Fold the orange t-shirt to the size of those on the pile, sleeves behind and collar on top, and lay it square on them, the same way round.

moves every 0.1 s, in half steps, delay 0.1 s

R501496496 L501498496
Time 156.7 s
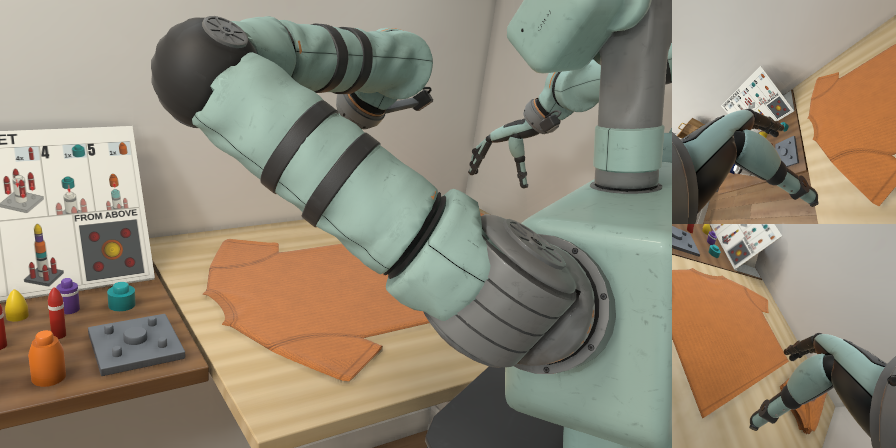C522 R580581524500600500423500563081t513490603i518589604m503590605e661512480 L502569461500600500577500437081t513510603i518411604m503410605e474523386

B501501495
B502503483
B504505467
B507508453
B508510442
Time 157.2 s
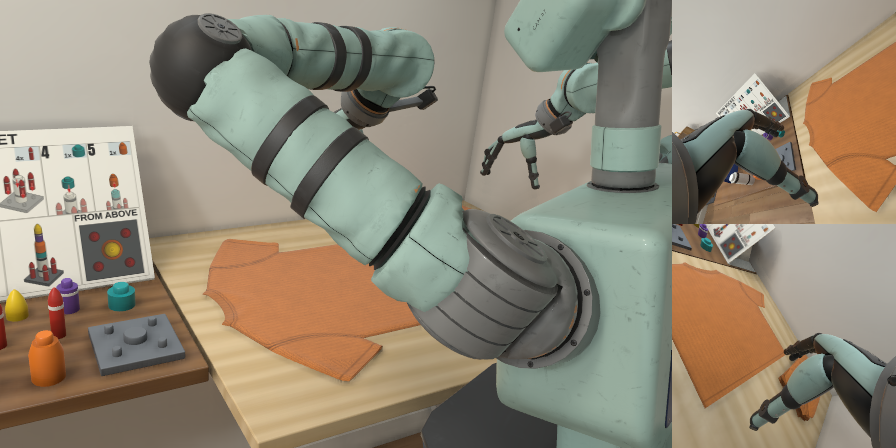C522 R589581523500600500429500570081t513490603i518589604m503590605e666512473 L506569468500600500571500430081t513510603i518411604m503410605e471523397

B509511435
B510511433
B509510436
B508509443
L502496498 B507507454
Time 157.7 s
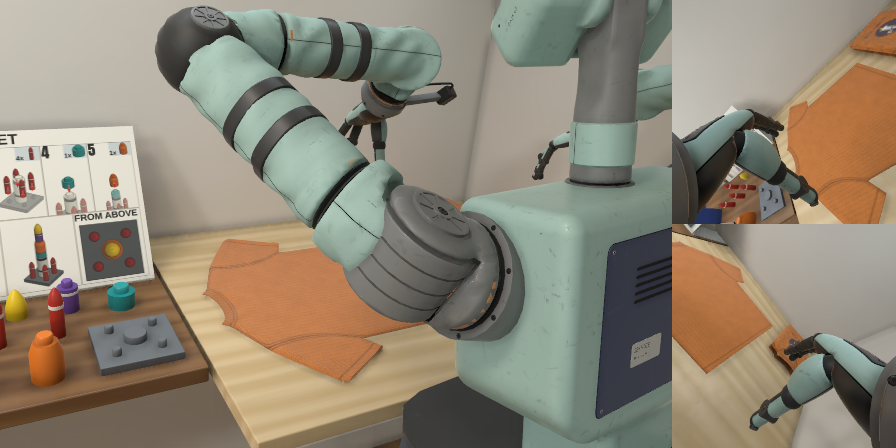C522 R611581519500600500448500585081t513490603i518589604m503590605e674512452 L517569486500600500552500415081t513510603i518411604m503410605e466523425

B504505469
B502503485
hold
hold
hold
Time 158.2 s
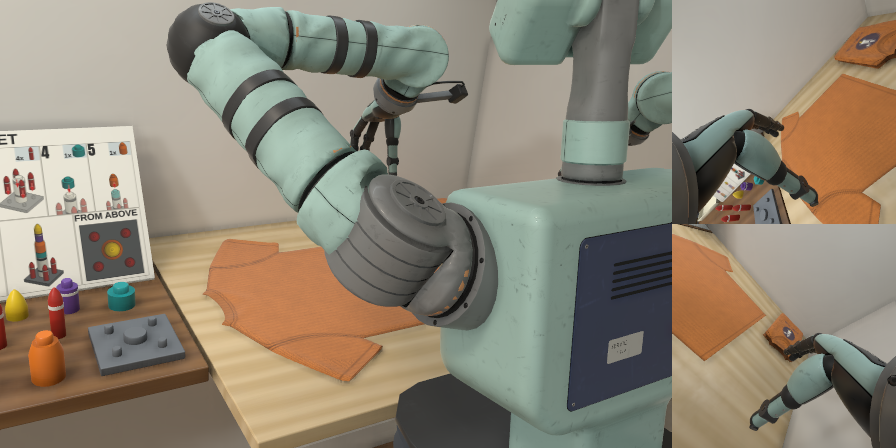C522 R616581518500600500453500588081t513490603i518589604m503590605e675512446 L521569489500600500547500412081t513510603i518411604m503410605e466523432

hold
R494500499500492500500t500504501i500496501m500496500 L497504494500506500500t500496501i500504501m500504500
R488502498500486500500t500510501i500490501m500490500e519522525 L493510489500512500500t500490501i500510501m500510500
R484504500500482500500t500511501i500487501m500488500e526532532 L494516487500514500500t500489501i500513501m500512500
R482506500500480500500t500512500i500489500m500488500e522530535 L494518487500516500500t500489500i500511500m500512500
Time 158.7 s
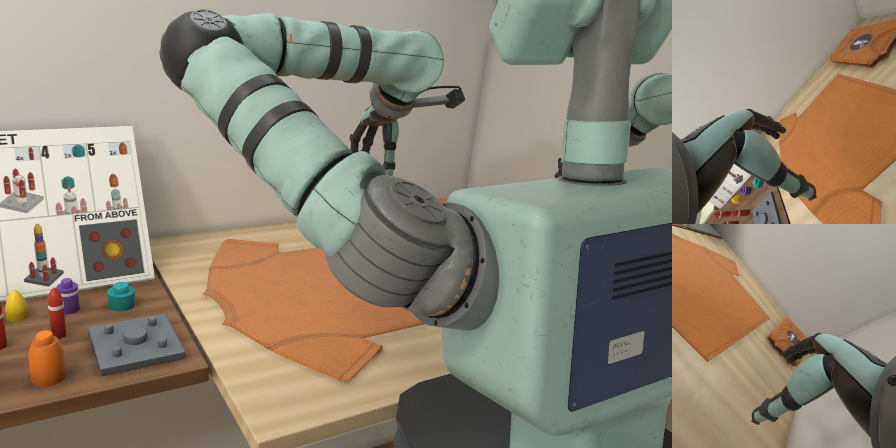C522 R614582518500600500445500584069t513498605i518579606m503581605e679516451 L520571488500600500540500409069t513502605i518421606m503419605e463526431

R480510499500476500500t500504500i500499500m500499500 L492520485500518500500t500493500i500503500m500502500
R478512499502474500500t500514500i500492500m500496500 L492524483500518500500t500499500m500501500
R476516497502474500500t500503500i500497500m500496500 L492528483500520500500t500497500i500501500m500501500
R474518497500472500500t500511500i500494500 L492530481500522498500t500486500i500509500m500506500
R474522499500470500500t500497500i500501500 L495534479500524498500t500499500i500501500m500502500
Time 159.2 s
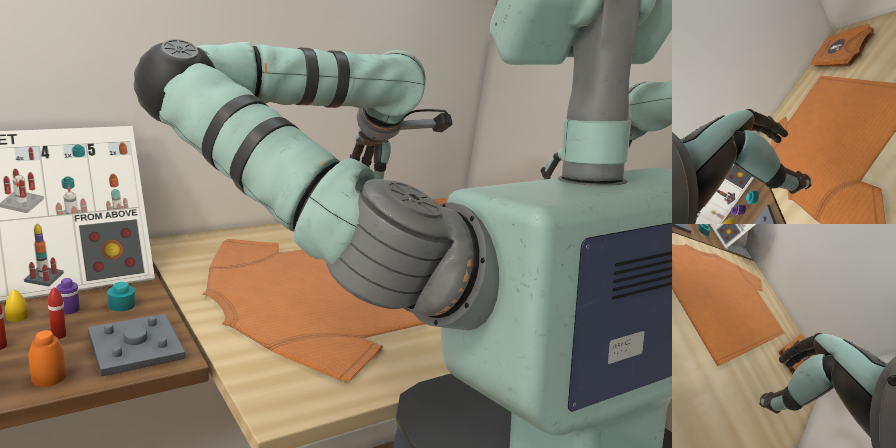C522 R608587518500600500426500567049t513510605i518570606m503573605e682523460 L518579484500600500522500403053t513492605i518428606m503426605e456535427

R472524498500468500500 L495536479500524500500t500495500i500503500m500503500
R470526496500468500500 L495540479500524500500t500506500i500497500m500499500
R472530496500468500500 L497542479500524500500m500499500
R470532496500466500500 L497544477500526500500m500499500
R468534496500466500500 L497544477500526500500
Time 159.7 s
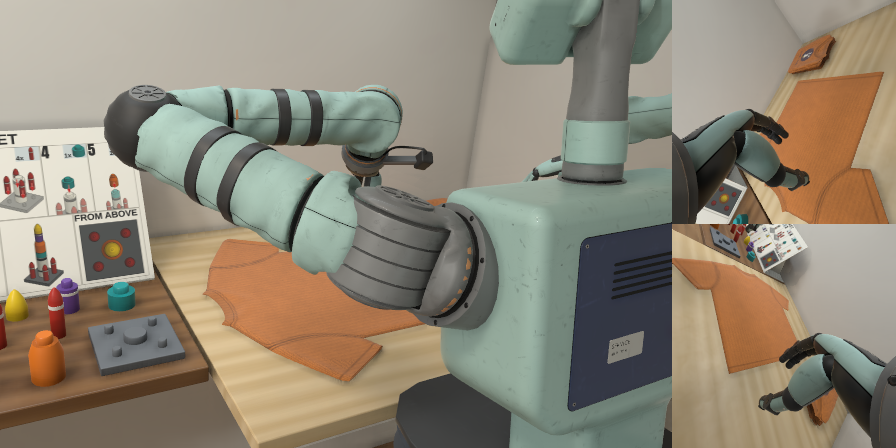C522 R600596518500600500409500541052t513507605i518572606m503572605e682532474 L517591479500600500498500400054t513494605i518427606m503427605e449548422

R468536496502468500500 L499546478500526498500
R469538494502466500500 L499548478500526498500
R469538494500466500500 L499548478500526500500
R470538494500468500500 L501548478500524500500
R471538492500468500500 L501548478500522500500
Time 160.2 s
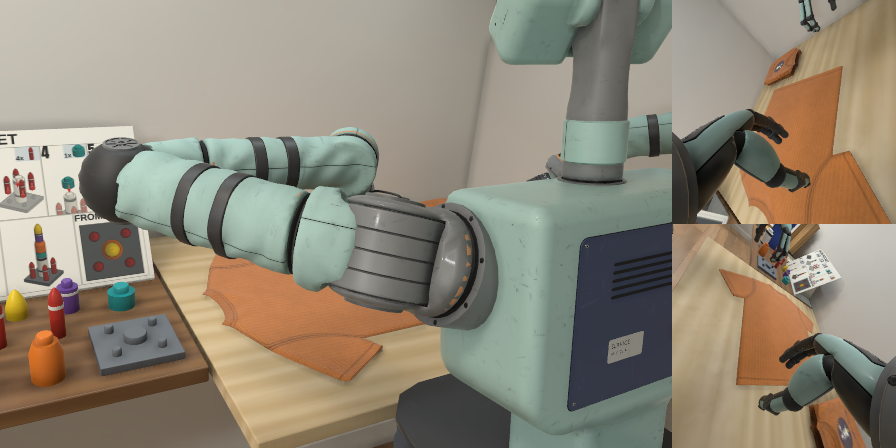C522 R591607518500600500400500510052t513507605i518572606m503572605e679545488 L517605474500600501474501403055t513494605i518427606m503427605e445561415

R471538492500468500500 L501550478500520500500
R471542492500470500500 L503550478500518500500
R471544492502472500500 L505550478498516500500
R473544492502474500500 L505548480498516500500
R475544491500474502500 L507546481500514500500
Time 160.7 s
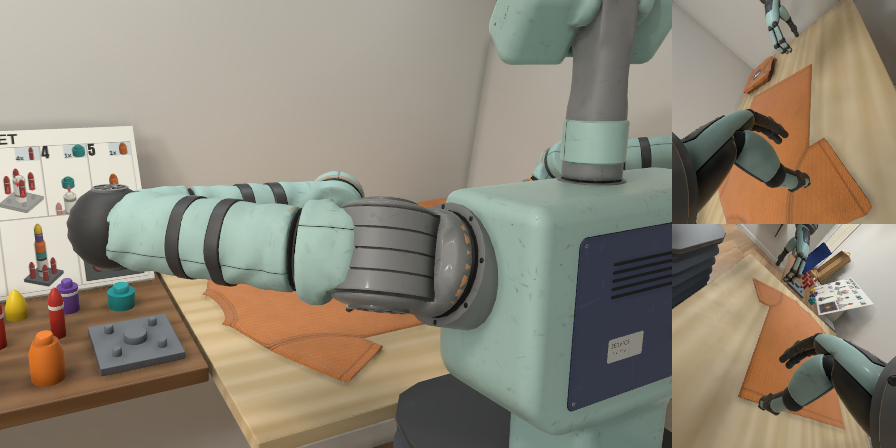C522 R583620516500600500402500481052t513507605i518572606m503572605e672559499 L518619468500600500457500409055t513494605i518427606m503427605e444572409

R477542491500476502500 L507544481502512500500
R479540491500478500500 L506540483500512500500
R481536492502482500500 L506536485500512500500
R483530494502484500500 L506532487500510500500
R491514495 L503518490
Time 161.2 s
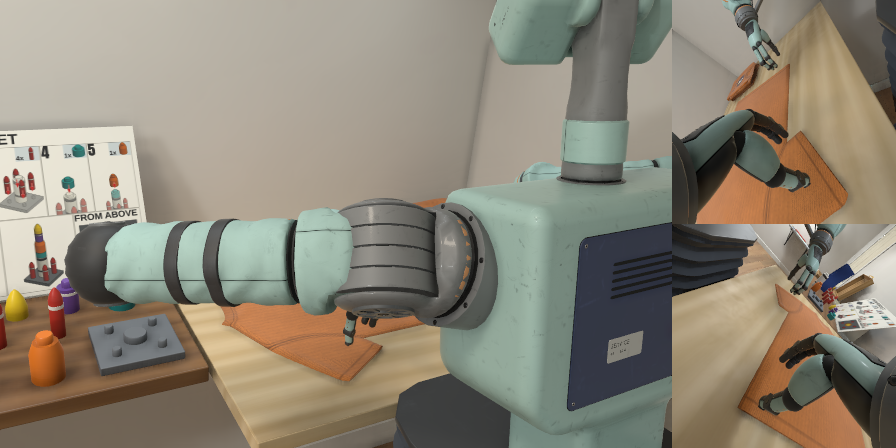C522 R577631514500600500408500462052t513507605i518572606m503572605e665570505 L519631464500600500448500415055t513494605i518427606m503427605e444580406

R498502498
hold
hold
hold
hold
R500494498 L500496498
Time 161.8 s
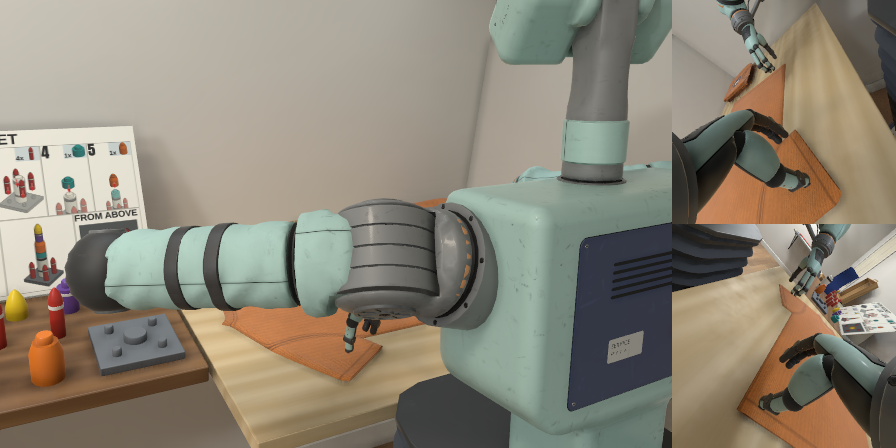C522 R577632514500600500408500461052t513507605i518572606m503572605e665571505 L519632464500600500447500415055t513494605i518427606m503427605e444580405

R501494496 L500494498
hold
hold
hold
R500502498500498500500 L500504498
R500510500500496500500 L500512498
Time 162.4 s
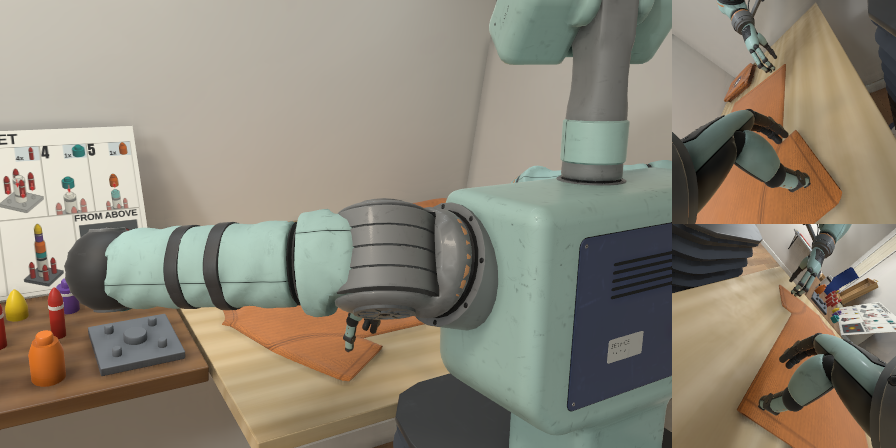C522 R577631514500600500408500461052t513507605i518572606m503572605e665571505 L519632464500600500447500415055t513494605i518427606m503427605e444581405

R498516500 L502516498
R498518498500496500500 L502518498
R498520498 L502520496
R498520500500496500500 L502520496
R500516500 L500516498
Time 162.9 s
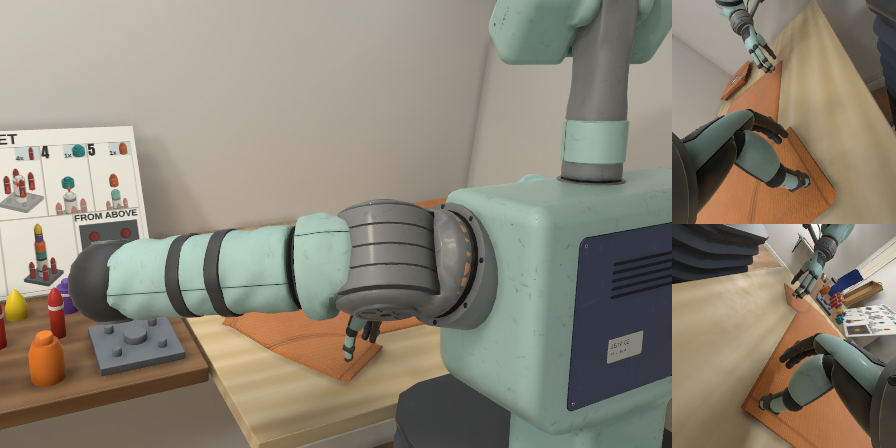C522 R577637514500600500409500458052t513507605i518572606m503572605e663575506 L520637464500600500447500415055t513494605i518427606m503427605e445585405

R500512500502498500500 L500512498
L500506498
hold
hold
R500502498 L500502498
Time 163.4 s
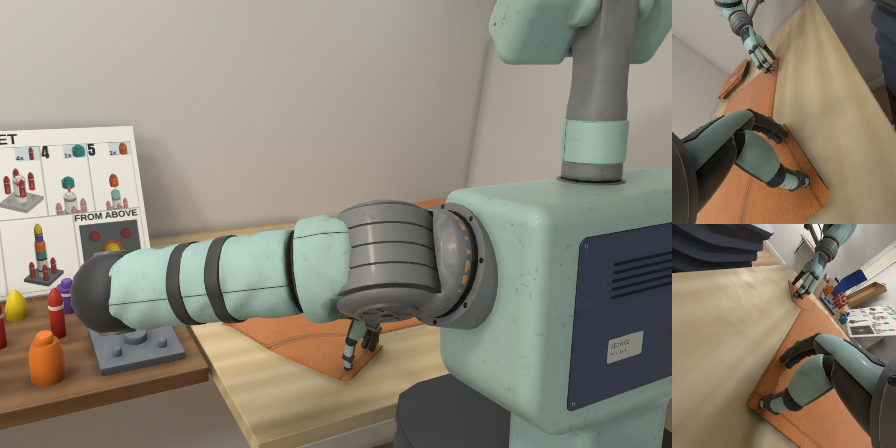C522 R576640515500600500410500456052t513507605i518572606m503572605e663576506 L520640464500600500447500415055t513494605i518427606m503427605e446587404

R500506498 L500504498
L500502498
Lt500496500i500501500m500502500
Lt500490500i500506500m500504500
Lt501484498i500510499m500506499
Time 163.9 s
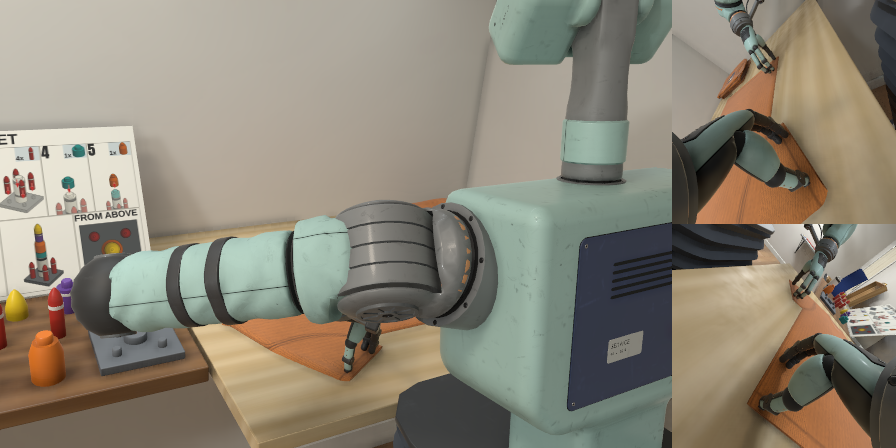C522 R576641515500600500410500456052t513507605i518572606m503572605e663577505 L520641464500600500447500415049t513491605i518429606m503428605e446587404

Lt501488498m500506499
Li500506499m500507499
Lt500498500m500506500
Lt499501500
Lt499502501
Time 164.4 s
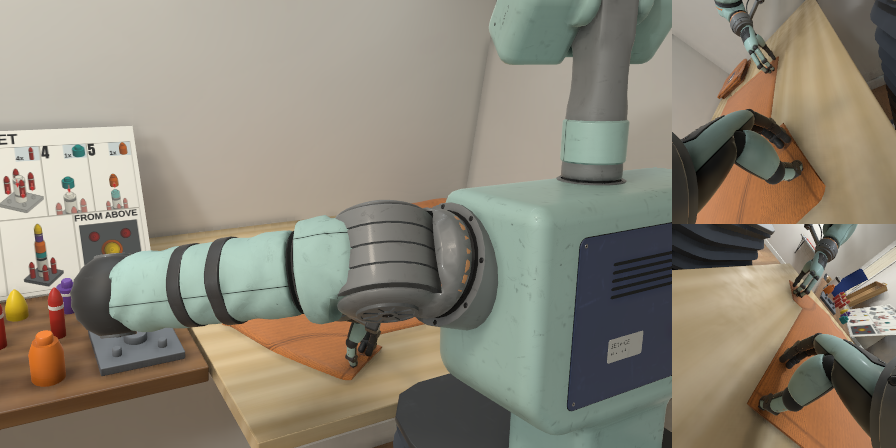C522 R576641515500600500410500456052t513507605i518572606m503572605e663577505 L520641464500600500447500415029t514479603i518438605m504438604e446587404

R500500498 L500500498m500502501
R500502498 L500504498t500502501i500500501
hold
hold
Li500501500m500501500
hold
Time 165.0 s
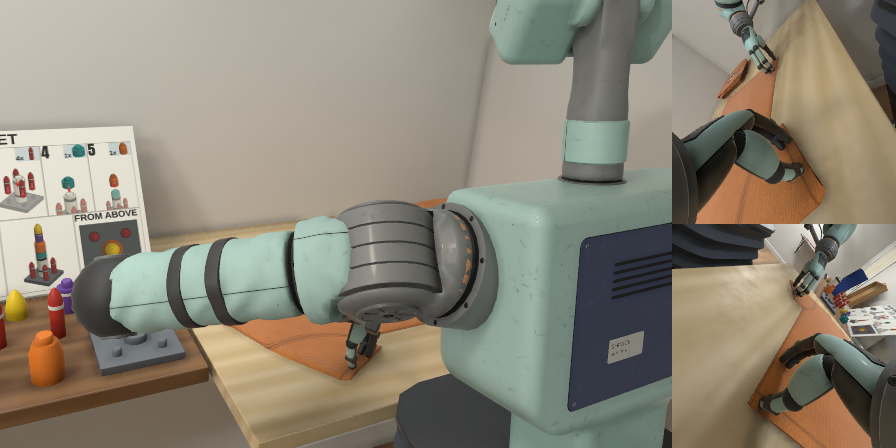C522 R576641515500600500410500456052t513507605i518572606m503572605e663577505 L520641464500600500447500415029t513481604i518439605m504440605e446588404

R500500498t500501500i500499500m500497500 Lt500497500i500502500m500502500
Rt500504500i500496500m500495500 L500502498t501488498i500508499m500505499
R500502498 L500504498t502478493i500515496m500509497
Rm500495500 Lt503472488i499519493m500511496
Rt500504500i500495500m500495500 Lt502479490i499515494m500509497
Rm500495500 Lt501486494i500511496m500507499
Rt500504500i500495500m500495500 Li500512496
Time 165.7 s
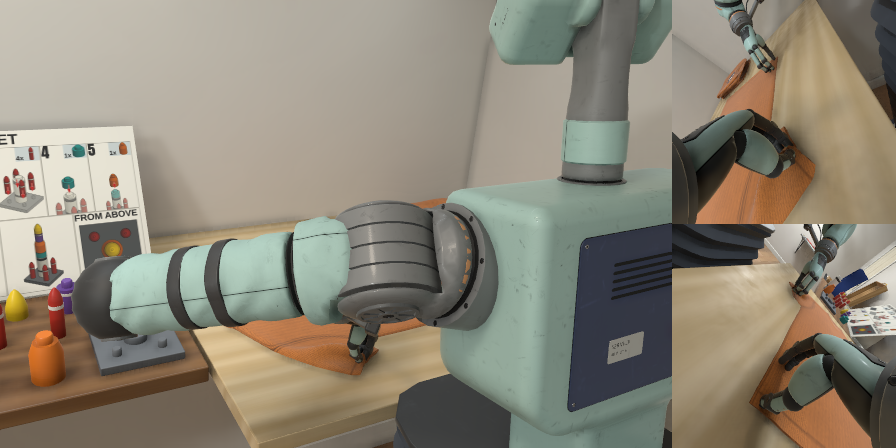C522 R576641515500600500410500456045t512509605i518567606m503566605e663577506 L520642464500600500447500415000t514463600i517451602m503450602e446588404

Rt500504500i500494500m500495500 Lt502485493i500513495m500505499
Rt500505500i500494500m500495500 Lt502484492i499515494m500506498
Ri500493500m500495500 Lt502483492
Rt500505500i500493500m500495500 Lm501506498
Rt501505500i500492500m500495500 Lt502482491i500516494m501506498
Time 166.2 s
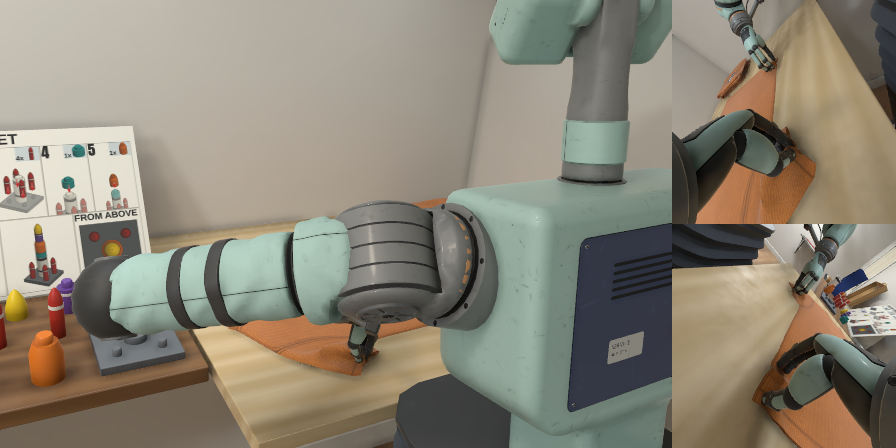C522 R576641514500600500410500456034t512513605i518560606m503560605e663577506 L520642464500600500447500415000t514463601i517451604m503453603e446588404

Rt501506500i500492499m500495500 Li500517493m501507498
Rt500506500i500491499m500494500 Lt502481491
Rt500506500i500492499m500494500 Lt502481490i500517493m500507497
Rt500506500i500493500m500494500 Lt503480490
Rt500507500i500494500m500494500 Li502518492m500507497
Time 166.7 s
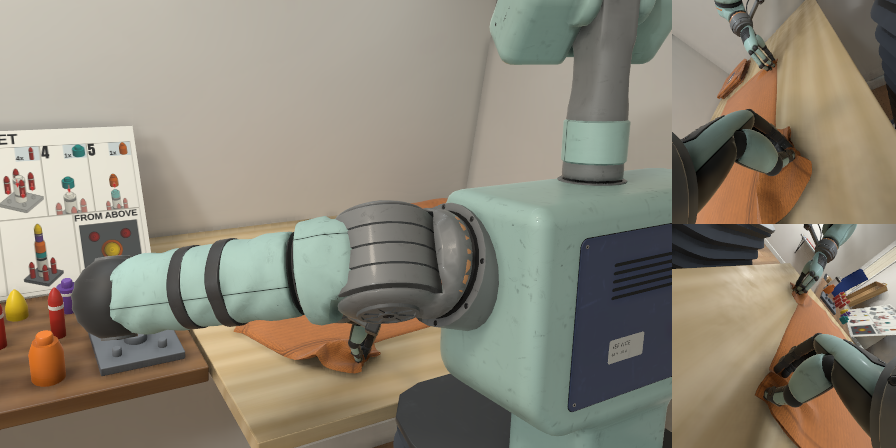C522 R576641514500600500410500456020t512519605i518550606m503553606e663577506 L520641464500600500447500415000t513463601i514451604m504454603e446588404

Rt500507499i500493499m500494499
Rt500508499i500492498m500493499 Lt503479489m500508497
Rt500507499i500493498m500494499 Li497517492
Rm500494500
Rt501502500i500496499m500499500
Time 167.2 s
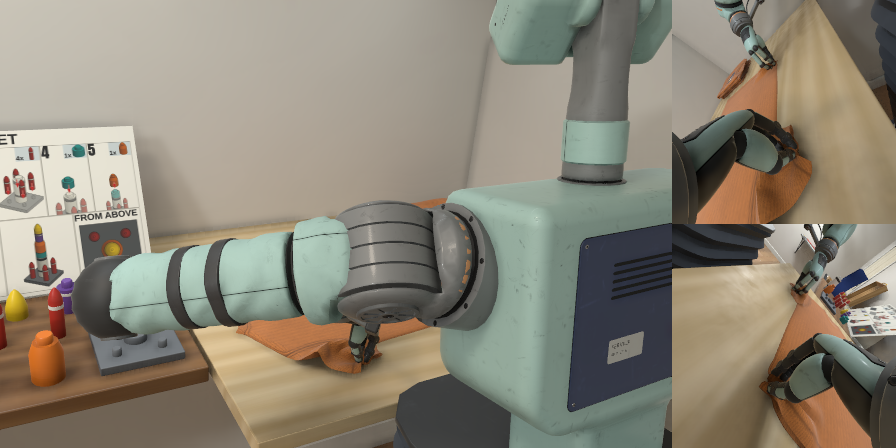C522 R576641515500600500410500456006t512526605i518542605m503546606e663577506 L520641464500600500447500415000t512462601i518454604m503454604e446588404

Rt501503499i499500500m500499499 Lt505479489i500517492m501508496
Rt502515496i498493497m500495497
Rt503525490i498486493m501491496 L498502498500500500500
Rt504532485i498480489m501489494 Lm501509496
Rm501491495 Li500518492
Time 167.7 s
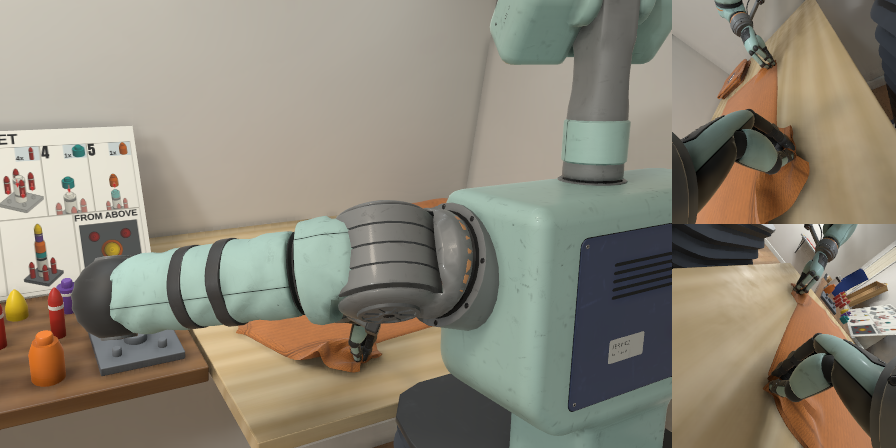C522 R577641515500600500410500456001t512528604i517541605m504542604e663577506 L520641464500600500447500415000t511462602i517454604m503454604e446588404

hold
hold
Lt506478488i500518491m502509496
hold
hold
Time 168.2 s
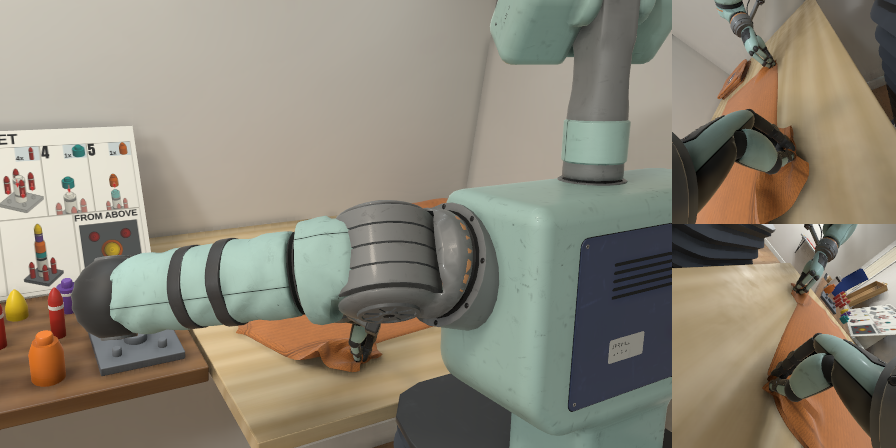C522 R576641515500600500410500456001t512529604i518541605m507542604e663577506 L520641464500600500447500415000t511462602i517454605m504455605e446588404

Lt505477488
hold
Lm500510495
hold
hold
Lt505477487
hold
hold
Li499518491
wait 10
Rt504531485
hold
hold
hold
hold
Li498518491
hold
hold
hold
hold
hold
hold
hold
hold
R498494498 L498490500
R498486500 L498476502500502500500
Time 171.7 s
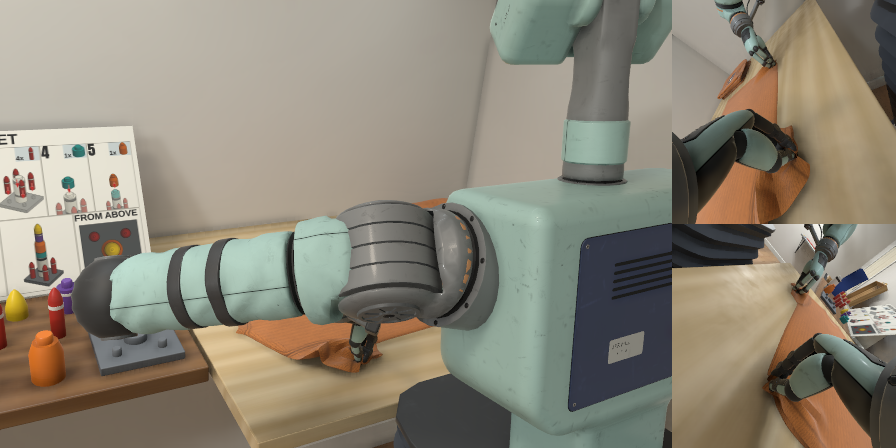C522 R576641515500600500410500456001t512529604i518541605m507542604e663577506 L520641464500600500447500415000t512462602i519455605m503455605e446587404

R498482502 L495468505500504500500
R498480502500498500500m497491496 L495466505
R496476503 L495464509500504500500
R495476505i497479489 L492462513500506500500
R495476507m502491495 L490460517500508500500
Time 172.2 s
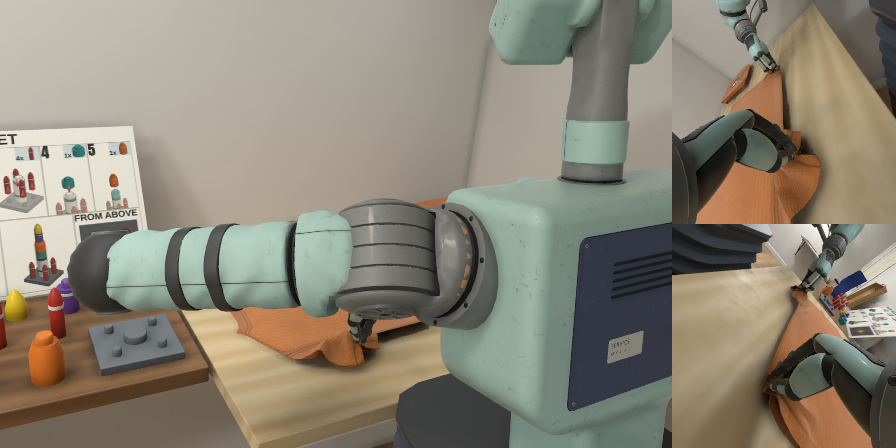C522 R576637516500600500410500455000t512529604i518542605m502541604e662575506 L518632467500600500444500417000t511461602i519456604m503454605e444579406

R495476509t504532484i497478488 L487460521500508500500
R494476513 L485460526500510500500
R492476515500498500500m501491495 L484460530500512500500
R492478515 L483462536500514500500
R492480517 L481464540500516500500
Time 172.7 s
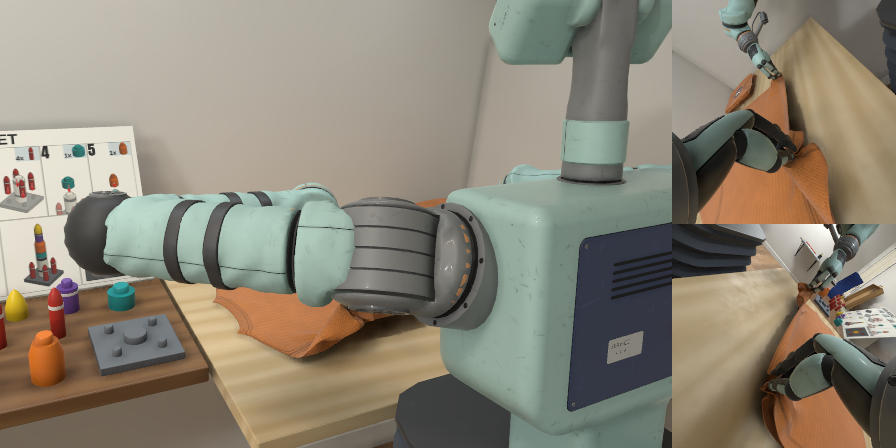C522 R574632519500600500411500455000t512529604i518542605m503541604e660574508 L514621475500600500435500424000t511461602i519456604m503454605e444569410

R490482519500498500500 L479468542502516500500
R489482521 L476474543502516500500
R489484523502498500500 L474480547500518500500
R487486523502498500500 L474482549500520500500
R485490522 L474488549502518500500
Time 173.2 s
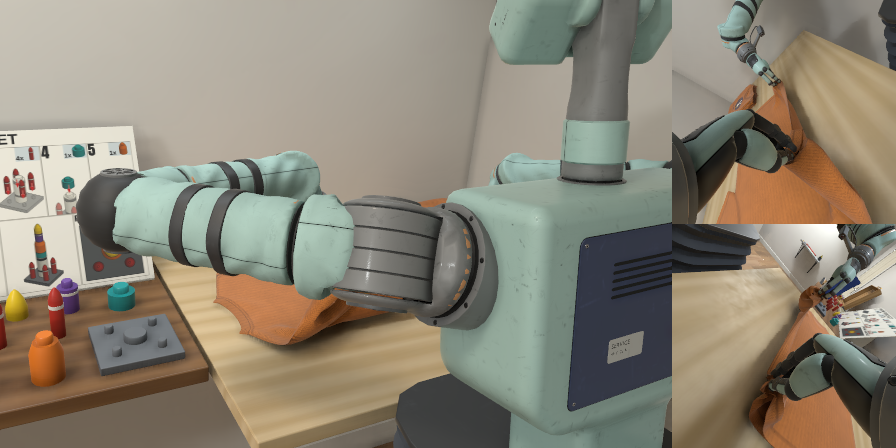C522 R571629525500600500412500453000t513529605i518541605m503540604e656574510 L507615488500600500423500436000t511461602i519456604m503454605e446567416

R485492522500498500500 L474496549502518500500
R487496523 L474504547502518500500
R487498523502498500500 L474508545502518500500
R486502518502498500500 L477514541500516502500m501511494
R488504517 L479518540500514502500
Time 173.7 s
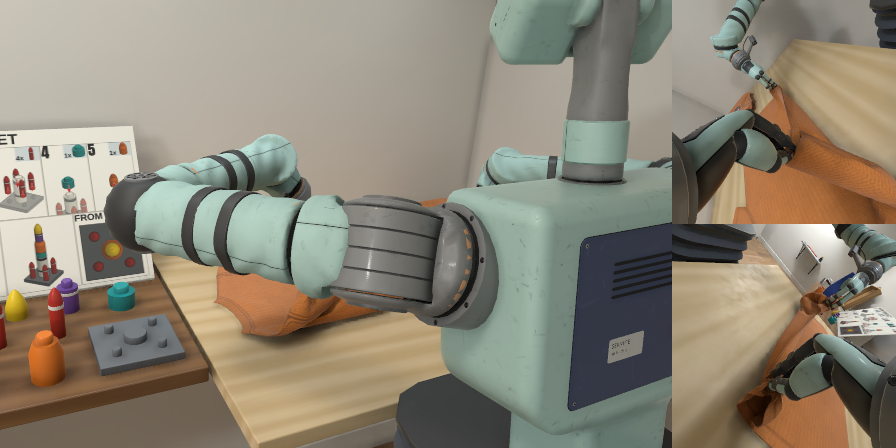C522 R568629531500600500413500452000t513529605i518541605m503539604e651576512 L501617502500600500413500450000t511461602i519457604m503454605e450571425

R488506515502498500500 L481520536502514500500
R488508513 L482524530502512500500
R490510513 L483528526502510500500
R491510509500498500500 L485528522502510502500
R491512507 L490528519502508502500
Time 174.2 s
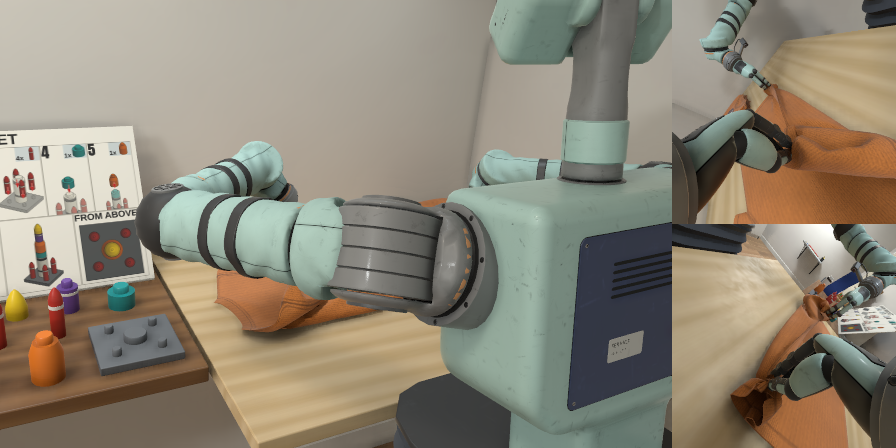C522 R566632535500600500413500450000t513529605i518541605m503539604e647578514 L496624511500600500408500461000t510461602i518457604m502454605e456577433

R493512505 L492530515500506500500
R496512503 L493528511500504500500
R496512503 L493526507
R498510502 L496522503502502502500
R500508498 L498518502
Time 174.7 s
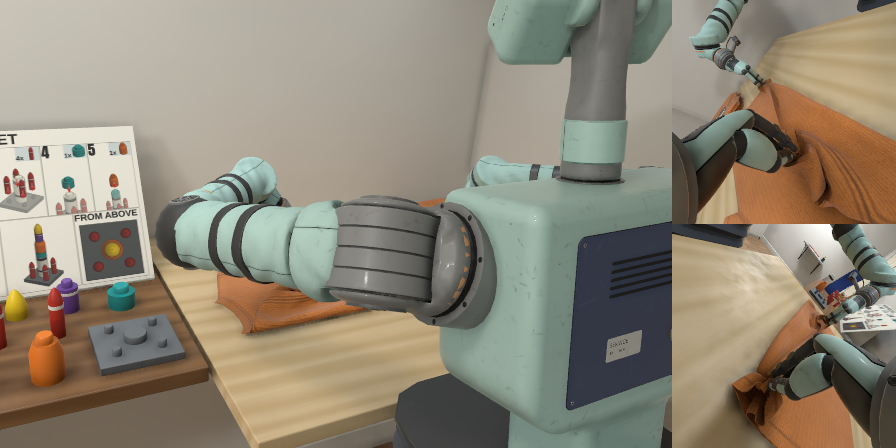C522 R564636537500600500413500450000t513529605i518542605m503539604e645581514 L494633514500600500406500465000t510461602i518457604m502454605e460582437

L500510500
R500498498
L501496496500502500500
hold
hold
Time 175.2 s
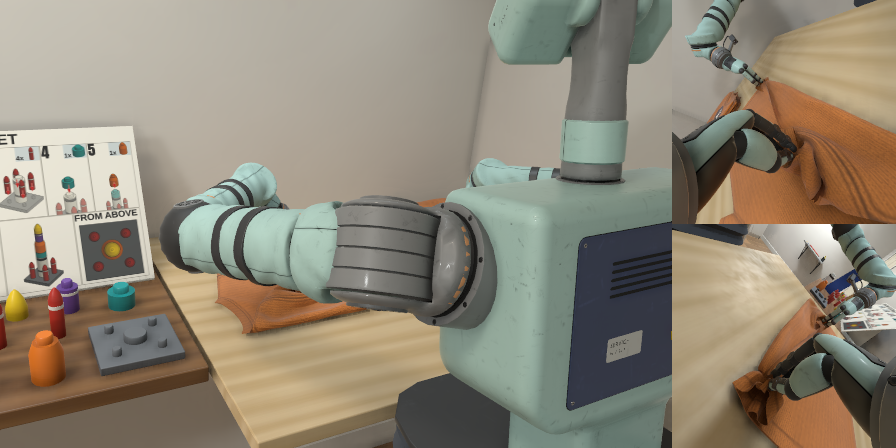C522 R564636537500600500413500450000t513529605i518542605m503539604e645581514 L494634514500600500406500466000t510461602i518457604m502454605e461582437

L500498498
hold
L501492496
L503482492
R501498496 L505474489
R501500496 L506472487
R501500496 L506474485
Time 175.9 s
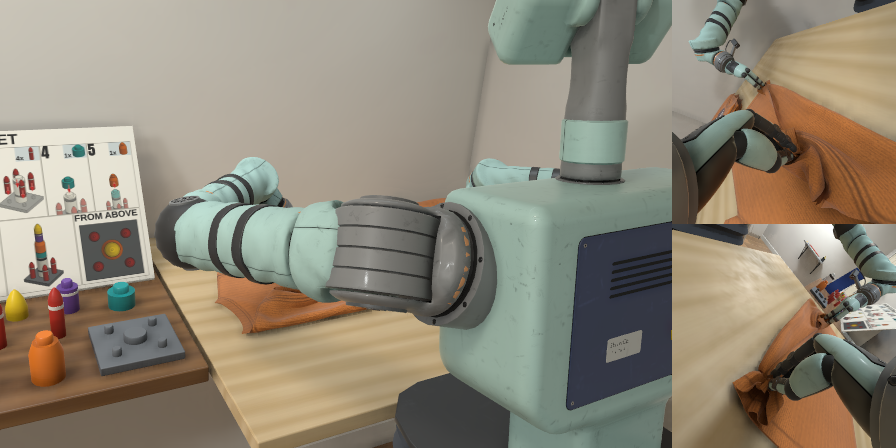C522 R565637537500600500413500450000t513529605i518542605m503539604e645581514 L495630513500600500406500466000t510461602i518457604m502454605e459580436

R502500496 L508476481
R502500496 L511478475
R501500496 L516482468
R501500496 L517488462
R501500496 L519490462
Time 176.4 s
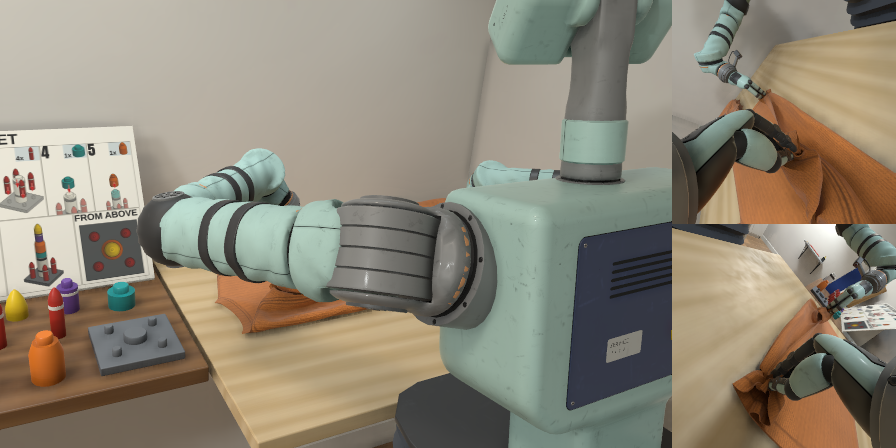C522 R565637536500600500413500450000t513529605i518542605m503539604e645582513 L499626506499600501406500466000t510461602i518457604m502454605e455578430

R501500496 L514498472
R502500496 L506510487
R502500496 L502522496
R501500496 L500532498
R501500496 L498532500
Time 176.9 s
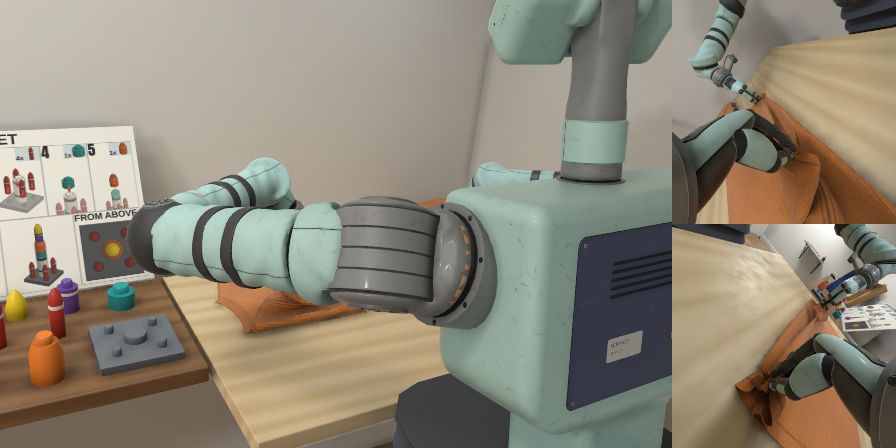C522 R565638536500600500413500450000t513529605i518542605m503539604e646582513 L500630502500600500406500466000t510461602i518457604m502454605e454581428

L495526505
R501498496 L495520509
L495514509
R500500498 L495508507
hold
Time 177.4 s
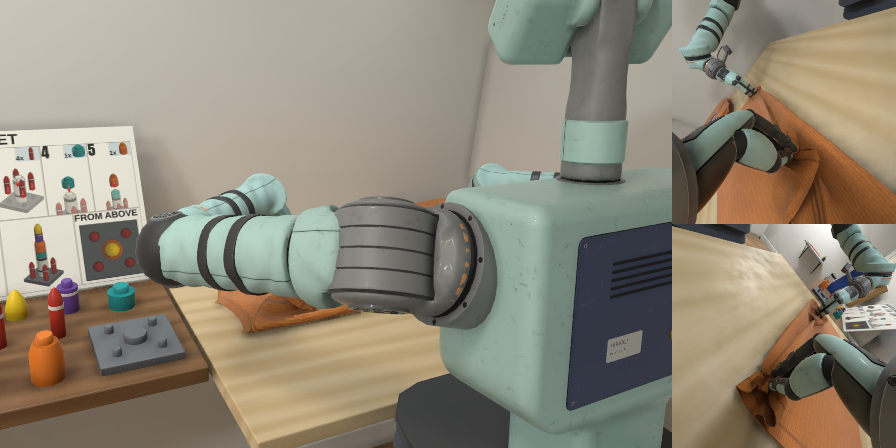C522 R565639536500600500413500450000t513529605i518542605m503539604e646582513 L499636505500600500406500466000t510461602i518457604m502454605e456584430

L500498500
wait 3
R502496498
L500494498
R500496498e499500508 Le493500505
Re501504510 Le489506505
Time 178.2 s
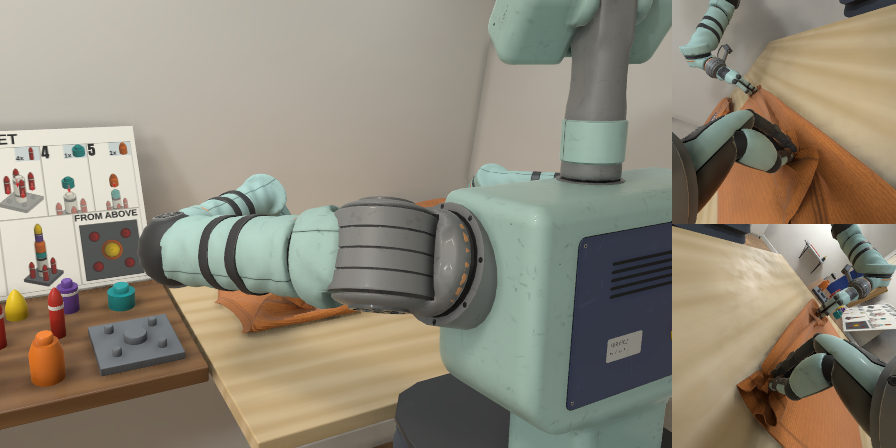C522 R565638536500600500413500450000t513529605i518542605m503539604e646582514 L499636505500600500406500466000t510461602i518457604m502454605e456584430

R500496498e503512508 Le487512504
Re505512509 Le487512504
Re505516511 L501494496e485518506
R501494496e504518513 Le485520506
Re504520513 Le483522508
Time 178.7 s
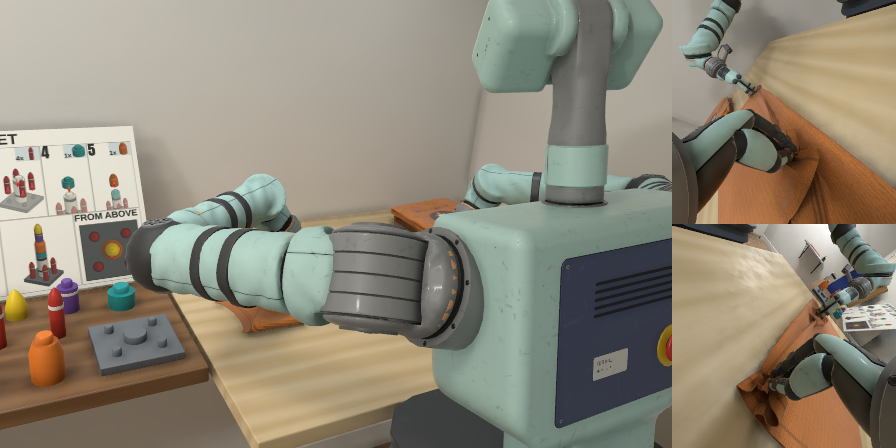C522 R565638535500600500413500450000t513529605i518542605m503539604e648585516 L499636505500600500406500466000t510461602i518457604m502454605e451588431

Re504524515 Le483522510
Re504524515 Le482524512
Re502524514 Le482524512
Re502526514 Le484526512
Re500526514 Le484526512
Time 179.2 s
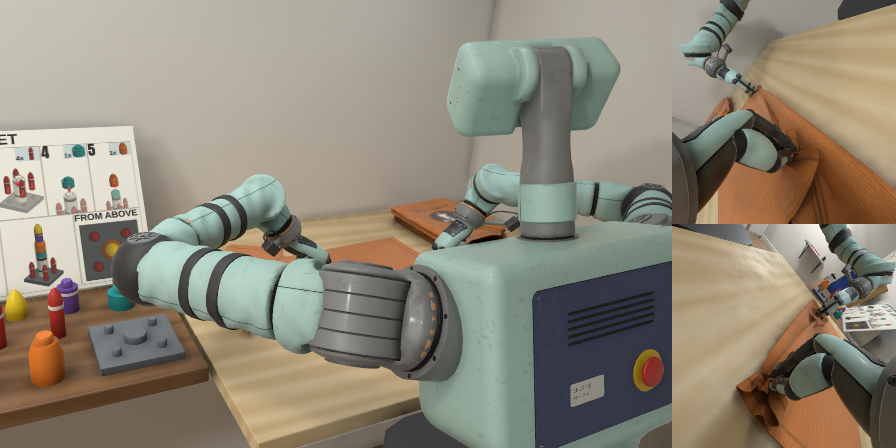C522 R565638535500600500413500450000t513529605i518542605m503539604e650591519 L499636505500600500406500466000t510461602i518457604m502454605e446594433

Re500528514 Le486526514
Re500528514 Le486528514
Re498528514 Le486528514
Re498530514 L500498498e488528515
R500498498e496528512 L500498498e490526515
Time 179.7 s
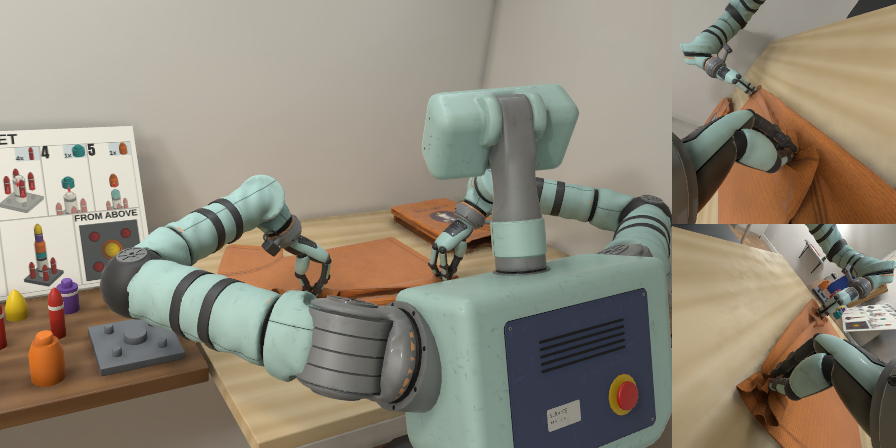C522 R565638536500600500413500450000t513529605i518542605m503539604e652598522 L499636505500600500406500466000t510461602i518457604m502454605e441601436

Re496524512 Le492522513
R500498498e495522509 L500498498e495520511
R500500498e495520509 Le497518510
Re493516507 L500500498e497514508
Le499510508
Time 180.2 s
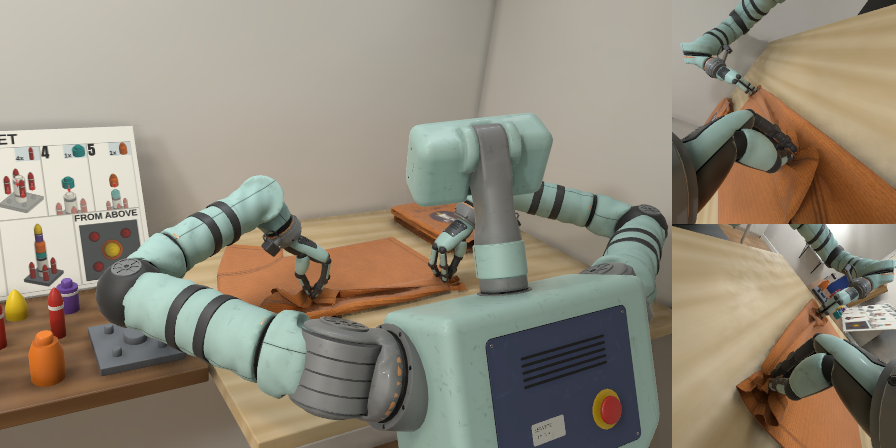C522 R565638535500600500413500450000t513529605i518542605m503539604e652602524 L499636505500600500406500466000t510461602i518457604m502454605e439605438

hold
hold
L500496498
R500496498 L501484496498498498500
R502490496498500500500 L501470496494498497500
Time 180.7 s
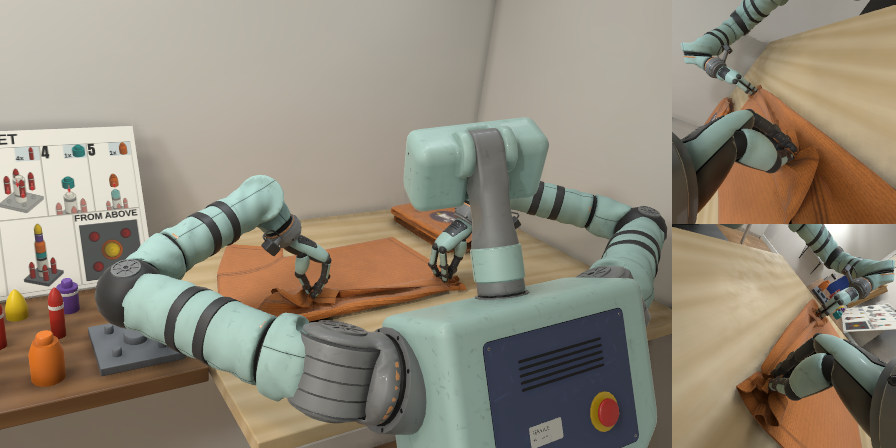C522 R565638535500600500413500450000t513529605i518542605m503539604e652603524 L499635505500600500406500465000t510461602i518457604m502454605e439605438

R503484494496502498500 L501460494492496497500
R503482492496502498500 L504454488493496495500
R503484490496502498500 L506452483493496495500
R503484490496502498500 L509452479490494497500
R505484491496502498500 L509456473490494497500
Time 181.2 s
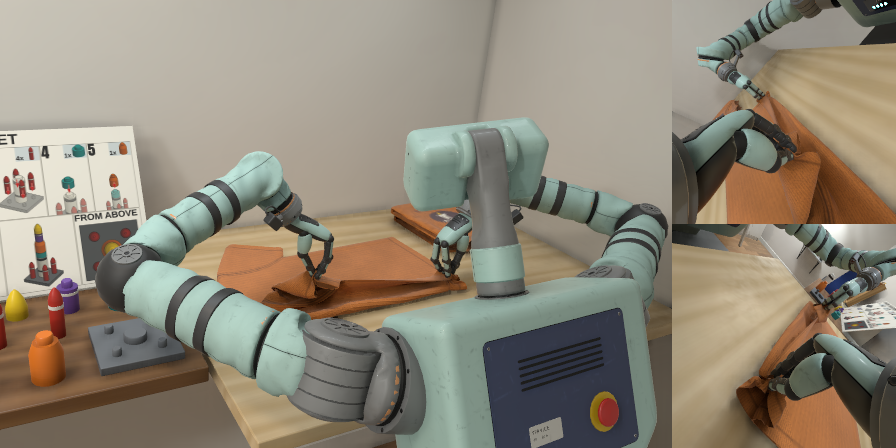C522 R566634534502600496412500452000t513529605i518541605m503539604e652601524 L500622501504600492408501461000t510461602i518457604m502454605e440598438

R505486489496502498500 L514458468493494495500
R506490487494502497500 L519462458492494497500
R505494489494504497500 L522470450492494497500
R505494489496504498500 L522482450492496497500
R506494487494502497500 L520494452492496497500
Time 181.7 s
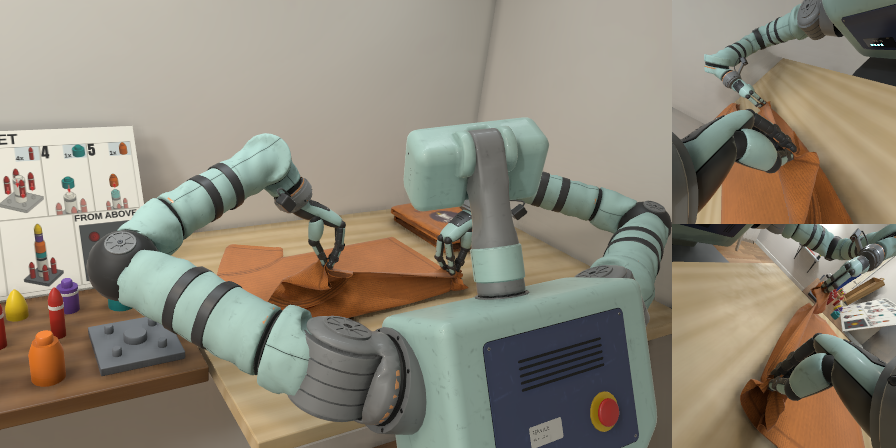C522 R568632531504600492411500454000t513529605i518541605m503539604e653599523 L506614490508599486410500456000t510461602i518457604m502454605e439593433

R506496487494502497500t504532484 L520506456494496497500
R506498487496502498500 L517514460496496498500
R505498489496502498500 L514518466496496498500
R505496491 L511518473
R502498496498502498500 L501512492494500497500
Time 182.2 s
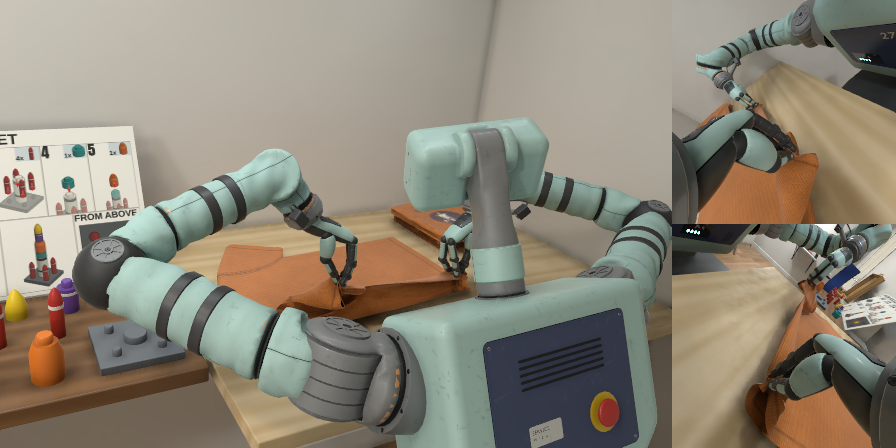C522 R569632528506599488410500456000t513529605i518542605m503539604e654598522 L510618480510598483412501453000t510461602i518457604m502454605e437593427

R498498504 L493502509492500497500
R495498507498500500500 L487500521492500497500
R495498507496500499500 L485500526491500495500
R495500507 L484498528491500495500
R495500509498500498500 L482500528491500495500
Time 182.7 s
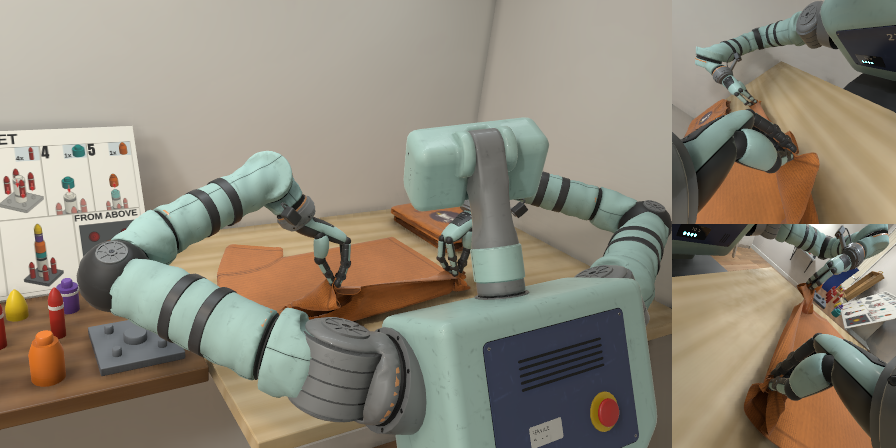C522 R568632530507599486410500456000t513529605i518542605m503539604e652600523 L507619486514596474412500453000t510461602i518457604m502454605e438595431

R495500511 L482502528491500495500e507504521
R495500509 L482504530490500497500
R495500509500500500500 L484506530492500497500
R495502509 L484510528494500497500
R495504507 L485512524494500497500
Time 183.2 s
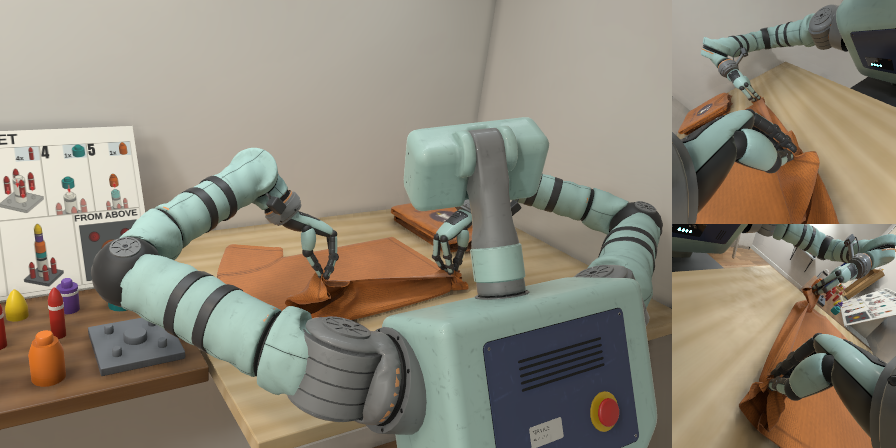C522 R566633533508598485410501456000t513529605i518542605m503539604e649601525 L502621494518592466412500453000t510461602i518457604m502454605e440597437

R497504506 L487512521496498498500
R497502506 L490512519498498498500
R498500504 L492510515498500498500
L495504507498500500500
R500498498 L498500500
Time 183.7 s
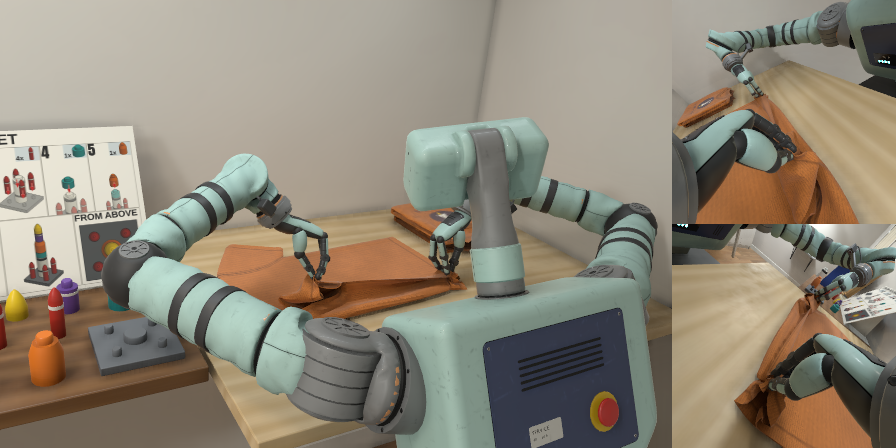C522 R565634535508598485410501456000t513529605i518542605m503539604e648602526 L500624499520591463412500453000t510461602i518457604m502454605e441600441

hold
hold
R500498498
hold
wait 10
R502494496 L501484496504500502500
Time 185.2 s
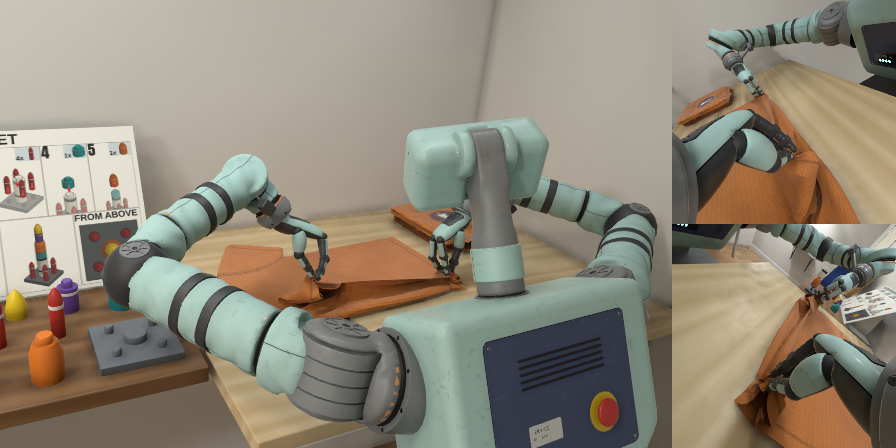C522 R565634535508598485410501456000t513529605i518542605m503539604e648602526 L500624499520591463412500453000t510461602i518457604m502454605e441600441

R503492492502500500500 L501470494506500503500
R503492490 L501462492508500503500
R505492491502500502500 L504460488509500505500
R505492491504500502500 L504458486511500505500
R505492489 L504454482513500506500
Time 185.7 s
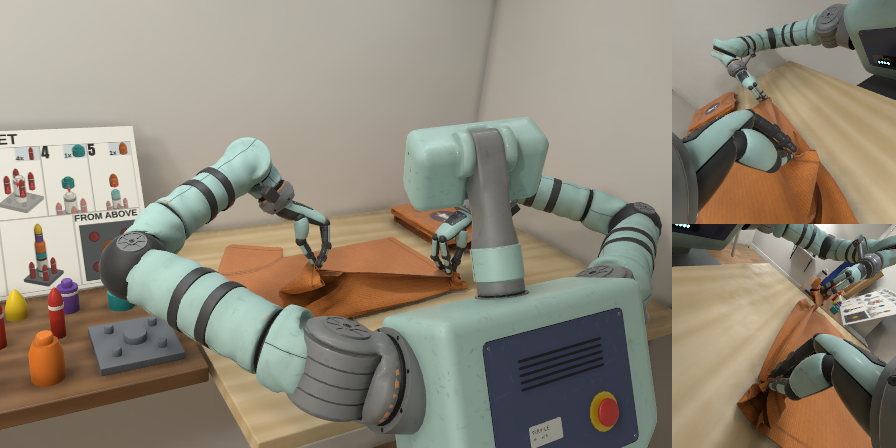C522 R566633533507599487410500456000t513529605i518542605m503539604e650601525 L500615498516594470412500453000t510461602i518457604m502454605e441595438

R505492489504500501500 L505452476515500508500
R505492489504500502500 L508452469515500510500
R506492487504500502500 L513472463513498508500
R508494487 L517494458511498505500
R505496489504500501500 L518512454509498505500
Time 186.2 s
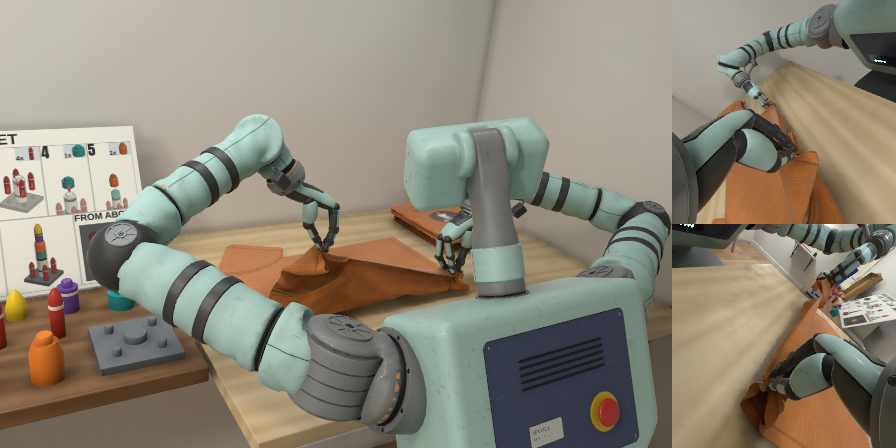C522 R568632530505599490410500456000t513529604i518542605m503539604e653599523 L503607490509598484412500452000t510461602i518457604m502454605e439589431

R506498487 L520524454507496505500
R508498487502498502500 L520528456505496505500
R507500489502500502500 L519528460504496502500
R505500489502500500500 L517530464504496502500
R505500489502500500500 L514532468504496502500
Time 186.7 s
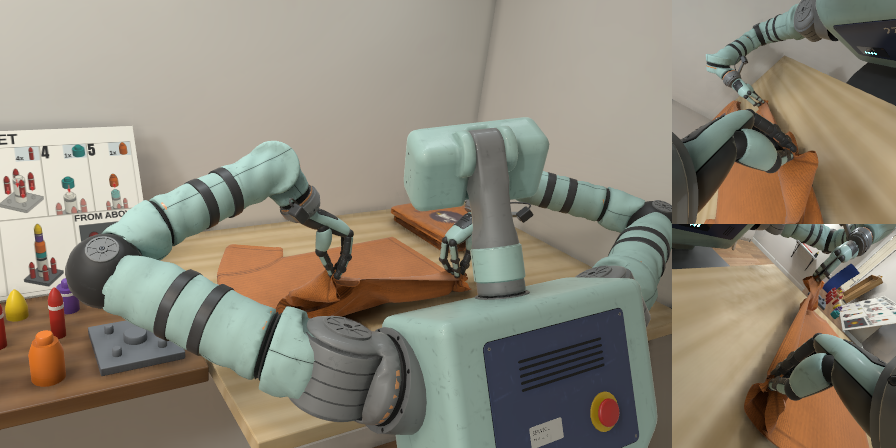C522 R569632528504600492410500456000t513529604i518542605m503539604e656598521 L508615479505599490414499448000t510461602i518457604m502454605e436591423

R505500489 L513530473502496500500
R505502491502500500500 L511528475502496502500
R505502493 L509528479502496502500
R503500492 L508522485e497504492
R500498498 L502512496498500498500
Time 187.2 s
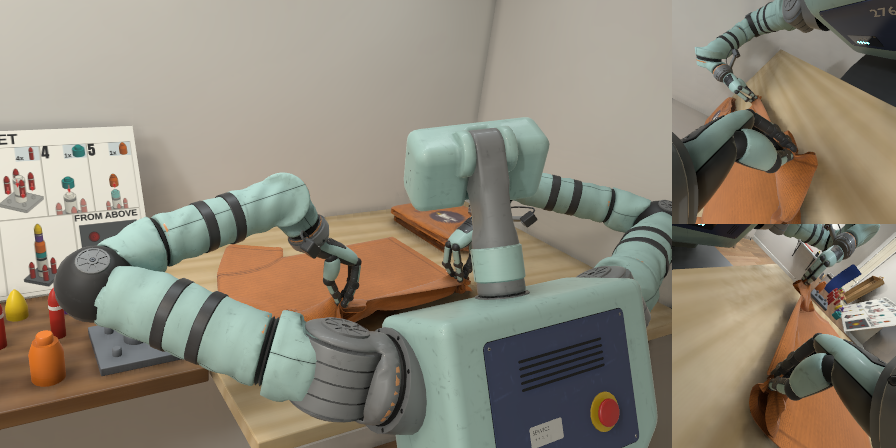C522 R570633525504600493410500456000t513529604i518542605m503539604e658597519 L511624474504600492416499446000t510461602i518457604m502454605e435592418

R499498504 L495502507494502497500
R497498506498500500500 L492498517492504497500
R495498507496500498500 L491498521493504495500
R495498509496500498500 L489500521493504495500
R495498509496500498500 L487500525491504495500
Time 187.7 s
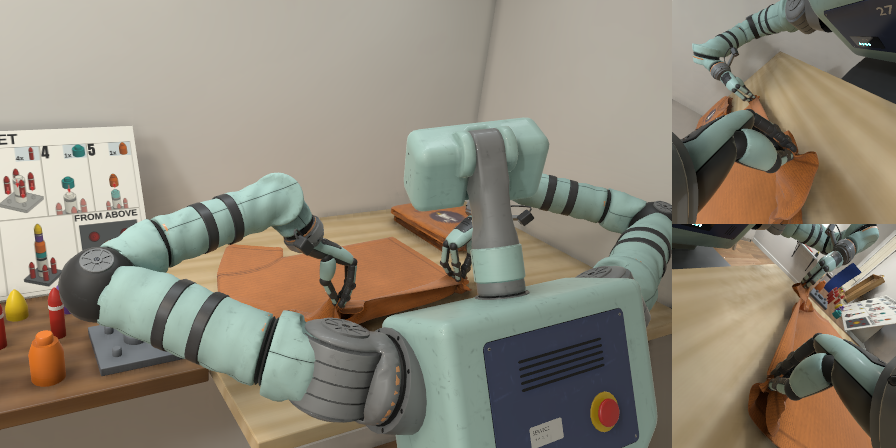C522 R569633528505599491410500456000t513529604i518542605m503539604e655599521 L509625478508599485414499449000t510461602i518457604m502454605e435594422

R495498507496500498500 L487500527491504495500
R495500509496500498500 L486504528491504495500
R495500509496500499500 L484506532491504495500
R495500509498500500500 L484508532493504495500
R495502509498500498500 L484510530493502495500
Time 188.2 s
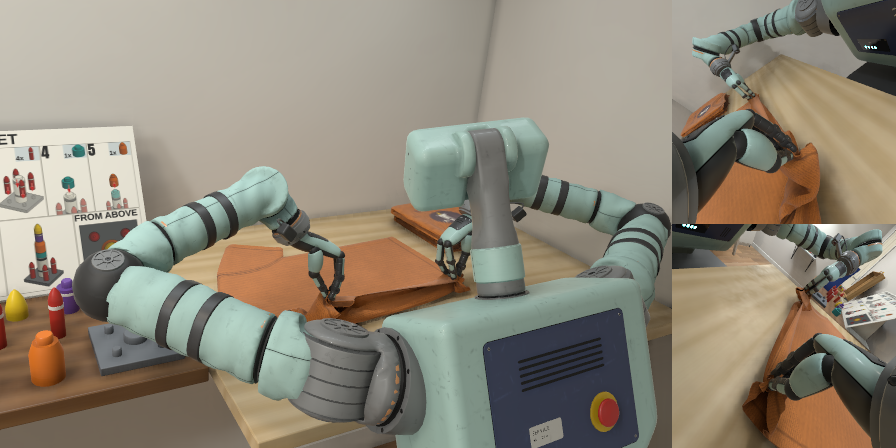C522 R568634531507599487410500456000t513529604i518542605m503539604e652601524 L505627487513596475412500452000t510461602i518457604m502454605e437598430

R495502507 L486512528493502495500
R497504508498500500500 L489514527495502495500
R497504508 L489514525494500497500
R497506506 L489514523496498498500
R497506506500500498500 L490516519496498498500
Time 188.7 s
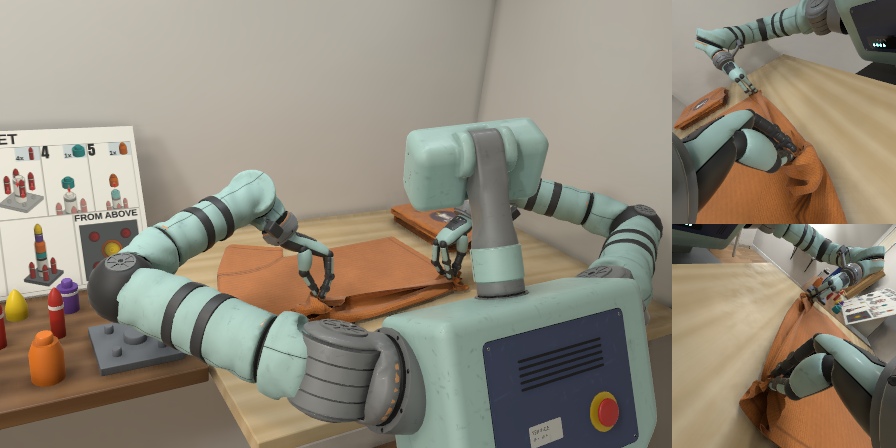C522 R566636533507599486410500456000t513529604i518542605m503539604e650603525 L502631495517594469412500453000t510461602i518457604m502454605e438603436

R496504503498500498500 L492514515496500499500
R498502502 L495510511498500500500
R500500500 L497506506
L498500500500500500500
R500496498
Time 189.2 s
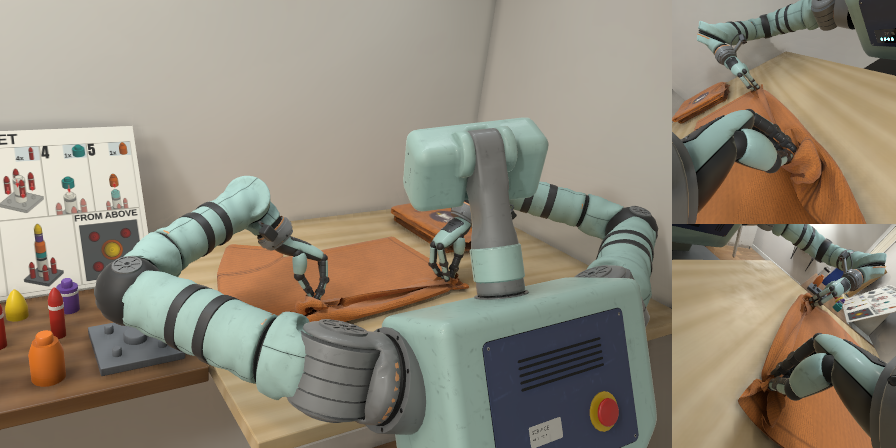C522 R566637534508598485410501456000t513529604i518542605m503539604e649604526 L500634498518593467412500453000t510461602i518457604m502454605e439604438

hold
hold
hold
hold
hold
hold
hold
hold
hold
hold
Lt506478488
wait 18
R500498500 L498498504
R500498502 L495498509
R500498502 L492500513500502498500
R500496502 L490500515498502498500
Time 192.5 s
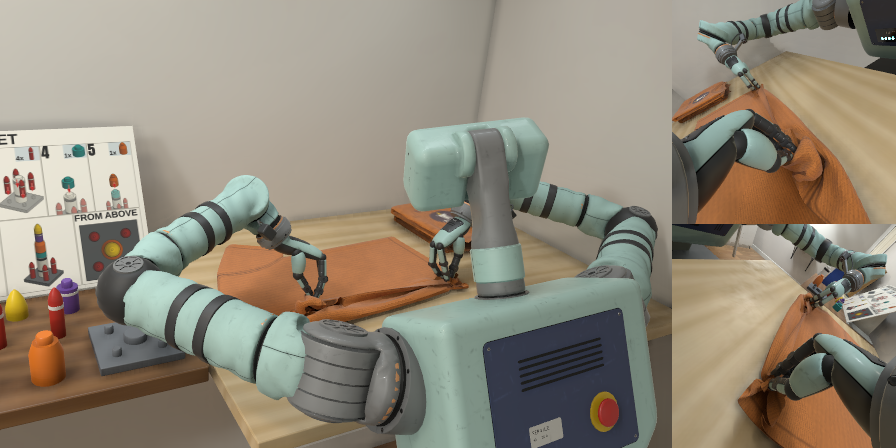C522 R566637535508598485410501456000t513529604i518542605m503539604e648604526 L499634499518593467412500453000t510461602i518457604m502453606e440605440

R498498504 L488500517
R498498504 L488500519500502500500
R499498504 L488500519500502498500
R499498504 L488498519
R498498502 L490500519500502500500
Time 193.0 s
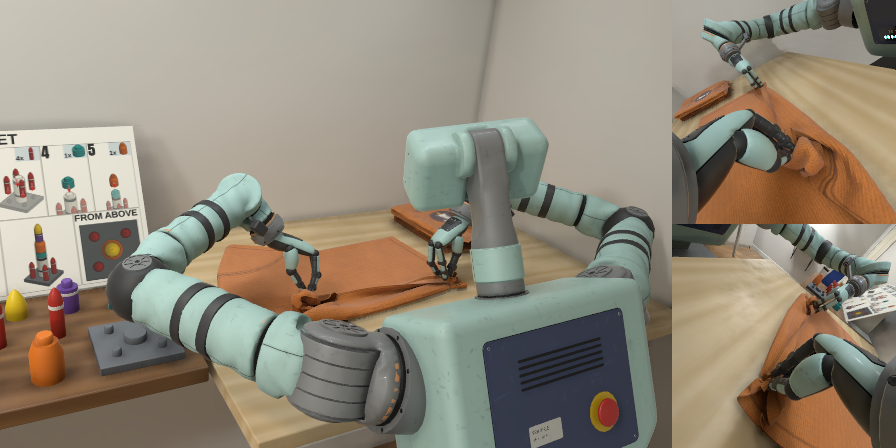C522 R565638536508598485410501456000t513529604i518542605m503539604e647604527 L496635505519592465411501455000t510461602i518457604m502453606e442606444

R498498502 L490500517498502500500
R500498502 L490498513
R500498502 L491498509
L496498503
hold
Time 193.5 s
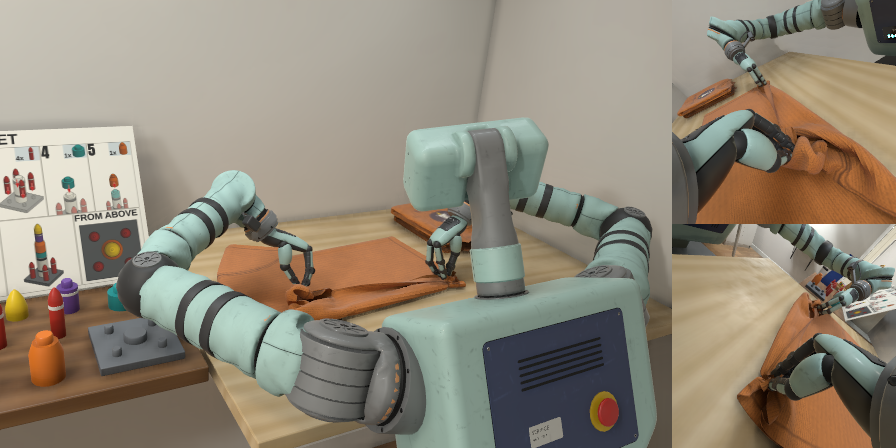C522 R565638537508598485410501456000t513529604i518542605m503539604e647605527 L493635509519591464410501455000t510460602i518457604m502453606e444606447

L500498498
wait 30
Rt503528487i497482490m501495497 Lt506482490i498513493m502510495
Rt501511496i499498498m500508501 L501496496t504500499i499499499m502497499
R502496496t500490500i500518501m500523502 Lt503521503i499483501m501486499
Rt499481500i500523500m500522501e496494501 L501496496502500500500t503529503i500481501m501483499
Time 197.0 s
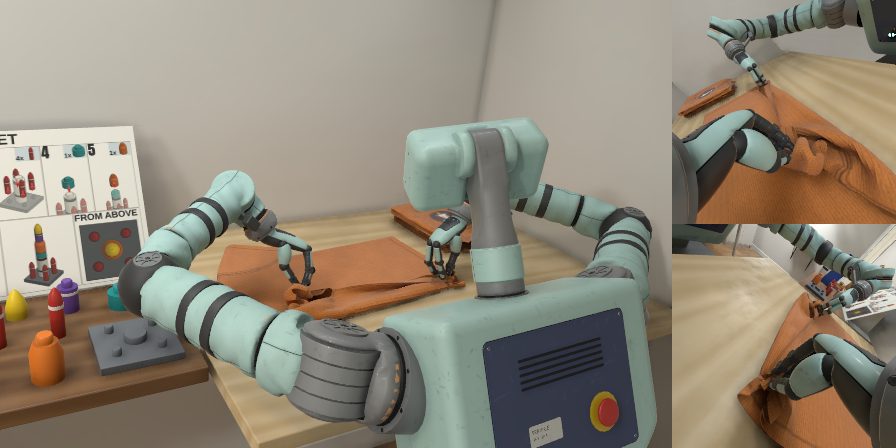C522 R565638537508598485410501456005t513530604i518547606m502549605e647604527 L493635509519591464410501455003t511465602i518451605m503448605e444606447

Rt499477500i499522499m501516500 Lt503528502i500478501m501483500
R500494498t500487500i499513499m501510500 Lt501514500i500488500m500491500
Rt500496500i500505500 Lt500504500i500495500
R500496498 L500496498
R501496496i500499500 L502494496502500500500
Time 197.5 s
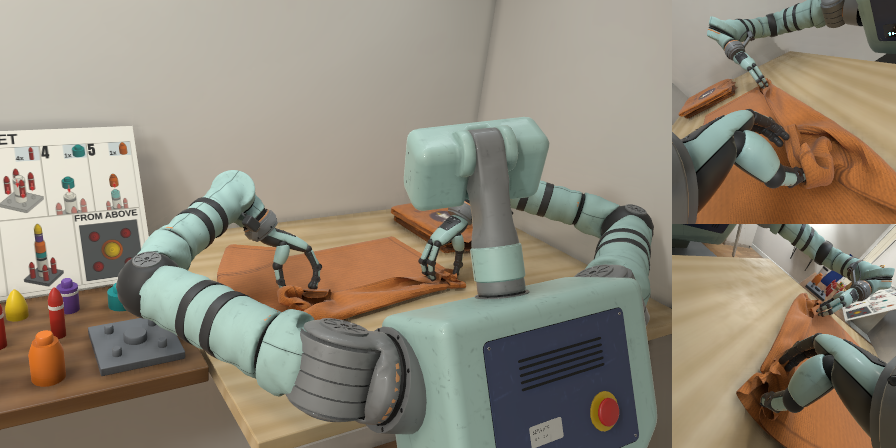C522 R565637537508598485410501456045t513510604i518568606m503567605e647603527 L493635509519592465410501456044t513489605i518432605m503432605e444606446

R501492496 L502494496
R498480500504502502500 L498484498506498503500
R498468504506506503500 L498474502507494507500
R498462504508508503500 L498466504511492509500e499474496
R495460505510508503500 L495464505513492510500
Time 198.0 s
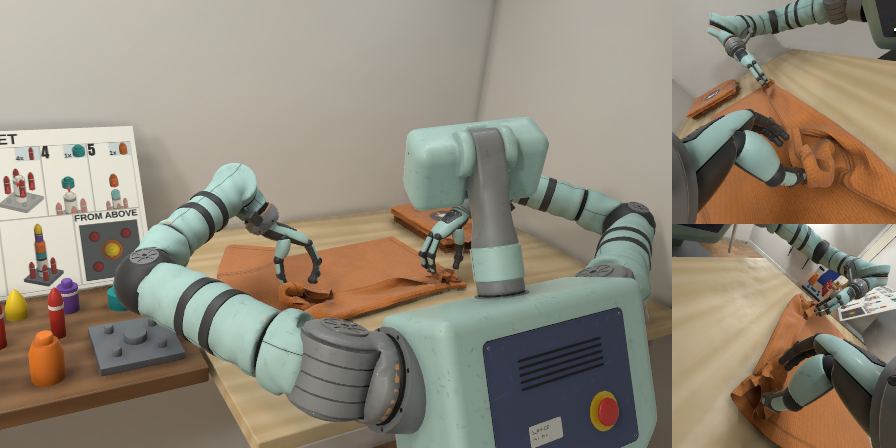C522 R564632538506599488409501459044t512511604i517567605m503567605e648601526 L493630510516594471412500452044t513489605i518432605m503432605e443602445

R495466509508512503500 L495468507511488509500
R494472513506518501500 L495472511511484507500
R492474515504522501500 L493474511511482507500
R492474515504522502500 L493476511509480509500
R494474517506522503500 L492476515509478509500
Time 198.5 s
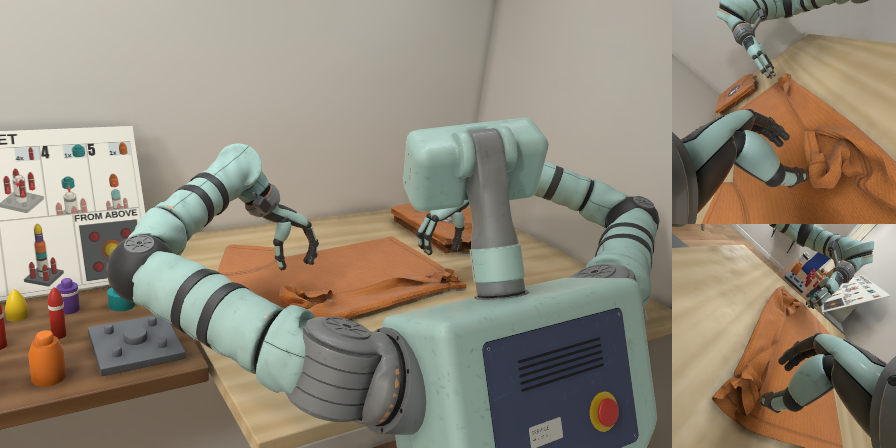C522 R562624542503600493403501475044t512511604i517567605m503567605e648598526 L491624514511598483421498439044t513489605i518432605m503432605e442597442

R493476519506522501500 L494476515509478507500
R492480519506522501500 L492480515509480507500
R492484519504522501500 L492482517511480509500
R493486519504520501500 L492484517509480509500
R493488519506520501500 L494486517509480507500
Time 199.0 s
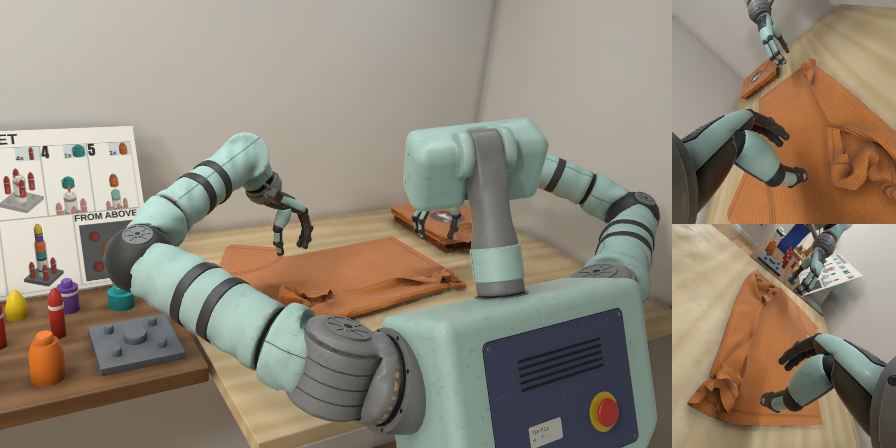C522 R560620549501600496400501496044t512511604i517567605m503567605e647596526 L488619519505600492434498424044t513489605i518432605m503432605e442593441

R493490519506518503500 L494488517509482507500
R494490517504516502500 L494492515507484507500
R494494515504514501500 L494494513507486505500
R495496511504512501500 L495496509505488505500
R497496506502508500500 L498496504504494502500
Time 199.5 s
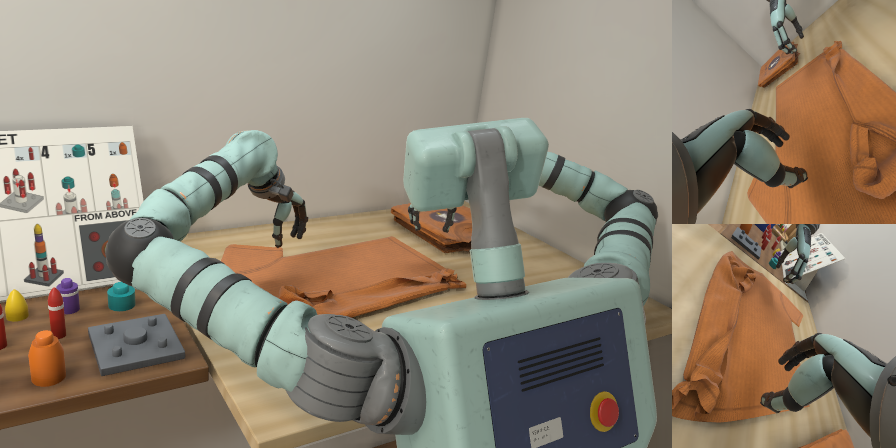C522 R558619554500600500401500511044t512511604i517567605m503567605e646595526 L486618524500600499447500415044t513489605i518432605m503432605e443591441

L500496500
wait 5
L501498496
hold
hold
R501498492500508500500t500503500i500497500m500497500 L503498490500494500500t500496500i500503500m500503500
R504500488500514500500t500505500i500495500m500495500 L506500485500488500500t500494500i500505500m500505500
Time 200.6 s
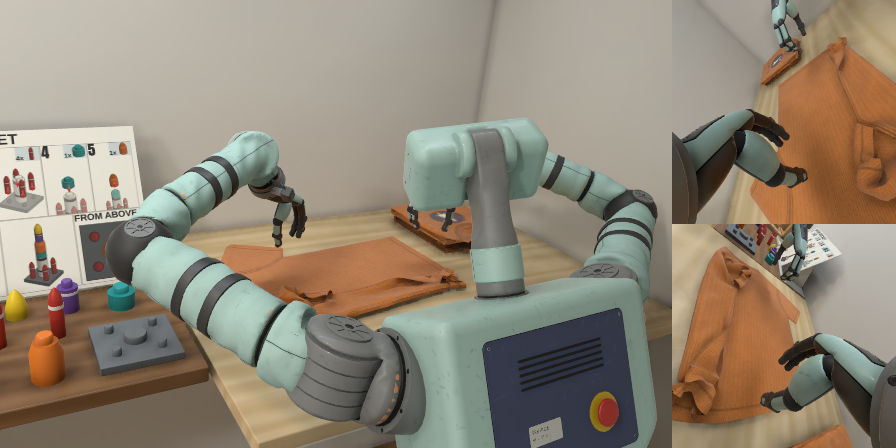C522 R558619554500600500401500513044t512511604i517567605m503567605e647595526 L486618524500600500447500415044t513489605i518432605m503432605e442591440

R504500484500520500500t500505500i500495500m500495500 L508500481500484500500t500494500i500505500
R504502482500524500500t500505500i500495500m500495500 L509500477500482500500t500495500i500505500m500505500
R505504480500524500500t500504500i500495500m500495500 L509502475500480500500t500496500i500505500m500505500
R505502480500526500500t500504500i500495500m500495500 L509502475500478500500t500496500i500505500m500505500
R505502478500530500500t500504500i500495500m500495500 L511504473500478500500t500496500i500505500m500505500
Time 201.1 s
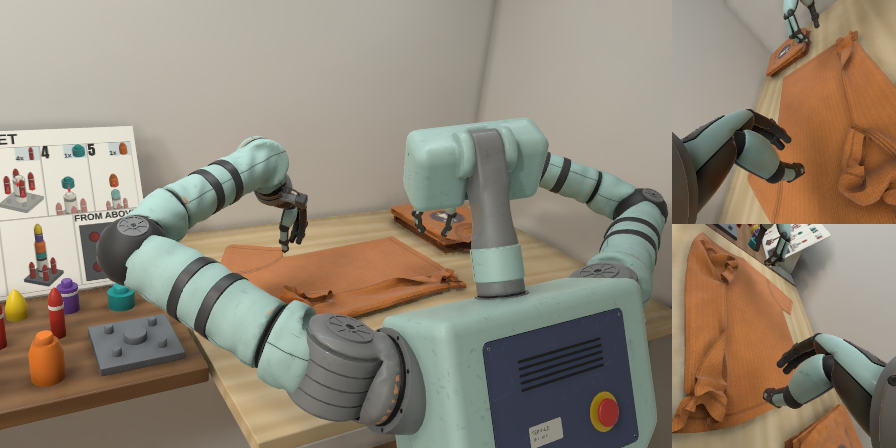C522 R560620550500600500406500533029t513518605i517559605m503559605e651593523 L489619519500600500463500407028t513481605i518440605m503440605e441588435

R505504476500532500500t500504500i500495500m500495500 L512504471500476500500t500495500i500506500m500505500
R505506476500532500500t500504500i500495500m500495500 L512504469500476500500t500495500i500506500m500505500
R505506476500532500500t500505500i500495500m500495500 L512504469500474500500t500495500i500506500m500505500
R505506474500534500500t500505500i500495500m500495500 L514506470500474500500t500495500i500506500m500505500
R505506474500534500500t500505500i500494500m500494500 L514508470500474500500t499495500i500506500m500505500
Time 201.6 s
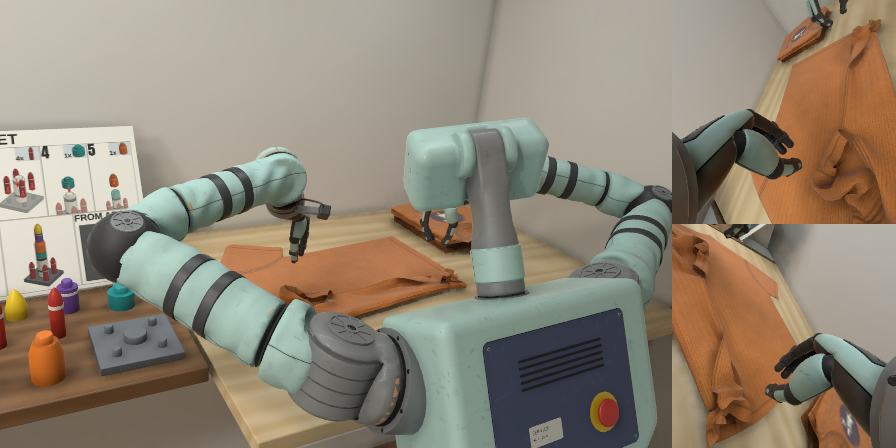C522 R561623544500600500420500561015t513524605i517552605m503552606e653591521 L492621511500600501486501401013t513474605i518449606m503448605e440584431

R505506474500534500500t500505500i500494500m500494500 L512508469498474500500t499495500i500506500m500505500
R505506474500534500500t500505500i500494500m500494500 L512506469498474500500t500495500i500506500m500505500
R505506476500532500500t500505500i500494500m500495500 L512508469500476500500t500494500i500505500m500505500
R503506476500532500500t500505500 L512508469500476500500t500494500m500505500
R503506476500530500500t500505500 L511508473500476500500t500496499i500504499m500501500
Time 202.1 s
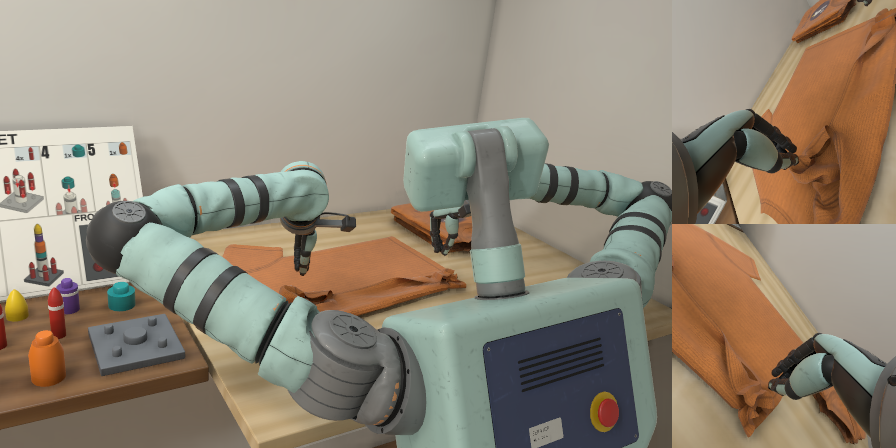C522 R562625538500600500444500583000t513531605i517544606m503543606e650589522 L495624503500600501510501401000t513467605i518457606m503456605e441580430

R503506478500528500500t500504500 L511508475500478500500t501491497i499506498m500503499e509484507
R503504480500526498500t500505498i500497499m500498499 L511506475498480500500t501490496i499507497m500503498e513482510
R503504480500524498500t500504498i500498499 L511506477498482500500t501496499i500503499m500501500
R502504482500520500500 L508506481500484500500i500503499
R502504486498516500500t501505498i500498499 L506504483500488500500
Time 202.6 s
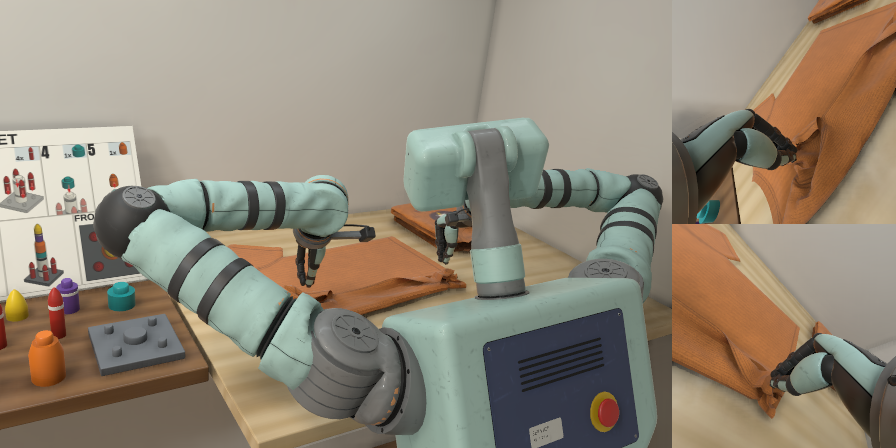C522 R563628533500600501466500594000t512533604i518541605m503541605e644587525 L498627497500600500530500405000t512464604i518457606m503458605e444576432

R503500492500510500500 L504500488500492500500t501497499
R501498496500504500500t501506499
R500496498
hold
Rt501504499 Li500503499
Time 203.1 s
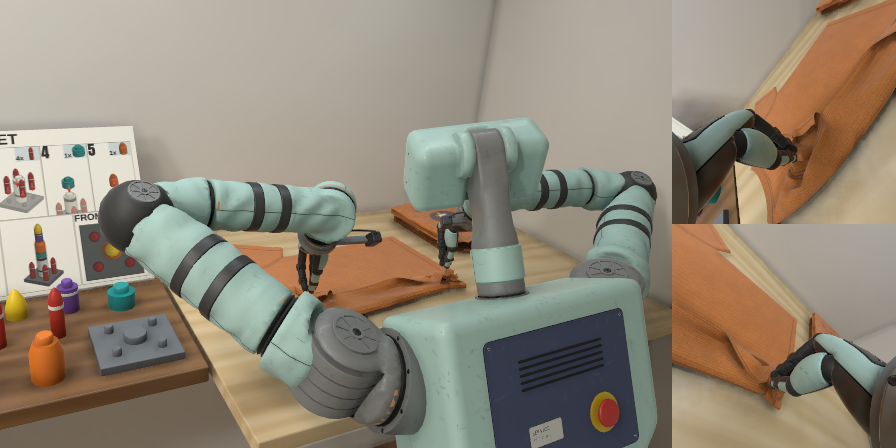C522 R563628532500600500472500596000t512533605i518540605m503541605e643586525 L499628496500600500535500406000t512465605i518457606m503458605e444575432

Ri500501500
hold
Rt501503498
hold
Rt501504499i500500499
Rt501505499
hold
hold
hold
hold
hold
Rt500504498
Ri501501500
hold
hold
Ri500501500
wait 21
Li499503499
hold
hold
Lt500497499
hold
Li500502499
Lt501497499
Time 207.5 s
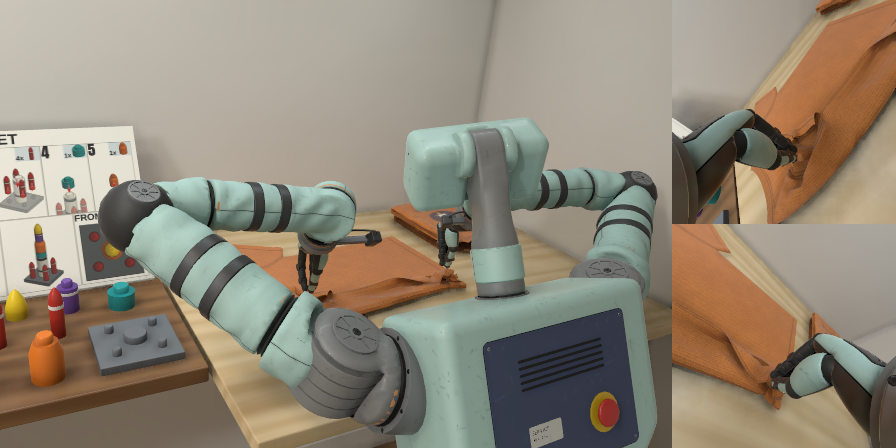C522 R563628532500600500472500596000t512533604i518540605m503541605e643586525 L499628496500600500535500406000t512465605i518458606m503458605e444575432

Li499503499
Lt501496498m500501499
R499498496500496500500 Lt501496499i499504499
R497498496500488500500 L502498496500498500500
R493498493502482500500 L502500496t501496499
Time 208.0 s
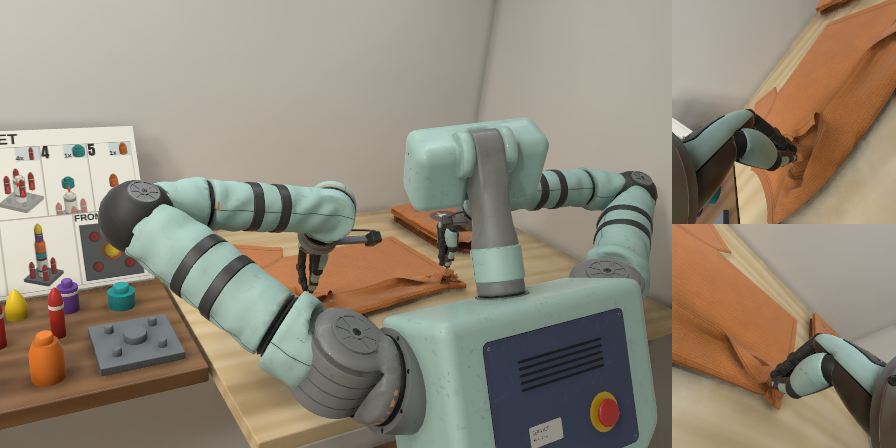C522 R563628531500600500470500595000t512533604i518540605m503541605e644587525 L499628495500600500535500406000t512465604i518458606m503458605e445575432

R491500491502476500500 L502502496500496502500t501497499i500503499
R489500493500472500500 L501502494500494502500
R489500493500470502500 L503502494502494500500
R489502491502468502500 L503502494502494500500i500502499
R487502488502464502500 L503502494500494500500
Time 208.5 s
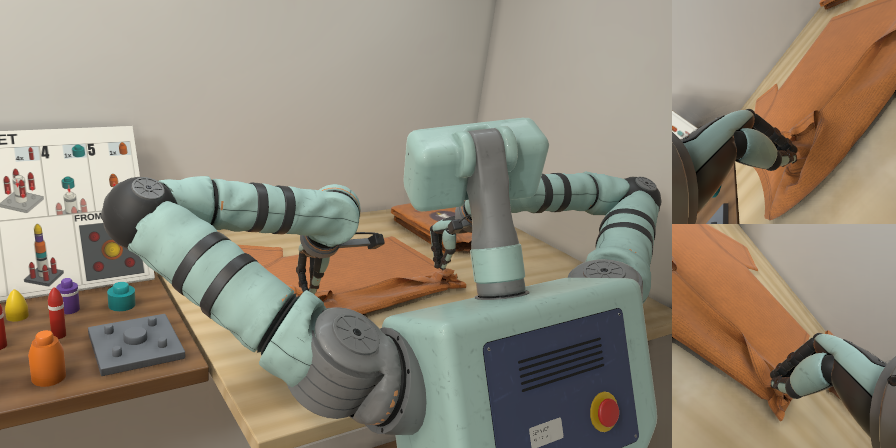C522 R560629530499600501447499585000t512533604i518540605m503541605e647590524 L499629495500600501539501408000t512465604i518458606m503458605e446574433

R487502488500464502500 L503502494500492500500
R487502490500464502500e511508495 L503504494500492500500
R487502492502464502500e506508497 L501504494500494500500t501497499
R487500490502466502500e508510499 L501502494502494500500
R489500491500468500500t501504499e502508500 L503502494502494500500
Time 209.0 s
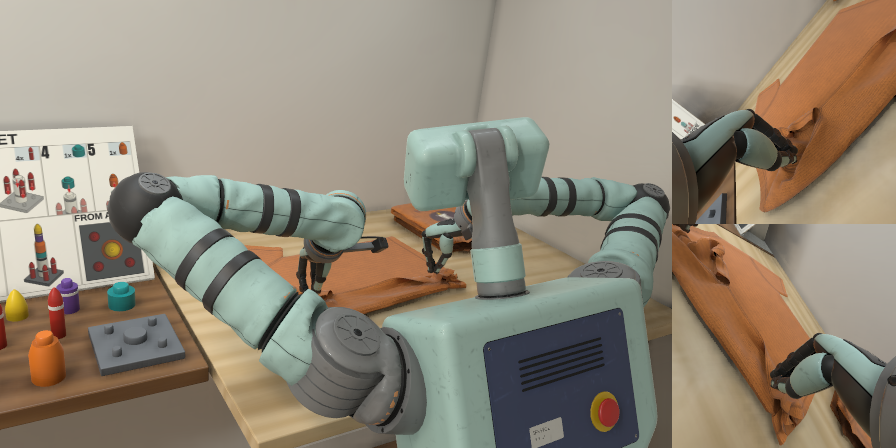C522 R557631528498600501421497562000t512533604i518541605m503541605e650592523 L500631494500600501545501411000t512466605i518459605m503458605e447573435

R489500491500470500500 L503502494500494500500
R489502491502472502500 L501502494500494500500
R491500493502476502500i500499499 L501500496
R495498495500484500500 L502500496500496500500
R497498496500492500500 Li500499500
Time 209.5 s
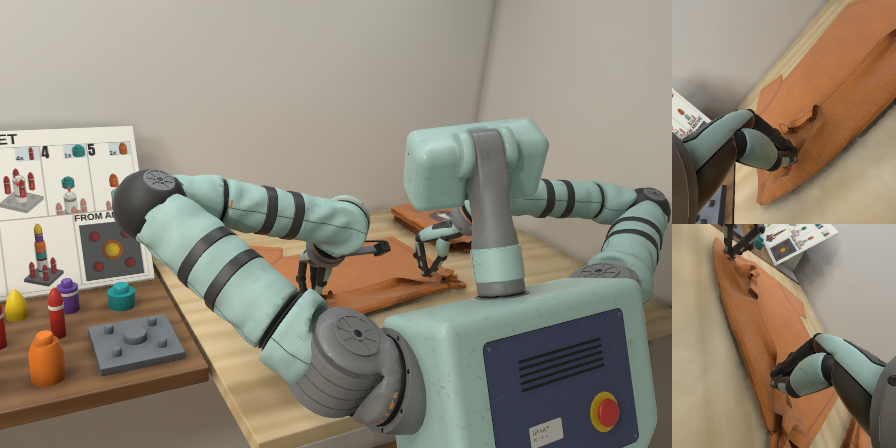C522 R554632526497600502408496539000t512533604i518540605m503541605e650593523 L500632493500600502549502413000t512466605i518460605m503458605e448572436

Lt500497498
hold
Ri500501500 Lt501496498
R500500498t500501500i500503501m500502501 L500500498t501498500i501497501m500498501
R500512498t500486503i501518504m500514503 L498512498t500514503i502481504m499483504
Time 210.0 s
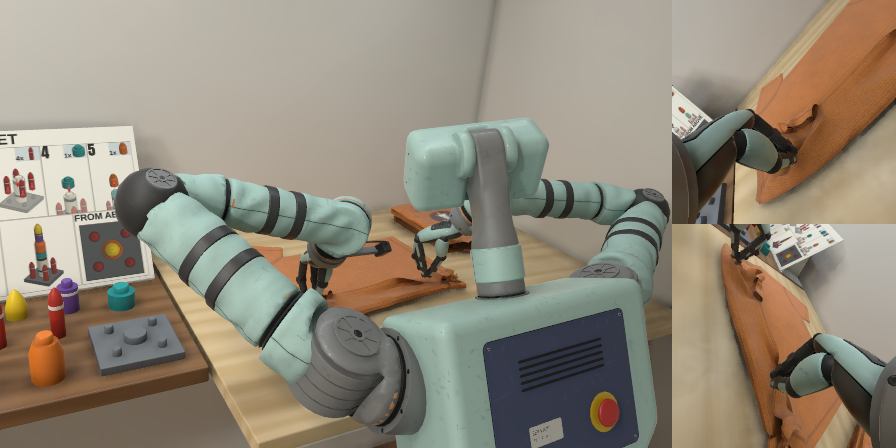C522 R553632526497600502407496537000t512533604i518540605m503541605e650594523 L500632493500600501550501414000t511466604i518459605m503458605e448572437

R498520498t500467502i503538503m499537503 L498520500t500536502i502462502m498463503
R498522500t501459498i501541499m500544499 L500524500500498500500t501542498i501456498m501462500
R498524500t501469496i499533495 L500524500t501532496i499470496
R498524498m501516496 L500524500i498483496m502484497
R498518500500504500500t500494498i499510497 L498518502502498500500t500506498
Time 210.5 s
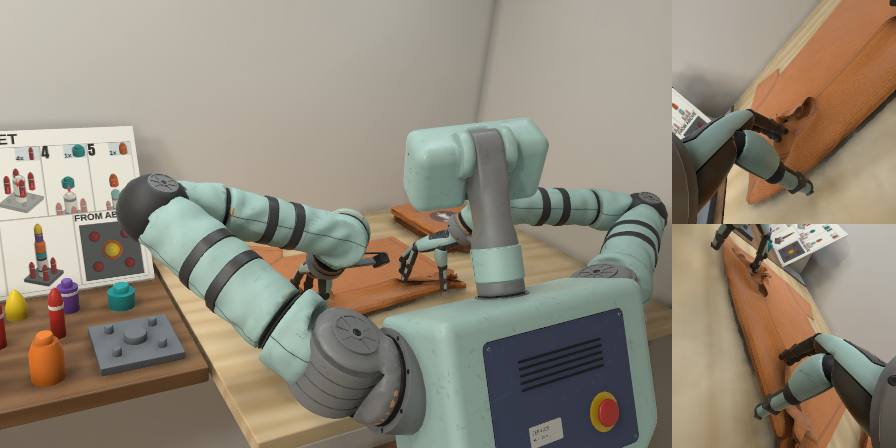C522 R553638526497600501407497537080t513492604i519583606m503586606e650597524 L500639493500600501551501414080t512508604i519414605m503417607e448576440

R498508504500518500500t500499500i499504499m500502500 L498508502
R497500506500528500500i499502499 L498500502500498500500m500497499
R497496506500532500500 L496498503t501500500i499499499
R497496506500532500500 L496498503500498500500
R497496506502532500500 L496498503500496500500i500499500m500498500
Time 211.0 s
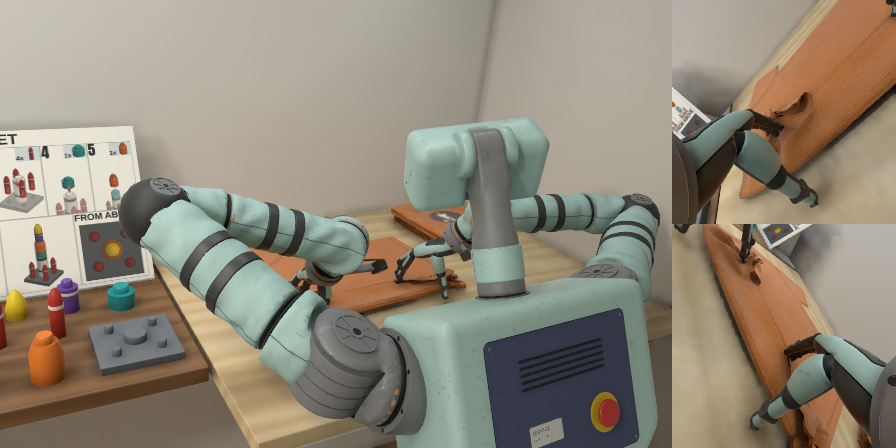C522 R552640528497600502418497556081t513490603i518589604m503590605e646597527 L499640495499600502553502415081t513511603i518412605m504411605e448577440

R499496506502532500500 L498498504
R501496506500532500500 L498498502500498500500
R501496506500532500500 L496498501500498500500m499499500
R501496508500532498500i500501500 L496498503500498500500
R503496508500532498500 L496498503500496500500
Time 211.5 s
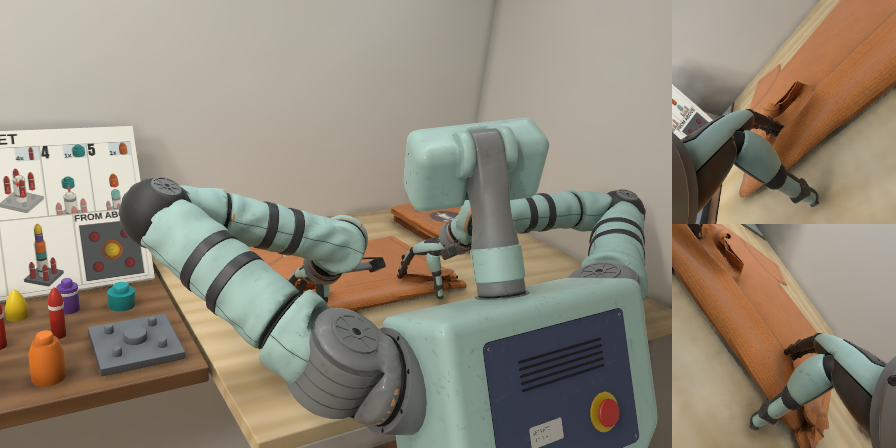C522 R552640530497600502438496579081t513490603i518589604m503590606e640596530 L498641496499600502555502416081t513511603i518411604m504410605e448577441

R503496506502532500500 L498498504
R505498507502532500500 L498498502500498500500
R505498507500530500500 L496498501
R505496507500530500500 L496498503500498498500m500501500
R507496507500530498500 L496498503500496498500
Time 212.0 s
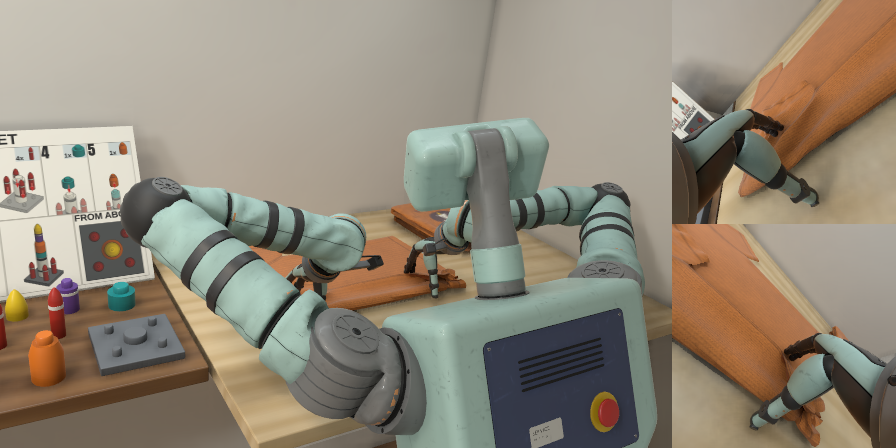C522 R554640533498600503465497594081t513490603i518590604m503590606e634593531 L497641497499600502557502418081t513511603i518411604m503409605e448577441

R507498505500530498500 L496498501
R509498505500532500500 L498498502500498500500
R509496505502530500500 L496498503500498500500
R509496505502530500500 L496500503500498500500m500499500
R512498504500530500500 L496500501500496500500
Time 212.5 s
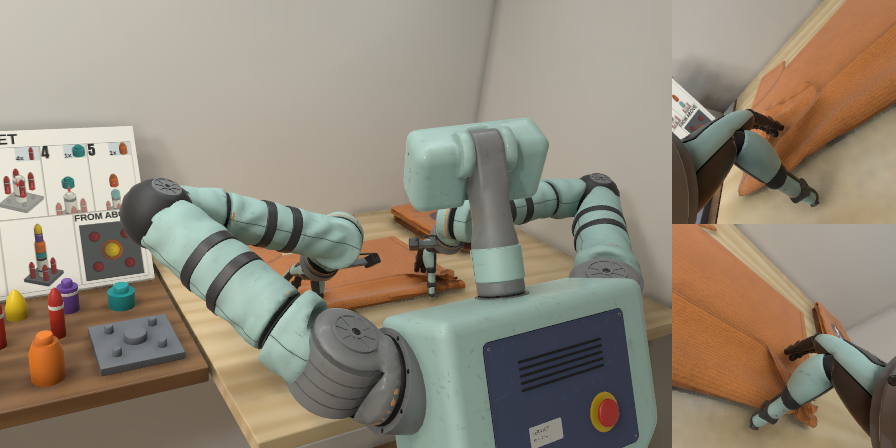C522 R556640535499600504494496600081t513490603i518590604m503590606e628589532 L496641499499600502559502419081t513511603i518411604m503411605e448577441

R512498504500530498500 L496498501
R512496504500530498500 L496498503498498500500
R512496502500530500500e480474497 L496500503
R510498497500530500500e472442484 L496500501500498500500
R511498495500530500500e460400465 L498500500500496500500
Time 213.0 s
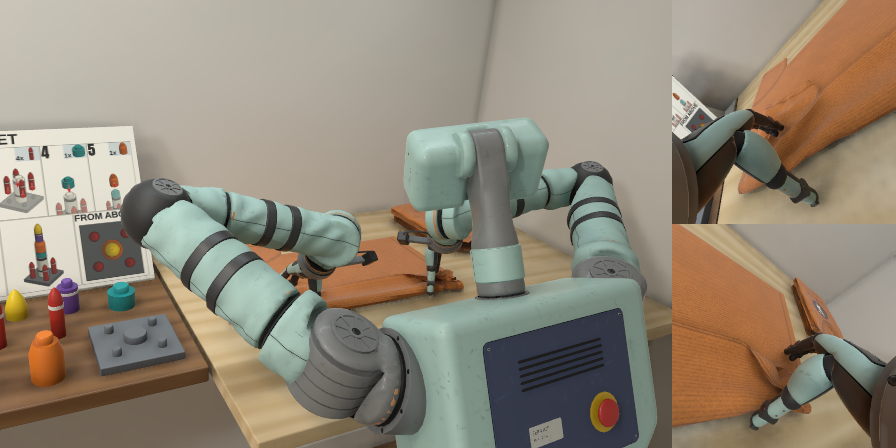C522 R559641536500600503523497597081t513490603i518590604m503590606e623579530 L495641500499600501560502420081t513511603i518411604m503410605e448577442

R512494498500526500500e461400457 L498500498
R508492499500514500500e477446473 Lm500499501
hold
hold
hold
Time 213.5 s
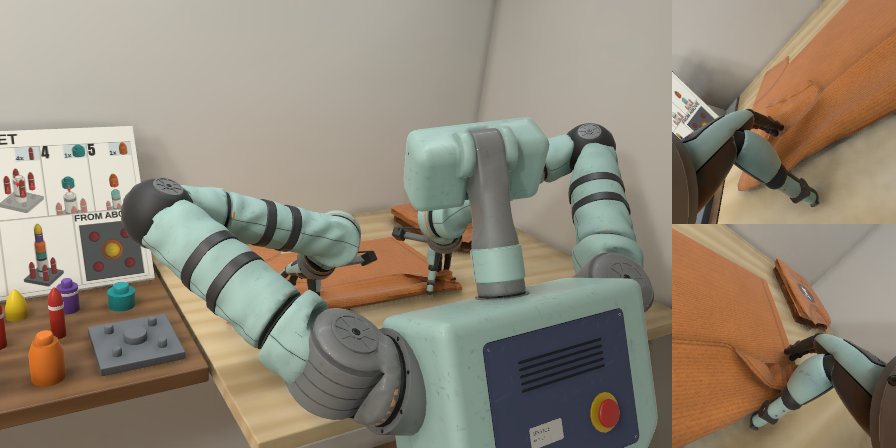C522 R561641536501600503537497593081t513490603i518590604m503590606e618565524 L494641500498600502562502421081t513511603i518411604m504410605e448577442

hold
hold
Lm501500500
hold
hold
hold
Lm500501500
hold
hold
hold
hold
Lm499500500
hold
hold
hold
hold
Lm500501501
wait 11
Lm501501500
hold
hold
hold
hold
hold
hold
Lm500501501
hold
hold
hold
hold
Lm500501500
hold
hold
hold
hold
hold
hold
hold
Lm499501501
hold
hold
hold
Lm500501500
hold
hold
hold
hold
hold
hold
hold
hold
Lm501501500
hold
Lm501501501
hold
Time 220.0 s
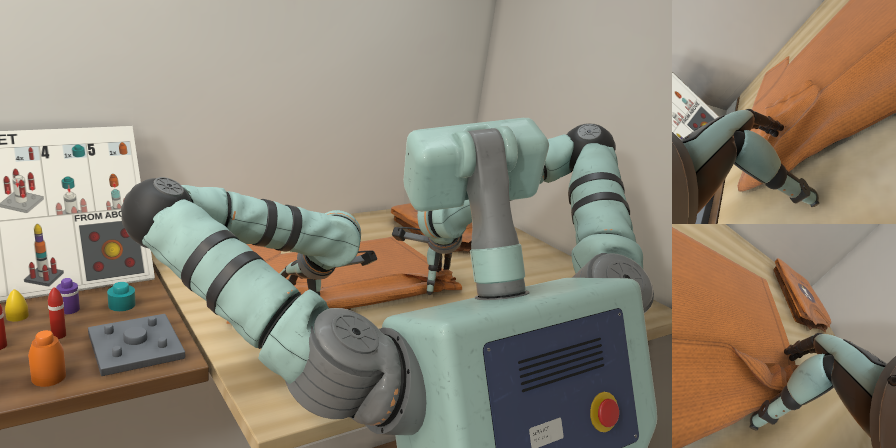C522 R561641536501600503537497593081t513490603i518590604m503590606e618566524 L494641500498600502562502421081t513511603i518411604m504410605e448577442

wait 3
R502484498496498501500 Lm500501500
R502470498492496503500 L502500496
R504462499490494503500 L503500492
R504462497489492505500 L503500492
R507468493487490504500 L505498493
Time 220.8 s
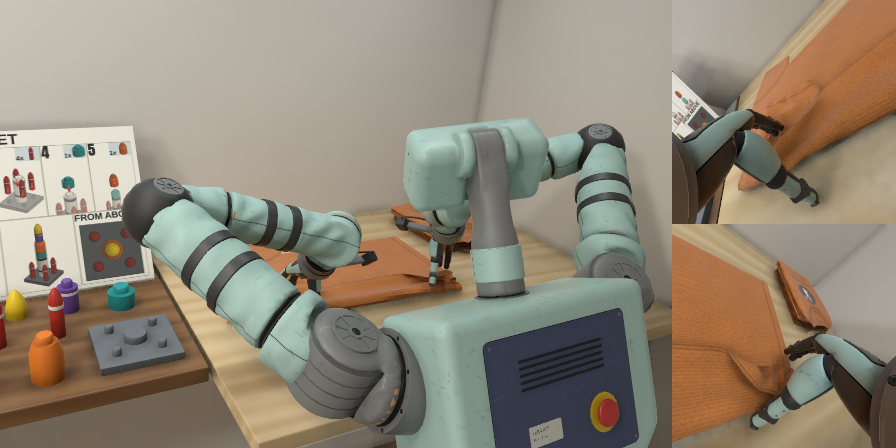C522 R562635536499600497534503594081t513490603i518590604m503590606e625565522 L494641499498600502562502421081t513511603i518411604m504409605e448577442

R509476491487488504500 L505498493
R512480485488486502500 L505500493
R513482475488484502500 L503500492m499503501
R516484468488482502500 L503498490
R518488466488482502500 L505498491m499504501
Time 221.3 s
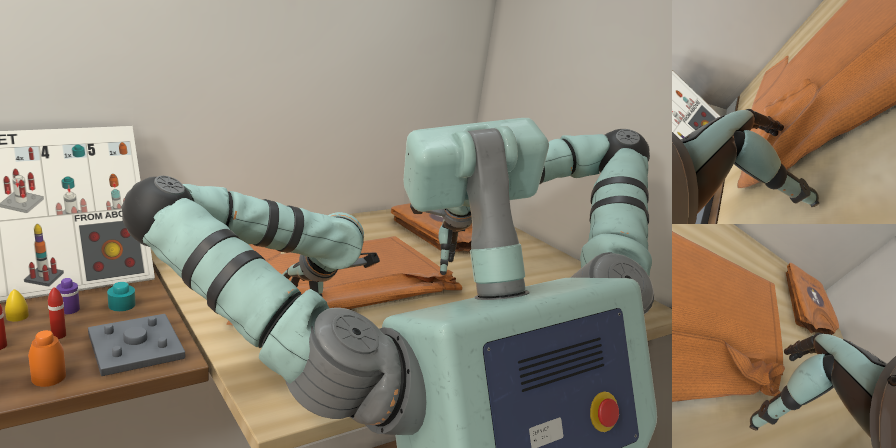C522 R565629531497599484520516597081t513490603i518590604m503590606e636567520 L495641498498600502562502421081t513511603i518411604m504409605e448576442

R519492464486482502500 L505500491
R518494466486482502500 L503500490m500504501
R518496468488482500500 L503500490
R516498470490482499500 L503500490
R514502472490484499500 L503498492
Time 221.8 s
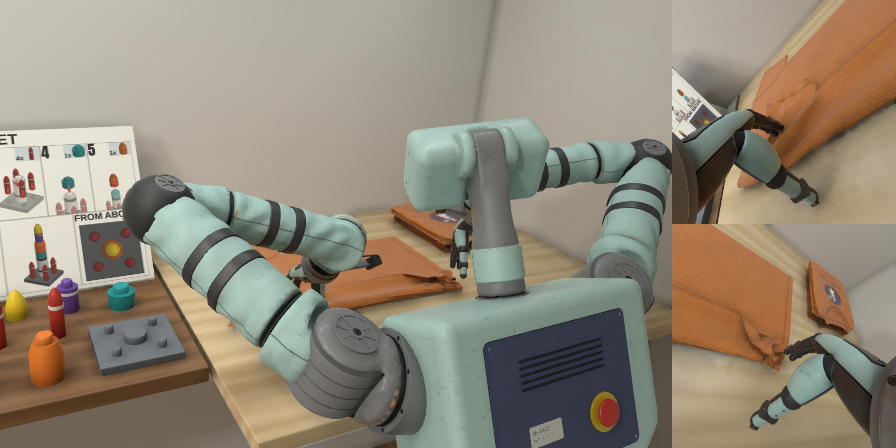C522 R570628522499596473503527596081t513490603i518590604m503590606e645570517 L496641496498600502562502421081t513511603i518411604m503409605e449576441

R513506475490484501500 L503498492
R510508481492484501500 L505500493m500504501
R510512487494486499500 L505500493m500504501
R505518493496490499500 L503500492
R502522496500492500500
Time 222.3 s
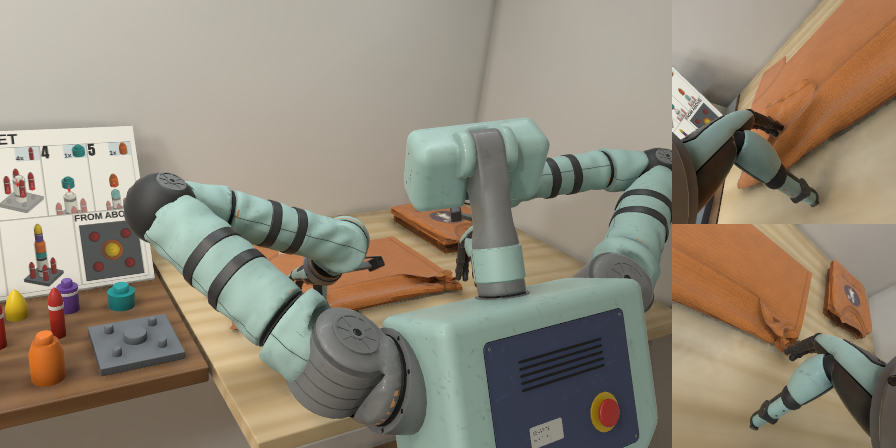C522 R573631517504594466489534593081t513490603i518590604m503590606e649573517 L497641495498600502562502421081t513511603i518411604m503410605e449575441

R500516502 L501500496
R497504510
R494498515502500500500 Lm500505500
R492498517504500501500
R492498519504500501500
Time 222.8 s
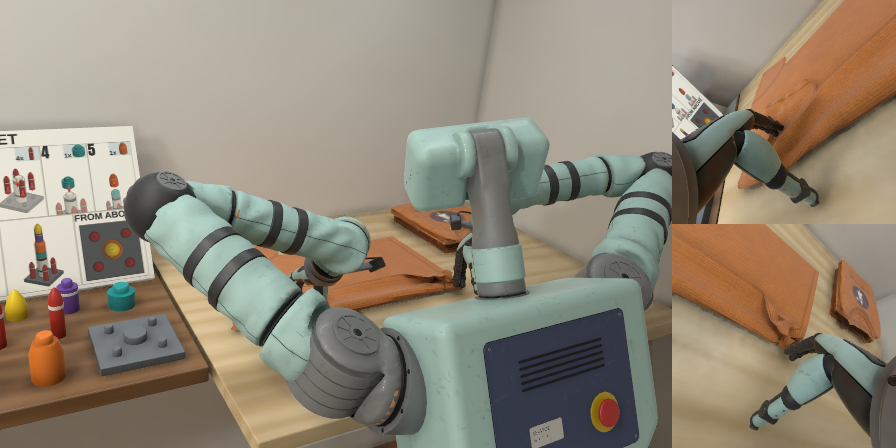C522 R572635520505594467487533593081t513490603i518590604m503590606e648575518 L497641494498600502562502421081t513511603i518411604m503411605e449575441

R491498521504500501500 Lm500504501
R491500521506500501500
R491500523506500501500
R491498523504500501500
R491498525506500501500
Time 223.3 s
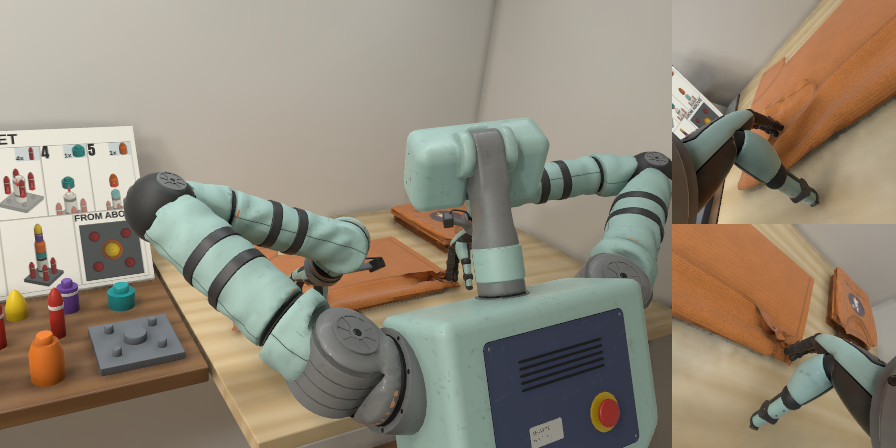C522 R570635526504596471487530595081t513490603i518590604m503590606e646575520 L497641494498600502562502421081t513511603i518411604m504411605e449575441

R491500525506500501500 Lm500503501
R491500525506500501500
R491500523
R493500523504500501500
R493500523506500501500
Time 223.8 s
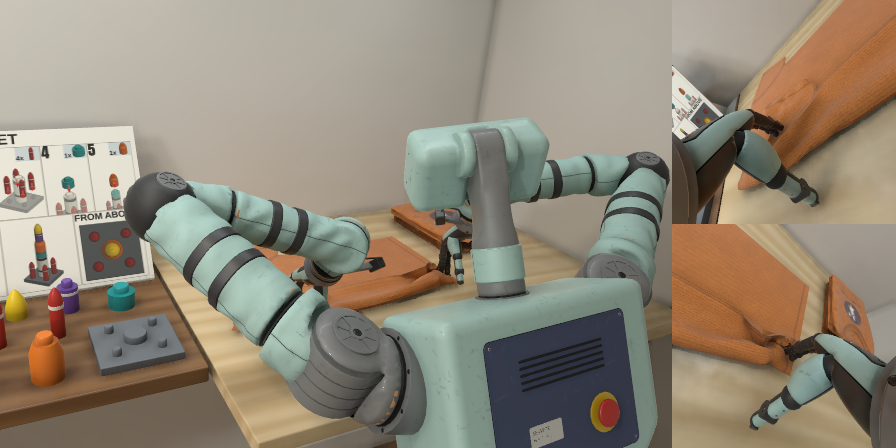C522 R567636534504597475486526596081t513490603i518589604m503590606e643576521 L497641494498600502562502421081t513511603i518411604m504411605e449575441

R493500521506500501500
R493500519504500501500
R494500517504500501500
R494500515 Lm500503501
R496498512504500502500
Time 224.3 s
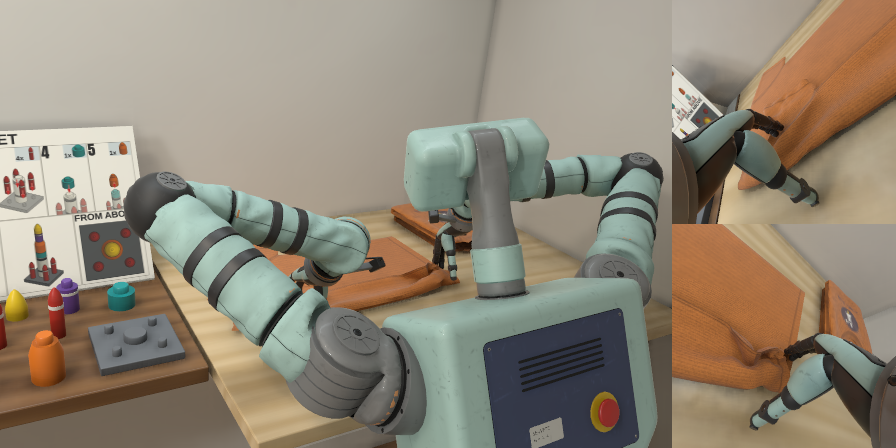C522 R565637540504598478486522597081t513490603i518589604m503590606e642577523 L497641494498600502562502421081t513511603i518411604m504411605e449575441

hold
R500498500
hold
hold
Lm499502501
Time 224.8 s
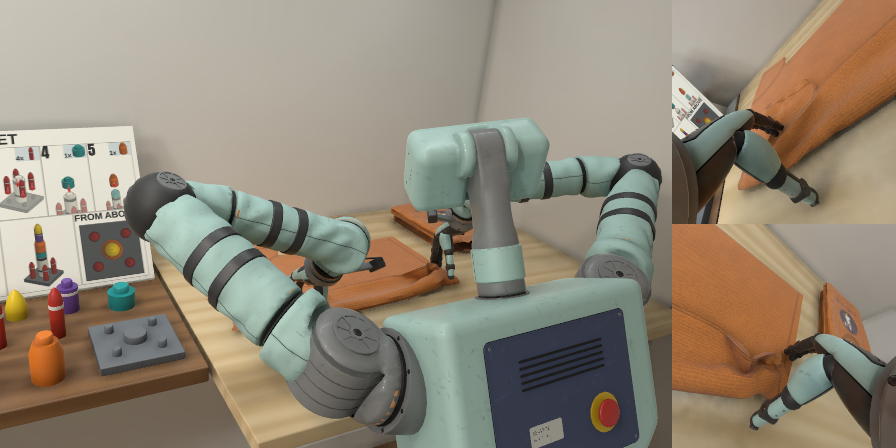C522 R565637542503598480486521597081t513490603i518589604m503590606e642577523 L497641494498600502562502421081t513511603i518411604m503411605e449575441

hold
hold
hold
hold
hold
Lm500502501
hold
hold
hold
L500500498
Lm500502500
hold
hold
hold
hold
R500496498
hold
hold
hold
hold
hold
hold
hold
Lm500501500
hold
hold
hold
hold
Lm500502501
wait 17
Lm500501501
hold
R500492498t500508501i500496501m500495500 L500494498t500490501i500507501m500505500
R498482498502498500500t500514501i500490501m500490500 L500480498t500484502i500513501m500510500
R498476500504496501500t500514501i500488501m500489500 L498466498t500484501i500514501m500511500
R500474500504496501500t500511500i500488500m500489500 L498462498t500487500i500512500m500512500
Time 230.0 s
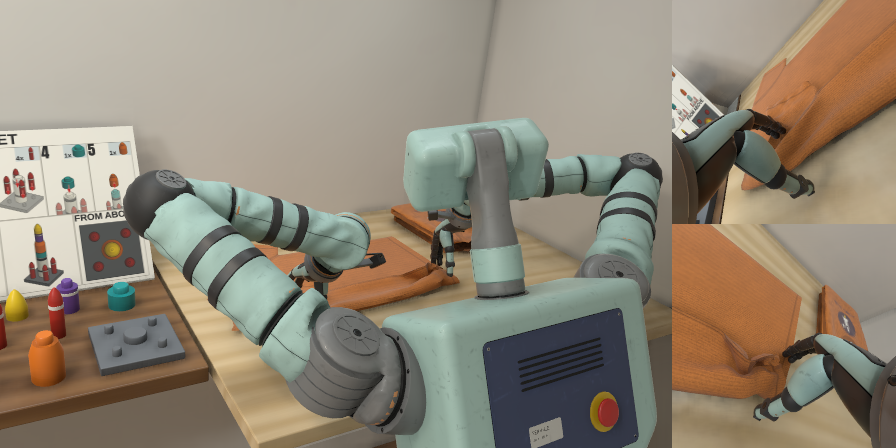C522 R565634542503598481484519597065t513502605i518579605m503581606e642577522 L497637494499600501562502421064t513497605i518423605m504419605e449573440

R498474502506496501500t500511500i500489500m500488500 L498464502500502500500t500489500i500512500m500512500
R495478505506494501500t500512500i500489500m500488500 L495468507500506500500t499489500i500511500m500512500
R495482511504492501500t500512500i500488500m500488500 L490472517500510498500t500490500i500511500m500512500
R492484517504492501500t500509500i500489500m500488500 L484474528500512498500t500497500i500505500m500511500
R487484523504492501500t500503499i500497499m500498499 L479474538500512500500t500498500i500504500m500506500
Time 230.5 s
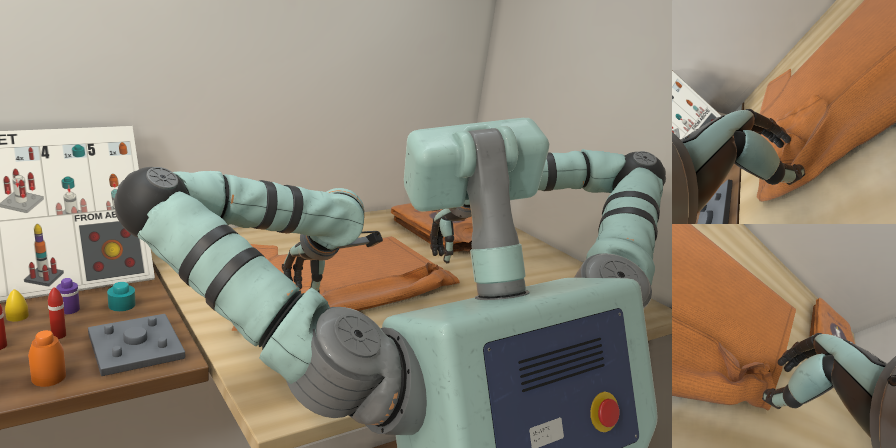C522 R564629545503599485478515596031t513518605i518561606m503562606e642576522 L495629498500600501556501417032t513483605i518439606m504438606e447573436

R484484528506492503500t500499500i500498500m500498500 L474474547500512500500t500501500m500501500
R484484534506492503500t500499500m500499500 L471476557500512500500t500495499i500505499m500501499
R481486538506490501500t500504500i500496500m500497500e479498509 L468480564500514500500t500497500i500501500m500501500
R479488542506490501500t500503500i500497500m500497500 L465482568500514500500t500497500i500502500m500502500
R476488543506490503500t500504499i500497499 L463486568502514500500t500500501i500498500m500501500
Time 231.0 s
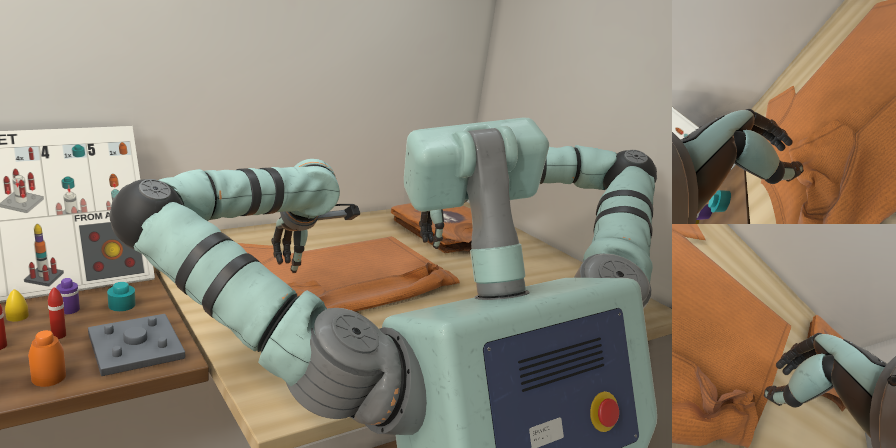C522 R558626556503599490470511595025t513521605i518558605m503559605e638576524 L486624515500600499545499411026t513480604i518443605m504441605e446578438

R479492542508490503500t500501500i500499500 L466490564502514500500
R479492542508490503500i500501500 L468494560502514500500t500501500
R479494540506490503500 L470496559502514500500
R481496538506492503500t500499500 L470500559502514500500
R481498538506492503500 L470502559502514500500
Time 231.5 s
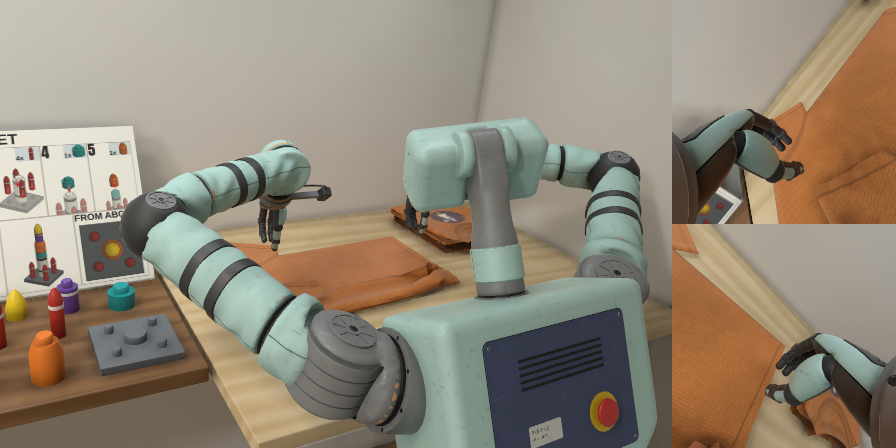C522 R552625568502600495461505592024t513522604i518558605m503558605e633578527 L477623533500600499533499406027t513481605i518441605m504441605e448584445

R481500538504492502500 L471502557502514500500
R481502536504492501500 L471500557504514501500
R482500534504492502500 L473504555502512500500
R484502532504492502500 L475504551502512500500
R486504530504492502500 L478504548502512500500
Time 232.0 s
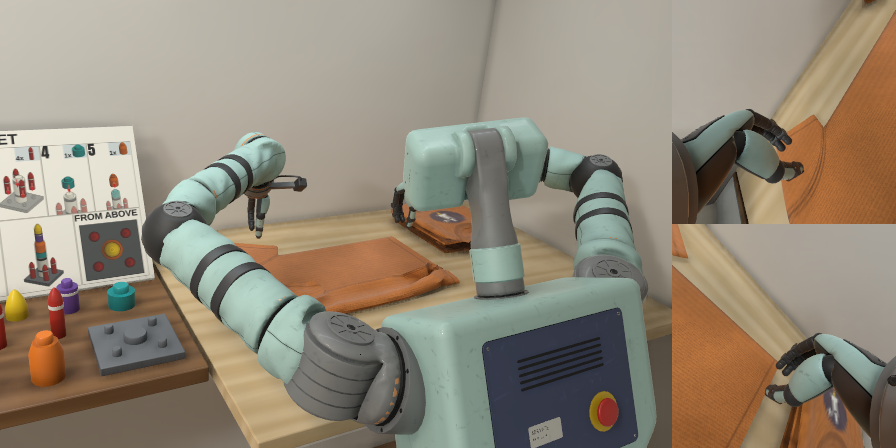C522 R547626578501600498454503589024t513521604i518558605m503558605e627581530 L469624549500600499520499402027t513481605i518441605m504441605e452590455

R485504526504494502500 L479504542502512500500
R487504525506494501500 L481508538504510501500
R489508521 L486514532504506501500
R492512517504498502500 L488520529504504501500
R494516513504498502500e483508506 L489524525506504503500
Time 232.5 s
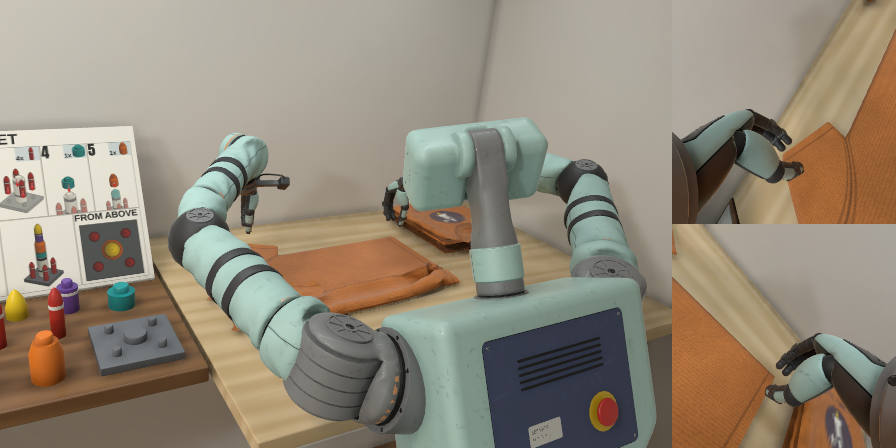C522 R543629586500600501450499586025t513521604i518558605m503558605e623585532 L463628559501600500512500401027t513481605i518441605m504441605e459596463

R495518509504498502500e485510506 L492526519
R495510505502498502500 L494520513504502501500
R500504502
R500498500 L500498498
hold
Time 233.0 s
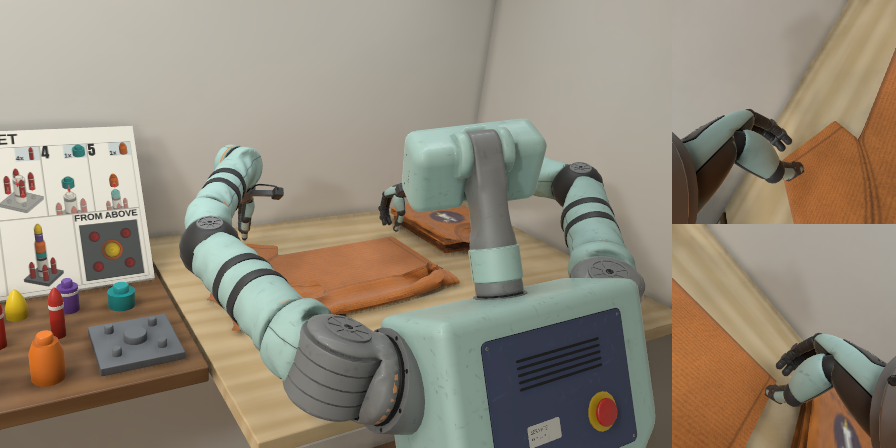C522 R542633588499600502448498586025t513521604i518558605m503558605e622586532 L461633563500600503511503401027t513481605i518441605m504441605e461599465

R501496496
hold
hold
R500502498 L502502496
R501508496 L502510496
R501516496 L501516496498500500500
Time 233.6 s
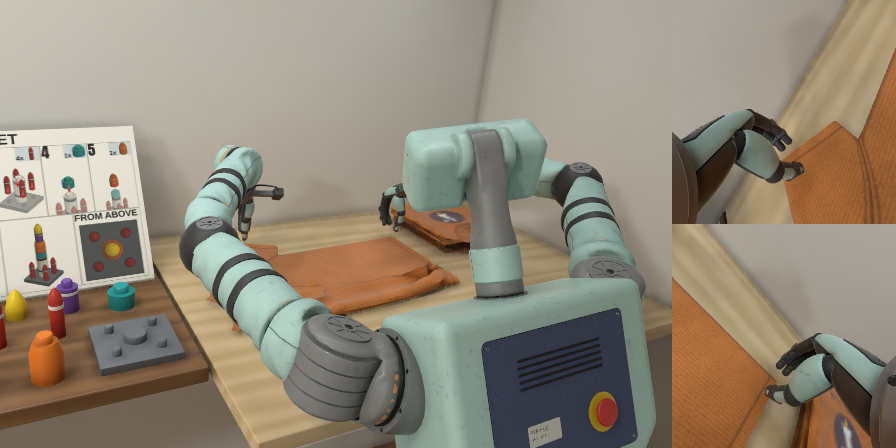C522 R542633588499600502448498586025t513521604i518558605m503558605e622586533 L462633563500600503511503401027t513481605i518441605m504441605e461600465

R501520496 L501520496
R501522496 L502520496
R501520496 L503520494e505510505
R501518496 L501518494e505508505
R501514496 L501514494
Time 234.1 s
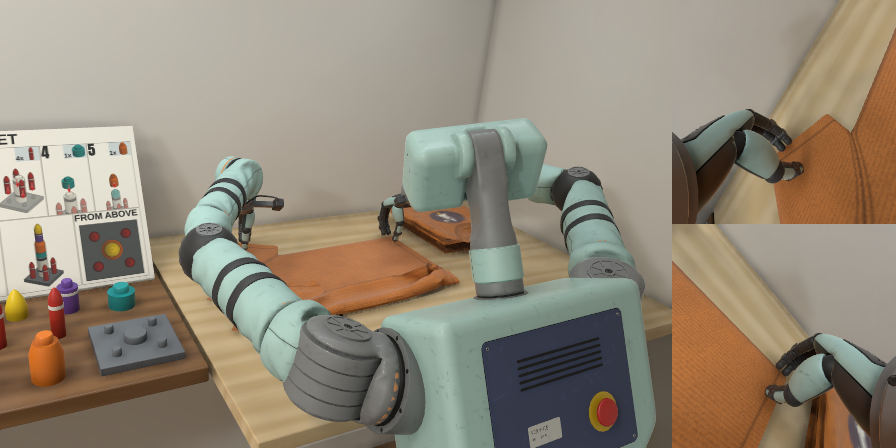C522 R542640588499600502448498586025t513521604i518558605m503558605e622589533 L462640563500600502511502401027t513481605i518441605m504441605e461602465

R501508496 L501510496
hold
R500502498
hold
hold
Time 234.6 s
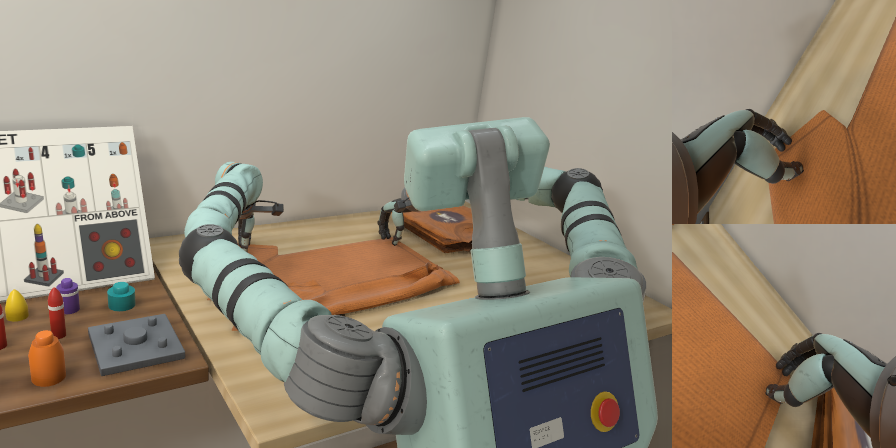C522 R542641587499600502448498586024t512522604i518558605m503558605e622589533 L462641563500600502511502401026t513480604i518441605m504441605e461602465

R502500496t500500501i500499500m500498500 L501502494t500499500i500501500m500501500
R503500494t500504500i500496500m500495500 L501502492t500495500i500504500m500505500
R503500494m500495500 L501502490
R503502494t500503500i500496500m500495500 L501502490i500504500m500505500
R503502492t500503500i500496500m500495500 L501502492t500497500i500504500m500505500
R505502493i500495500m500495500 L499502492t500498500i500504500m500505500
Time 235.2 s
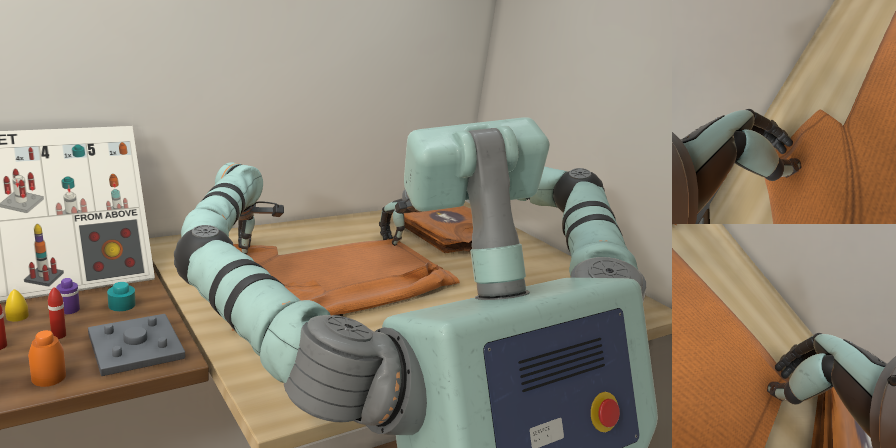C522 R543641586499600502448498586014t512527604i518554605m503552605e623589533 L462641562500600502511502401016t512474604i518445605m504447605e459602463

R505502493t500502501i500495500m500495500 L499504490t500498500i500505500m500505500
Rt500502501i500495500m500495500 L501504490t500498500i500505500m500505500
R503502494498500498500t500502501i500495500m500495500 Lt500498501i500505500m500505500
Rt500503500i500495500m500495500 Lt500498501i500505500m500505500
R500502498t500504500i500494500m500495500 Lt500497501i500505500m500505500
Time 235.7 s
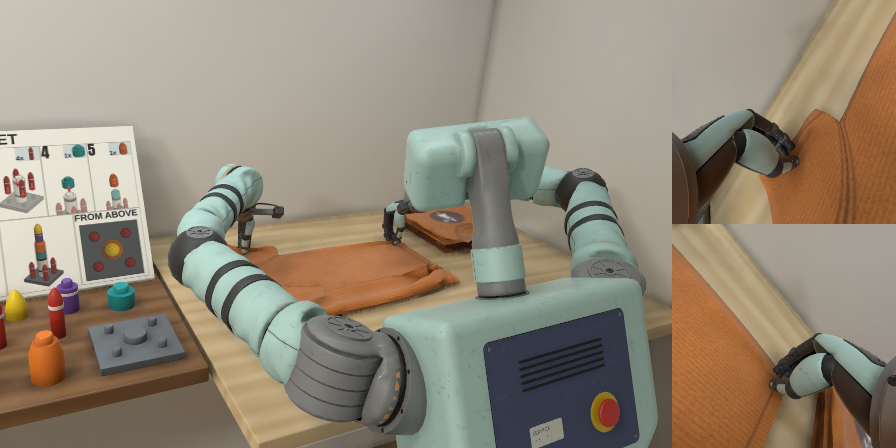C522 R544641585499600502448498586002t513531605i518547606m503545605e624589533 L462641560500600503511503401005t513470604i518452605m504454605e457602462

Rt500505500i500494499m500494500 Lt500496500i500506500m500505500
Ri500493498m500494499 Lt500494500i500506499m500505500
R500504498500500500500t500506498i500495498m500497498 Lt500493499i500507498m500505499
Rt501512496i499492497m501495497 Lt500495499i499504499m500502499
Rt501516494i498490496m501494497 Lt501490497i499507498m500504498
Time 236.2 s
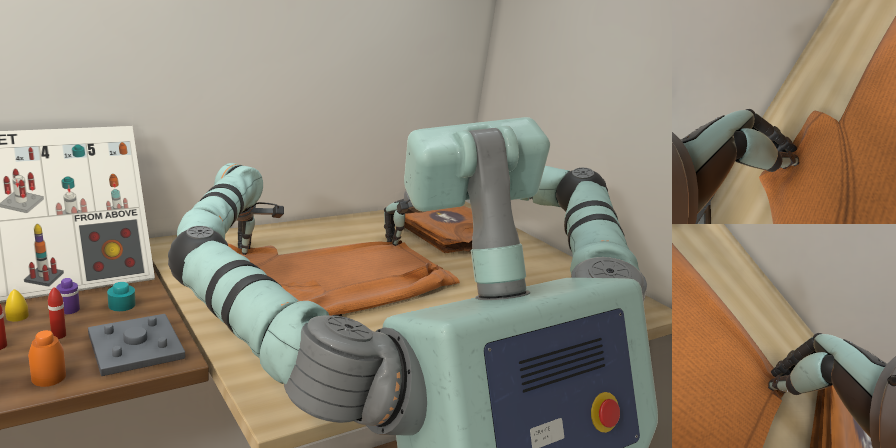C522 R544641585499600502449498586000t512531605i518544606m504542606e624589533 L462641560500600502511502401000t512469606i518457606m503458606e458602462

Ri498489496 Lt501486495i499510496m500506497
Lt501485495i499510496
hold
hold
R500496498502500500500 L501494496500498500500
R501488496 L501482492502498500500
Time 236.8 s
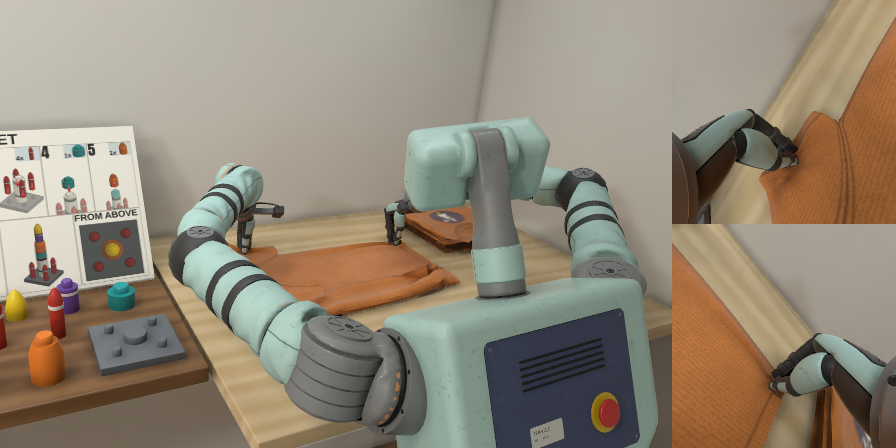C522 R544641585499600502449498586000t512530606i517542606m504541606e624589533 L462641560500600502511502401000t512468605i518458606m502459606e457602462

R503482494504500502500 L503470490504496501500
R503478490505500505500 L508462485506496501500
R505480489507500505500 L510460481506494501500
R503484490507500505500 L511462479508490501500
R503488492507500505500 L511462475510488501500
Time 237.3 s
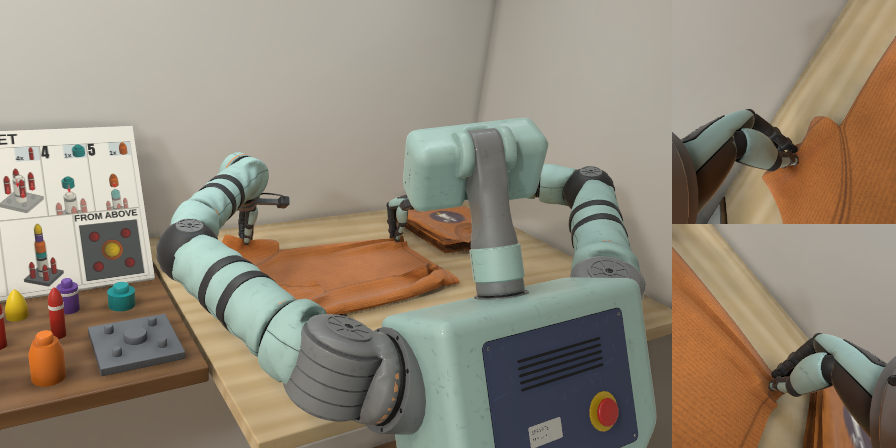C522 R544637584495600507449491585000t512530606i517542606m504541606e628587532 L464632557498600508517508402000t512468605i518458606m502459606e453597458

R503490490509500505500 L514464470510486501500
R505490491509500505500 L516468466510486501500
R505490491509500505500 L519470464510486501500
R505492489509500505500 L519474462510486503500e489480478
R507492489509500505500 L521478460511486505500t502485495e490482481
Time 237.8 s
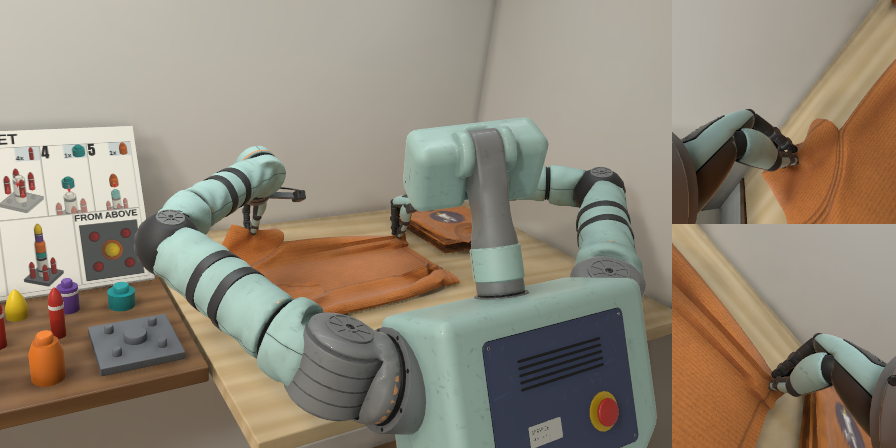C522 R545635582490598516450481584000t512530606i517542606m504541606e632587530 L468624548494598518530519406000t512468605i518458606m502459606e448590449

R505492489509500505500 L521480460511486505500e492486483
R506494487511500505500 L521484458512484504500e494486485
R508494487511500505500 L521488458512484504500
R507494489509500507500 L521490460511486505500
R505496489509500507500 L521492462509486505500
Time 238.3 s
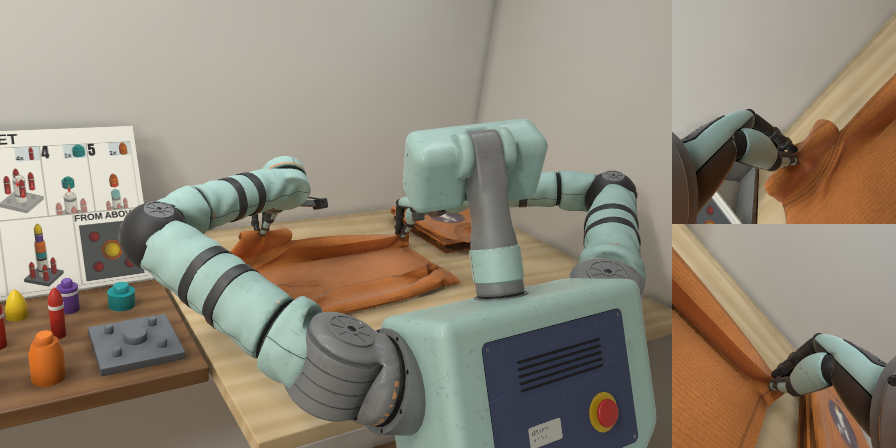C522 R547633579484595526451470582000t512530606i517542606m504541606e638588529 L474620538486595529541532415000t512468605i518458606m502459606e446586444

R506498487509500505500 L521498464509486505500
R508498487509500505500 L520500466509484505500
R505500489509500505500 L518504466507484505500
R505500489509500505500 L518508470505486505500
R505500489507500505500 L516510472505488505500
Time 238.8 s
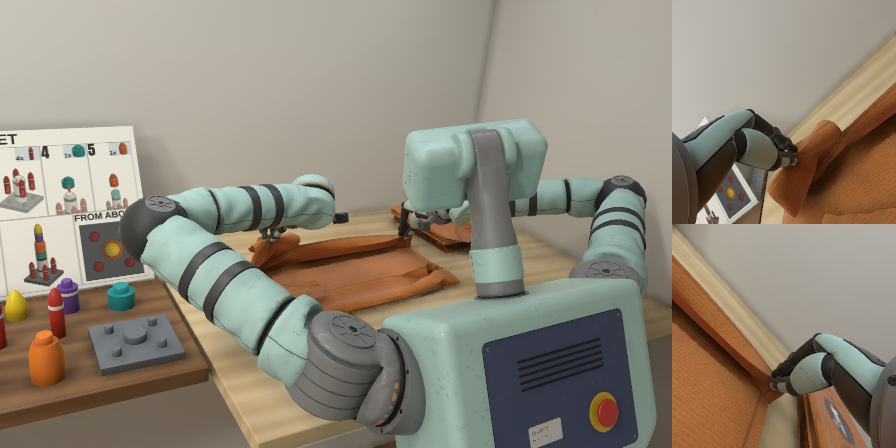C522 R548633577479591535453460578000t512530606i517542606m504541606e641590528 L479621529477591534551541425000t512468605i519458606m502459606e447584444

R505500491507500505500 L515510474505488505500
R505500491508500503500 L513510475505488505500
R503500490506500503500 L511510479503490504500
R503500492504500502500e502500500 L510510483504492502500
R503500494e496498501 L505504489
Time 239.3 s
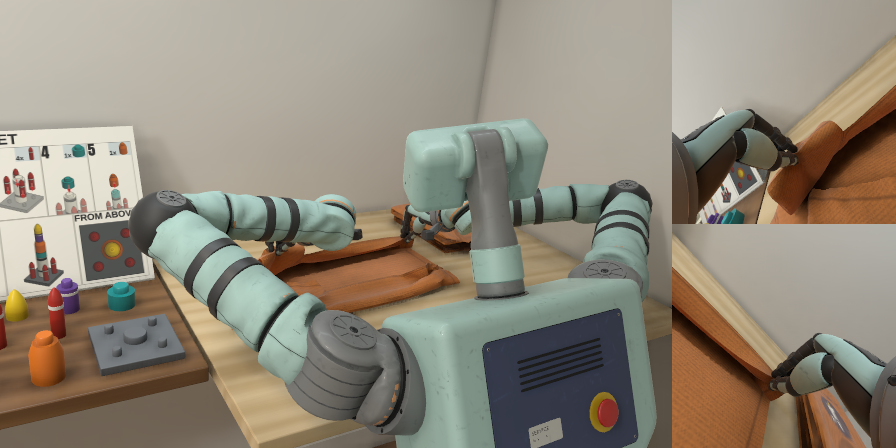C522 R550634575476589540454454576000t512530606i517542606m504541606e644591527 L482624524470588536556547432000t512468605i519458606m502459606e449583447

R501498496 L503500494500498500500
hold
hold
hold
hold
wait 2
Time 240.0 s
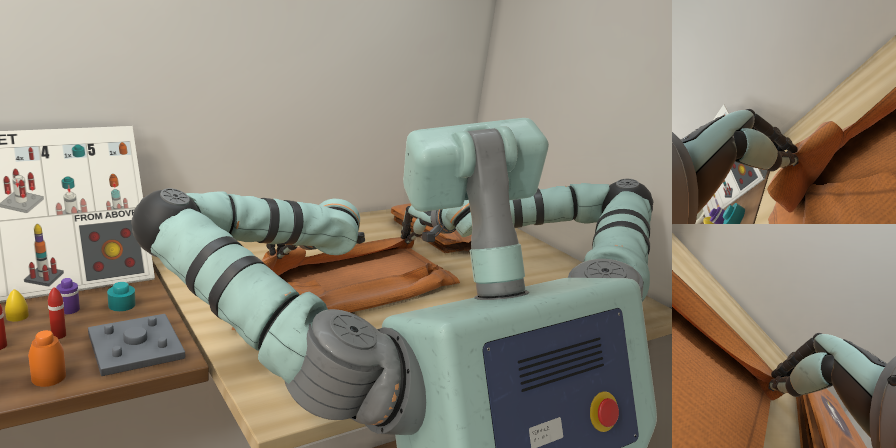C522 R550634575476589540454454576000t512530606i517542606m504541606e644591527 L483625523470588536557547433000t512468605i519458606m502459606e450583448

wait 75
Le491540507
Le482582512
L500498498e486604516
Le494612517
Le504616517
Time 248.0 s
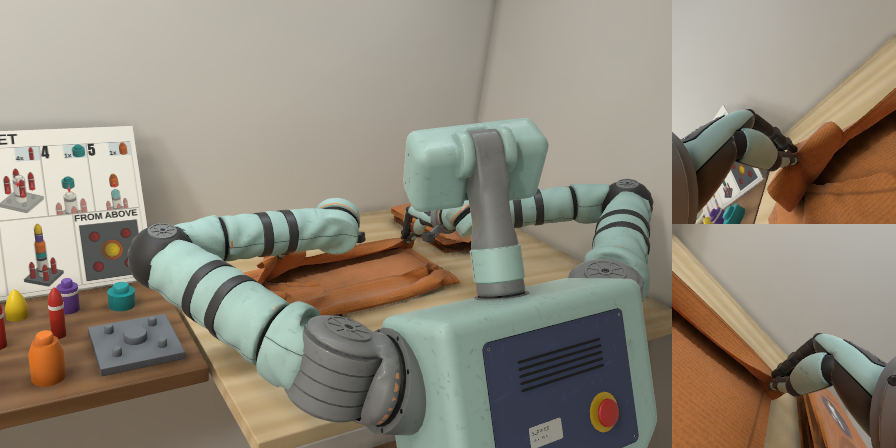C522 R550634575476589540454454576000t512530606i517542606m504541606e644591527 L483624524470589536557546432000t512468605i519458606m502459606e447603451

L501496496502500502500e518622516
Le532626518
Le546626518
L500500498e560622518
Le571608515
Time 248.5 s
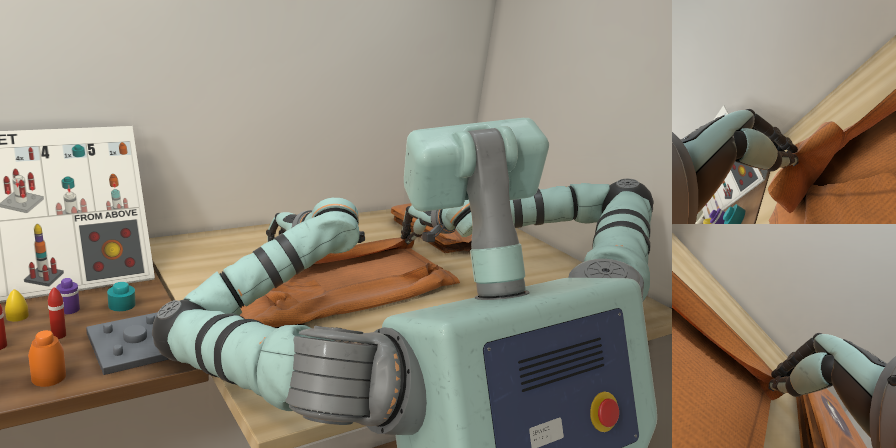C522 R551633574475588540455453576000t512530606i517542606m504541606e643590527 L484621523469588537556548433000t512468605i519458606m502459606e453628454

L489508505
L485506506
L488504502500500498500
hold
hold
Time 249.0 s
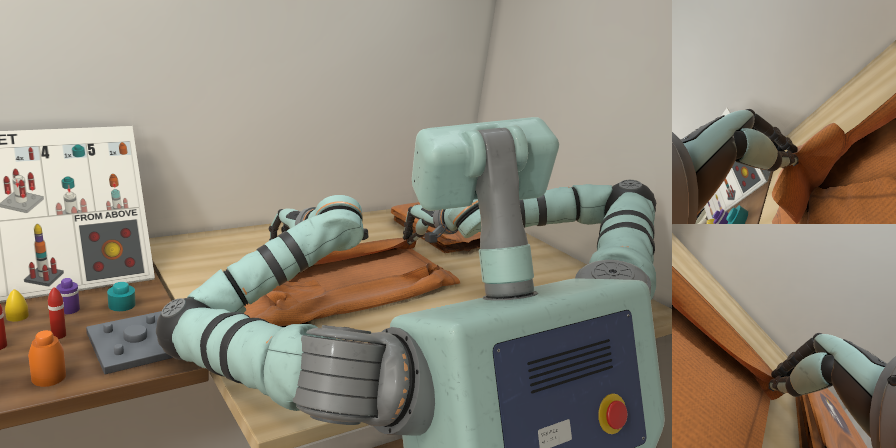C522 R551635575476588540455453576000t512530606i517542606m504541606e642591527 L484622523469588537556548433000t512468605i519458606m502459606e453629454

L490502499
hold
hold
hold
L494504501
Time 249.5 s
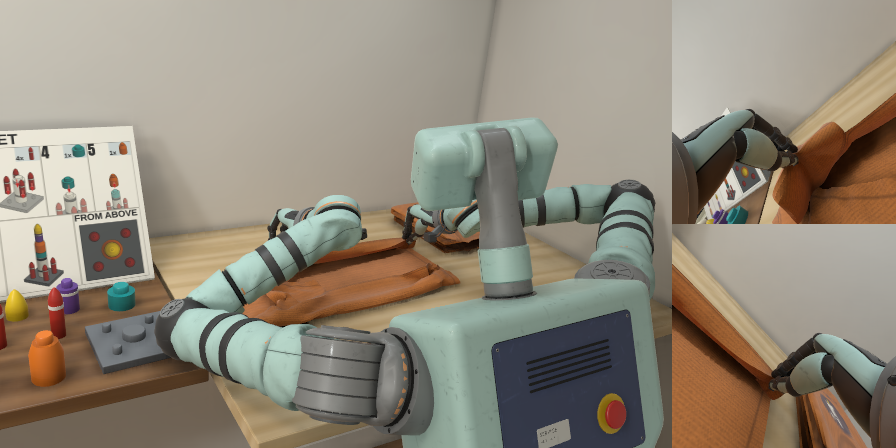C522 R550634575476588540455453576000t512530606i517542606m504541606e642591527 L483622523469588537556548433000t512468605i519458606m502459606e452629454

hold
L494502501e500492502
Le494484499
L496496498e492478499
Le494480497
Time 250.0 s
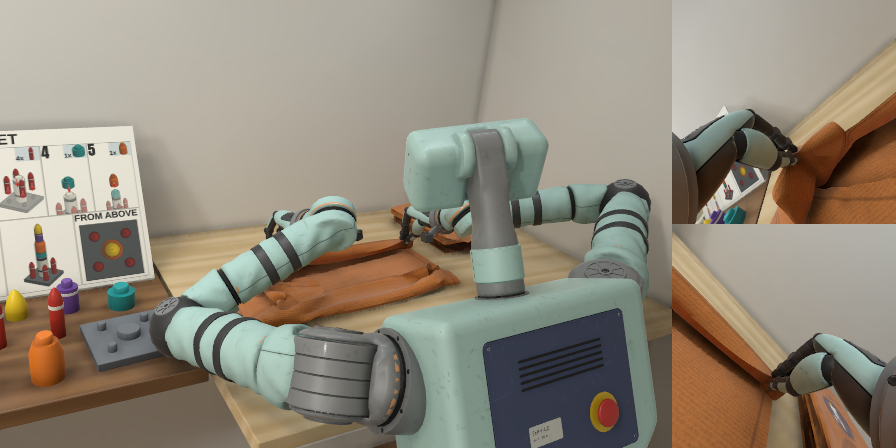C522 R549635575476589539454454576000t512530606i517542606m504541606e643591527 L481623524470588537557547433000t512468605i519458606m502459606e451626454

hold
hold
hold
hold
L501496496
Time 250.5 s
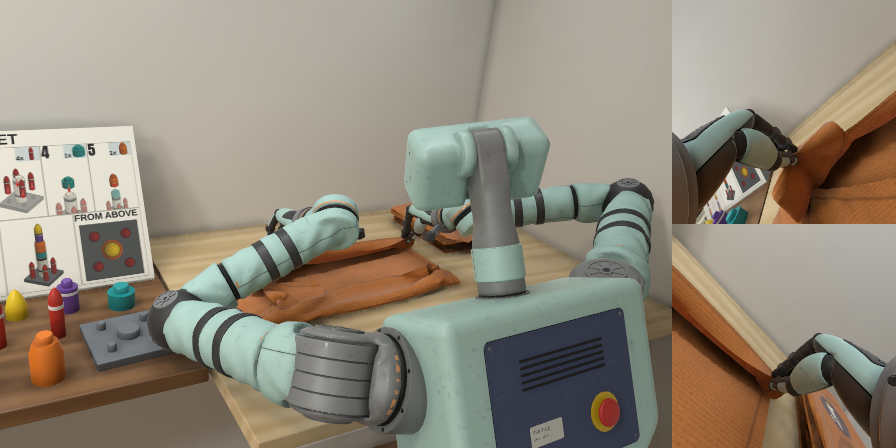C522 R550634575476589540454454576000t512530606i517542606m504541606e644590527 L482622524470588537557548433000t512468605i519458606m502459606e451624454

R501498496
hold
hold
hold
hold
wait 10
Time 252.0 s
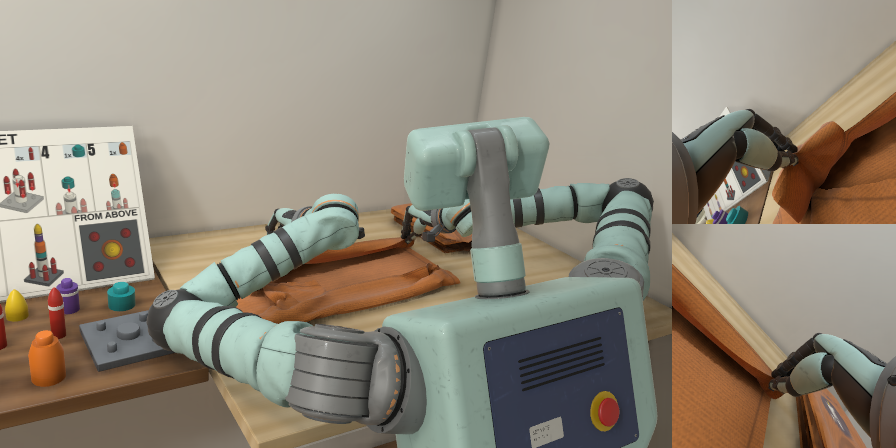C522 R550634575476589540454454576000t512530606i517542606m504541606e644590527 L482622523470588537557548433000t512468605i519458606m502459606e451624454

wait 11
Le487466494
L502496496e475424487
Le476408483
Le484410484
Le492414485
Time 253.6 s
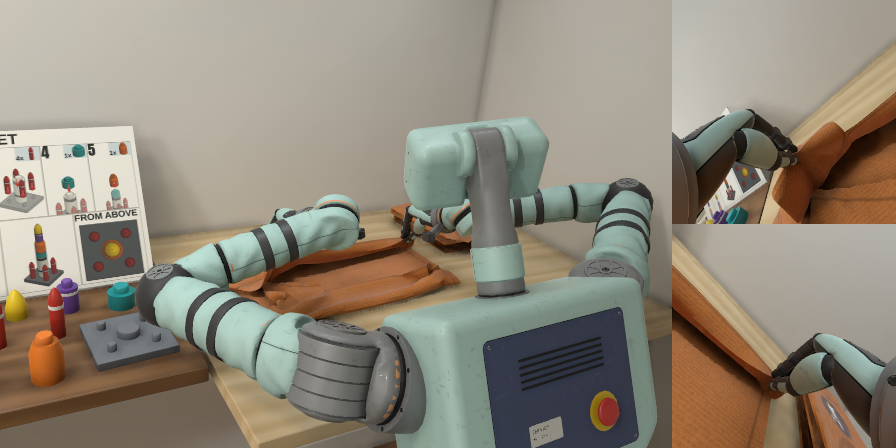C522 R550634575476589540454454576000t512530606i517542606m504541606e644591527 L482622523469588537557548433000t512468605i519458606m502459606e447605451

L500496498e500418486
Le506422487
L501496496e505448491
Le504482499
hold
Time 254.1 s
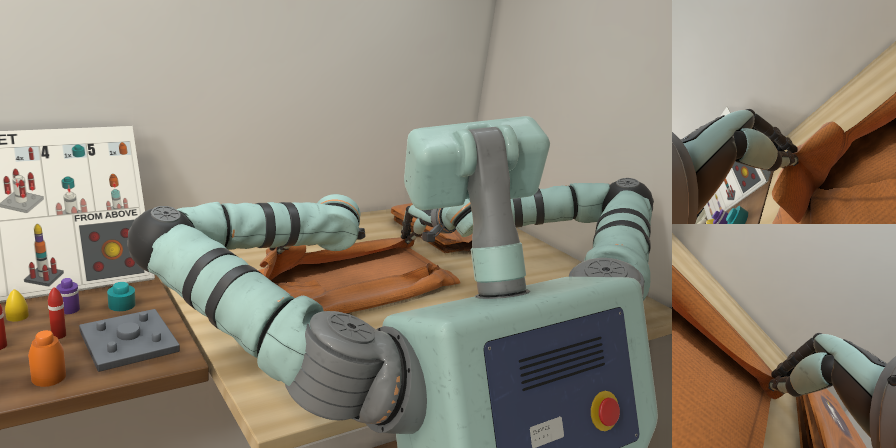C522 R550634575476589540454454576000t512530606i517542606m504541606e643591527 L482622523470588537557548433000t512468605i519458606m502459606e448588448

hold
hold
L501496496
hold
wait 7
R501496496 L503500492498502500500
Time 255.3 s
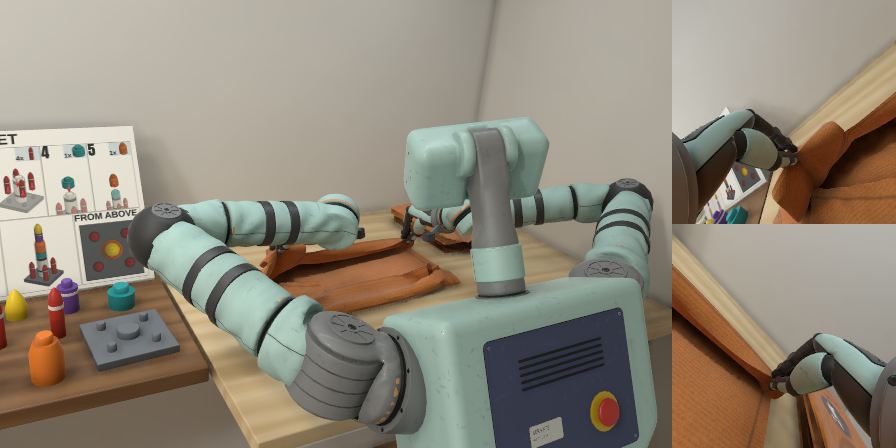C522 R550634575476589540454454576000t512530606i517542606m504541606e643591527 L482622523470588537557548433000t512468605i519458606m502459606e448588448

R503498492502500500500 L506502487496504498500
R505500491504500502500 L508504483497506496500
R505500491504500502500 L508506481495508495500
R504500488504500502500 L508508481495508495500
R504500488504500502500 L511512479493508495500
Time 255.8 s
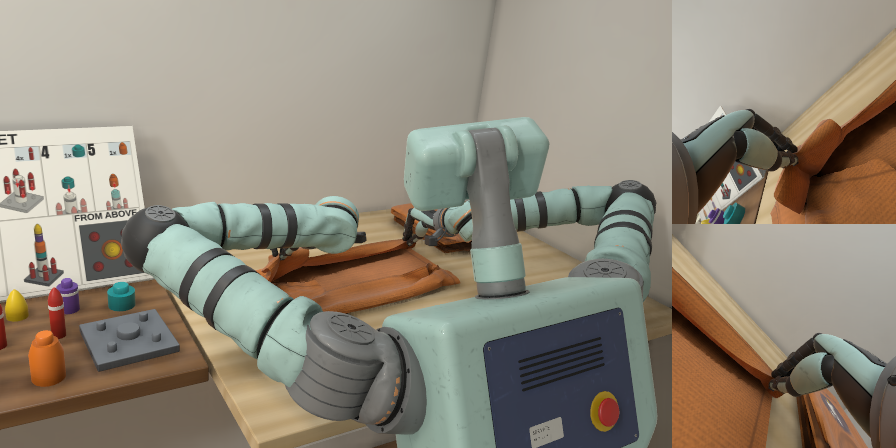C522 R551635573475587542455451575000t512530606i517542606m504541606e645591526 L485624519475590535554543427000t512468605i519458606m502459606e446589445

R505502489504500502500 L511514479493510495500
R507502489504500501500 L511514479493510495500
R505502489504500501500 L511516477491508495500
R505502489504500502500 L511518479491506495500
R505502489504500502500 L510518481493504495500
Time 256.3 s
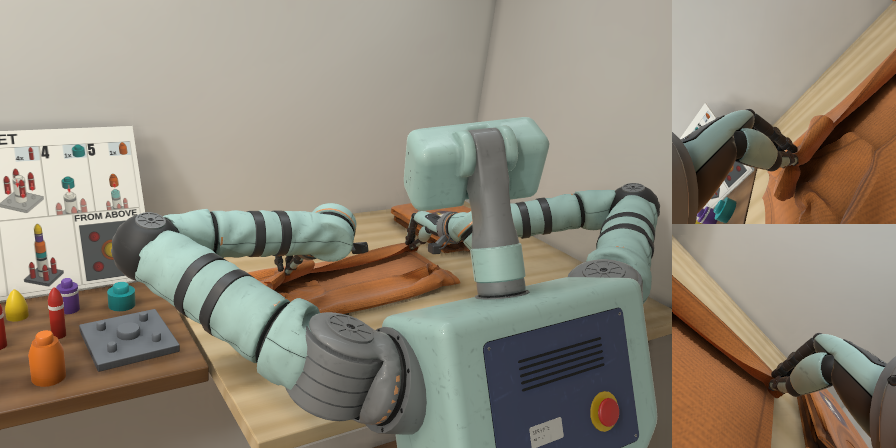C522 R552636570473585545456447573000t512530606i517542606m504541606e647593525 L488630514482594529550534420000t512468605i519458606m502459606e444591443

R505502489 L510516483493504495500
R505502491502500500500 L508514485493504495500
R503502492502500500500 L506512487492504497500
L503506492496502498500
hold
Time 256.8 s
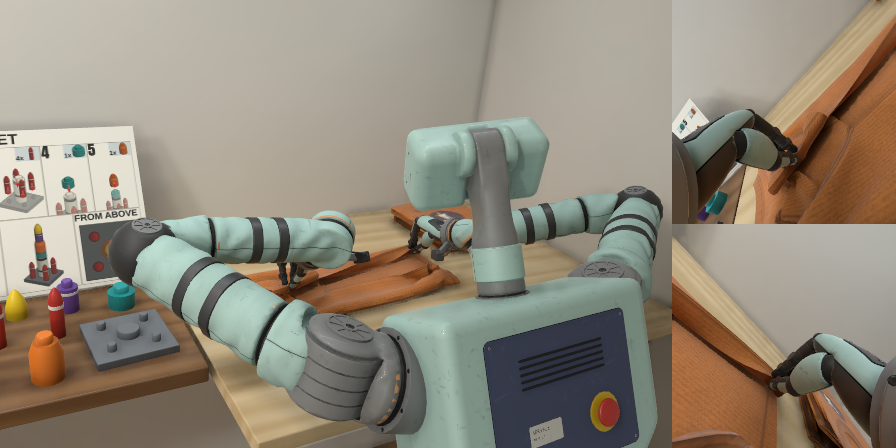C522 R553638569472584547457446572000t512530606i517542606m504541606e648593525 L490634511486596524548528417000t512468605i519458606m502459606e443592442

R500496498
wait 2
R500496498498500500500t502511496i501496498m500500498 Lt502491496i499504498m501501498
R500496498494500497500t501500499i501507501m499509500 L498496500498500500500t501502499i499494500m501491500
R500496498495500495500t501493499i501513500m500512499 L498496502t501509499i499486501m501486499
R500496498494500497500t500492499i500515500m500512500 L498496502498500498500t501511500i499486500m501486500
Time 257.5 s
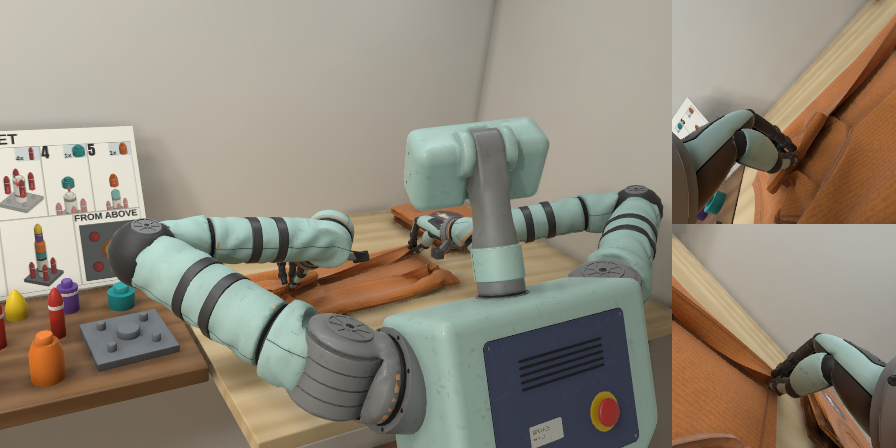C522 R553638569474586544456449574006t513529605i518547607m503548605e648593525 L489634511486596523548527417006t513470604i518452606m503451605e443592442

R500496500494500497500m500509500 L498498502496500498500m500492500
R500496500493500495500m500505500 L500498502t500504500i500497499
R501496496493500495500i500502500m500502500 L502498496496502498500t500501500
R501496492491500495500 L505498491494502497500
R503496490489500495500 L506500487493502495500
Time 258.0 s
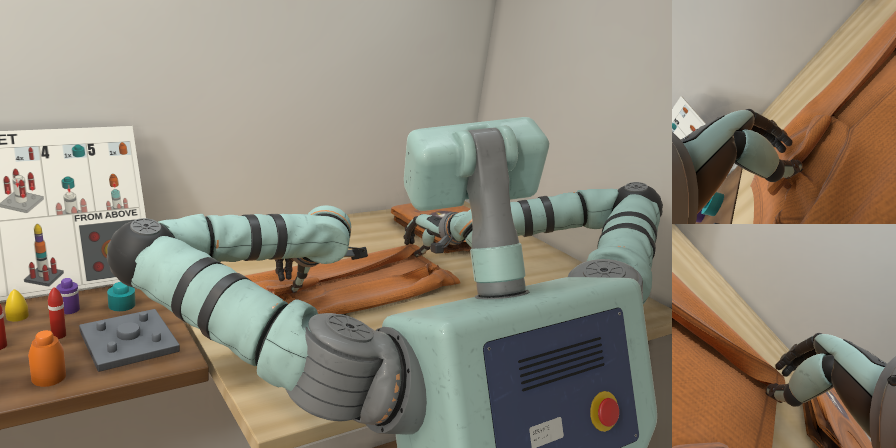C522 R553638568477590537454456577022t512522604i518557605m503557605e647591525 L490634511489597519548522415022t513478605i517443605m503443605e443592441

R505498491489500493500 L508500483491502495500
R505498489487500490500 L510500483491502495500
R506496487485500490500 L512498483491502495500
R506496483483500490500 L513498479489504495500
R508496481483500490500 L513496477487504492500
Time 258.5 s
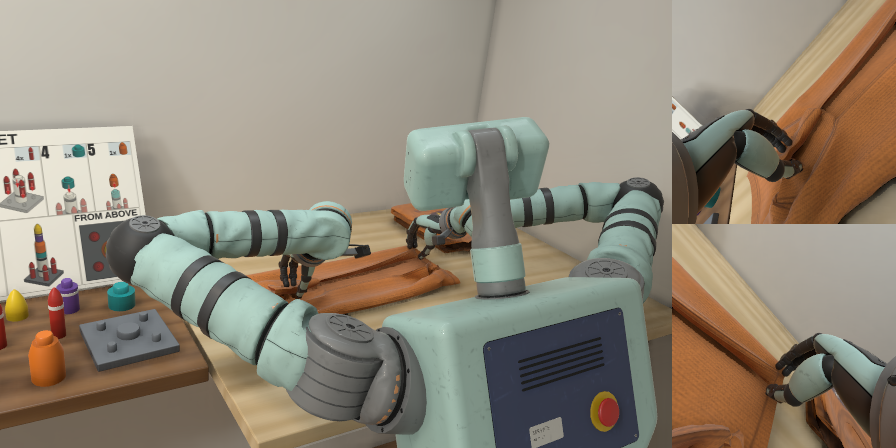C522 R555638565485596525451471582023t512522604i518557605m503557605e647589524 L493635507494599510547512412022t513478605i517443605m503443605e443590441

R511498477483500490500 L513496477487504492500
R513498475483500490500 L515496478489504495500
R513498473481500490500 L513498479489502495500
R511496473483500490500 L508496483487504494500
R509492477487498492500e496486498 L504490488491508495500
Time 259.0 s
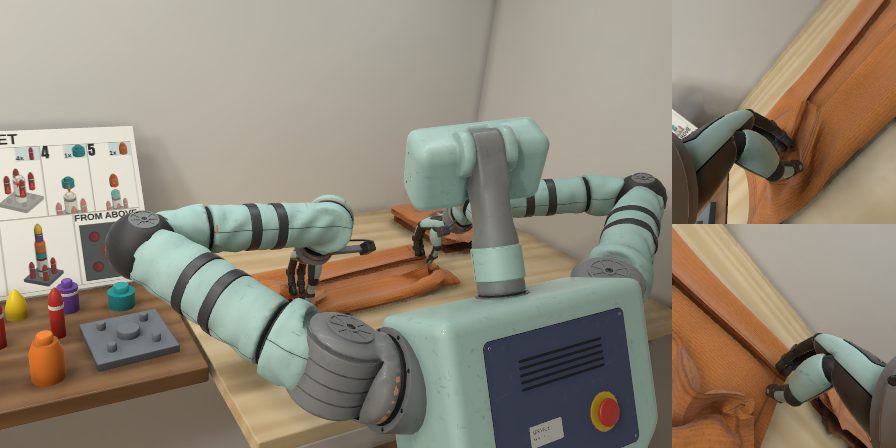C522 R559638558495599509449490585023t512522604i518557605m503557605e647586523 L496635501500600498544498410022t513478605i517443605m503443605e443588440

R507482481493496495500 L499482492494508497500
R504468484494494497500 L497474494496510498500
R502458486496494498500 L497468494498510498500
R502456488498496498500 L499468494498508500500
R499458492498498498500 L499470496498506500500
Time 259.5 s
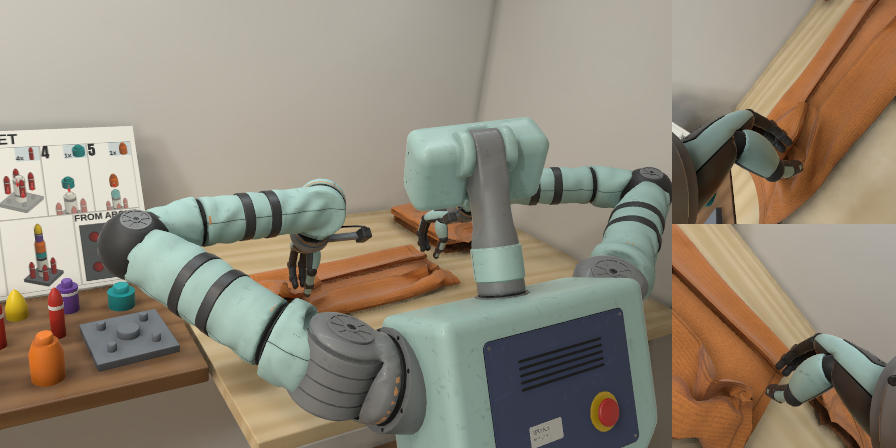C522 R560631554498600504445496583023t512522604i518557605m503557605e649582521 L496629500502600495536494407022t513478605i517443605m503443605e442586436

R499474496498498500500 L498480498498504500500
hold
hold
hold
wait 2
B501500500
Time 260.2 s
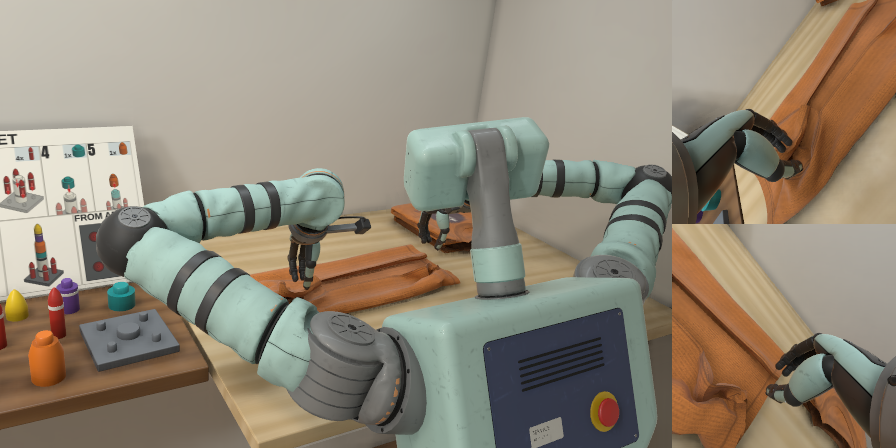C522 R560628554498600503444496583023t512522604i518557605m503557605e648582521 L495627499502600494534493406022t513478605i517443605m503443605e442585436

B508500500
B518500500
B524500500
R498502504 B521500500
hold
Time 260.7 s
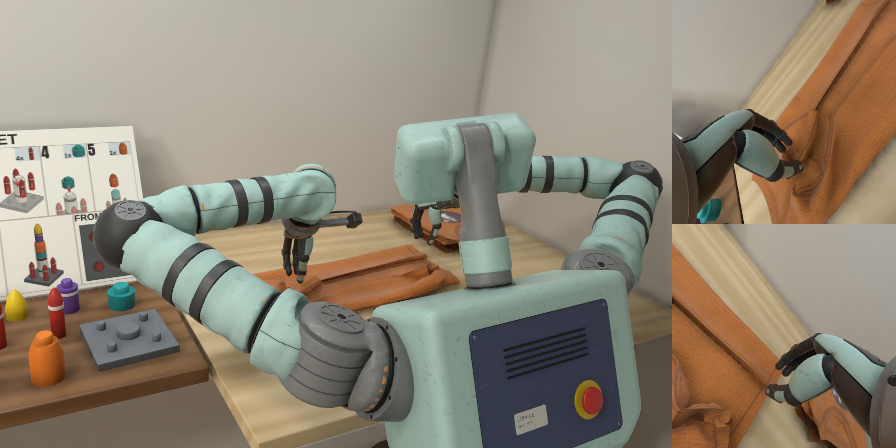C522 R555629563498600502444497583023t512522604i518557605m503557605e644582529 L491628508503600493534492406022t513478605i517443605m503443605e438586443

hold
hold
hold
hold
hold
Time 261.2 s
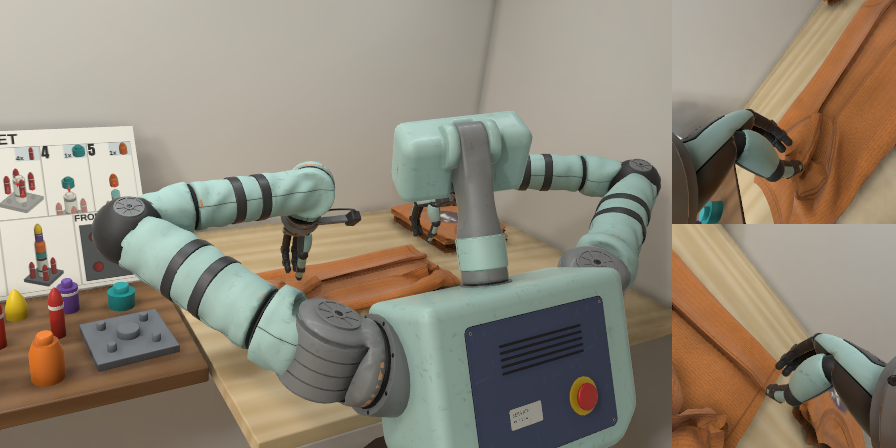C522 R556628562498600503444496583023t512522604i518557605m503557605e644582529 L491627507502600493534493406022t513478605i517443605m503443605e438585444

hold
hold
hold
hold
R486494496500494500500t500497500i500502500m500502500 L497496496500506500500t500502500i500497500m500498500
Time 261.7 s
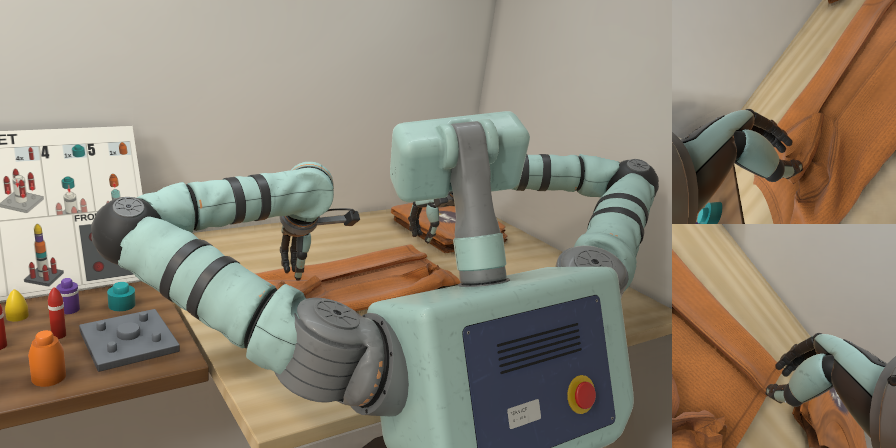C522 R556628562498600503444496583023t512522604i518557605m503557605e644582529 L491627507502600494534493406022t513478605i517443605m503443605e438585444

R473488492500488500500 L493492491502512500500
R467484490500484498500m500502500 L491490489502514500500i500498500
R463482487500480498500 L491490489502516500500
R457482486498480500500 L490490487502518500500
R453482486498478500500 L490490487502520498500
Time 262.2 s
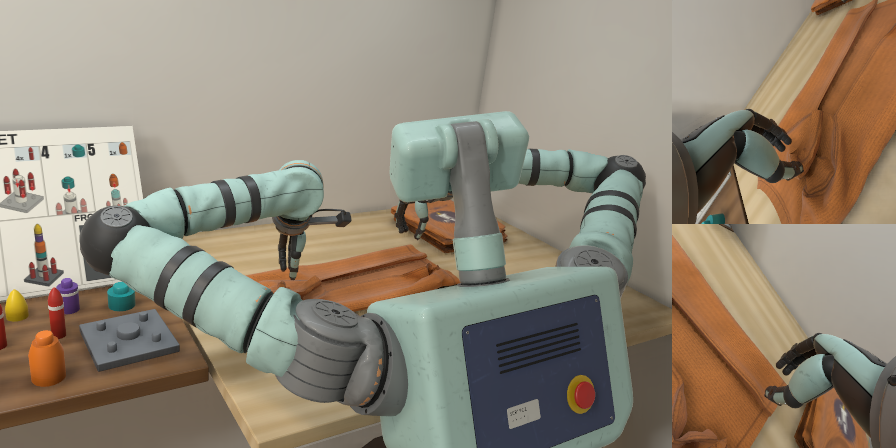C522 R546624559499600502432498573027t512519604i518559606m503559605e638580532 L489625505501600495521495402026t513480605i518441605m503441605e435587437

R452482484500476500500 L490492487502522498500
R450484483500476500500 L488492486502522500500
R444486481498474500500 L488492484502524500500
R442486479498472500500 L488492484502524500500
R441490476500472500500 L488494484502524500500
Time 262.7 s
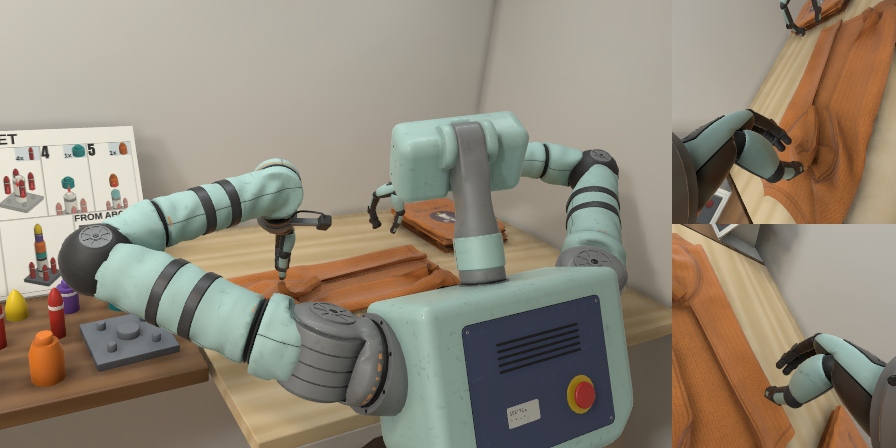C522 R531621555500600500416500554027t512519604i518559606m503559605e626580536 L485623502500600497499497400026t513480605i518441605m503441605e431590428

R437494474500472500500e440500514 L490496483502526498500
R433496471502474500500 L488496482502528498500
R433496469504476501500 L488496482502528500500
R432498467502476502500 L488496484502528500500
R428498467502474502500 L488496484502528498500
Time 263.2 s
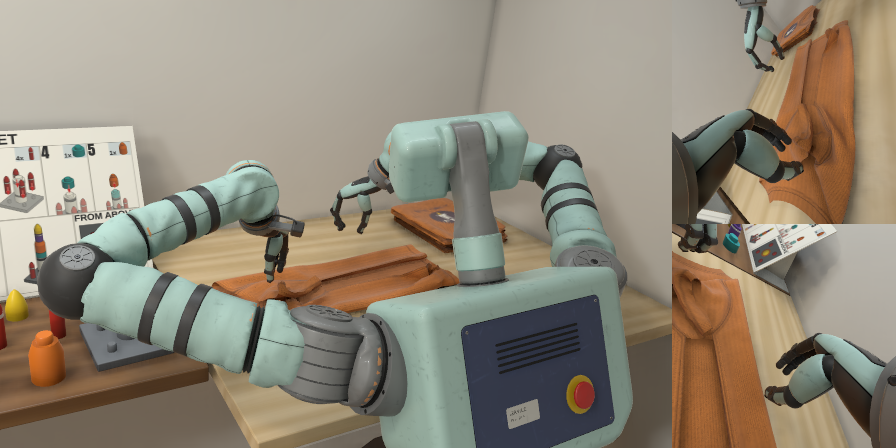C522 R513621547500600501405500531027t512519604i518559606m503559605e609580539 L482623497500600499472499404026t513480605i518441605m503441605e430593419

R426498464504474502500 L490496485502528498500
R428500463504474502500 L490498485502528500500
R428500461502474502500 L490500485500528500500
R430500461502476502500 L490502485500526500500
R432500461502476502500 L492504483500526500500
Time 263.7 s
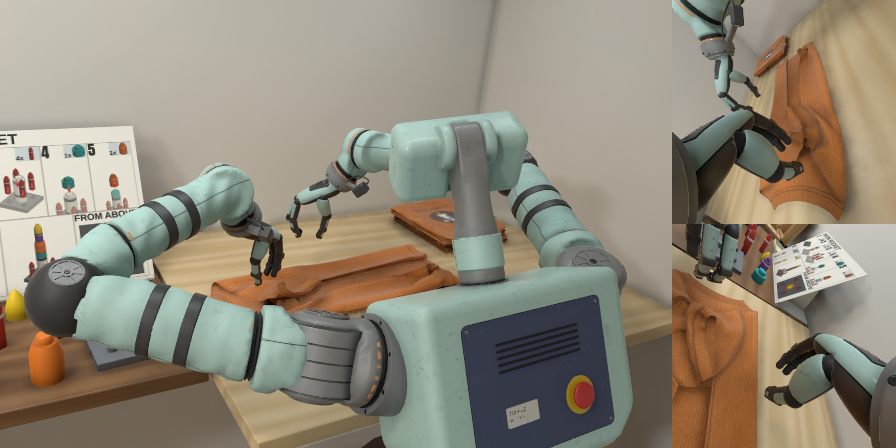C522 R492621537499600503400499507027t512519604i518559606m503559605e589584539 L478624493500600500448501415026t513480605i518441605m503441605e429594412

R434500461504476502500 L494506483500526500500
R438500464504478502500e432512479 L494508485500526502500
R442502464502480502500 L494510487498526502500
R448506465502482502500 L494510487498524500500
R452512468502484500500 L494510487500522500500
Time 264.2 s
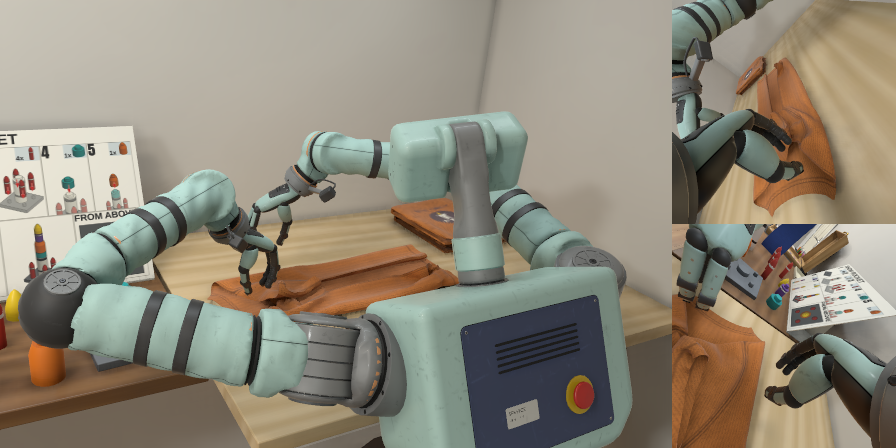C522 R474623527498600504401499486027t512519604i518559606m503559605e571587533 L476627489500600500429500430026t513480605i518441605m503441605e429596409

R454516468502486500500 L496510487500522500500
R458520468502486502500 L498510488500520500500
R463524473502488502500 L497508490500518500500
R467522476502488502500 L497508492500518500500
R469518476502490502500 L499508492500516500500
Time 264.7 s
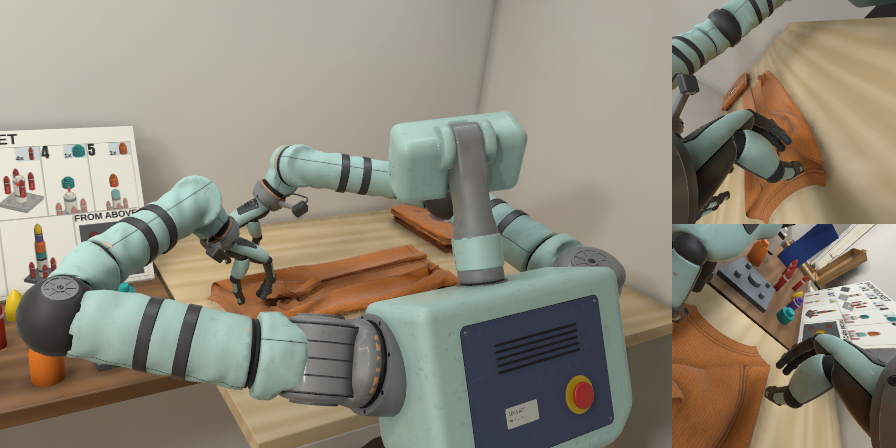C522 R462629519497600505404499473027t512519604i518559606m503559605e558593526 L474630487501600500417501445026t513480605i518441605m503441605e429597408

R475516479502492500500 L499506492500512502500
R488508486 L501502494
R501500494502498502500 L502498498500502500500
R504498499
hold
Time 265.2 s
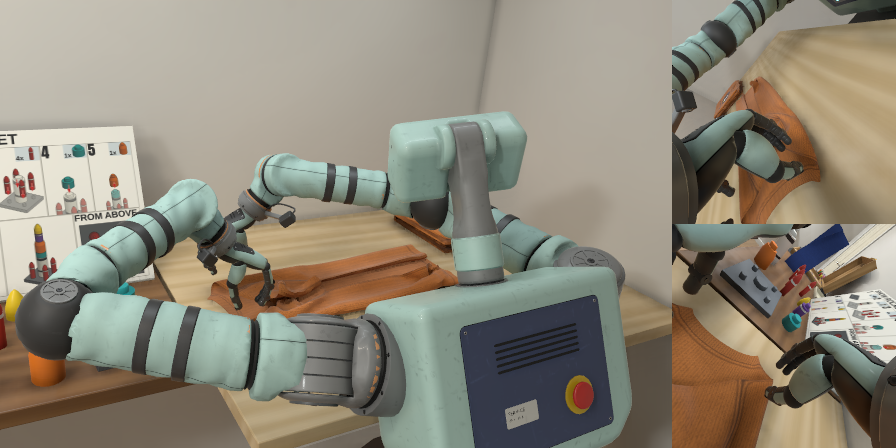C522 R458632516497600506405499469027t512519604i518559606m503559605e554596522 L474632486500600500413500450026t513480605i518441605m503441605e429598408

hold
hold
R504494499
hold
R504496499
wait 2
R506504499 L502504498
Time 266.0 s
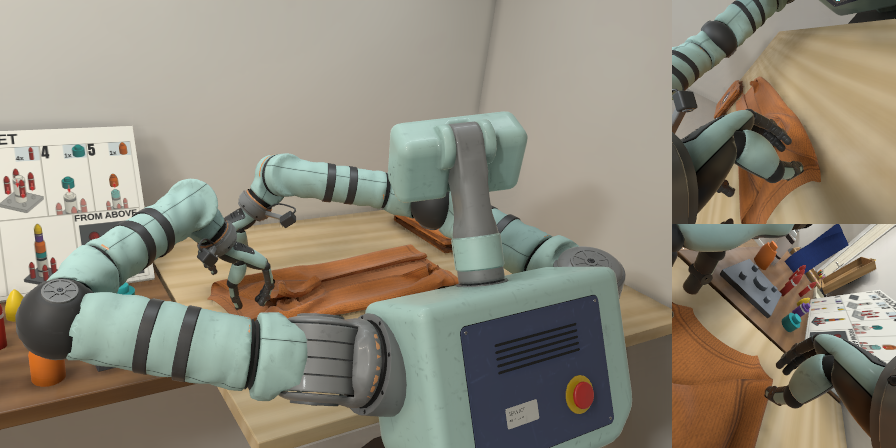C522 R458632516497600506405499469027t512519604i518559606m503559605e554596523 L474632486500600500413500450026t513480605i518441605m503441605e429598408

R506512499498500500500 L504512499
R506520501 L504520501
R506522501 L504524501
R506524501 L504524501
R506522501498500498500 L504522499
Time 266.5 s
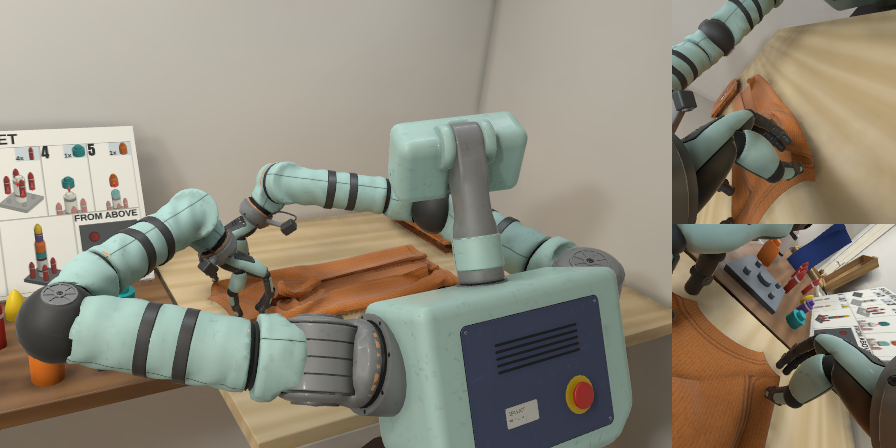C522 R459637516497600505405499469027t512519604i518559606m503559605e555599524 L474637486500600500413500450026t513480605i518441605m503441605e428600408

R506518501 L504518499
R506516499 L504514501
L502508500
Lm500499500
Rt502499501
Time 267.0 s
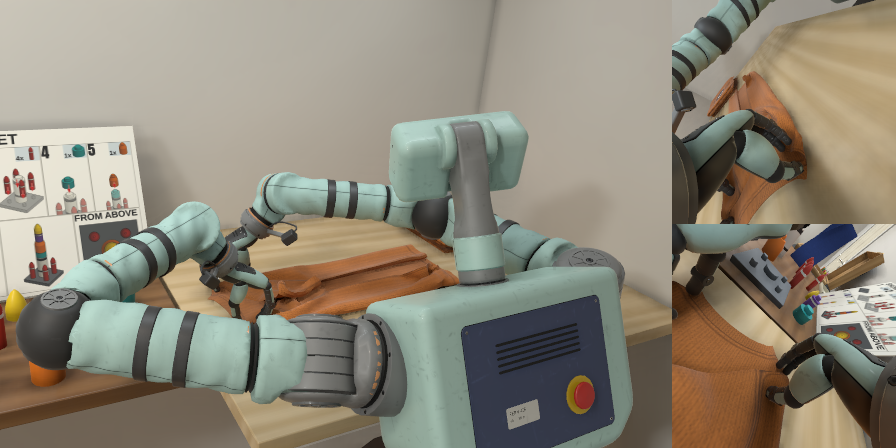C522 R460641517498600505405499469026t511520604i518559606m503559605e555601524 L474641486500600500414501450026t513480605i517442605m503442605e428602408

Lm500498501
Rt502498501 Lt500501500
Rt502501501i500496500m500497500 Lt500497500i500501501m500501501
R504504501t501504500i500494500m500495500e502500500 L504504501t500495500i500503501m500504501
R508504501t501505500i500494500m500495500 L506504503t500495500i500504500m500505500
R508504503t501505500i500494500m500495500 L506504503t500495500i500505500m500505500
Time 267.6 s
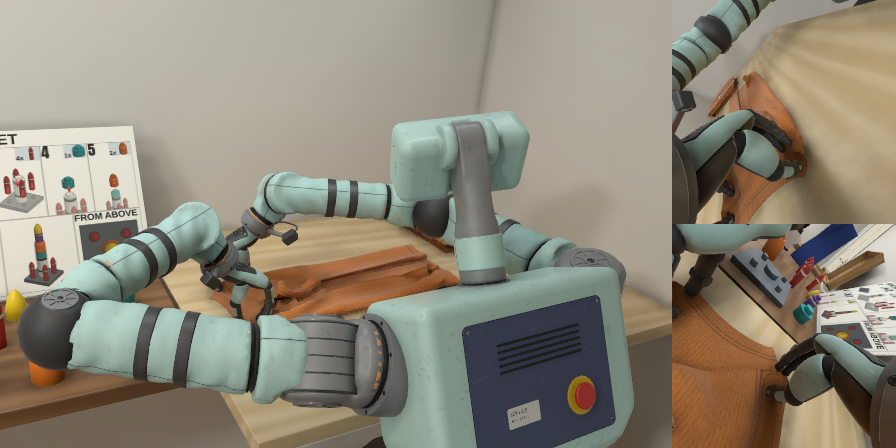C522 R460641517498600505405500469019t511523604i518554606m503555605e555600524 L475641487501600501413501450019t513477605i517445605m503445605e428602409

R508504503i500494500m500495500 L506504503t500495500i500504500m500505500
R508504501t501504500i500493500m500495500 L506504503t500495499i500504500m500505500
R508504501t501504500i500493499m500495500 L506504503t500494499i500504500m500505500
R510504503t501504500i500492499m500494500 L506504503i500503500m500505500
R510504503t502504500i500493499m500494500 L506504503t500495500i500503500m500505500
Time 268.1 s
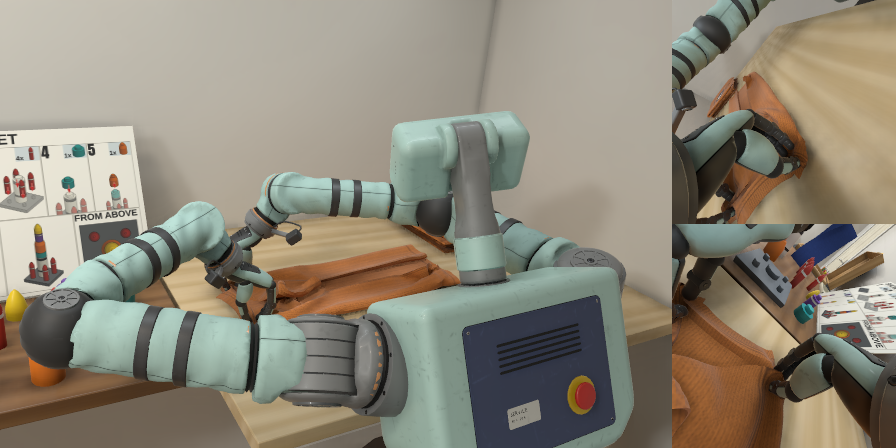C522 R462641517498600505405499469006t511529604i518546606m503549606e557600526 L476641487501600500413501450008t512472604i517451605m503452605e428603411

Rt502504500i500493498m500494499 Li500503500m500505500
Rt502505500i500494498m500493499 L502504500t501495500i500503501m500505500
Rt502500500i499498499m500493499 Lt501493500i500503501m500505500
Rt502503499i499497499m500497498 Lt501493499i500504500m500500499
Rt502508498i499493498m501496498 Lt501492499i500506499m501500499
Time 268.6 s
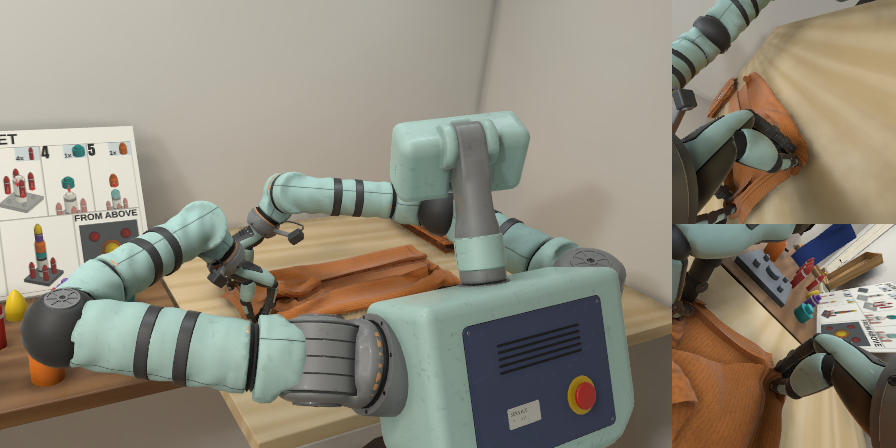C522 R462641517498600505405499469003t511529605i518544606m503544607e558600526 L477641488500600500413501450001t512469606i517455606m503456606e428603411

Rt503512497i499491497m501495497 Lt501497499
Rt503514496i499490496 Lt501492498i500504499m500503500
Lt502488496i499506498m500505499
Lt502484495i499508497m500506498
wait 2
Lt502484495i499509497
R504500501 L502500500m501505498
R504488501 L502488500
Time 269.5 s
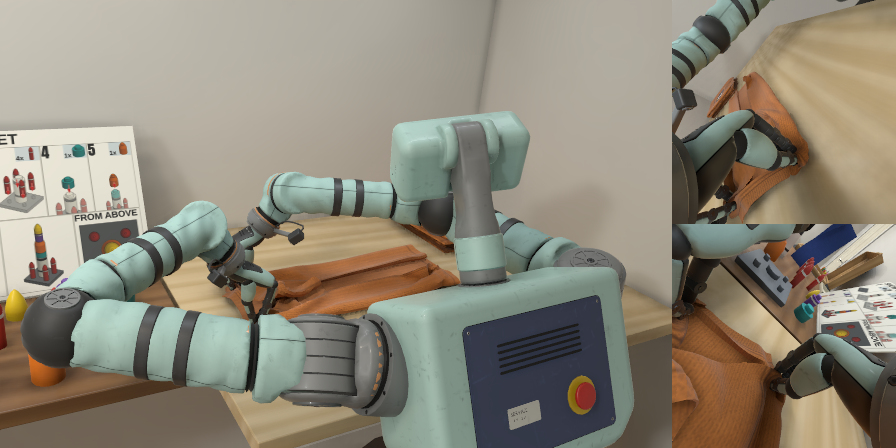C522 R462641517498600505405499469000t511530605i519542605m504544606e558600527 L477641488500600500414500450000t511468606i517457606m503457606e428603411

R504476502502500502500 L504476502498500502500m500506498
R508466501 L508466503m500505498
R510460499 L510458501499500504500t503483495
R510456501502500500500 L512456502i500509497
R512454504 L514456504500500502500
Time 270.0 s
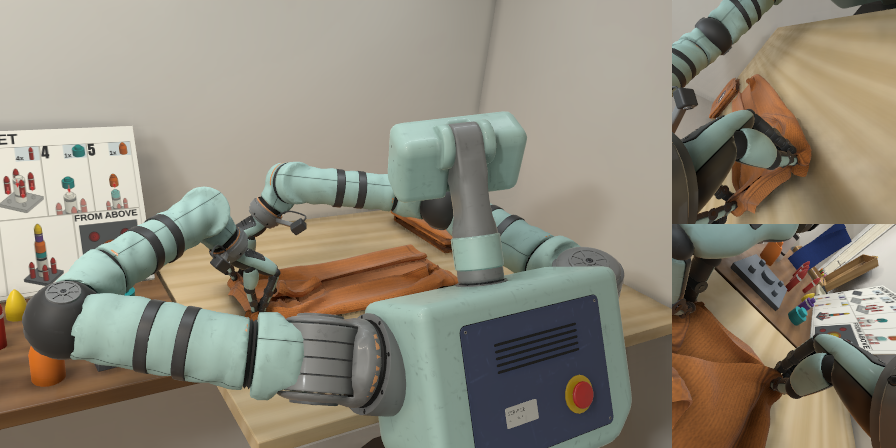C522 R463634518497600506405499469000t511531605i519542605m504543605e559595527 L478633488498600499414498450000t511468606i517457606m503458606e428600414

R513454506502498502500 L515454506498500502500i500509496m500505497
R517454506 L519454510498500504500
R521454509502498500500 L523454511497500506500
R523452511504498501500 L527452511497500506500
R525452511 L528452514498500504500
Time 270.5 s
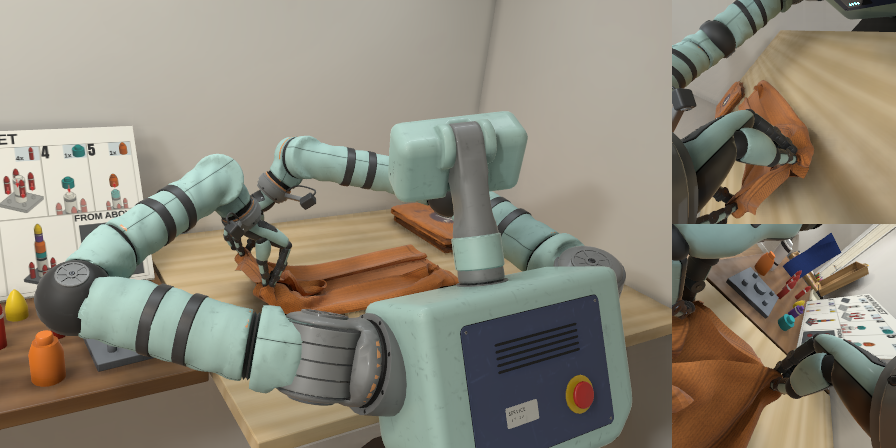C522 R467621521496600508405499467000t511531605i519542605m504543605e563589528 L482621491495600497414494450000t511465605i518458605m502457606e430596423

R528454514502498500500e518476504 L530452516497500506500
R532454516502498502500 L534454518497500506500
R536456519502498502500 L536458519497500506500
R538460519502498500500 L538462521497500506500
R538466519502498500500 L540466521497500506500
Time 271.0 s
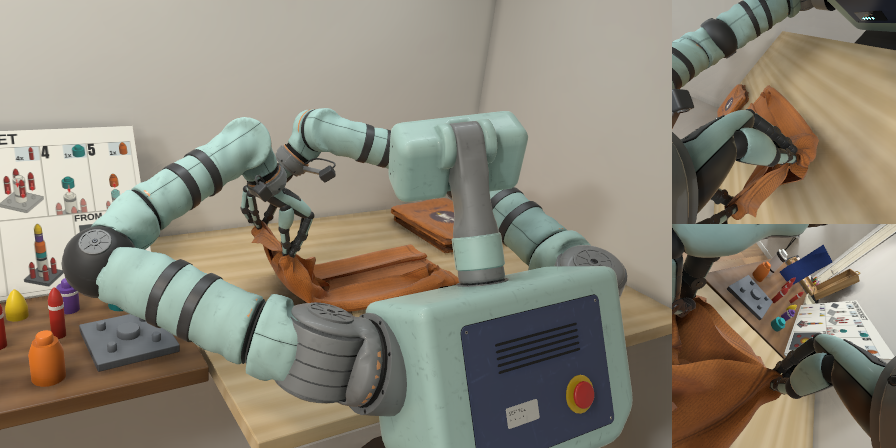C522 R475609525494599510406498466000t511531605i519542605m504543605e570583531 L491609496490599494414488450000t511465605i518458605m502457606e434589437

R538472519 L540472519497500506500
R538474519502500500500 L540474519497500506500
R538476519 L540476521497500506500
R538478519502498500500 L540478521497500506500
R538482519502498500500 L538482519499500506500
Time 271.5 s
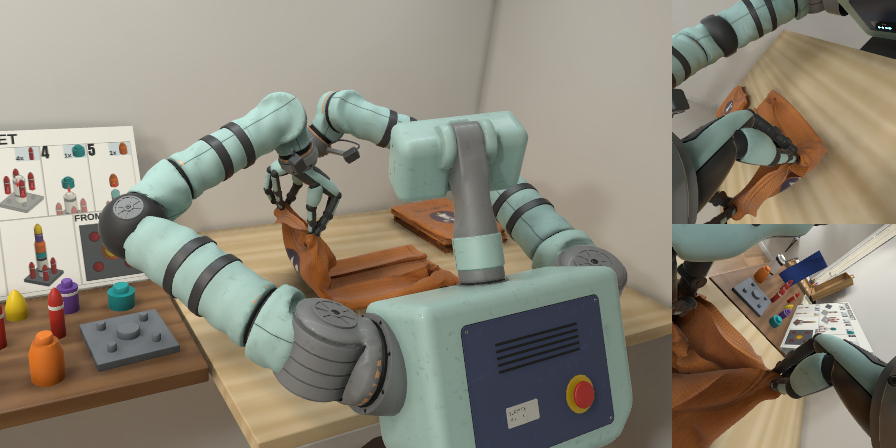C522 R485602531494599512406498465000t511531605i519542605m504543605e579581534 L501602502484598490415481451000t511465605i518458605m502457606e442582450

R536484519 L538484519499500504500
R534486516502500500500 L536486519498500504500
R532488514 L532490516499500504500
R529490512502498500500 L528492514499500504500
R519494508 L521494509
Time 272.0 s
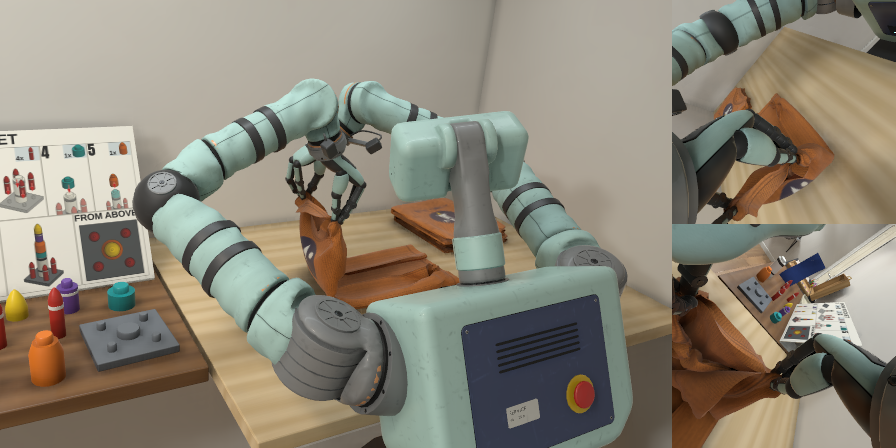C522 R494599536493599514407498464000t511531605i519542605m504543605e587581537 L510599507480597488416477451000t511465605i518458605m502457606e450578458

R510496503
hold
hold
hold
hold
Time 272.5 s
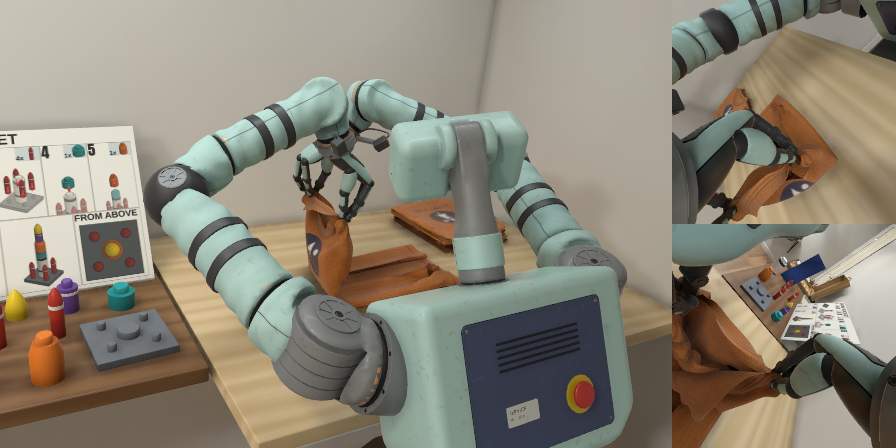C522 R496599537493599514407498464000t511531605i519542605m504543605e588581537 L512599508479597488416476451000t511465605i518458605m502457606e451578459

hold
R500498498
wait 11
R502498498 L504496499
R512498504 L512496504500500502500
R523498511 L523498511
R530498516 L530500516498500502500
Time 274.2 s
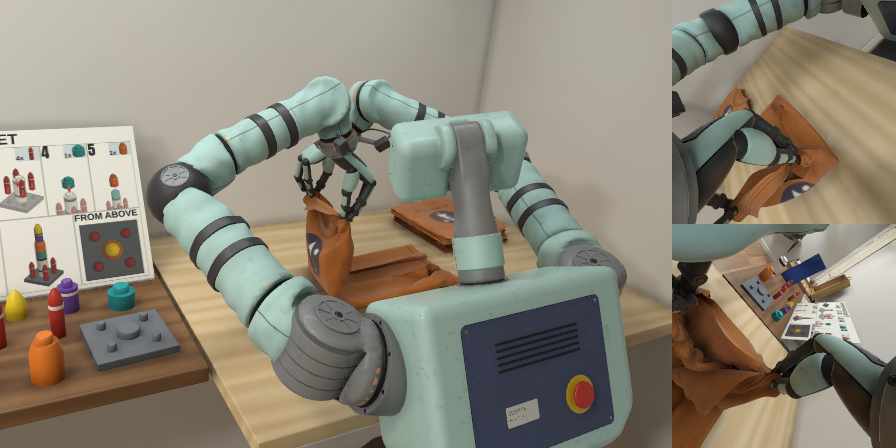C522 R498599539493599514407498464000t511531605i519542605m504543605e590581538 L514599510479597488416475452000t511465605i518458605m502457606e453577461

R534500516502500502500 L534500516498500504500
R536502517e529504508 L538502517
R538502519502500500500 L540504519499500504500
R540504521 L540506521
R541508523502500500500 L542506521499500504500
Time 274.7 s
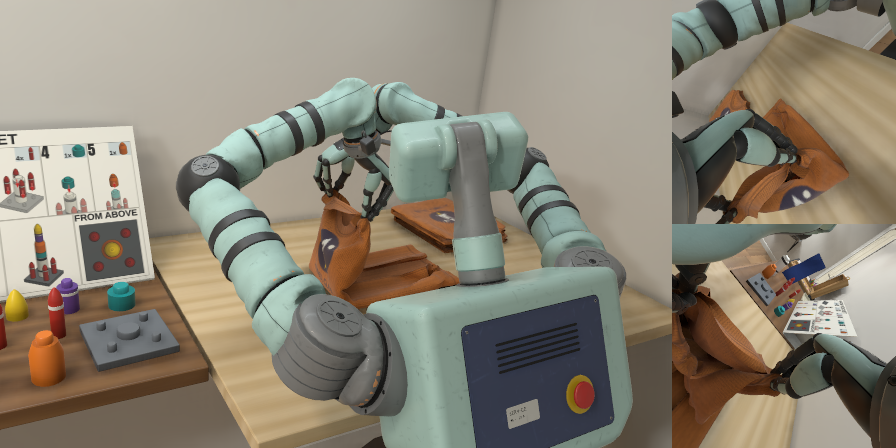C522 R507600545491598515407498464000t511531605i519542605m504543605e600583540 L524600516475596485417472452000t511465605i518458605m502457606e462576469

R542508521 L544508522499500504500
R542510521502500500500 L544510522498500504500
R542514521504500501500 L544514522498500504500
R542518521 L544518522499500504500
R542522521502500500500 L544524522499500504500
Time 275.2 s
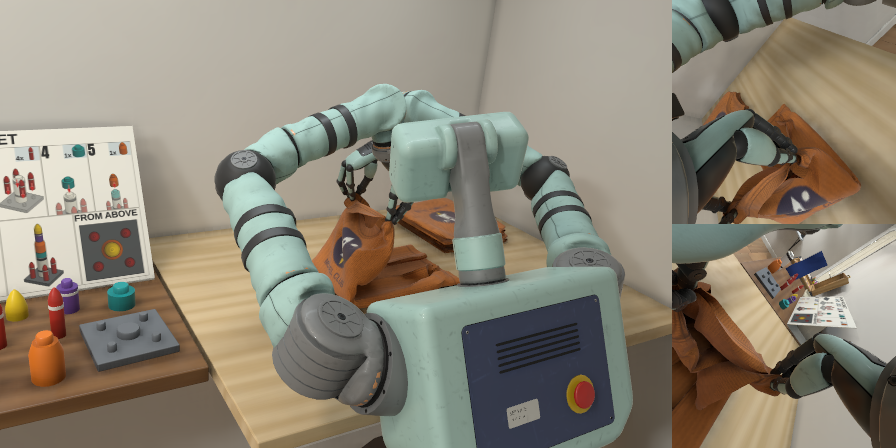C522 R519605552490598518407497464000t511531605i519542605m504543605e611587541 L536605523471594483418467453000t511465605i518458605m502457606e475576477

R540526521 L542526521499500504500
R538528519502500500500 L540530521499500504500
R534530516504500501500 L536530519499500504500
R532530516 L532530516499500504500
R530530514502500500500 L530530514499500504500
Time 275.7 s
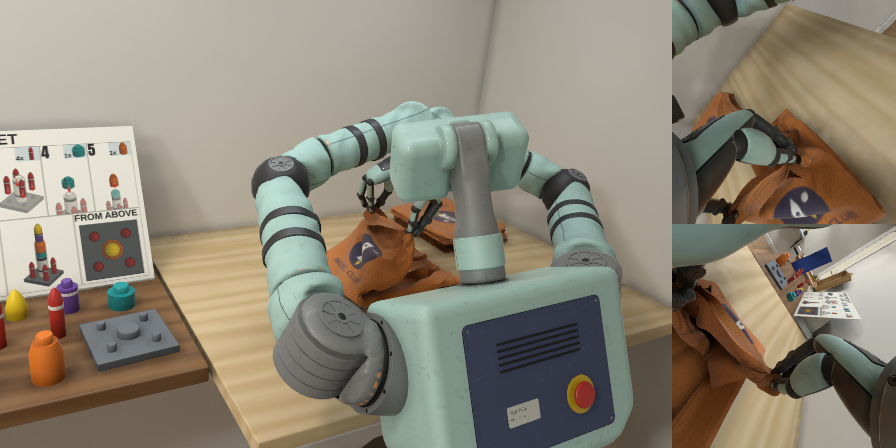C522 R529614558489597520407497464000t511531605i519542605m504543605e622593541 L547613529467593481420462454000t511465605i518458605m502457606e487579483

R527530513 L528530514499500504500
R523528513502500500500 L525530513500500502500
R521528511 L521528511500500502500
R519526508504500501500e519512496 L519526508500500502500
R515522506e515506496 L517524506500500502500
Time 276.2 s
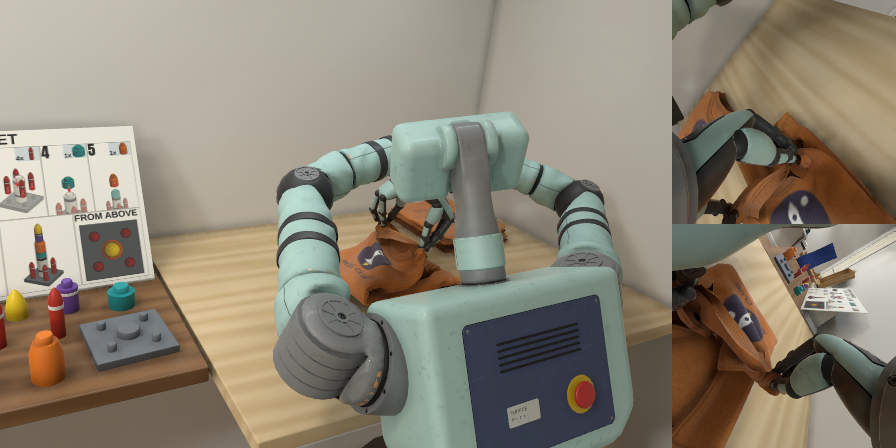C522 R536623562488597522407497464000t511531605i519542605m504543605e629597540 L554622533464591479421459455000t511465605i518458605m502457606e496584486

R512518504e512514498 L514520504500500502500
R506510501e504512501 L506510501
R502502500500500500500 L500502498
hold
hold
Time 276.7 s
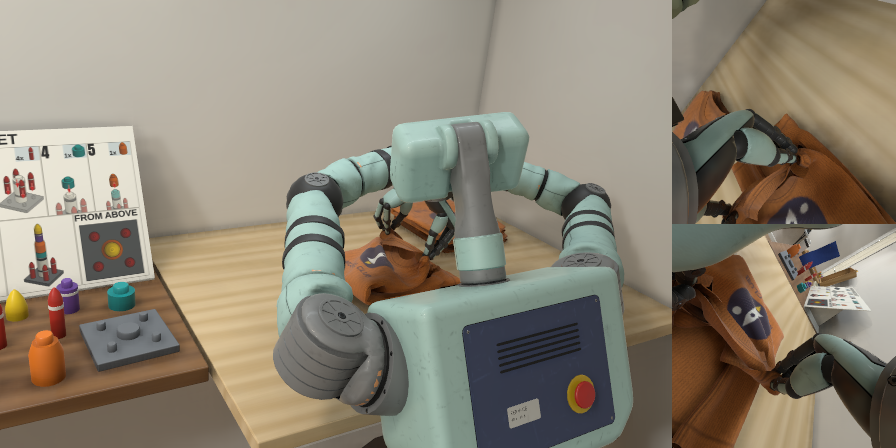C522 R538626563488597523407497464000t511531605i519542605m504543605e631598540 L556626534464591479421458455000t511465605i518458605m502457606e498586487

hold
hold
R496498498
L496496498
hold
L499496496
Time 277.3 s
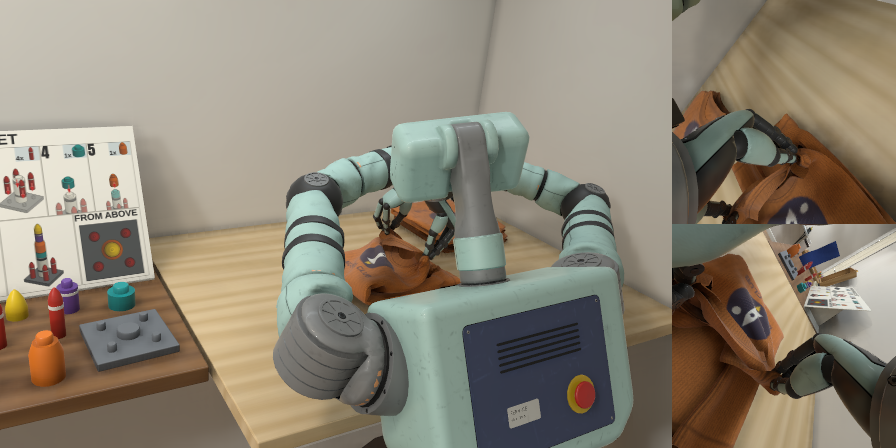C522 R537626563488597523407497464000t511531605i519542605m504543605e630598540 L556625534464591479421458455000t511465605i518458605m502457606e498586487

hold
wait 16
R504498501 L504500499502500498500
R508502503 L508502501503500494500
R512508504 L510506503505500491500
R513510506 L511508505507500489500
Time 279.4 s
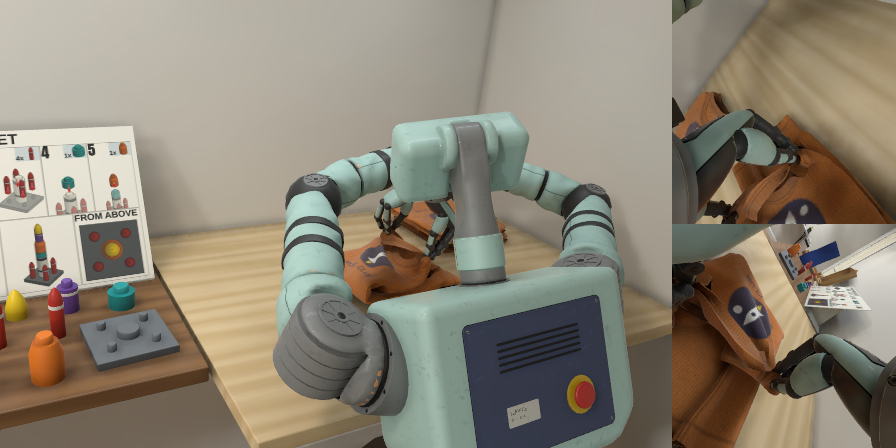C522 R539627564488597523407497463000t511531605i519542605m504543605e632598539 L557626535466592480420461454000t511465605i518458605m502457606e497587487

R515510506 L511508505508500487500
R515512506 L512510504508500487500
R515514506 L512512504508500487500
R513514506 L512514504508500487500
R511514505 L511514505508500487500
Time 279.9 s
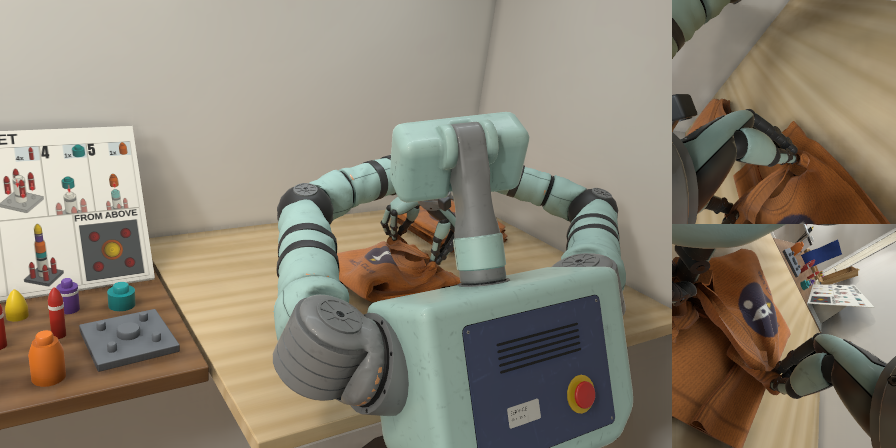C522 R543631566488597523407497464000t511531605i519542605m504543605e635600538 L561630537477597487416474452000t511465605i518458605m502457606e494593488

R509514505 L510512503507500489500
R510512503 L508510501505500491500e492516501
R508508501 L506508501503500492500
R504504499 L502504500503500494500
R500500498
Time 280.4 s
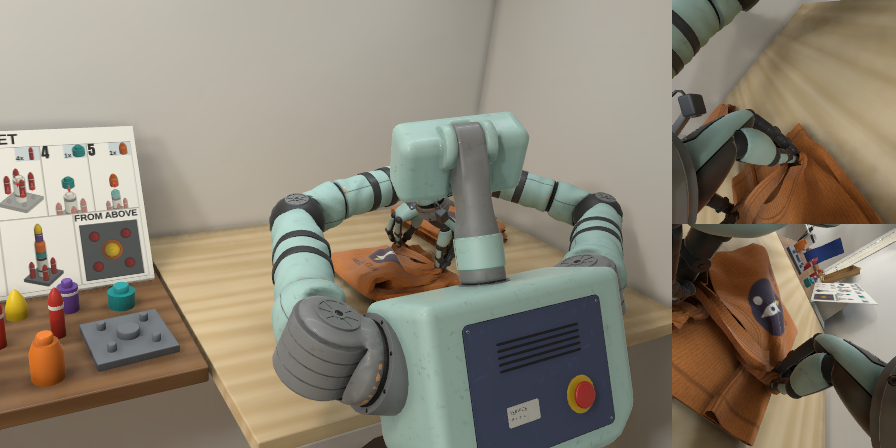C522 R546635568488597523407497463000t511531605i519542605m504543605e637602538 L564634539486599492414484451000t511465605i518458605m502457606e491597488

hold
hold
hold
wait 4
R499496496499500496500t502510497i498494498m500498499 L499496496502500496500t503489496i499506498m501504498
R497496496497502494500t502502499i499503500m500505500 L495496495505500493500t502499498i499497500m501496499
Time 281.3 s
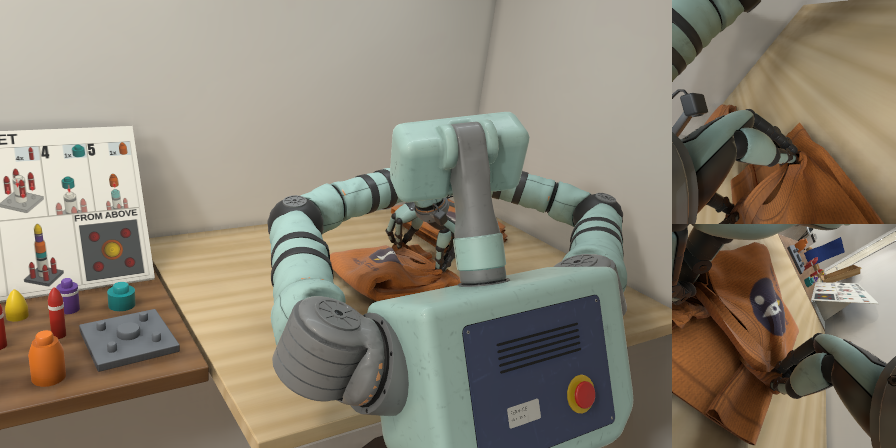C522 R546635568489597522407498464000t511531605i519542606m504543605e636602538 L564634539488599493414486451000t511464605i518458605m502457606e490597488

R495496495495502491500t502492500i500513501m500511500 L493496495505500493500t502512499i500486501m501487499
R495496495495502489500t502489500i500516500m500511499 L495498493505500493500t501515500i501485501
R495496493495502489500t501489500i500514499m500511500 L495498493505500491500t501515501i500487500m500488501
R495496493497500490500t500494500 L495498495505500491500t500509500m500494500
R495498493497500490500i500503500 L497498496503500492500
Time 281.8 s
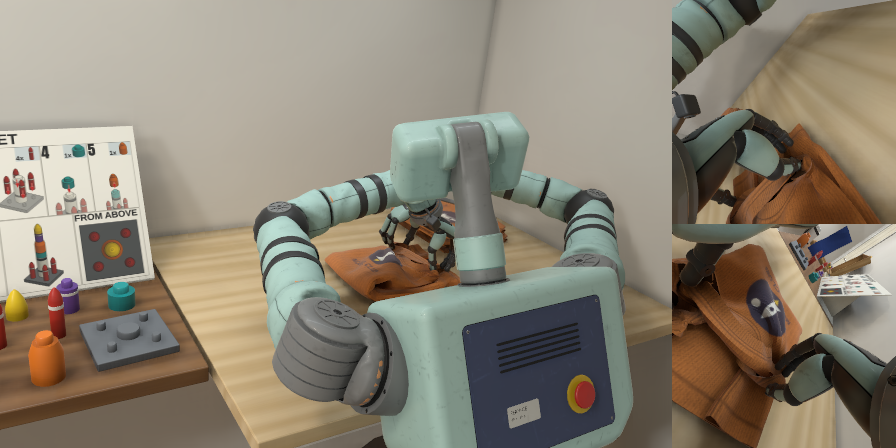C522 R545635567499598518407505465025t513520604i518558606m504558605e632600540 L562634538496600498413495450023t513478605i518443606m503442605e484600487

R495498495497500490500 L497498494503500492500
R497498496499500490500 L497500494505500491500t500501500
R495498493499500490500 L495502495505500491500
R495500491499500490500 L497500496505500491500
R497500494499500490500 L499500496505500493500
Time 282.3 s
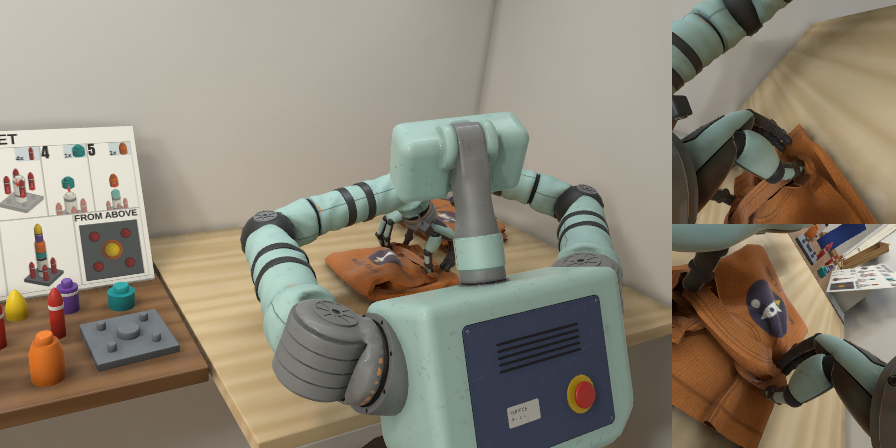C522 R544636566508598516407514465027t513519605i518559606m504559605e627599541 L562635538504600502413505450026t513480604i518442605m503442605e480604486

R504500499499500492500 L504500499503500494500
R512500504499500494500 L510500503502500496500
R517498506499500496500 L515500506502500496500
R519498507501498494500 L519500507502500496500
R521500507501498494500 L521500507503500494500
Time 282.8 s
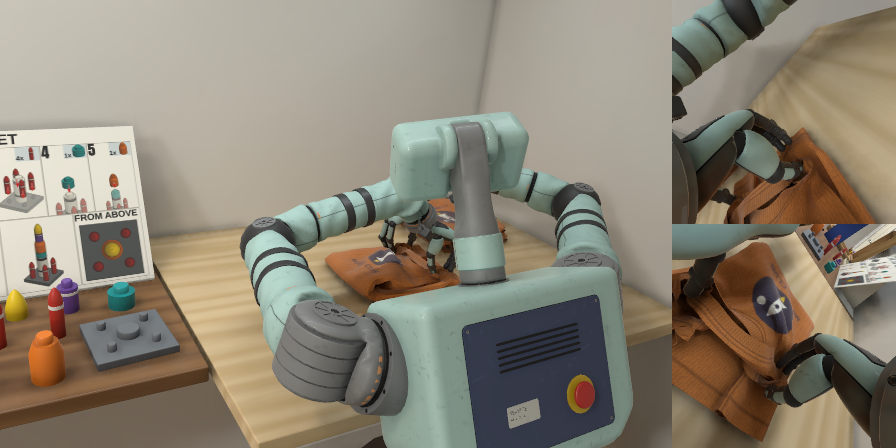C522 R547637567514598515409519464027t513519605i518559606m504559605e627598541 L565636539508600505414509450026t513480604i518442605m503442605e481607487

R523500509501500494500 L521498507503500494500
R525500511501500494500 L523500509502500496500
R527498513501500492500 L525500511502498496500
R530498514501500494500 L529500512502500496500
R532498514501500496500i500500499 L530500514
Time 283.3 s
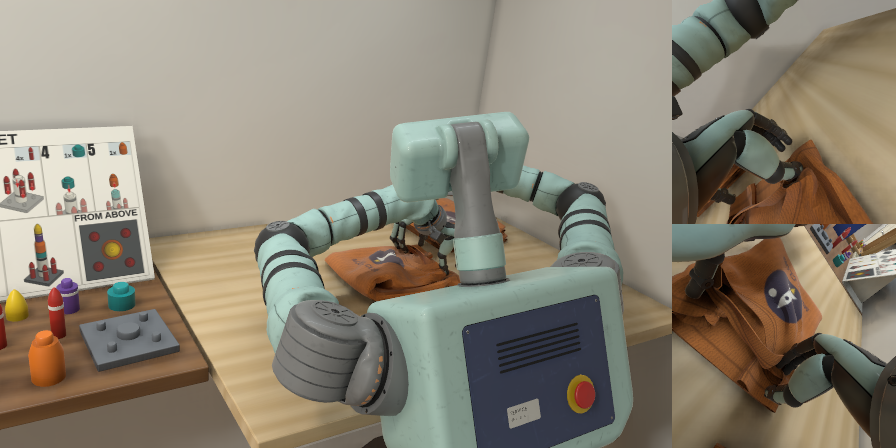C522 R555637571520597516410524464027t513519605i518559606m504559605e629598540 L573637543512599506414514450026t513480604i518442605m503442605e488608488

R530500514501500496500 L530500514
R525498511502500496500 L527500509
R516492504i499500500 L520498505
R508488499500500500500 L514492502502500502500
R504480499 L510484501
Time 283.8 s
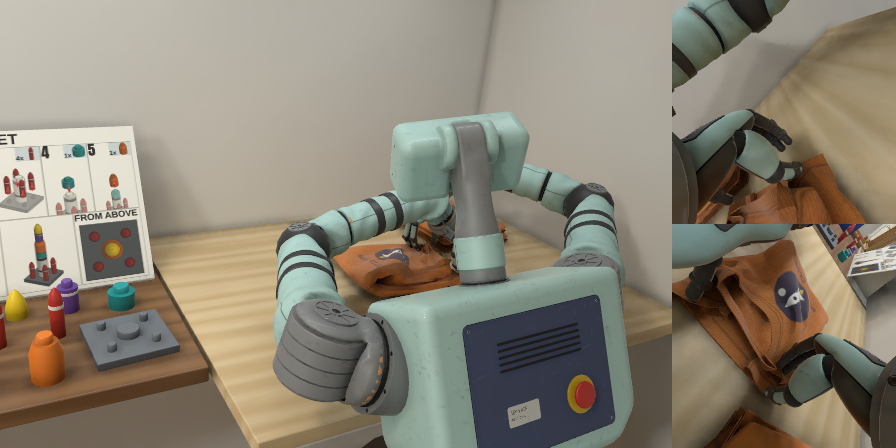C522 R561637574521596516410526464027t513519605i517559605m504559605e632597539 L579637546511599506414513451026t513480604i518442605m503442605e496608490

R504472499500500502500 L508478499500498502500
R502466496 L504472497498500502500
R501464496500500502500i501500500e494484499 L504468497498500502500
R500468498500500502500 L502470496
R500472498 L501474496500500502500
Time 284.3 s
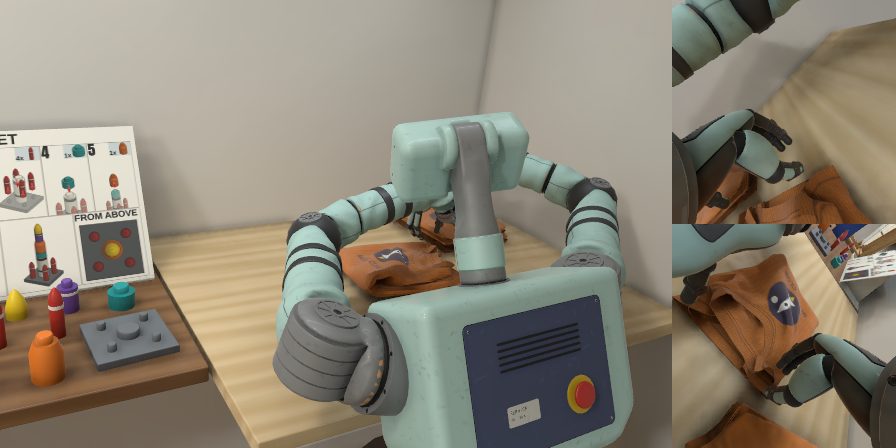C522 R562629574520597516410524464027t513519605i518559605m504559605e632594538 L581630546510599505414511450026t513480604i518442605m503442605e499603490

R498482498 L498482498
R499492496
hold
hold
R496488499498500502500t500497500i500503500m500503500 L493484489500496500500t500503500i500497500m500497500
R494480499498502504500t500492500i500509500m500509500 L484470480500492502500
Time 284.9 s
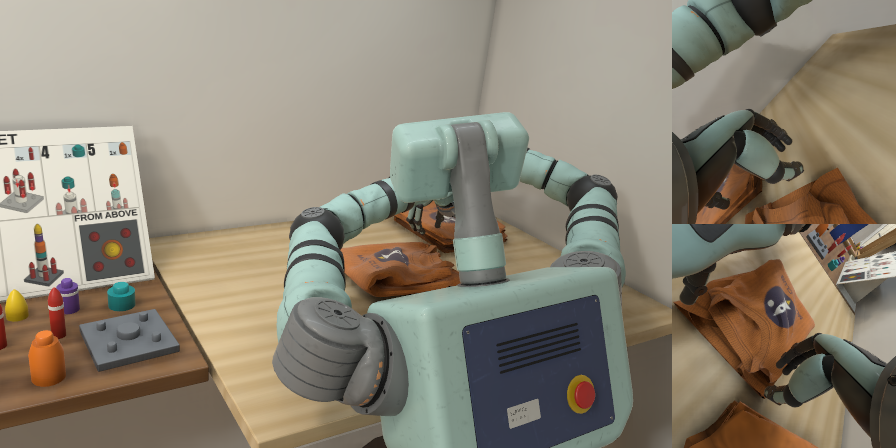C522 R561627574519597515410524464027t513519605i518559605m504559605e632593538 L581628546509599505414510450026t513480604i518441605m503441605e499601490

R490476497498504504500t500486500i500514500m500513500 L477464475500490502500m500497500
R490476497498504504500t500483500i500516500m500516500 L475462473500488502500
R490476497497504506500t500482500i500517500m500517500 L472464468498486504500e469464490
R488478496497504506500t500483499i499513500m500517500 L468468466496486503500e465464488
R487484492498504504500t500489498 L464472465498486502500
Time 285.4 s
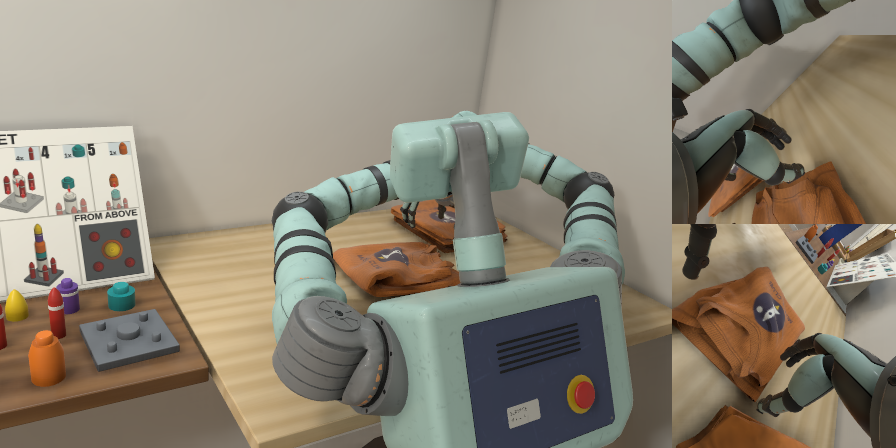C522 R559622574515598512408518466071t513498605i518582605m504581606e630591539 L574619539506600505420508440032t513483604i518439606m503438605e490591487

R487492490498504504500i500505499 L456480464498484502500
R485496488497504506500 L450482463498482502500
R482496484495504505500 L445484461498480502500
R480496479495504505500 L437484460498480502500
R477496475495506505500 L432486461498480502500
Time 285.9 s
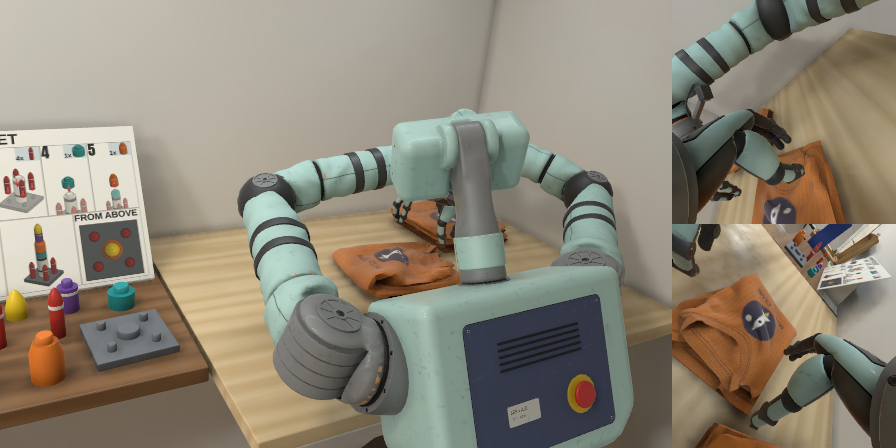C522 R554620571511599508406513469081t513490603i518589604m504589606e630591539 L561615530504600505432506427032t513483604i518439606m503438605e474584480

R475496473496506503500 L430488463496478501500
R475496473498504504500 L430490465496478503500
R475496473497506506500 L430492465498478504500
R477498473495506507500 L432496465498478502500
R479498471495506505500 L432496467496476501500
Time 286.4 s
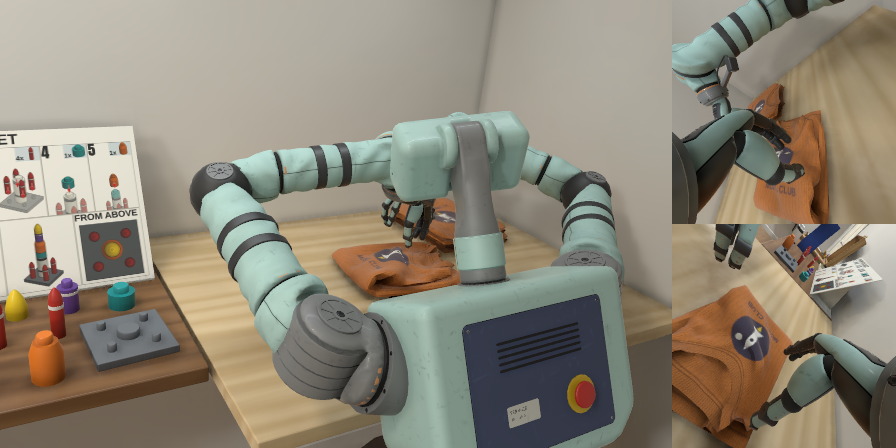C522 R548620564507600504404508474081t513490603i518589604m504589606e629592539 L542613520502600504448504415032t513483604i518439606m503438605e459578468

R483498472496506503500 L431496469496474501500
R488502470498506504500 L433498471498474502500
R490508466499506504500 L435498474498476502500
R493512463499506504500 L437498476498476502500
R497516463499508504500 L439498476496476501500
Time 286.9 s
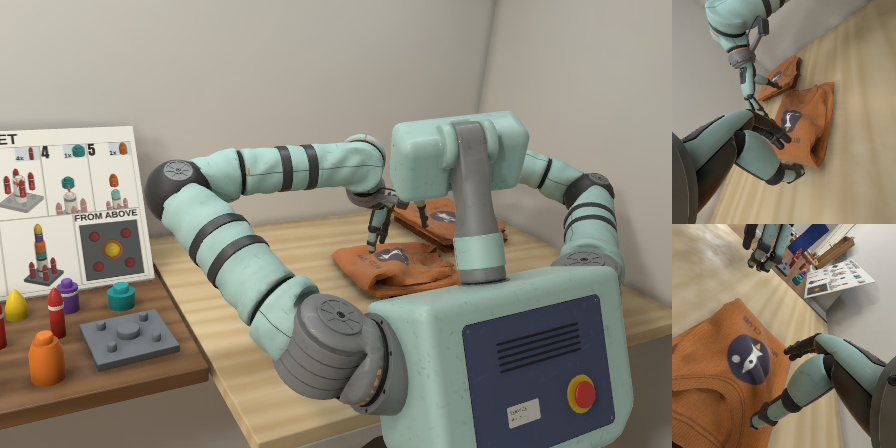C522 R544622556504600501402504480081t513490603i518589604m504589606e632593538 L523613512501600502470503405032t513483604i518439606m503438605e448575454

R498518467499506504500 L440498478496478501500
R499518476499506504500 L444500481498480502500
R500518484498506504500 L450500483498482502500
R501520490 L453500486498484502500
R501520496 L457500488500486502500
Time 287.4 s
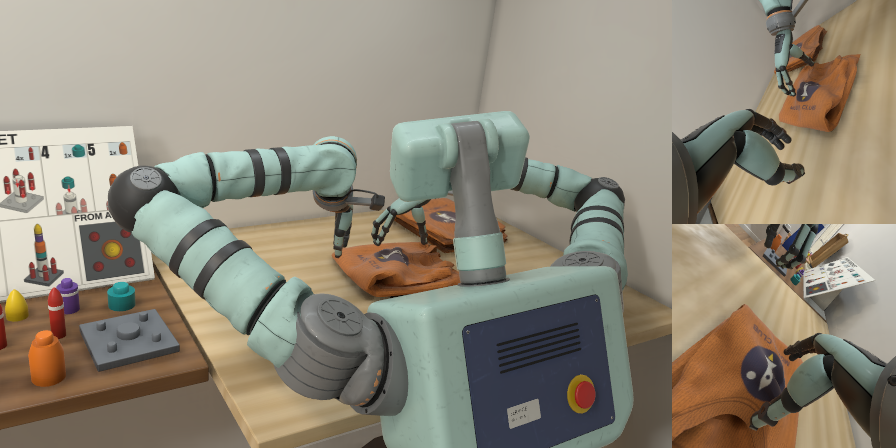C522 R543628550500600500401500486081t513490603i518589604m504589606e636595537 L508614507501600500489500401032t513483604i518439606m503438605e441575443

R500520498 L465500489500488502500
R501520496 L481498493498492500500
R502522496 L495496495
R502522498
R500520498
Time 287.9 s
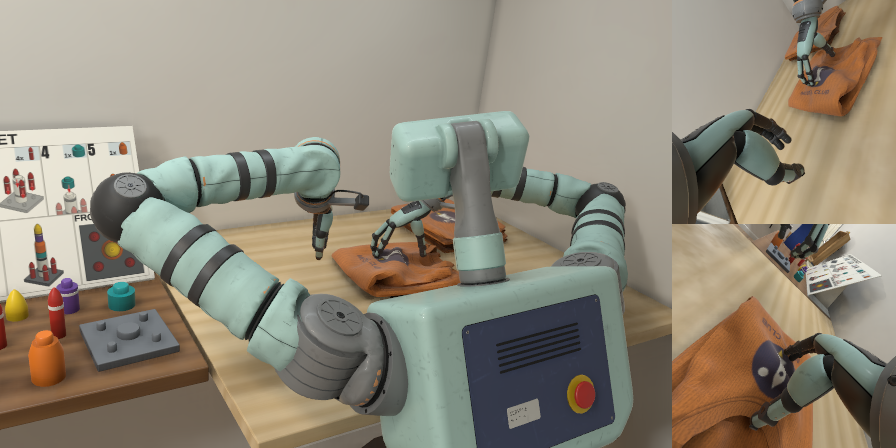C522 R544635550500600500401500485081t513490603i518589604m504589606e637597537 L502614506501600500497500400032t513483604i518439606m503438605e440575439

R500520498
R500520498
R500518498e498504502
R500516498
R500514498m500501500
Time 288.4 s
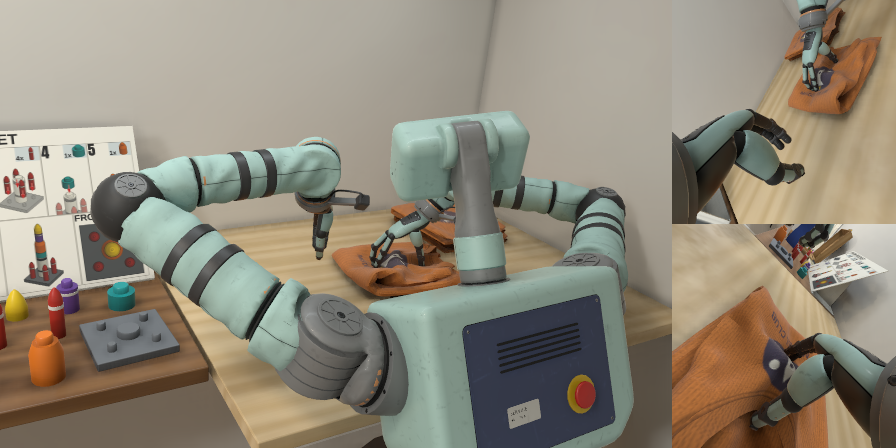C522 R544640550499600500401499486081t513490603i518589604m504589605e637598537 L502614505500600500496500400032t513483604i518439606m503438605e440575439

hold
hold
hold
Ri500501500
hold
Rm500501502 L498498502
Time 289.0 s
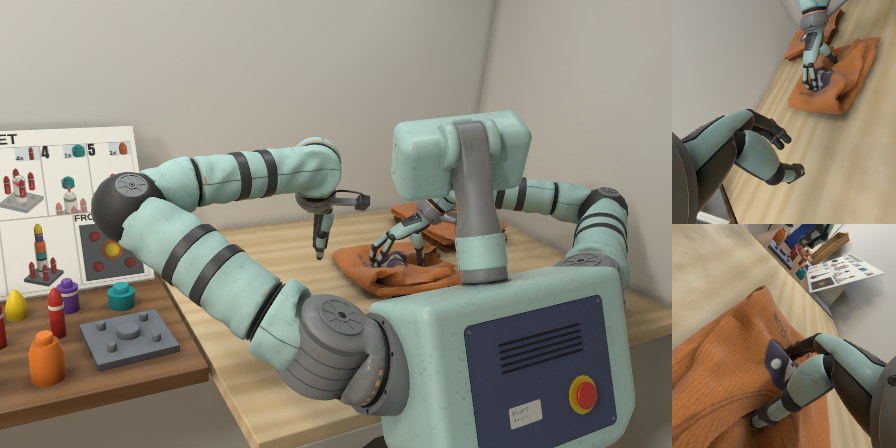C522 R543640550497600500401497486081t513490603i518589604m503590604e638599537 L502614505500600500496500400032t513483604i518439606m503438605e440575439

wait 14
Ri500502499
hold
hold
hold
Rm500501500
hold
hold
hold
hold
hold
hold
Ri500503498m501500501
hold
hold
R498506498501500496500
R497504496500502500500m500500502
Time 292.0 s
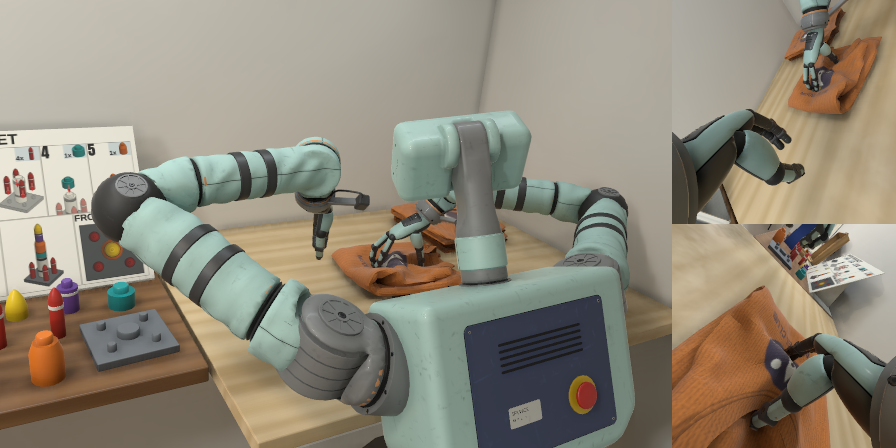C522 R543640549497600500401497486081t513490603i518588604m504589605e638599537 L502614506500600500496500400032t513483604i518439606m503438605e440575439

R493504495498506498500
R489504493499510496500i500504498m500501501
R487506490501514496500
R485506490501518496500i500504498
R485506490501520496500i500504498
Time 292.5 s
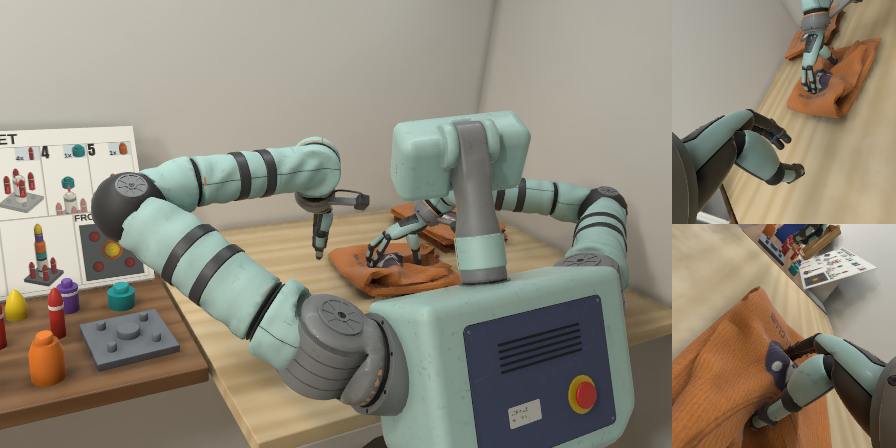C522 R540640548496600500400496497081t513490603i517589604m504590606e637598537 L502614506500600500496500400032t513483604i518439606m503438605e440575439

R485504492499520496500 L500498500
R488506496499522496500i501504498m500501500
R492506501501522496500i501504498
R494504503501524496500i501504497
R494506503498526498500i500504497
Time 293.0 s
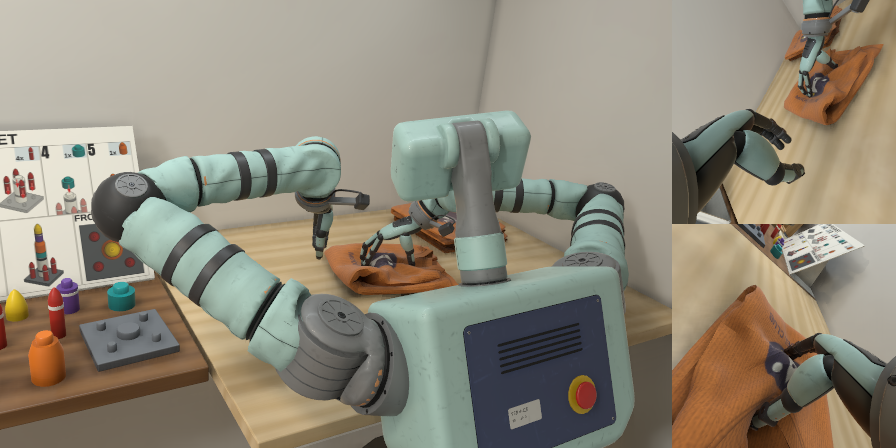C522 R538640547496600501402496517081t513490603i518589604m505591605e635596538 L502614506500600500496500400032t513483604i518439606m503438605e440575439

R495504505498528498500i500504497m499499500
R495504505499528496500i500504497m498498500
R495504505501528496500i500504497
R495504505500530498500i500504497m498497501
R496504503498530498500i500504497m498497501
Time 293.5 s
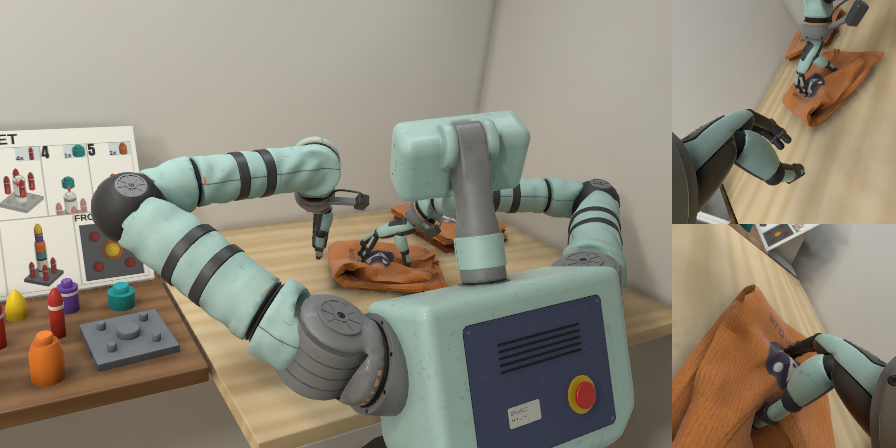C522 R536640549496600502409496542081t512489603i518591604m504592604e633595538 L502614506501600500496500400032t513483604i518439606m503438605e440575439

R496504503498530498500m498496501
R498504504498530498500m497496501
R498504504499530496500
R498504504499530496500m497496502
R499504504500530498500
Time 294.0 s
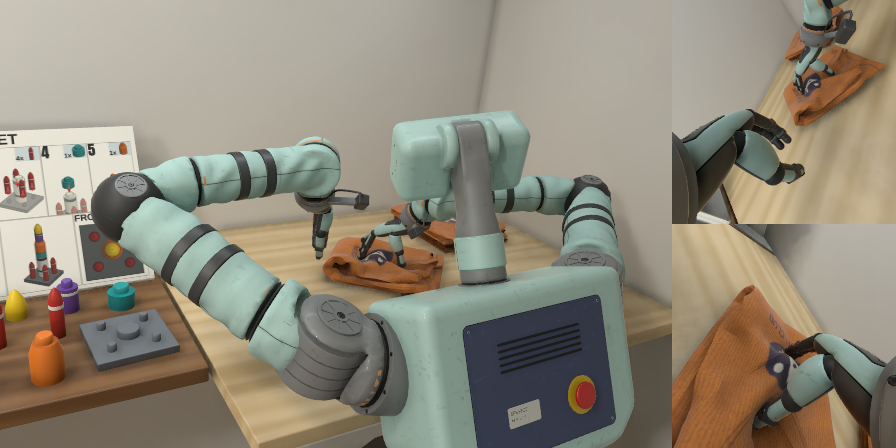C522 R535640550497600502424496565081t512489603i518591603m503591605e628594540 L502614506501600500496500400032t513483604i518439606m503438605e440575439

R501504504498530498500m498496502
R501504504498528498500i501503498
R501504506498528498500i501503498m498495501
R503504506496528498500i501503498e473490505
R503504506496526498500
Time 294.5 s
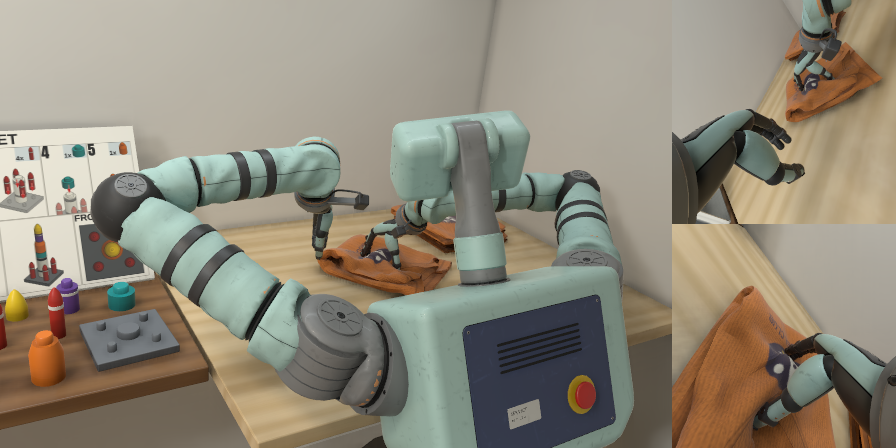C522 R534640551497600503443496582081t512489603i518591603m503590605e623591541 L502614506501600500496500400032t513483604i518439606m503438605e440575439

R505504507498526498500i500503498
R505504505498524498500i500503498
R505504505498522498500i500503498
R505504505496520498500
R505504505496520498500
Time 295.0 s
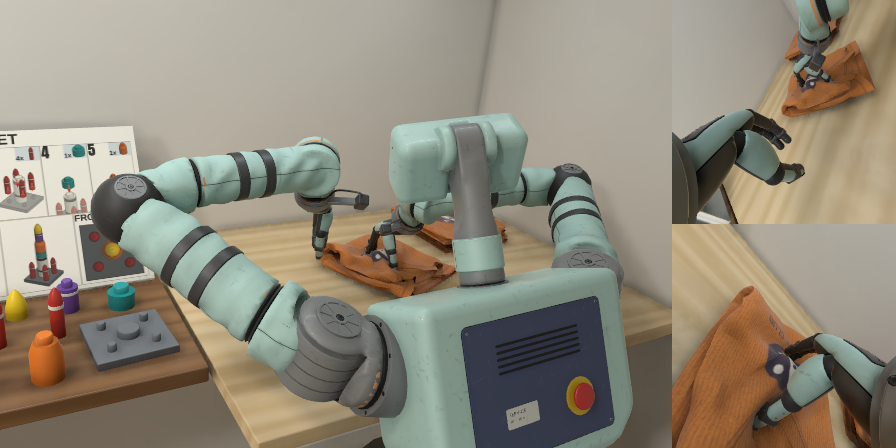C522 R535640553498600504460496592081t512490603i518591604m503589605e619589541 L502614506501600500496500400032t513483604i518439606m503438605e440576439

R505504505498518498500i501503498
R505504505498516500500i501503498
R504504502i501503498m499497501
Rm499498501
Ri500503498
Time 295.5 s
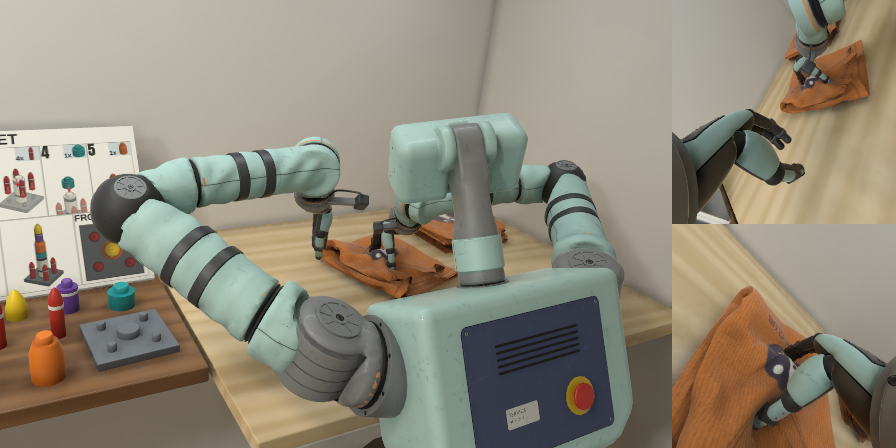C522 R535640554499600504470496595081t512490603i518590604m503589605e617588541 L502614506501600500496500400032t513483604i518439606m503438605e440576439

Ri500503498
Rt500508501i500499500m499496500
R502500498496500498500t500513501i500491501m500491500
R504496499494496497500t500516501i500487501m500488500
R504490497494494499500t500514500i500488500m500487500
R505486495496494499500t500513500i500487500m500487500
R503482494496492499500t500507500i500486500m500488500
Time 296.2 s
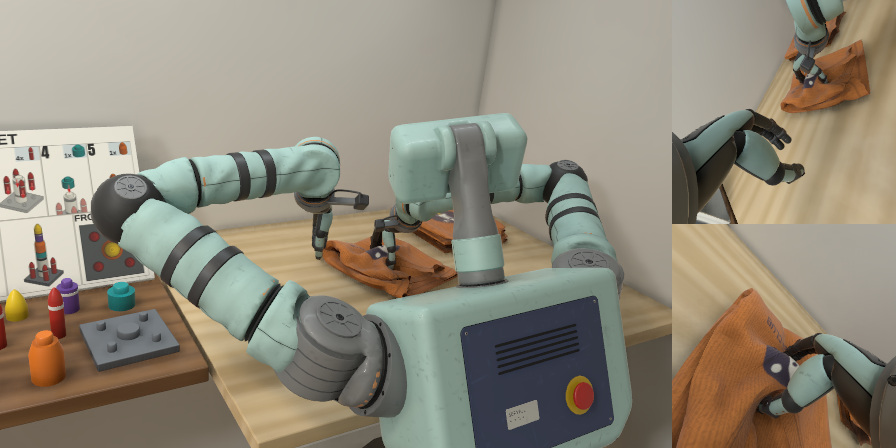C522 R536639553499600502467498594057t512507604i518577605m503577605e619587541 L502614506501600500496500400032t513483604i518439606m503438605e440576439

R502480496496492499500t500506500i500487500m500488500
R506476497498492500500t500505500i500494500m500495500 L506498503502496502500
R508474497500492500500i500496500m500495500 L513498510502490502500
R512472498500490500500t501500500i500499500m500499500 L518498514500488500500
R516470498500490500500t501504500i500496500m500498500 L520500517500486500500
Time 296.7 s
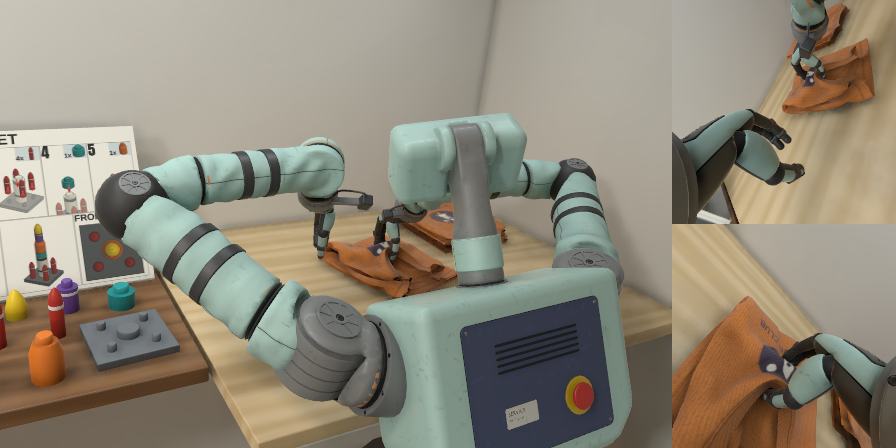C522 R537633553500600500459500591036t512516604i518563605m504565605e623586539 L503614508500600500501500400032t513483604i518439606m503438605e442574443

R518470500500490500500t501509498i500493499m500497499 L524500519500484500500
R520472501500490500500t500510498i500493499m500496499 L526500519500484500500
R522476501500490500500t500508498i500494499m500496499 L529500522500484500500
R522480501500490500500t499494501i500505501m500500501 L531502524502482500500
R522484501500490500500 L533502524502480500500
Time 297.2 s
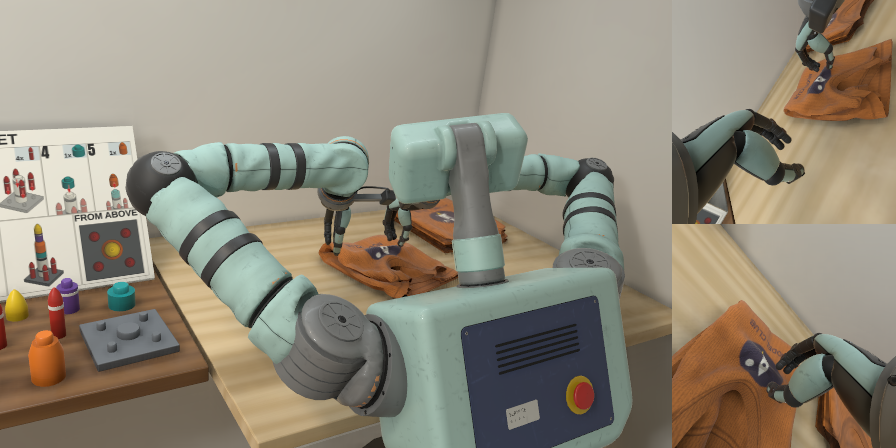C522 R543627553500600500450499587020t513525602i518555604m504560604e631585537 L510615514500600499516499401032t513483604i518439606m503438605e451569453

R520488499500490500500 L530502520500484500500
Rt500497501 L515500510500492500500
hold
hold
R506496497500498500500 L506498503500496500500
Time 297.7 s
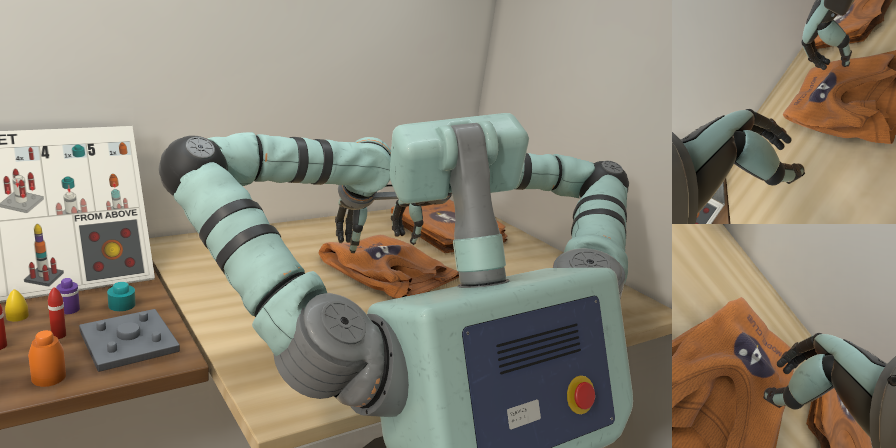C522 R546625554500600500446499584032t512517604i518562605m504562605e634585535 L515616518500600499526500403032t513483604i518439606m503438605e456567457

R514496498500496500500 L517498510500492500500
R520498501500496500500 L523500513500490500500
R522498501500494500500 L522502515502488500500
R520498499500494500500 L522504517502488500500
R520498499500494500500 L524506517500486500500
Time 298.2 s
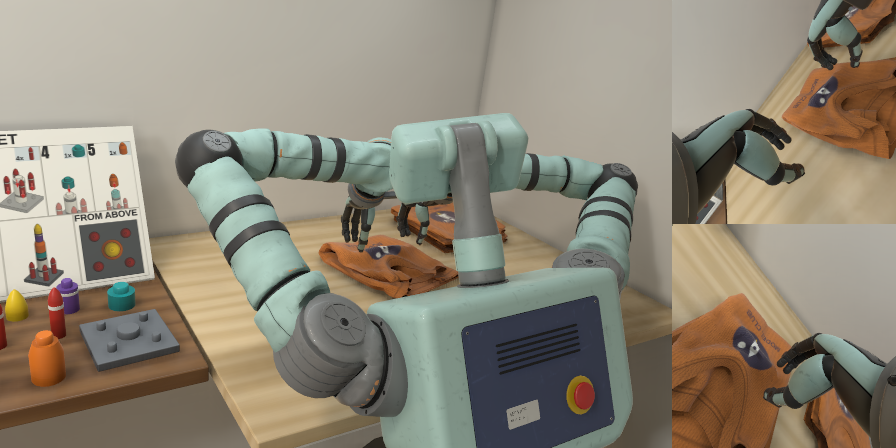C522 R551625554499600500442499582032t512517605i518562605m504562605e640586533 L520616522500600500534500406032t513483604i518439606m503438605e464564463

R522500499500492498500 L526508517500484500500
R522500499500492498500 L526512517502484500500
R518500498500492500500 L526514517502484500500
R516502498500492500500 L524516517502484498500
R512502498500492500500 L524516517502484498500
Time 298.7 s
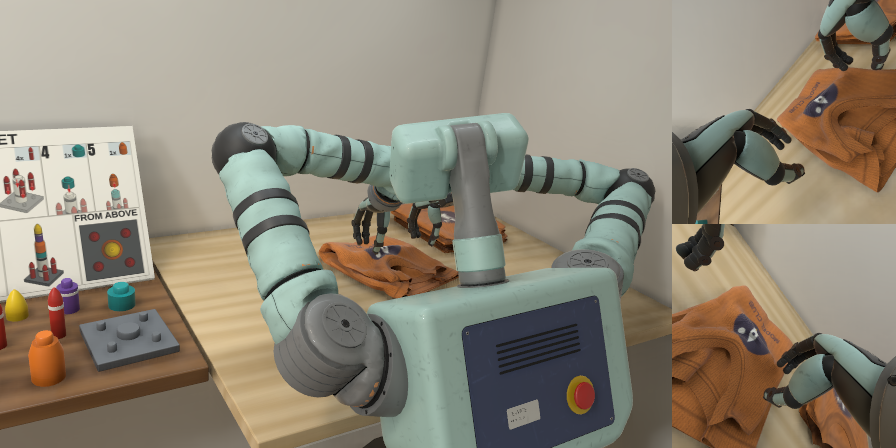C522 R556626554500600500436500577032t512517605i518562605m504562605e646587529 L527620528500600499548500412032t513483604i518439606m503438605e476563469

R510502497500494500500 L522518517502486500500
R509506495500496500500 L522524515502488500500
R505508495 L520528515500488500500
R504510497500498498500 L517530512500490500500
R503514494 L513532510502492498500
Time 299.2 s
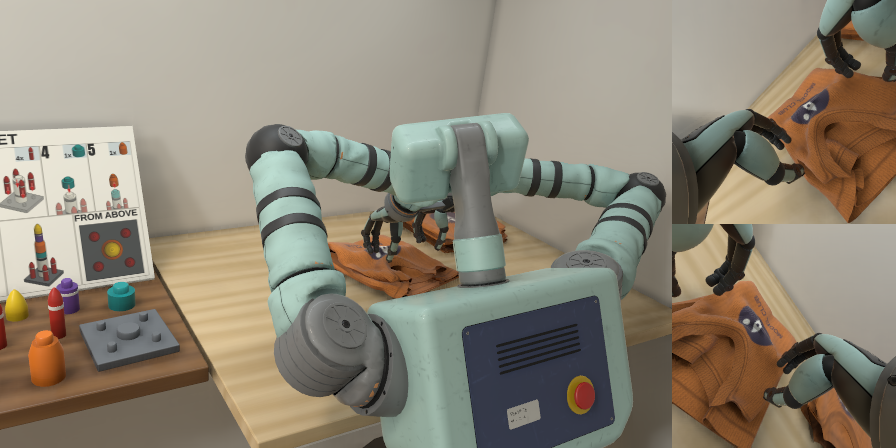C522 R559629554499600500432499574032t512517605i518562605m504562605e650588527 L533627533500600500558500419032t513483604i518439606m503438605e485566475

R499512492500500498500 L505534505500492502500
R499510494 L500532500
R501512496 L499528496
R501512496 L499522494
R498508498501502496500 L495512491
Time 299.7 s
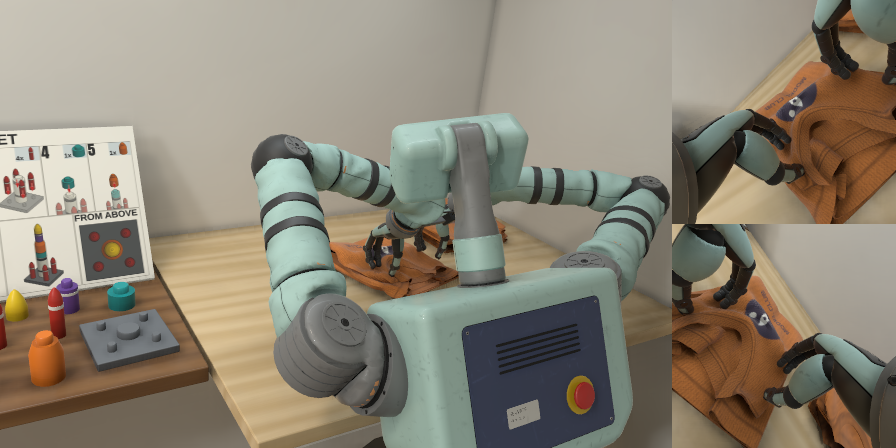C522 R560634554499600500431499572032t512517605i518562605m504562605e651589527 L534636534502600501560500420032t513483604i518439606m503438605e486569478

R498506498 L489502489
R500508498 L487500488
R501510496 L489500491
R498512498 L493502493
R498512498 L495502493
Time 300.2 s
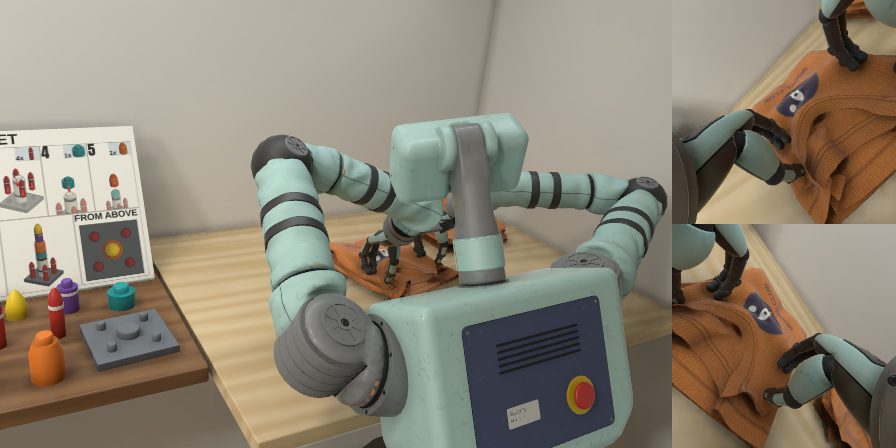C522 R560637554500600500431500573032t512517605i518562605m504562605e650590528 L532638532500600500561500421032t513483604i518439606m503438605e485569477

R498512498 L495504493
R501510496 L495506493
R501508496 L497508494
R500508498 L497510496
L499508496i500499500
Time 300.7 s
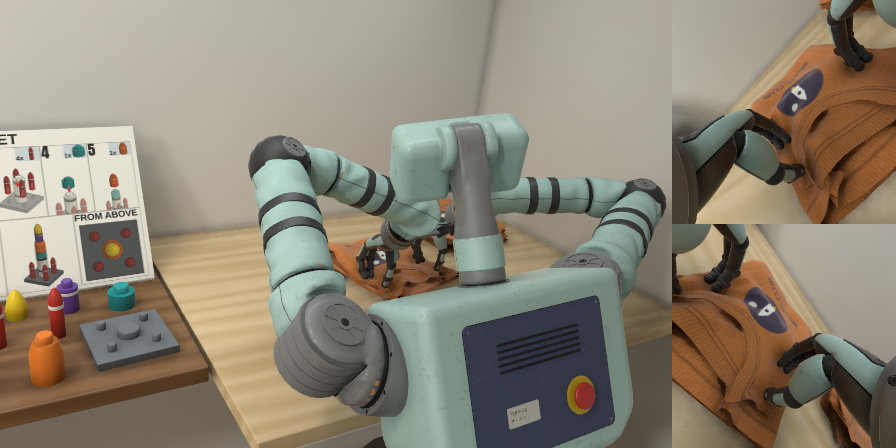C522 R560640554500600500431500573032t512517605i518562605m504562605e650591528 L531640531500600501562500421032t513483604i518438605m503438605e484570477

Lm500500501
Rt501499500i500499500 L498506498
Lt499501501i499500500
Rt501503500i500497500m500498500 Lt499498500i499503500m500502500
R498506500t500505500i500495500m500496500 L496506499t499496500i500505500m500505500
R496506501m500496500 L494506501t499495500
R494504503t500505500i500495500m500496500 L494506503i500505500m500505500
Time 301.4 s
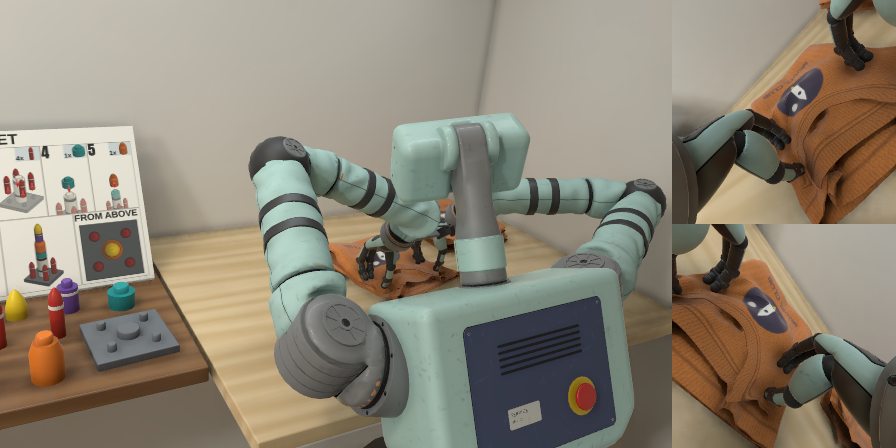C522 R559640554500600500431500573029t512519605i518560605m504560605e649591529 L531640531500600501561501421028t513482605i518441605m503441605e484570477

R495504505t500505500i500495500m500496501 L494506503t500495500i499505500m500505500
R495506505t501505500i500495500m500496501 L494506503t500496500i499505500m500505500
R494506503t501502500i500495500m500496501 L494506503t500498499i500505500m500505500
R494506503i500495500m500495500 L493506505i500506500m500505500
R495506505i500495500m500495500 L493506505i500506500m500505500
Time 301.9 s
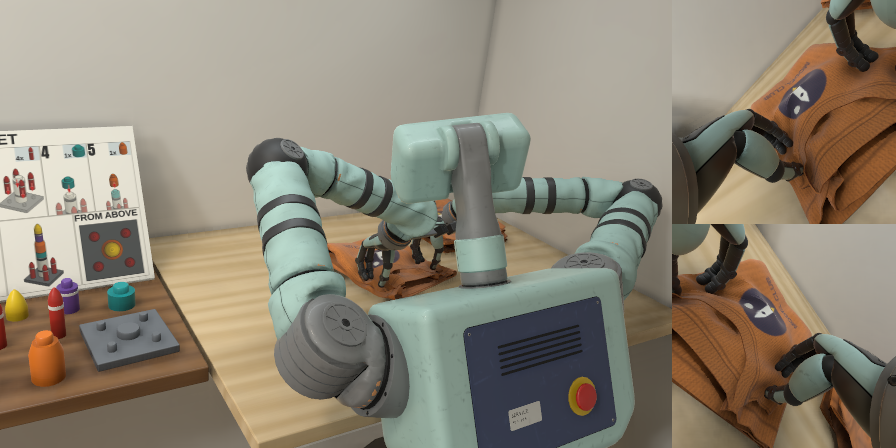C522 R558640555500600500432500573023t512518605i518554605m503554605e648591530 L530640532500600501561500421022t512482605i518447606m504448605e483571478

R495506505i500495500m500495500 L494506503t500497500i500506500m500505500
R496506503i500495500m500495500 L494506503t501497500i500506500m500504500
R496504501i500495500m500495500 Li500506500m500505500
Ri500494500m500495500 Li500507499m500505500
Ri500494499m500495500 L498506500i500507498m500505500
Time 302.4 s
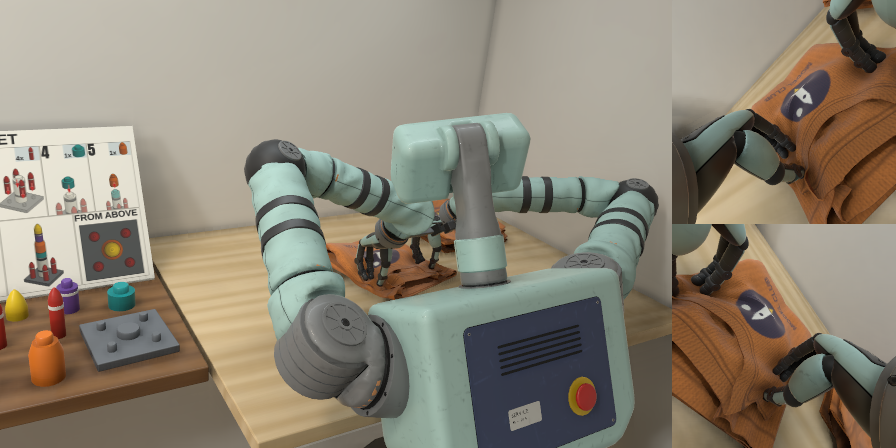C522 R557640556500600500431500573017t512517605i518547606m503546605e647591530 L529640533500600500562500421018t512485605i518455606m504455605e482571478

Ri500493498m500495500 Li499506498m500505500
Ri500494498m500494500 Lm500505500
Rm500494500 Lt500490499i499502499m500501499
Rt501510498i499500500m500499499 Lt501482497i499506498m500503498
Rt501517497i499497499m500497498 Lt502477495i499509496m500505497
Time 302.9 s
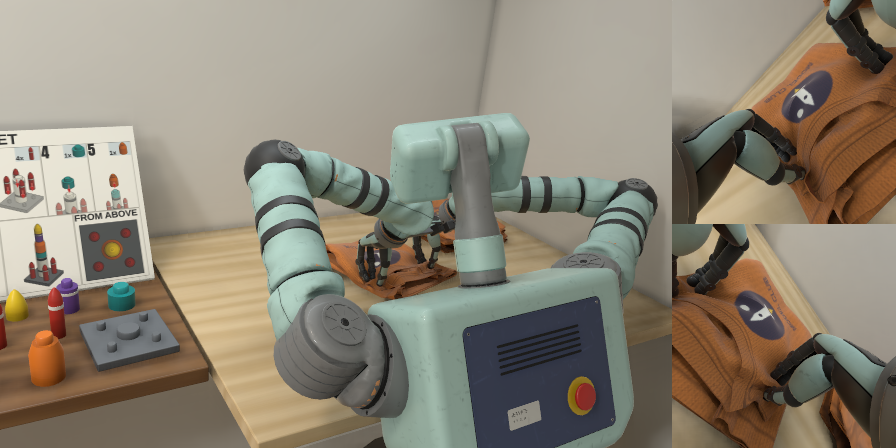C522 R557640556500600500431500573010t512517605i518539604m503540606e647591530 L528640533500600500562500421013t512485605i517460605m503458605e482571478

Rt502522495i499493497m501495497 Lt502477494i499510495
R500504500t501520494i499491496m501495497 Lm501505498
Rm501494497
R500504500t501517495i500491496
Li499508496
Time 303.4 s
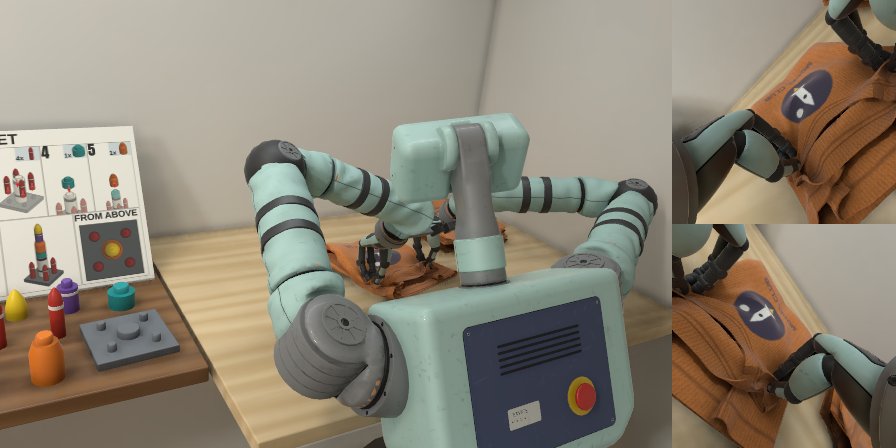C522 R557640556500600500431500573001t513526604i515539604m504540605e647592530 L529640533500600500562500421001t513476604i517463603m504462604e483571478

R500500500 L498502500t502484495
R500494500502500502500i500490495 L498494500502500502500m500503498
R498484500504500502500t501517494m499493497 L498484500t501483495i497508496m500505498
R498474500504502502500 L498474500504500502500
R498468500505502505500 L496468499506500503500t501483495
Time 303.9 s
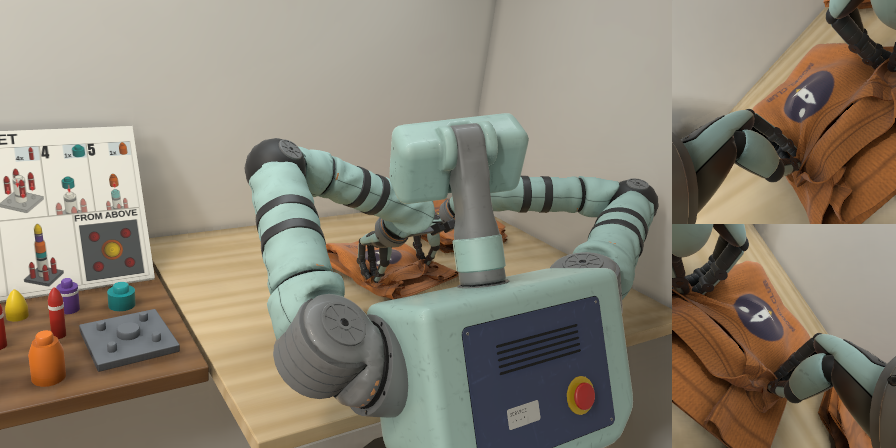C522 R557638557499600501432499573000t513526604i515540604m503539605e648591530 L528638534499600501562501421000t513476604i519464603m504463604e483569477

R496466499507500507500t502517494m502494497 L496468499507502505500t501482495
R496468499507500507500i502489495 L496468501509504507500
R496470501507502507500 L496470503509504507500e496498498
R496472503507502505500 L494472503507502505500
R496476503507502505500 L494476503507502505500
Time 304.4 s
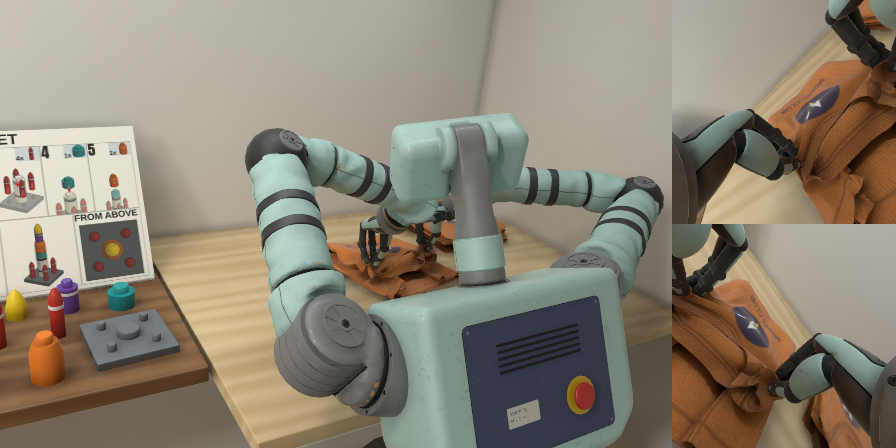C522 R556630558493599507433490573000t513527604i515540604m503539605e649589528 L527630535494599508559510420000t513475604i519463604m505462605e483566474

R496480501 L496482501t501482494
R498488500502500502500 L498490500502502502500
hold
hold
hold
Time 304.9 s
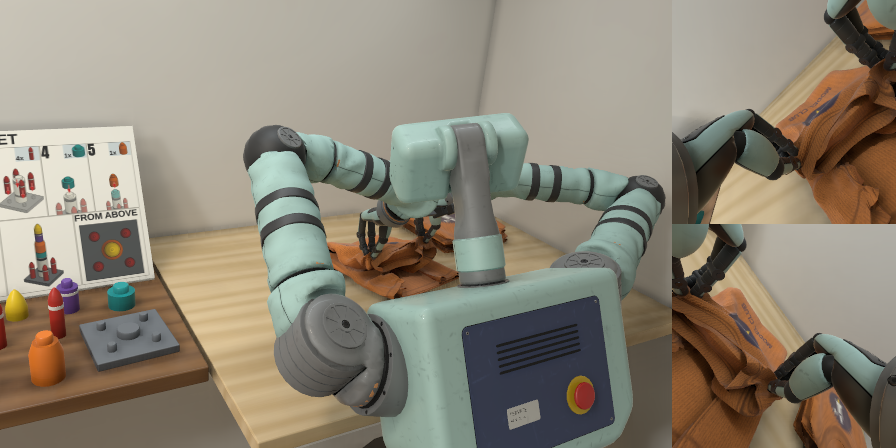C522 R555627559491599510434486573000t513527604i515540604m503539605e649589528 L526627536492599511558514420000t513475604i519463604m505462605e483565474

hold
L499498496
L499500494
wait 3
R503502494498500498500 L503502494498498498500
R505508491497500496500 L507506491497498496500
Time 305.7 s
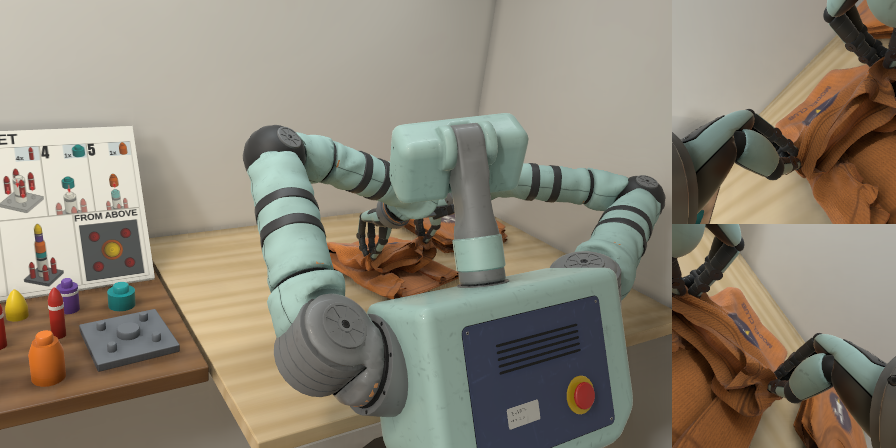C522 R555627559491599510434487573000t513527604i515540604m503539605e649589528 L526627536492599511558514420000t513475604i519463604m505462605e483565474

R507510489495500495500 L508510487495498495500
R509512489495500495500 L508512487495498495500
R509514491493500493500 L508514487493496495500
R507516491493500493500 L507516489493496495500
R505518493493502493500 L505518493493498493500
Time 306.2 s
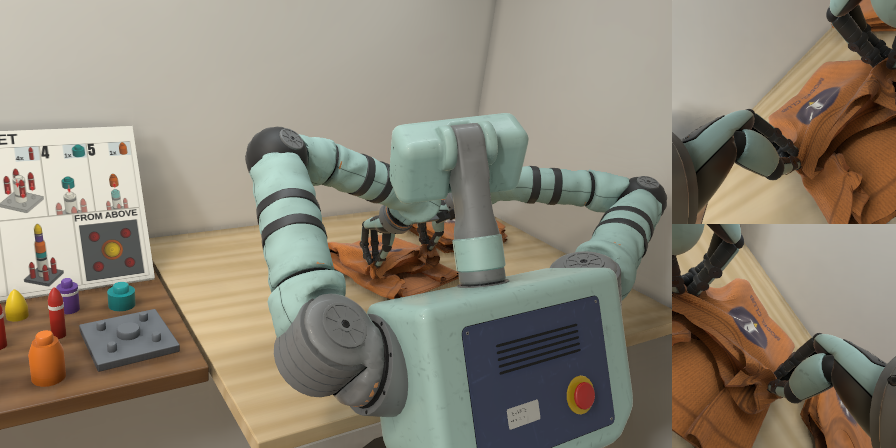C522 R558631556496600504433494574000t513527604i515540604m503539605e650589528 L529631533496600505561506421000t513475604i519463604m505462605e484566475

R503518494493502493500 L503518494491500493500
R501518496493502493500 L501518496491500493500
R501516496493502493500 L501518496493500495500
R501514496495500495500 L501516496495500495500
R500510498497500496500 L501512496497500496500
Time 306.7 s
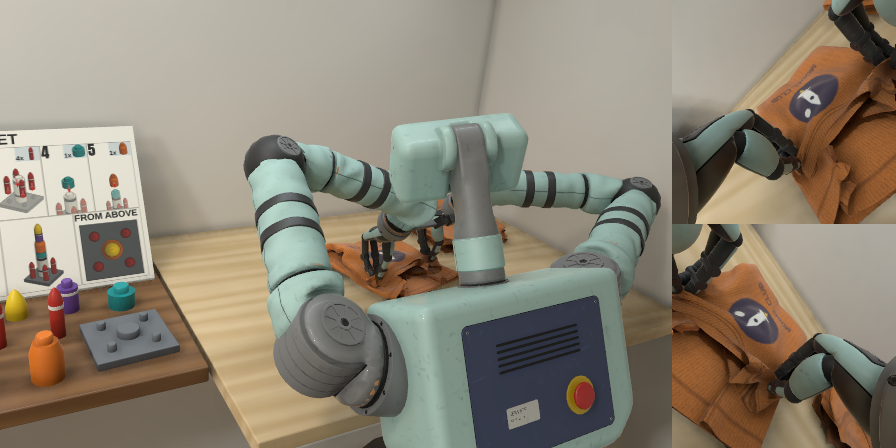C522 R559637555502600498434503575000t513527604i515540604m503539605e648590530 L530637532502600497562497421000t513475604i519463604m505462605e482570477

R498506498 L499506496498500498500
R498500498
hold
hold
hold
R505498491493500495500t501515495i501491496m501497498e492490501 L505500493493500495500t501485495i497506497m499502498
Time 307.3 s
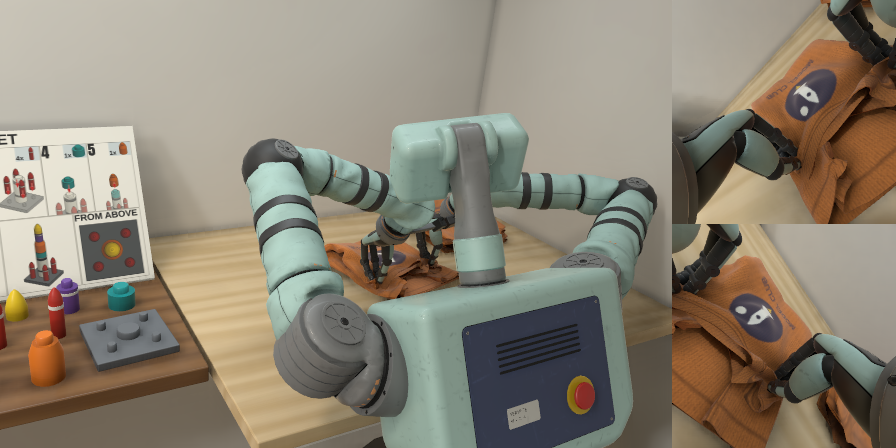C522 R559638555504600496434505575000t513526604i515540604m503539605e647591530 L530639532503600496562495421000t513475604i519463604m505463604e482571477

R510498485485500488500t500502499i502505501m500511501e485492506 L508500487485500488500t500497499i499492502m499488502
R507496489482500486500t500488500i502522502m499525501e480498512 L505498489482500486500t500511500i501475503m499476502
R503496494482500484500t500482500i501525501m500527500 L503498492482500486500t501517500i501469501m500474501
R501494496484500484500t500483500i501521499m502522498 L501496496482500486500t501518500i500473499m500479499
R499494496486500486500i501519498m502516498 L499496496484500486500t500509500i499478497m500481498
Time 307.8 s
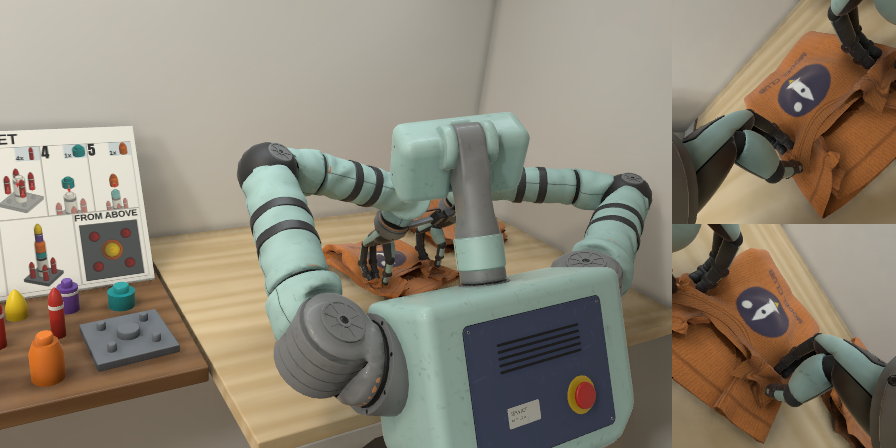C522 R561638553516597482436524573034t513515604i517560606m502562606e642589532 L532638529514597482560477423033t513486604i518441606m503440605e479573478

R501496496491500493500i501515498m502512498 L501496496489500491500i500484497m500485498
R502496496496500498500t500499500i500511498 L501498494i500488498m500489499
R505496495i500507499m501504500 L503498494t500499500i500492500
R503496494i500504500m500501501 L503498494i500496501m500497501
R501496494i500502501m499499502 L501500494i500499501m500500501
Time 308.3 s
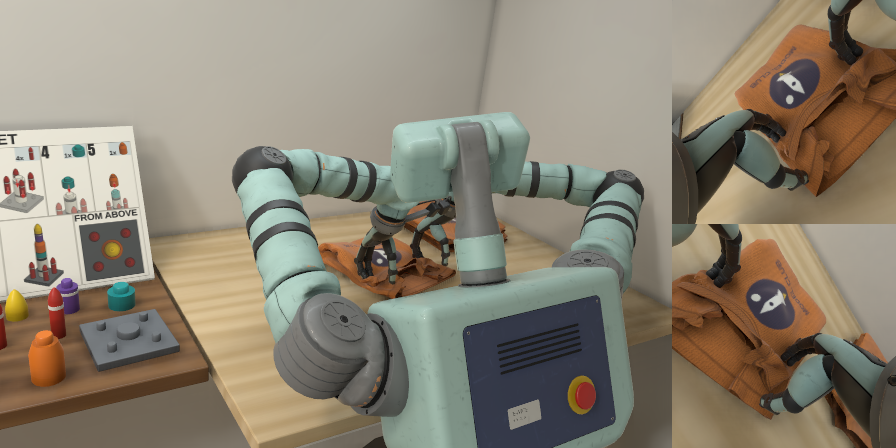C522 R562637552520595477437531572054t513509604i518575603m505576603e641588533 L533637528519595476559469425055t513491604i517424603m503424603e478574477

R503496494i500500501m499498501 L501500494i500500501m500502502
R503496492i500498501m499496501 L503498492i500502502m500503502
R503496492i500497501m499496501 L505498493i500503502m500504502
R503496492i500496501m500496501 L503498492i500504501m500505501
R503496494m500496501 L503498490i500504500m500505500
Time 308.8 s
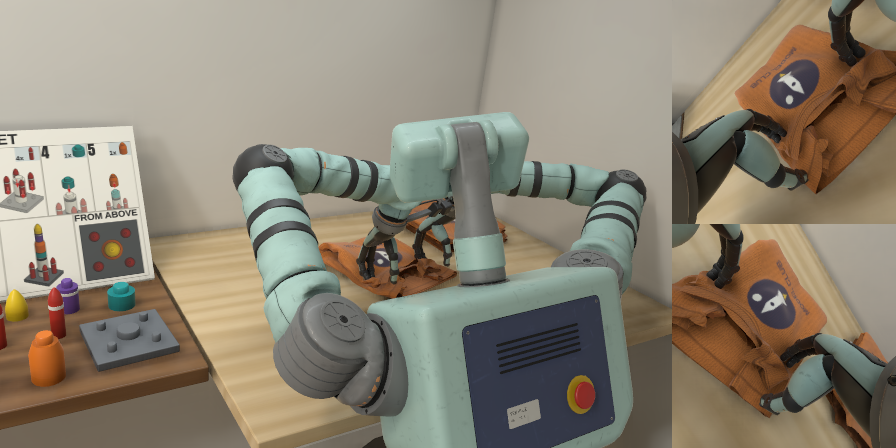C522 R563637551520595477437531572052t513509604i518574605m504573605e642588532 L533637527519595476559469425052t513491604i517426605m504426606e479573477

R502496496i500497500 Li501504500m500504500
R501498496502500500500m500497500 L501500496500500500500m500503500
R501500494507500505500i500498500 L501502496507500505500i500502500
R503504494513500512500 L503506494515500512500i500502500m500502500
R503506494516500514500m499499500 L503508492518500514500
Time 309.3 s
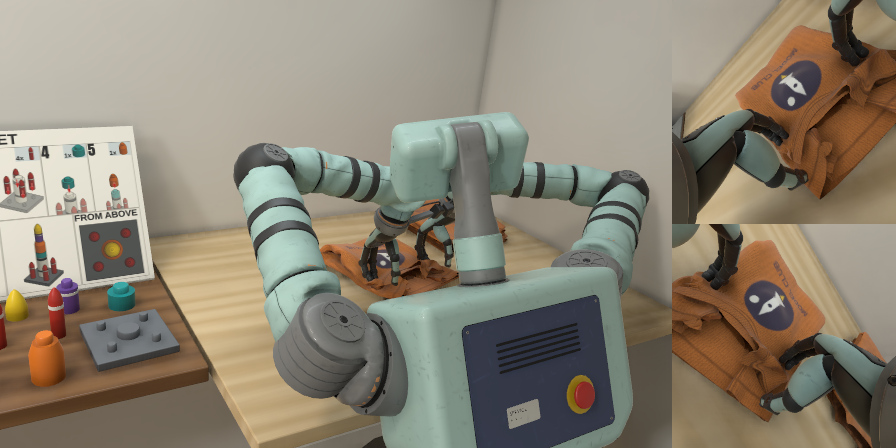C522 R563637550517597481436526573048t513509604i518570605m504569606e645588530 L534638527516597480559474424047t513491604i518431605m504431606e480571477

R503508494518500514500 L503508492518500514500
R503508494518500514500 L503510494517500512500m500500499
R502508496516500514500i499500500 L503510494517500512500m500499500
R502510496516500514500m500501499 L501512494516500514500
R503510494514500514500m500501500 L503512494516500514500
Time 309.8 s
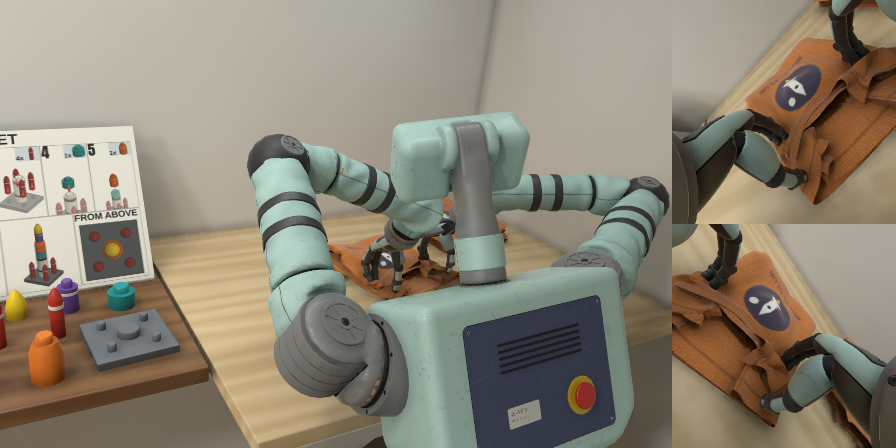C522 R563640550503600497434504575047t513509604i517569605m503568605e652589526 L534640526503600497561496421047t513491604i518431605m504432605e486568477

R502508496509500509500m500502500 L501510496509500507500i500499500
Ri500501500 Li500500501
Li500500501m499499501
Ri501500501m500501501 L498506498498500500500
Rt500500501
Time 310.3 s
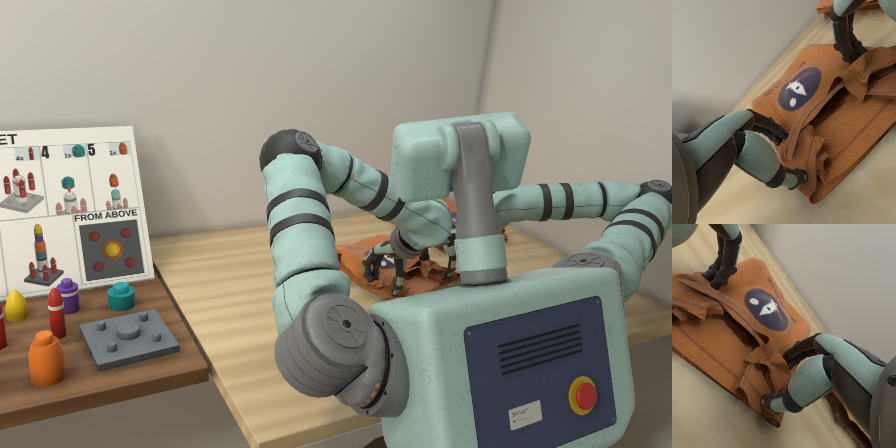C522 R564640549497600504434495575048t513509604i517569605m503569605e654590524 L534640526498600504561505421047t513491604i518431606m503431605e488567477

Rt500503500i500497500m500498501 Lt500497500i500503500m500502500
R498504502t500505500i500496499m500496500 L496508501t500495500i500504500m500505500
R496504503i500496499m500495500 L496508503t500495500i500504500
R496504503496500498500t500505500i500495500m500495500 L496506501496500498500t500496500i500505500m500505500
R496504503i500495500 L496506501t500496500i500505500m500505500
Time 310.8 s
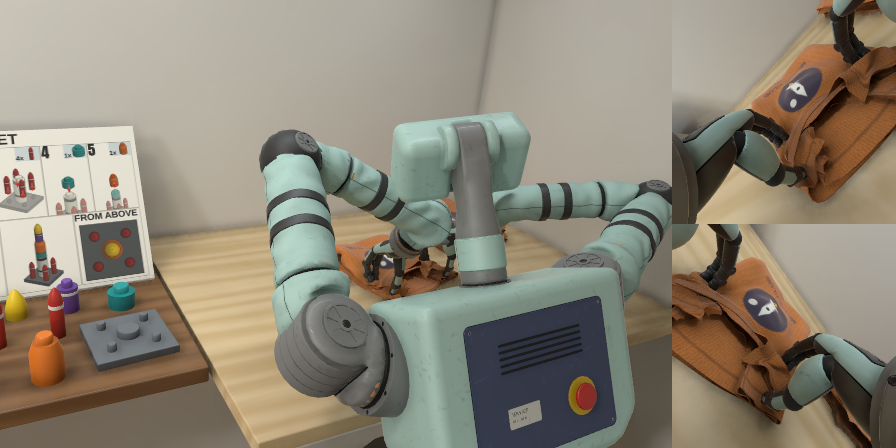C522 R563640550497600503434496575040t513513604i518566605m503565605e654590525 L534640527498600504561504421038t513486604i518435605m503435605e488567477

R496504503t500504500m500496500 L494508501t500496500i500505500
R496504503498500498500t500504500i500496500m500496501 L494508501t500496500i500505500m500504500
R496504503t500504500i500496500m500496501 L496506501496500498500t500496500i500505500m500504500
R496504503t500504500m500496501 L496506501t500496500i500505500m500504500
R496504503498502498500t500504500i500496500m500496500 L494508501t500496500i500505500m500504501
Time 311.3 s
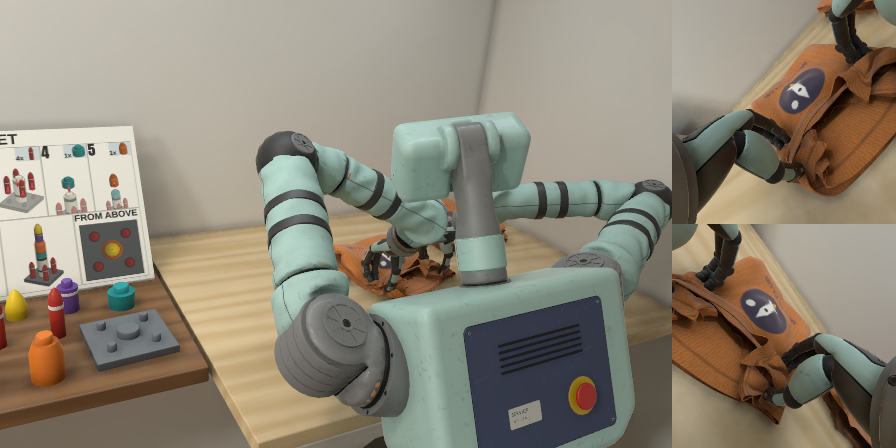C522 R562640552498600503434497575029t513518605i517560605m503559605e652590526 L533640528498600503561504421027t513481605i518441605m504441605e486568477

R496504501t500505500m500496501 L494508501496498498500t500496500i500505500m500504501
R496504501496500498500t500505500i500497501m500496501 L496508501t500495500i500505500m500504500
R496504503t500505500i500497501m500496501 L496508501496500499500i500505500m500505500
R496504503t500506500i500496500m500495500 L494508501t500495500i500505500m500505500
R496504503498500498500t500506500i500495500m500495500 L494508501496500498500t499494500i500505500e489518507
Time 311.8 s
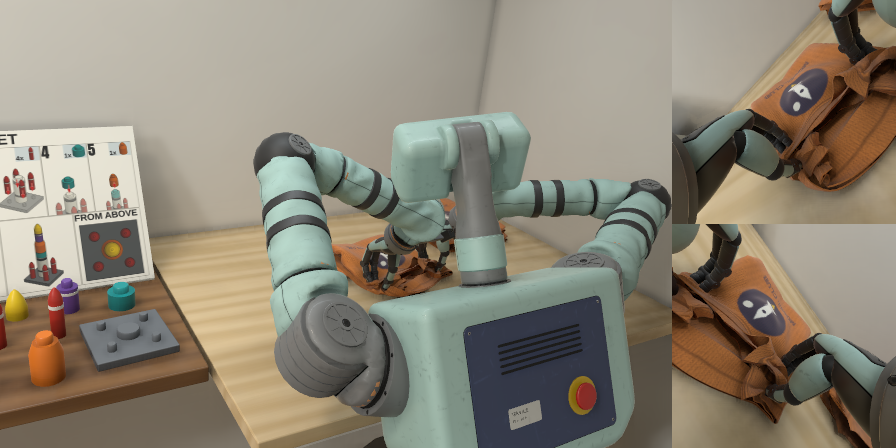C522 R561640553499600501434498575020t513521605i517554605m503553605e651590527 L532640529499600502562503421017t513477605i518447605m504447605e486568477

R494506503t500507499i500495500m500495500 L494508501i500499500m500505500e489518507
R494504503498500498500t500503499i500495500m500495500 L494508503t500492499m500505500e491514505
R496504503i500495500m500495500 L496508503t500497499m500505500
R496506503498500498500i500494500m500495500 L494508503t501491498i500502500m500501500
R496506501i500494500m500495500 Lt502479493i499509498m500504498
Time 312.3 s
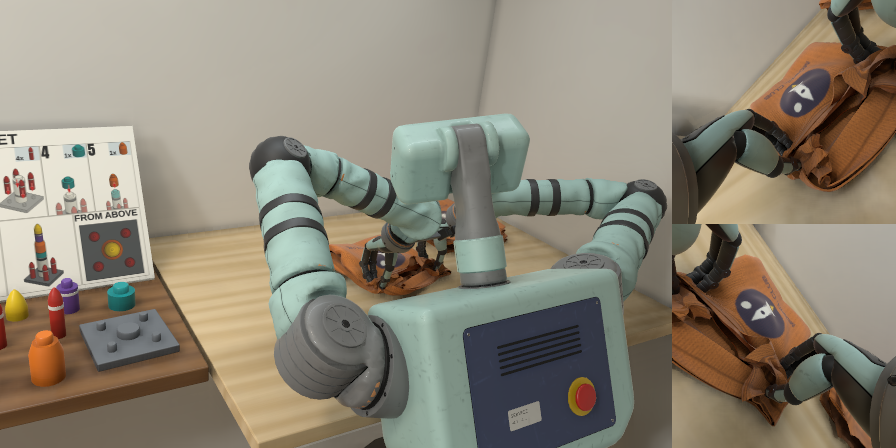C522 R560640554500600501434499575015t512520605i517548606m503548605e650591528 L531640530499600501562501421012t512476605i518450604m504452605e484570477

Ri500494499m500494500 Lt504468486i499515494m500507496
Ri500493498m500499499 Lt504468484i499516493m500508496
Ri500496499m500499499 L498506498498500500500
Rt502518496i500492497m501495498 Lt503472486
Rt503529491i499485493m501491497 Lm501508497
Rt504536485i498480489m501489495 Li499516493
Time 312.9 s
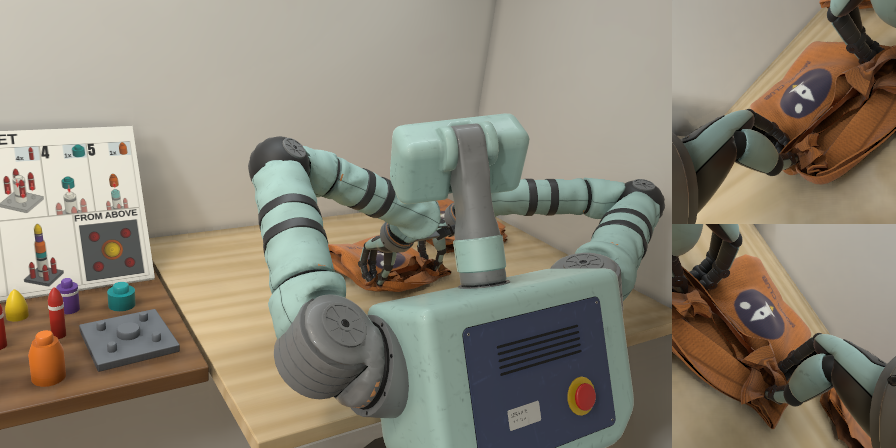C522 R560640554500600501434499575010t512521605i518542605m504544605e649591529 L531640530500600501562501421003t514468604i518452604m503453604e484570477

Lt503472485
Ri499480490m500490495 Lm500509496
Rt505532486
hold
Rt505533485i498479489m497490495
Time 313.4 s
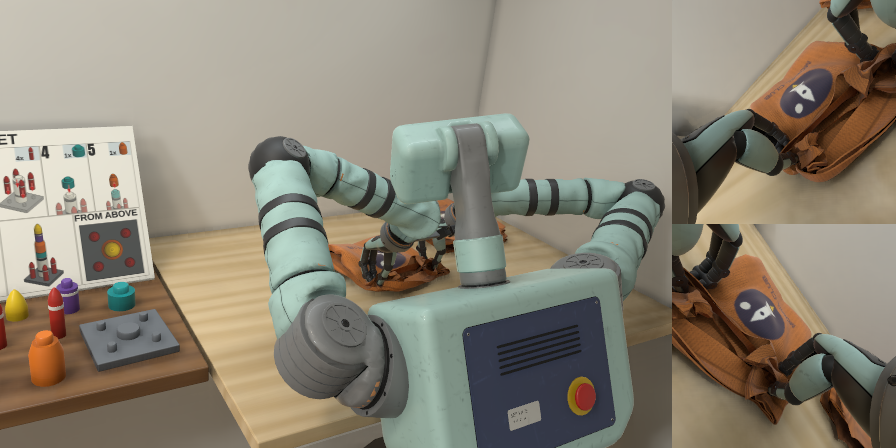C522 R559640554500600501434499575006t511524605i517541605m507542604e649591529 L531640530500600501562501421003t514468604i517452604m503453604e484570477

hold
Rm497489495
Rt506534485
hold
Ri497479488m499488494
Rt506535484
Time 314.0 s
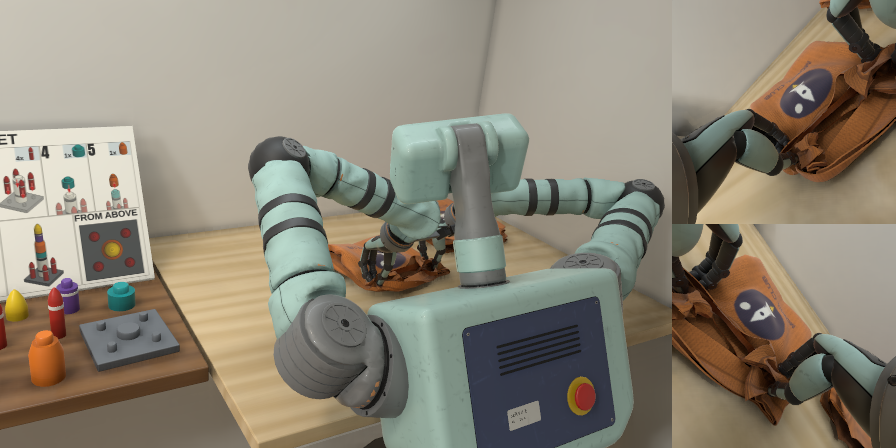C522 R559640554500600501434499575005t511523605i518541605m505542605e649591529 L531640530500600501562501421003t514468604i517452604m503453604e484570477

hold
hold
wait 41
R500496500498502500500 L496496499498502500500
R498486502498504500500 L496486501
R496474503500504498500 L496478503500504500500
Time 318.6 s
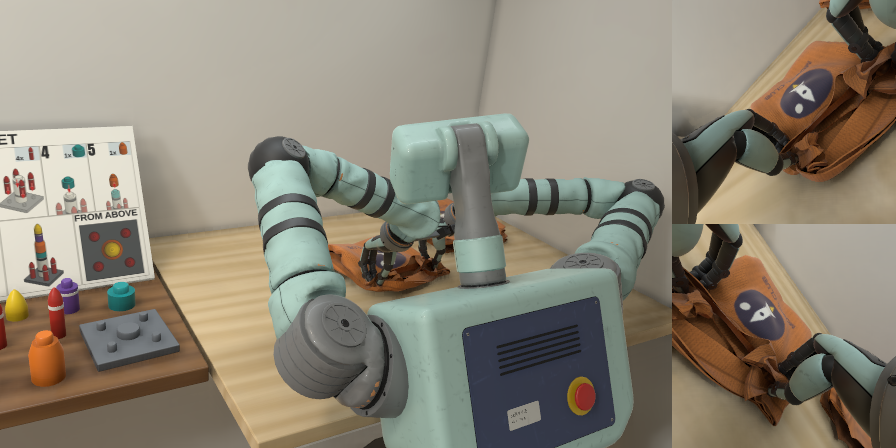C522 R559639554500600500435500576005t511523605i518540605m503542605e649591529 L531639531500600500561500421003t514468604i517451604m503454604e483569477

R496466501500506500500 L496468503500506500500
R496464501500506500500e490486503 L494462503
R496462503 L493462505500504500500
R493464505500502500500 L493464507
R495468505500504500500 L495468507500504498500
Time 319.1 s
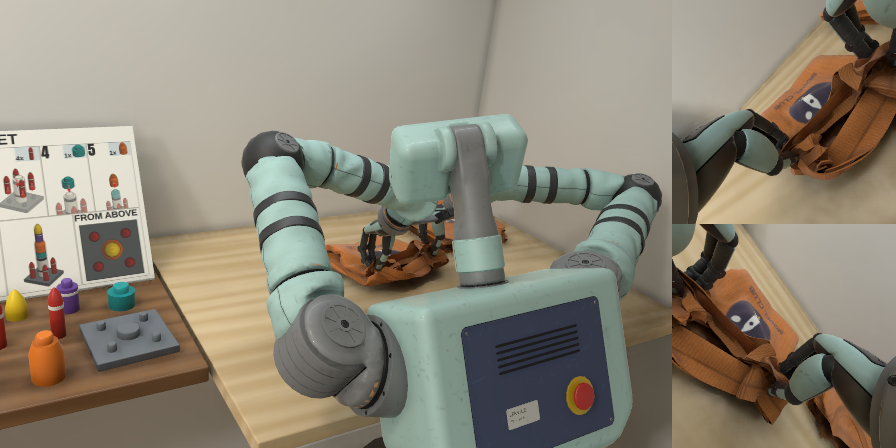C522 R558631556500600500438500578005t511523605i518540605m503542605e647588529 L529631533500600500558500418002t514468604i517451604m503454604e481566474

R495472505 L495472505
R496476503500502500500 L496476503502502500500
R498484502 L496486501
hold
Li500517492
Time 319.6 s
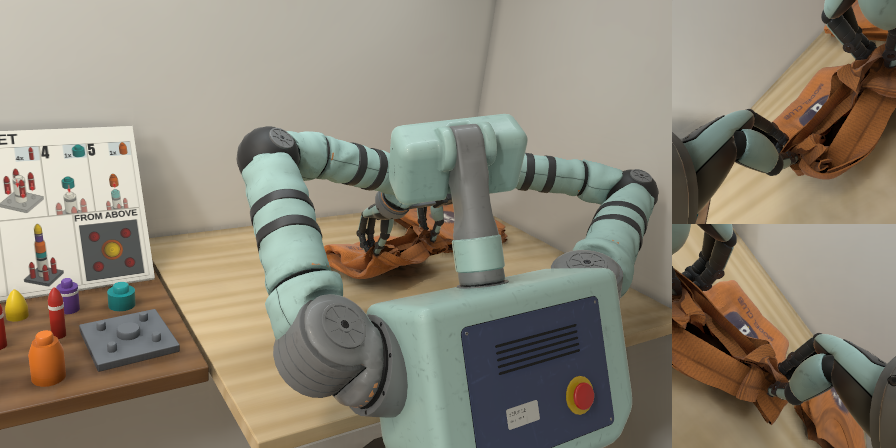C522 R557625557500600500440500580005t510523605i518540605m503542605e646586529 L528625534500600500556500417002t514468604i517451604m503454604e480565473

hold
hold
hold
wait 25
R498486502502502500500 L498486502500502500500
R495476505 L495476507502504500500
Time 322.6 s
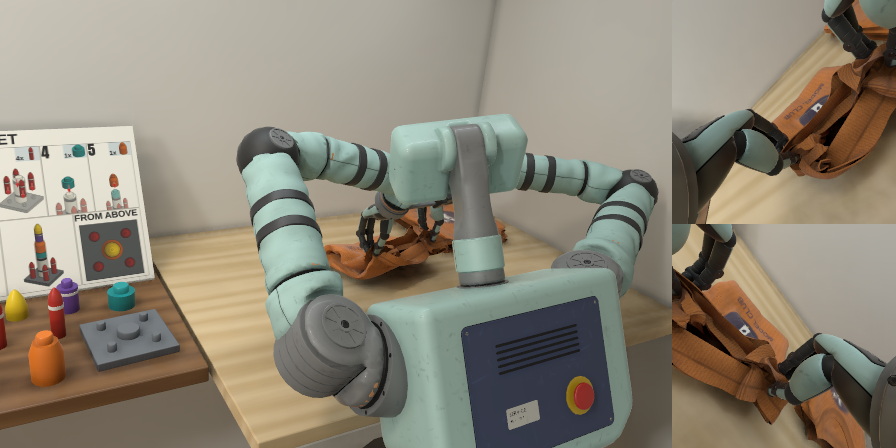C522 R557624558500600500440500580005t510523605i518540605m503542605e646586530 L528625535500600500555500417002t514468604i516451604m503454604e480565473

R495470507504502502500 L493470509504504502500
R495468509506504503500 L493468511504504502500
R495464509504504502500 L492466513504506502500
R493462511504504502500 L492464517506506503500
R492460515506504503500 L490460519506506503500
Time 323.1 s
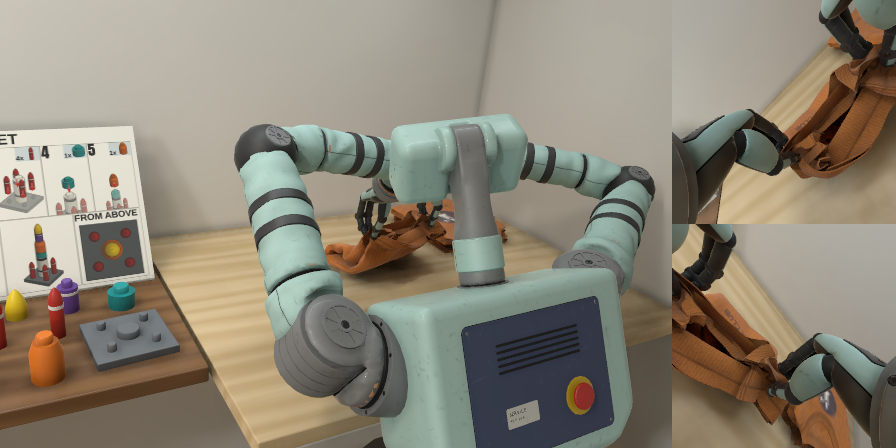C522 R556616561498600503443496582005t510523605i518540605m503542606e644584530 L526617539498600504551505414002t514467604i516451604m503454604e479564472

R494458517506504503500 L492458519506506503500
R494456517505506505500 L491458521506508503500
R493456519507506505500 L491456523508508503500
R493454521509506505500 L489456525510508503500
R493452523509506505500 L489456527510510503500t503472486
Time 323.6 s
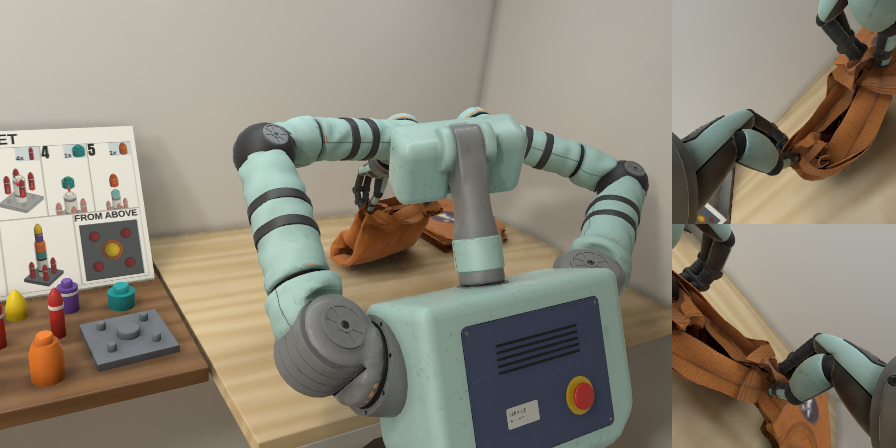C522 R554605567494599509447489584005t510523605i518540605m503542606e641582531 L523605546495599510545511411002t514467604i516451604m503454604e479564471

R491454525509506505500 L488456529512512504500
R492454527511504505500 L488456531512512504500
R494456528511504505500 L492456531511510505500i500518492
R499458526511506505500 L496456530511510505500
R505458523511506505500 L503458527512510504500t502472485m501509496
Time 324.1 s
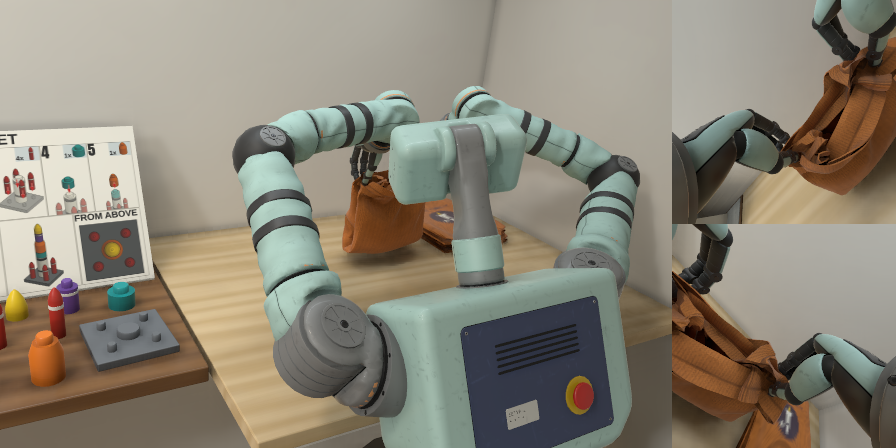C522 R552593576490598519452479585005t510524605i518540605m503542606e637581532 L521594556492598520534521409002t516468604i523453604m503454604e480565472

R510460519511506505500e498492498 L507462521512510504500i493515493
R514464518511506505500 L514466520512510504500
R518466518511506505500 L518466518514510504500i495516493
R522472519511506505500t507535485 L520470519514508502500i501518492
R522474519511504505500 L520474521512508502500
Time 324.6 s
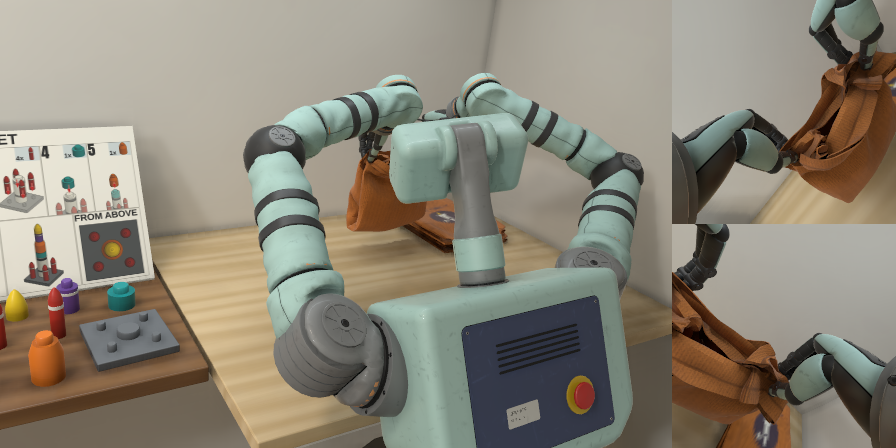C522 R557584583486595529458468585005t510524604i518540605m503542606e639579531 L525585563492595531526532409000t515466604i517452605m504455604e484565474

R520474519510504503500 L520476519512508504500t502472485
R520478519510504503500m501487493 L520478517512506504500m500508496
R518480514509504505500 L518480516510504501500
R515484510508504503500 L514482514508504501500
R509488505 L507488505
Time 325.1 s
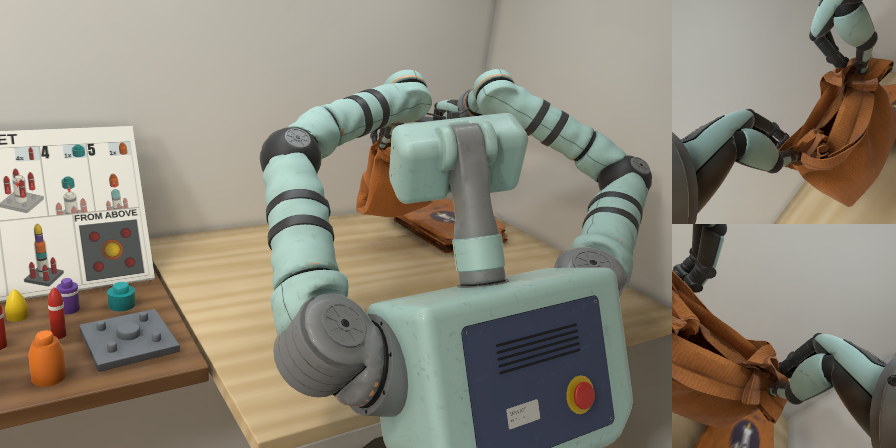C522 R562580588484591537463460583005t510525605i518541605m505543607e642580530 L530580569491592539520540410000t516466604i518452605m503455604e489566477

L502494498t501472485
hold
hold
hold
hold
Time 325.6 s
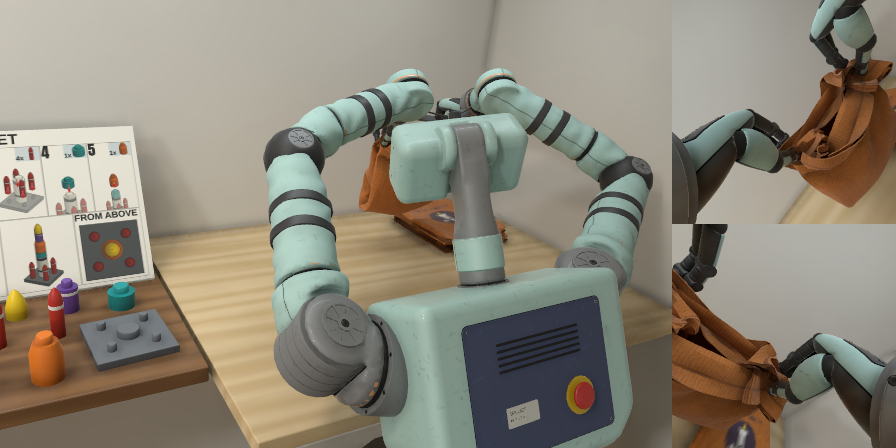C522 R562579589484591537463459583005t510525605i518541605m505543607e642580529 L531579570491591540519541411000t516466604i518452605m503455604e490566477

R499496496 L499496496
hold
R499494496
R499494496 L499496496
hold
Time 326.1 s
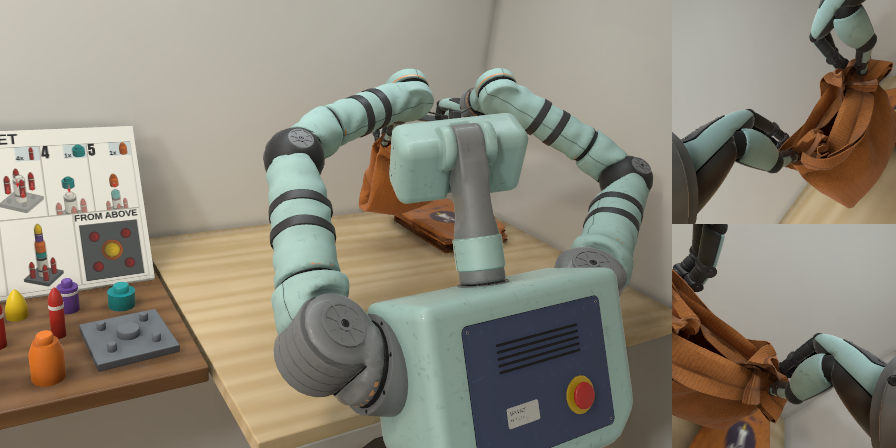C522 R562579589484591537463459583005t510525605i518541605m505543607e642580530 L531579570491591540519541411000t516466604i518452605m503455604e490566477

hold
hold
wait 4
R499496496 L499496496
R495496495 L495496495 B500500499
R489496495500498500500 L491496493 B500499497
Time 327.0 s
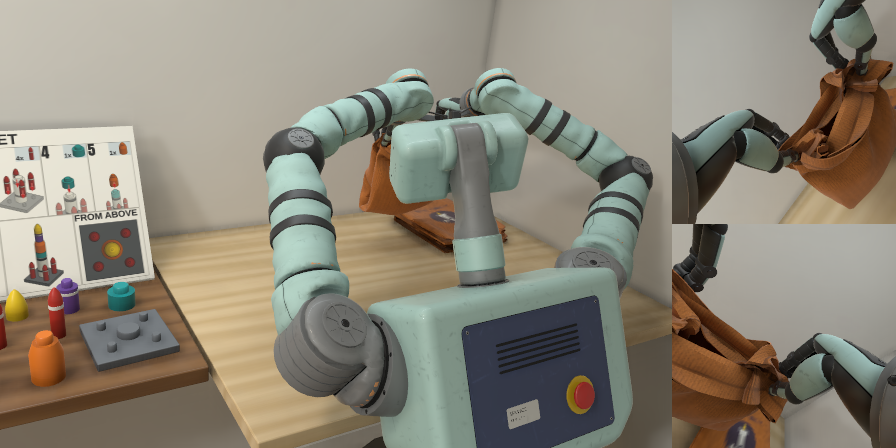C522 R562579588484591537463459583005t510525605i518541605m505543607e642580530 L530579570491591540519541411000t516466604i518452605m503455604e489566477

R483496494500496500500 L485496490500498500500 B500499494
R476496495500496500500 L479496489500496500500 B500499492
R469496494500496500500 L471496488500496500500 B500498490
R461496491500494500500 L464498485500496500500 B501497487
R457496490502494500500 L460498483500494500500 B501497485
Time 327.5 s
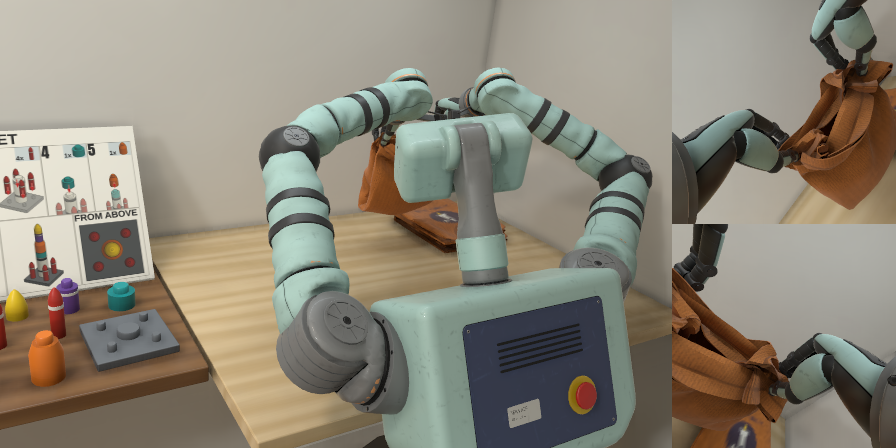C522 R561579588484592537462460583005t510525605i518541605m505543607e642579530 L530579569491591540519541411000t516466604i518452605m503455604e487565478

R453496490502494500500 L458498483500492500500 B500497483
R447496487500492502500 L452496480500492500500 B500497481
R443496487500492502500 L448494477500492500500 B501497480
R439496488500492500500 L444496479498492500500 B501496479
R437498490500490500500e456492515 L442498480498490500500 B500496478
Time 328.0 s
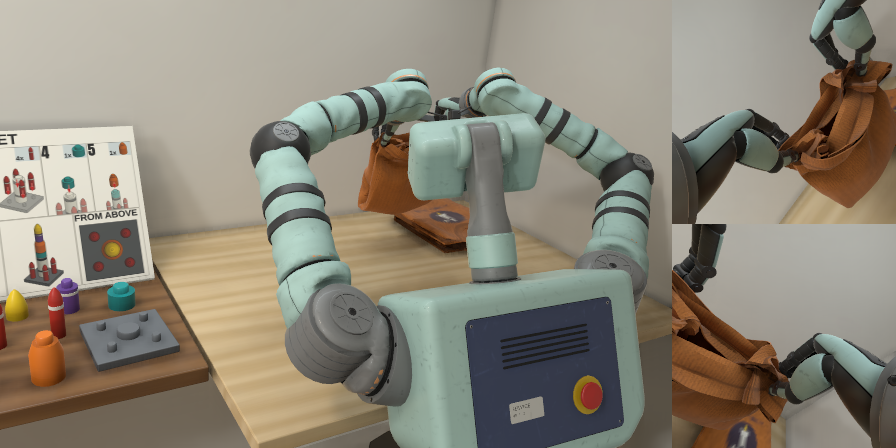C522 R561579588483591537463460584005t510525605i518541605m505543607e642578531 L530579569492591540519541411000t516466604i518452605m503455604e483565482

R437496488502490500500 L444496479500490500500 B500496478
R438494484502490500500 L443494475500490500500 B501496477
R433496485502490500500 L441496474500490500500e461498477 B501496477
R435496490500492502500 L442498479500492500500e463498477 B501496478
R437496488500492502500 L442496479498492500500 B501496478
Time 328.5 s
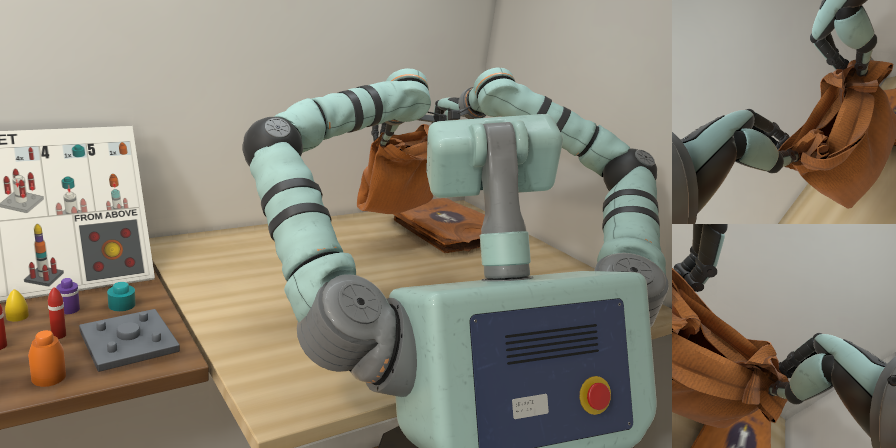C522 R561579589484591537462460583005t510525605i518541605m505543607e642576530 L530579569492591540520541411000t516466604i518452605m503455604e480563484

R441496486502490500500 L444496479498490500500 B500496478
R445496487502490500500 L450496480500492502500 B500496480
R449496487502492500500 L454496480500492502500 B500497482
R453496490500494500500 L456496482500492500500 B501497483
R457496490500494500500 L460498485500494500500 B501497485
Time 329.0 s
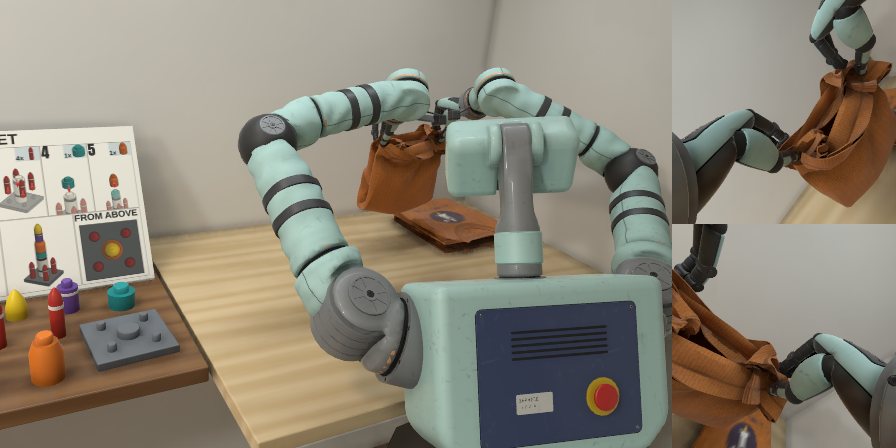C522 R561579588483591537462459583005t510525605i518541605m505543607e643576529 L530579569491591540520541411000t516466604i518452605m503455604e478564487

R465498493 L467498488498494500500 B500498487
R470498494502496500500 L475496489 B500498489
R477494493502496500500 L479494489500498500500 B500499491
R485496494 L487496492500498500500 B500499494
R491496495500498502500 L491496495
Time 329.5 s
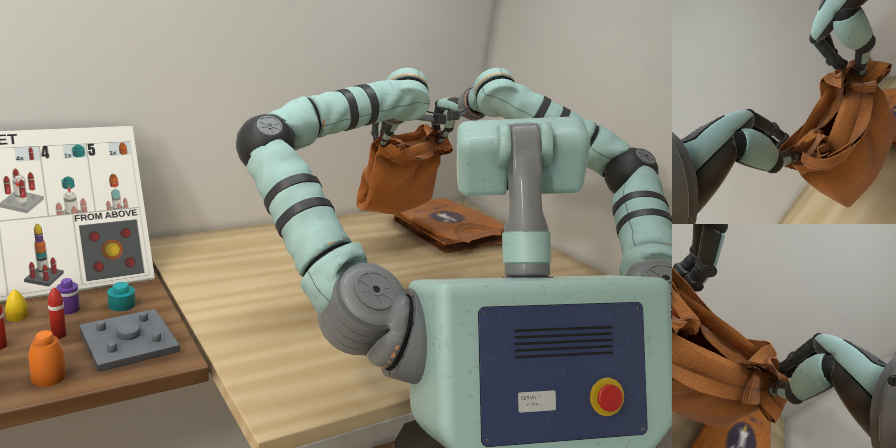C522 R562579588484591537463459583005t510525605i518541605m505543607e642576527 L530579569492591540519540411000t516466604i518452605m503455604e478564488

B500500499
R500498498
hold
hold
hold
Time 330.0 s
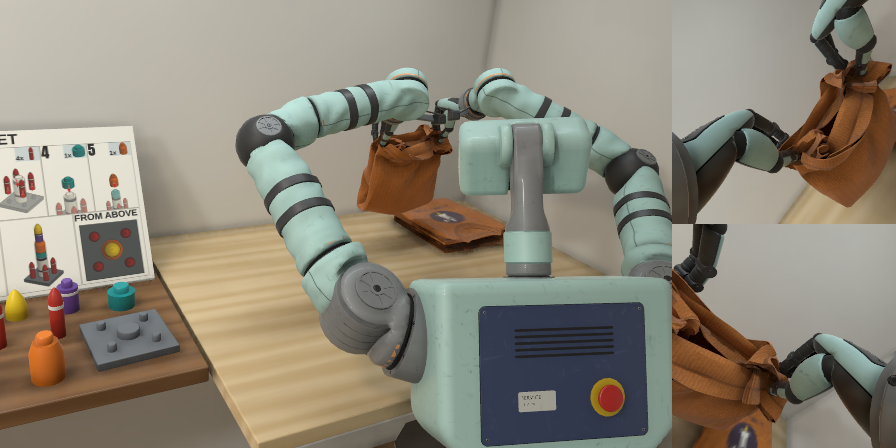C522 R561579588483591537463459583005t510525605i518541605m505543607e643576527 L530579569492591540519540411000t516466604i518452605m503455604e478564488

hold
hold
hold
hold
hold
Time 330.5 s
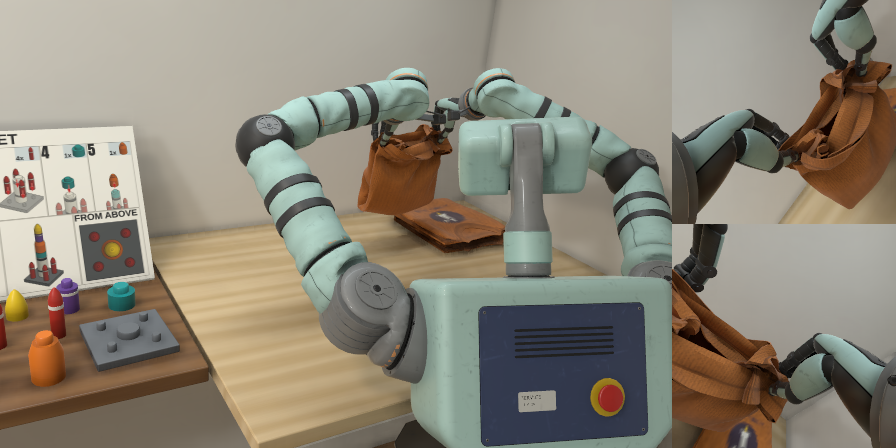C522 R561579588483591537463459583005t510525605i518541605m505543607e643576528 L530579569492592539519540411000t516466604i518452605m503455604e478564488

hold
hold
hold
hold
hold
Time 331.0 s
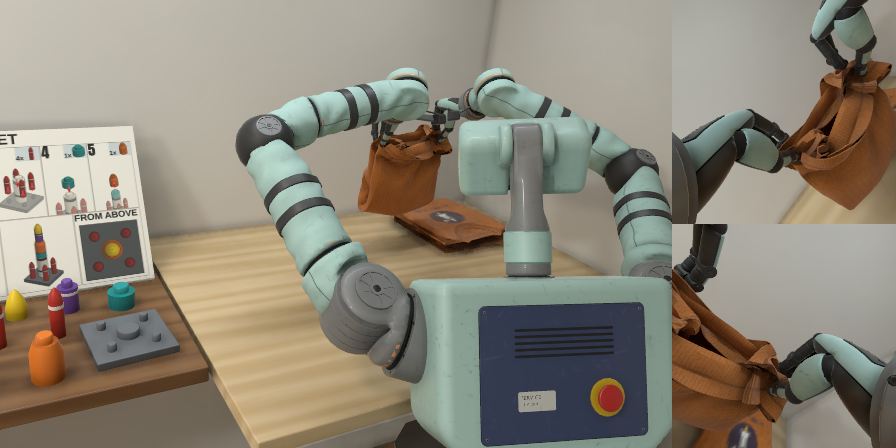C522 R561579588483591537463459583005t510525605i518541605m505543607e643576528 L530579569492592539519540411000t516466604i518452605m503455604e478564488

hold
hold
hold
hold
hold
R505496505502500500500 L505496505502500500500
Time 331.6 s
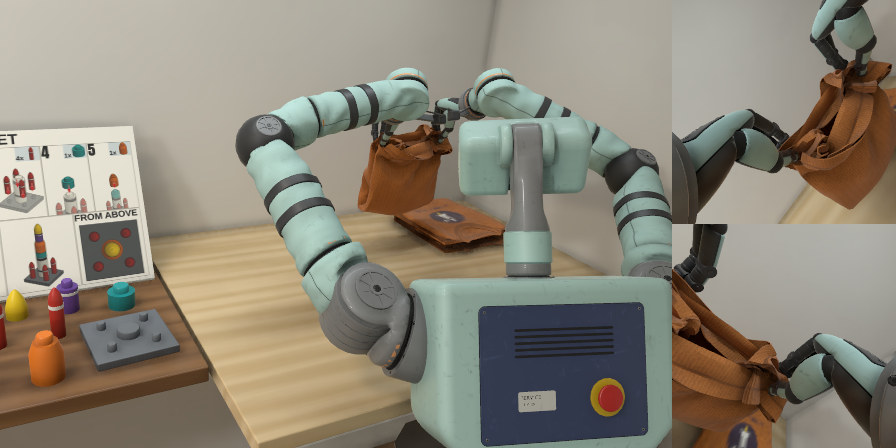C522 R561579588483591537463459583005t510525605i518541605m505543607e643576528 L530579569492592539519540411000t516466604i518452605m503455604e478564488

R510496513504500501500 L510498513504500501500
R516498520504500502500 L514498520504502501500
R517498522504502502500 L515496522504502501500
R517498524506502503500 L517496524506502501500
R517496526506500503500 L519498527508502501500
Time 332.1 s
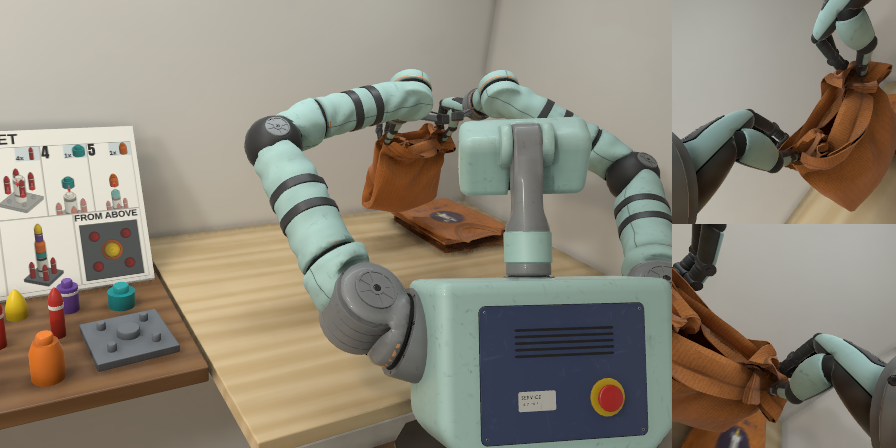C522 R565579595482590540464456582005t510525605i518541605m505543607e644578528 L533579575492590543518543412000t516466604i518452605m503455604e482565492

R519496529506502503500 L519498529508502501500
R520498531506502503500 L518498531508502501500
R520498533508502503500 L518498533508502501500
R520498535508502503500 L520498533508502501500
R520498535508502501500 L520498535508502503500i498519491
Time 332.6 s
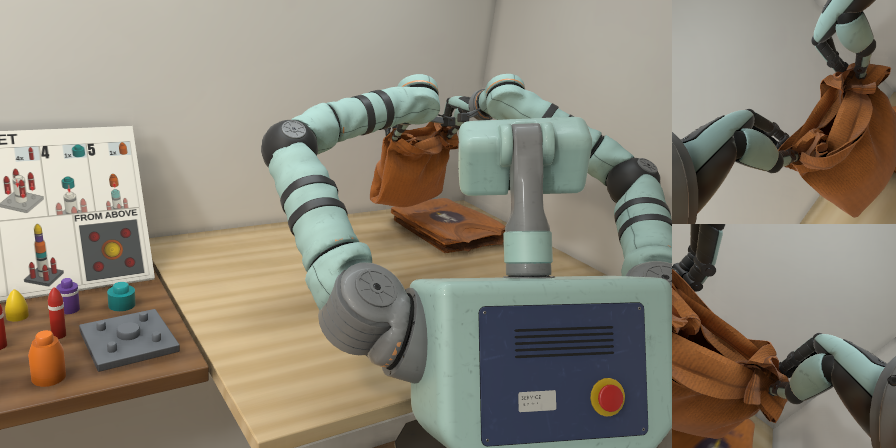C522 R570579604480587545466451580004t510525605i518541605m505543607e645581529 L538579585491587548516549414000t516466604i518451605m503455604e488568497

R519498537508500501500 L519498537508502501500
R519498537508500503500 L519498537508502501500
R519500537508502503500 L519498537510502501500
R519500537508502503500 L518498537510502501500
R517498538510502503500i496478488 L517498538510504501500
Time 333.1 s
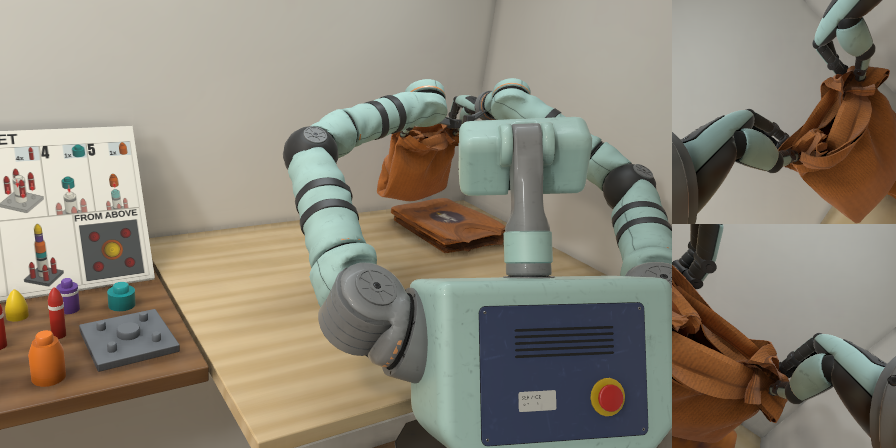C522 R575580616479583551468445577004t510525605i518541605m505543607e644585530 L544580597491584554514555418000t516466604i518451605m503455604e497571503

R517498540510502503500 L517498540512504502500
R517500540510502503500t507534484 L517500540512504502500
R515500538510504503500m500485491 L515500538510504501500m501509496
R515500538510504503500 L515500538510502501500t501472485e540518517
R514500536508502503500 L512502536512502502500e541516513
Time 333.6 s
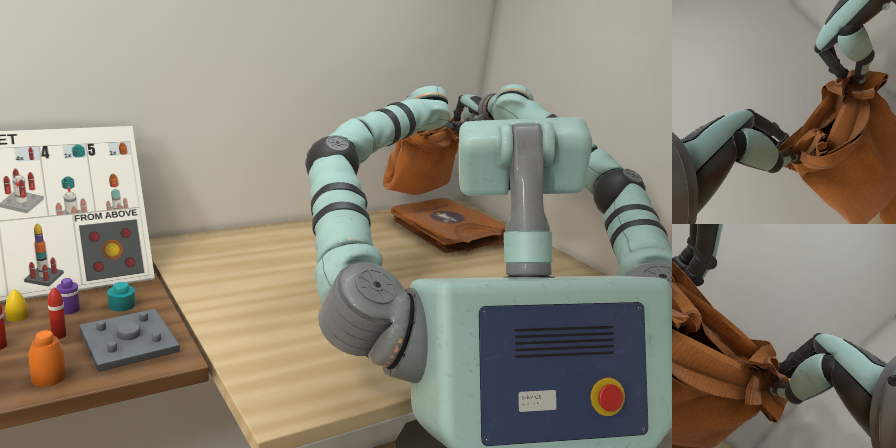C522 R580581629478579558472438573004t509525604i518541605m503543607e640587532 L549580609491578561510562422000t516466604i518451605m503455604e507576507

R512502532508502503500 L510502532512504502500
R509504527508502503500 L509502527510504499500
R507502523508502503500 L507502525508502499500
R506506519506502501500 L506508519506502501500
R504510515506502501500 L504512515506502501500
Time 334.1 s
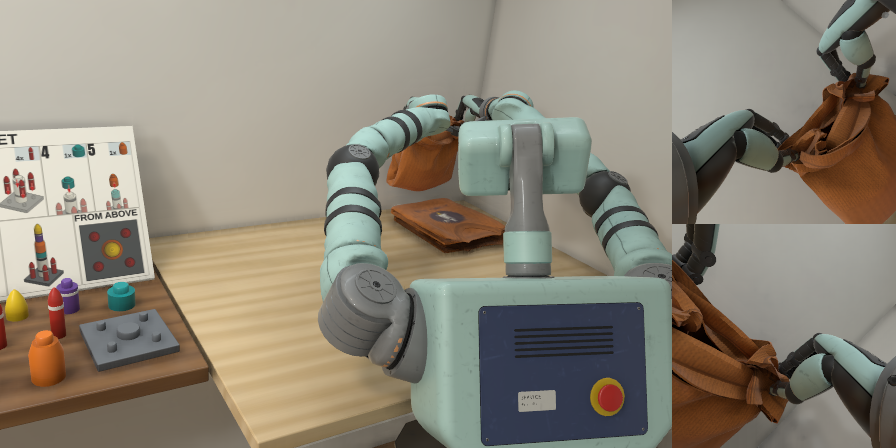C522 R583582637477575562474434570004t509525604i518541605m503543607e634589533 L551582618492574567508568427000t516465604i518451605m502455605e515580510

R503514510 L500514512506500501500
R501516506504500501500 L499516508
R500510500 L500510502
hold
hold
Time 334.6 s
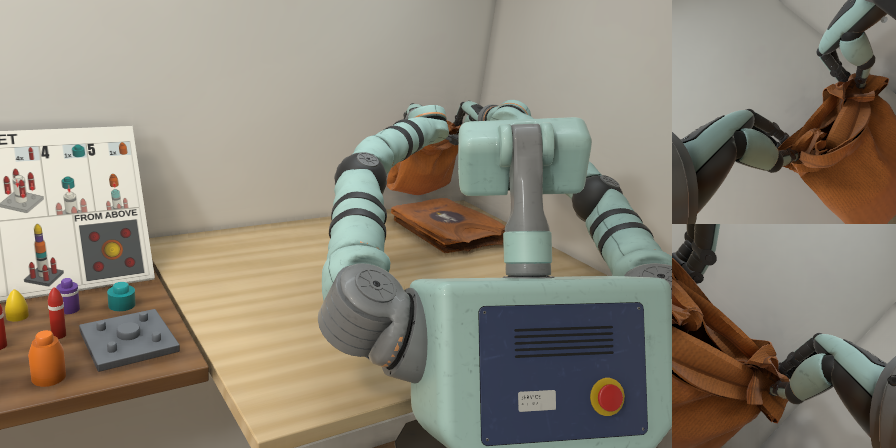C522 R583586641476573564474432568004t509525604i518541605m503543607e633592534 L552586621492572569508569428000t516465604i518451605m502455605e517583511

hold
hold
hold
R501498492 L499498494
R501498490
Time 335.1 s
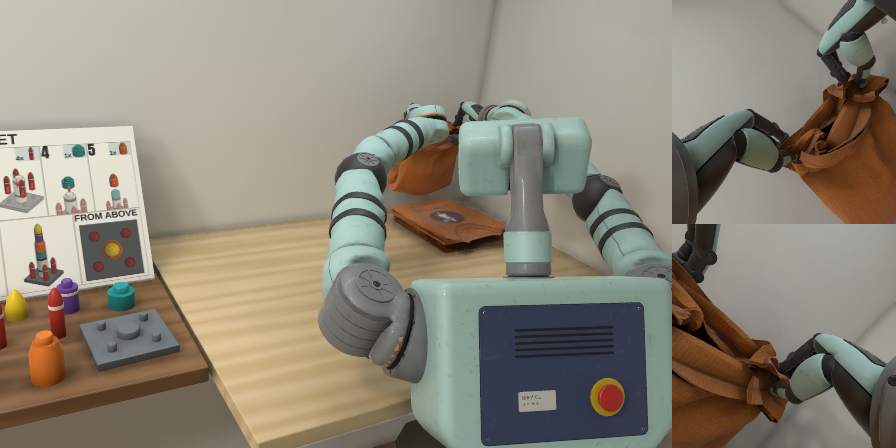C522 R583586640476573564474432568004t509525604i518541605m503543607e633592534 L552586621492572569508569428000t516465604i518451605m502455605e517583511

hold
hold
hold
hold
hold
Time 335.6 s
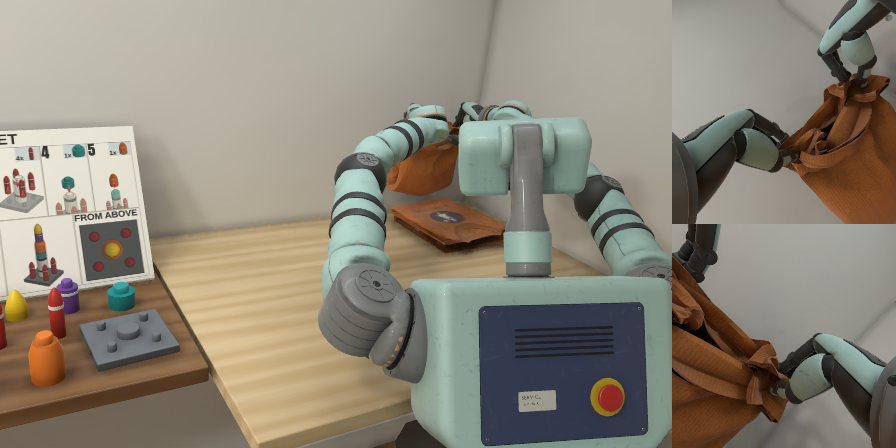C522 R583586640477573564474432568004t509525604i518541605m503543607e634592534 L552586621492572569508569428000t516465604i518451605m502455605e517583511

hold
hold
hold
hold
hold
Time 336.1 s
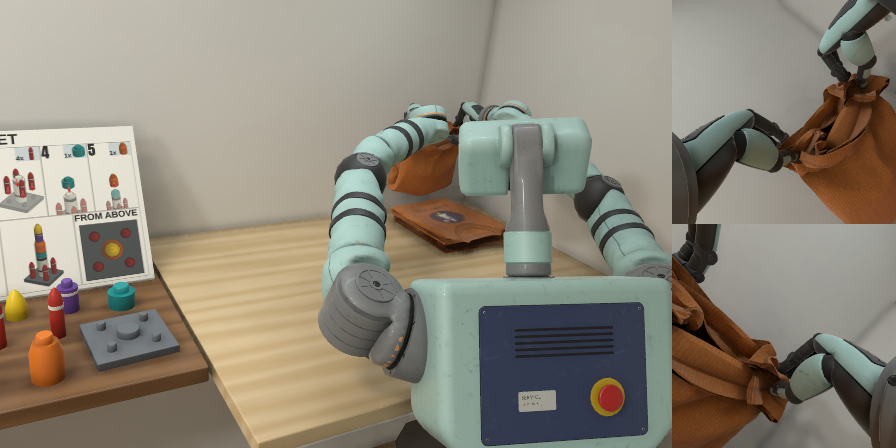C522 R583586640476573564474432568004t509525604i518541605m503543607e634592534 L552586621492572569508569428000t516465604i518451605m502455605e517583511

hold
hold
hold
hold
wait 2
R500502486496500499500 L500502488498498500500
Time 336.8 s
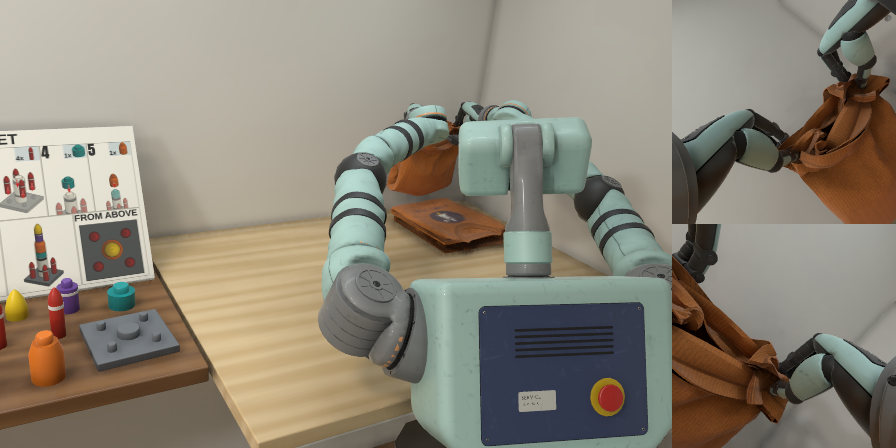C522 R583586640476573564474432568004t509525604i518541605m503543607e634592534 L552586621492572569508569428000t516465604i518451605m502455605e517583511

R501508478492500497500 L501508480494498499500
R501512476488500496500 L501512476490496499500
R503514474486500496500e506496501 L501516474490496499500
R505518474487500494500 L503518474488496498500
R505518474485500494500 L505520474486494496500
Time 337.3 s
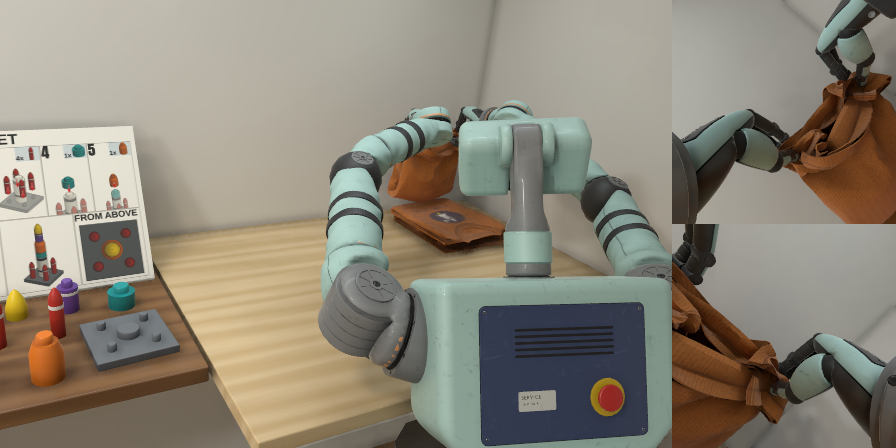C522 R584590636479579557473439574004t509525604i518541605m503543607e639591533 L552590616491577564510564424000t516465604i518451605m502455605e514582511

R509520475483500494500 L509522477486494496500
R509522475483500494500 L511522477486494498500
R511522475483502494500 L513524477484494498500
R513522475483502494500t507535484 L513524477484494498500
R513524477483502494500 L511522477486494496500
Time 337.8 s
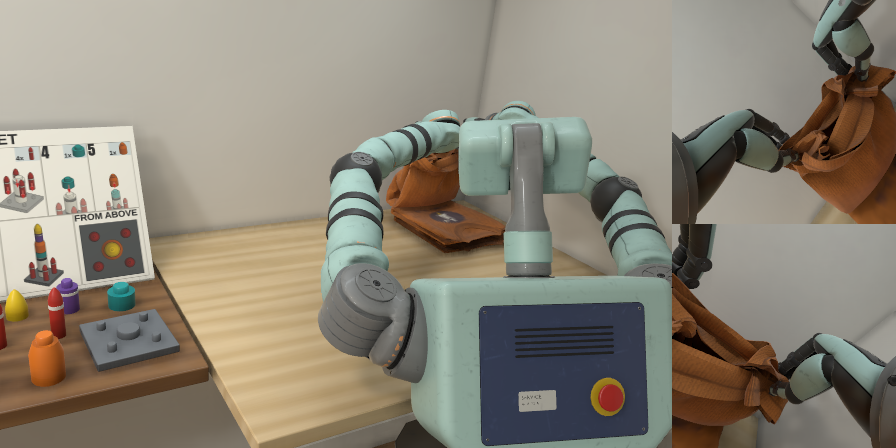C522 R587597630484588544470453583004t509525605i518541605m503543607e642591533 L556597611490585552516553417000t516466604i518451605m502455605e516583511

R513524477483502494500 L513522477486496496500
R513522479483502494500 L511522479486496496500
R511520479483500494500 L510520481486496496500
R508518481485500494500 L508518481486496498500
R508516483486502496500 L508518483488496498500
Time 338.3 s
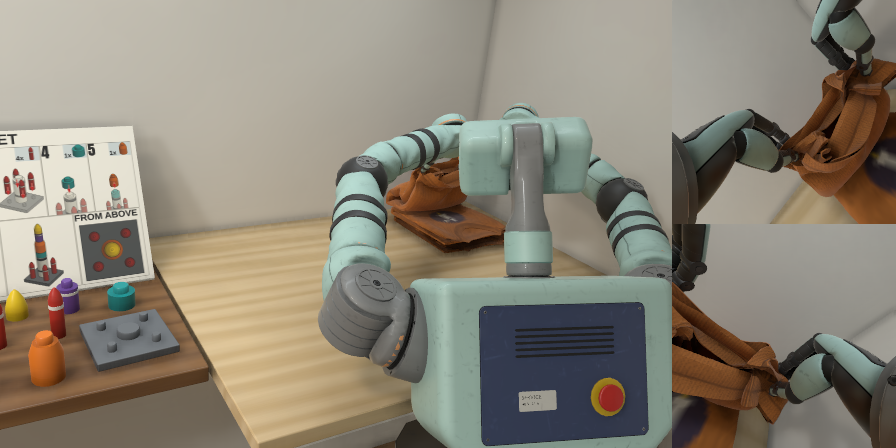C522 R591605624490595529469469590004t509525605i518540605m503543606e644592533 L559604606490591540522541411000t516466604i518451605m502455605e519585511

R508514483488502496500 L508514485490496497500
R506510487490500497500 L506510487492496497500e514502498
R503504490494500497500 L501506490
hold
hold
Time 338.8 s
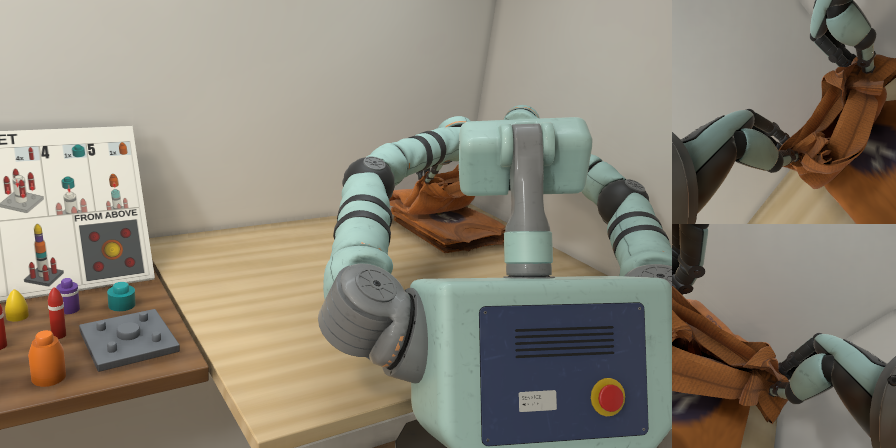C522 R593609622493597521469477592004t509525605i518540605m503543606e645592533 L561608603491594533525535410000t516466604i518452605m502455605e521585511

L499496496
hold
hold
R498494498
hold
hold
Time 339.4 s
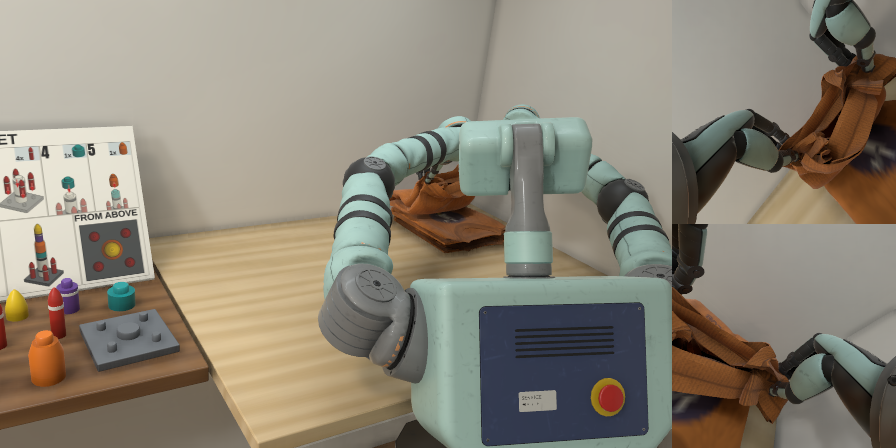C522 R593608622493597521469477592004t509525605i518540605m503543606e644592533 L561608603491594533525534409000t516466604i518452605m502455605e521585511

hold
hold
hold
hold
hold
hold
hold
hold
Ri496479488
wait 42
R501500492496500499500 L501502490496500499500
R504506488494502497500 L504508486494500499500
R506510485492502497500 L506512483492498497500
R506512483490500497500 L507514481492496497500
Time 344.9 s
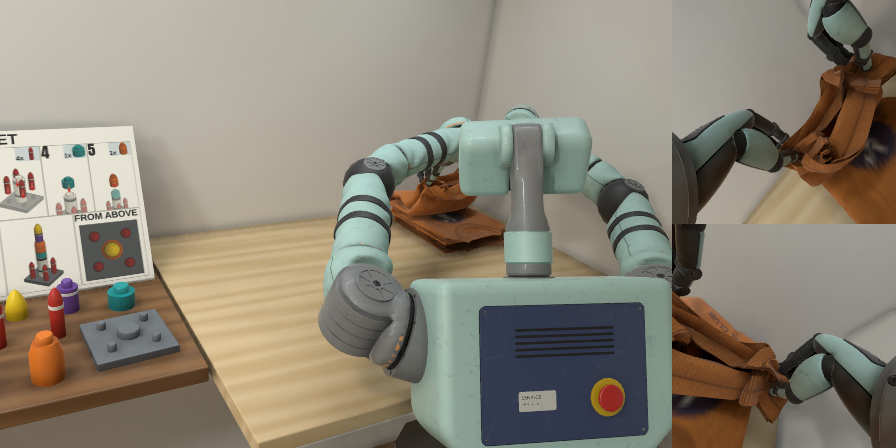C522 R594610620494598518470481593004t509524605i518540605m503542606e645592533 L563610601492595529526531408000t516466604i518452605m502456605e521585512

R508514481488500496500 L509516479490498497500
R511516479486502496500 L509518477488498496500
R511518479486502496500 L509520477488496496500
R511520479487502494500 L511520477488496496500
R511522477487502494500 L511520477488496496500
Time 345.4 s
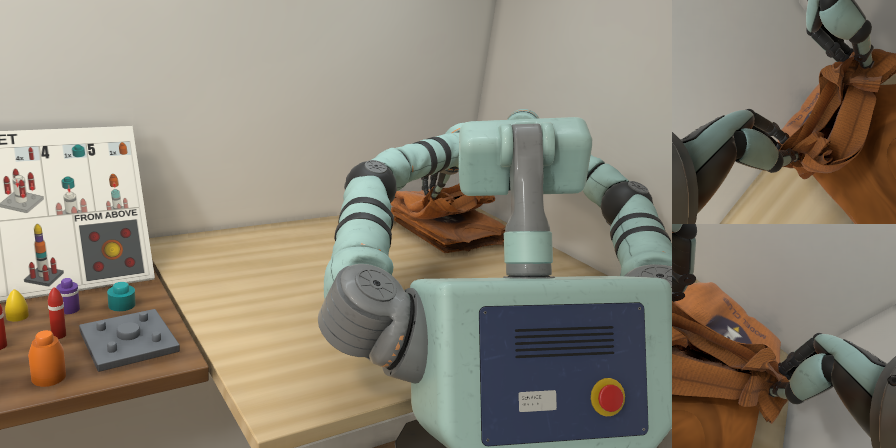C522 R597616616498600506470494595004t509524605i518539605m503542606e647593532 L566617596494598519529520407000t516466604i518452605m502456605e522587512

R511522475486502496500 L509520477488496496500
R511520477486502496500e500502498 L509520477488496496500
R513520477488502496500 L511520479488496496500
R511518477488500496500 L509516479490498497500
R508516481488500496500 L508516481492498497500
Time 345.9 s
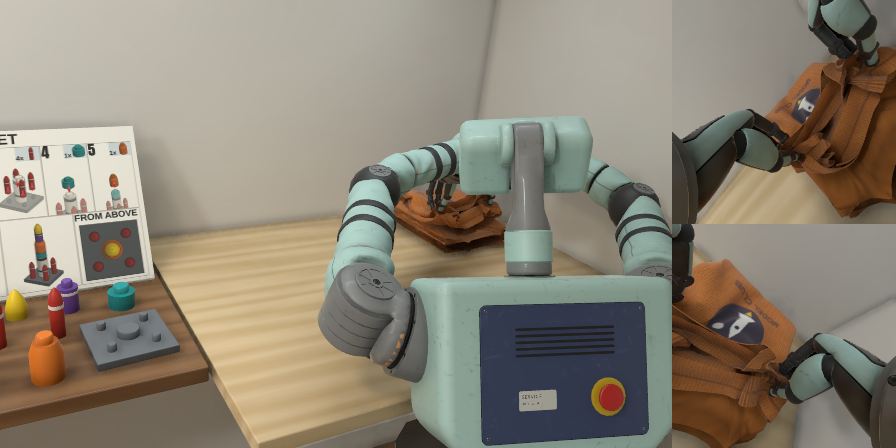C522 R601623610502600494472506596004t509524605i518539605m503542606e650594532 L569623591496600509533510406000t516466604i518452605m502456604e524589512

R508512485490500497500 L506512483492498497500
R508510485492500497500 L504510484494498497500
R504504488494500499500
L499498494498500500500
hold
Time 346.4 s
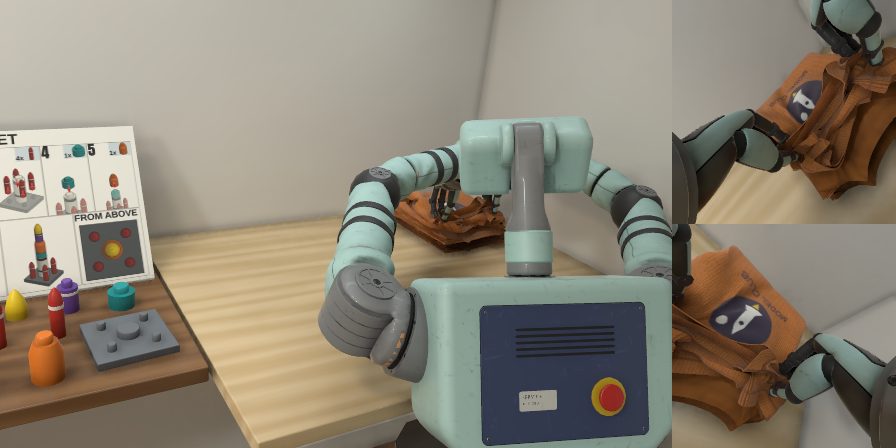C522 R602626607503599488472512595004t508524605i518539604m503542606e651595531 L571626588498600505534505406000t516466604i518452605m502456604e524589512

hold
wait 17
Re492490501
Re492472497
Re491462493
Re487460492
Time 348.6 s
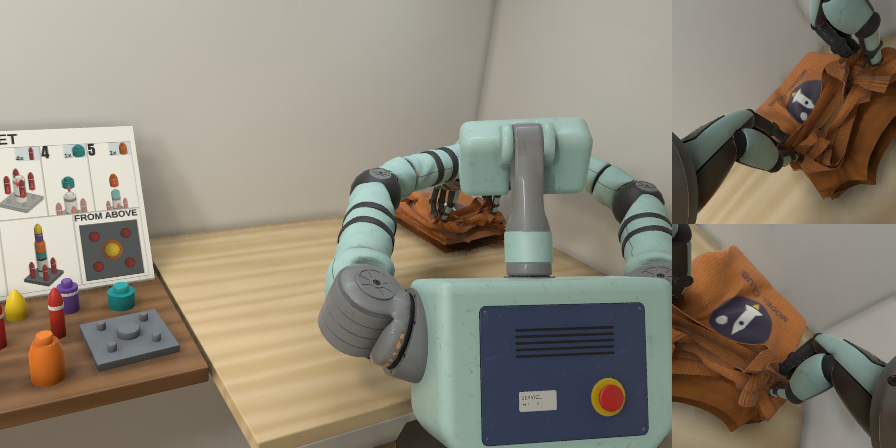C522 R602626607503599488472513595004t508524605i518539604m503542606e651589530 L571626588498600505534505406000t516466604i518452605m502456604e524590513

Re483460492
Re479462493 L499498496
Re476464495
Re472466494 Le506504501
R499496496e469468492
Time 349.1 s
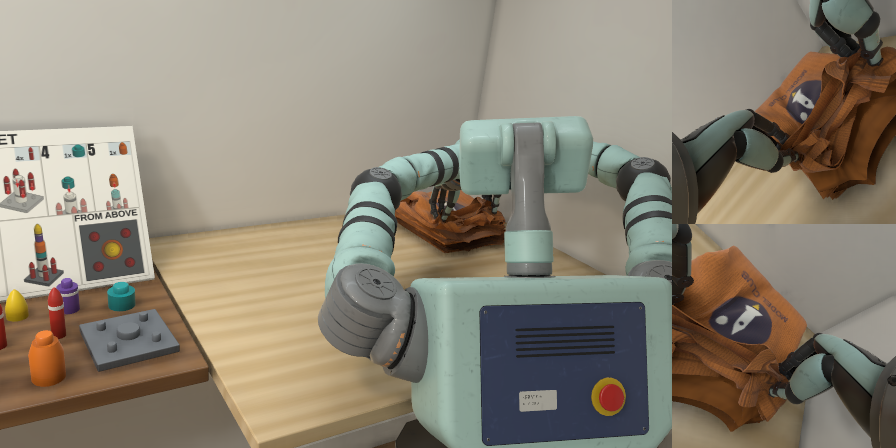C522 R602626607503599488472512595004t508524605i518539604m503542606e647576527 L571626588498600505534505406000t516466604i518452605m502456604e525589512

Re466476498
Re470482498
hold
hold
hold
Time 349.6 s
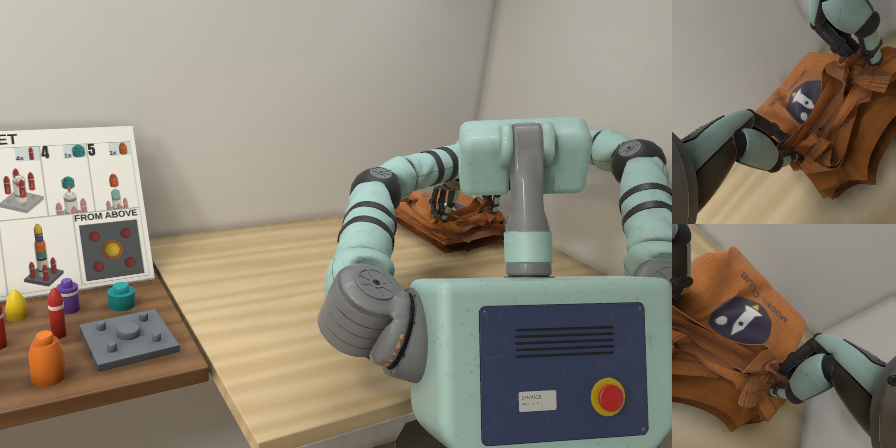C522 R602626607503599488472512595004t508524605i518539604m503542606e643571525 L571626588498600505534505406000t516466604i518452605m502456604e525589512

R498500498504496501500 L498500498500498500500
R498502498506492501500 L496502499500496500500
R498506500508490503500 L496506501500494498500
R498506502510488503500e515522508 L496508501500494498500
R496508501510486503500 L496508501498494500500
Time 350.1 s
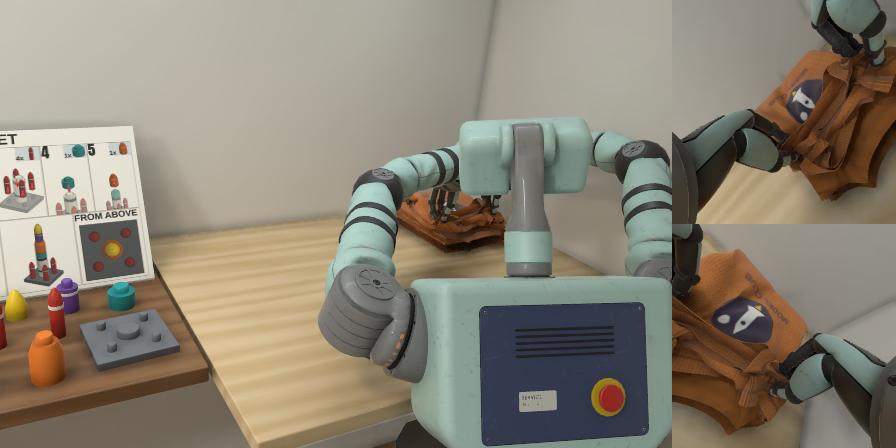C522 R602627608502600493466507594004t509524605i518539604m503542606e646572525 L571627589498600505537505407000t516466604i518452605m502456605e526590513

R496510501510486503500 L496508503498492500500
R496508499510488503500 L496508503
R498508500508492503500 L494508501500496500500
R498504500504496502500m501487493 L496506501500496500500
hold
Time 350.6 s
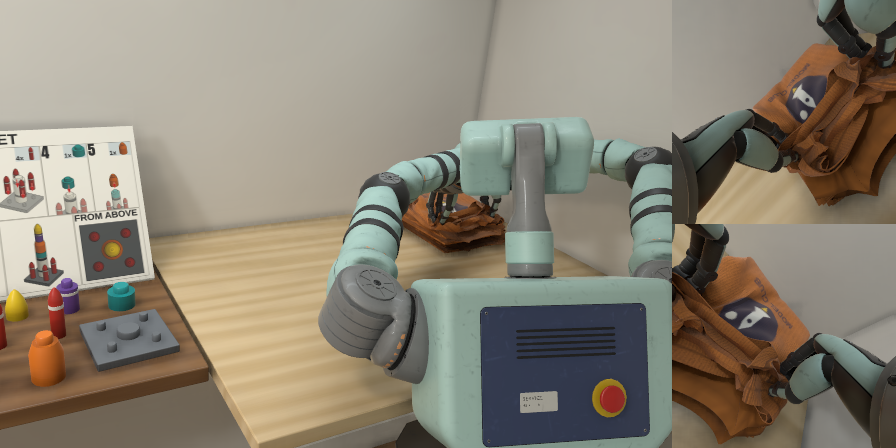C522 R602629609500600502456499590004t509524605i518539605m503541606e650574525 L570629590498600504542504409000t516466604i519452605m502455605e529592512

Rm501487493
hold
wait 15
R498502498 L497502496
R501502494t506531488i497486492m500492495 L499502494t500478489i498514494m501504497
R501502494t504512496i500504500m500508499 L501502494t498498498i499499499m501492500
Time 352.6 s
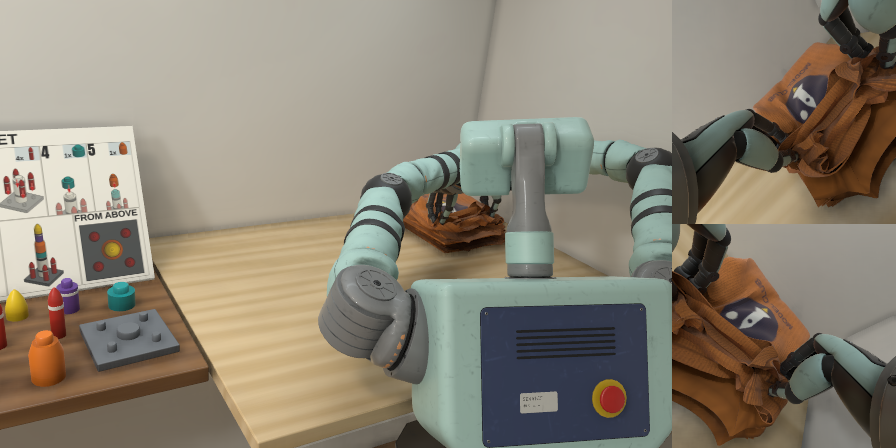C522 R602629609499600502456498590004t509524605i518539605m503541606e651574525 L570629590498600504543504410000t516466604i518452605m502455605e529592512

R501502492t503493499i501523501m501518499 L501502492t497519501i500484501m501483501
R501502492502498500500t503487500i500526501m502524501 L501502490t498524501i500481501m501480501
R503498492t503484500i498521499m502520500 L501500490500498500500t498524500i500482500m501482500
R503498490t502487500i497517498m502516499 L501498490t499515499i500487499m501486499
R501498490t500496500i498512498m501511498 L501498490t500504500i500492499m501490499
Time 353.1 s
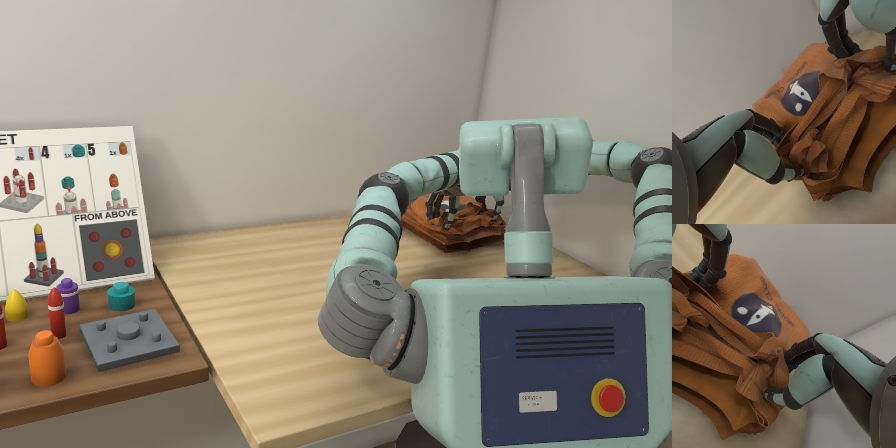C522 R603629607499600503455497589041t513512604i518565605m504565605e653573523 L571629589498600504543504410043t513489605i518432605m504433605e528591512

R501498492t499501500 L499498490t500499500i500495499
R501498492i500503499 L499498492502500500500t501495500i500499500m500497500
R501496490t500509500i501495501m499500501 L501498492t501487499i500508500m499504500
R501496490t501518497i501486501m499494501 L501498490t501479497i500515500m499509500
R501498490t502527493i500479499m499489500 L501496490t502473493i499520498m500512499
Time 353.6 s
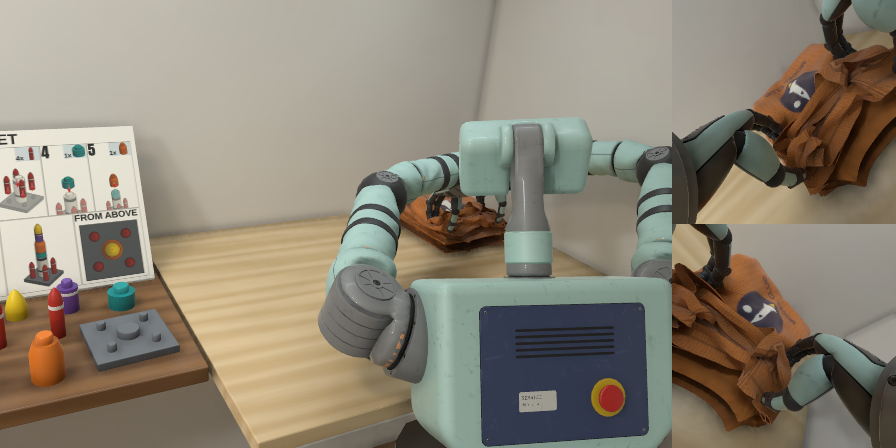C522 R603629606499600503455497589045t513515604i517572604m504573604e655572522 L572629587498600505543505410041t513483604i518431605m504428604e527591512

R501498490502500500500t502524493i500481498m500489499 L501496490500498500500t501483495i499514498m500509499
R503498492t501510497i500490498m500492499 L501498490t500495499i500507499m500507500
R503498492t500500501i500496499 L501498490t499504502i500502500
Rt499497502i500498500m500498501 Lt499506503i500500501m500502501
Rt499496502i500499500 Lt499505502
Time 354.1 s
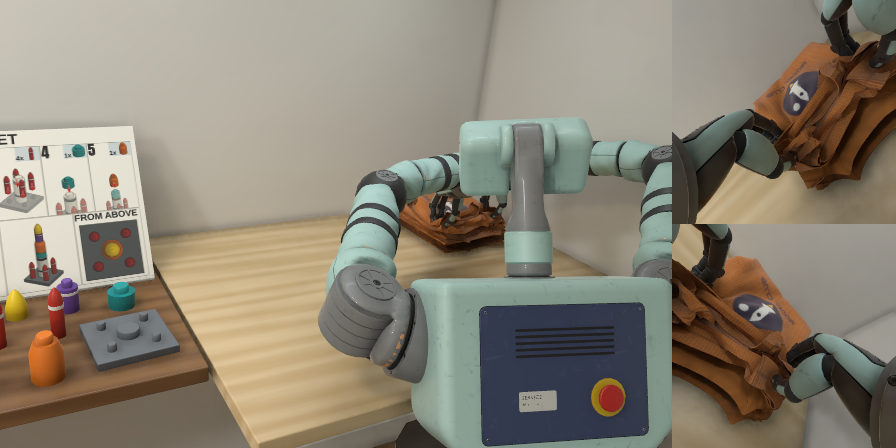C522 R604629604499600503455496589013t514533601i517556604m504561604e656572521 L573629586498600505544505410013t514468601i517444604m504440604e527590512

R499496496t499496502i500500501
Rt500496501 Lt500503501m500501500
Rt500497501 Lt500503501i501499500
Lt500503501
Rt500498501i500501500
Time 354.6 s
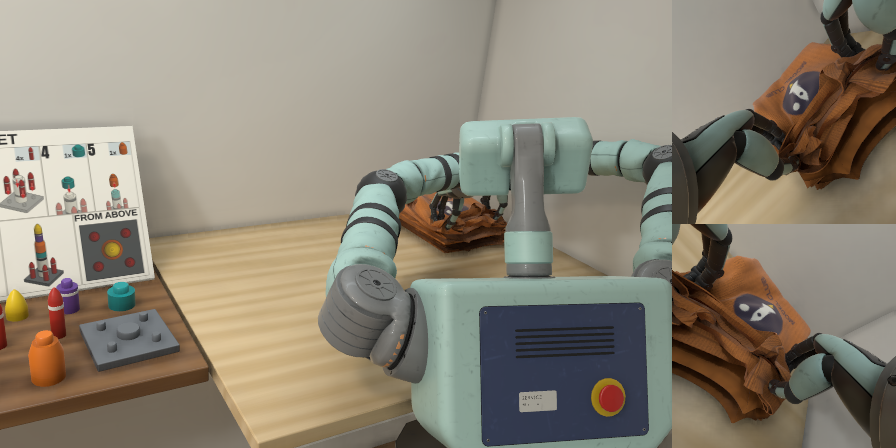C522 R604629604499600503455497589020t513526604i517557605m504560605e656572521 L573629586498600505544505410020t513474604i518443605m504441605e527590512

Li500499500
L499498496t500501500
Rt500499500
hold
Lt500501500
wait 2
R499496496 L499496496
R499494496 L499494496
R501492496i500501500 L499492496
R501492496 L499492496
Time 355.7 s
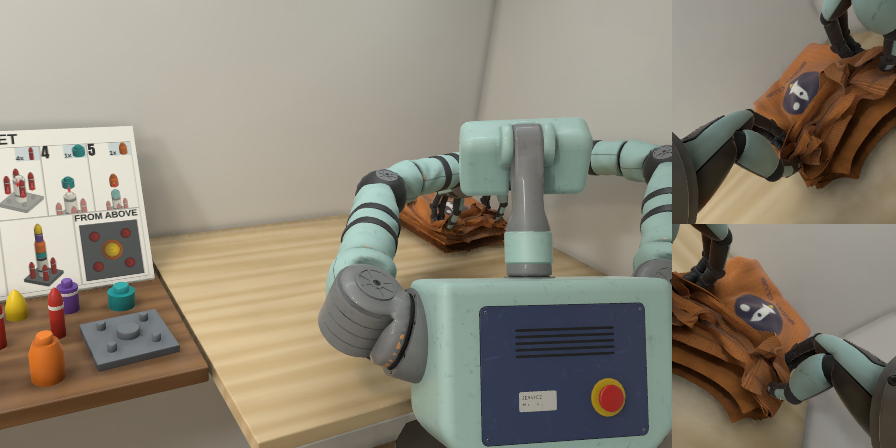C522 R604628604499600503455497589022t513525604i517558605m504560605e656571521 L573629585498600505544505410021t513476604i518442605m504441605e527590512

R499492496 L499492496
R499490496 L499486496
R498488498 L499474494500502500500m500499500
R498484498498500500500 L497464492500504500500
R497484496 L495460491500506500500
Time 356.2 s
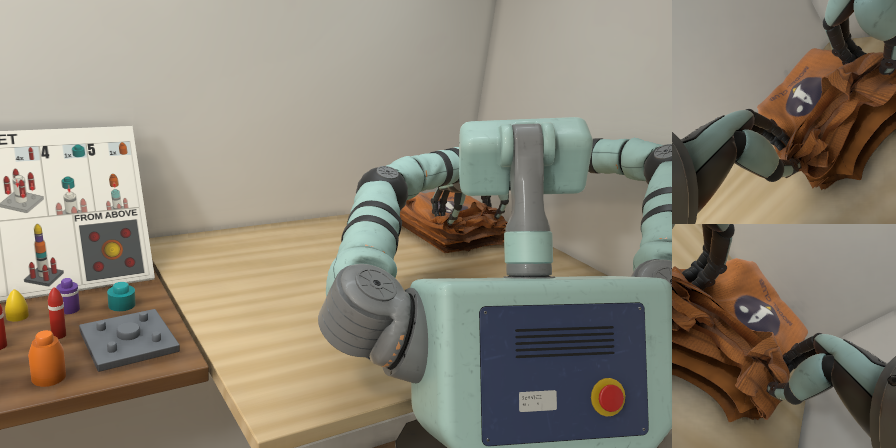C522 R604626604499600503455497589022t513525604i517559605m504560605e656571521 L573624585498600505543505410022t513476604i518442605m504440605e527588512

R497484496 L493458489500508500500
R499482496498502500500 L490458483502512500500
R499480496 L485460476502518500500t500507501i500497501
R498478498498500498500 L478462469500520500500t500512501i500492501m500494501
R498478498 L473464462500520500500t500512500i500491500m500492500
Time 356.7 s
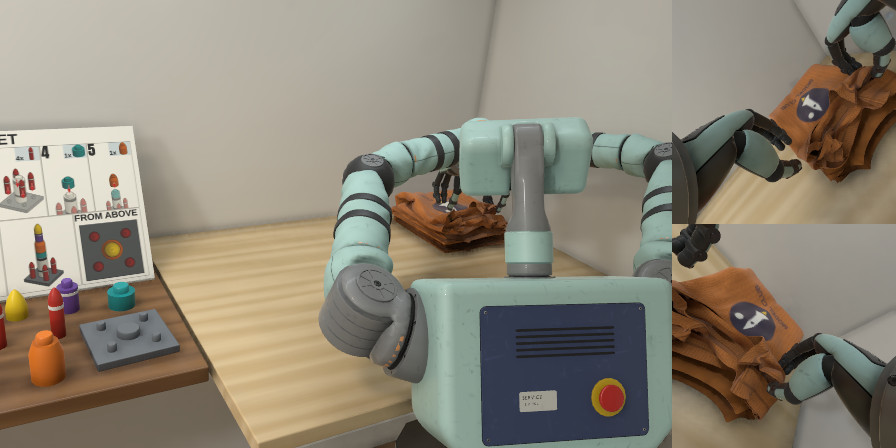C522 R604622604500600501456499590022t513525604i517559605m504560605e656570521 L570613580498600506530506405030t513481605i518439606m504439605e517582511

R497480496498500500500 L469466458500520500500t500508500m500494500
R497480496498498500500 L467470456500522500500
R494480497498498498500t500490500i500504500m500503500 L469474456500522500500
R492480499498498498500t500487500i500508500m500507500 L469478460500520500500e445494487
R490482499 L469480460500520500500
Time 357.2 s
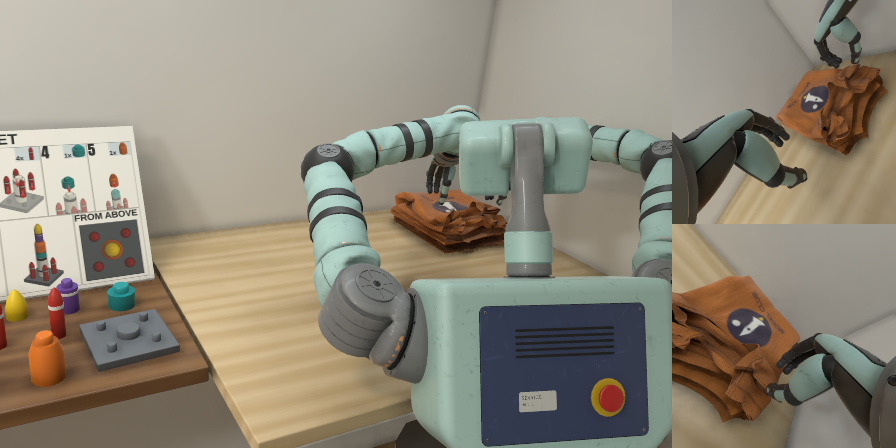C522 R603617604501600499455501589032t513518604i517563605m504563605e654569521 L562606569499600508510508401044t512489605i518432605m504433605e499578507

R490484499498498500500t500494500 L471484460500518500500
R490484499498498500500 L473486462500516500500
R492486499498498498500 L474488466500514500500
R492488497 L476492471498512500500
R494490497500498500500 L485494478498510500500
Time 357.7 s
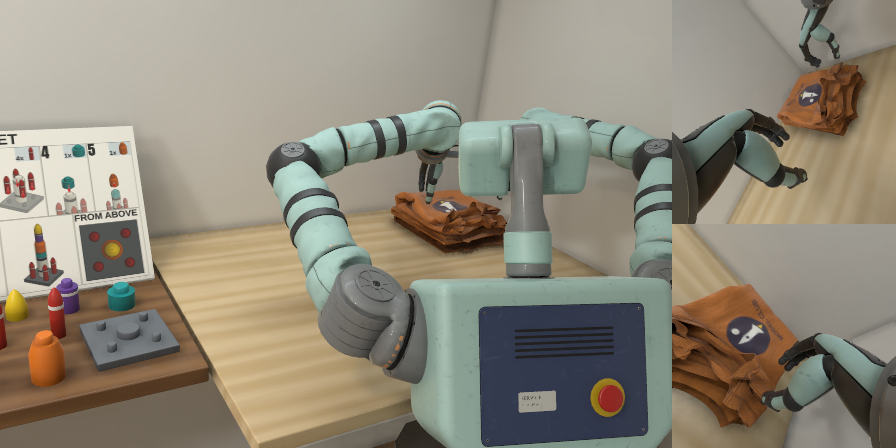C522 R601614604502600497453503588042t513512604i517567605m504567605e651569522 L554603560500600509496509401044t512489605i518432605m504433605e486578502

L493496489
hold
hold
hold
hold
hold
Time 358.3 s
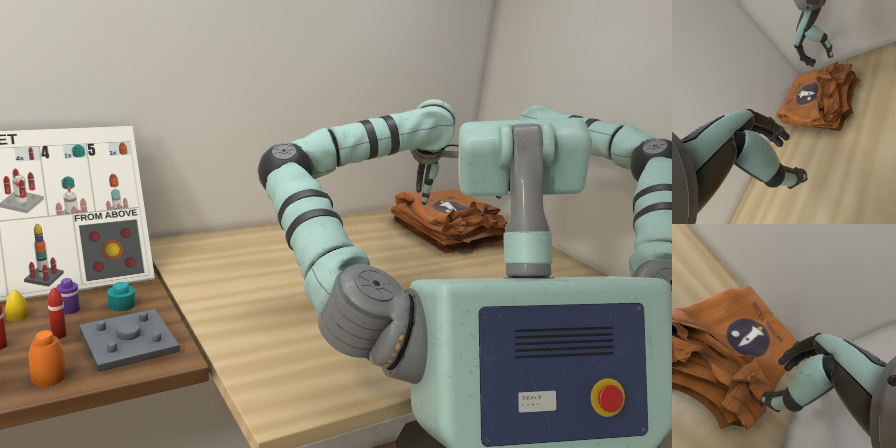C522 R601614604501600497452503588042t513512604i517567605m504567605e651569522 L554603559501600509493509401044t512489605i518432605m504433605e485578502

L500496498
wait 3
R492498501498498498500t500506500i500495500m500495500 L500496498
R485500504498496498500t500512500i500489500m500489500
R481502508498496498500t500512500i500488500m500489500
R479500509496494498500t500511500i500489500m500489500 L498498498
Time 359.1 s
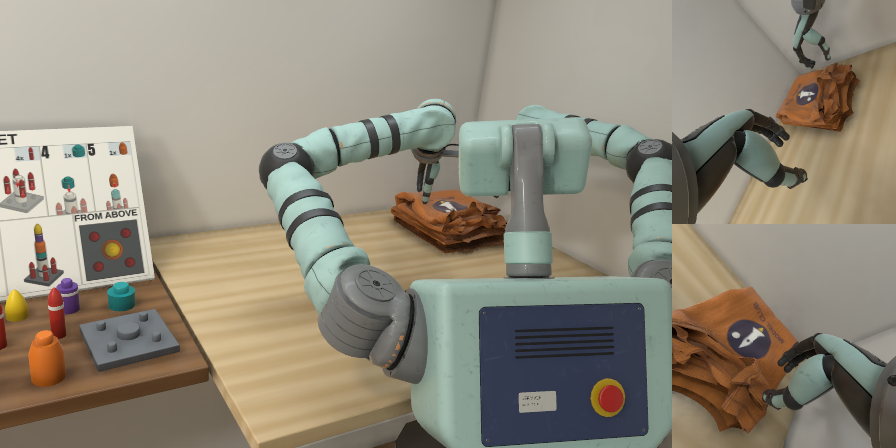C522 R599614605502600496451505587027t513519604i517559605m504559605e647571524 L554603559501600509493509401044t512489605i518432605m504433605e485578502

R479504509496494498500t500503500i500498500m500499500
R479506507496492498500t501512497i500492498m500496499e462534525
R481508508496492498500t500501500i500498500m500497500e465538522
R485512506496492498500t500504499i500496499m500498500e461534521
R487514504495492495500t501513495i500491497m500495498e462532517
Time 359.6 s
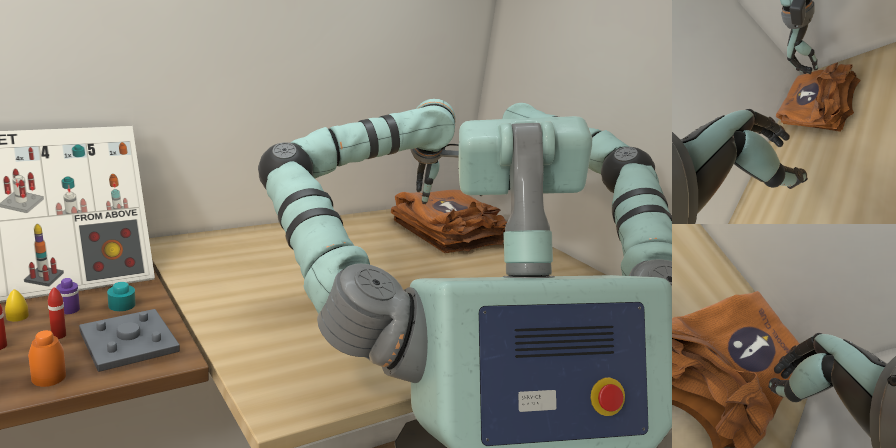C522 R593617608505599492445510583008t513530603i517550605m504552605e638578529 L554603559501600509493509401044t512489605i518432605m504433605e485578502

R490514501497492496500t500499500i501500500m500499500e466532516 Le503508504
R494514499498494498500t500506498i500496499m500497499e480528512
R501512494t499492503i500505502m500501501e491518509
R503522492t500500501i499500500m500500501e496524512
R501522496t499494502i500504501m500502501e499518508
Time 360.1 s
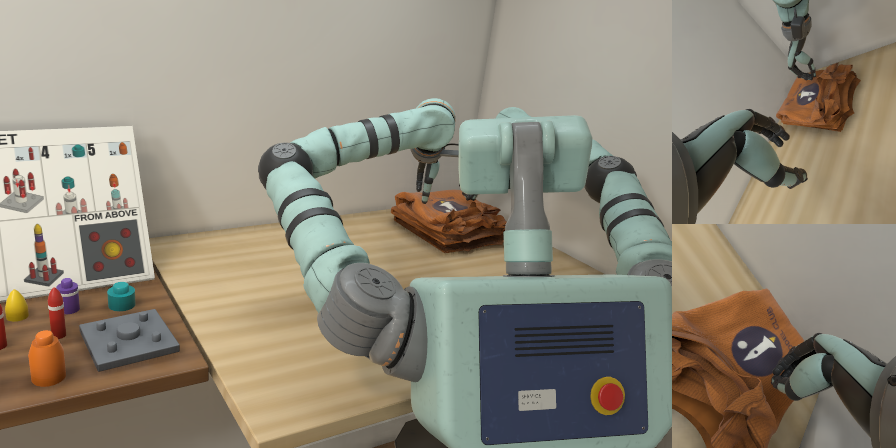C522 R592621609508599489441513580003t513533603i518548604m504549604e636582531 L554603559501600509493509401044t512489605i518432605m504433605e485579502

R498522498t500496501
R501518496500500500500
R501514494i500501501
R501512494
R501508496
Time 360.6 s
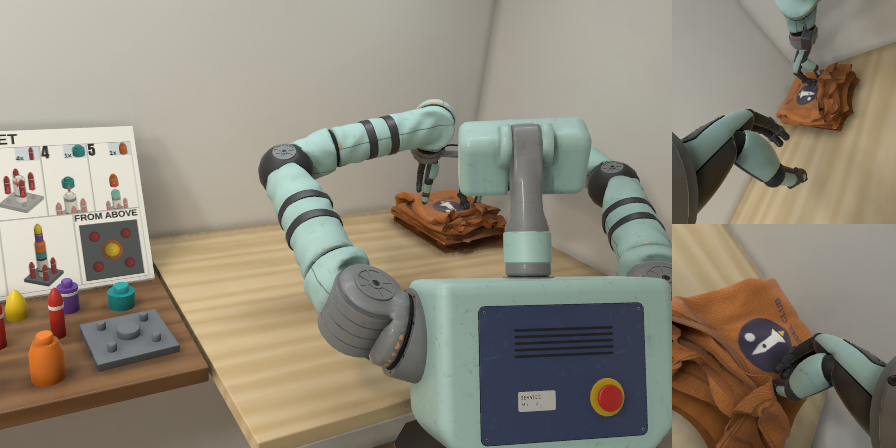C522 R592627609508599489441514580010t513528604i518550605m504551605e638584531 L554603559501600509493509401044t512489605i518432605m504433605e485579502

hold
Ri500501500
hold
Ri500502500
hold
Rt500497500i500505500m500503501
R501500496t500491500i500512500m500510501
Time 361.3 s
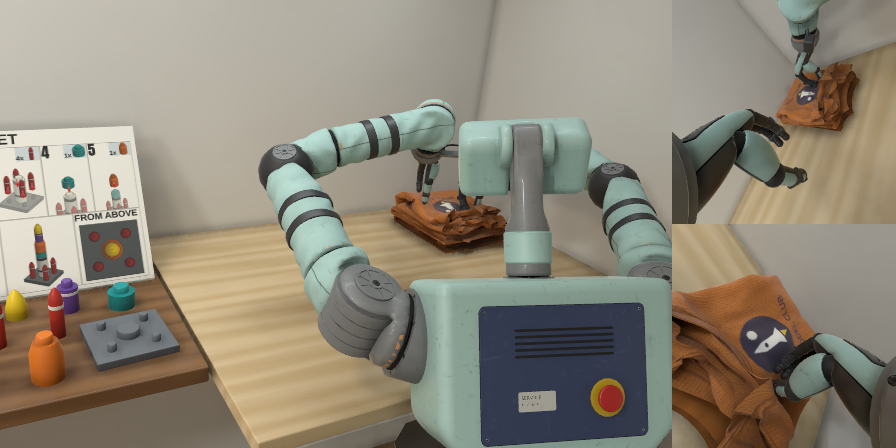C522 R592628609508599489441514580011t513528604i518551605m504551605e638584531 L554603559501600509493509401044t512489605i518432605m504433605e485579502

R501502494t500486500i500519500m500517500
R501500494502500500500t500483500i500525499m500523499
R503500492504500502500t500482500i500529497m500528498
R503502492504500502500t500479500i500529496m500531497
R503500492504500502500t501479499i501527494m500531495
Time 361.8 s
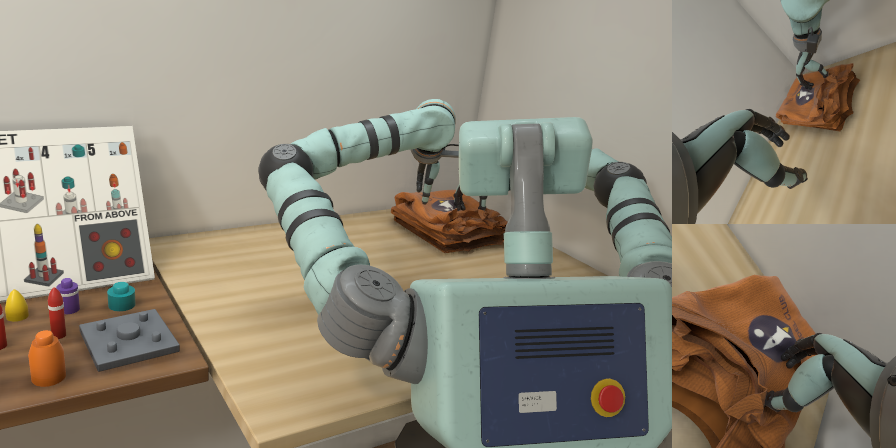C522 R592629608507599492441511580065t513505605i517585603m504580603e641583531 L554603559501600509493509401044t512489605i518432605m504433605e485579502

R503500492t500479496i501518494m500525495
R505500493502500502500t500485495
R505498493t500496499i500499500m499505499
R503496490502500500500t500505502i500497502m499498502
R503496490i500495502m499494503
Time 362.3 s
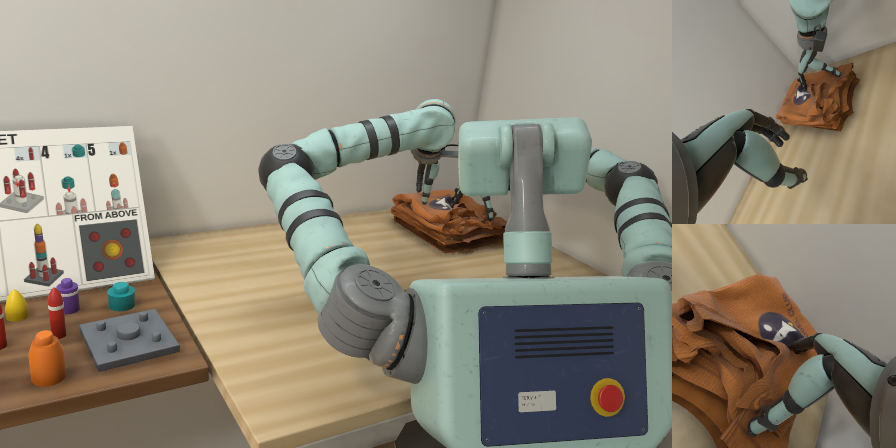C522 R593629607505600494441508580081t513487602i518598600m503603600e646582530 L554603559501600509493509401044t512489605i518432605m504433605e485579502

R503498490t500505502i500494502m500491504
R503498492500500502500t500511503i500487505m500486505
R503498492502500502500t500522503i499480506m501481504
R505498491t500523503i499480505m501481503
R505498491t500510501i500490502m500488501
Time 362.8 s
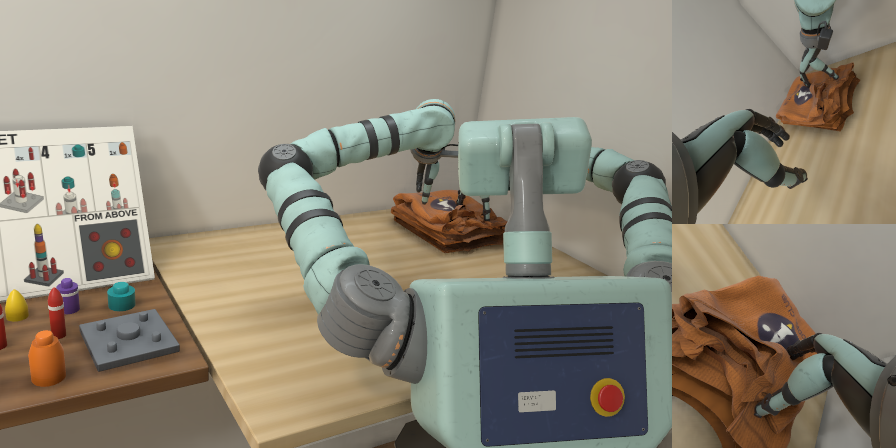C522 R594629606503600496441505580062t513508607i517579607m504586605e649582528 L554603559501600509493509401044t512489605i518432605m504433605e485579502

R505500491t500499500i500497501
R505502493500500500500t500493499i500501499m500498500
R505500493t500492499i500502499m500499500
R505500493t500492499i500502499m500500501
R505500491t500493499i500504499
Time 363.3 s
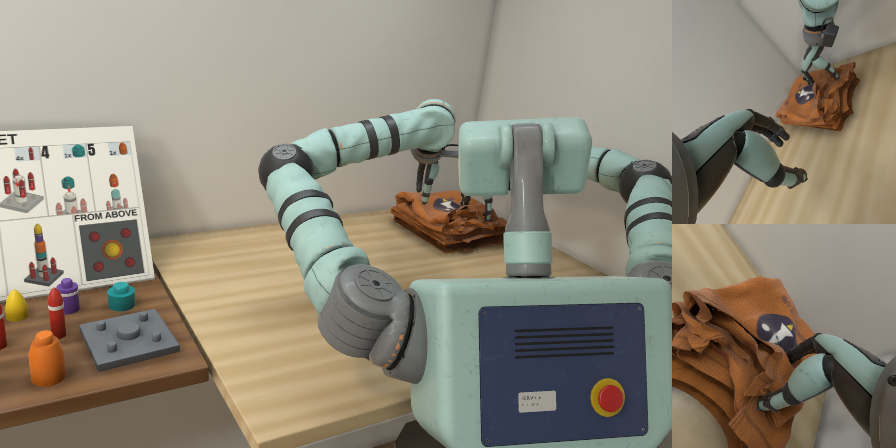C522 R595629605503600496441505580065t513503606i517578607m503583605e651581528 L554603559501600509493509401044t512489605i518432605m504433605e485579502

R505500491t500495499
R505500491500500500500t500496499i501504499m500499500
hold
R503500492t500498500i500503499
R505500491t500498500
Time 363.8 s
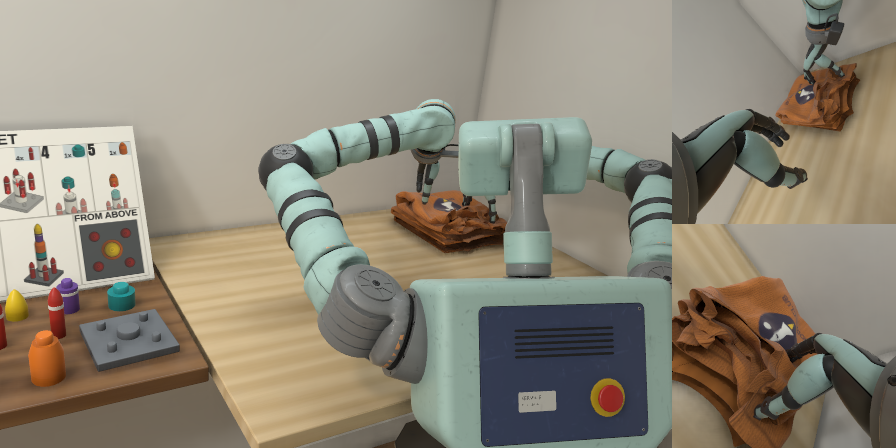C522 R596629603502600497441504580073t512497605i518580607m503585605e653581527 L554603559501600509493509401044t512489605i518432605m504433605e485579502

R505500491
R503500492
R503500492
R505498493500500500500
Rm500498500
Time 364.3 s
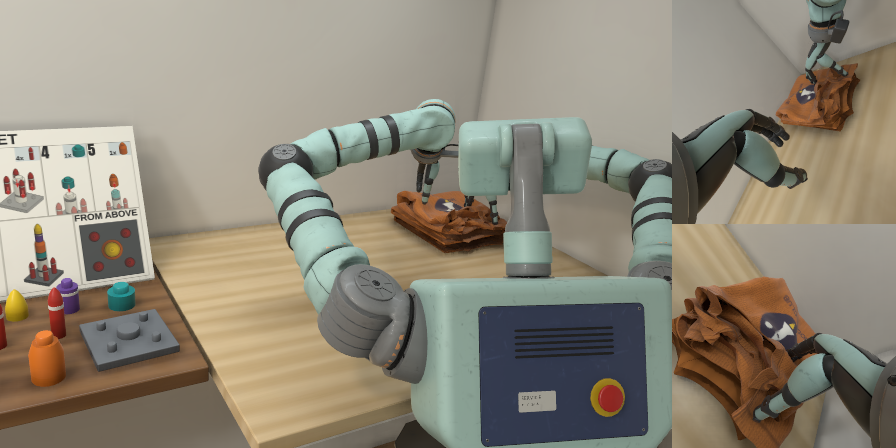C522 R597629602502600497441504580074t512496605i517581607m503585605e655580526 L554603559501600509493509401044t512489605i518432605m504433605e485579502

R501500494
hold
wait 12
R501490496 L490490485502500500500
R501480496 L478482469502502500500
R499472496 L469476458504504501500
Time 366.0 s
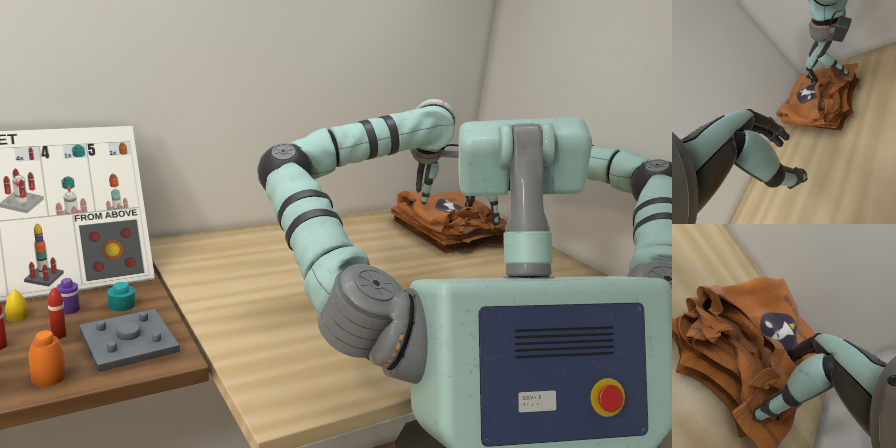C522 R597628602502600497441504580074t512496605i517581607m503585605e655580526 L552602557500600509493510401044t512489605i518432605m504433605e482578500

R499468496t500496499i501506498m500502500 L466476453504504499500
R498466498m500503500 L464474453502504498500
R500468498 L464474453502504500500
R500472498 L467478457502504500500
R500474498i500504499e486494502 L474482466502502500500
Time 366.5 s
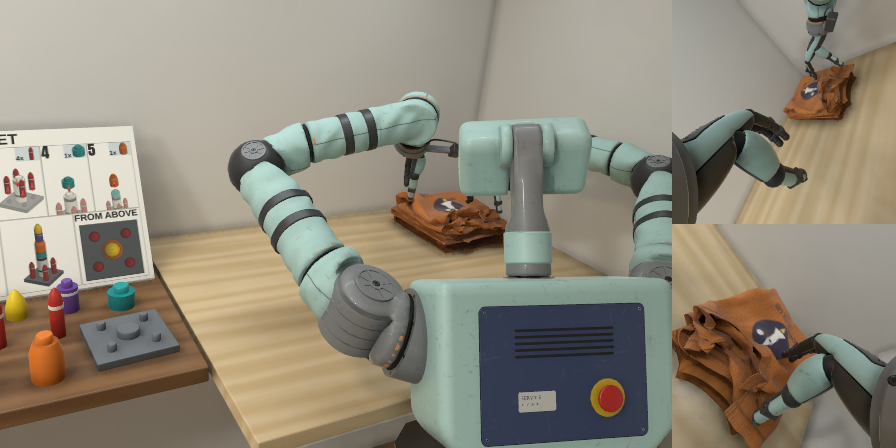C522 R597620602503600497441504580080t512492604i518583606m503586605e654577525 L543596545502599514489514402044t512489605i518432605m504433605e471575490

Re488494500 L484488480
R501494496
hold
hold
hold
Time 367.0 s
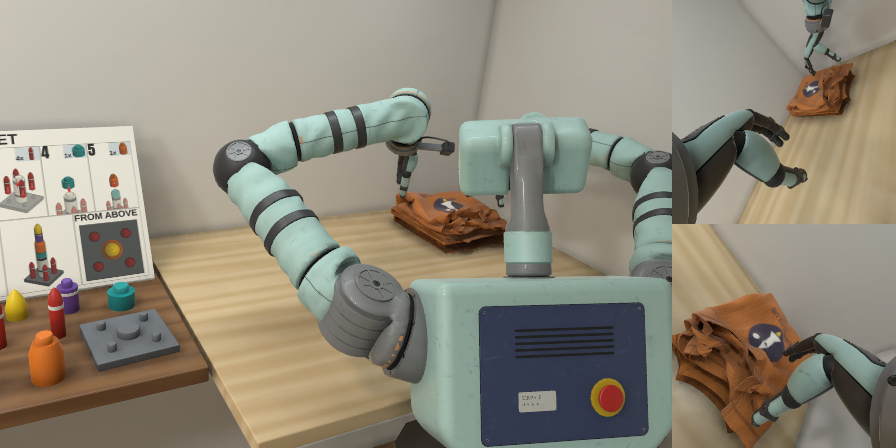C522 R597618602503600497441504580081t512492604i518586605m503587605e653576525 L540594542502599514489514402044t512489605i518432605m504433605e469575488

hold
R492494497500502500500t500507500i500495500m500494500
R486494498t500512500i500490500m500489500
R482494498498504498500t500512500i500489500m500488500
R480492497498504498500t500511500i500490500m500488500
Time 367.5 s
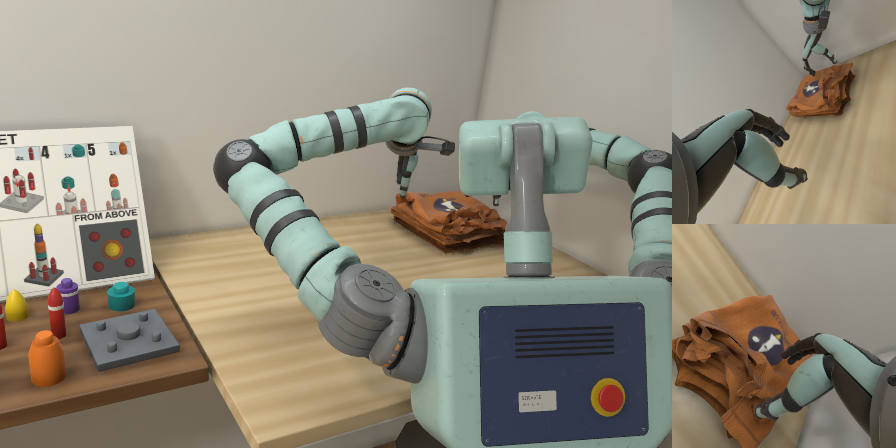C522 R595617602503600496442505581061t513503604i518577605m503577605e651575525 L540594542501599514489514402044t512489605i518432605m504433605e469575488

R478492497498504500500t500513500i500489500m500488500
R476492497498504500500t500513500i500489500m500488500
R476492495500506498500t500511500i500489500m500488500
R474494495500506498500t500510500i500488500m500488500
R472494494498506500500t500509500i500494500m500495500
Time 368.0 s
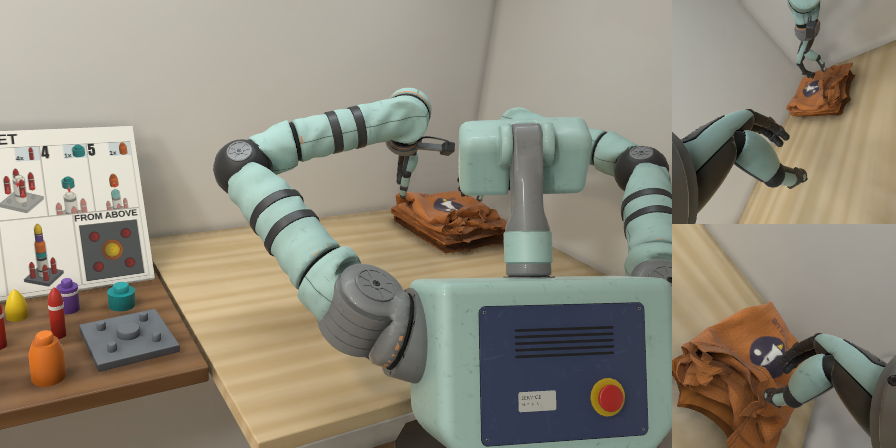C522 R588616602504600494446507584027t512520605i518560606m503558605e645574526 L540594542501599514489514402044t512489605i518432605m504433605e469575488

R471494492498506500500t500503500i500493500m500495500
R471496492498506498500t500504500m500497500
R471496490498506498500t501506498i500493498m500497499
R467498488t500502500i500499500m500499500
R464498485498504500500
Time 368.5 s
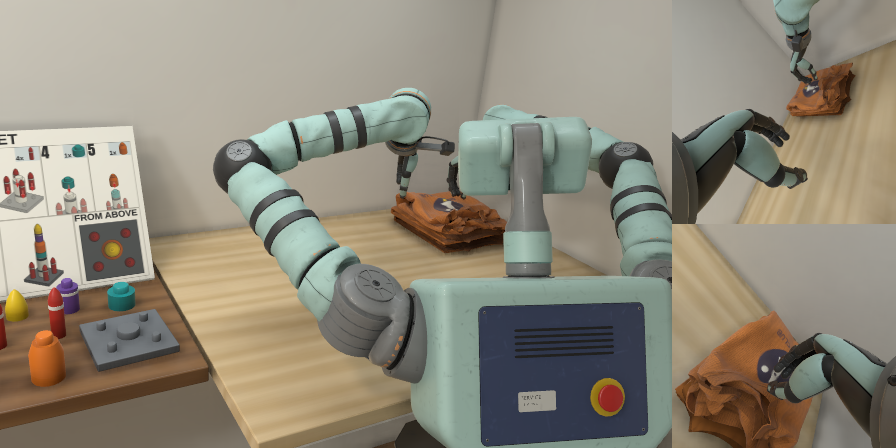C522 R579616600505600492451509587012t513527604i518551605m504553605e638573527 L540594542502599514489514402044t512489605i518432605m504433605e469575488

R464500485498506500500
R466502486500506500500
R472502486498504500500
R481502490498504498500e470500500
R491506493
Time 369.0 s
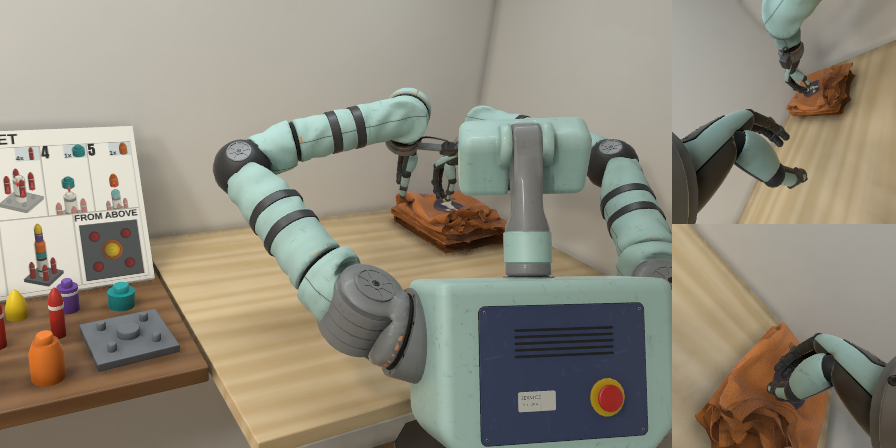C522 R571617597505599490455512589015t512526605i518553606m504553605e631572526 L540594542502599514489514402044t512489605i518432605m504433605e469575488

R497508496500502500500
R500512498
R502518496
R502522496
R502522498
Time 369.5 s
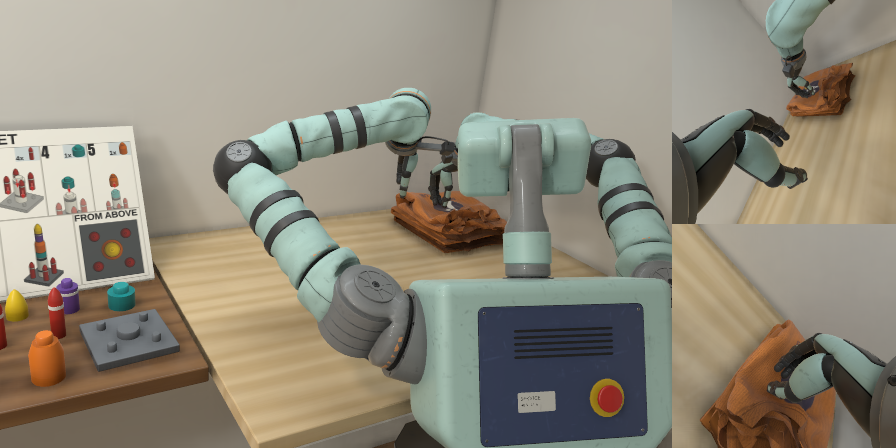C522 R570622597505599489456512589015t512526605i518553606m504553605e631573527 L540594542502599514489514402044t512489605i518432605m504433605e469575488

R500524498
R501524496
R502520496
R502516496
R500510498
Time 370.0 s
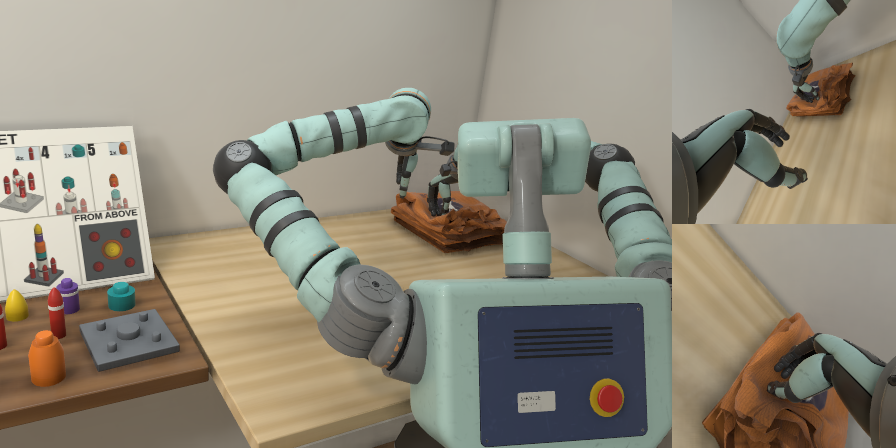C522 R571628597505599490456512589015t512526605i518553606m504553605e632575528 L540594542502599514489514402044t512489605i518432605m504433605e469575488

R500502498
hold
Ri500500499
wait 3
R501498496500502500500t501497499i500503500m500503500
R501500496500504500500t501491499i500510500m500510500
Rt501483499i500517500m500517500
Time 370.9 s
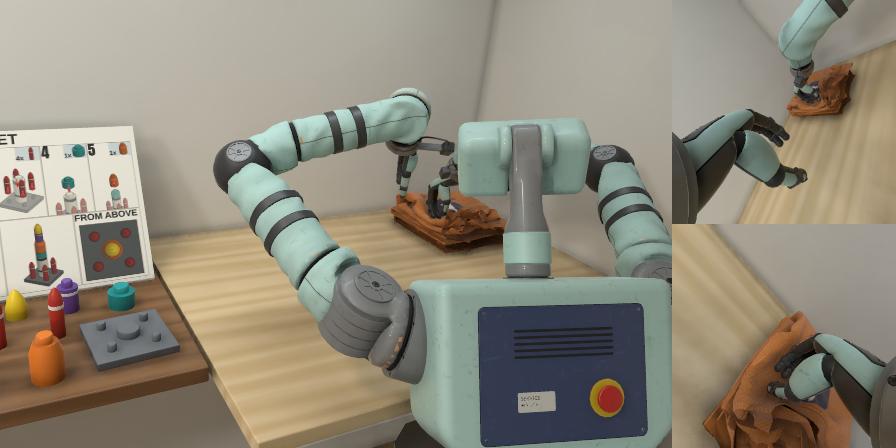C522 R570629597505599489457512589017t513525604i518554605m503554605e632575528 L540594542502599514489514402044t512489605i518432605m504433605e469575488

Rt500477499i500523499m500523499
R502498496502500502500t500473498i500527498m500527498
R503500494504500502500t500470496i499529496m500530496
R505500493t500473494i499526494m500528495
R505500493502500500500t500481493m500522495
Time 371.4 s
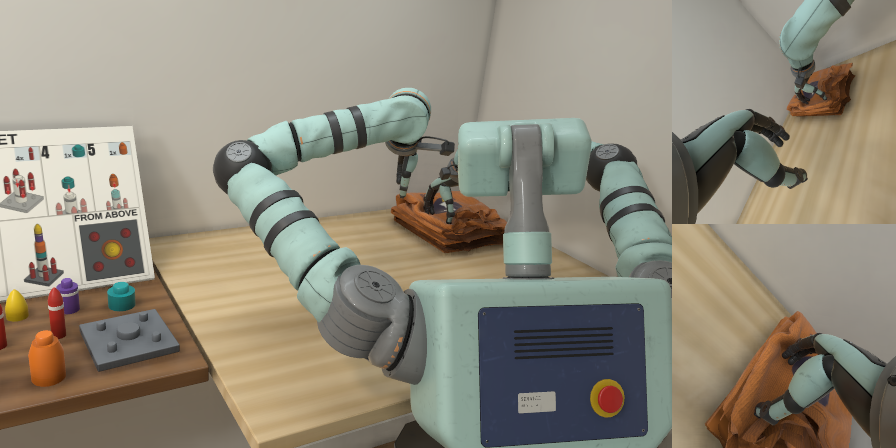C522 R571629596504600491457510590081t514489602i517590603m504589602e633574528 L540594542502599514489514402044t512489605i518432605m504433605e469575488

R503498492502500500500t500493497i501508495m500513497
R503496492502500500500t499506503i501501499m500504500
R503496492502500502500t499515506i501490505m500488505
R503498492502500502500t499518507i500483508m500482506
R503498492502500500500t500512504
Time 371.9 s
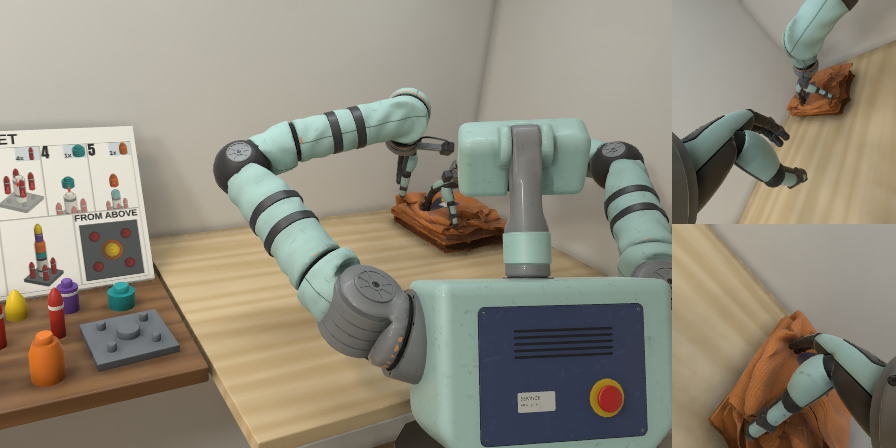C522 R571629595503600493457507590081t513488602i518596601m503599602e636573527 L540594542502599514489514402044t512489605i518432605m504433605e469575488

R503498492t500507502i500490503m500489502
R505498493500500500500t500502500i500496501
R505498493
R505498493500500500500t500499500
R503498490i500499500
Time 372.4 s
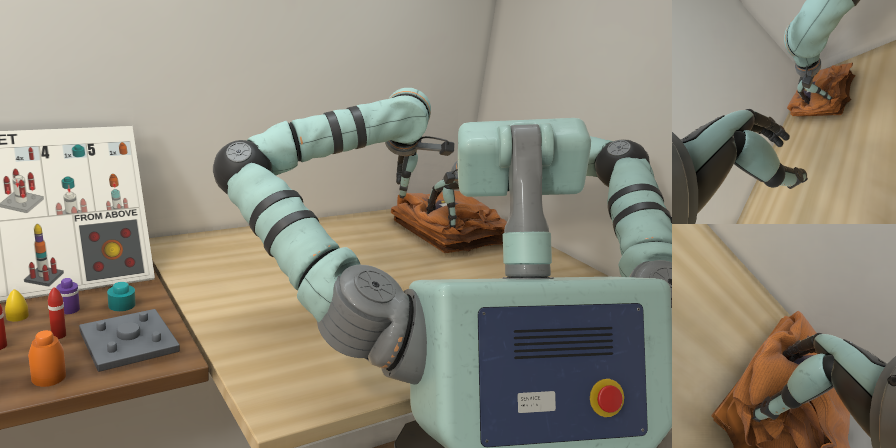C522 R572629593503600495457506590077t512496605i517585605m504587605e637572526 L540594542502599514489514402044t512489605i518432605m504433605e469575488

R503498490500500500500
R503500492
R503500492500500500500
R503498492
R505498493500500500500
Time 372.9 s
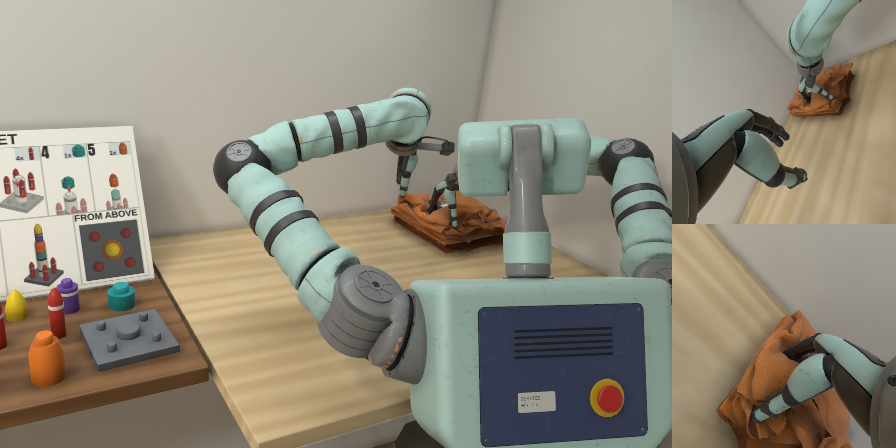C522 R573629592502600495457505590078t512495605i517585605m503587605e639571526 L540594542502599514489514402044t512489605i518432605m504433605e469575488

R505498493
R503498492500500500500t500499500
R503498492
R503498492500500500500
R503498490
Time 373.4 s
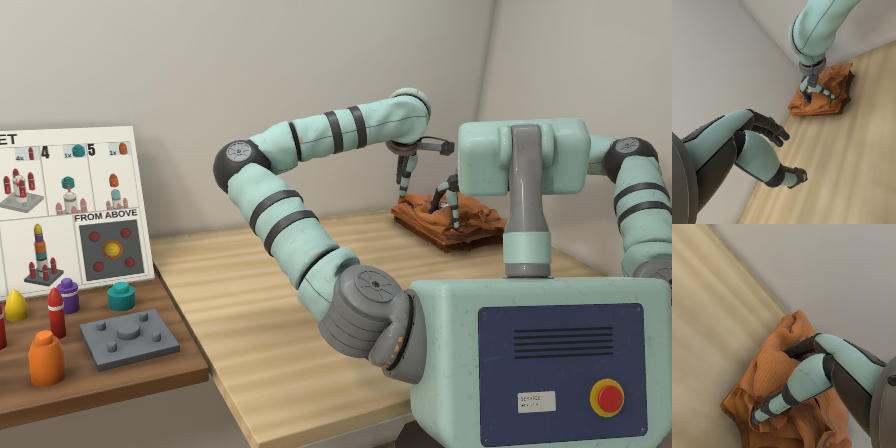C522 R573629591502600496457505590079t512495605i517585605m504586605e640570525 L540594542502599514489514402044t512489605i518432605m504433605e469575488

R503498490
R503498492500500500500
R503498492
R503498492
Re494500501
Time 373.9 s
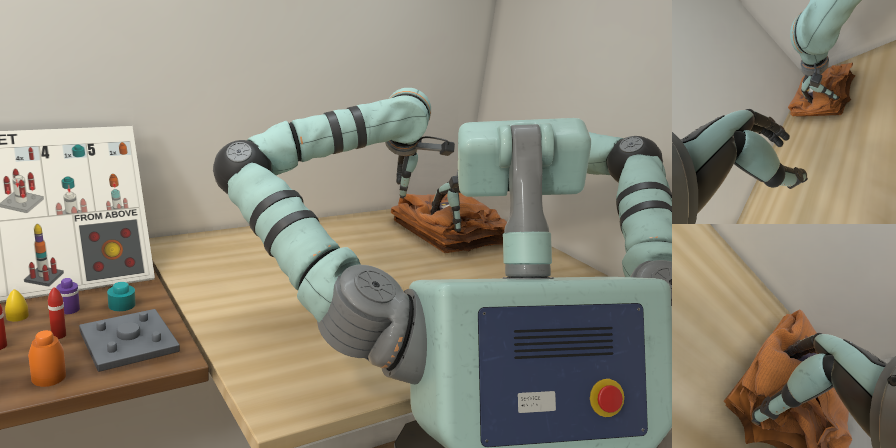C522 R574629589502600496457504590079t512495605i517585605m504586605e641569524 L540594542502599514489514402044t512489605i518432605m504433605e469575488

R502498496
hold
hold
hold
hold
hold
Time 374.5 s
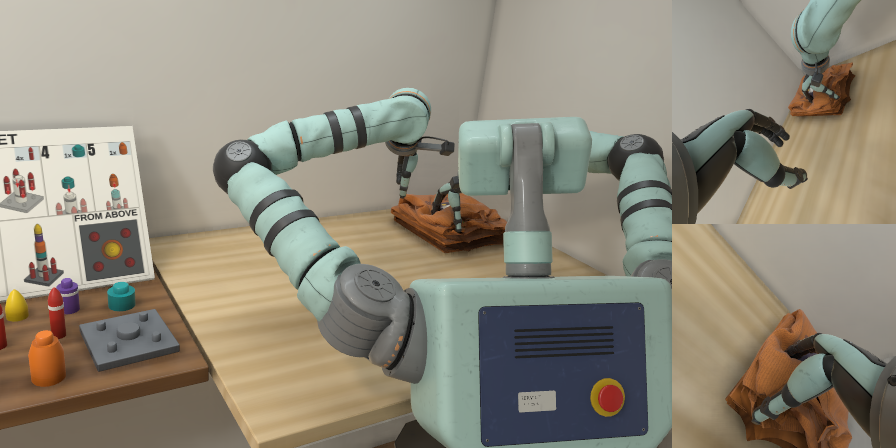C522 R574629589502600496457504590079t512495605i517585605m504586605e641569524 L540594542502599514489514402044t512489605i518432605m504433605e469575488

hold
R502496500494500497500
R500494500489500495500
R500492498487500494500
R500492498487500494500
R498494500
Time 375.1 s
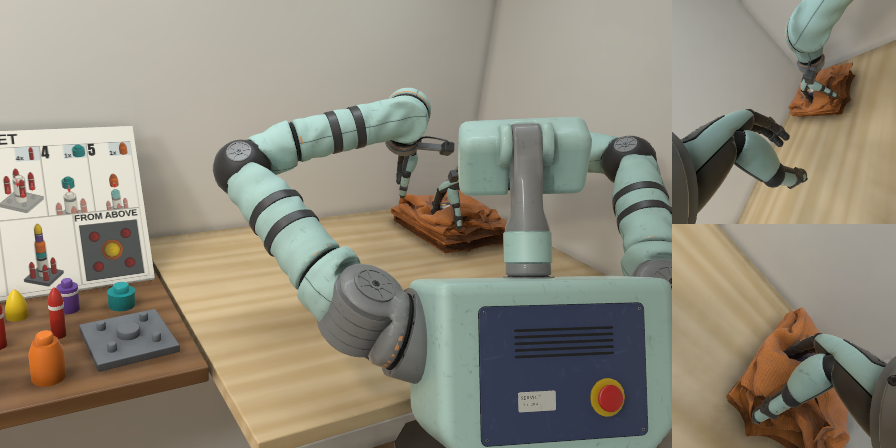C522 R574628589506599487457514589078t512494605i517585605m504586605e638570525 L540594542502599514489514402044t512489605i518432605m504433605e469575488

R498498504
R495498505
R495498507
R495498507
R493498507
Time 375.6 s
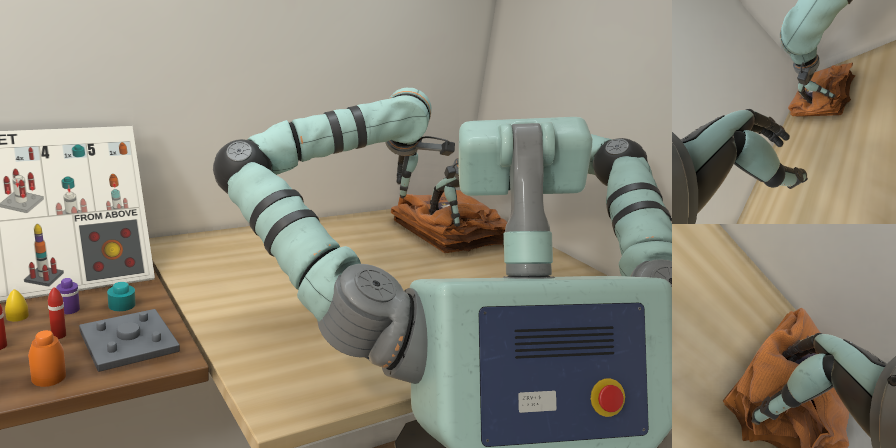C522 R573628591507599486458515589077t512494605i517583605m503584605e635572526 L540594542502599514489514402044t512489605i518432605m504433605e469575488

R493498507
R495498507
R495498507
R495496505
R498490504
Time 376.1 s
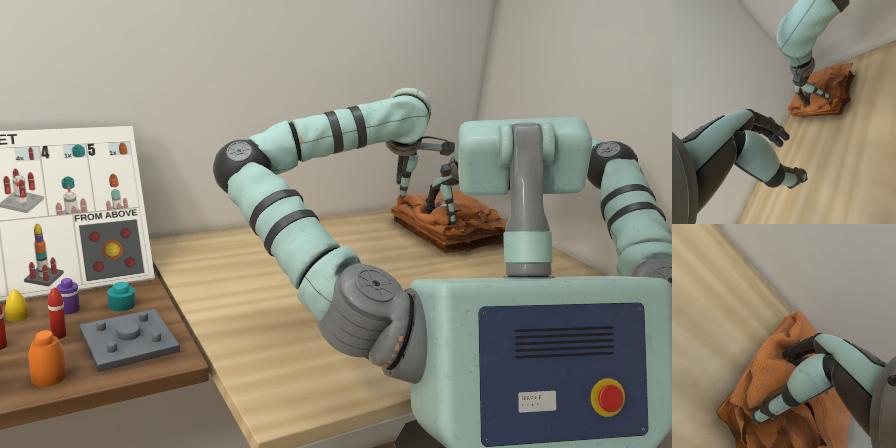C522 R571628594506599486457515589077t512494605i517583605m503584605e632574527 L540594542502599514489514402044t512489605i518432605m504433605e469575488

R502482502502500500500
R504476502
R506472503504500502500
R508470501506500503500t500497499i500503499m500503500
R510470501506500503500t500496499i500505499m500504500
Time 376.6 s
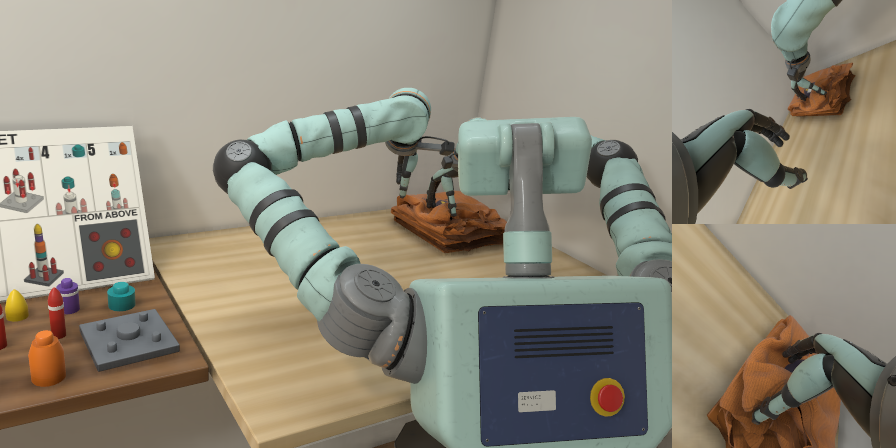C522 R572622595505599489457512590078t512494605i517584605m503585605e633572527 L540594542502599514489514402044t512489605i518432605m504433605e469575488

R514470504506500503500m500504500
R518470504506498503500
R520470503506498503500e506492497
R520472503e507494493
R522474501504500501500
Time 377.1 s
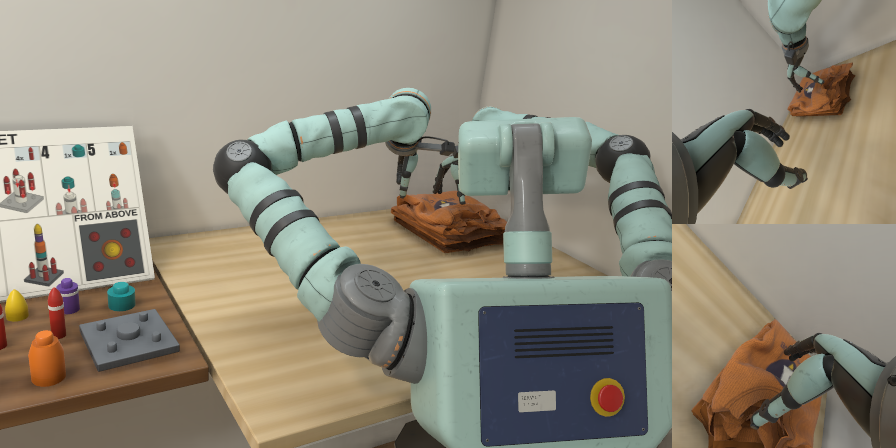C522 R576615597503600493456507590081t512491604i517589604m503589605e637569525 L540594542502599514489514402044t512489605i518432605m504433605e469575488

R524476501506500503500
R522480501
R518484500502500500500
R510490499
hold
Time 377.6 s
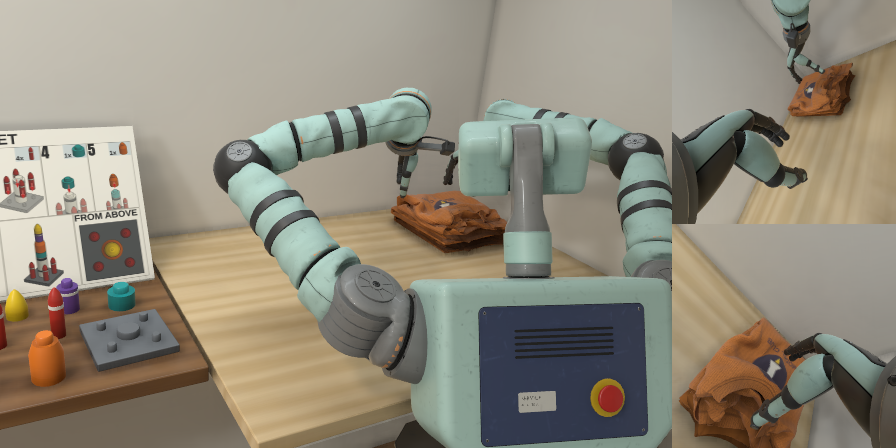C522 R581610598502600496456504590081t512491604i517589604m503589605e641568524 L540594542502599514489514402044t512489605i518432605m504433605e469575488

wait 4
R502498498
hold
hold
hold
R500502502502498500500t500505501i500495501m500494500
R499508508t500510501i500489501m500489500
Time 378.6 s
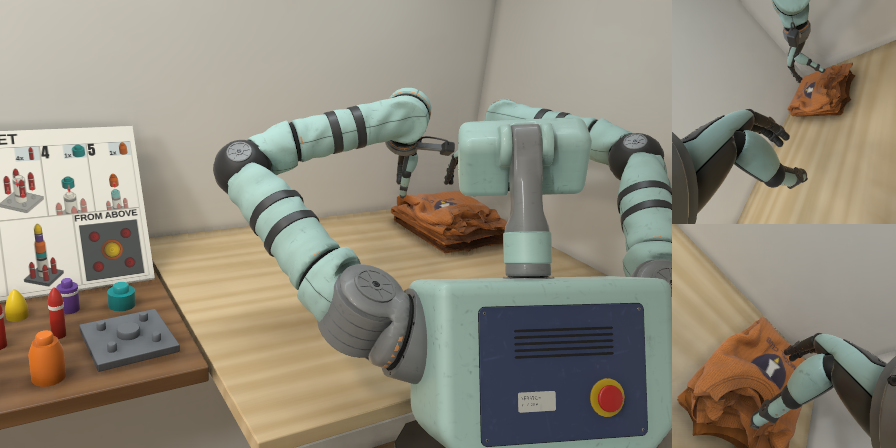C522 R581611599502600497456504590081t512491604i517588604m503589605e641568524 L540594542502599514489514402044t512489605i518432605m504433605e469575488

R500514512502498502500t500514500i500487500m500488500
R500516512504496502500t500511500i500489500m500488500
R500516514t500502500i500499500m500498500
R500518512504498502500t501513500i500491500m500493500
R499522510504496502500t500502500i501500500m500499500
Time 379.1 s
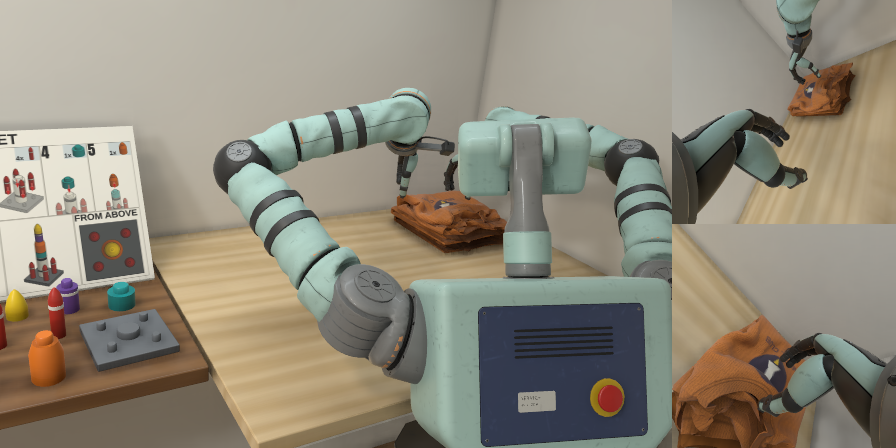C522 R581615603501600499454501589057t513505605i517574606m504574605e640573526 L540594542502599514489514402044t512489605i518432605m504433605e469575488

R499524508504496501500t501512499i500493500m500496500
R499524506504496501500t500497500i500501500m500499500
R501524504
R502524502502498502500
R500524500
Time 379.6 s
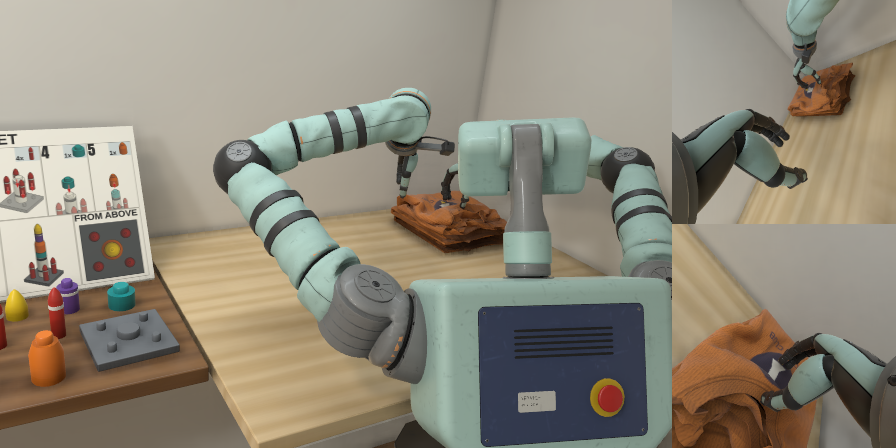C522 R581623606499600501451498587049t513509605i518570606m504571605e641577528 L540594542502599514489514402044t512489605i518432605m504433605e469575488

R500524500502498500500
R500520498
R502518498502500502500
R502514498e498510504
R500508498e492506503
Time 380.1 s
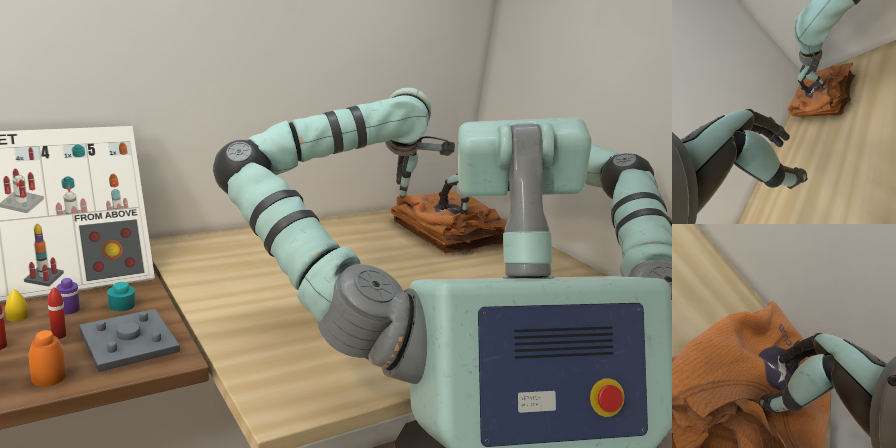C522 R581630606498600503450497586050t513508605i518571606m504570605e642579529 L540594542502599514489514402044t512489605i518432605m504433605e469575488

R501502496
hold
Rt500500499
Rt500502500i500498500m500499500
Rt500508500i500495500m500497500
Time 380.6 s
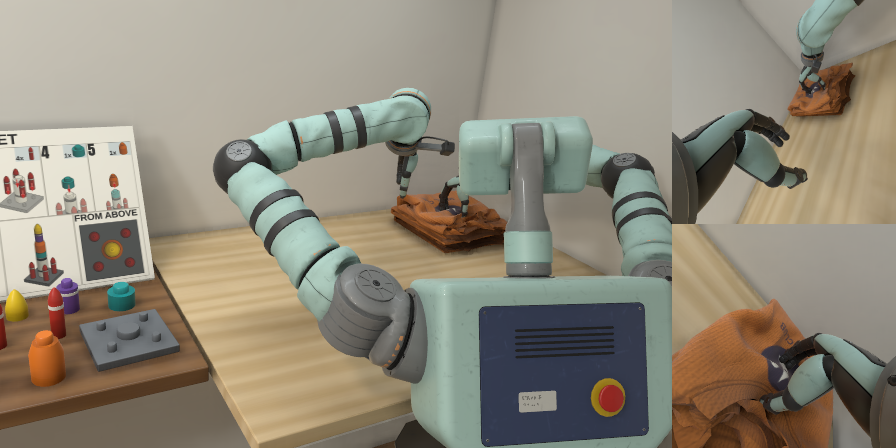C522 R581630606498600503450496586050t513508604i518571606m503570605e642579529 L540594542502599514489514402044t512489605i518432605m504433605e469575488

Rt500509500i500494500m500496500
Rt500501501i500501501m500502501
Rt500486501i500510501m500512501
Rt500478499i500519499m500518500
Rt500479497i500517498m500518500
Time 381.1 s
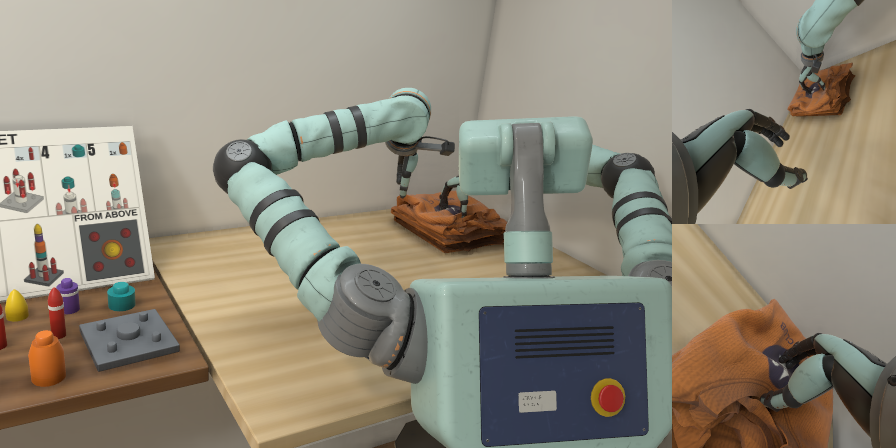C522 R581630606498600503450496586063t513502606i518577607m503577605e642579529 L540594542502599514489514402044t512489605i518432605m504433605e469575488

Rt500484496i500514496m500516499
Rt500489496i500507498m500511499
Ri500502500m500509499
Rt500495498i500498501
hold
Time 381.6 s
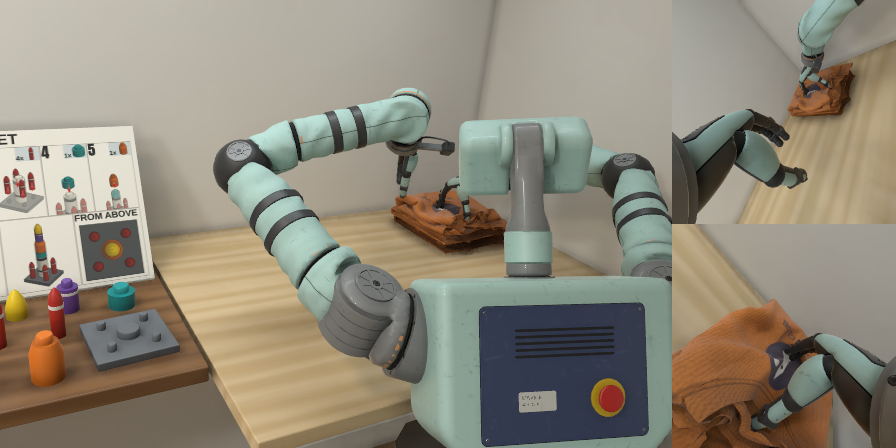C522 R581630606498600503450496586081t513488602i518590604m504592605e642579529 L540594542502599514489514402044t512489605i518432605m504433605e469575488

Rt500497499
Rt500498499m499501499
Rt500500499m499500500
Rt500501500m499499500
Rt502502501
Rt502502501m500498501
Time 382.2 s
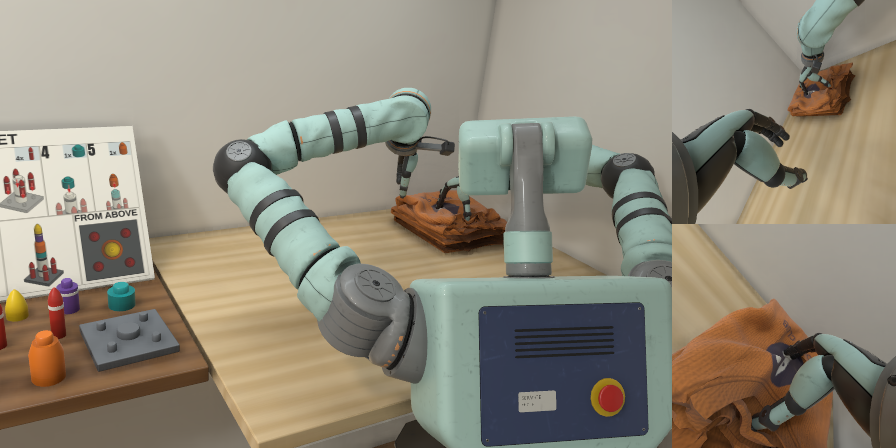C522 R581630606498600503450496586081t513489602i517588604m503593604e642579529 L540594542502599514489514402044t512489605i518432605m504433605e469575488

Rt502503501m500497501
Rt500503500
Rm499496501
Rt498499500
Rt499498501m499495501
Rt499499501m500495501
Rt499499500m500495501
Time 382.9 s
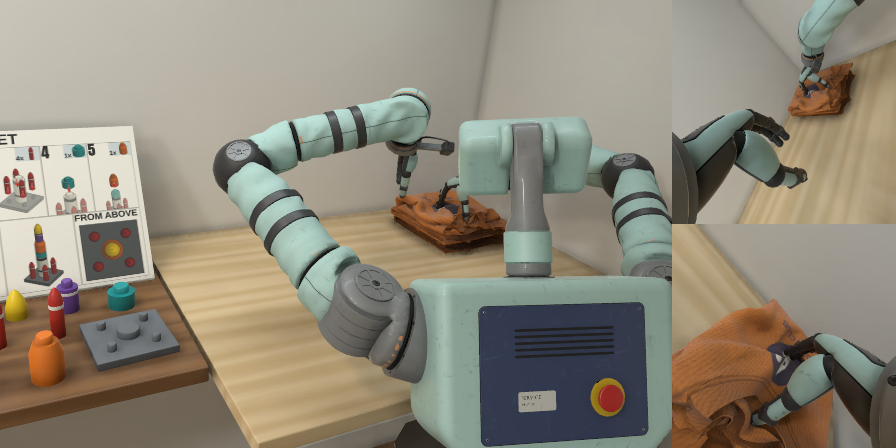C522 R580630606498600503450496586081t513491604i517588605m503591605e642579529 L540594542502599514489514402044t512489605i518432605m504433605e469575488

Rm500495501
Rt500498499m500494501
R500500498
R500500502
R498500502
R498500502
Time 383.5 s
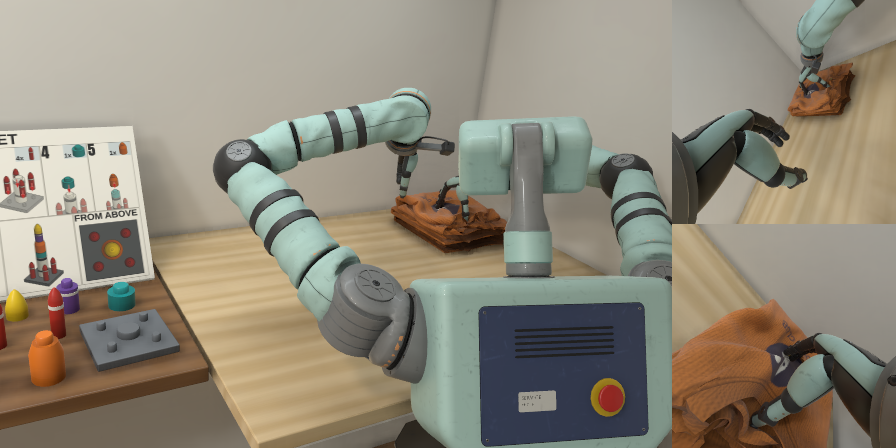C522 R580630607498600503450496586081t513490603i517588605m504588605e641579529 L540594542502599514489514402044t512489605i518432605m504433605e469575488

R498500502t500500501
R498500502498500498500
R498500502
R498502502m499500500
R498502504m499502500
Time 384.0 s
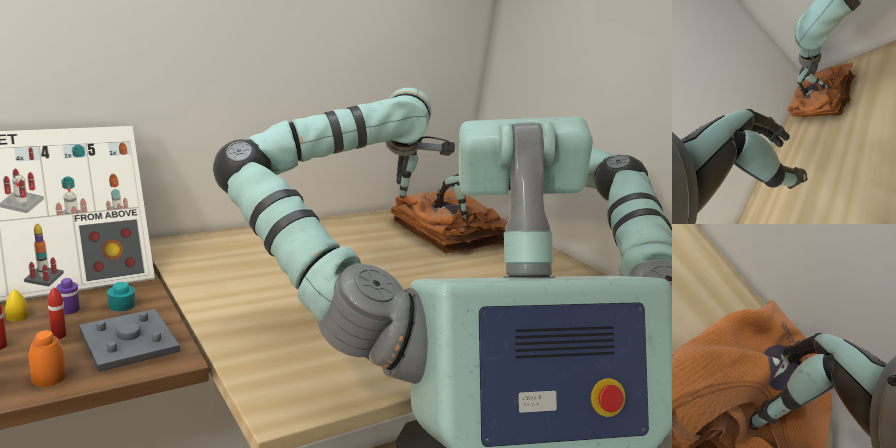C522 R579630608498600503450496586081t513490603i517588605m503584606e639580530 L540594542502599514489514402044t512489605i518432605m504433605e469575488

R498502504m500503500
R498502504m500505500
R498502504m500506500
R498502504m500507500
R498500502
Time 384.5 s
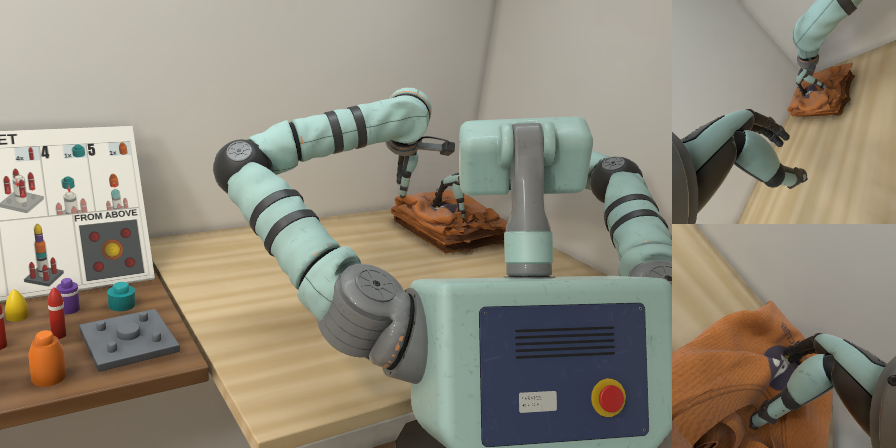C522 R579630610498600503450496586081t513490603i517588605m504586606e637581530 L540594542502599514489514402044t512489605i518432605m504433605e469575488

Rm499506500
Rm499505499
hold
Rm500505499
hold
R500500498
Rm500503500
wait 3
R500490498498500500500
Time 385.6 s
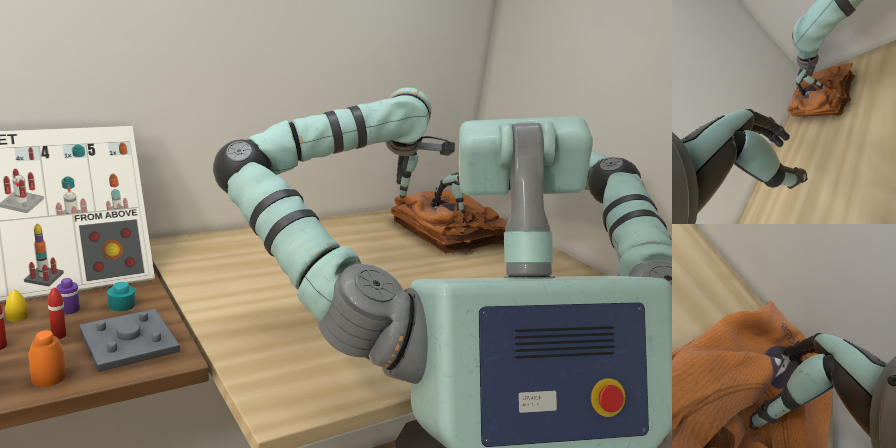C522 R578630610499600503450497586081t513490603i518588605m504589605e637582531 L540594542502599514489514402044t512489605i518432605m504433605e469575488

R500480498
R501472496m499501500
R503464492m500499500
R503460490500502500500m500498500
R505458491500504500500m500498500
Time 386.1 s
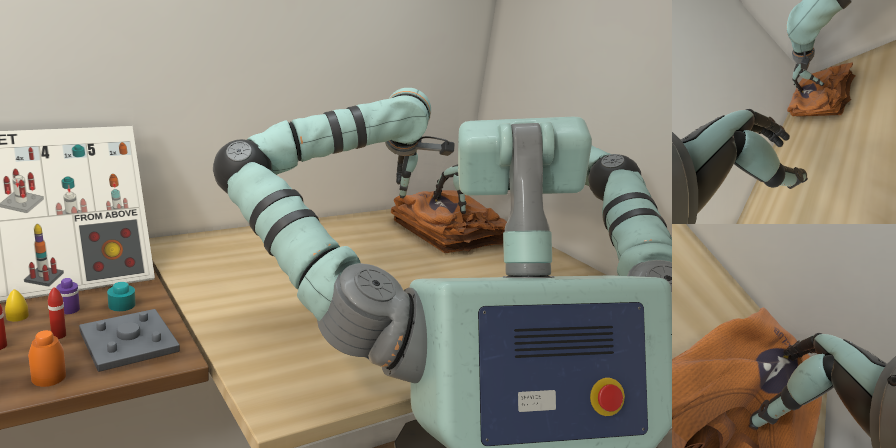C522 R579623610499600502450497587081t513490603i518588605m503591605e637579530 L540594542502599514489514402044t512489605i518432605m504433605e469575488

R507458491502504500500m500498500
R507458491502504500500
R509458489500504500500
R512460487498502500500e495486493
R514462486498502498500
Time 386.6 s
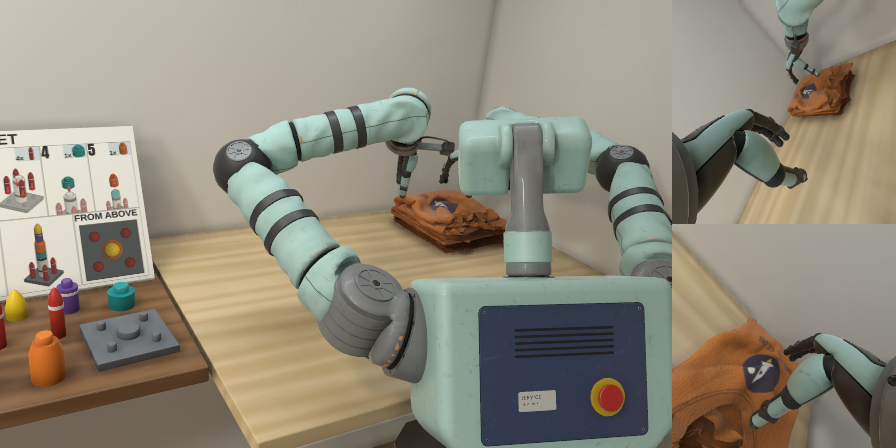C522 R581612608498600502453497588081t513490603i518588605m503589605e638574527 L540594542502599514489514402044t512489605i518432605m504433605e469575488

R518464486498502498500
R518466484498502500500
R518472484496504499500
R516476486
R514480488
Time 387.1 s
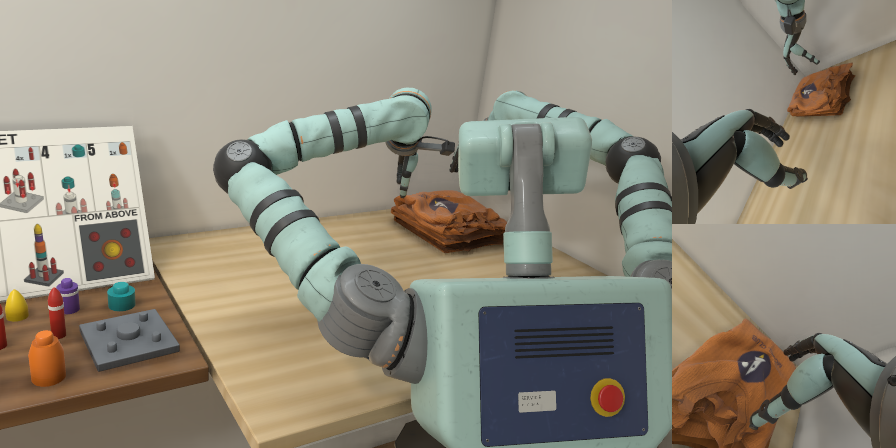C522 R586604604500600500455500590081t513490603i518588605m503589605e641569524 L540594542502599514489514402044t512489605i518432605m504433605e469575488

R509488491
hold
hold
hold
R495502491500504500500t500505501i500493501m500494500
R490508487500506500500t500510501i500487501m500489500
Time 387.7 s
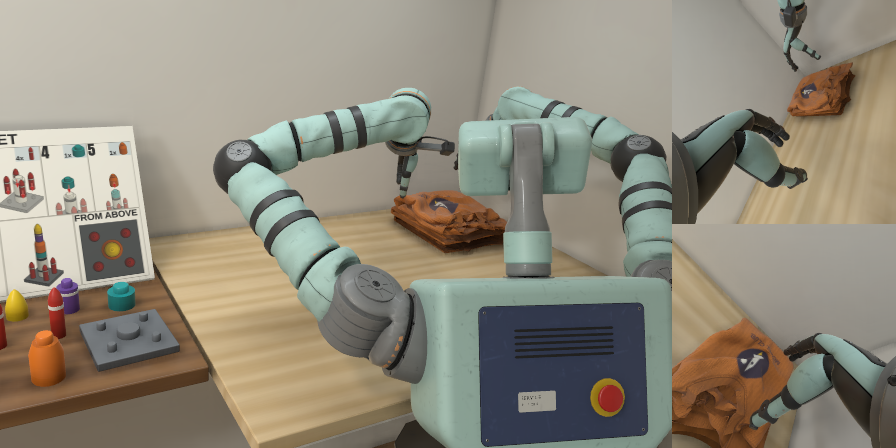C522 R587603604500600500456500590081t513490603i517588605m503588605e642569524 L540594542502599514489514402044t512489605i518432605m504433605e469575488

R488512484500508500500t500513501i500489500m500488500
R486514482502510500500t500506501i500499500m500499500
R484518482502512500500t500515500i500493500m500497500
R484520482502512500500t500502500i500498500m500497500
R486522482500512500500t500506500i500495500
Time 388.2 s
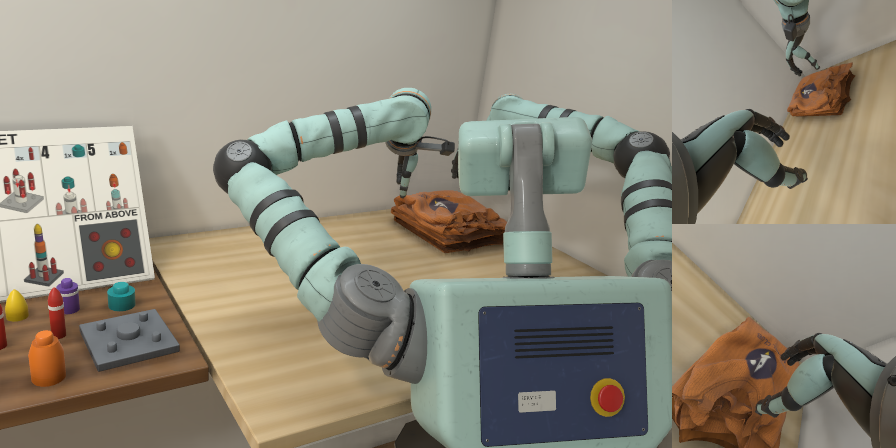C522 R583608600500600501465499594056t513507605i517574606m503578605e642566522 L540594542502599514489514402044t512489605i518432605m504433605e469575488

R488524484500512500500t500496499i500502500e484494500
R488524486502510500500m500499500
R490524487502506500500
R492526487502504500500
R493524491502504500500
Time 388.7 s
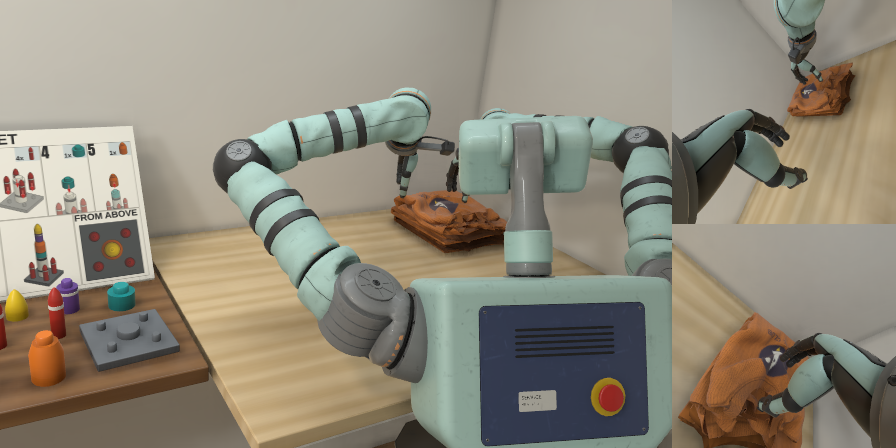C522 R579616596500600503473497596058t513504604i517574606m503575605e641564521 L540594542502599514489514402044t512489605i518432605m504433605e469575488

R495520493
R497516492500502500500
R499512494
R501510496
R500510498
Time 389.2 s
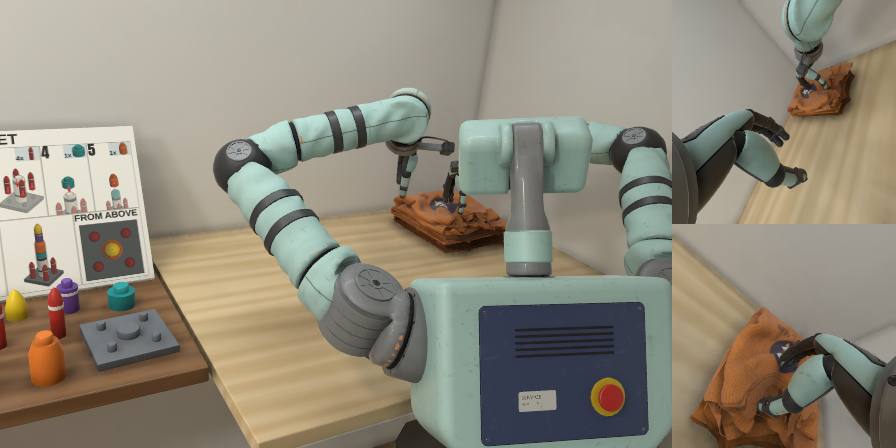C522 R578621595500600503475497597058t513504604i517575606m503575605e640565522 L540594542502599514489514402044t512489605i518432605m504433605e469575488

R498510498
R499510496
R497512496
R497512496
R495512493
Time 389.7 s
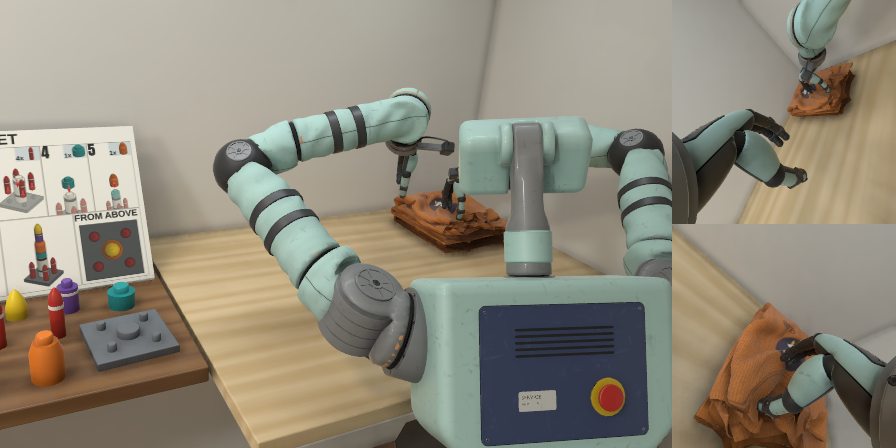C522 R577625595500600503475497597058t513504604i517575606m503575605e640566523 L540594542502599514489514402044t512489605i518432605m504433605e469575488

R493512493502498500500
R491510495
R491508495500498500500
R491504493500496500500
R491500493
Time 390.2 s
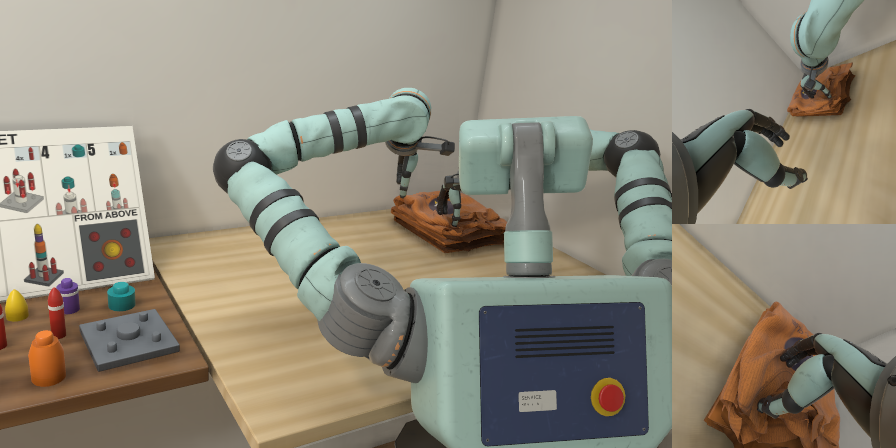C522 R575629594500600503473497596058t513504604i517575606m503575605e638567524 L540594542502599514489514402044t512489605i518432605m504433605e469575488

R491498495500498502500t499500501
R493488495
R497476496
R498468498t501500500i500501500e490494497
R498466502500498500500t501508500i500496500m500497500
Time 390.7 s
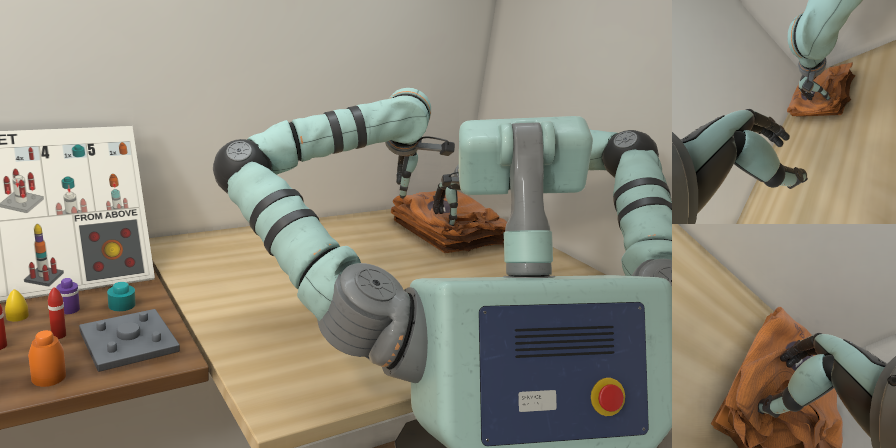C522 R573626593499600503472496596058t512504605i517575606m503575605e637566523 L540594542502599514489514402044t512489605i518432605m504433605e469575488

R493460507500494500500t501518499i500489500m500493500
R490458513500494500500t502525497i500484499m500491499
R490462517500494500500t500492500i500504500m500503500
R487468521500492500500t499484500
R490482513t499483500
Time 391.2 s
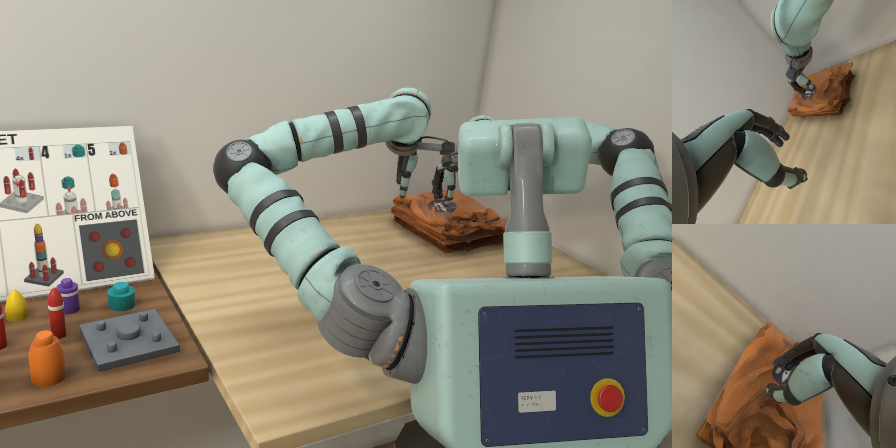C522 R571616597499600503467497594041t513515605i517568606m503571605e634567524 L540594542502599514489514402044t512489605i518432605m504433605e469575488

R498494502
R502496498502500500500
hold
hold
R498496502
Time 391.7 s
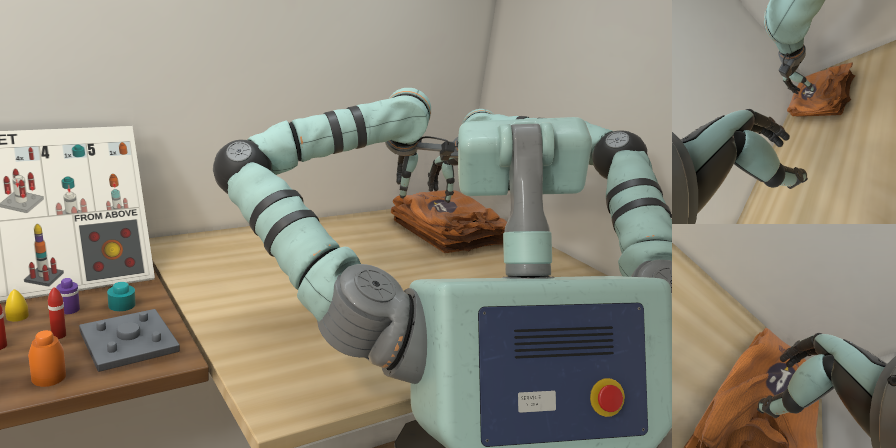C522 R570615598499600503466497594058t512504604i517574606m503575605e634568524 L540594542502599514489514402044t512489605i518432605m504433605e469575488

R493496509500498500500
R488496515500496500500
R488496517502494500500
R488496519
R486496518502496500500
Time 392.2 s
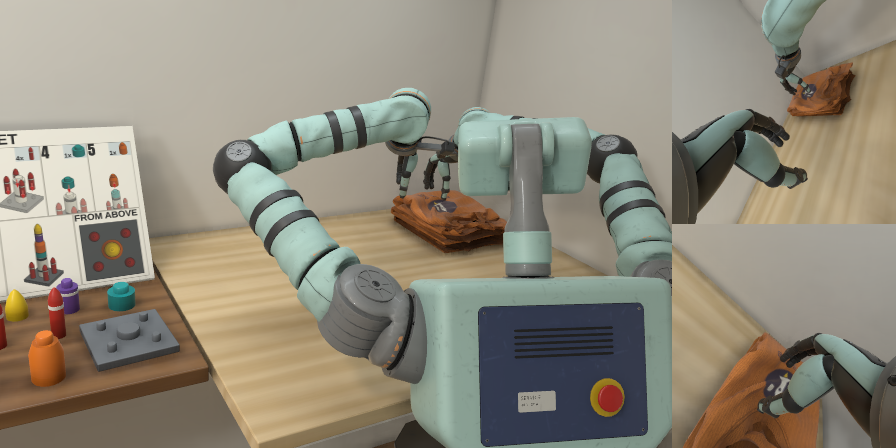C522 R567615603499600503463496593058t512504604i517574606m503575605e628571526 L540594542502599514489514402044t512489605i518432605m504433605e469575488

R486498518502494502500
R485498520502494502500
R485498520502494500500
R485500520504494501500
R487506521504494501500
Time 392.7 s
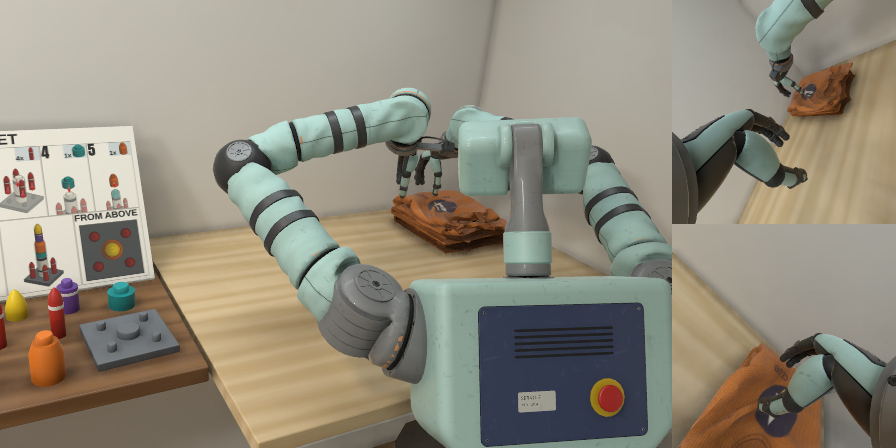C522 R562615609498600504458496590058t512504604i517574606m503575605e620578529 L540594542502599514489514402044t512489605i518432605m504433605e469575488

R488516519502494500500
R490524515500494500500
R495526509500496500500
R498524502500498500500
R499522496
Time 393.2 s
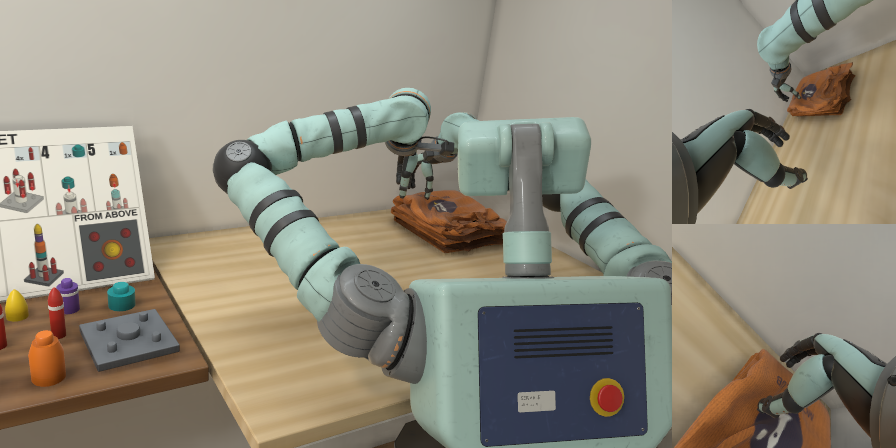C522 R559621614498600504453496588058t512504604i517574606m503575605e611587530 L540594542502599514489514402044t512489605i518432605m504433605e469575488

R501522494
R503522494500500500500
R503520494
R501518494
R503510494500500500500
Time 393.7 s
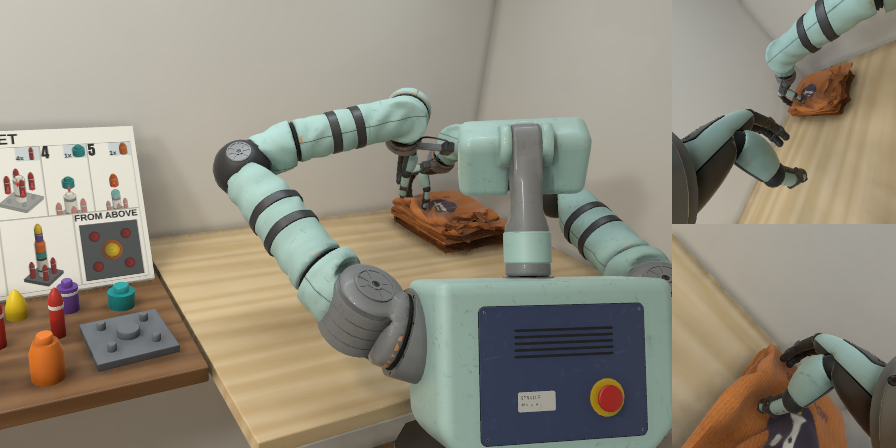C522 R559627615498600503453496588058t512504604i517574606m503575605e612590531 L540594542502599514489514402044t512489605i518432605m504433605e469575488

hold
R503490492
R503480492
R503474494
R505470495
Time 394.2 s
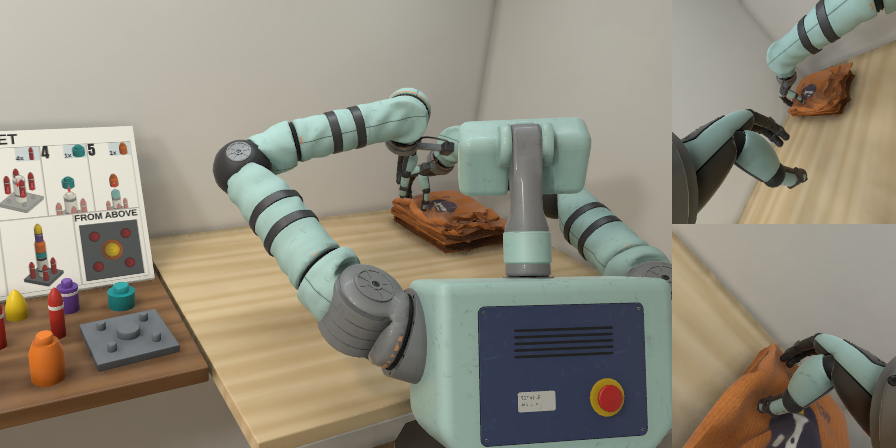C522 R559626615498600503453496588058t513504604i517574606m503575605e610590531 L540594542502599514489514402044t512489605i518432605m504433605e469575488

R507470493
R511472491
R519474492500498500500
R529474492
R537474491
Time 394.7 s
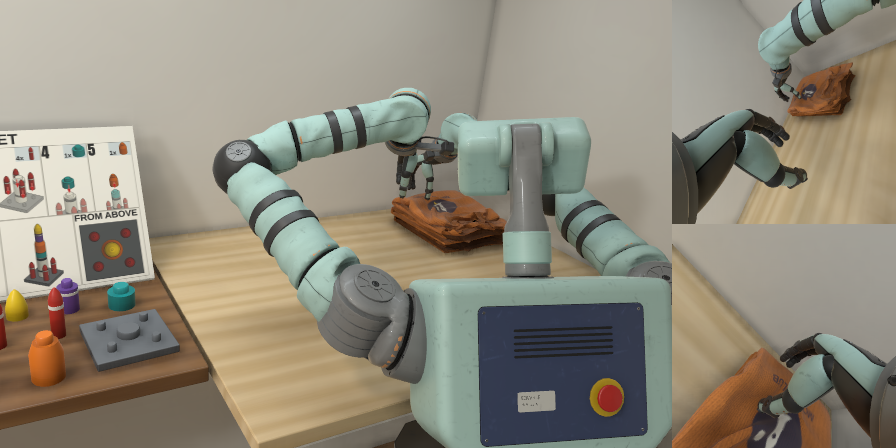C522 R561619615498600503452496588058t513504604i517574606m503575605e612587530 L540594542502599514489514402044t512489605i518432605m504433605e469575488

R544478487e548476504
R548482488500498500500
R548486488
R544494489498498500500
R542496489
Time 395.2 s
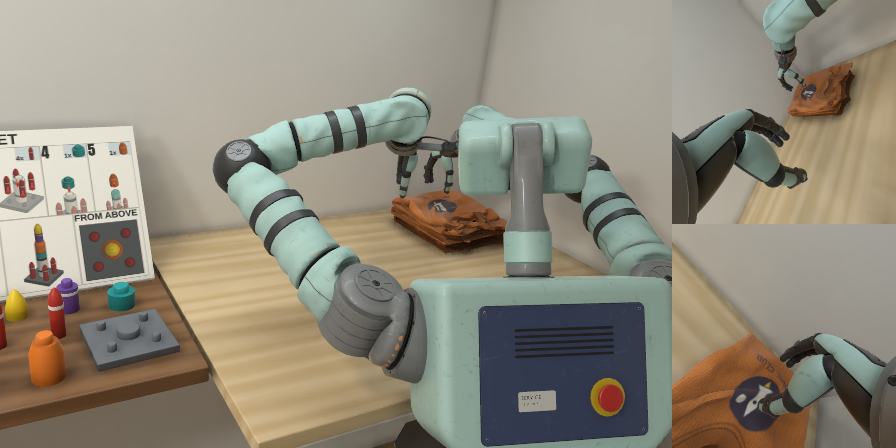C522 R573615613498600503451496587058t513504604i517574606m503575605e627580530 L540594542502599514489514402044t512489605i518432605m504433605e469575488

R540498489498498500500
R538496489
R536498488500498500500
R536498488
R534498488498498498500
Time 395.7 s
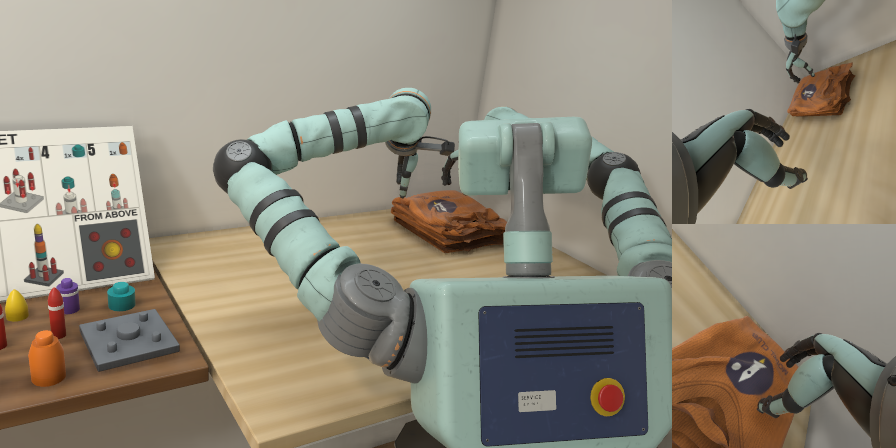C522 R583615611498600503450497586058t513504604i517574606m503575605e639579529 L540594542502599514489514402044t512489605i518432605m504433605e469575488

R530498488e516500500
R526500489498498500500e514502498
R523498491e510504499
R515500492e504504501
hold
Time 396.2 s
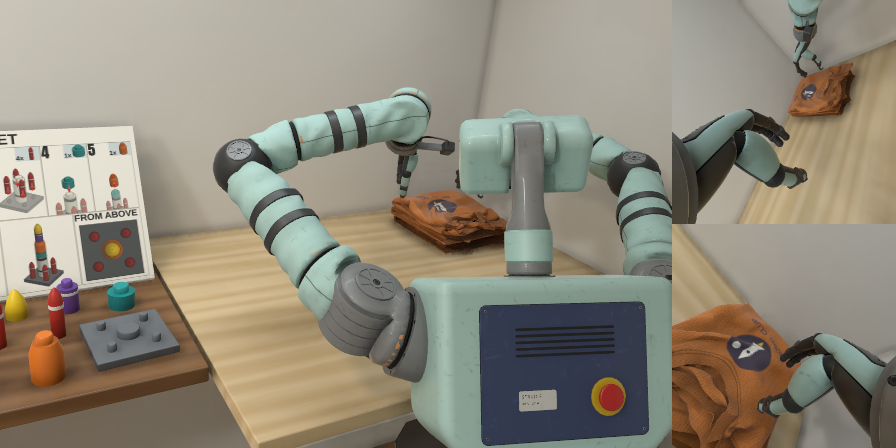C522 R591615609499600502448498586058t513504604i517574606m503575605e645577528 L540594542502599514489514402044t512489605i518432605m504433605e469575488

hold
hold
hold
hold
R502504496
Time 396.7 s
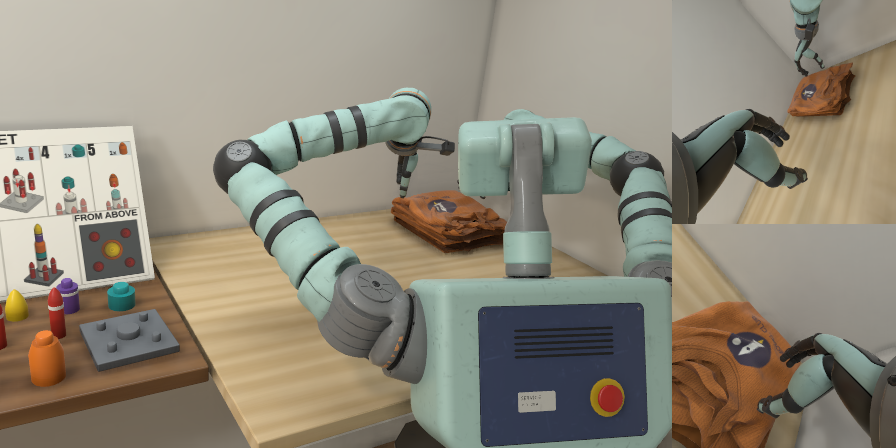C522 R591615609499600502448498586058t513504604i517574606m503575605e645577528 L540594542502599514489514402044t512489605i518432605m504433605e469575488

R503512494
R503518492
R505522493
R505524493
R505526493
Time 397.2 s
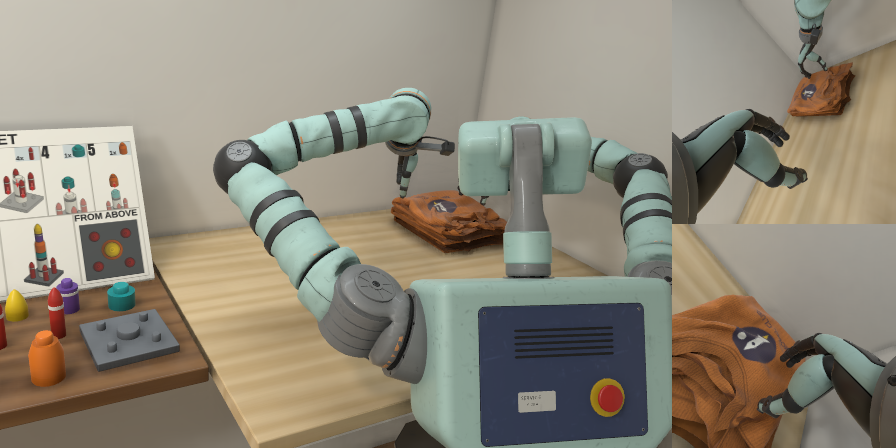C522 R592621608499600502448498586058t513504604i517574606m503575605e648579528 L540594542502599514489514402044t512489605i518432605m504433605e469575488

R505526495
R504524497
R502518496
R502514496
R504508499500498500500
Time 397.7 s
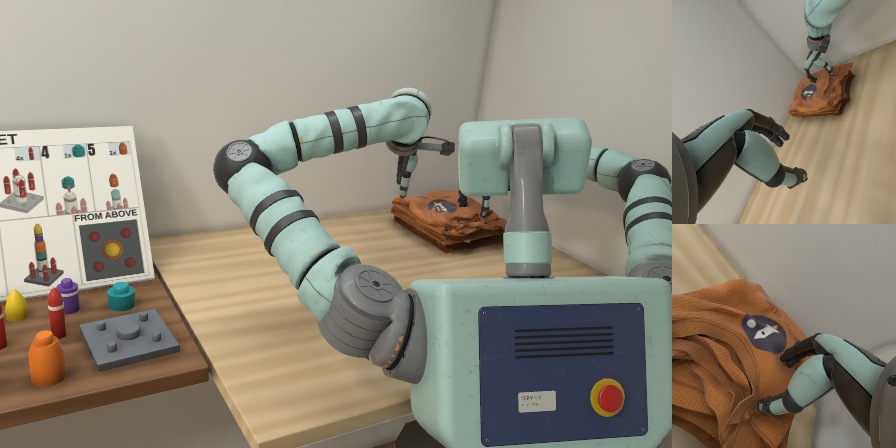C522 R593628608499600502448498586058t513504604i517574606m503575605e650581528 L540594542502599514489514402044t512489605i518432605m504433605e469575488

R506502501
R508498501
R508498501
R508500501i501501499
R510500501500498500500
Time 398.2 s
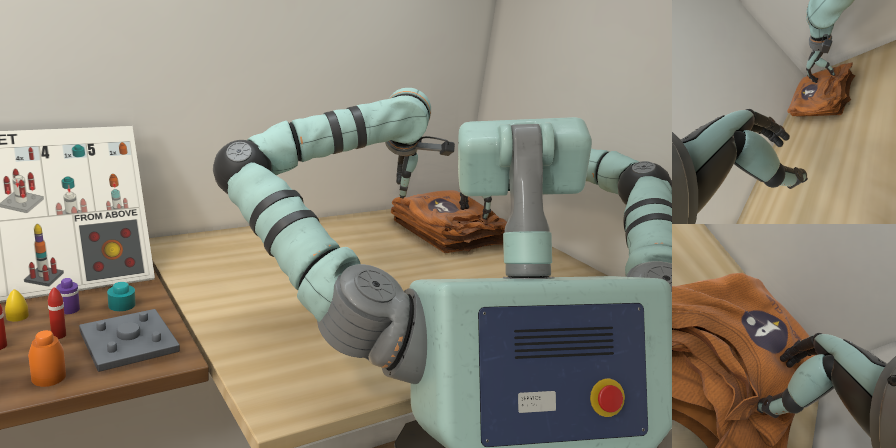C522 R594629609499600501448498585058t513504604i517574606m503575605e651582528 L540594542502599514489514402044t512489605i518432605m504433605e469575488

R510498501
R510498501
R508500501
R506498501i499500500
R504488499
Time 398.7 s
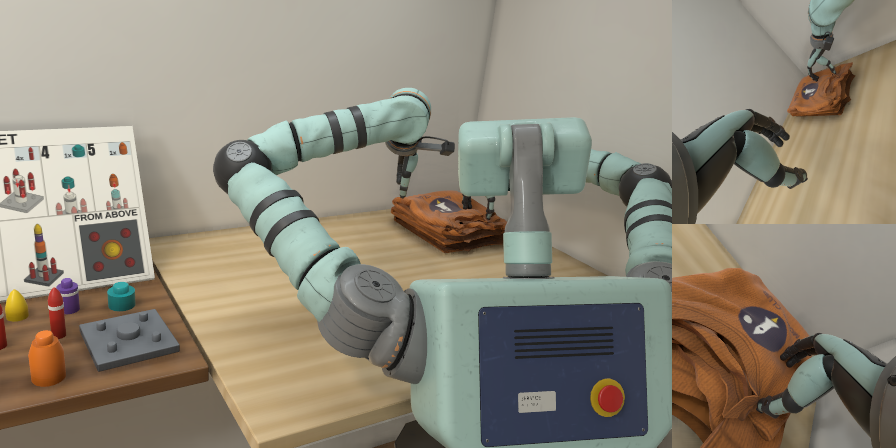C522 R597629610499600501447498585059t513504604i518575605m503575605e651583528 L540594542502599514489514402044t512489605i518432605m504433605e469575488

R502478498t498501501
R500468498
R499464496t499500500
R497462492500502500500t501500500
R493460489498504498500t501500499e480484501
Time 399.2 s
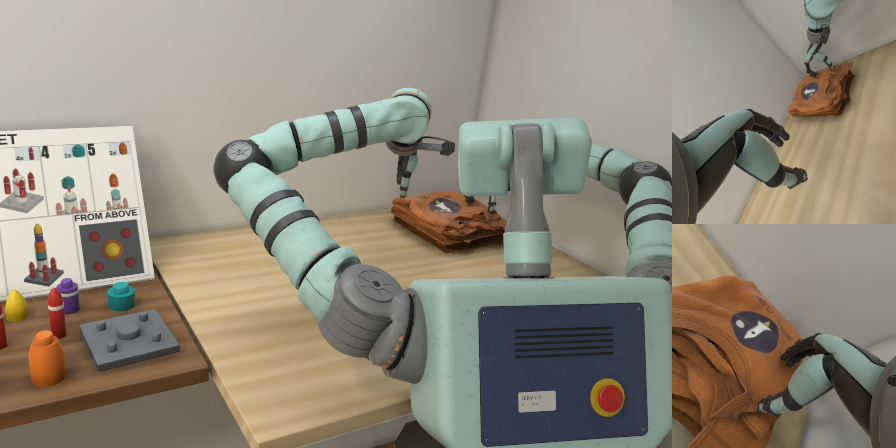C522 R597622610499600501447498585058t512504605i517575605m503575605e650581528 L540594542502599514489514402044t512489605i518432605m504433605e469575488

R488458484498506498500e476476497
R482458482498506498500
R484460480496506498500
R484458482496506499500
R484460482498506500500
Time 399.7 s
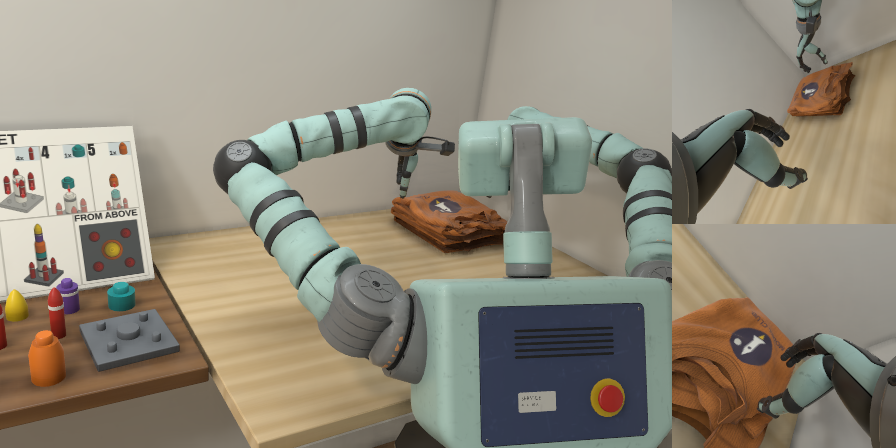C522 R593612606501600499452502588058t513504604i517575605m503575605e647574526 L540594542502599514489514402044t512489605i518432605m504433605e469575488

R486460482498506498500
R488464482496504498500
R490468485496504499500
R491472489498504500500
R493476489498504498500
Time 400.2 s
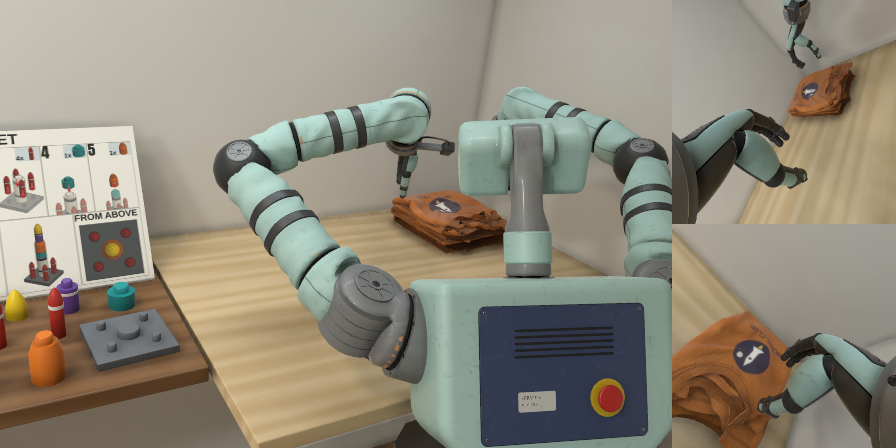C522 R590602602502600496456505590058t513504604i517575605m503575605e643569524 L540594542502599514489514402044t512489605i518432605m504433605e469575488

R497484492
hold
hold
hold
R497490492t500495500i500504500m500504500 L499496496t500505500i500495500m500495500
R494480483502502500500t500489500i500510500m500510500 L497494494t500511500i500489500m500489500
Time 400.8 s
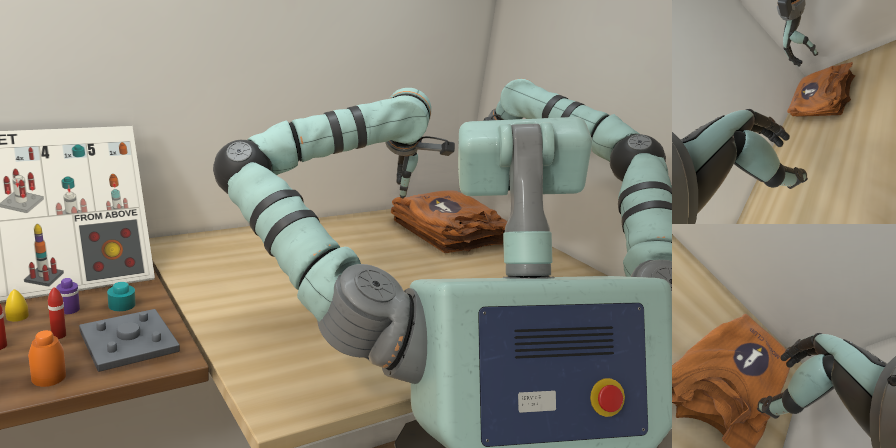C522 R589600601502600495458506590058t513504604i517575605m503575605e642568524 L540594542502599514489514402044t512489605i518432605m504432605e469575488

R493474477502504500500t500487499i500511500m500514500 L497492492502500500500t500515500i500485500m500485500
R493472475500504500500t500490499 L497490492t500517499i500485499m500483500
R493470473i500504499 L495490493i500490499
R492472471500504500500 L495492493i500494499
R492472467500506500500 L495492491502500500500
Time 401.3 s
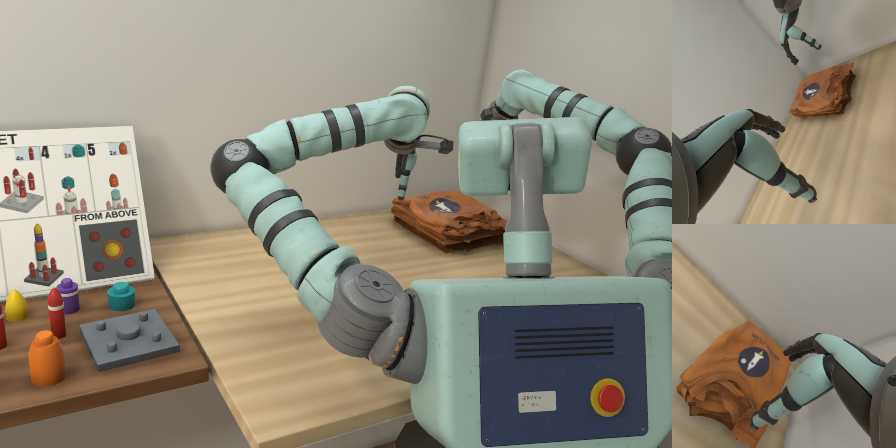C522 R587593596502600496460505592081t512489603i518588604m503589605e643563520 L539593541501599515489515402081t512509604i518412604m503412605e468574487

R490472465 L493490489
R489474462498504500500 L493488489
R489474462498506500500 L495490491502500498500
R489476462500506500500e502496496 L495492493
R491480463500504500500e506504501 L495492493
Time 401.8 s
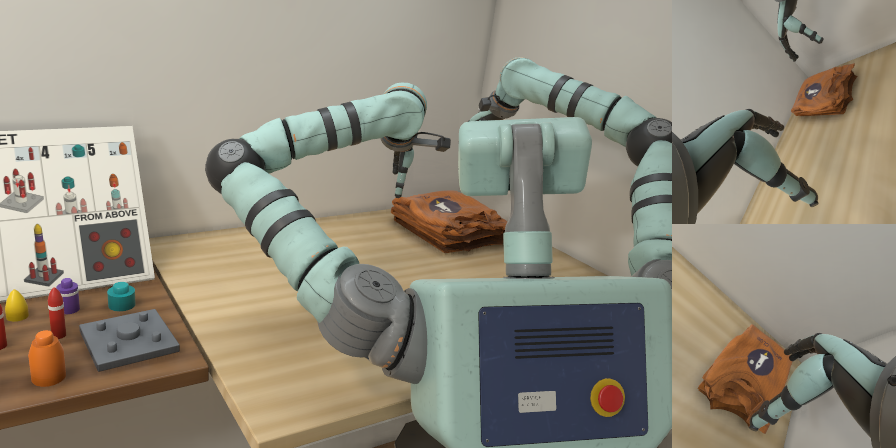C522 R584587586502600495465505593081t512489603i518589604m503589605e645559516 L537591539502599517489517402081t512511603i518411604m503411605e466574484

R492482465500504500500e504500499 L495490491
R492484467500504500500e502500498 L495490491
R492486469 L497492492502500500500
R493490473498502500500 L499494494
R498492486e498504504
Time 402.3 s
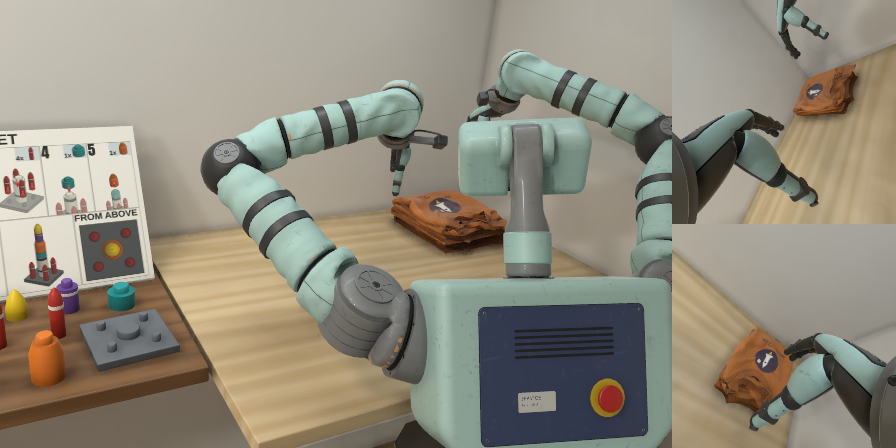C522 R581583577502600496468505595081t512489603i518589604m503589605e647557515 L536590537502598517489518402081t512511603i518411604m503411605e465573483

hold
R500498498
L500498498
hold
hold
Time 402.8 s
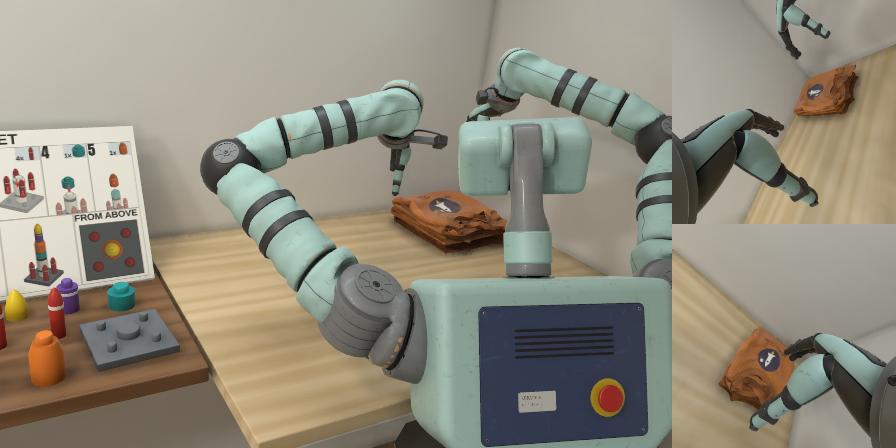C522 R581583577502600495468506595081t512489603i518589604m503589605e647558515 L536589537502598517489517402081t512511603i518411604m503411605e465573483

hold
hold
hold
hold
hold
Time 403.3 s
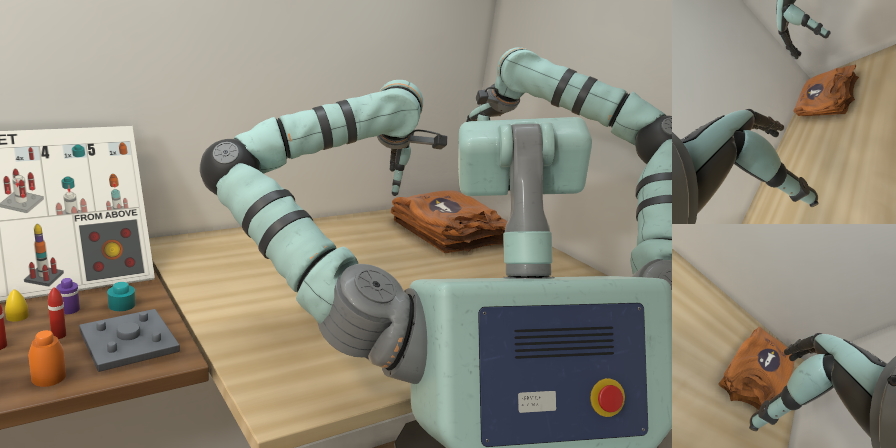C522 R581583576502600495468506595081t512489603i518589604m503589605e647558515 L536589537502598517489517402081t512511603i518411604m503411605e465573483

done
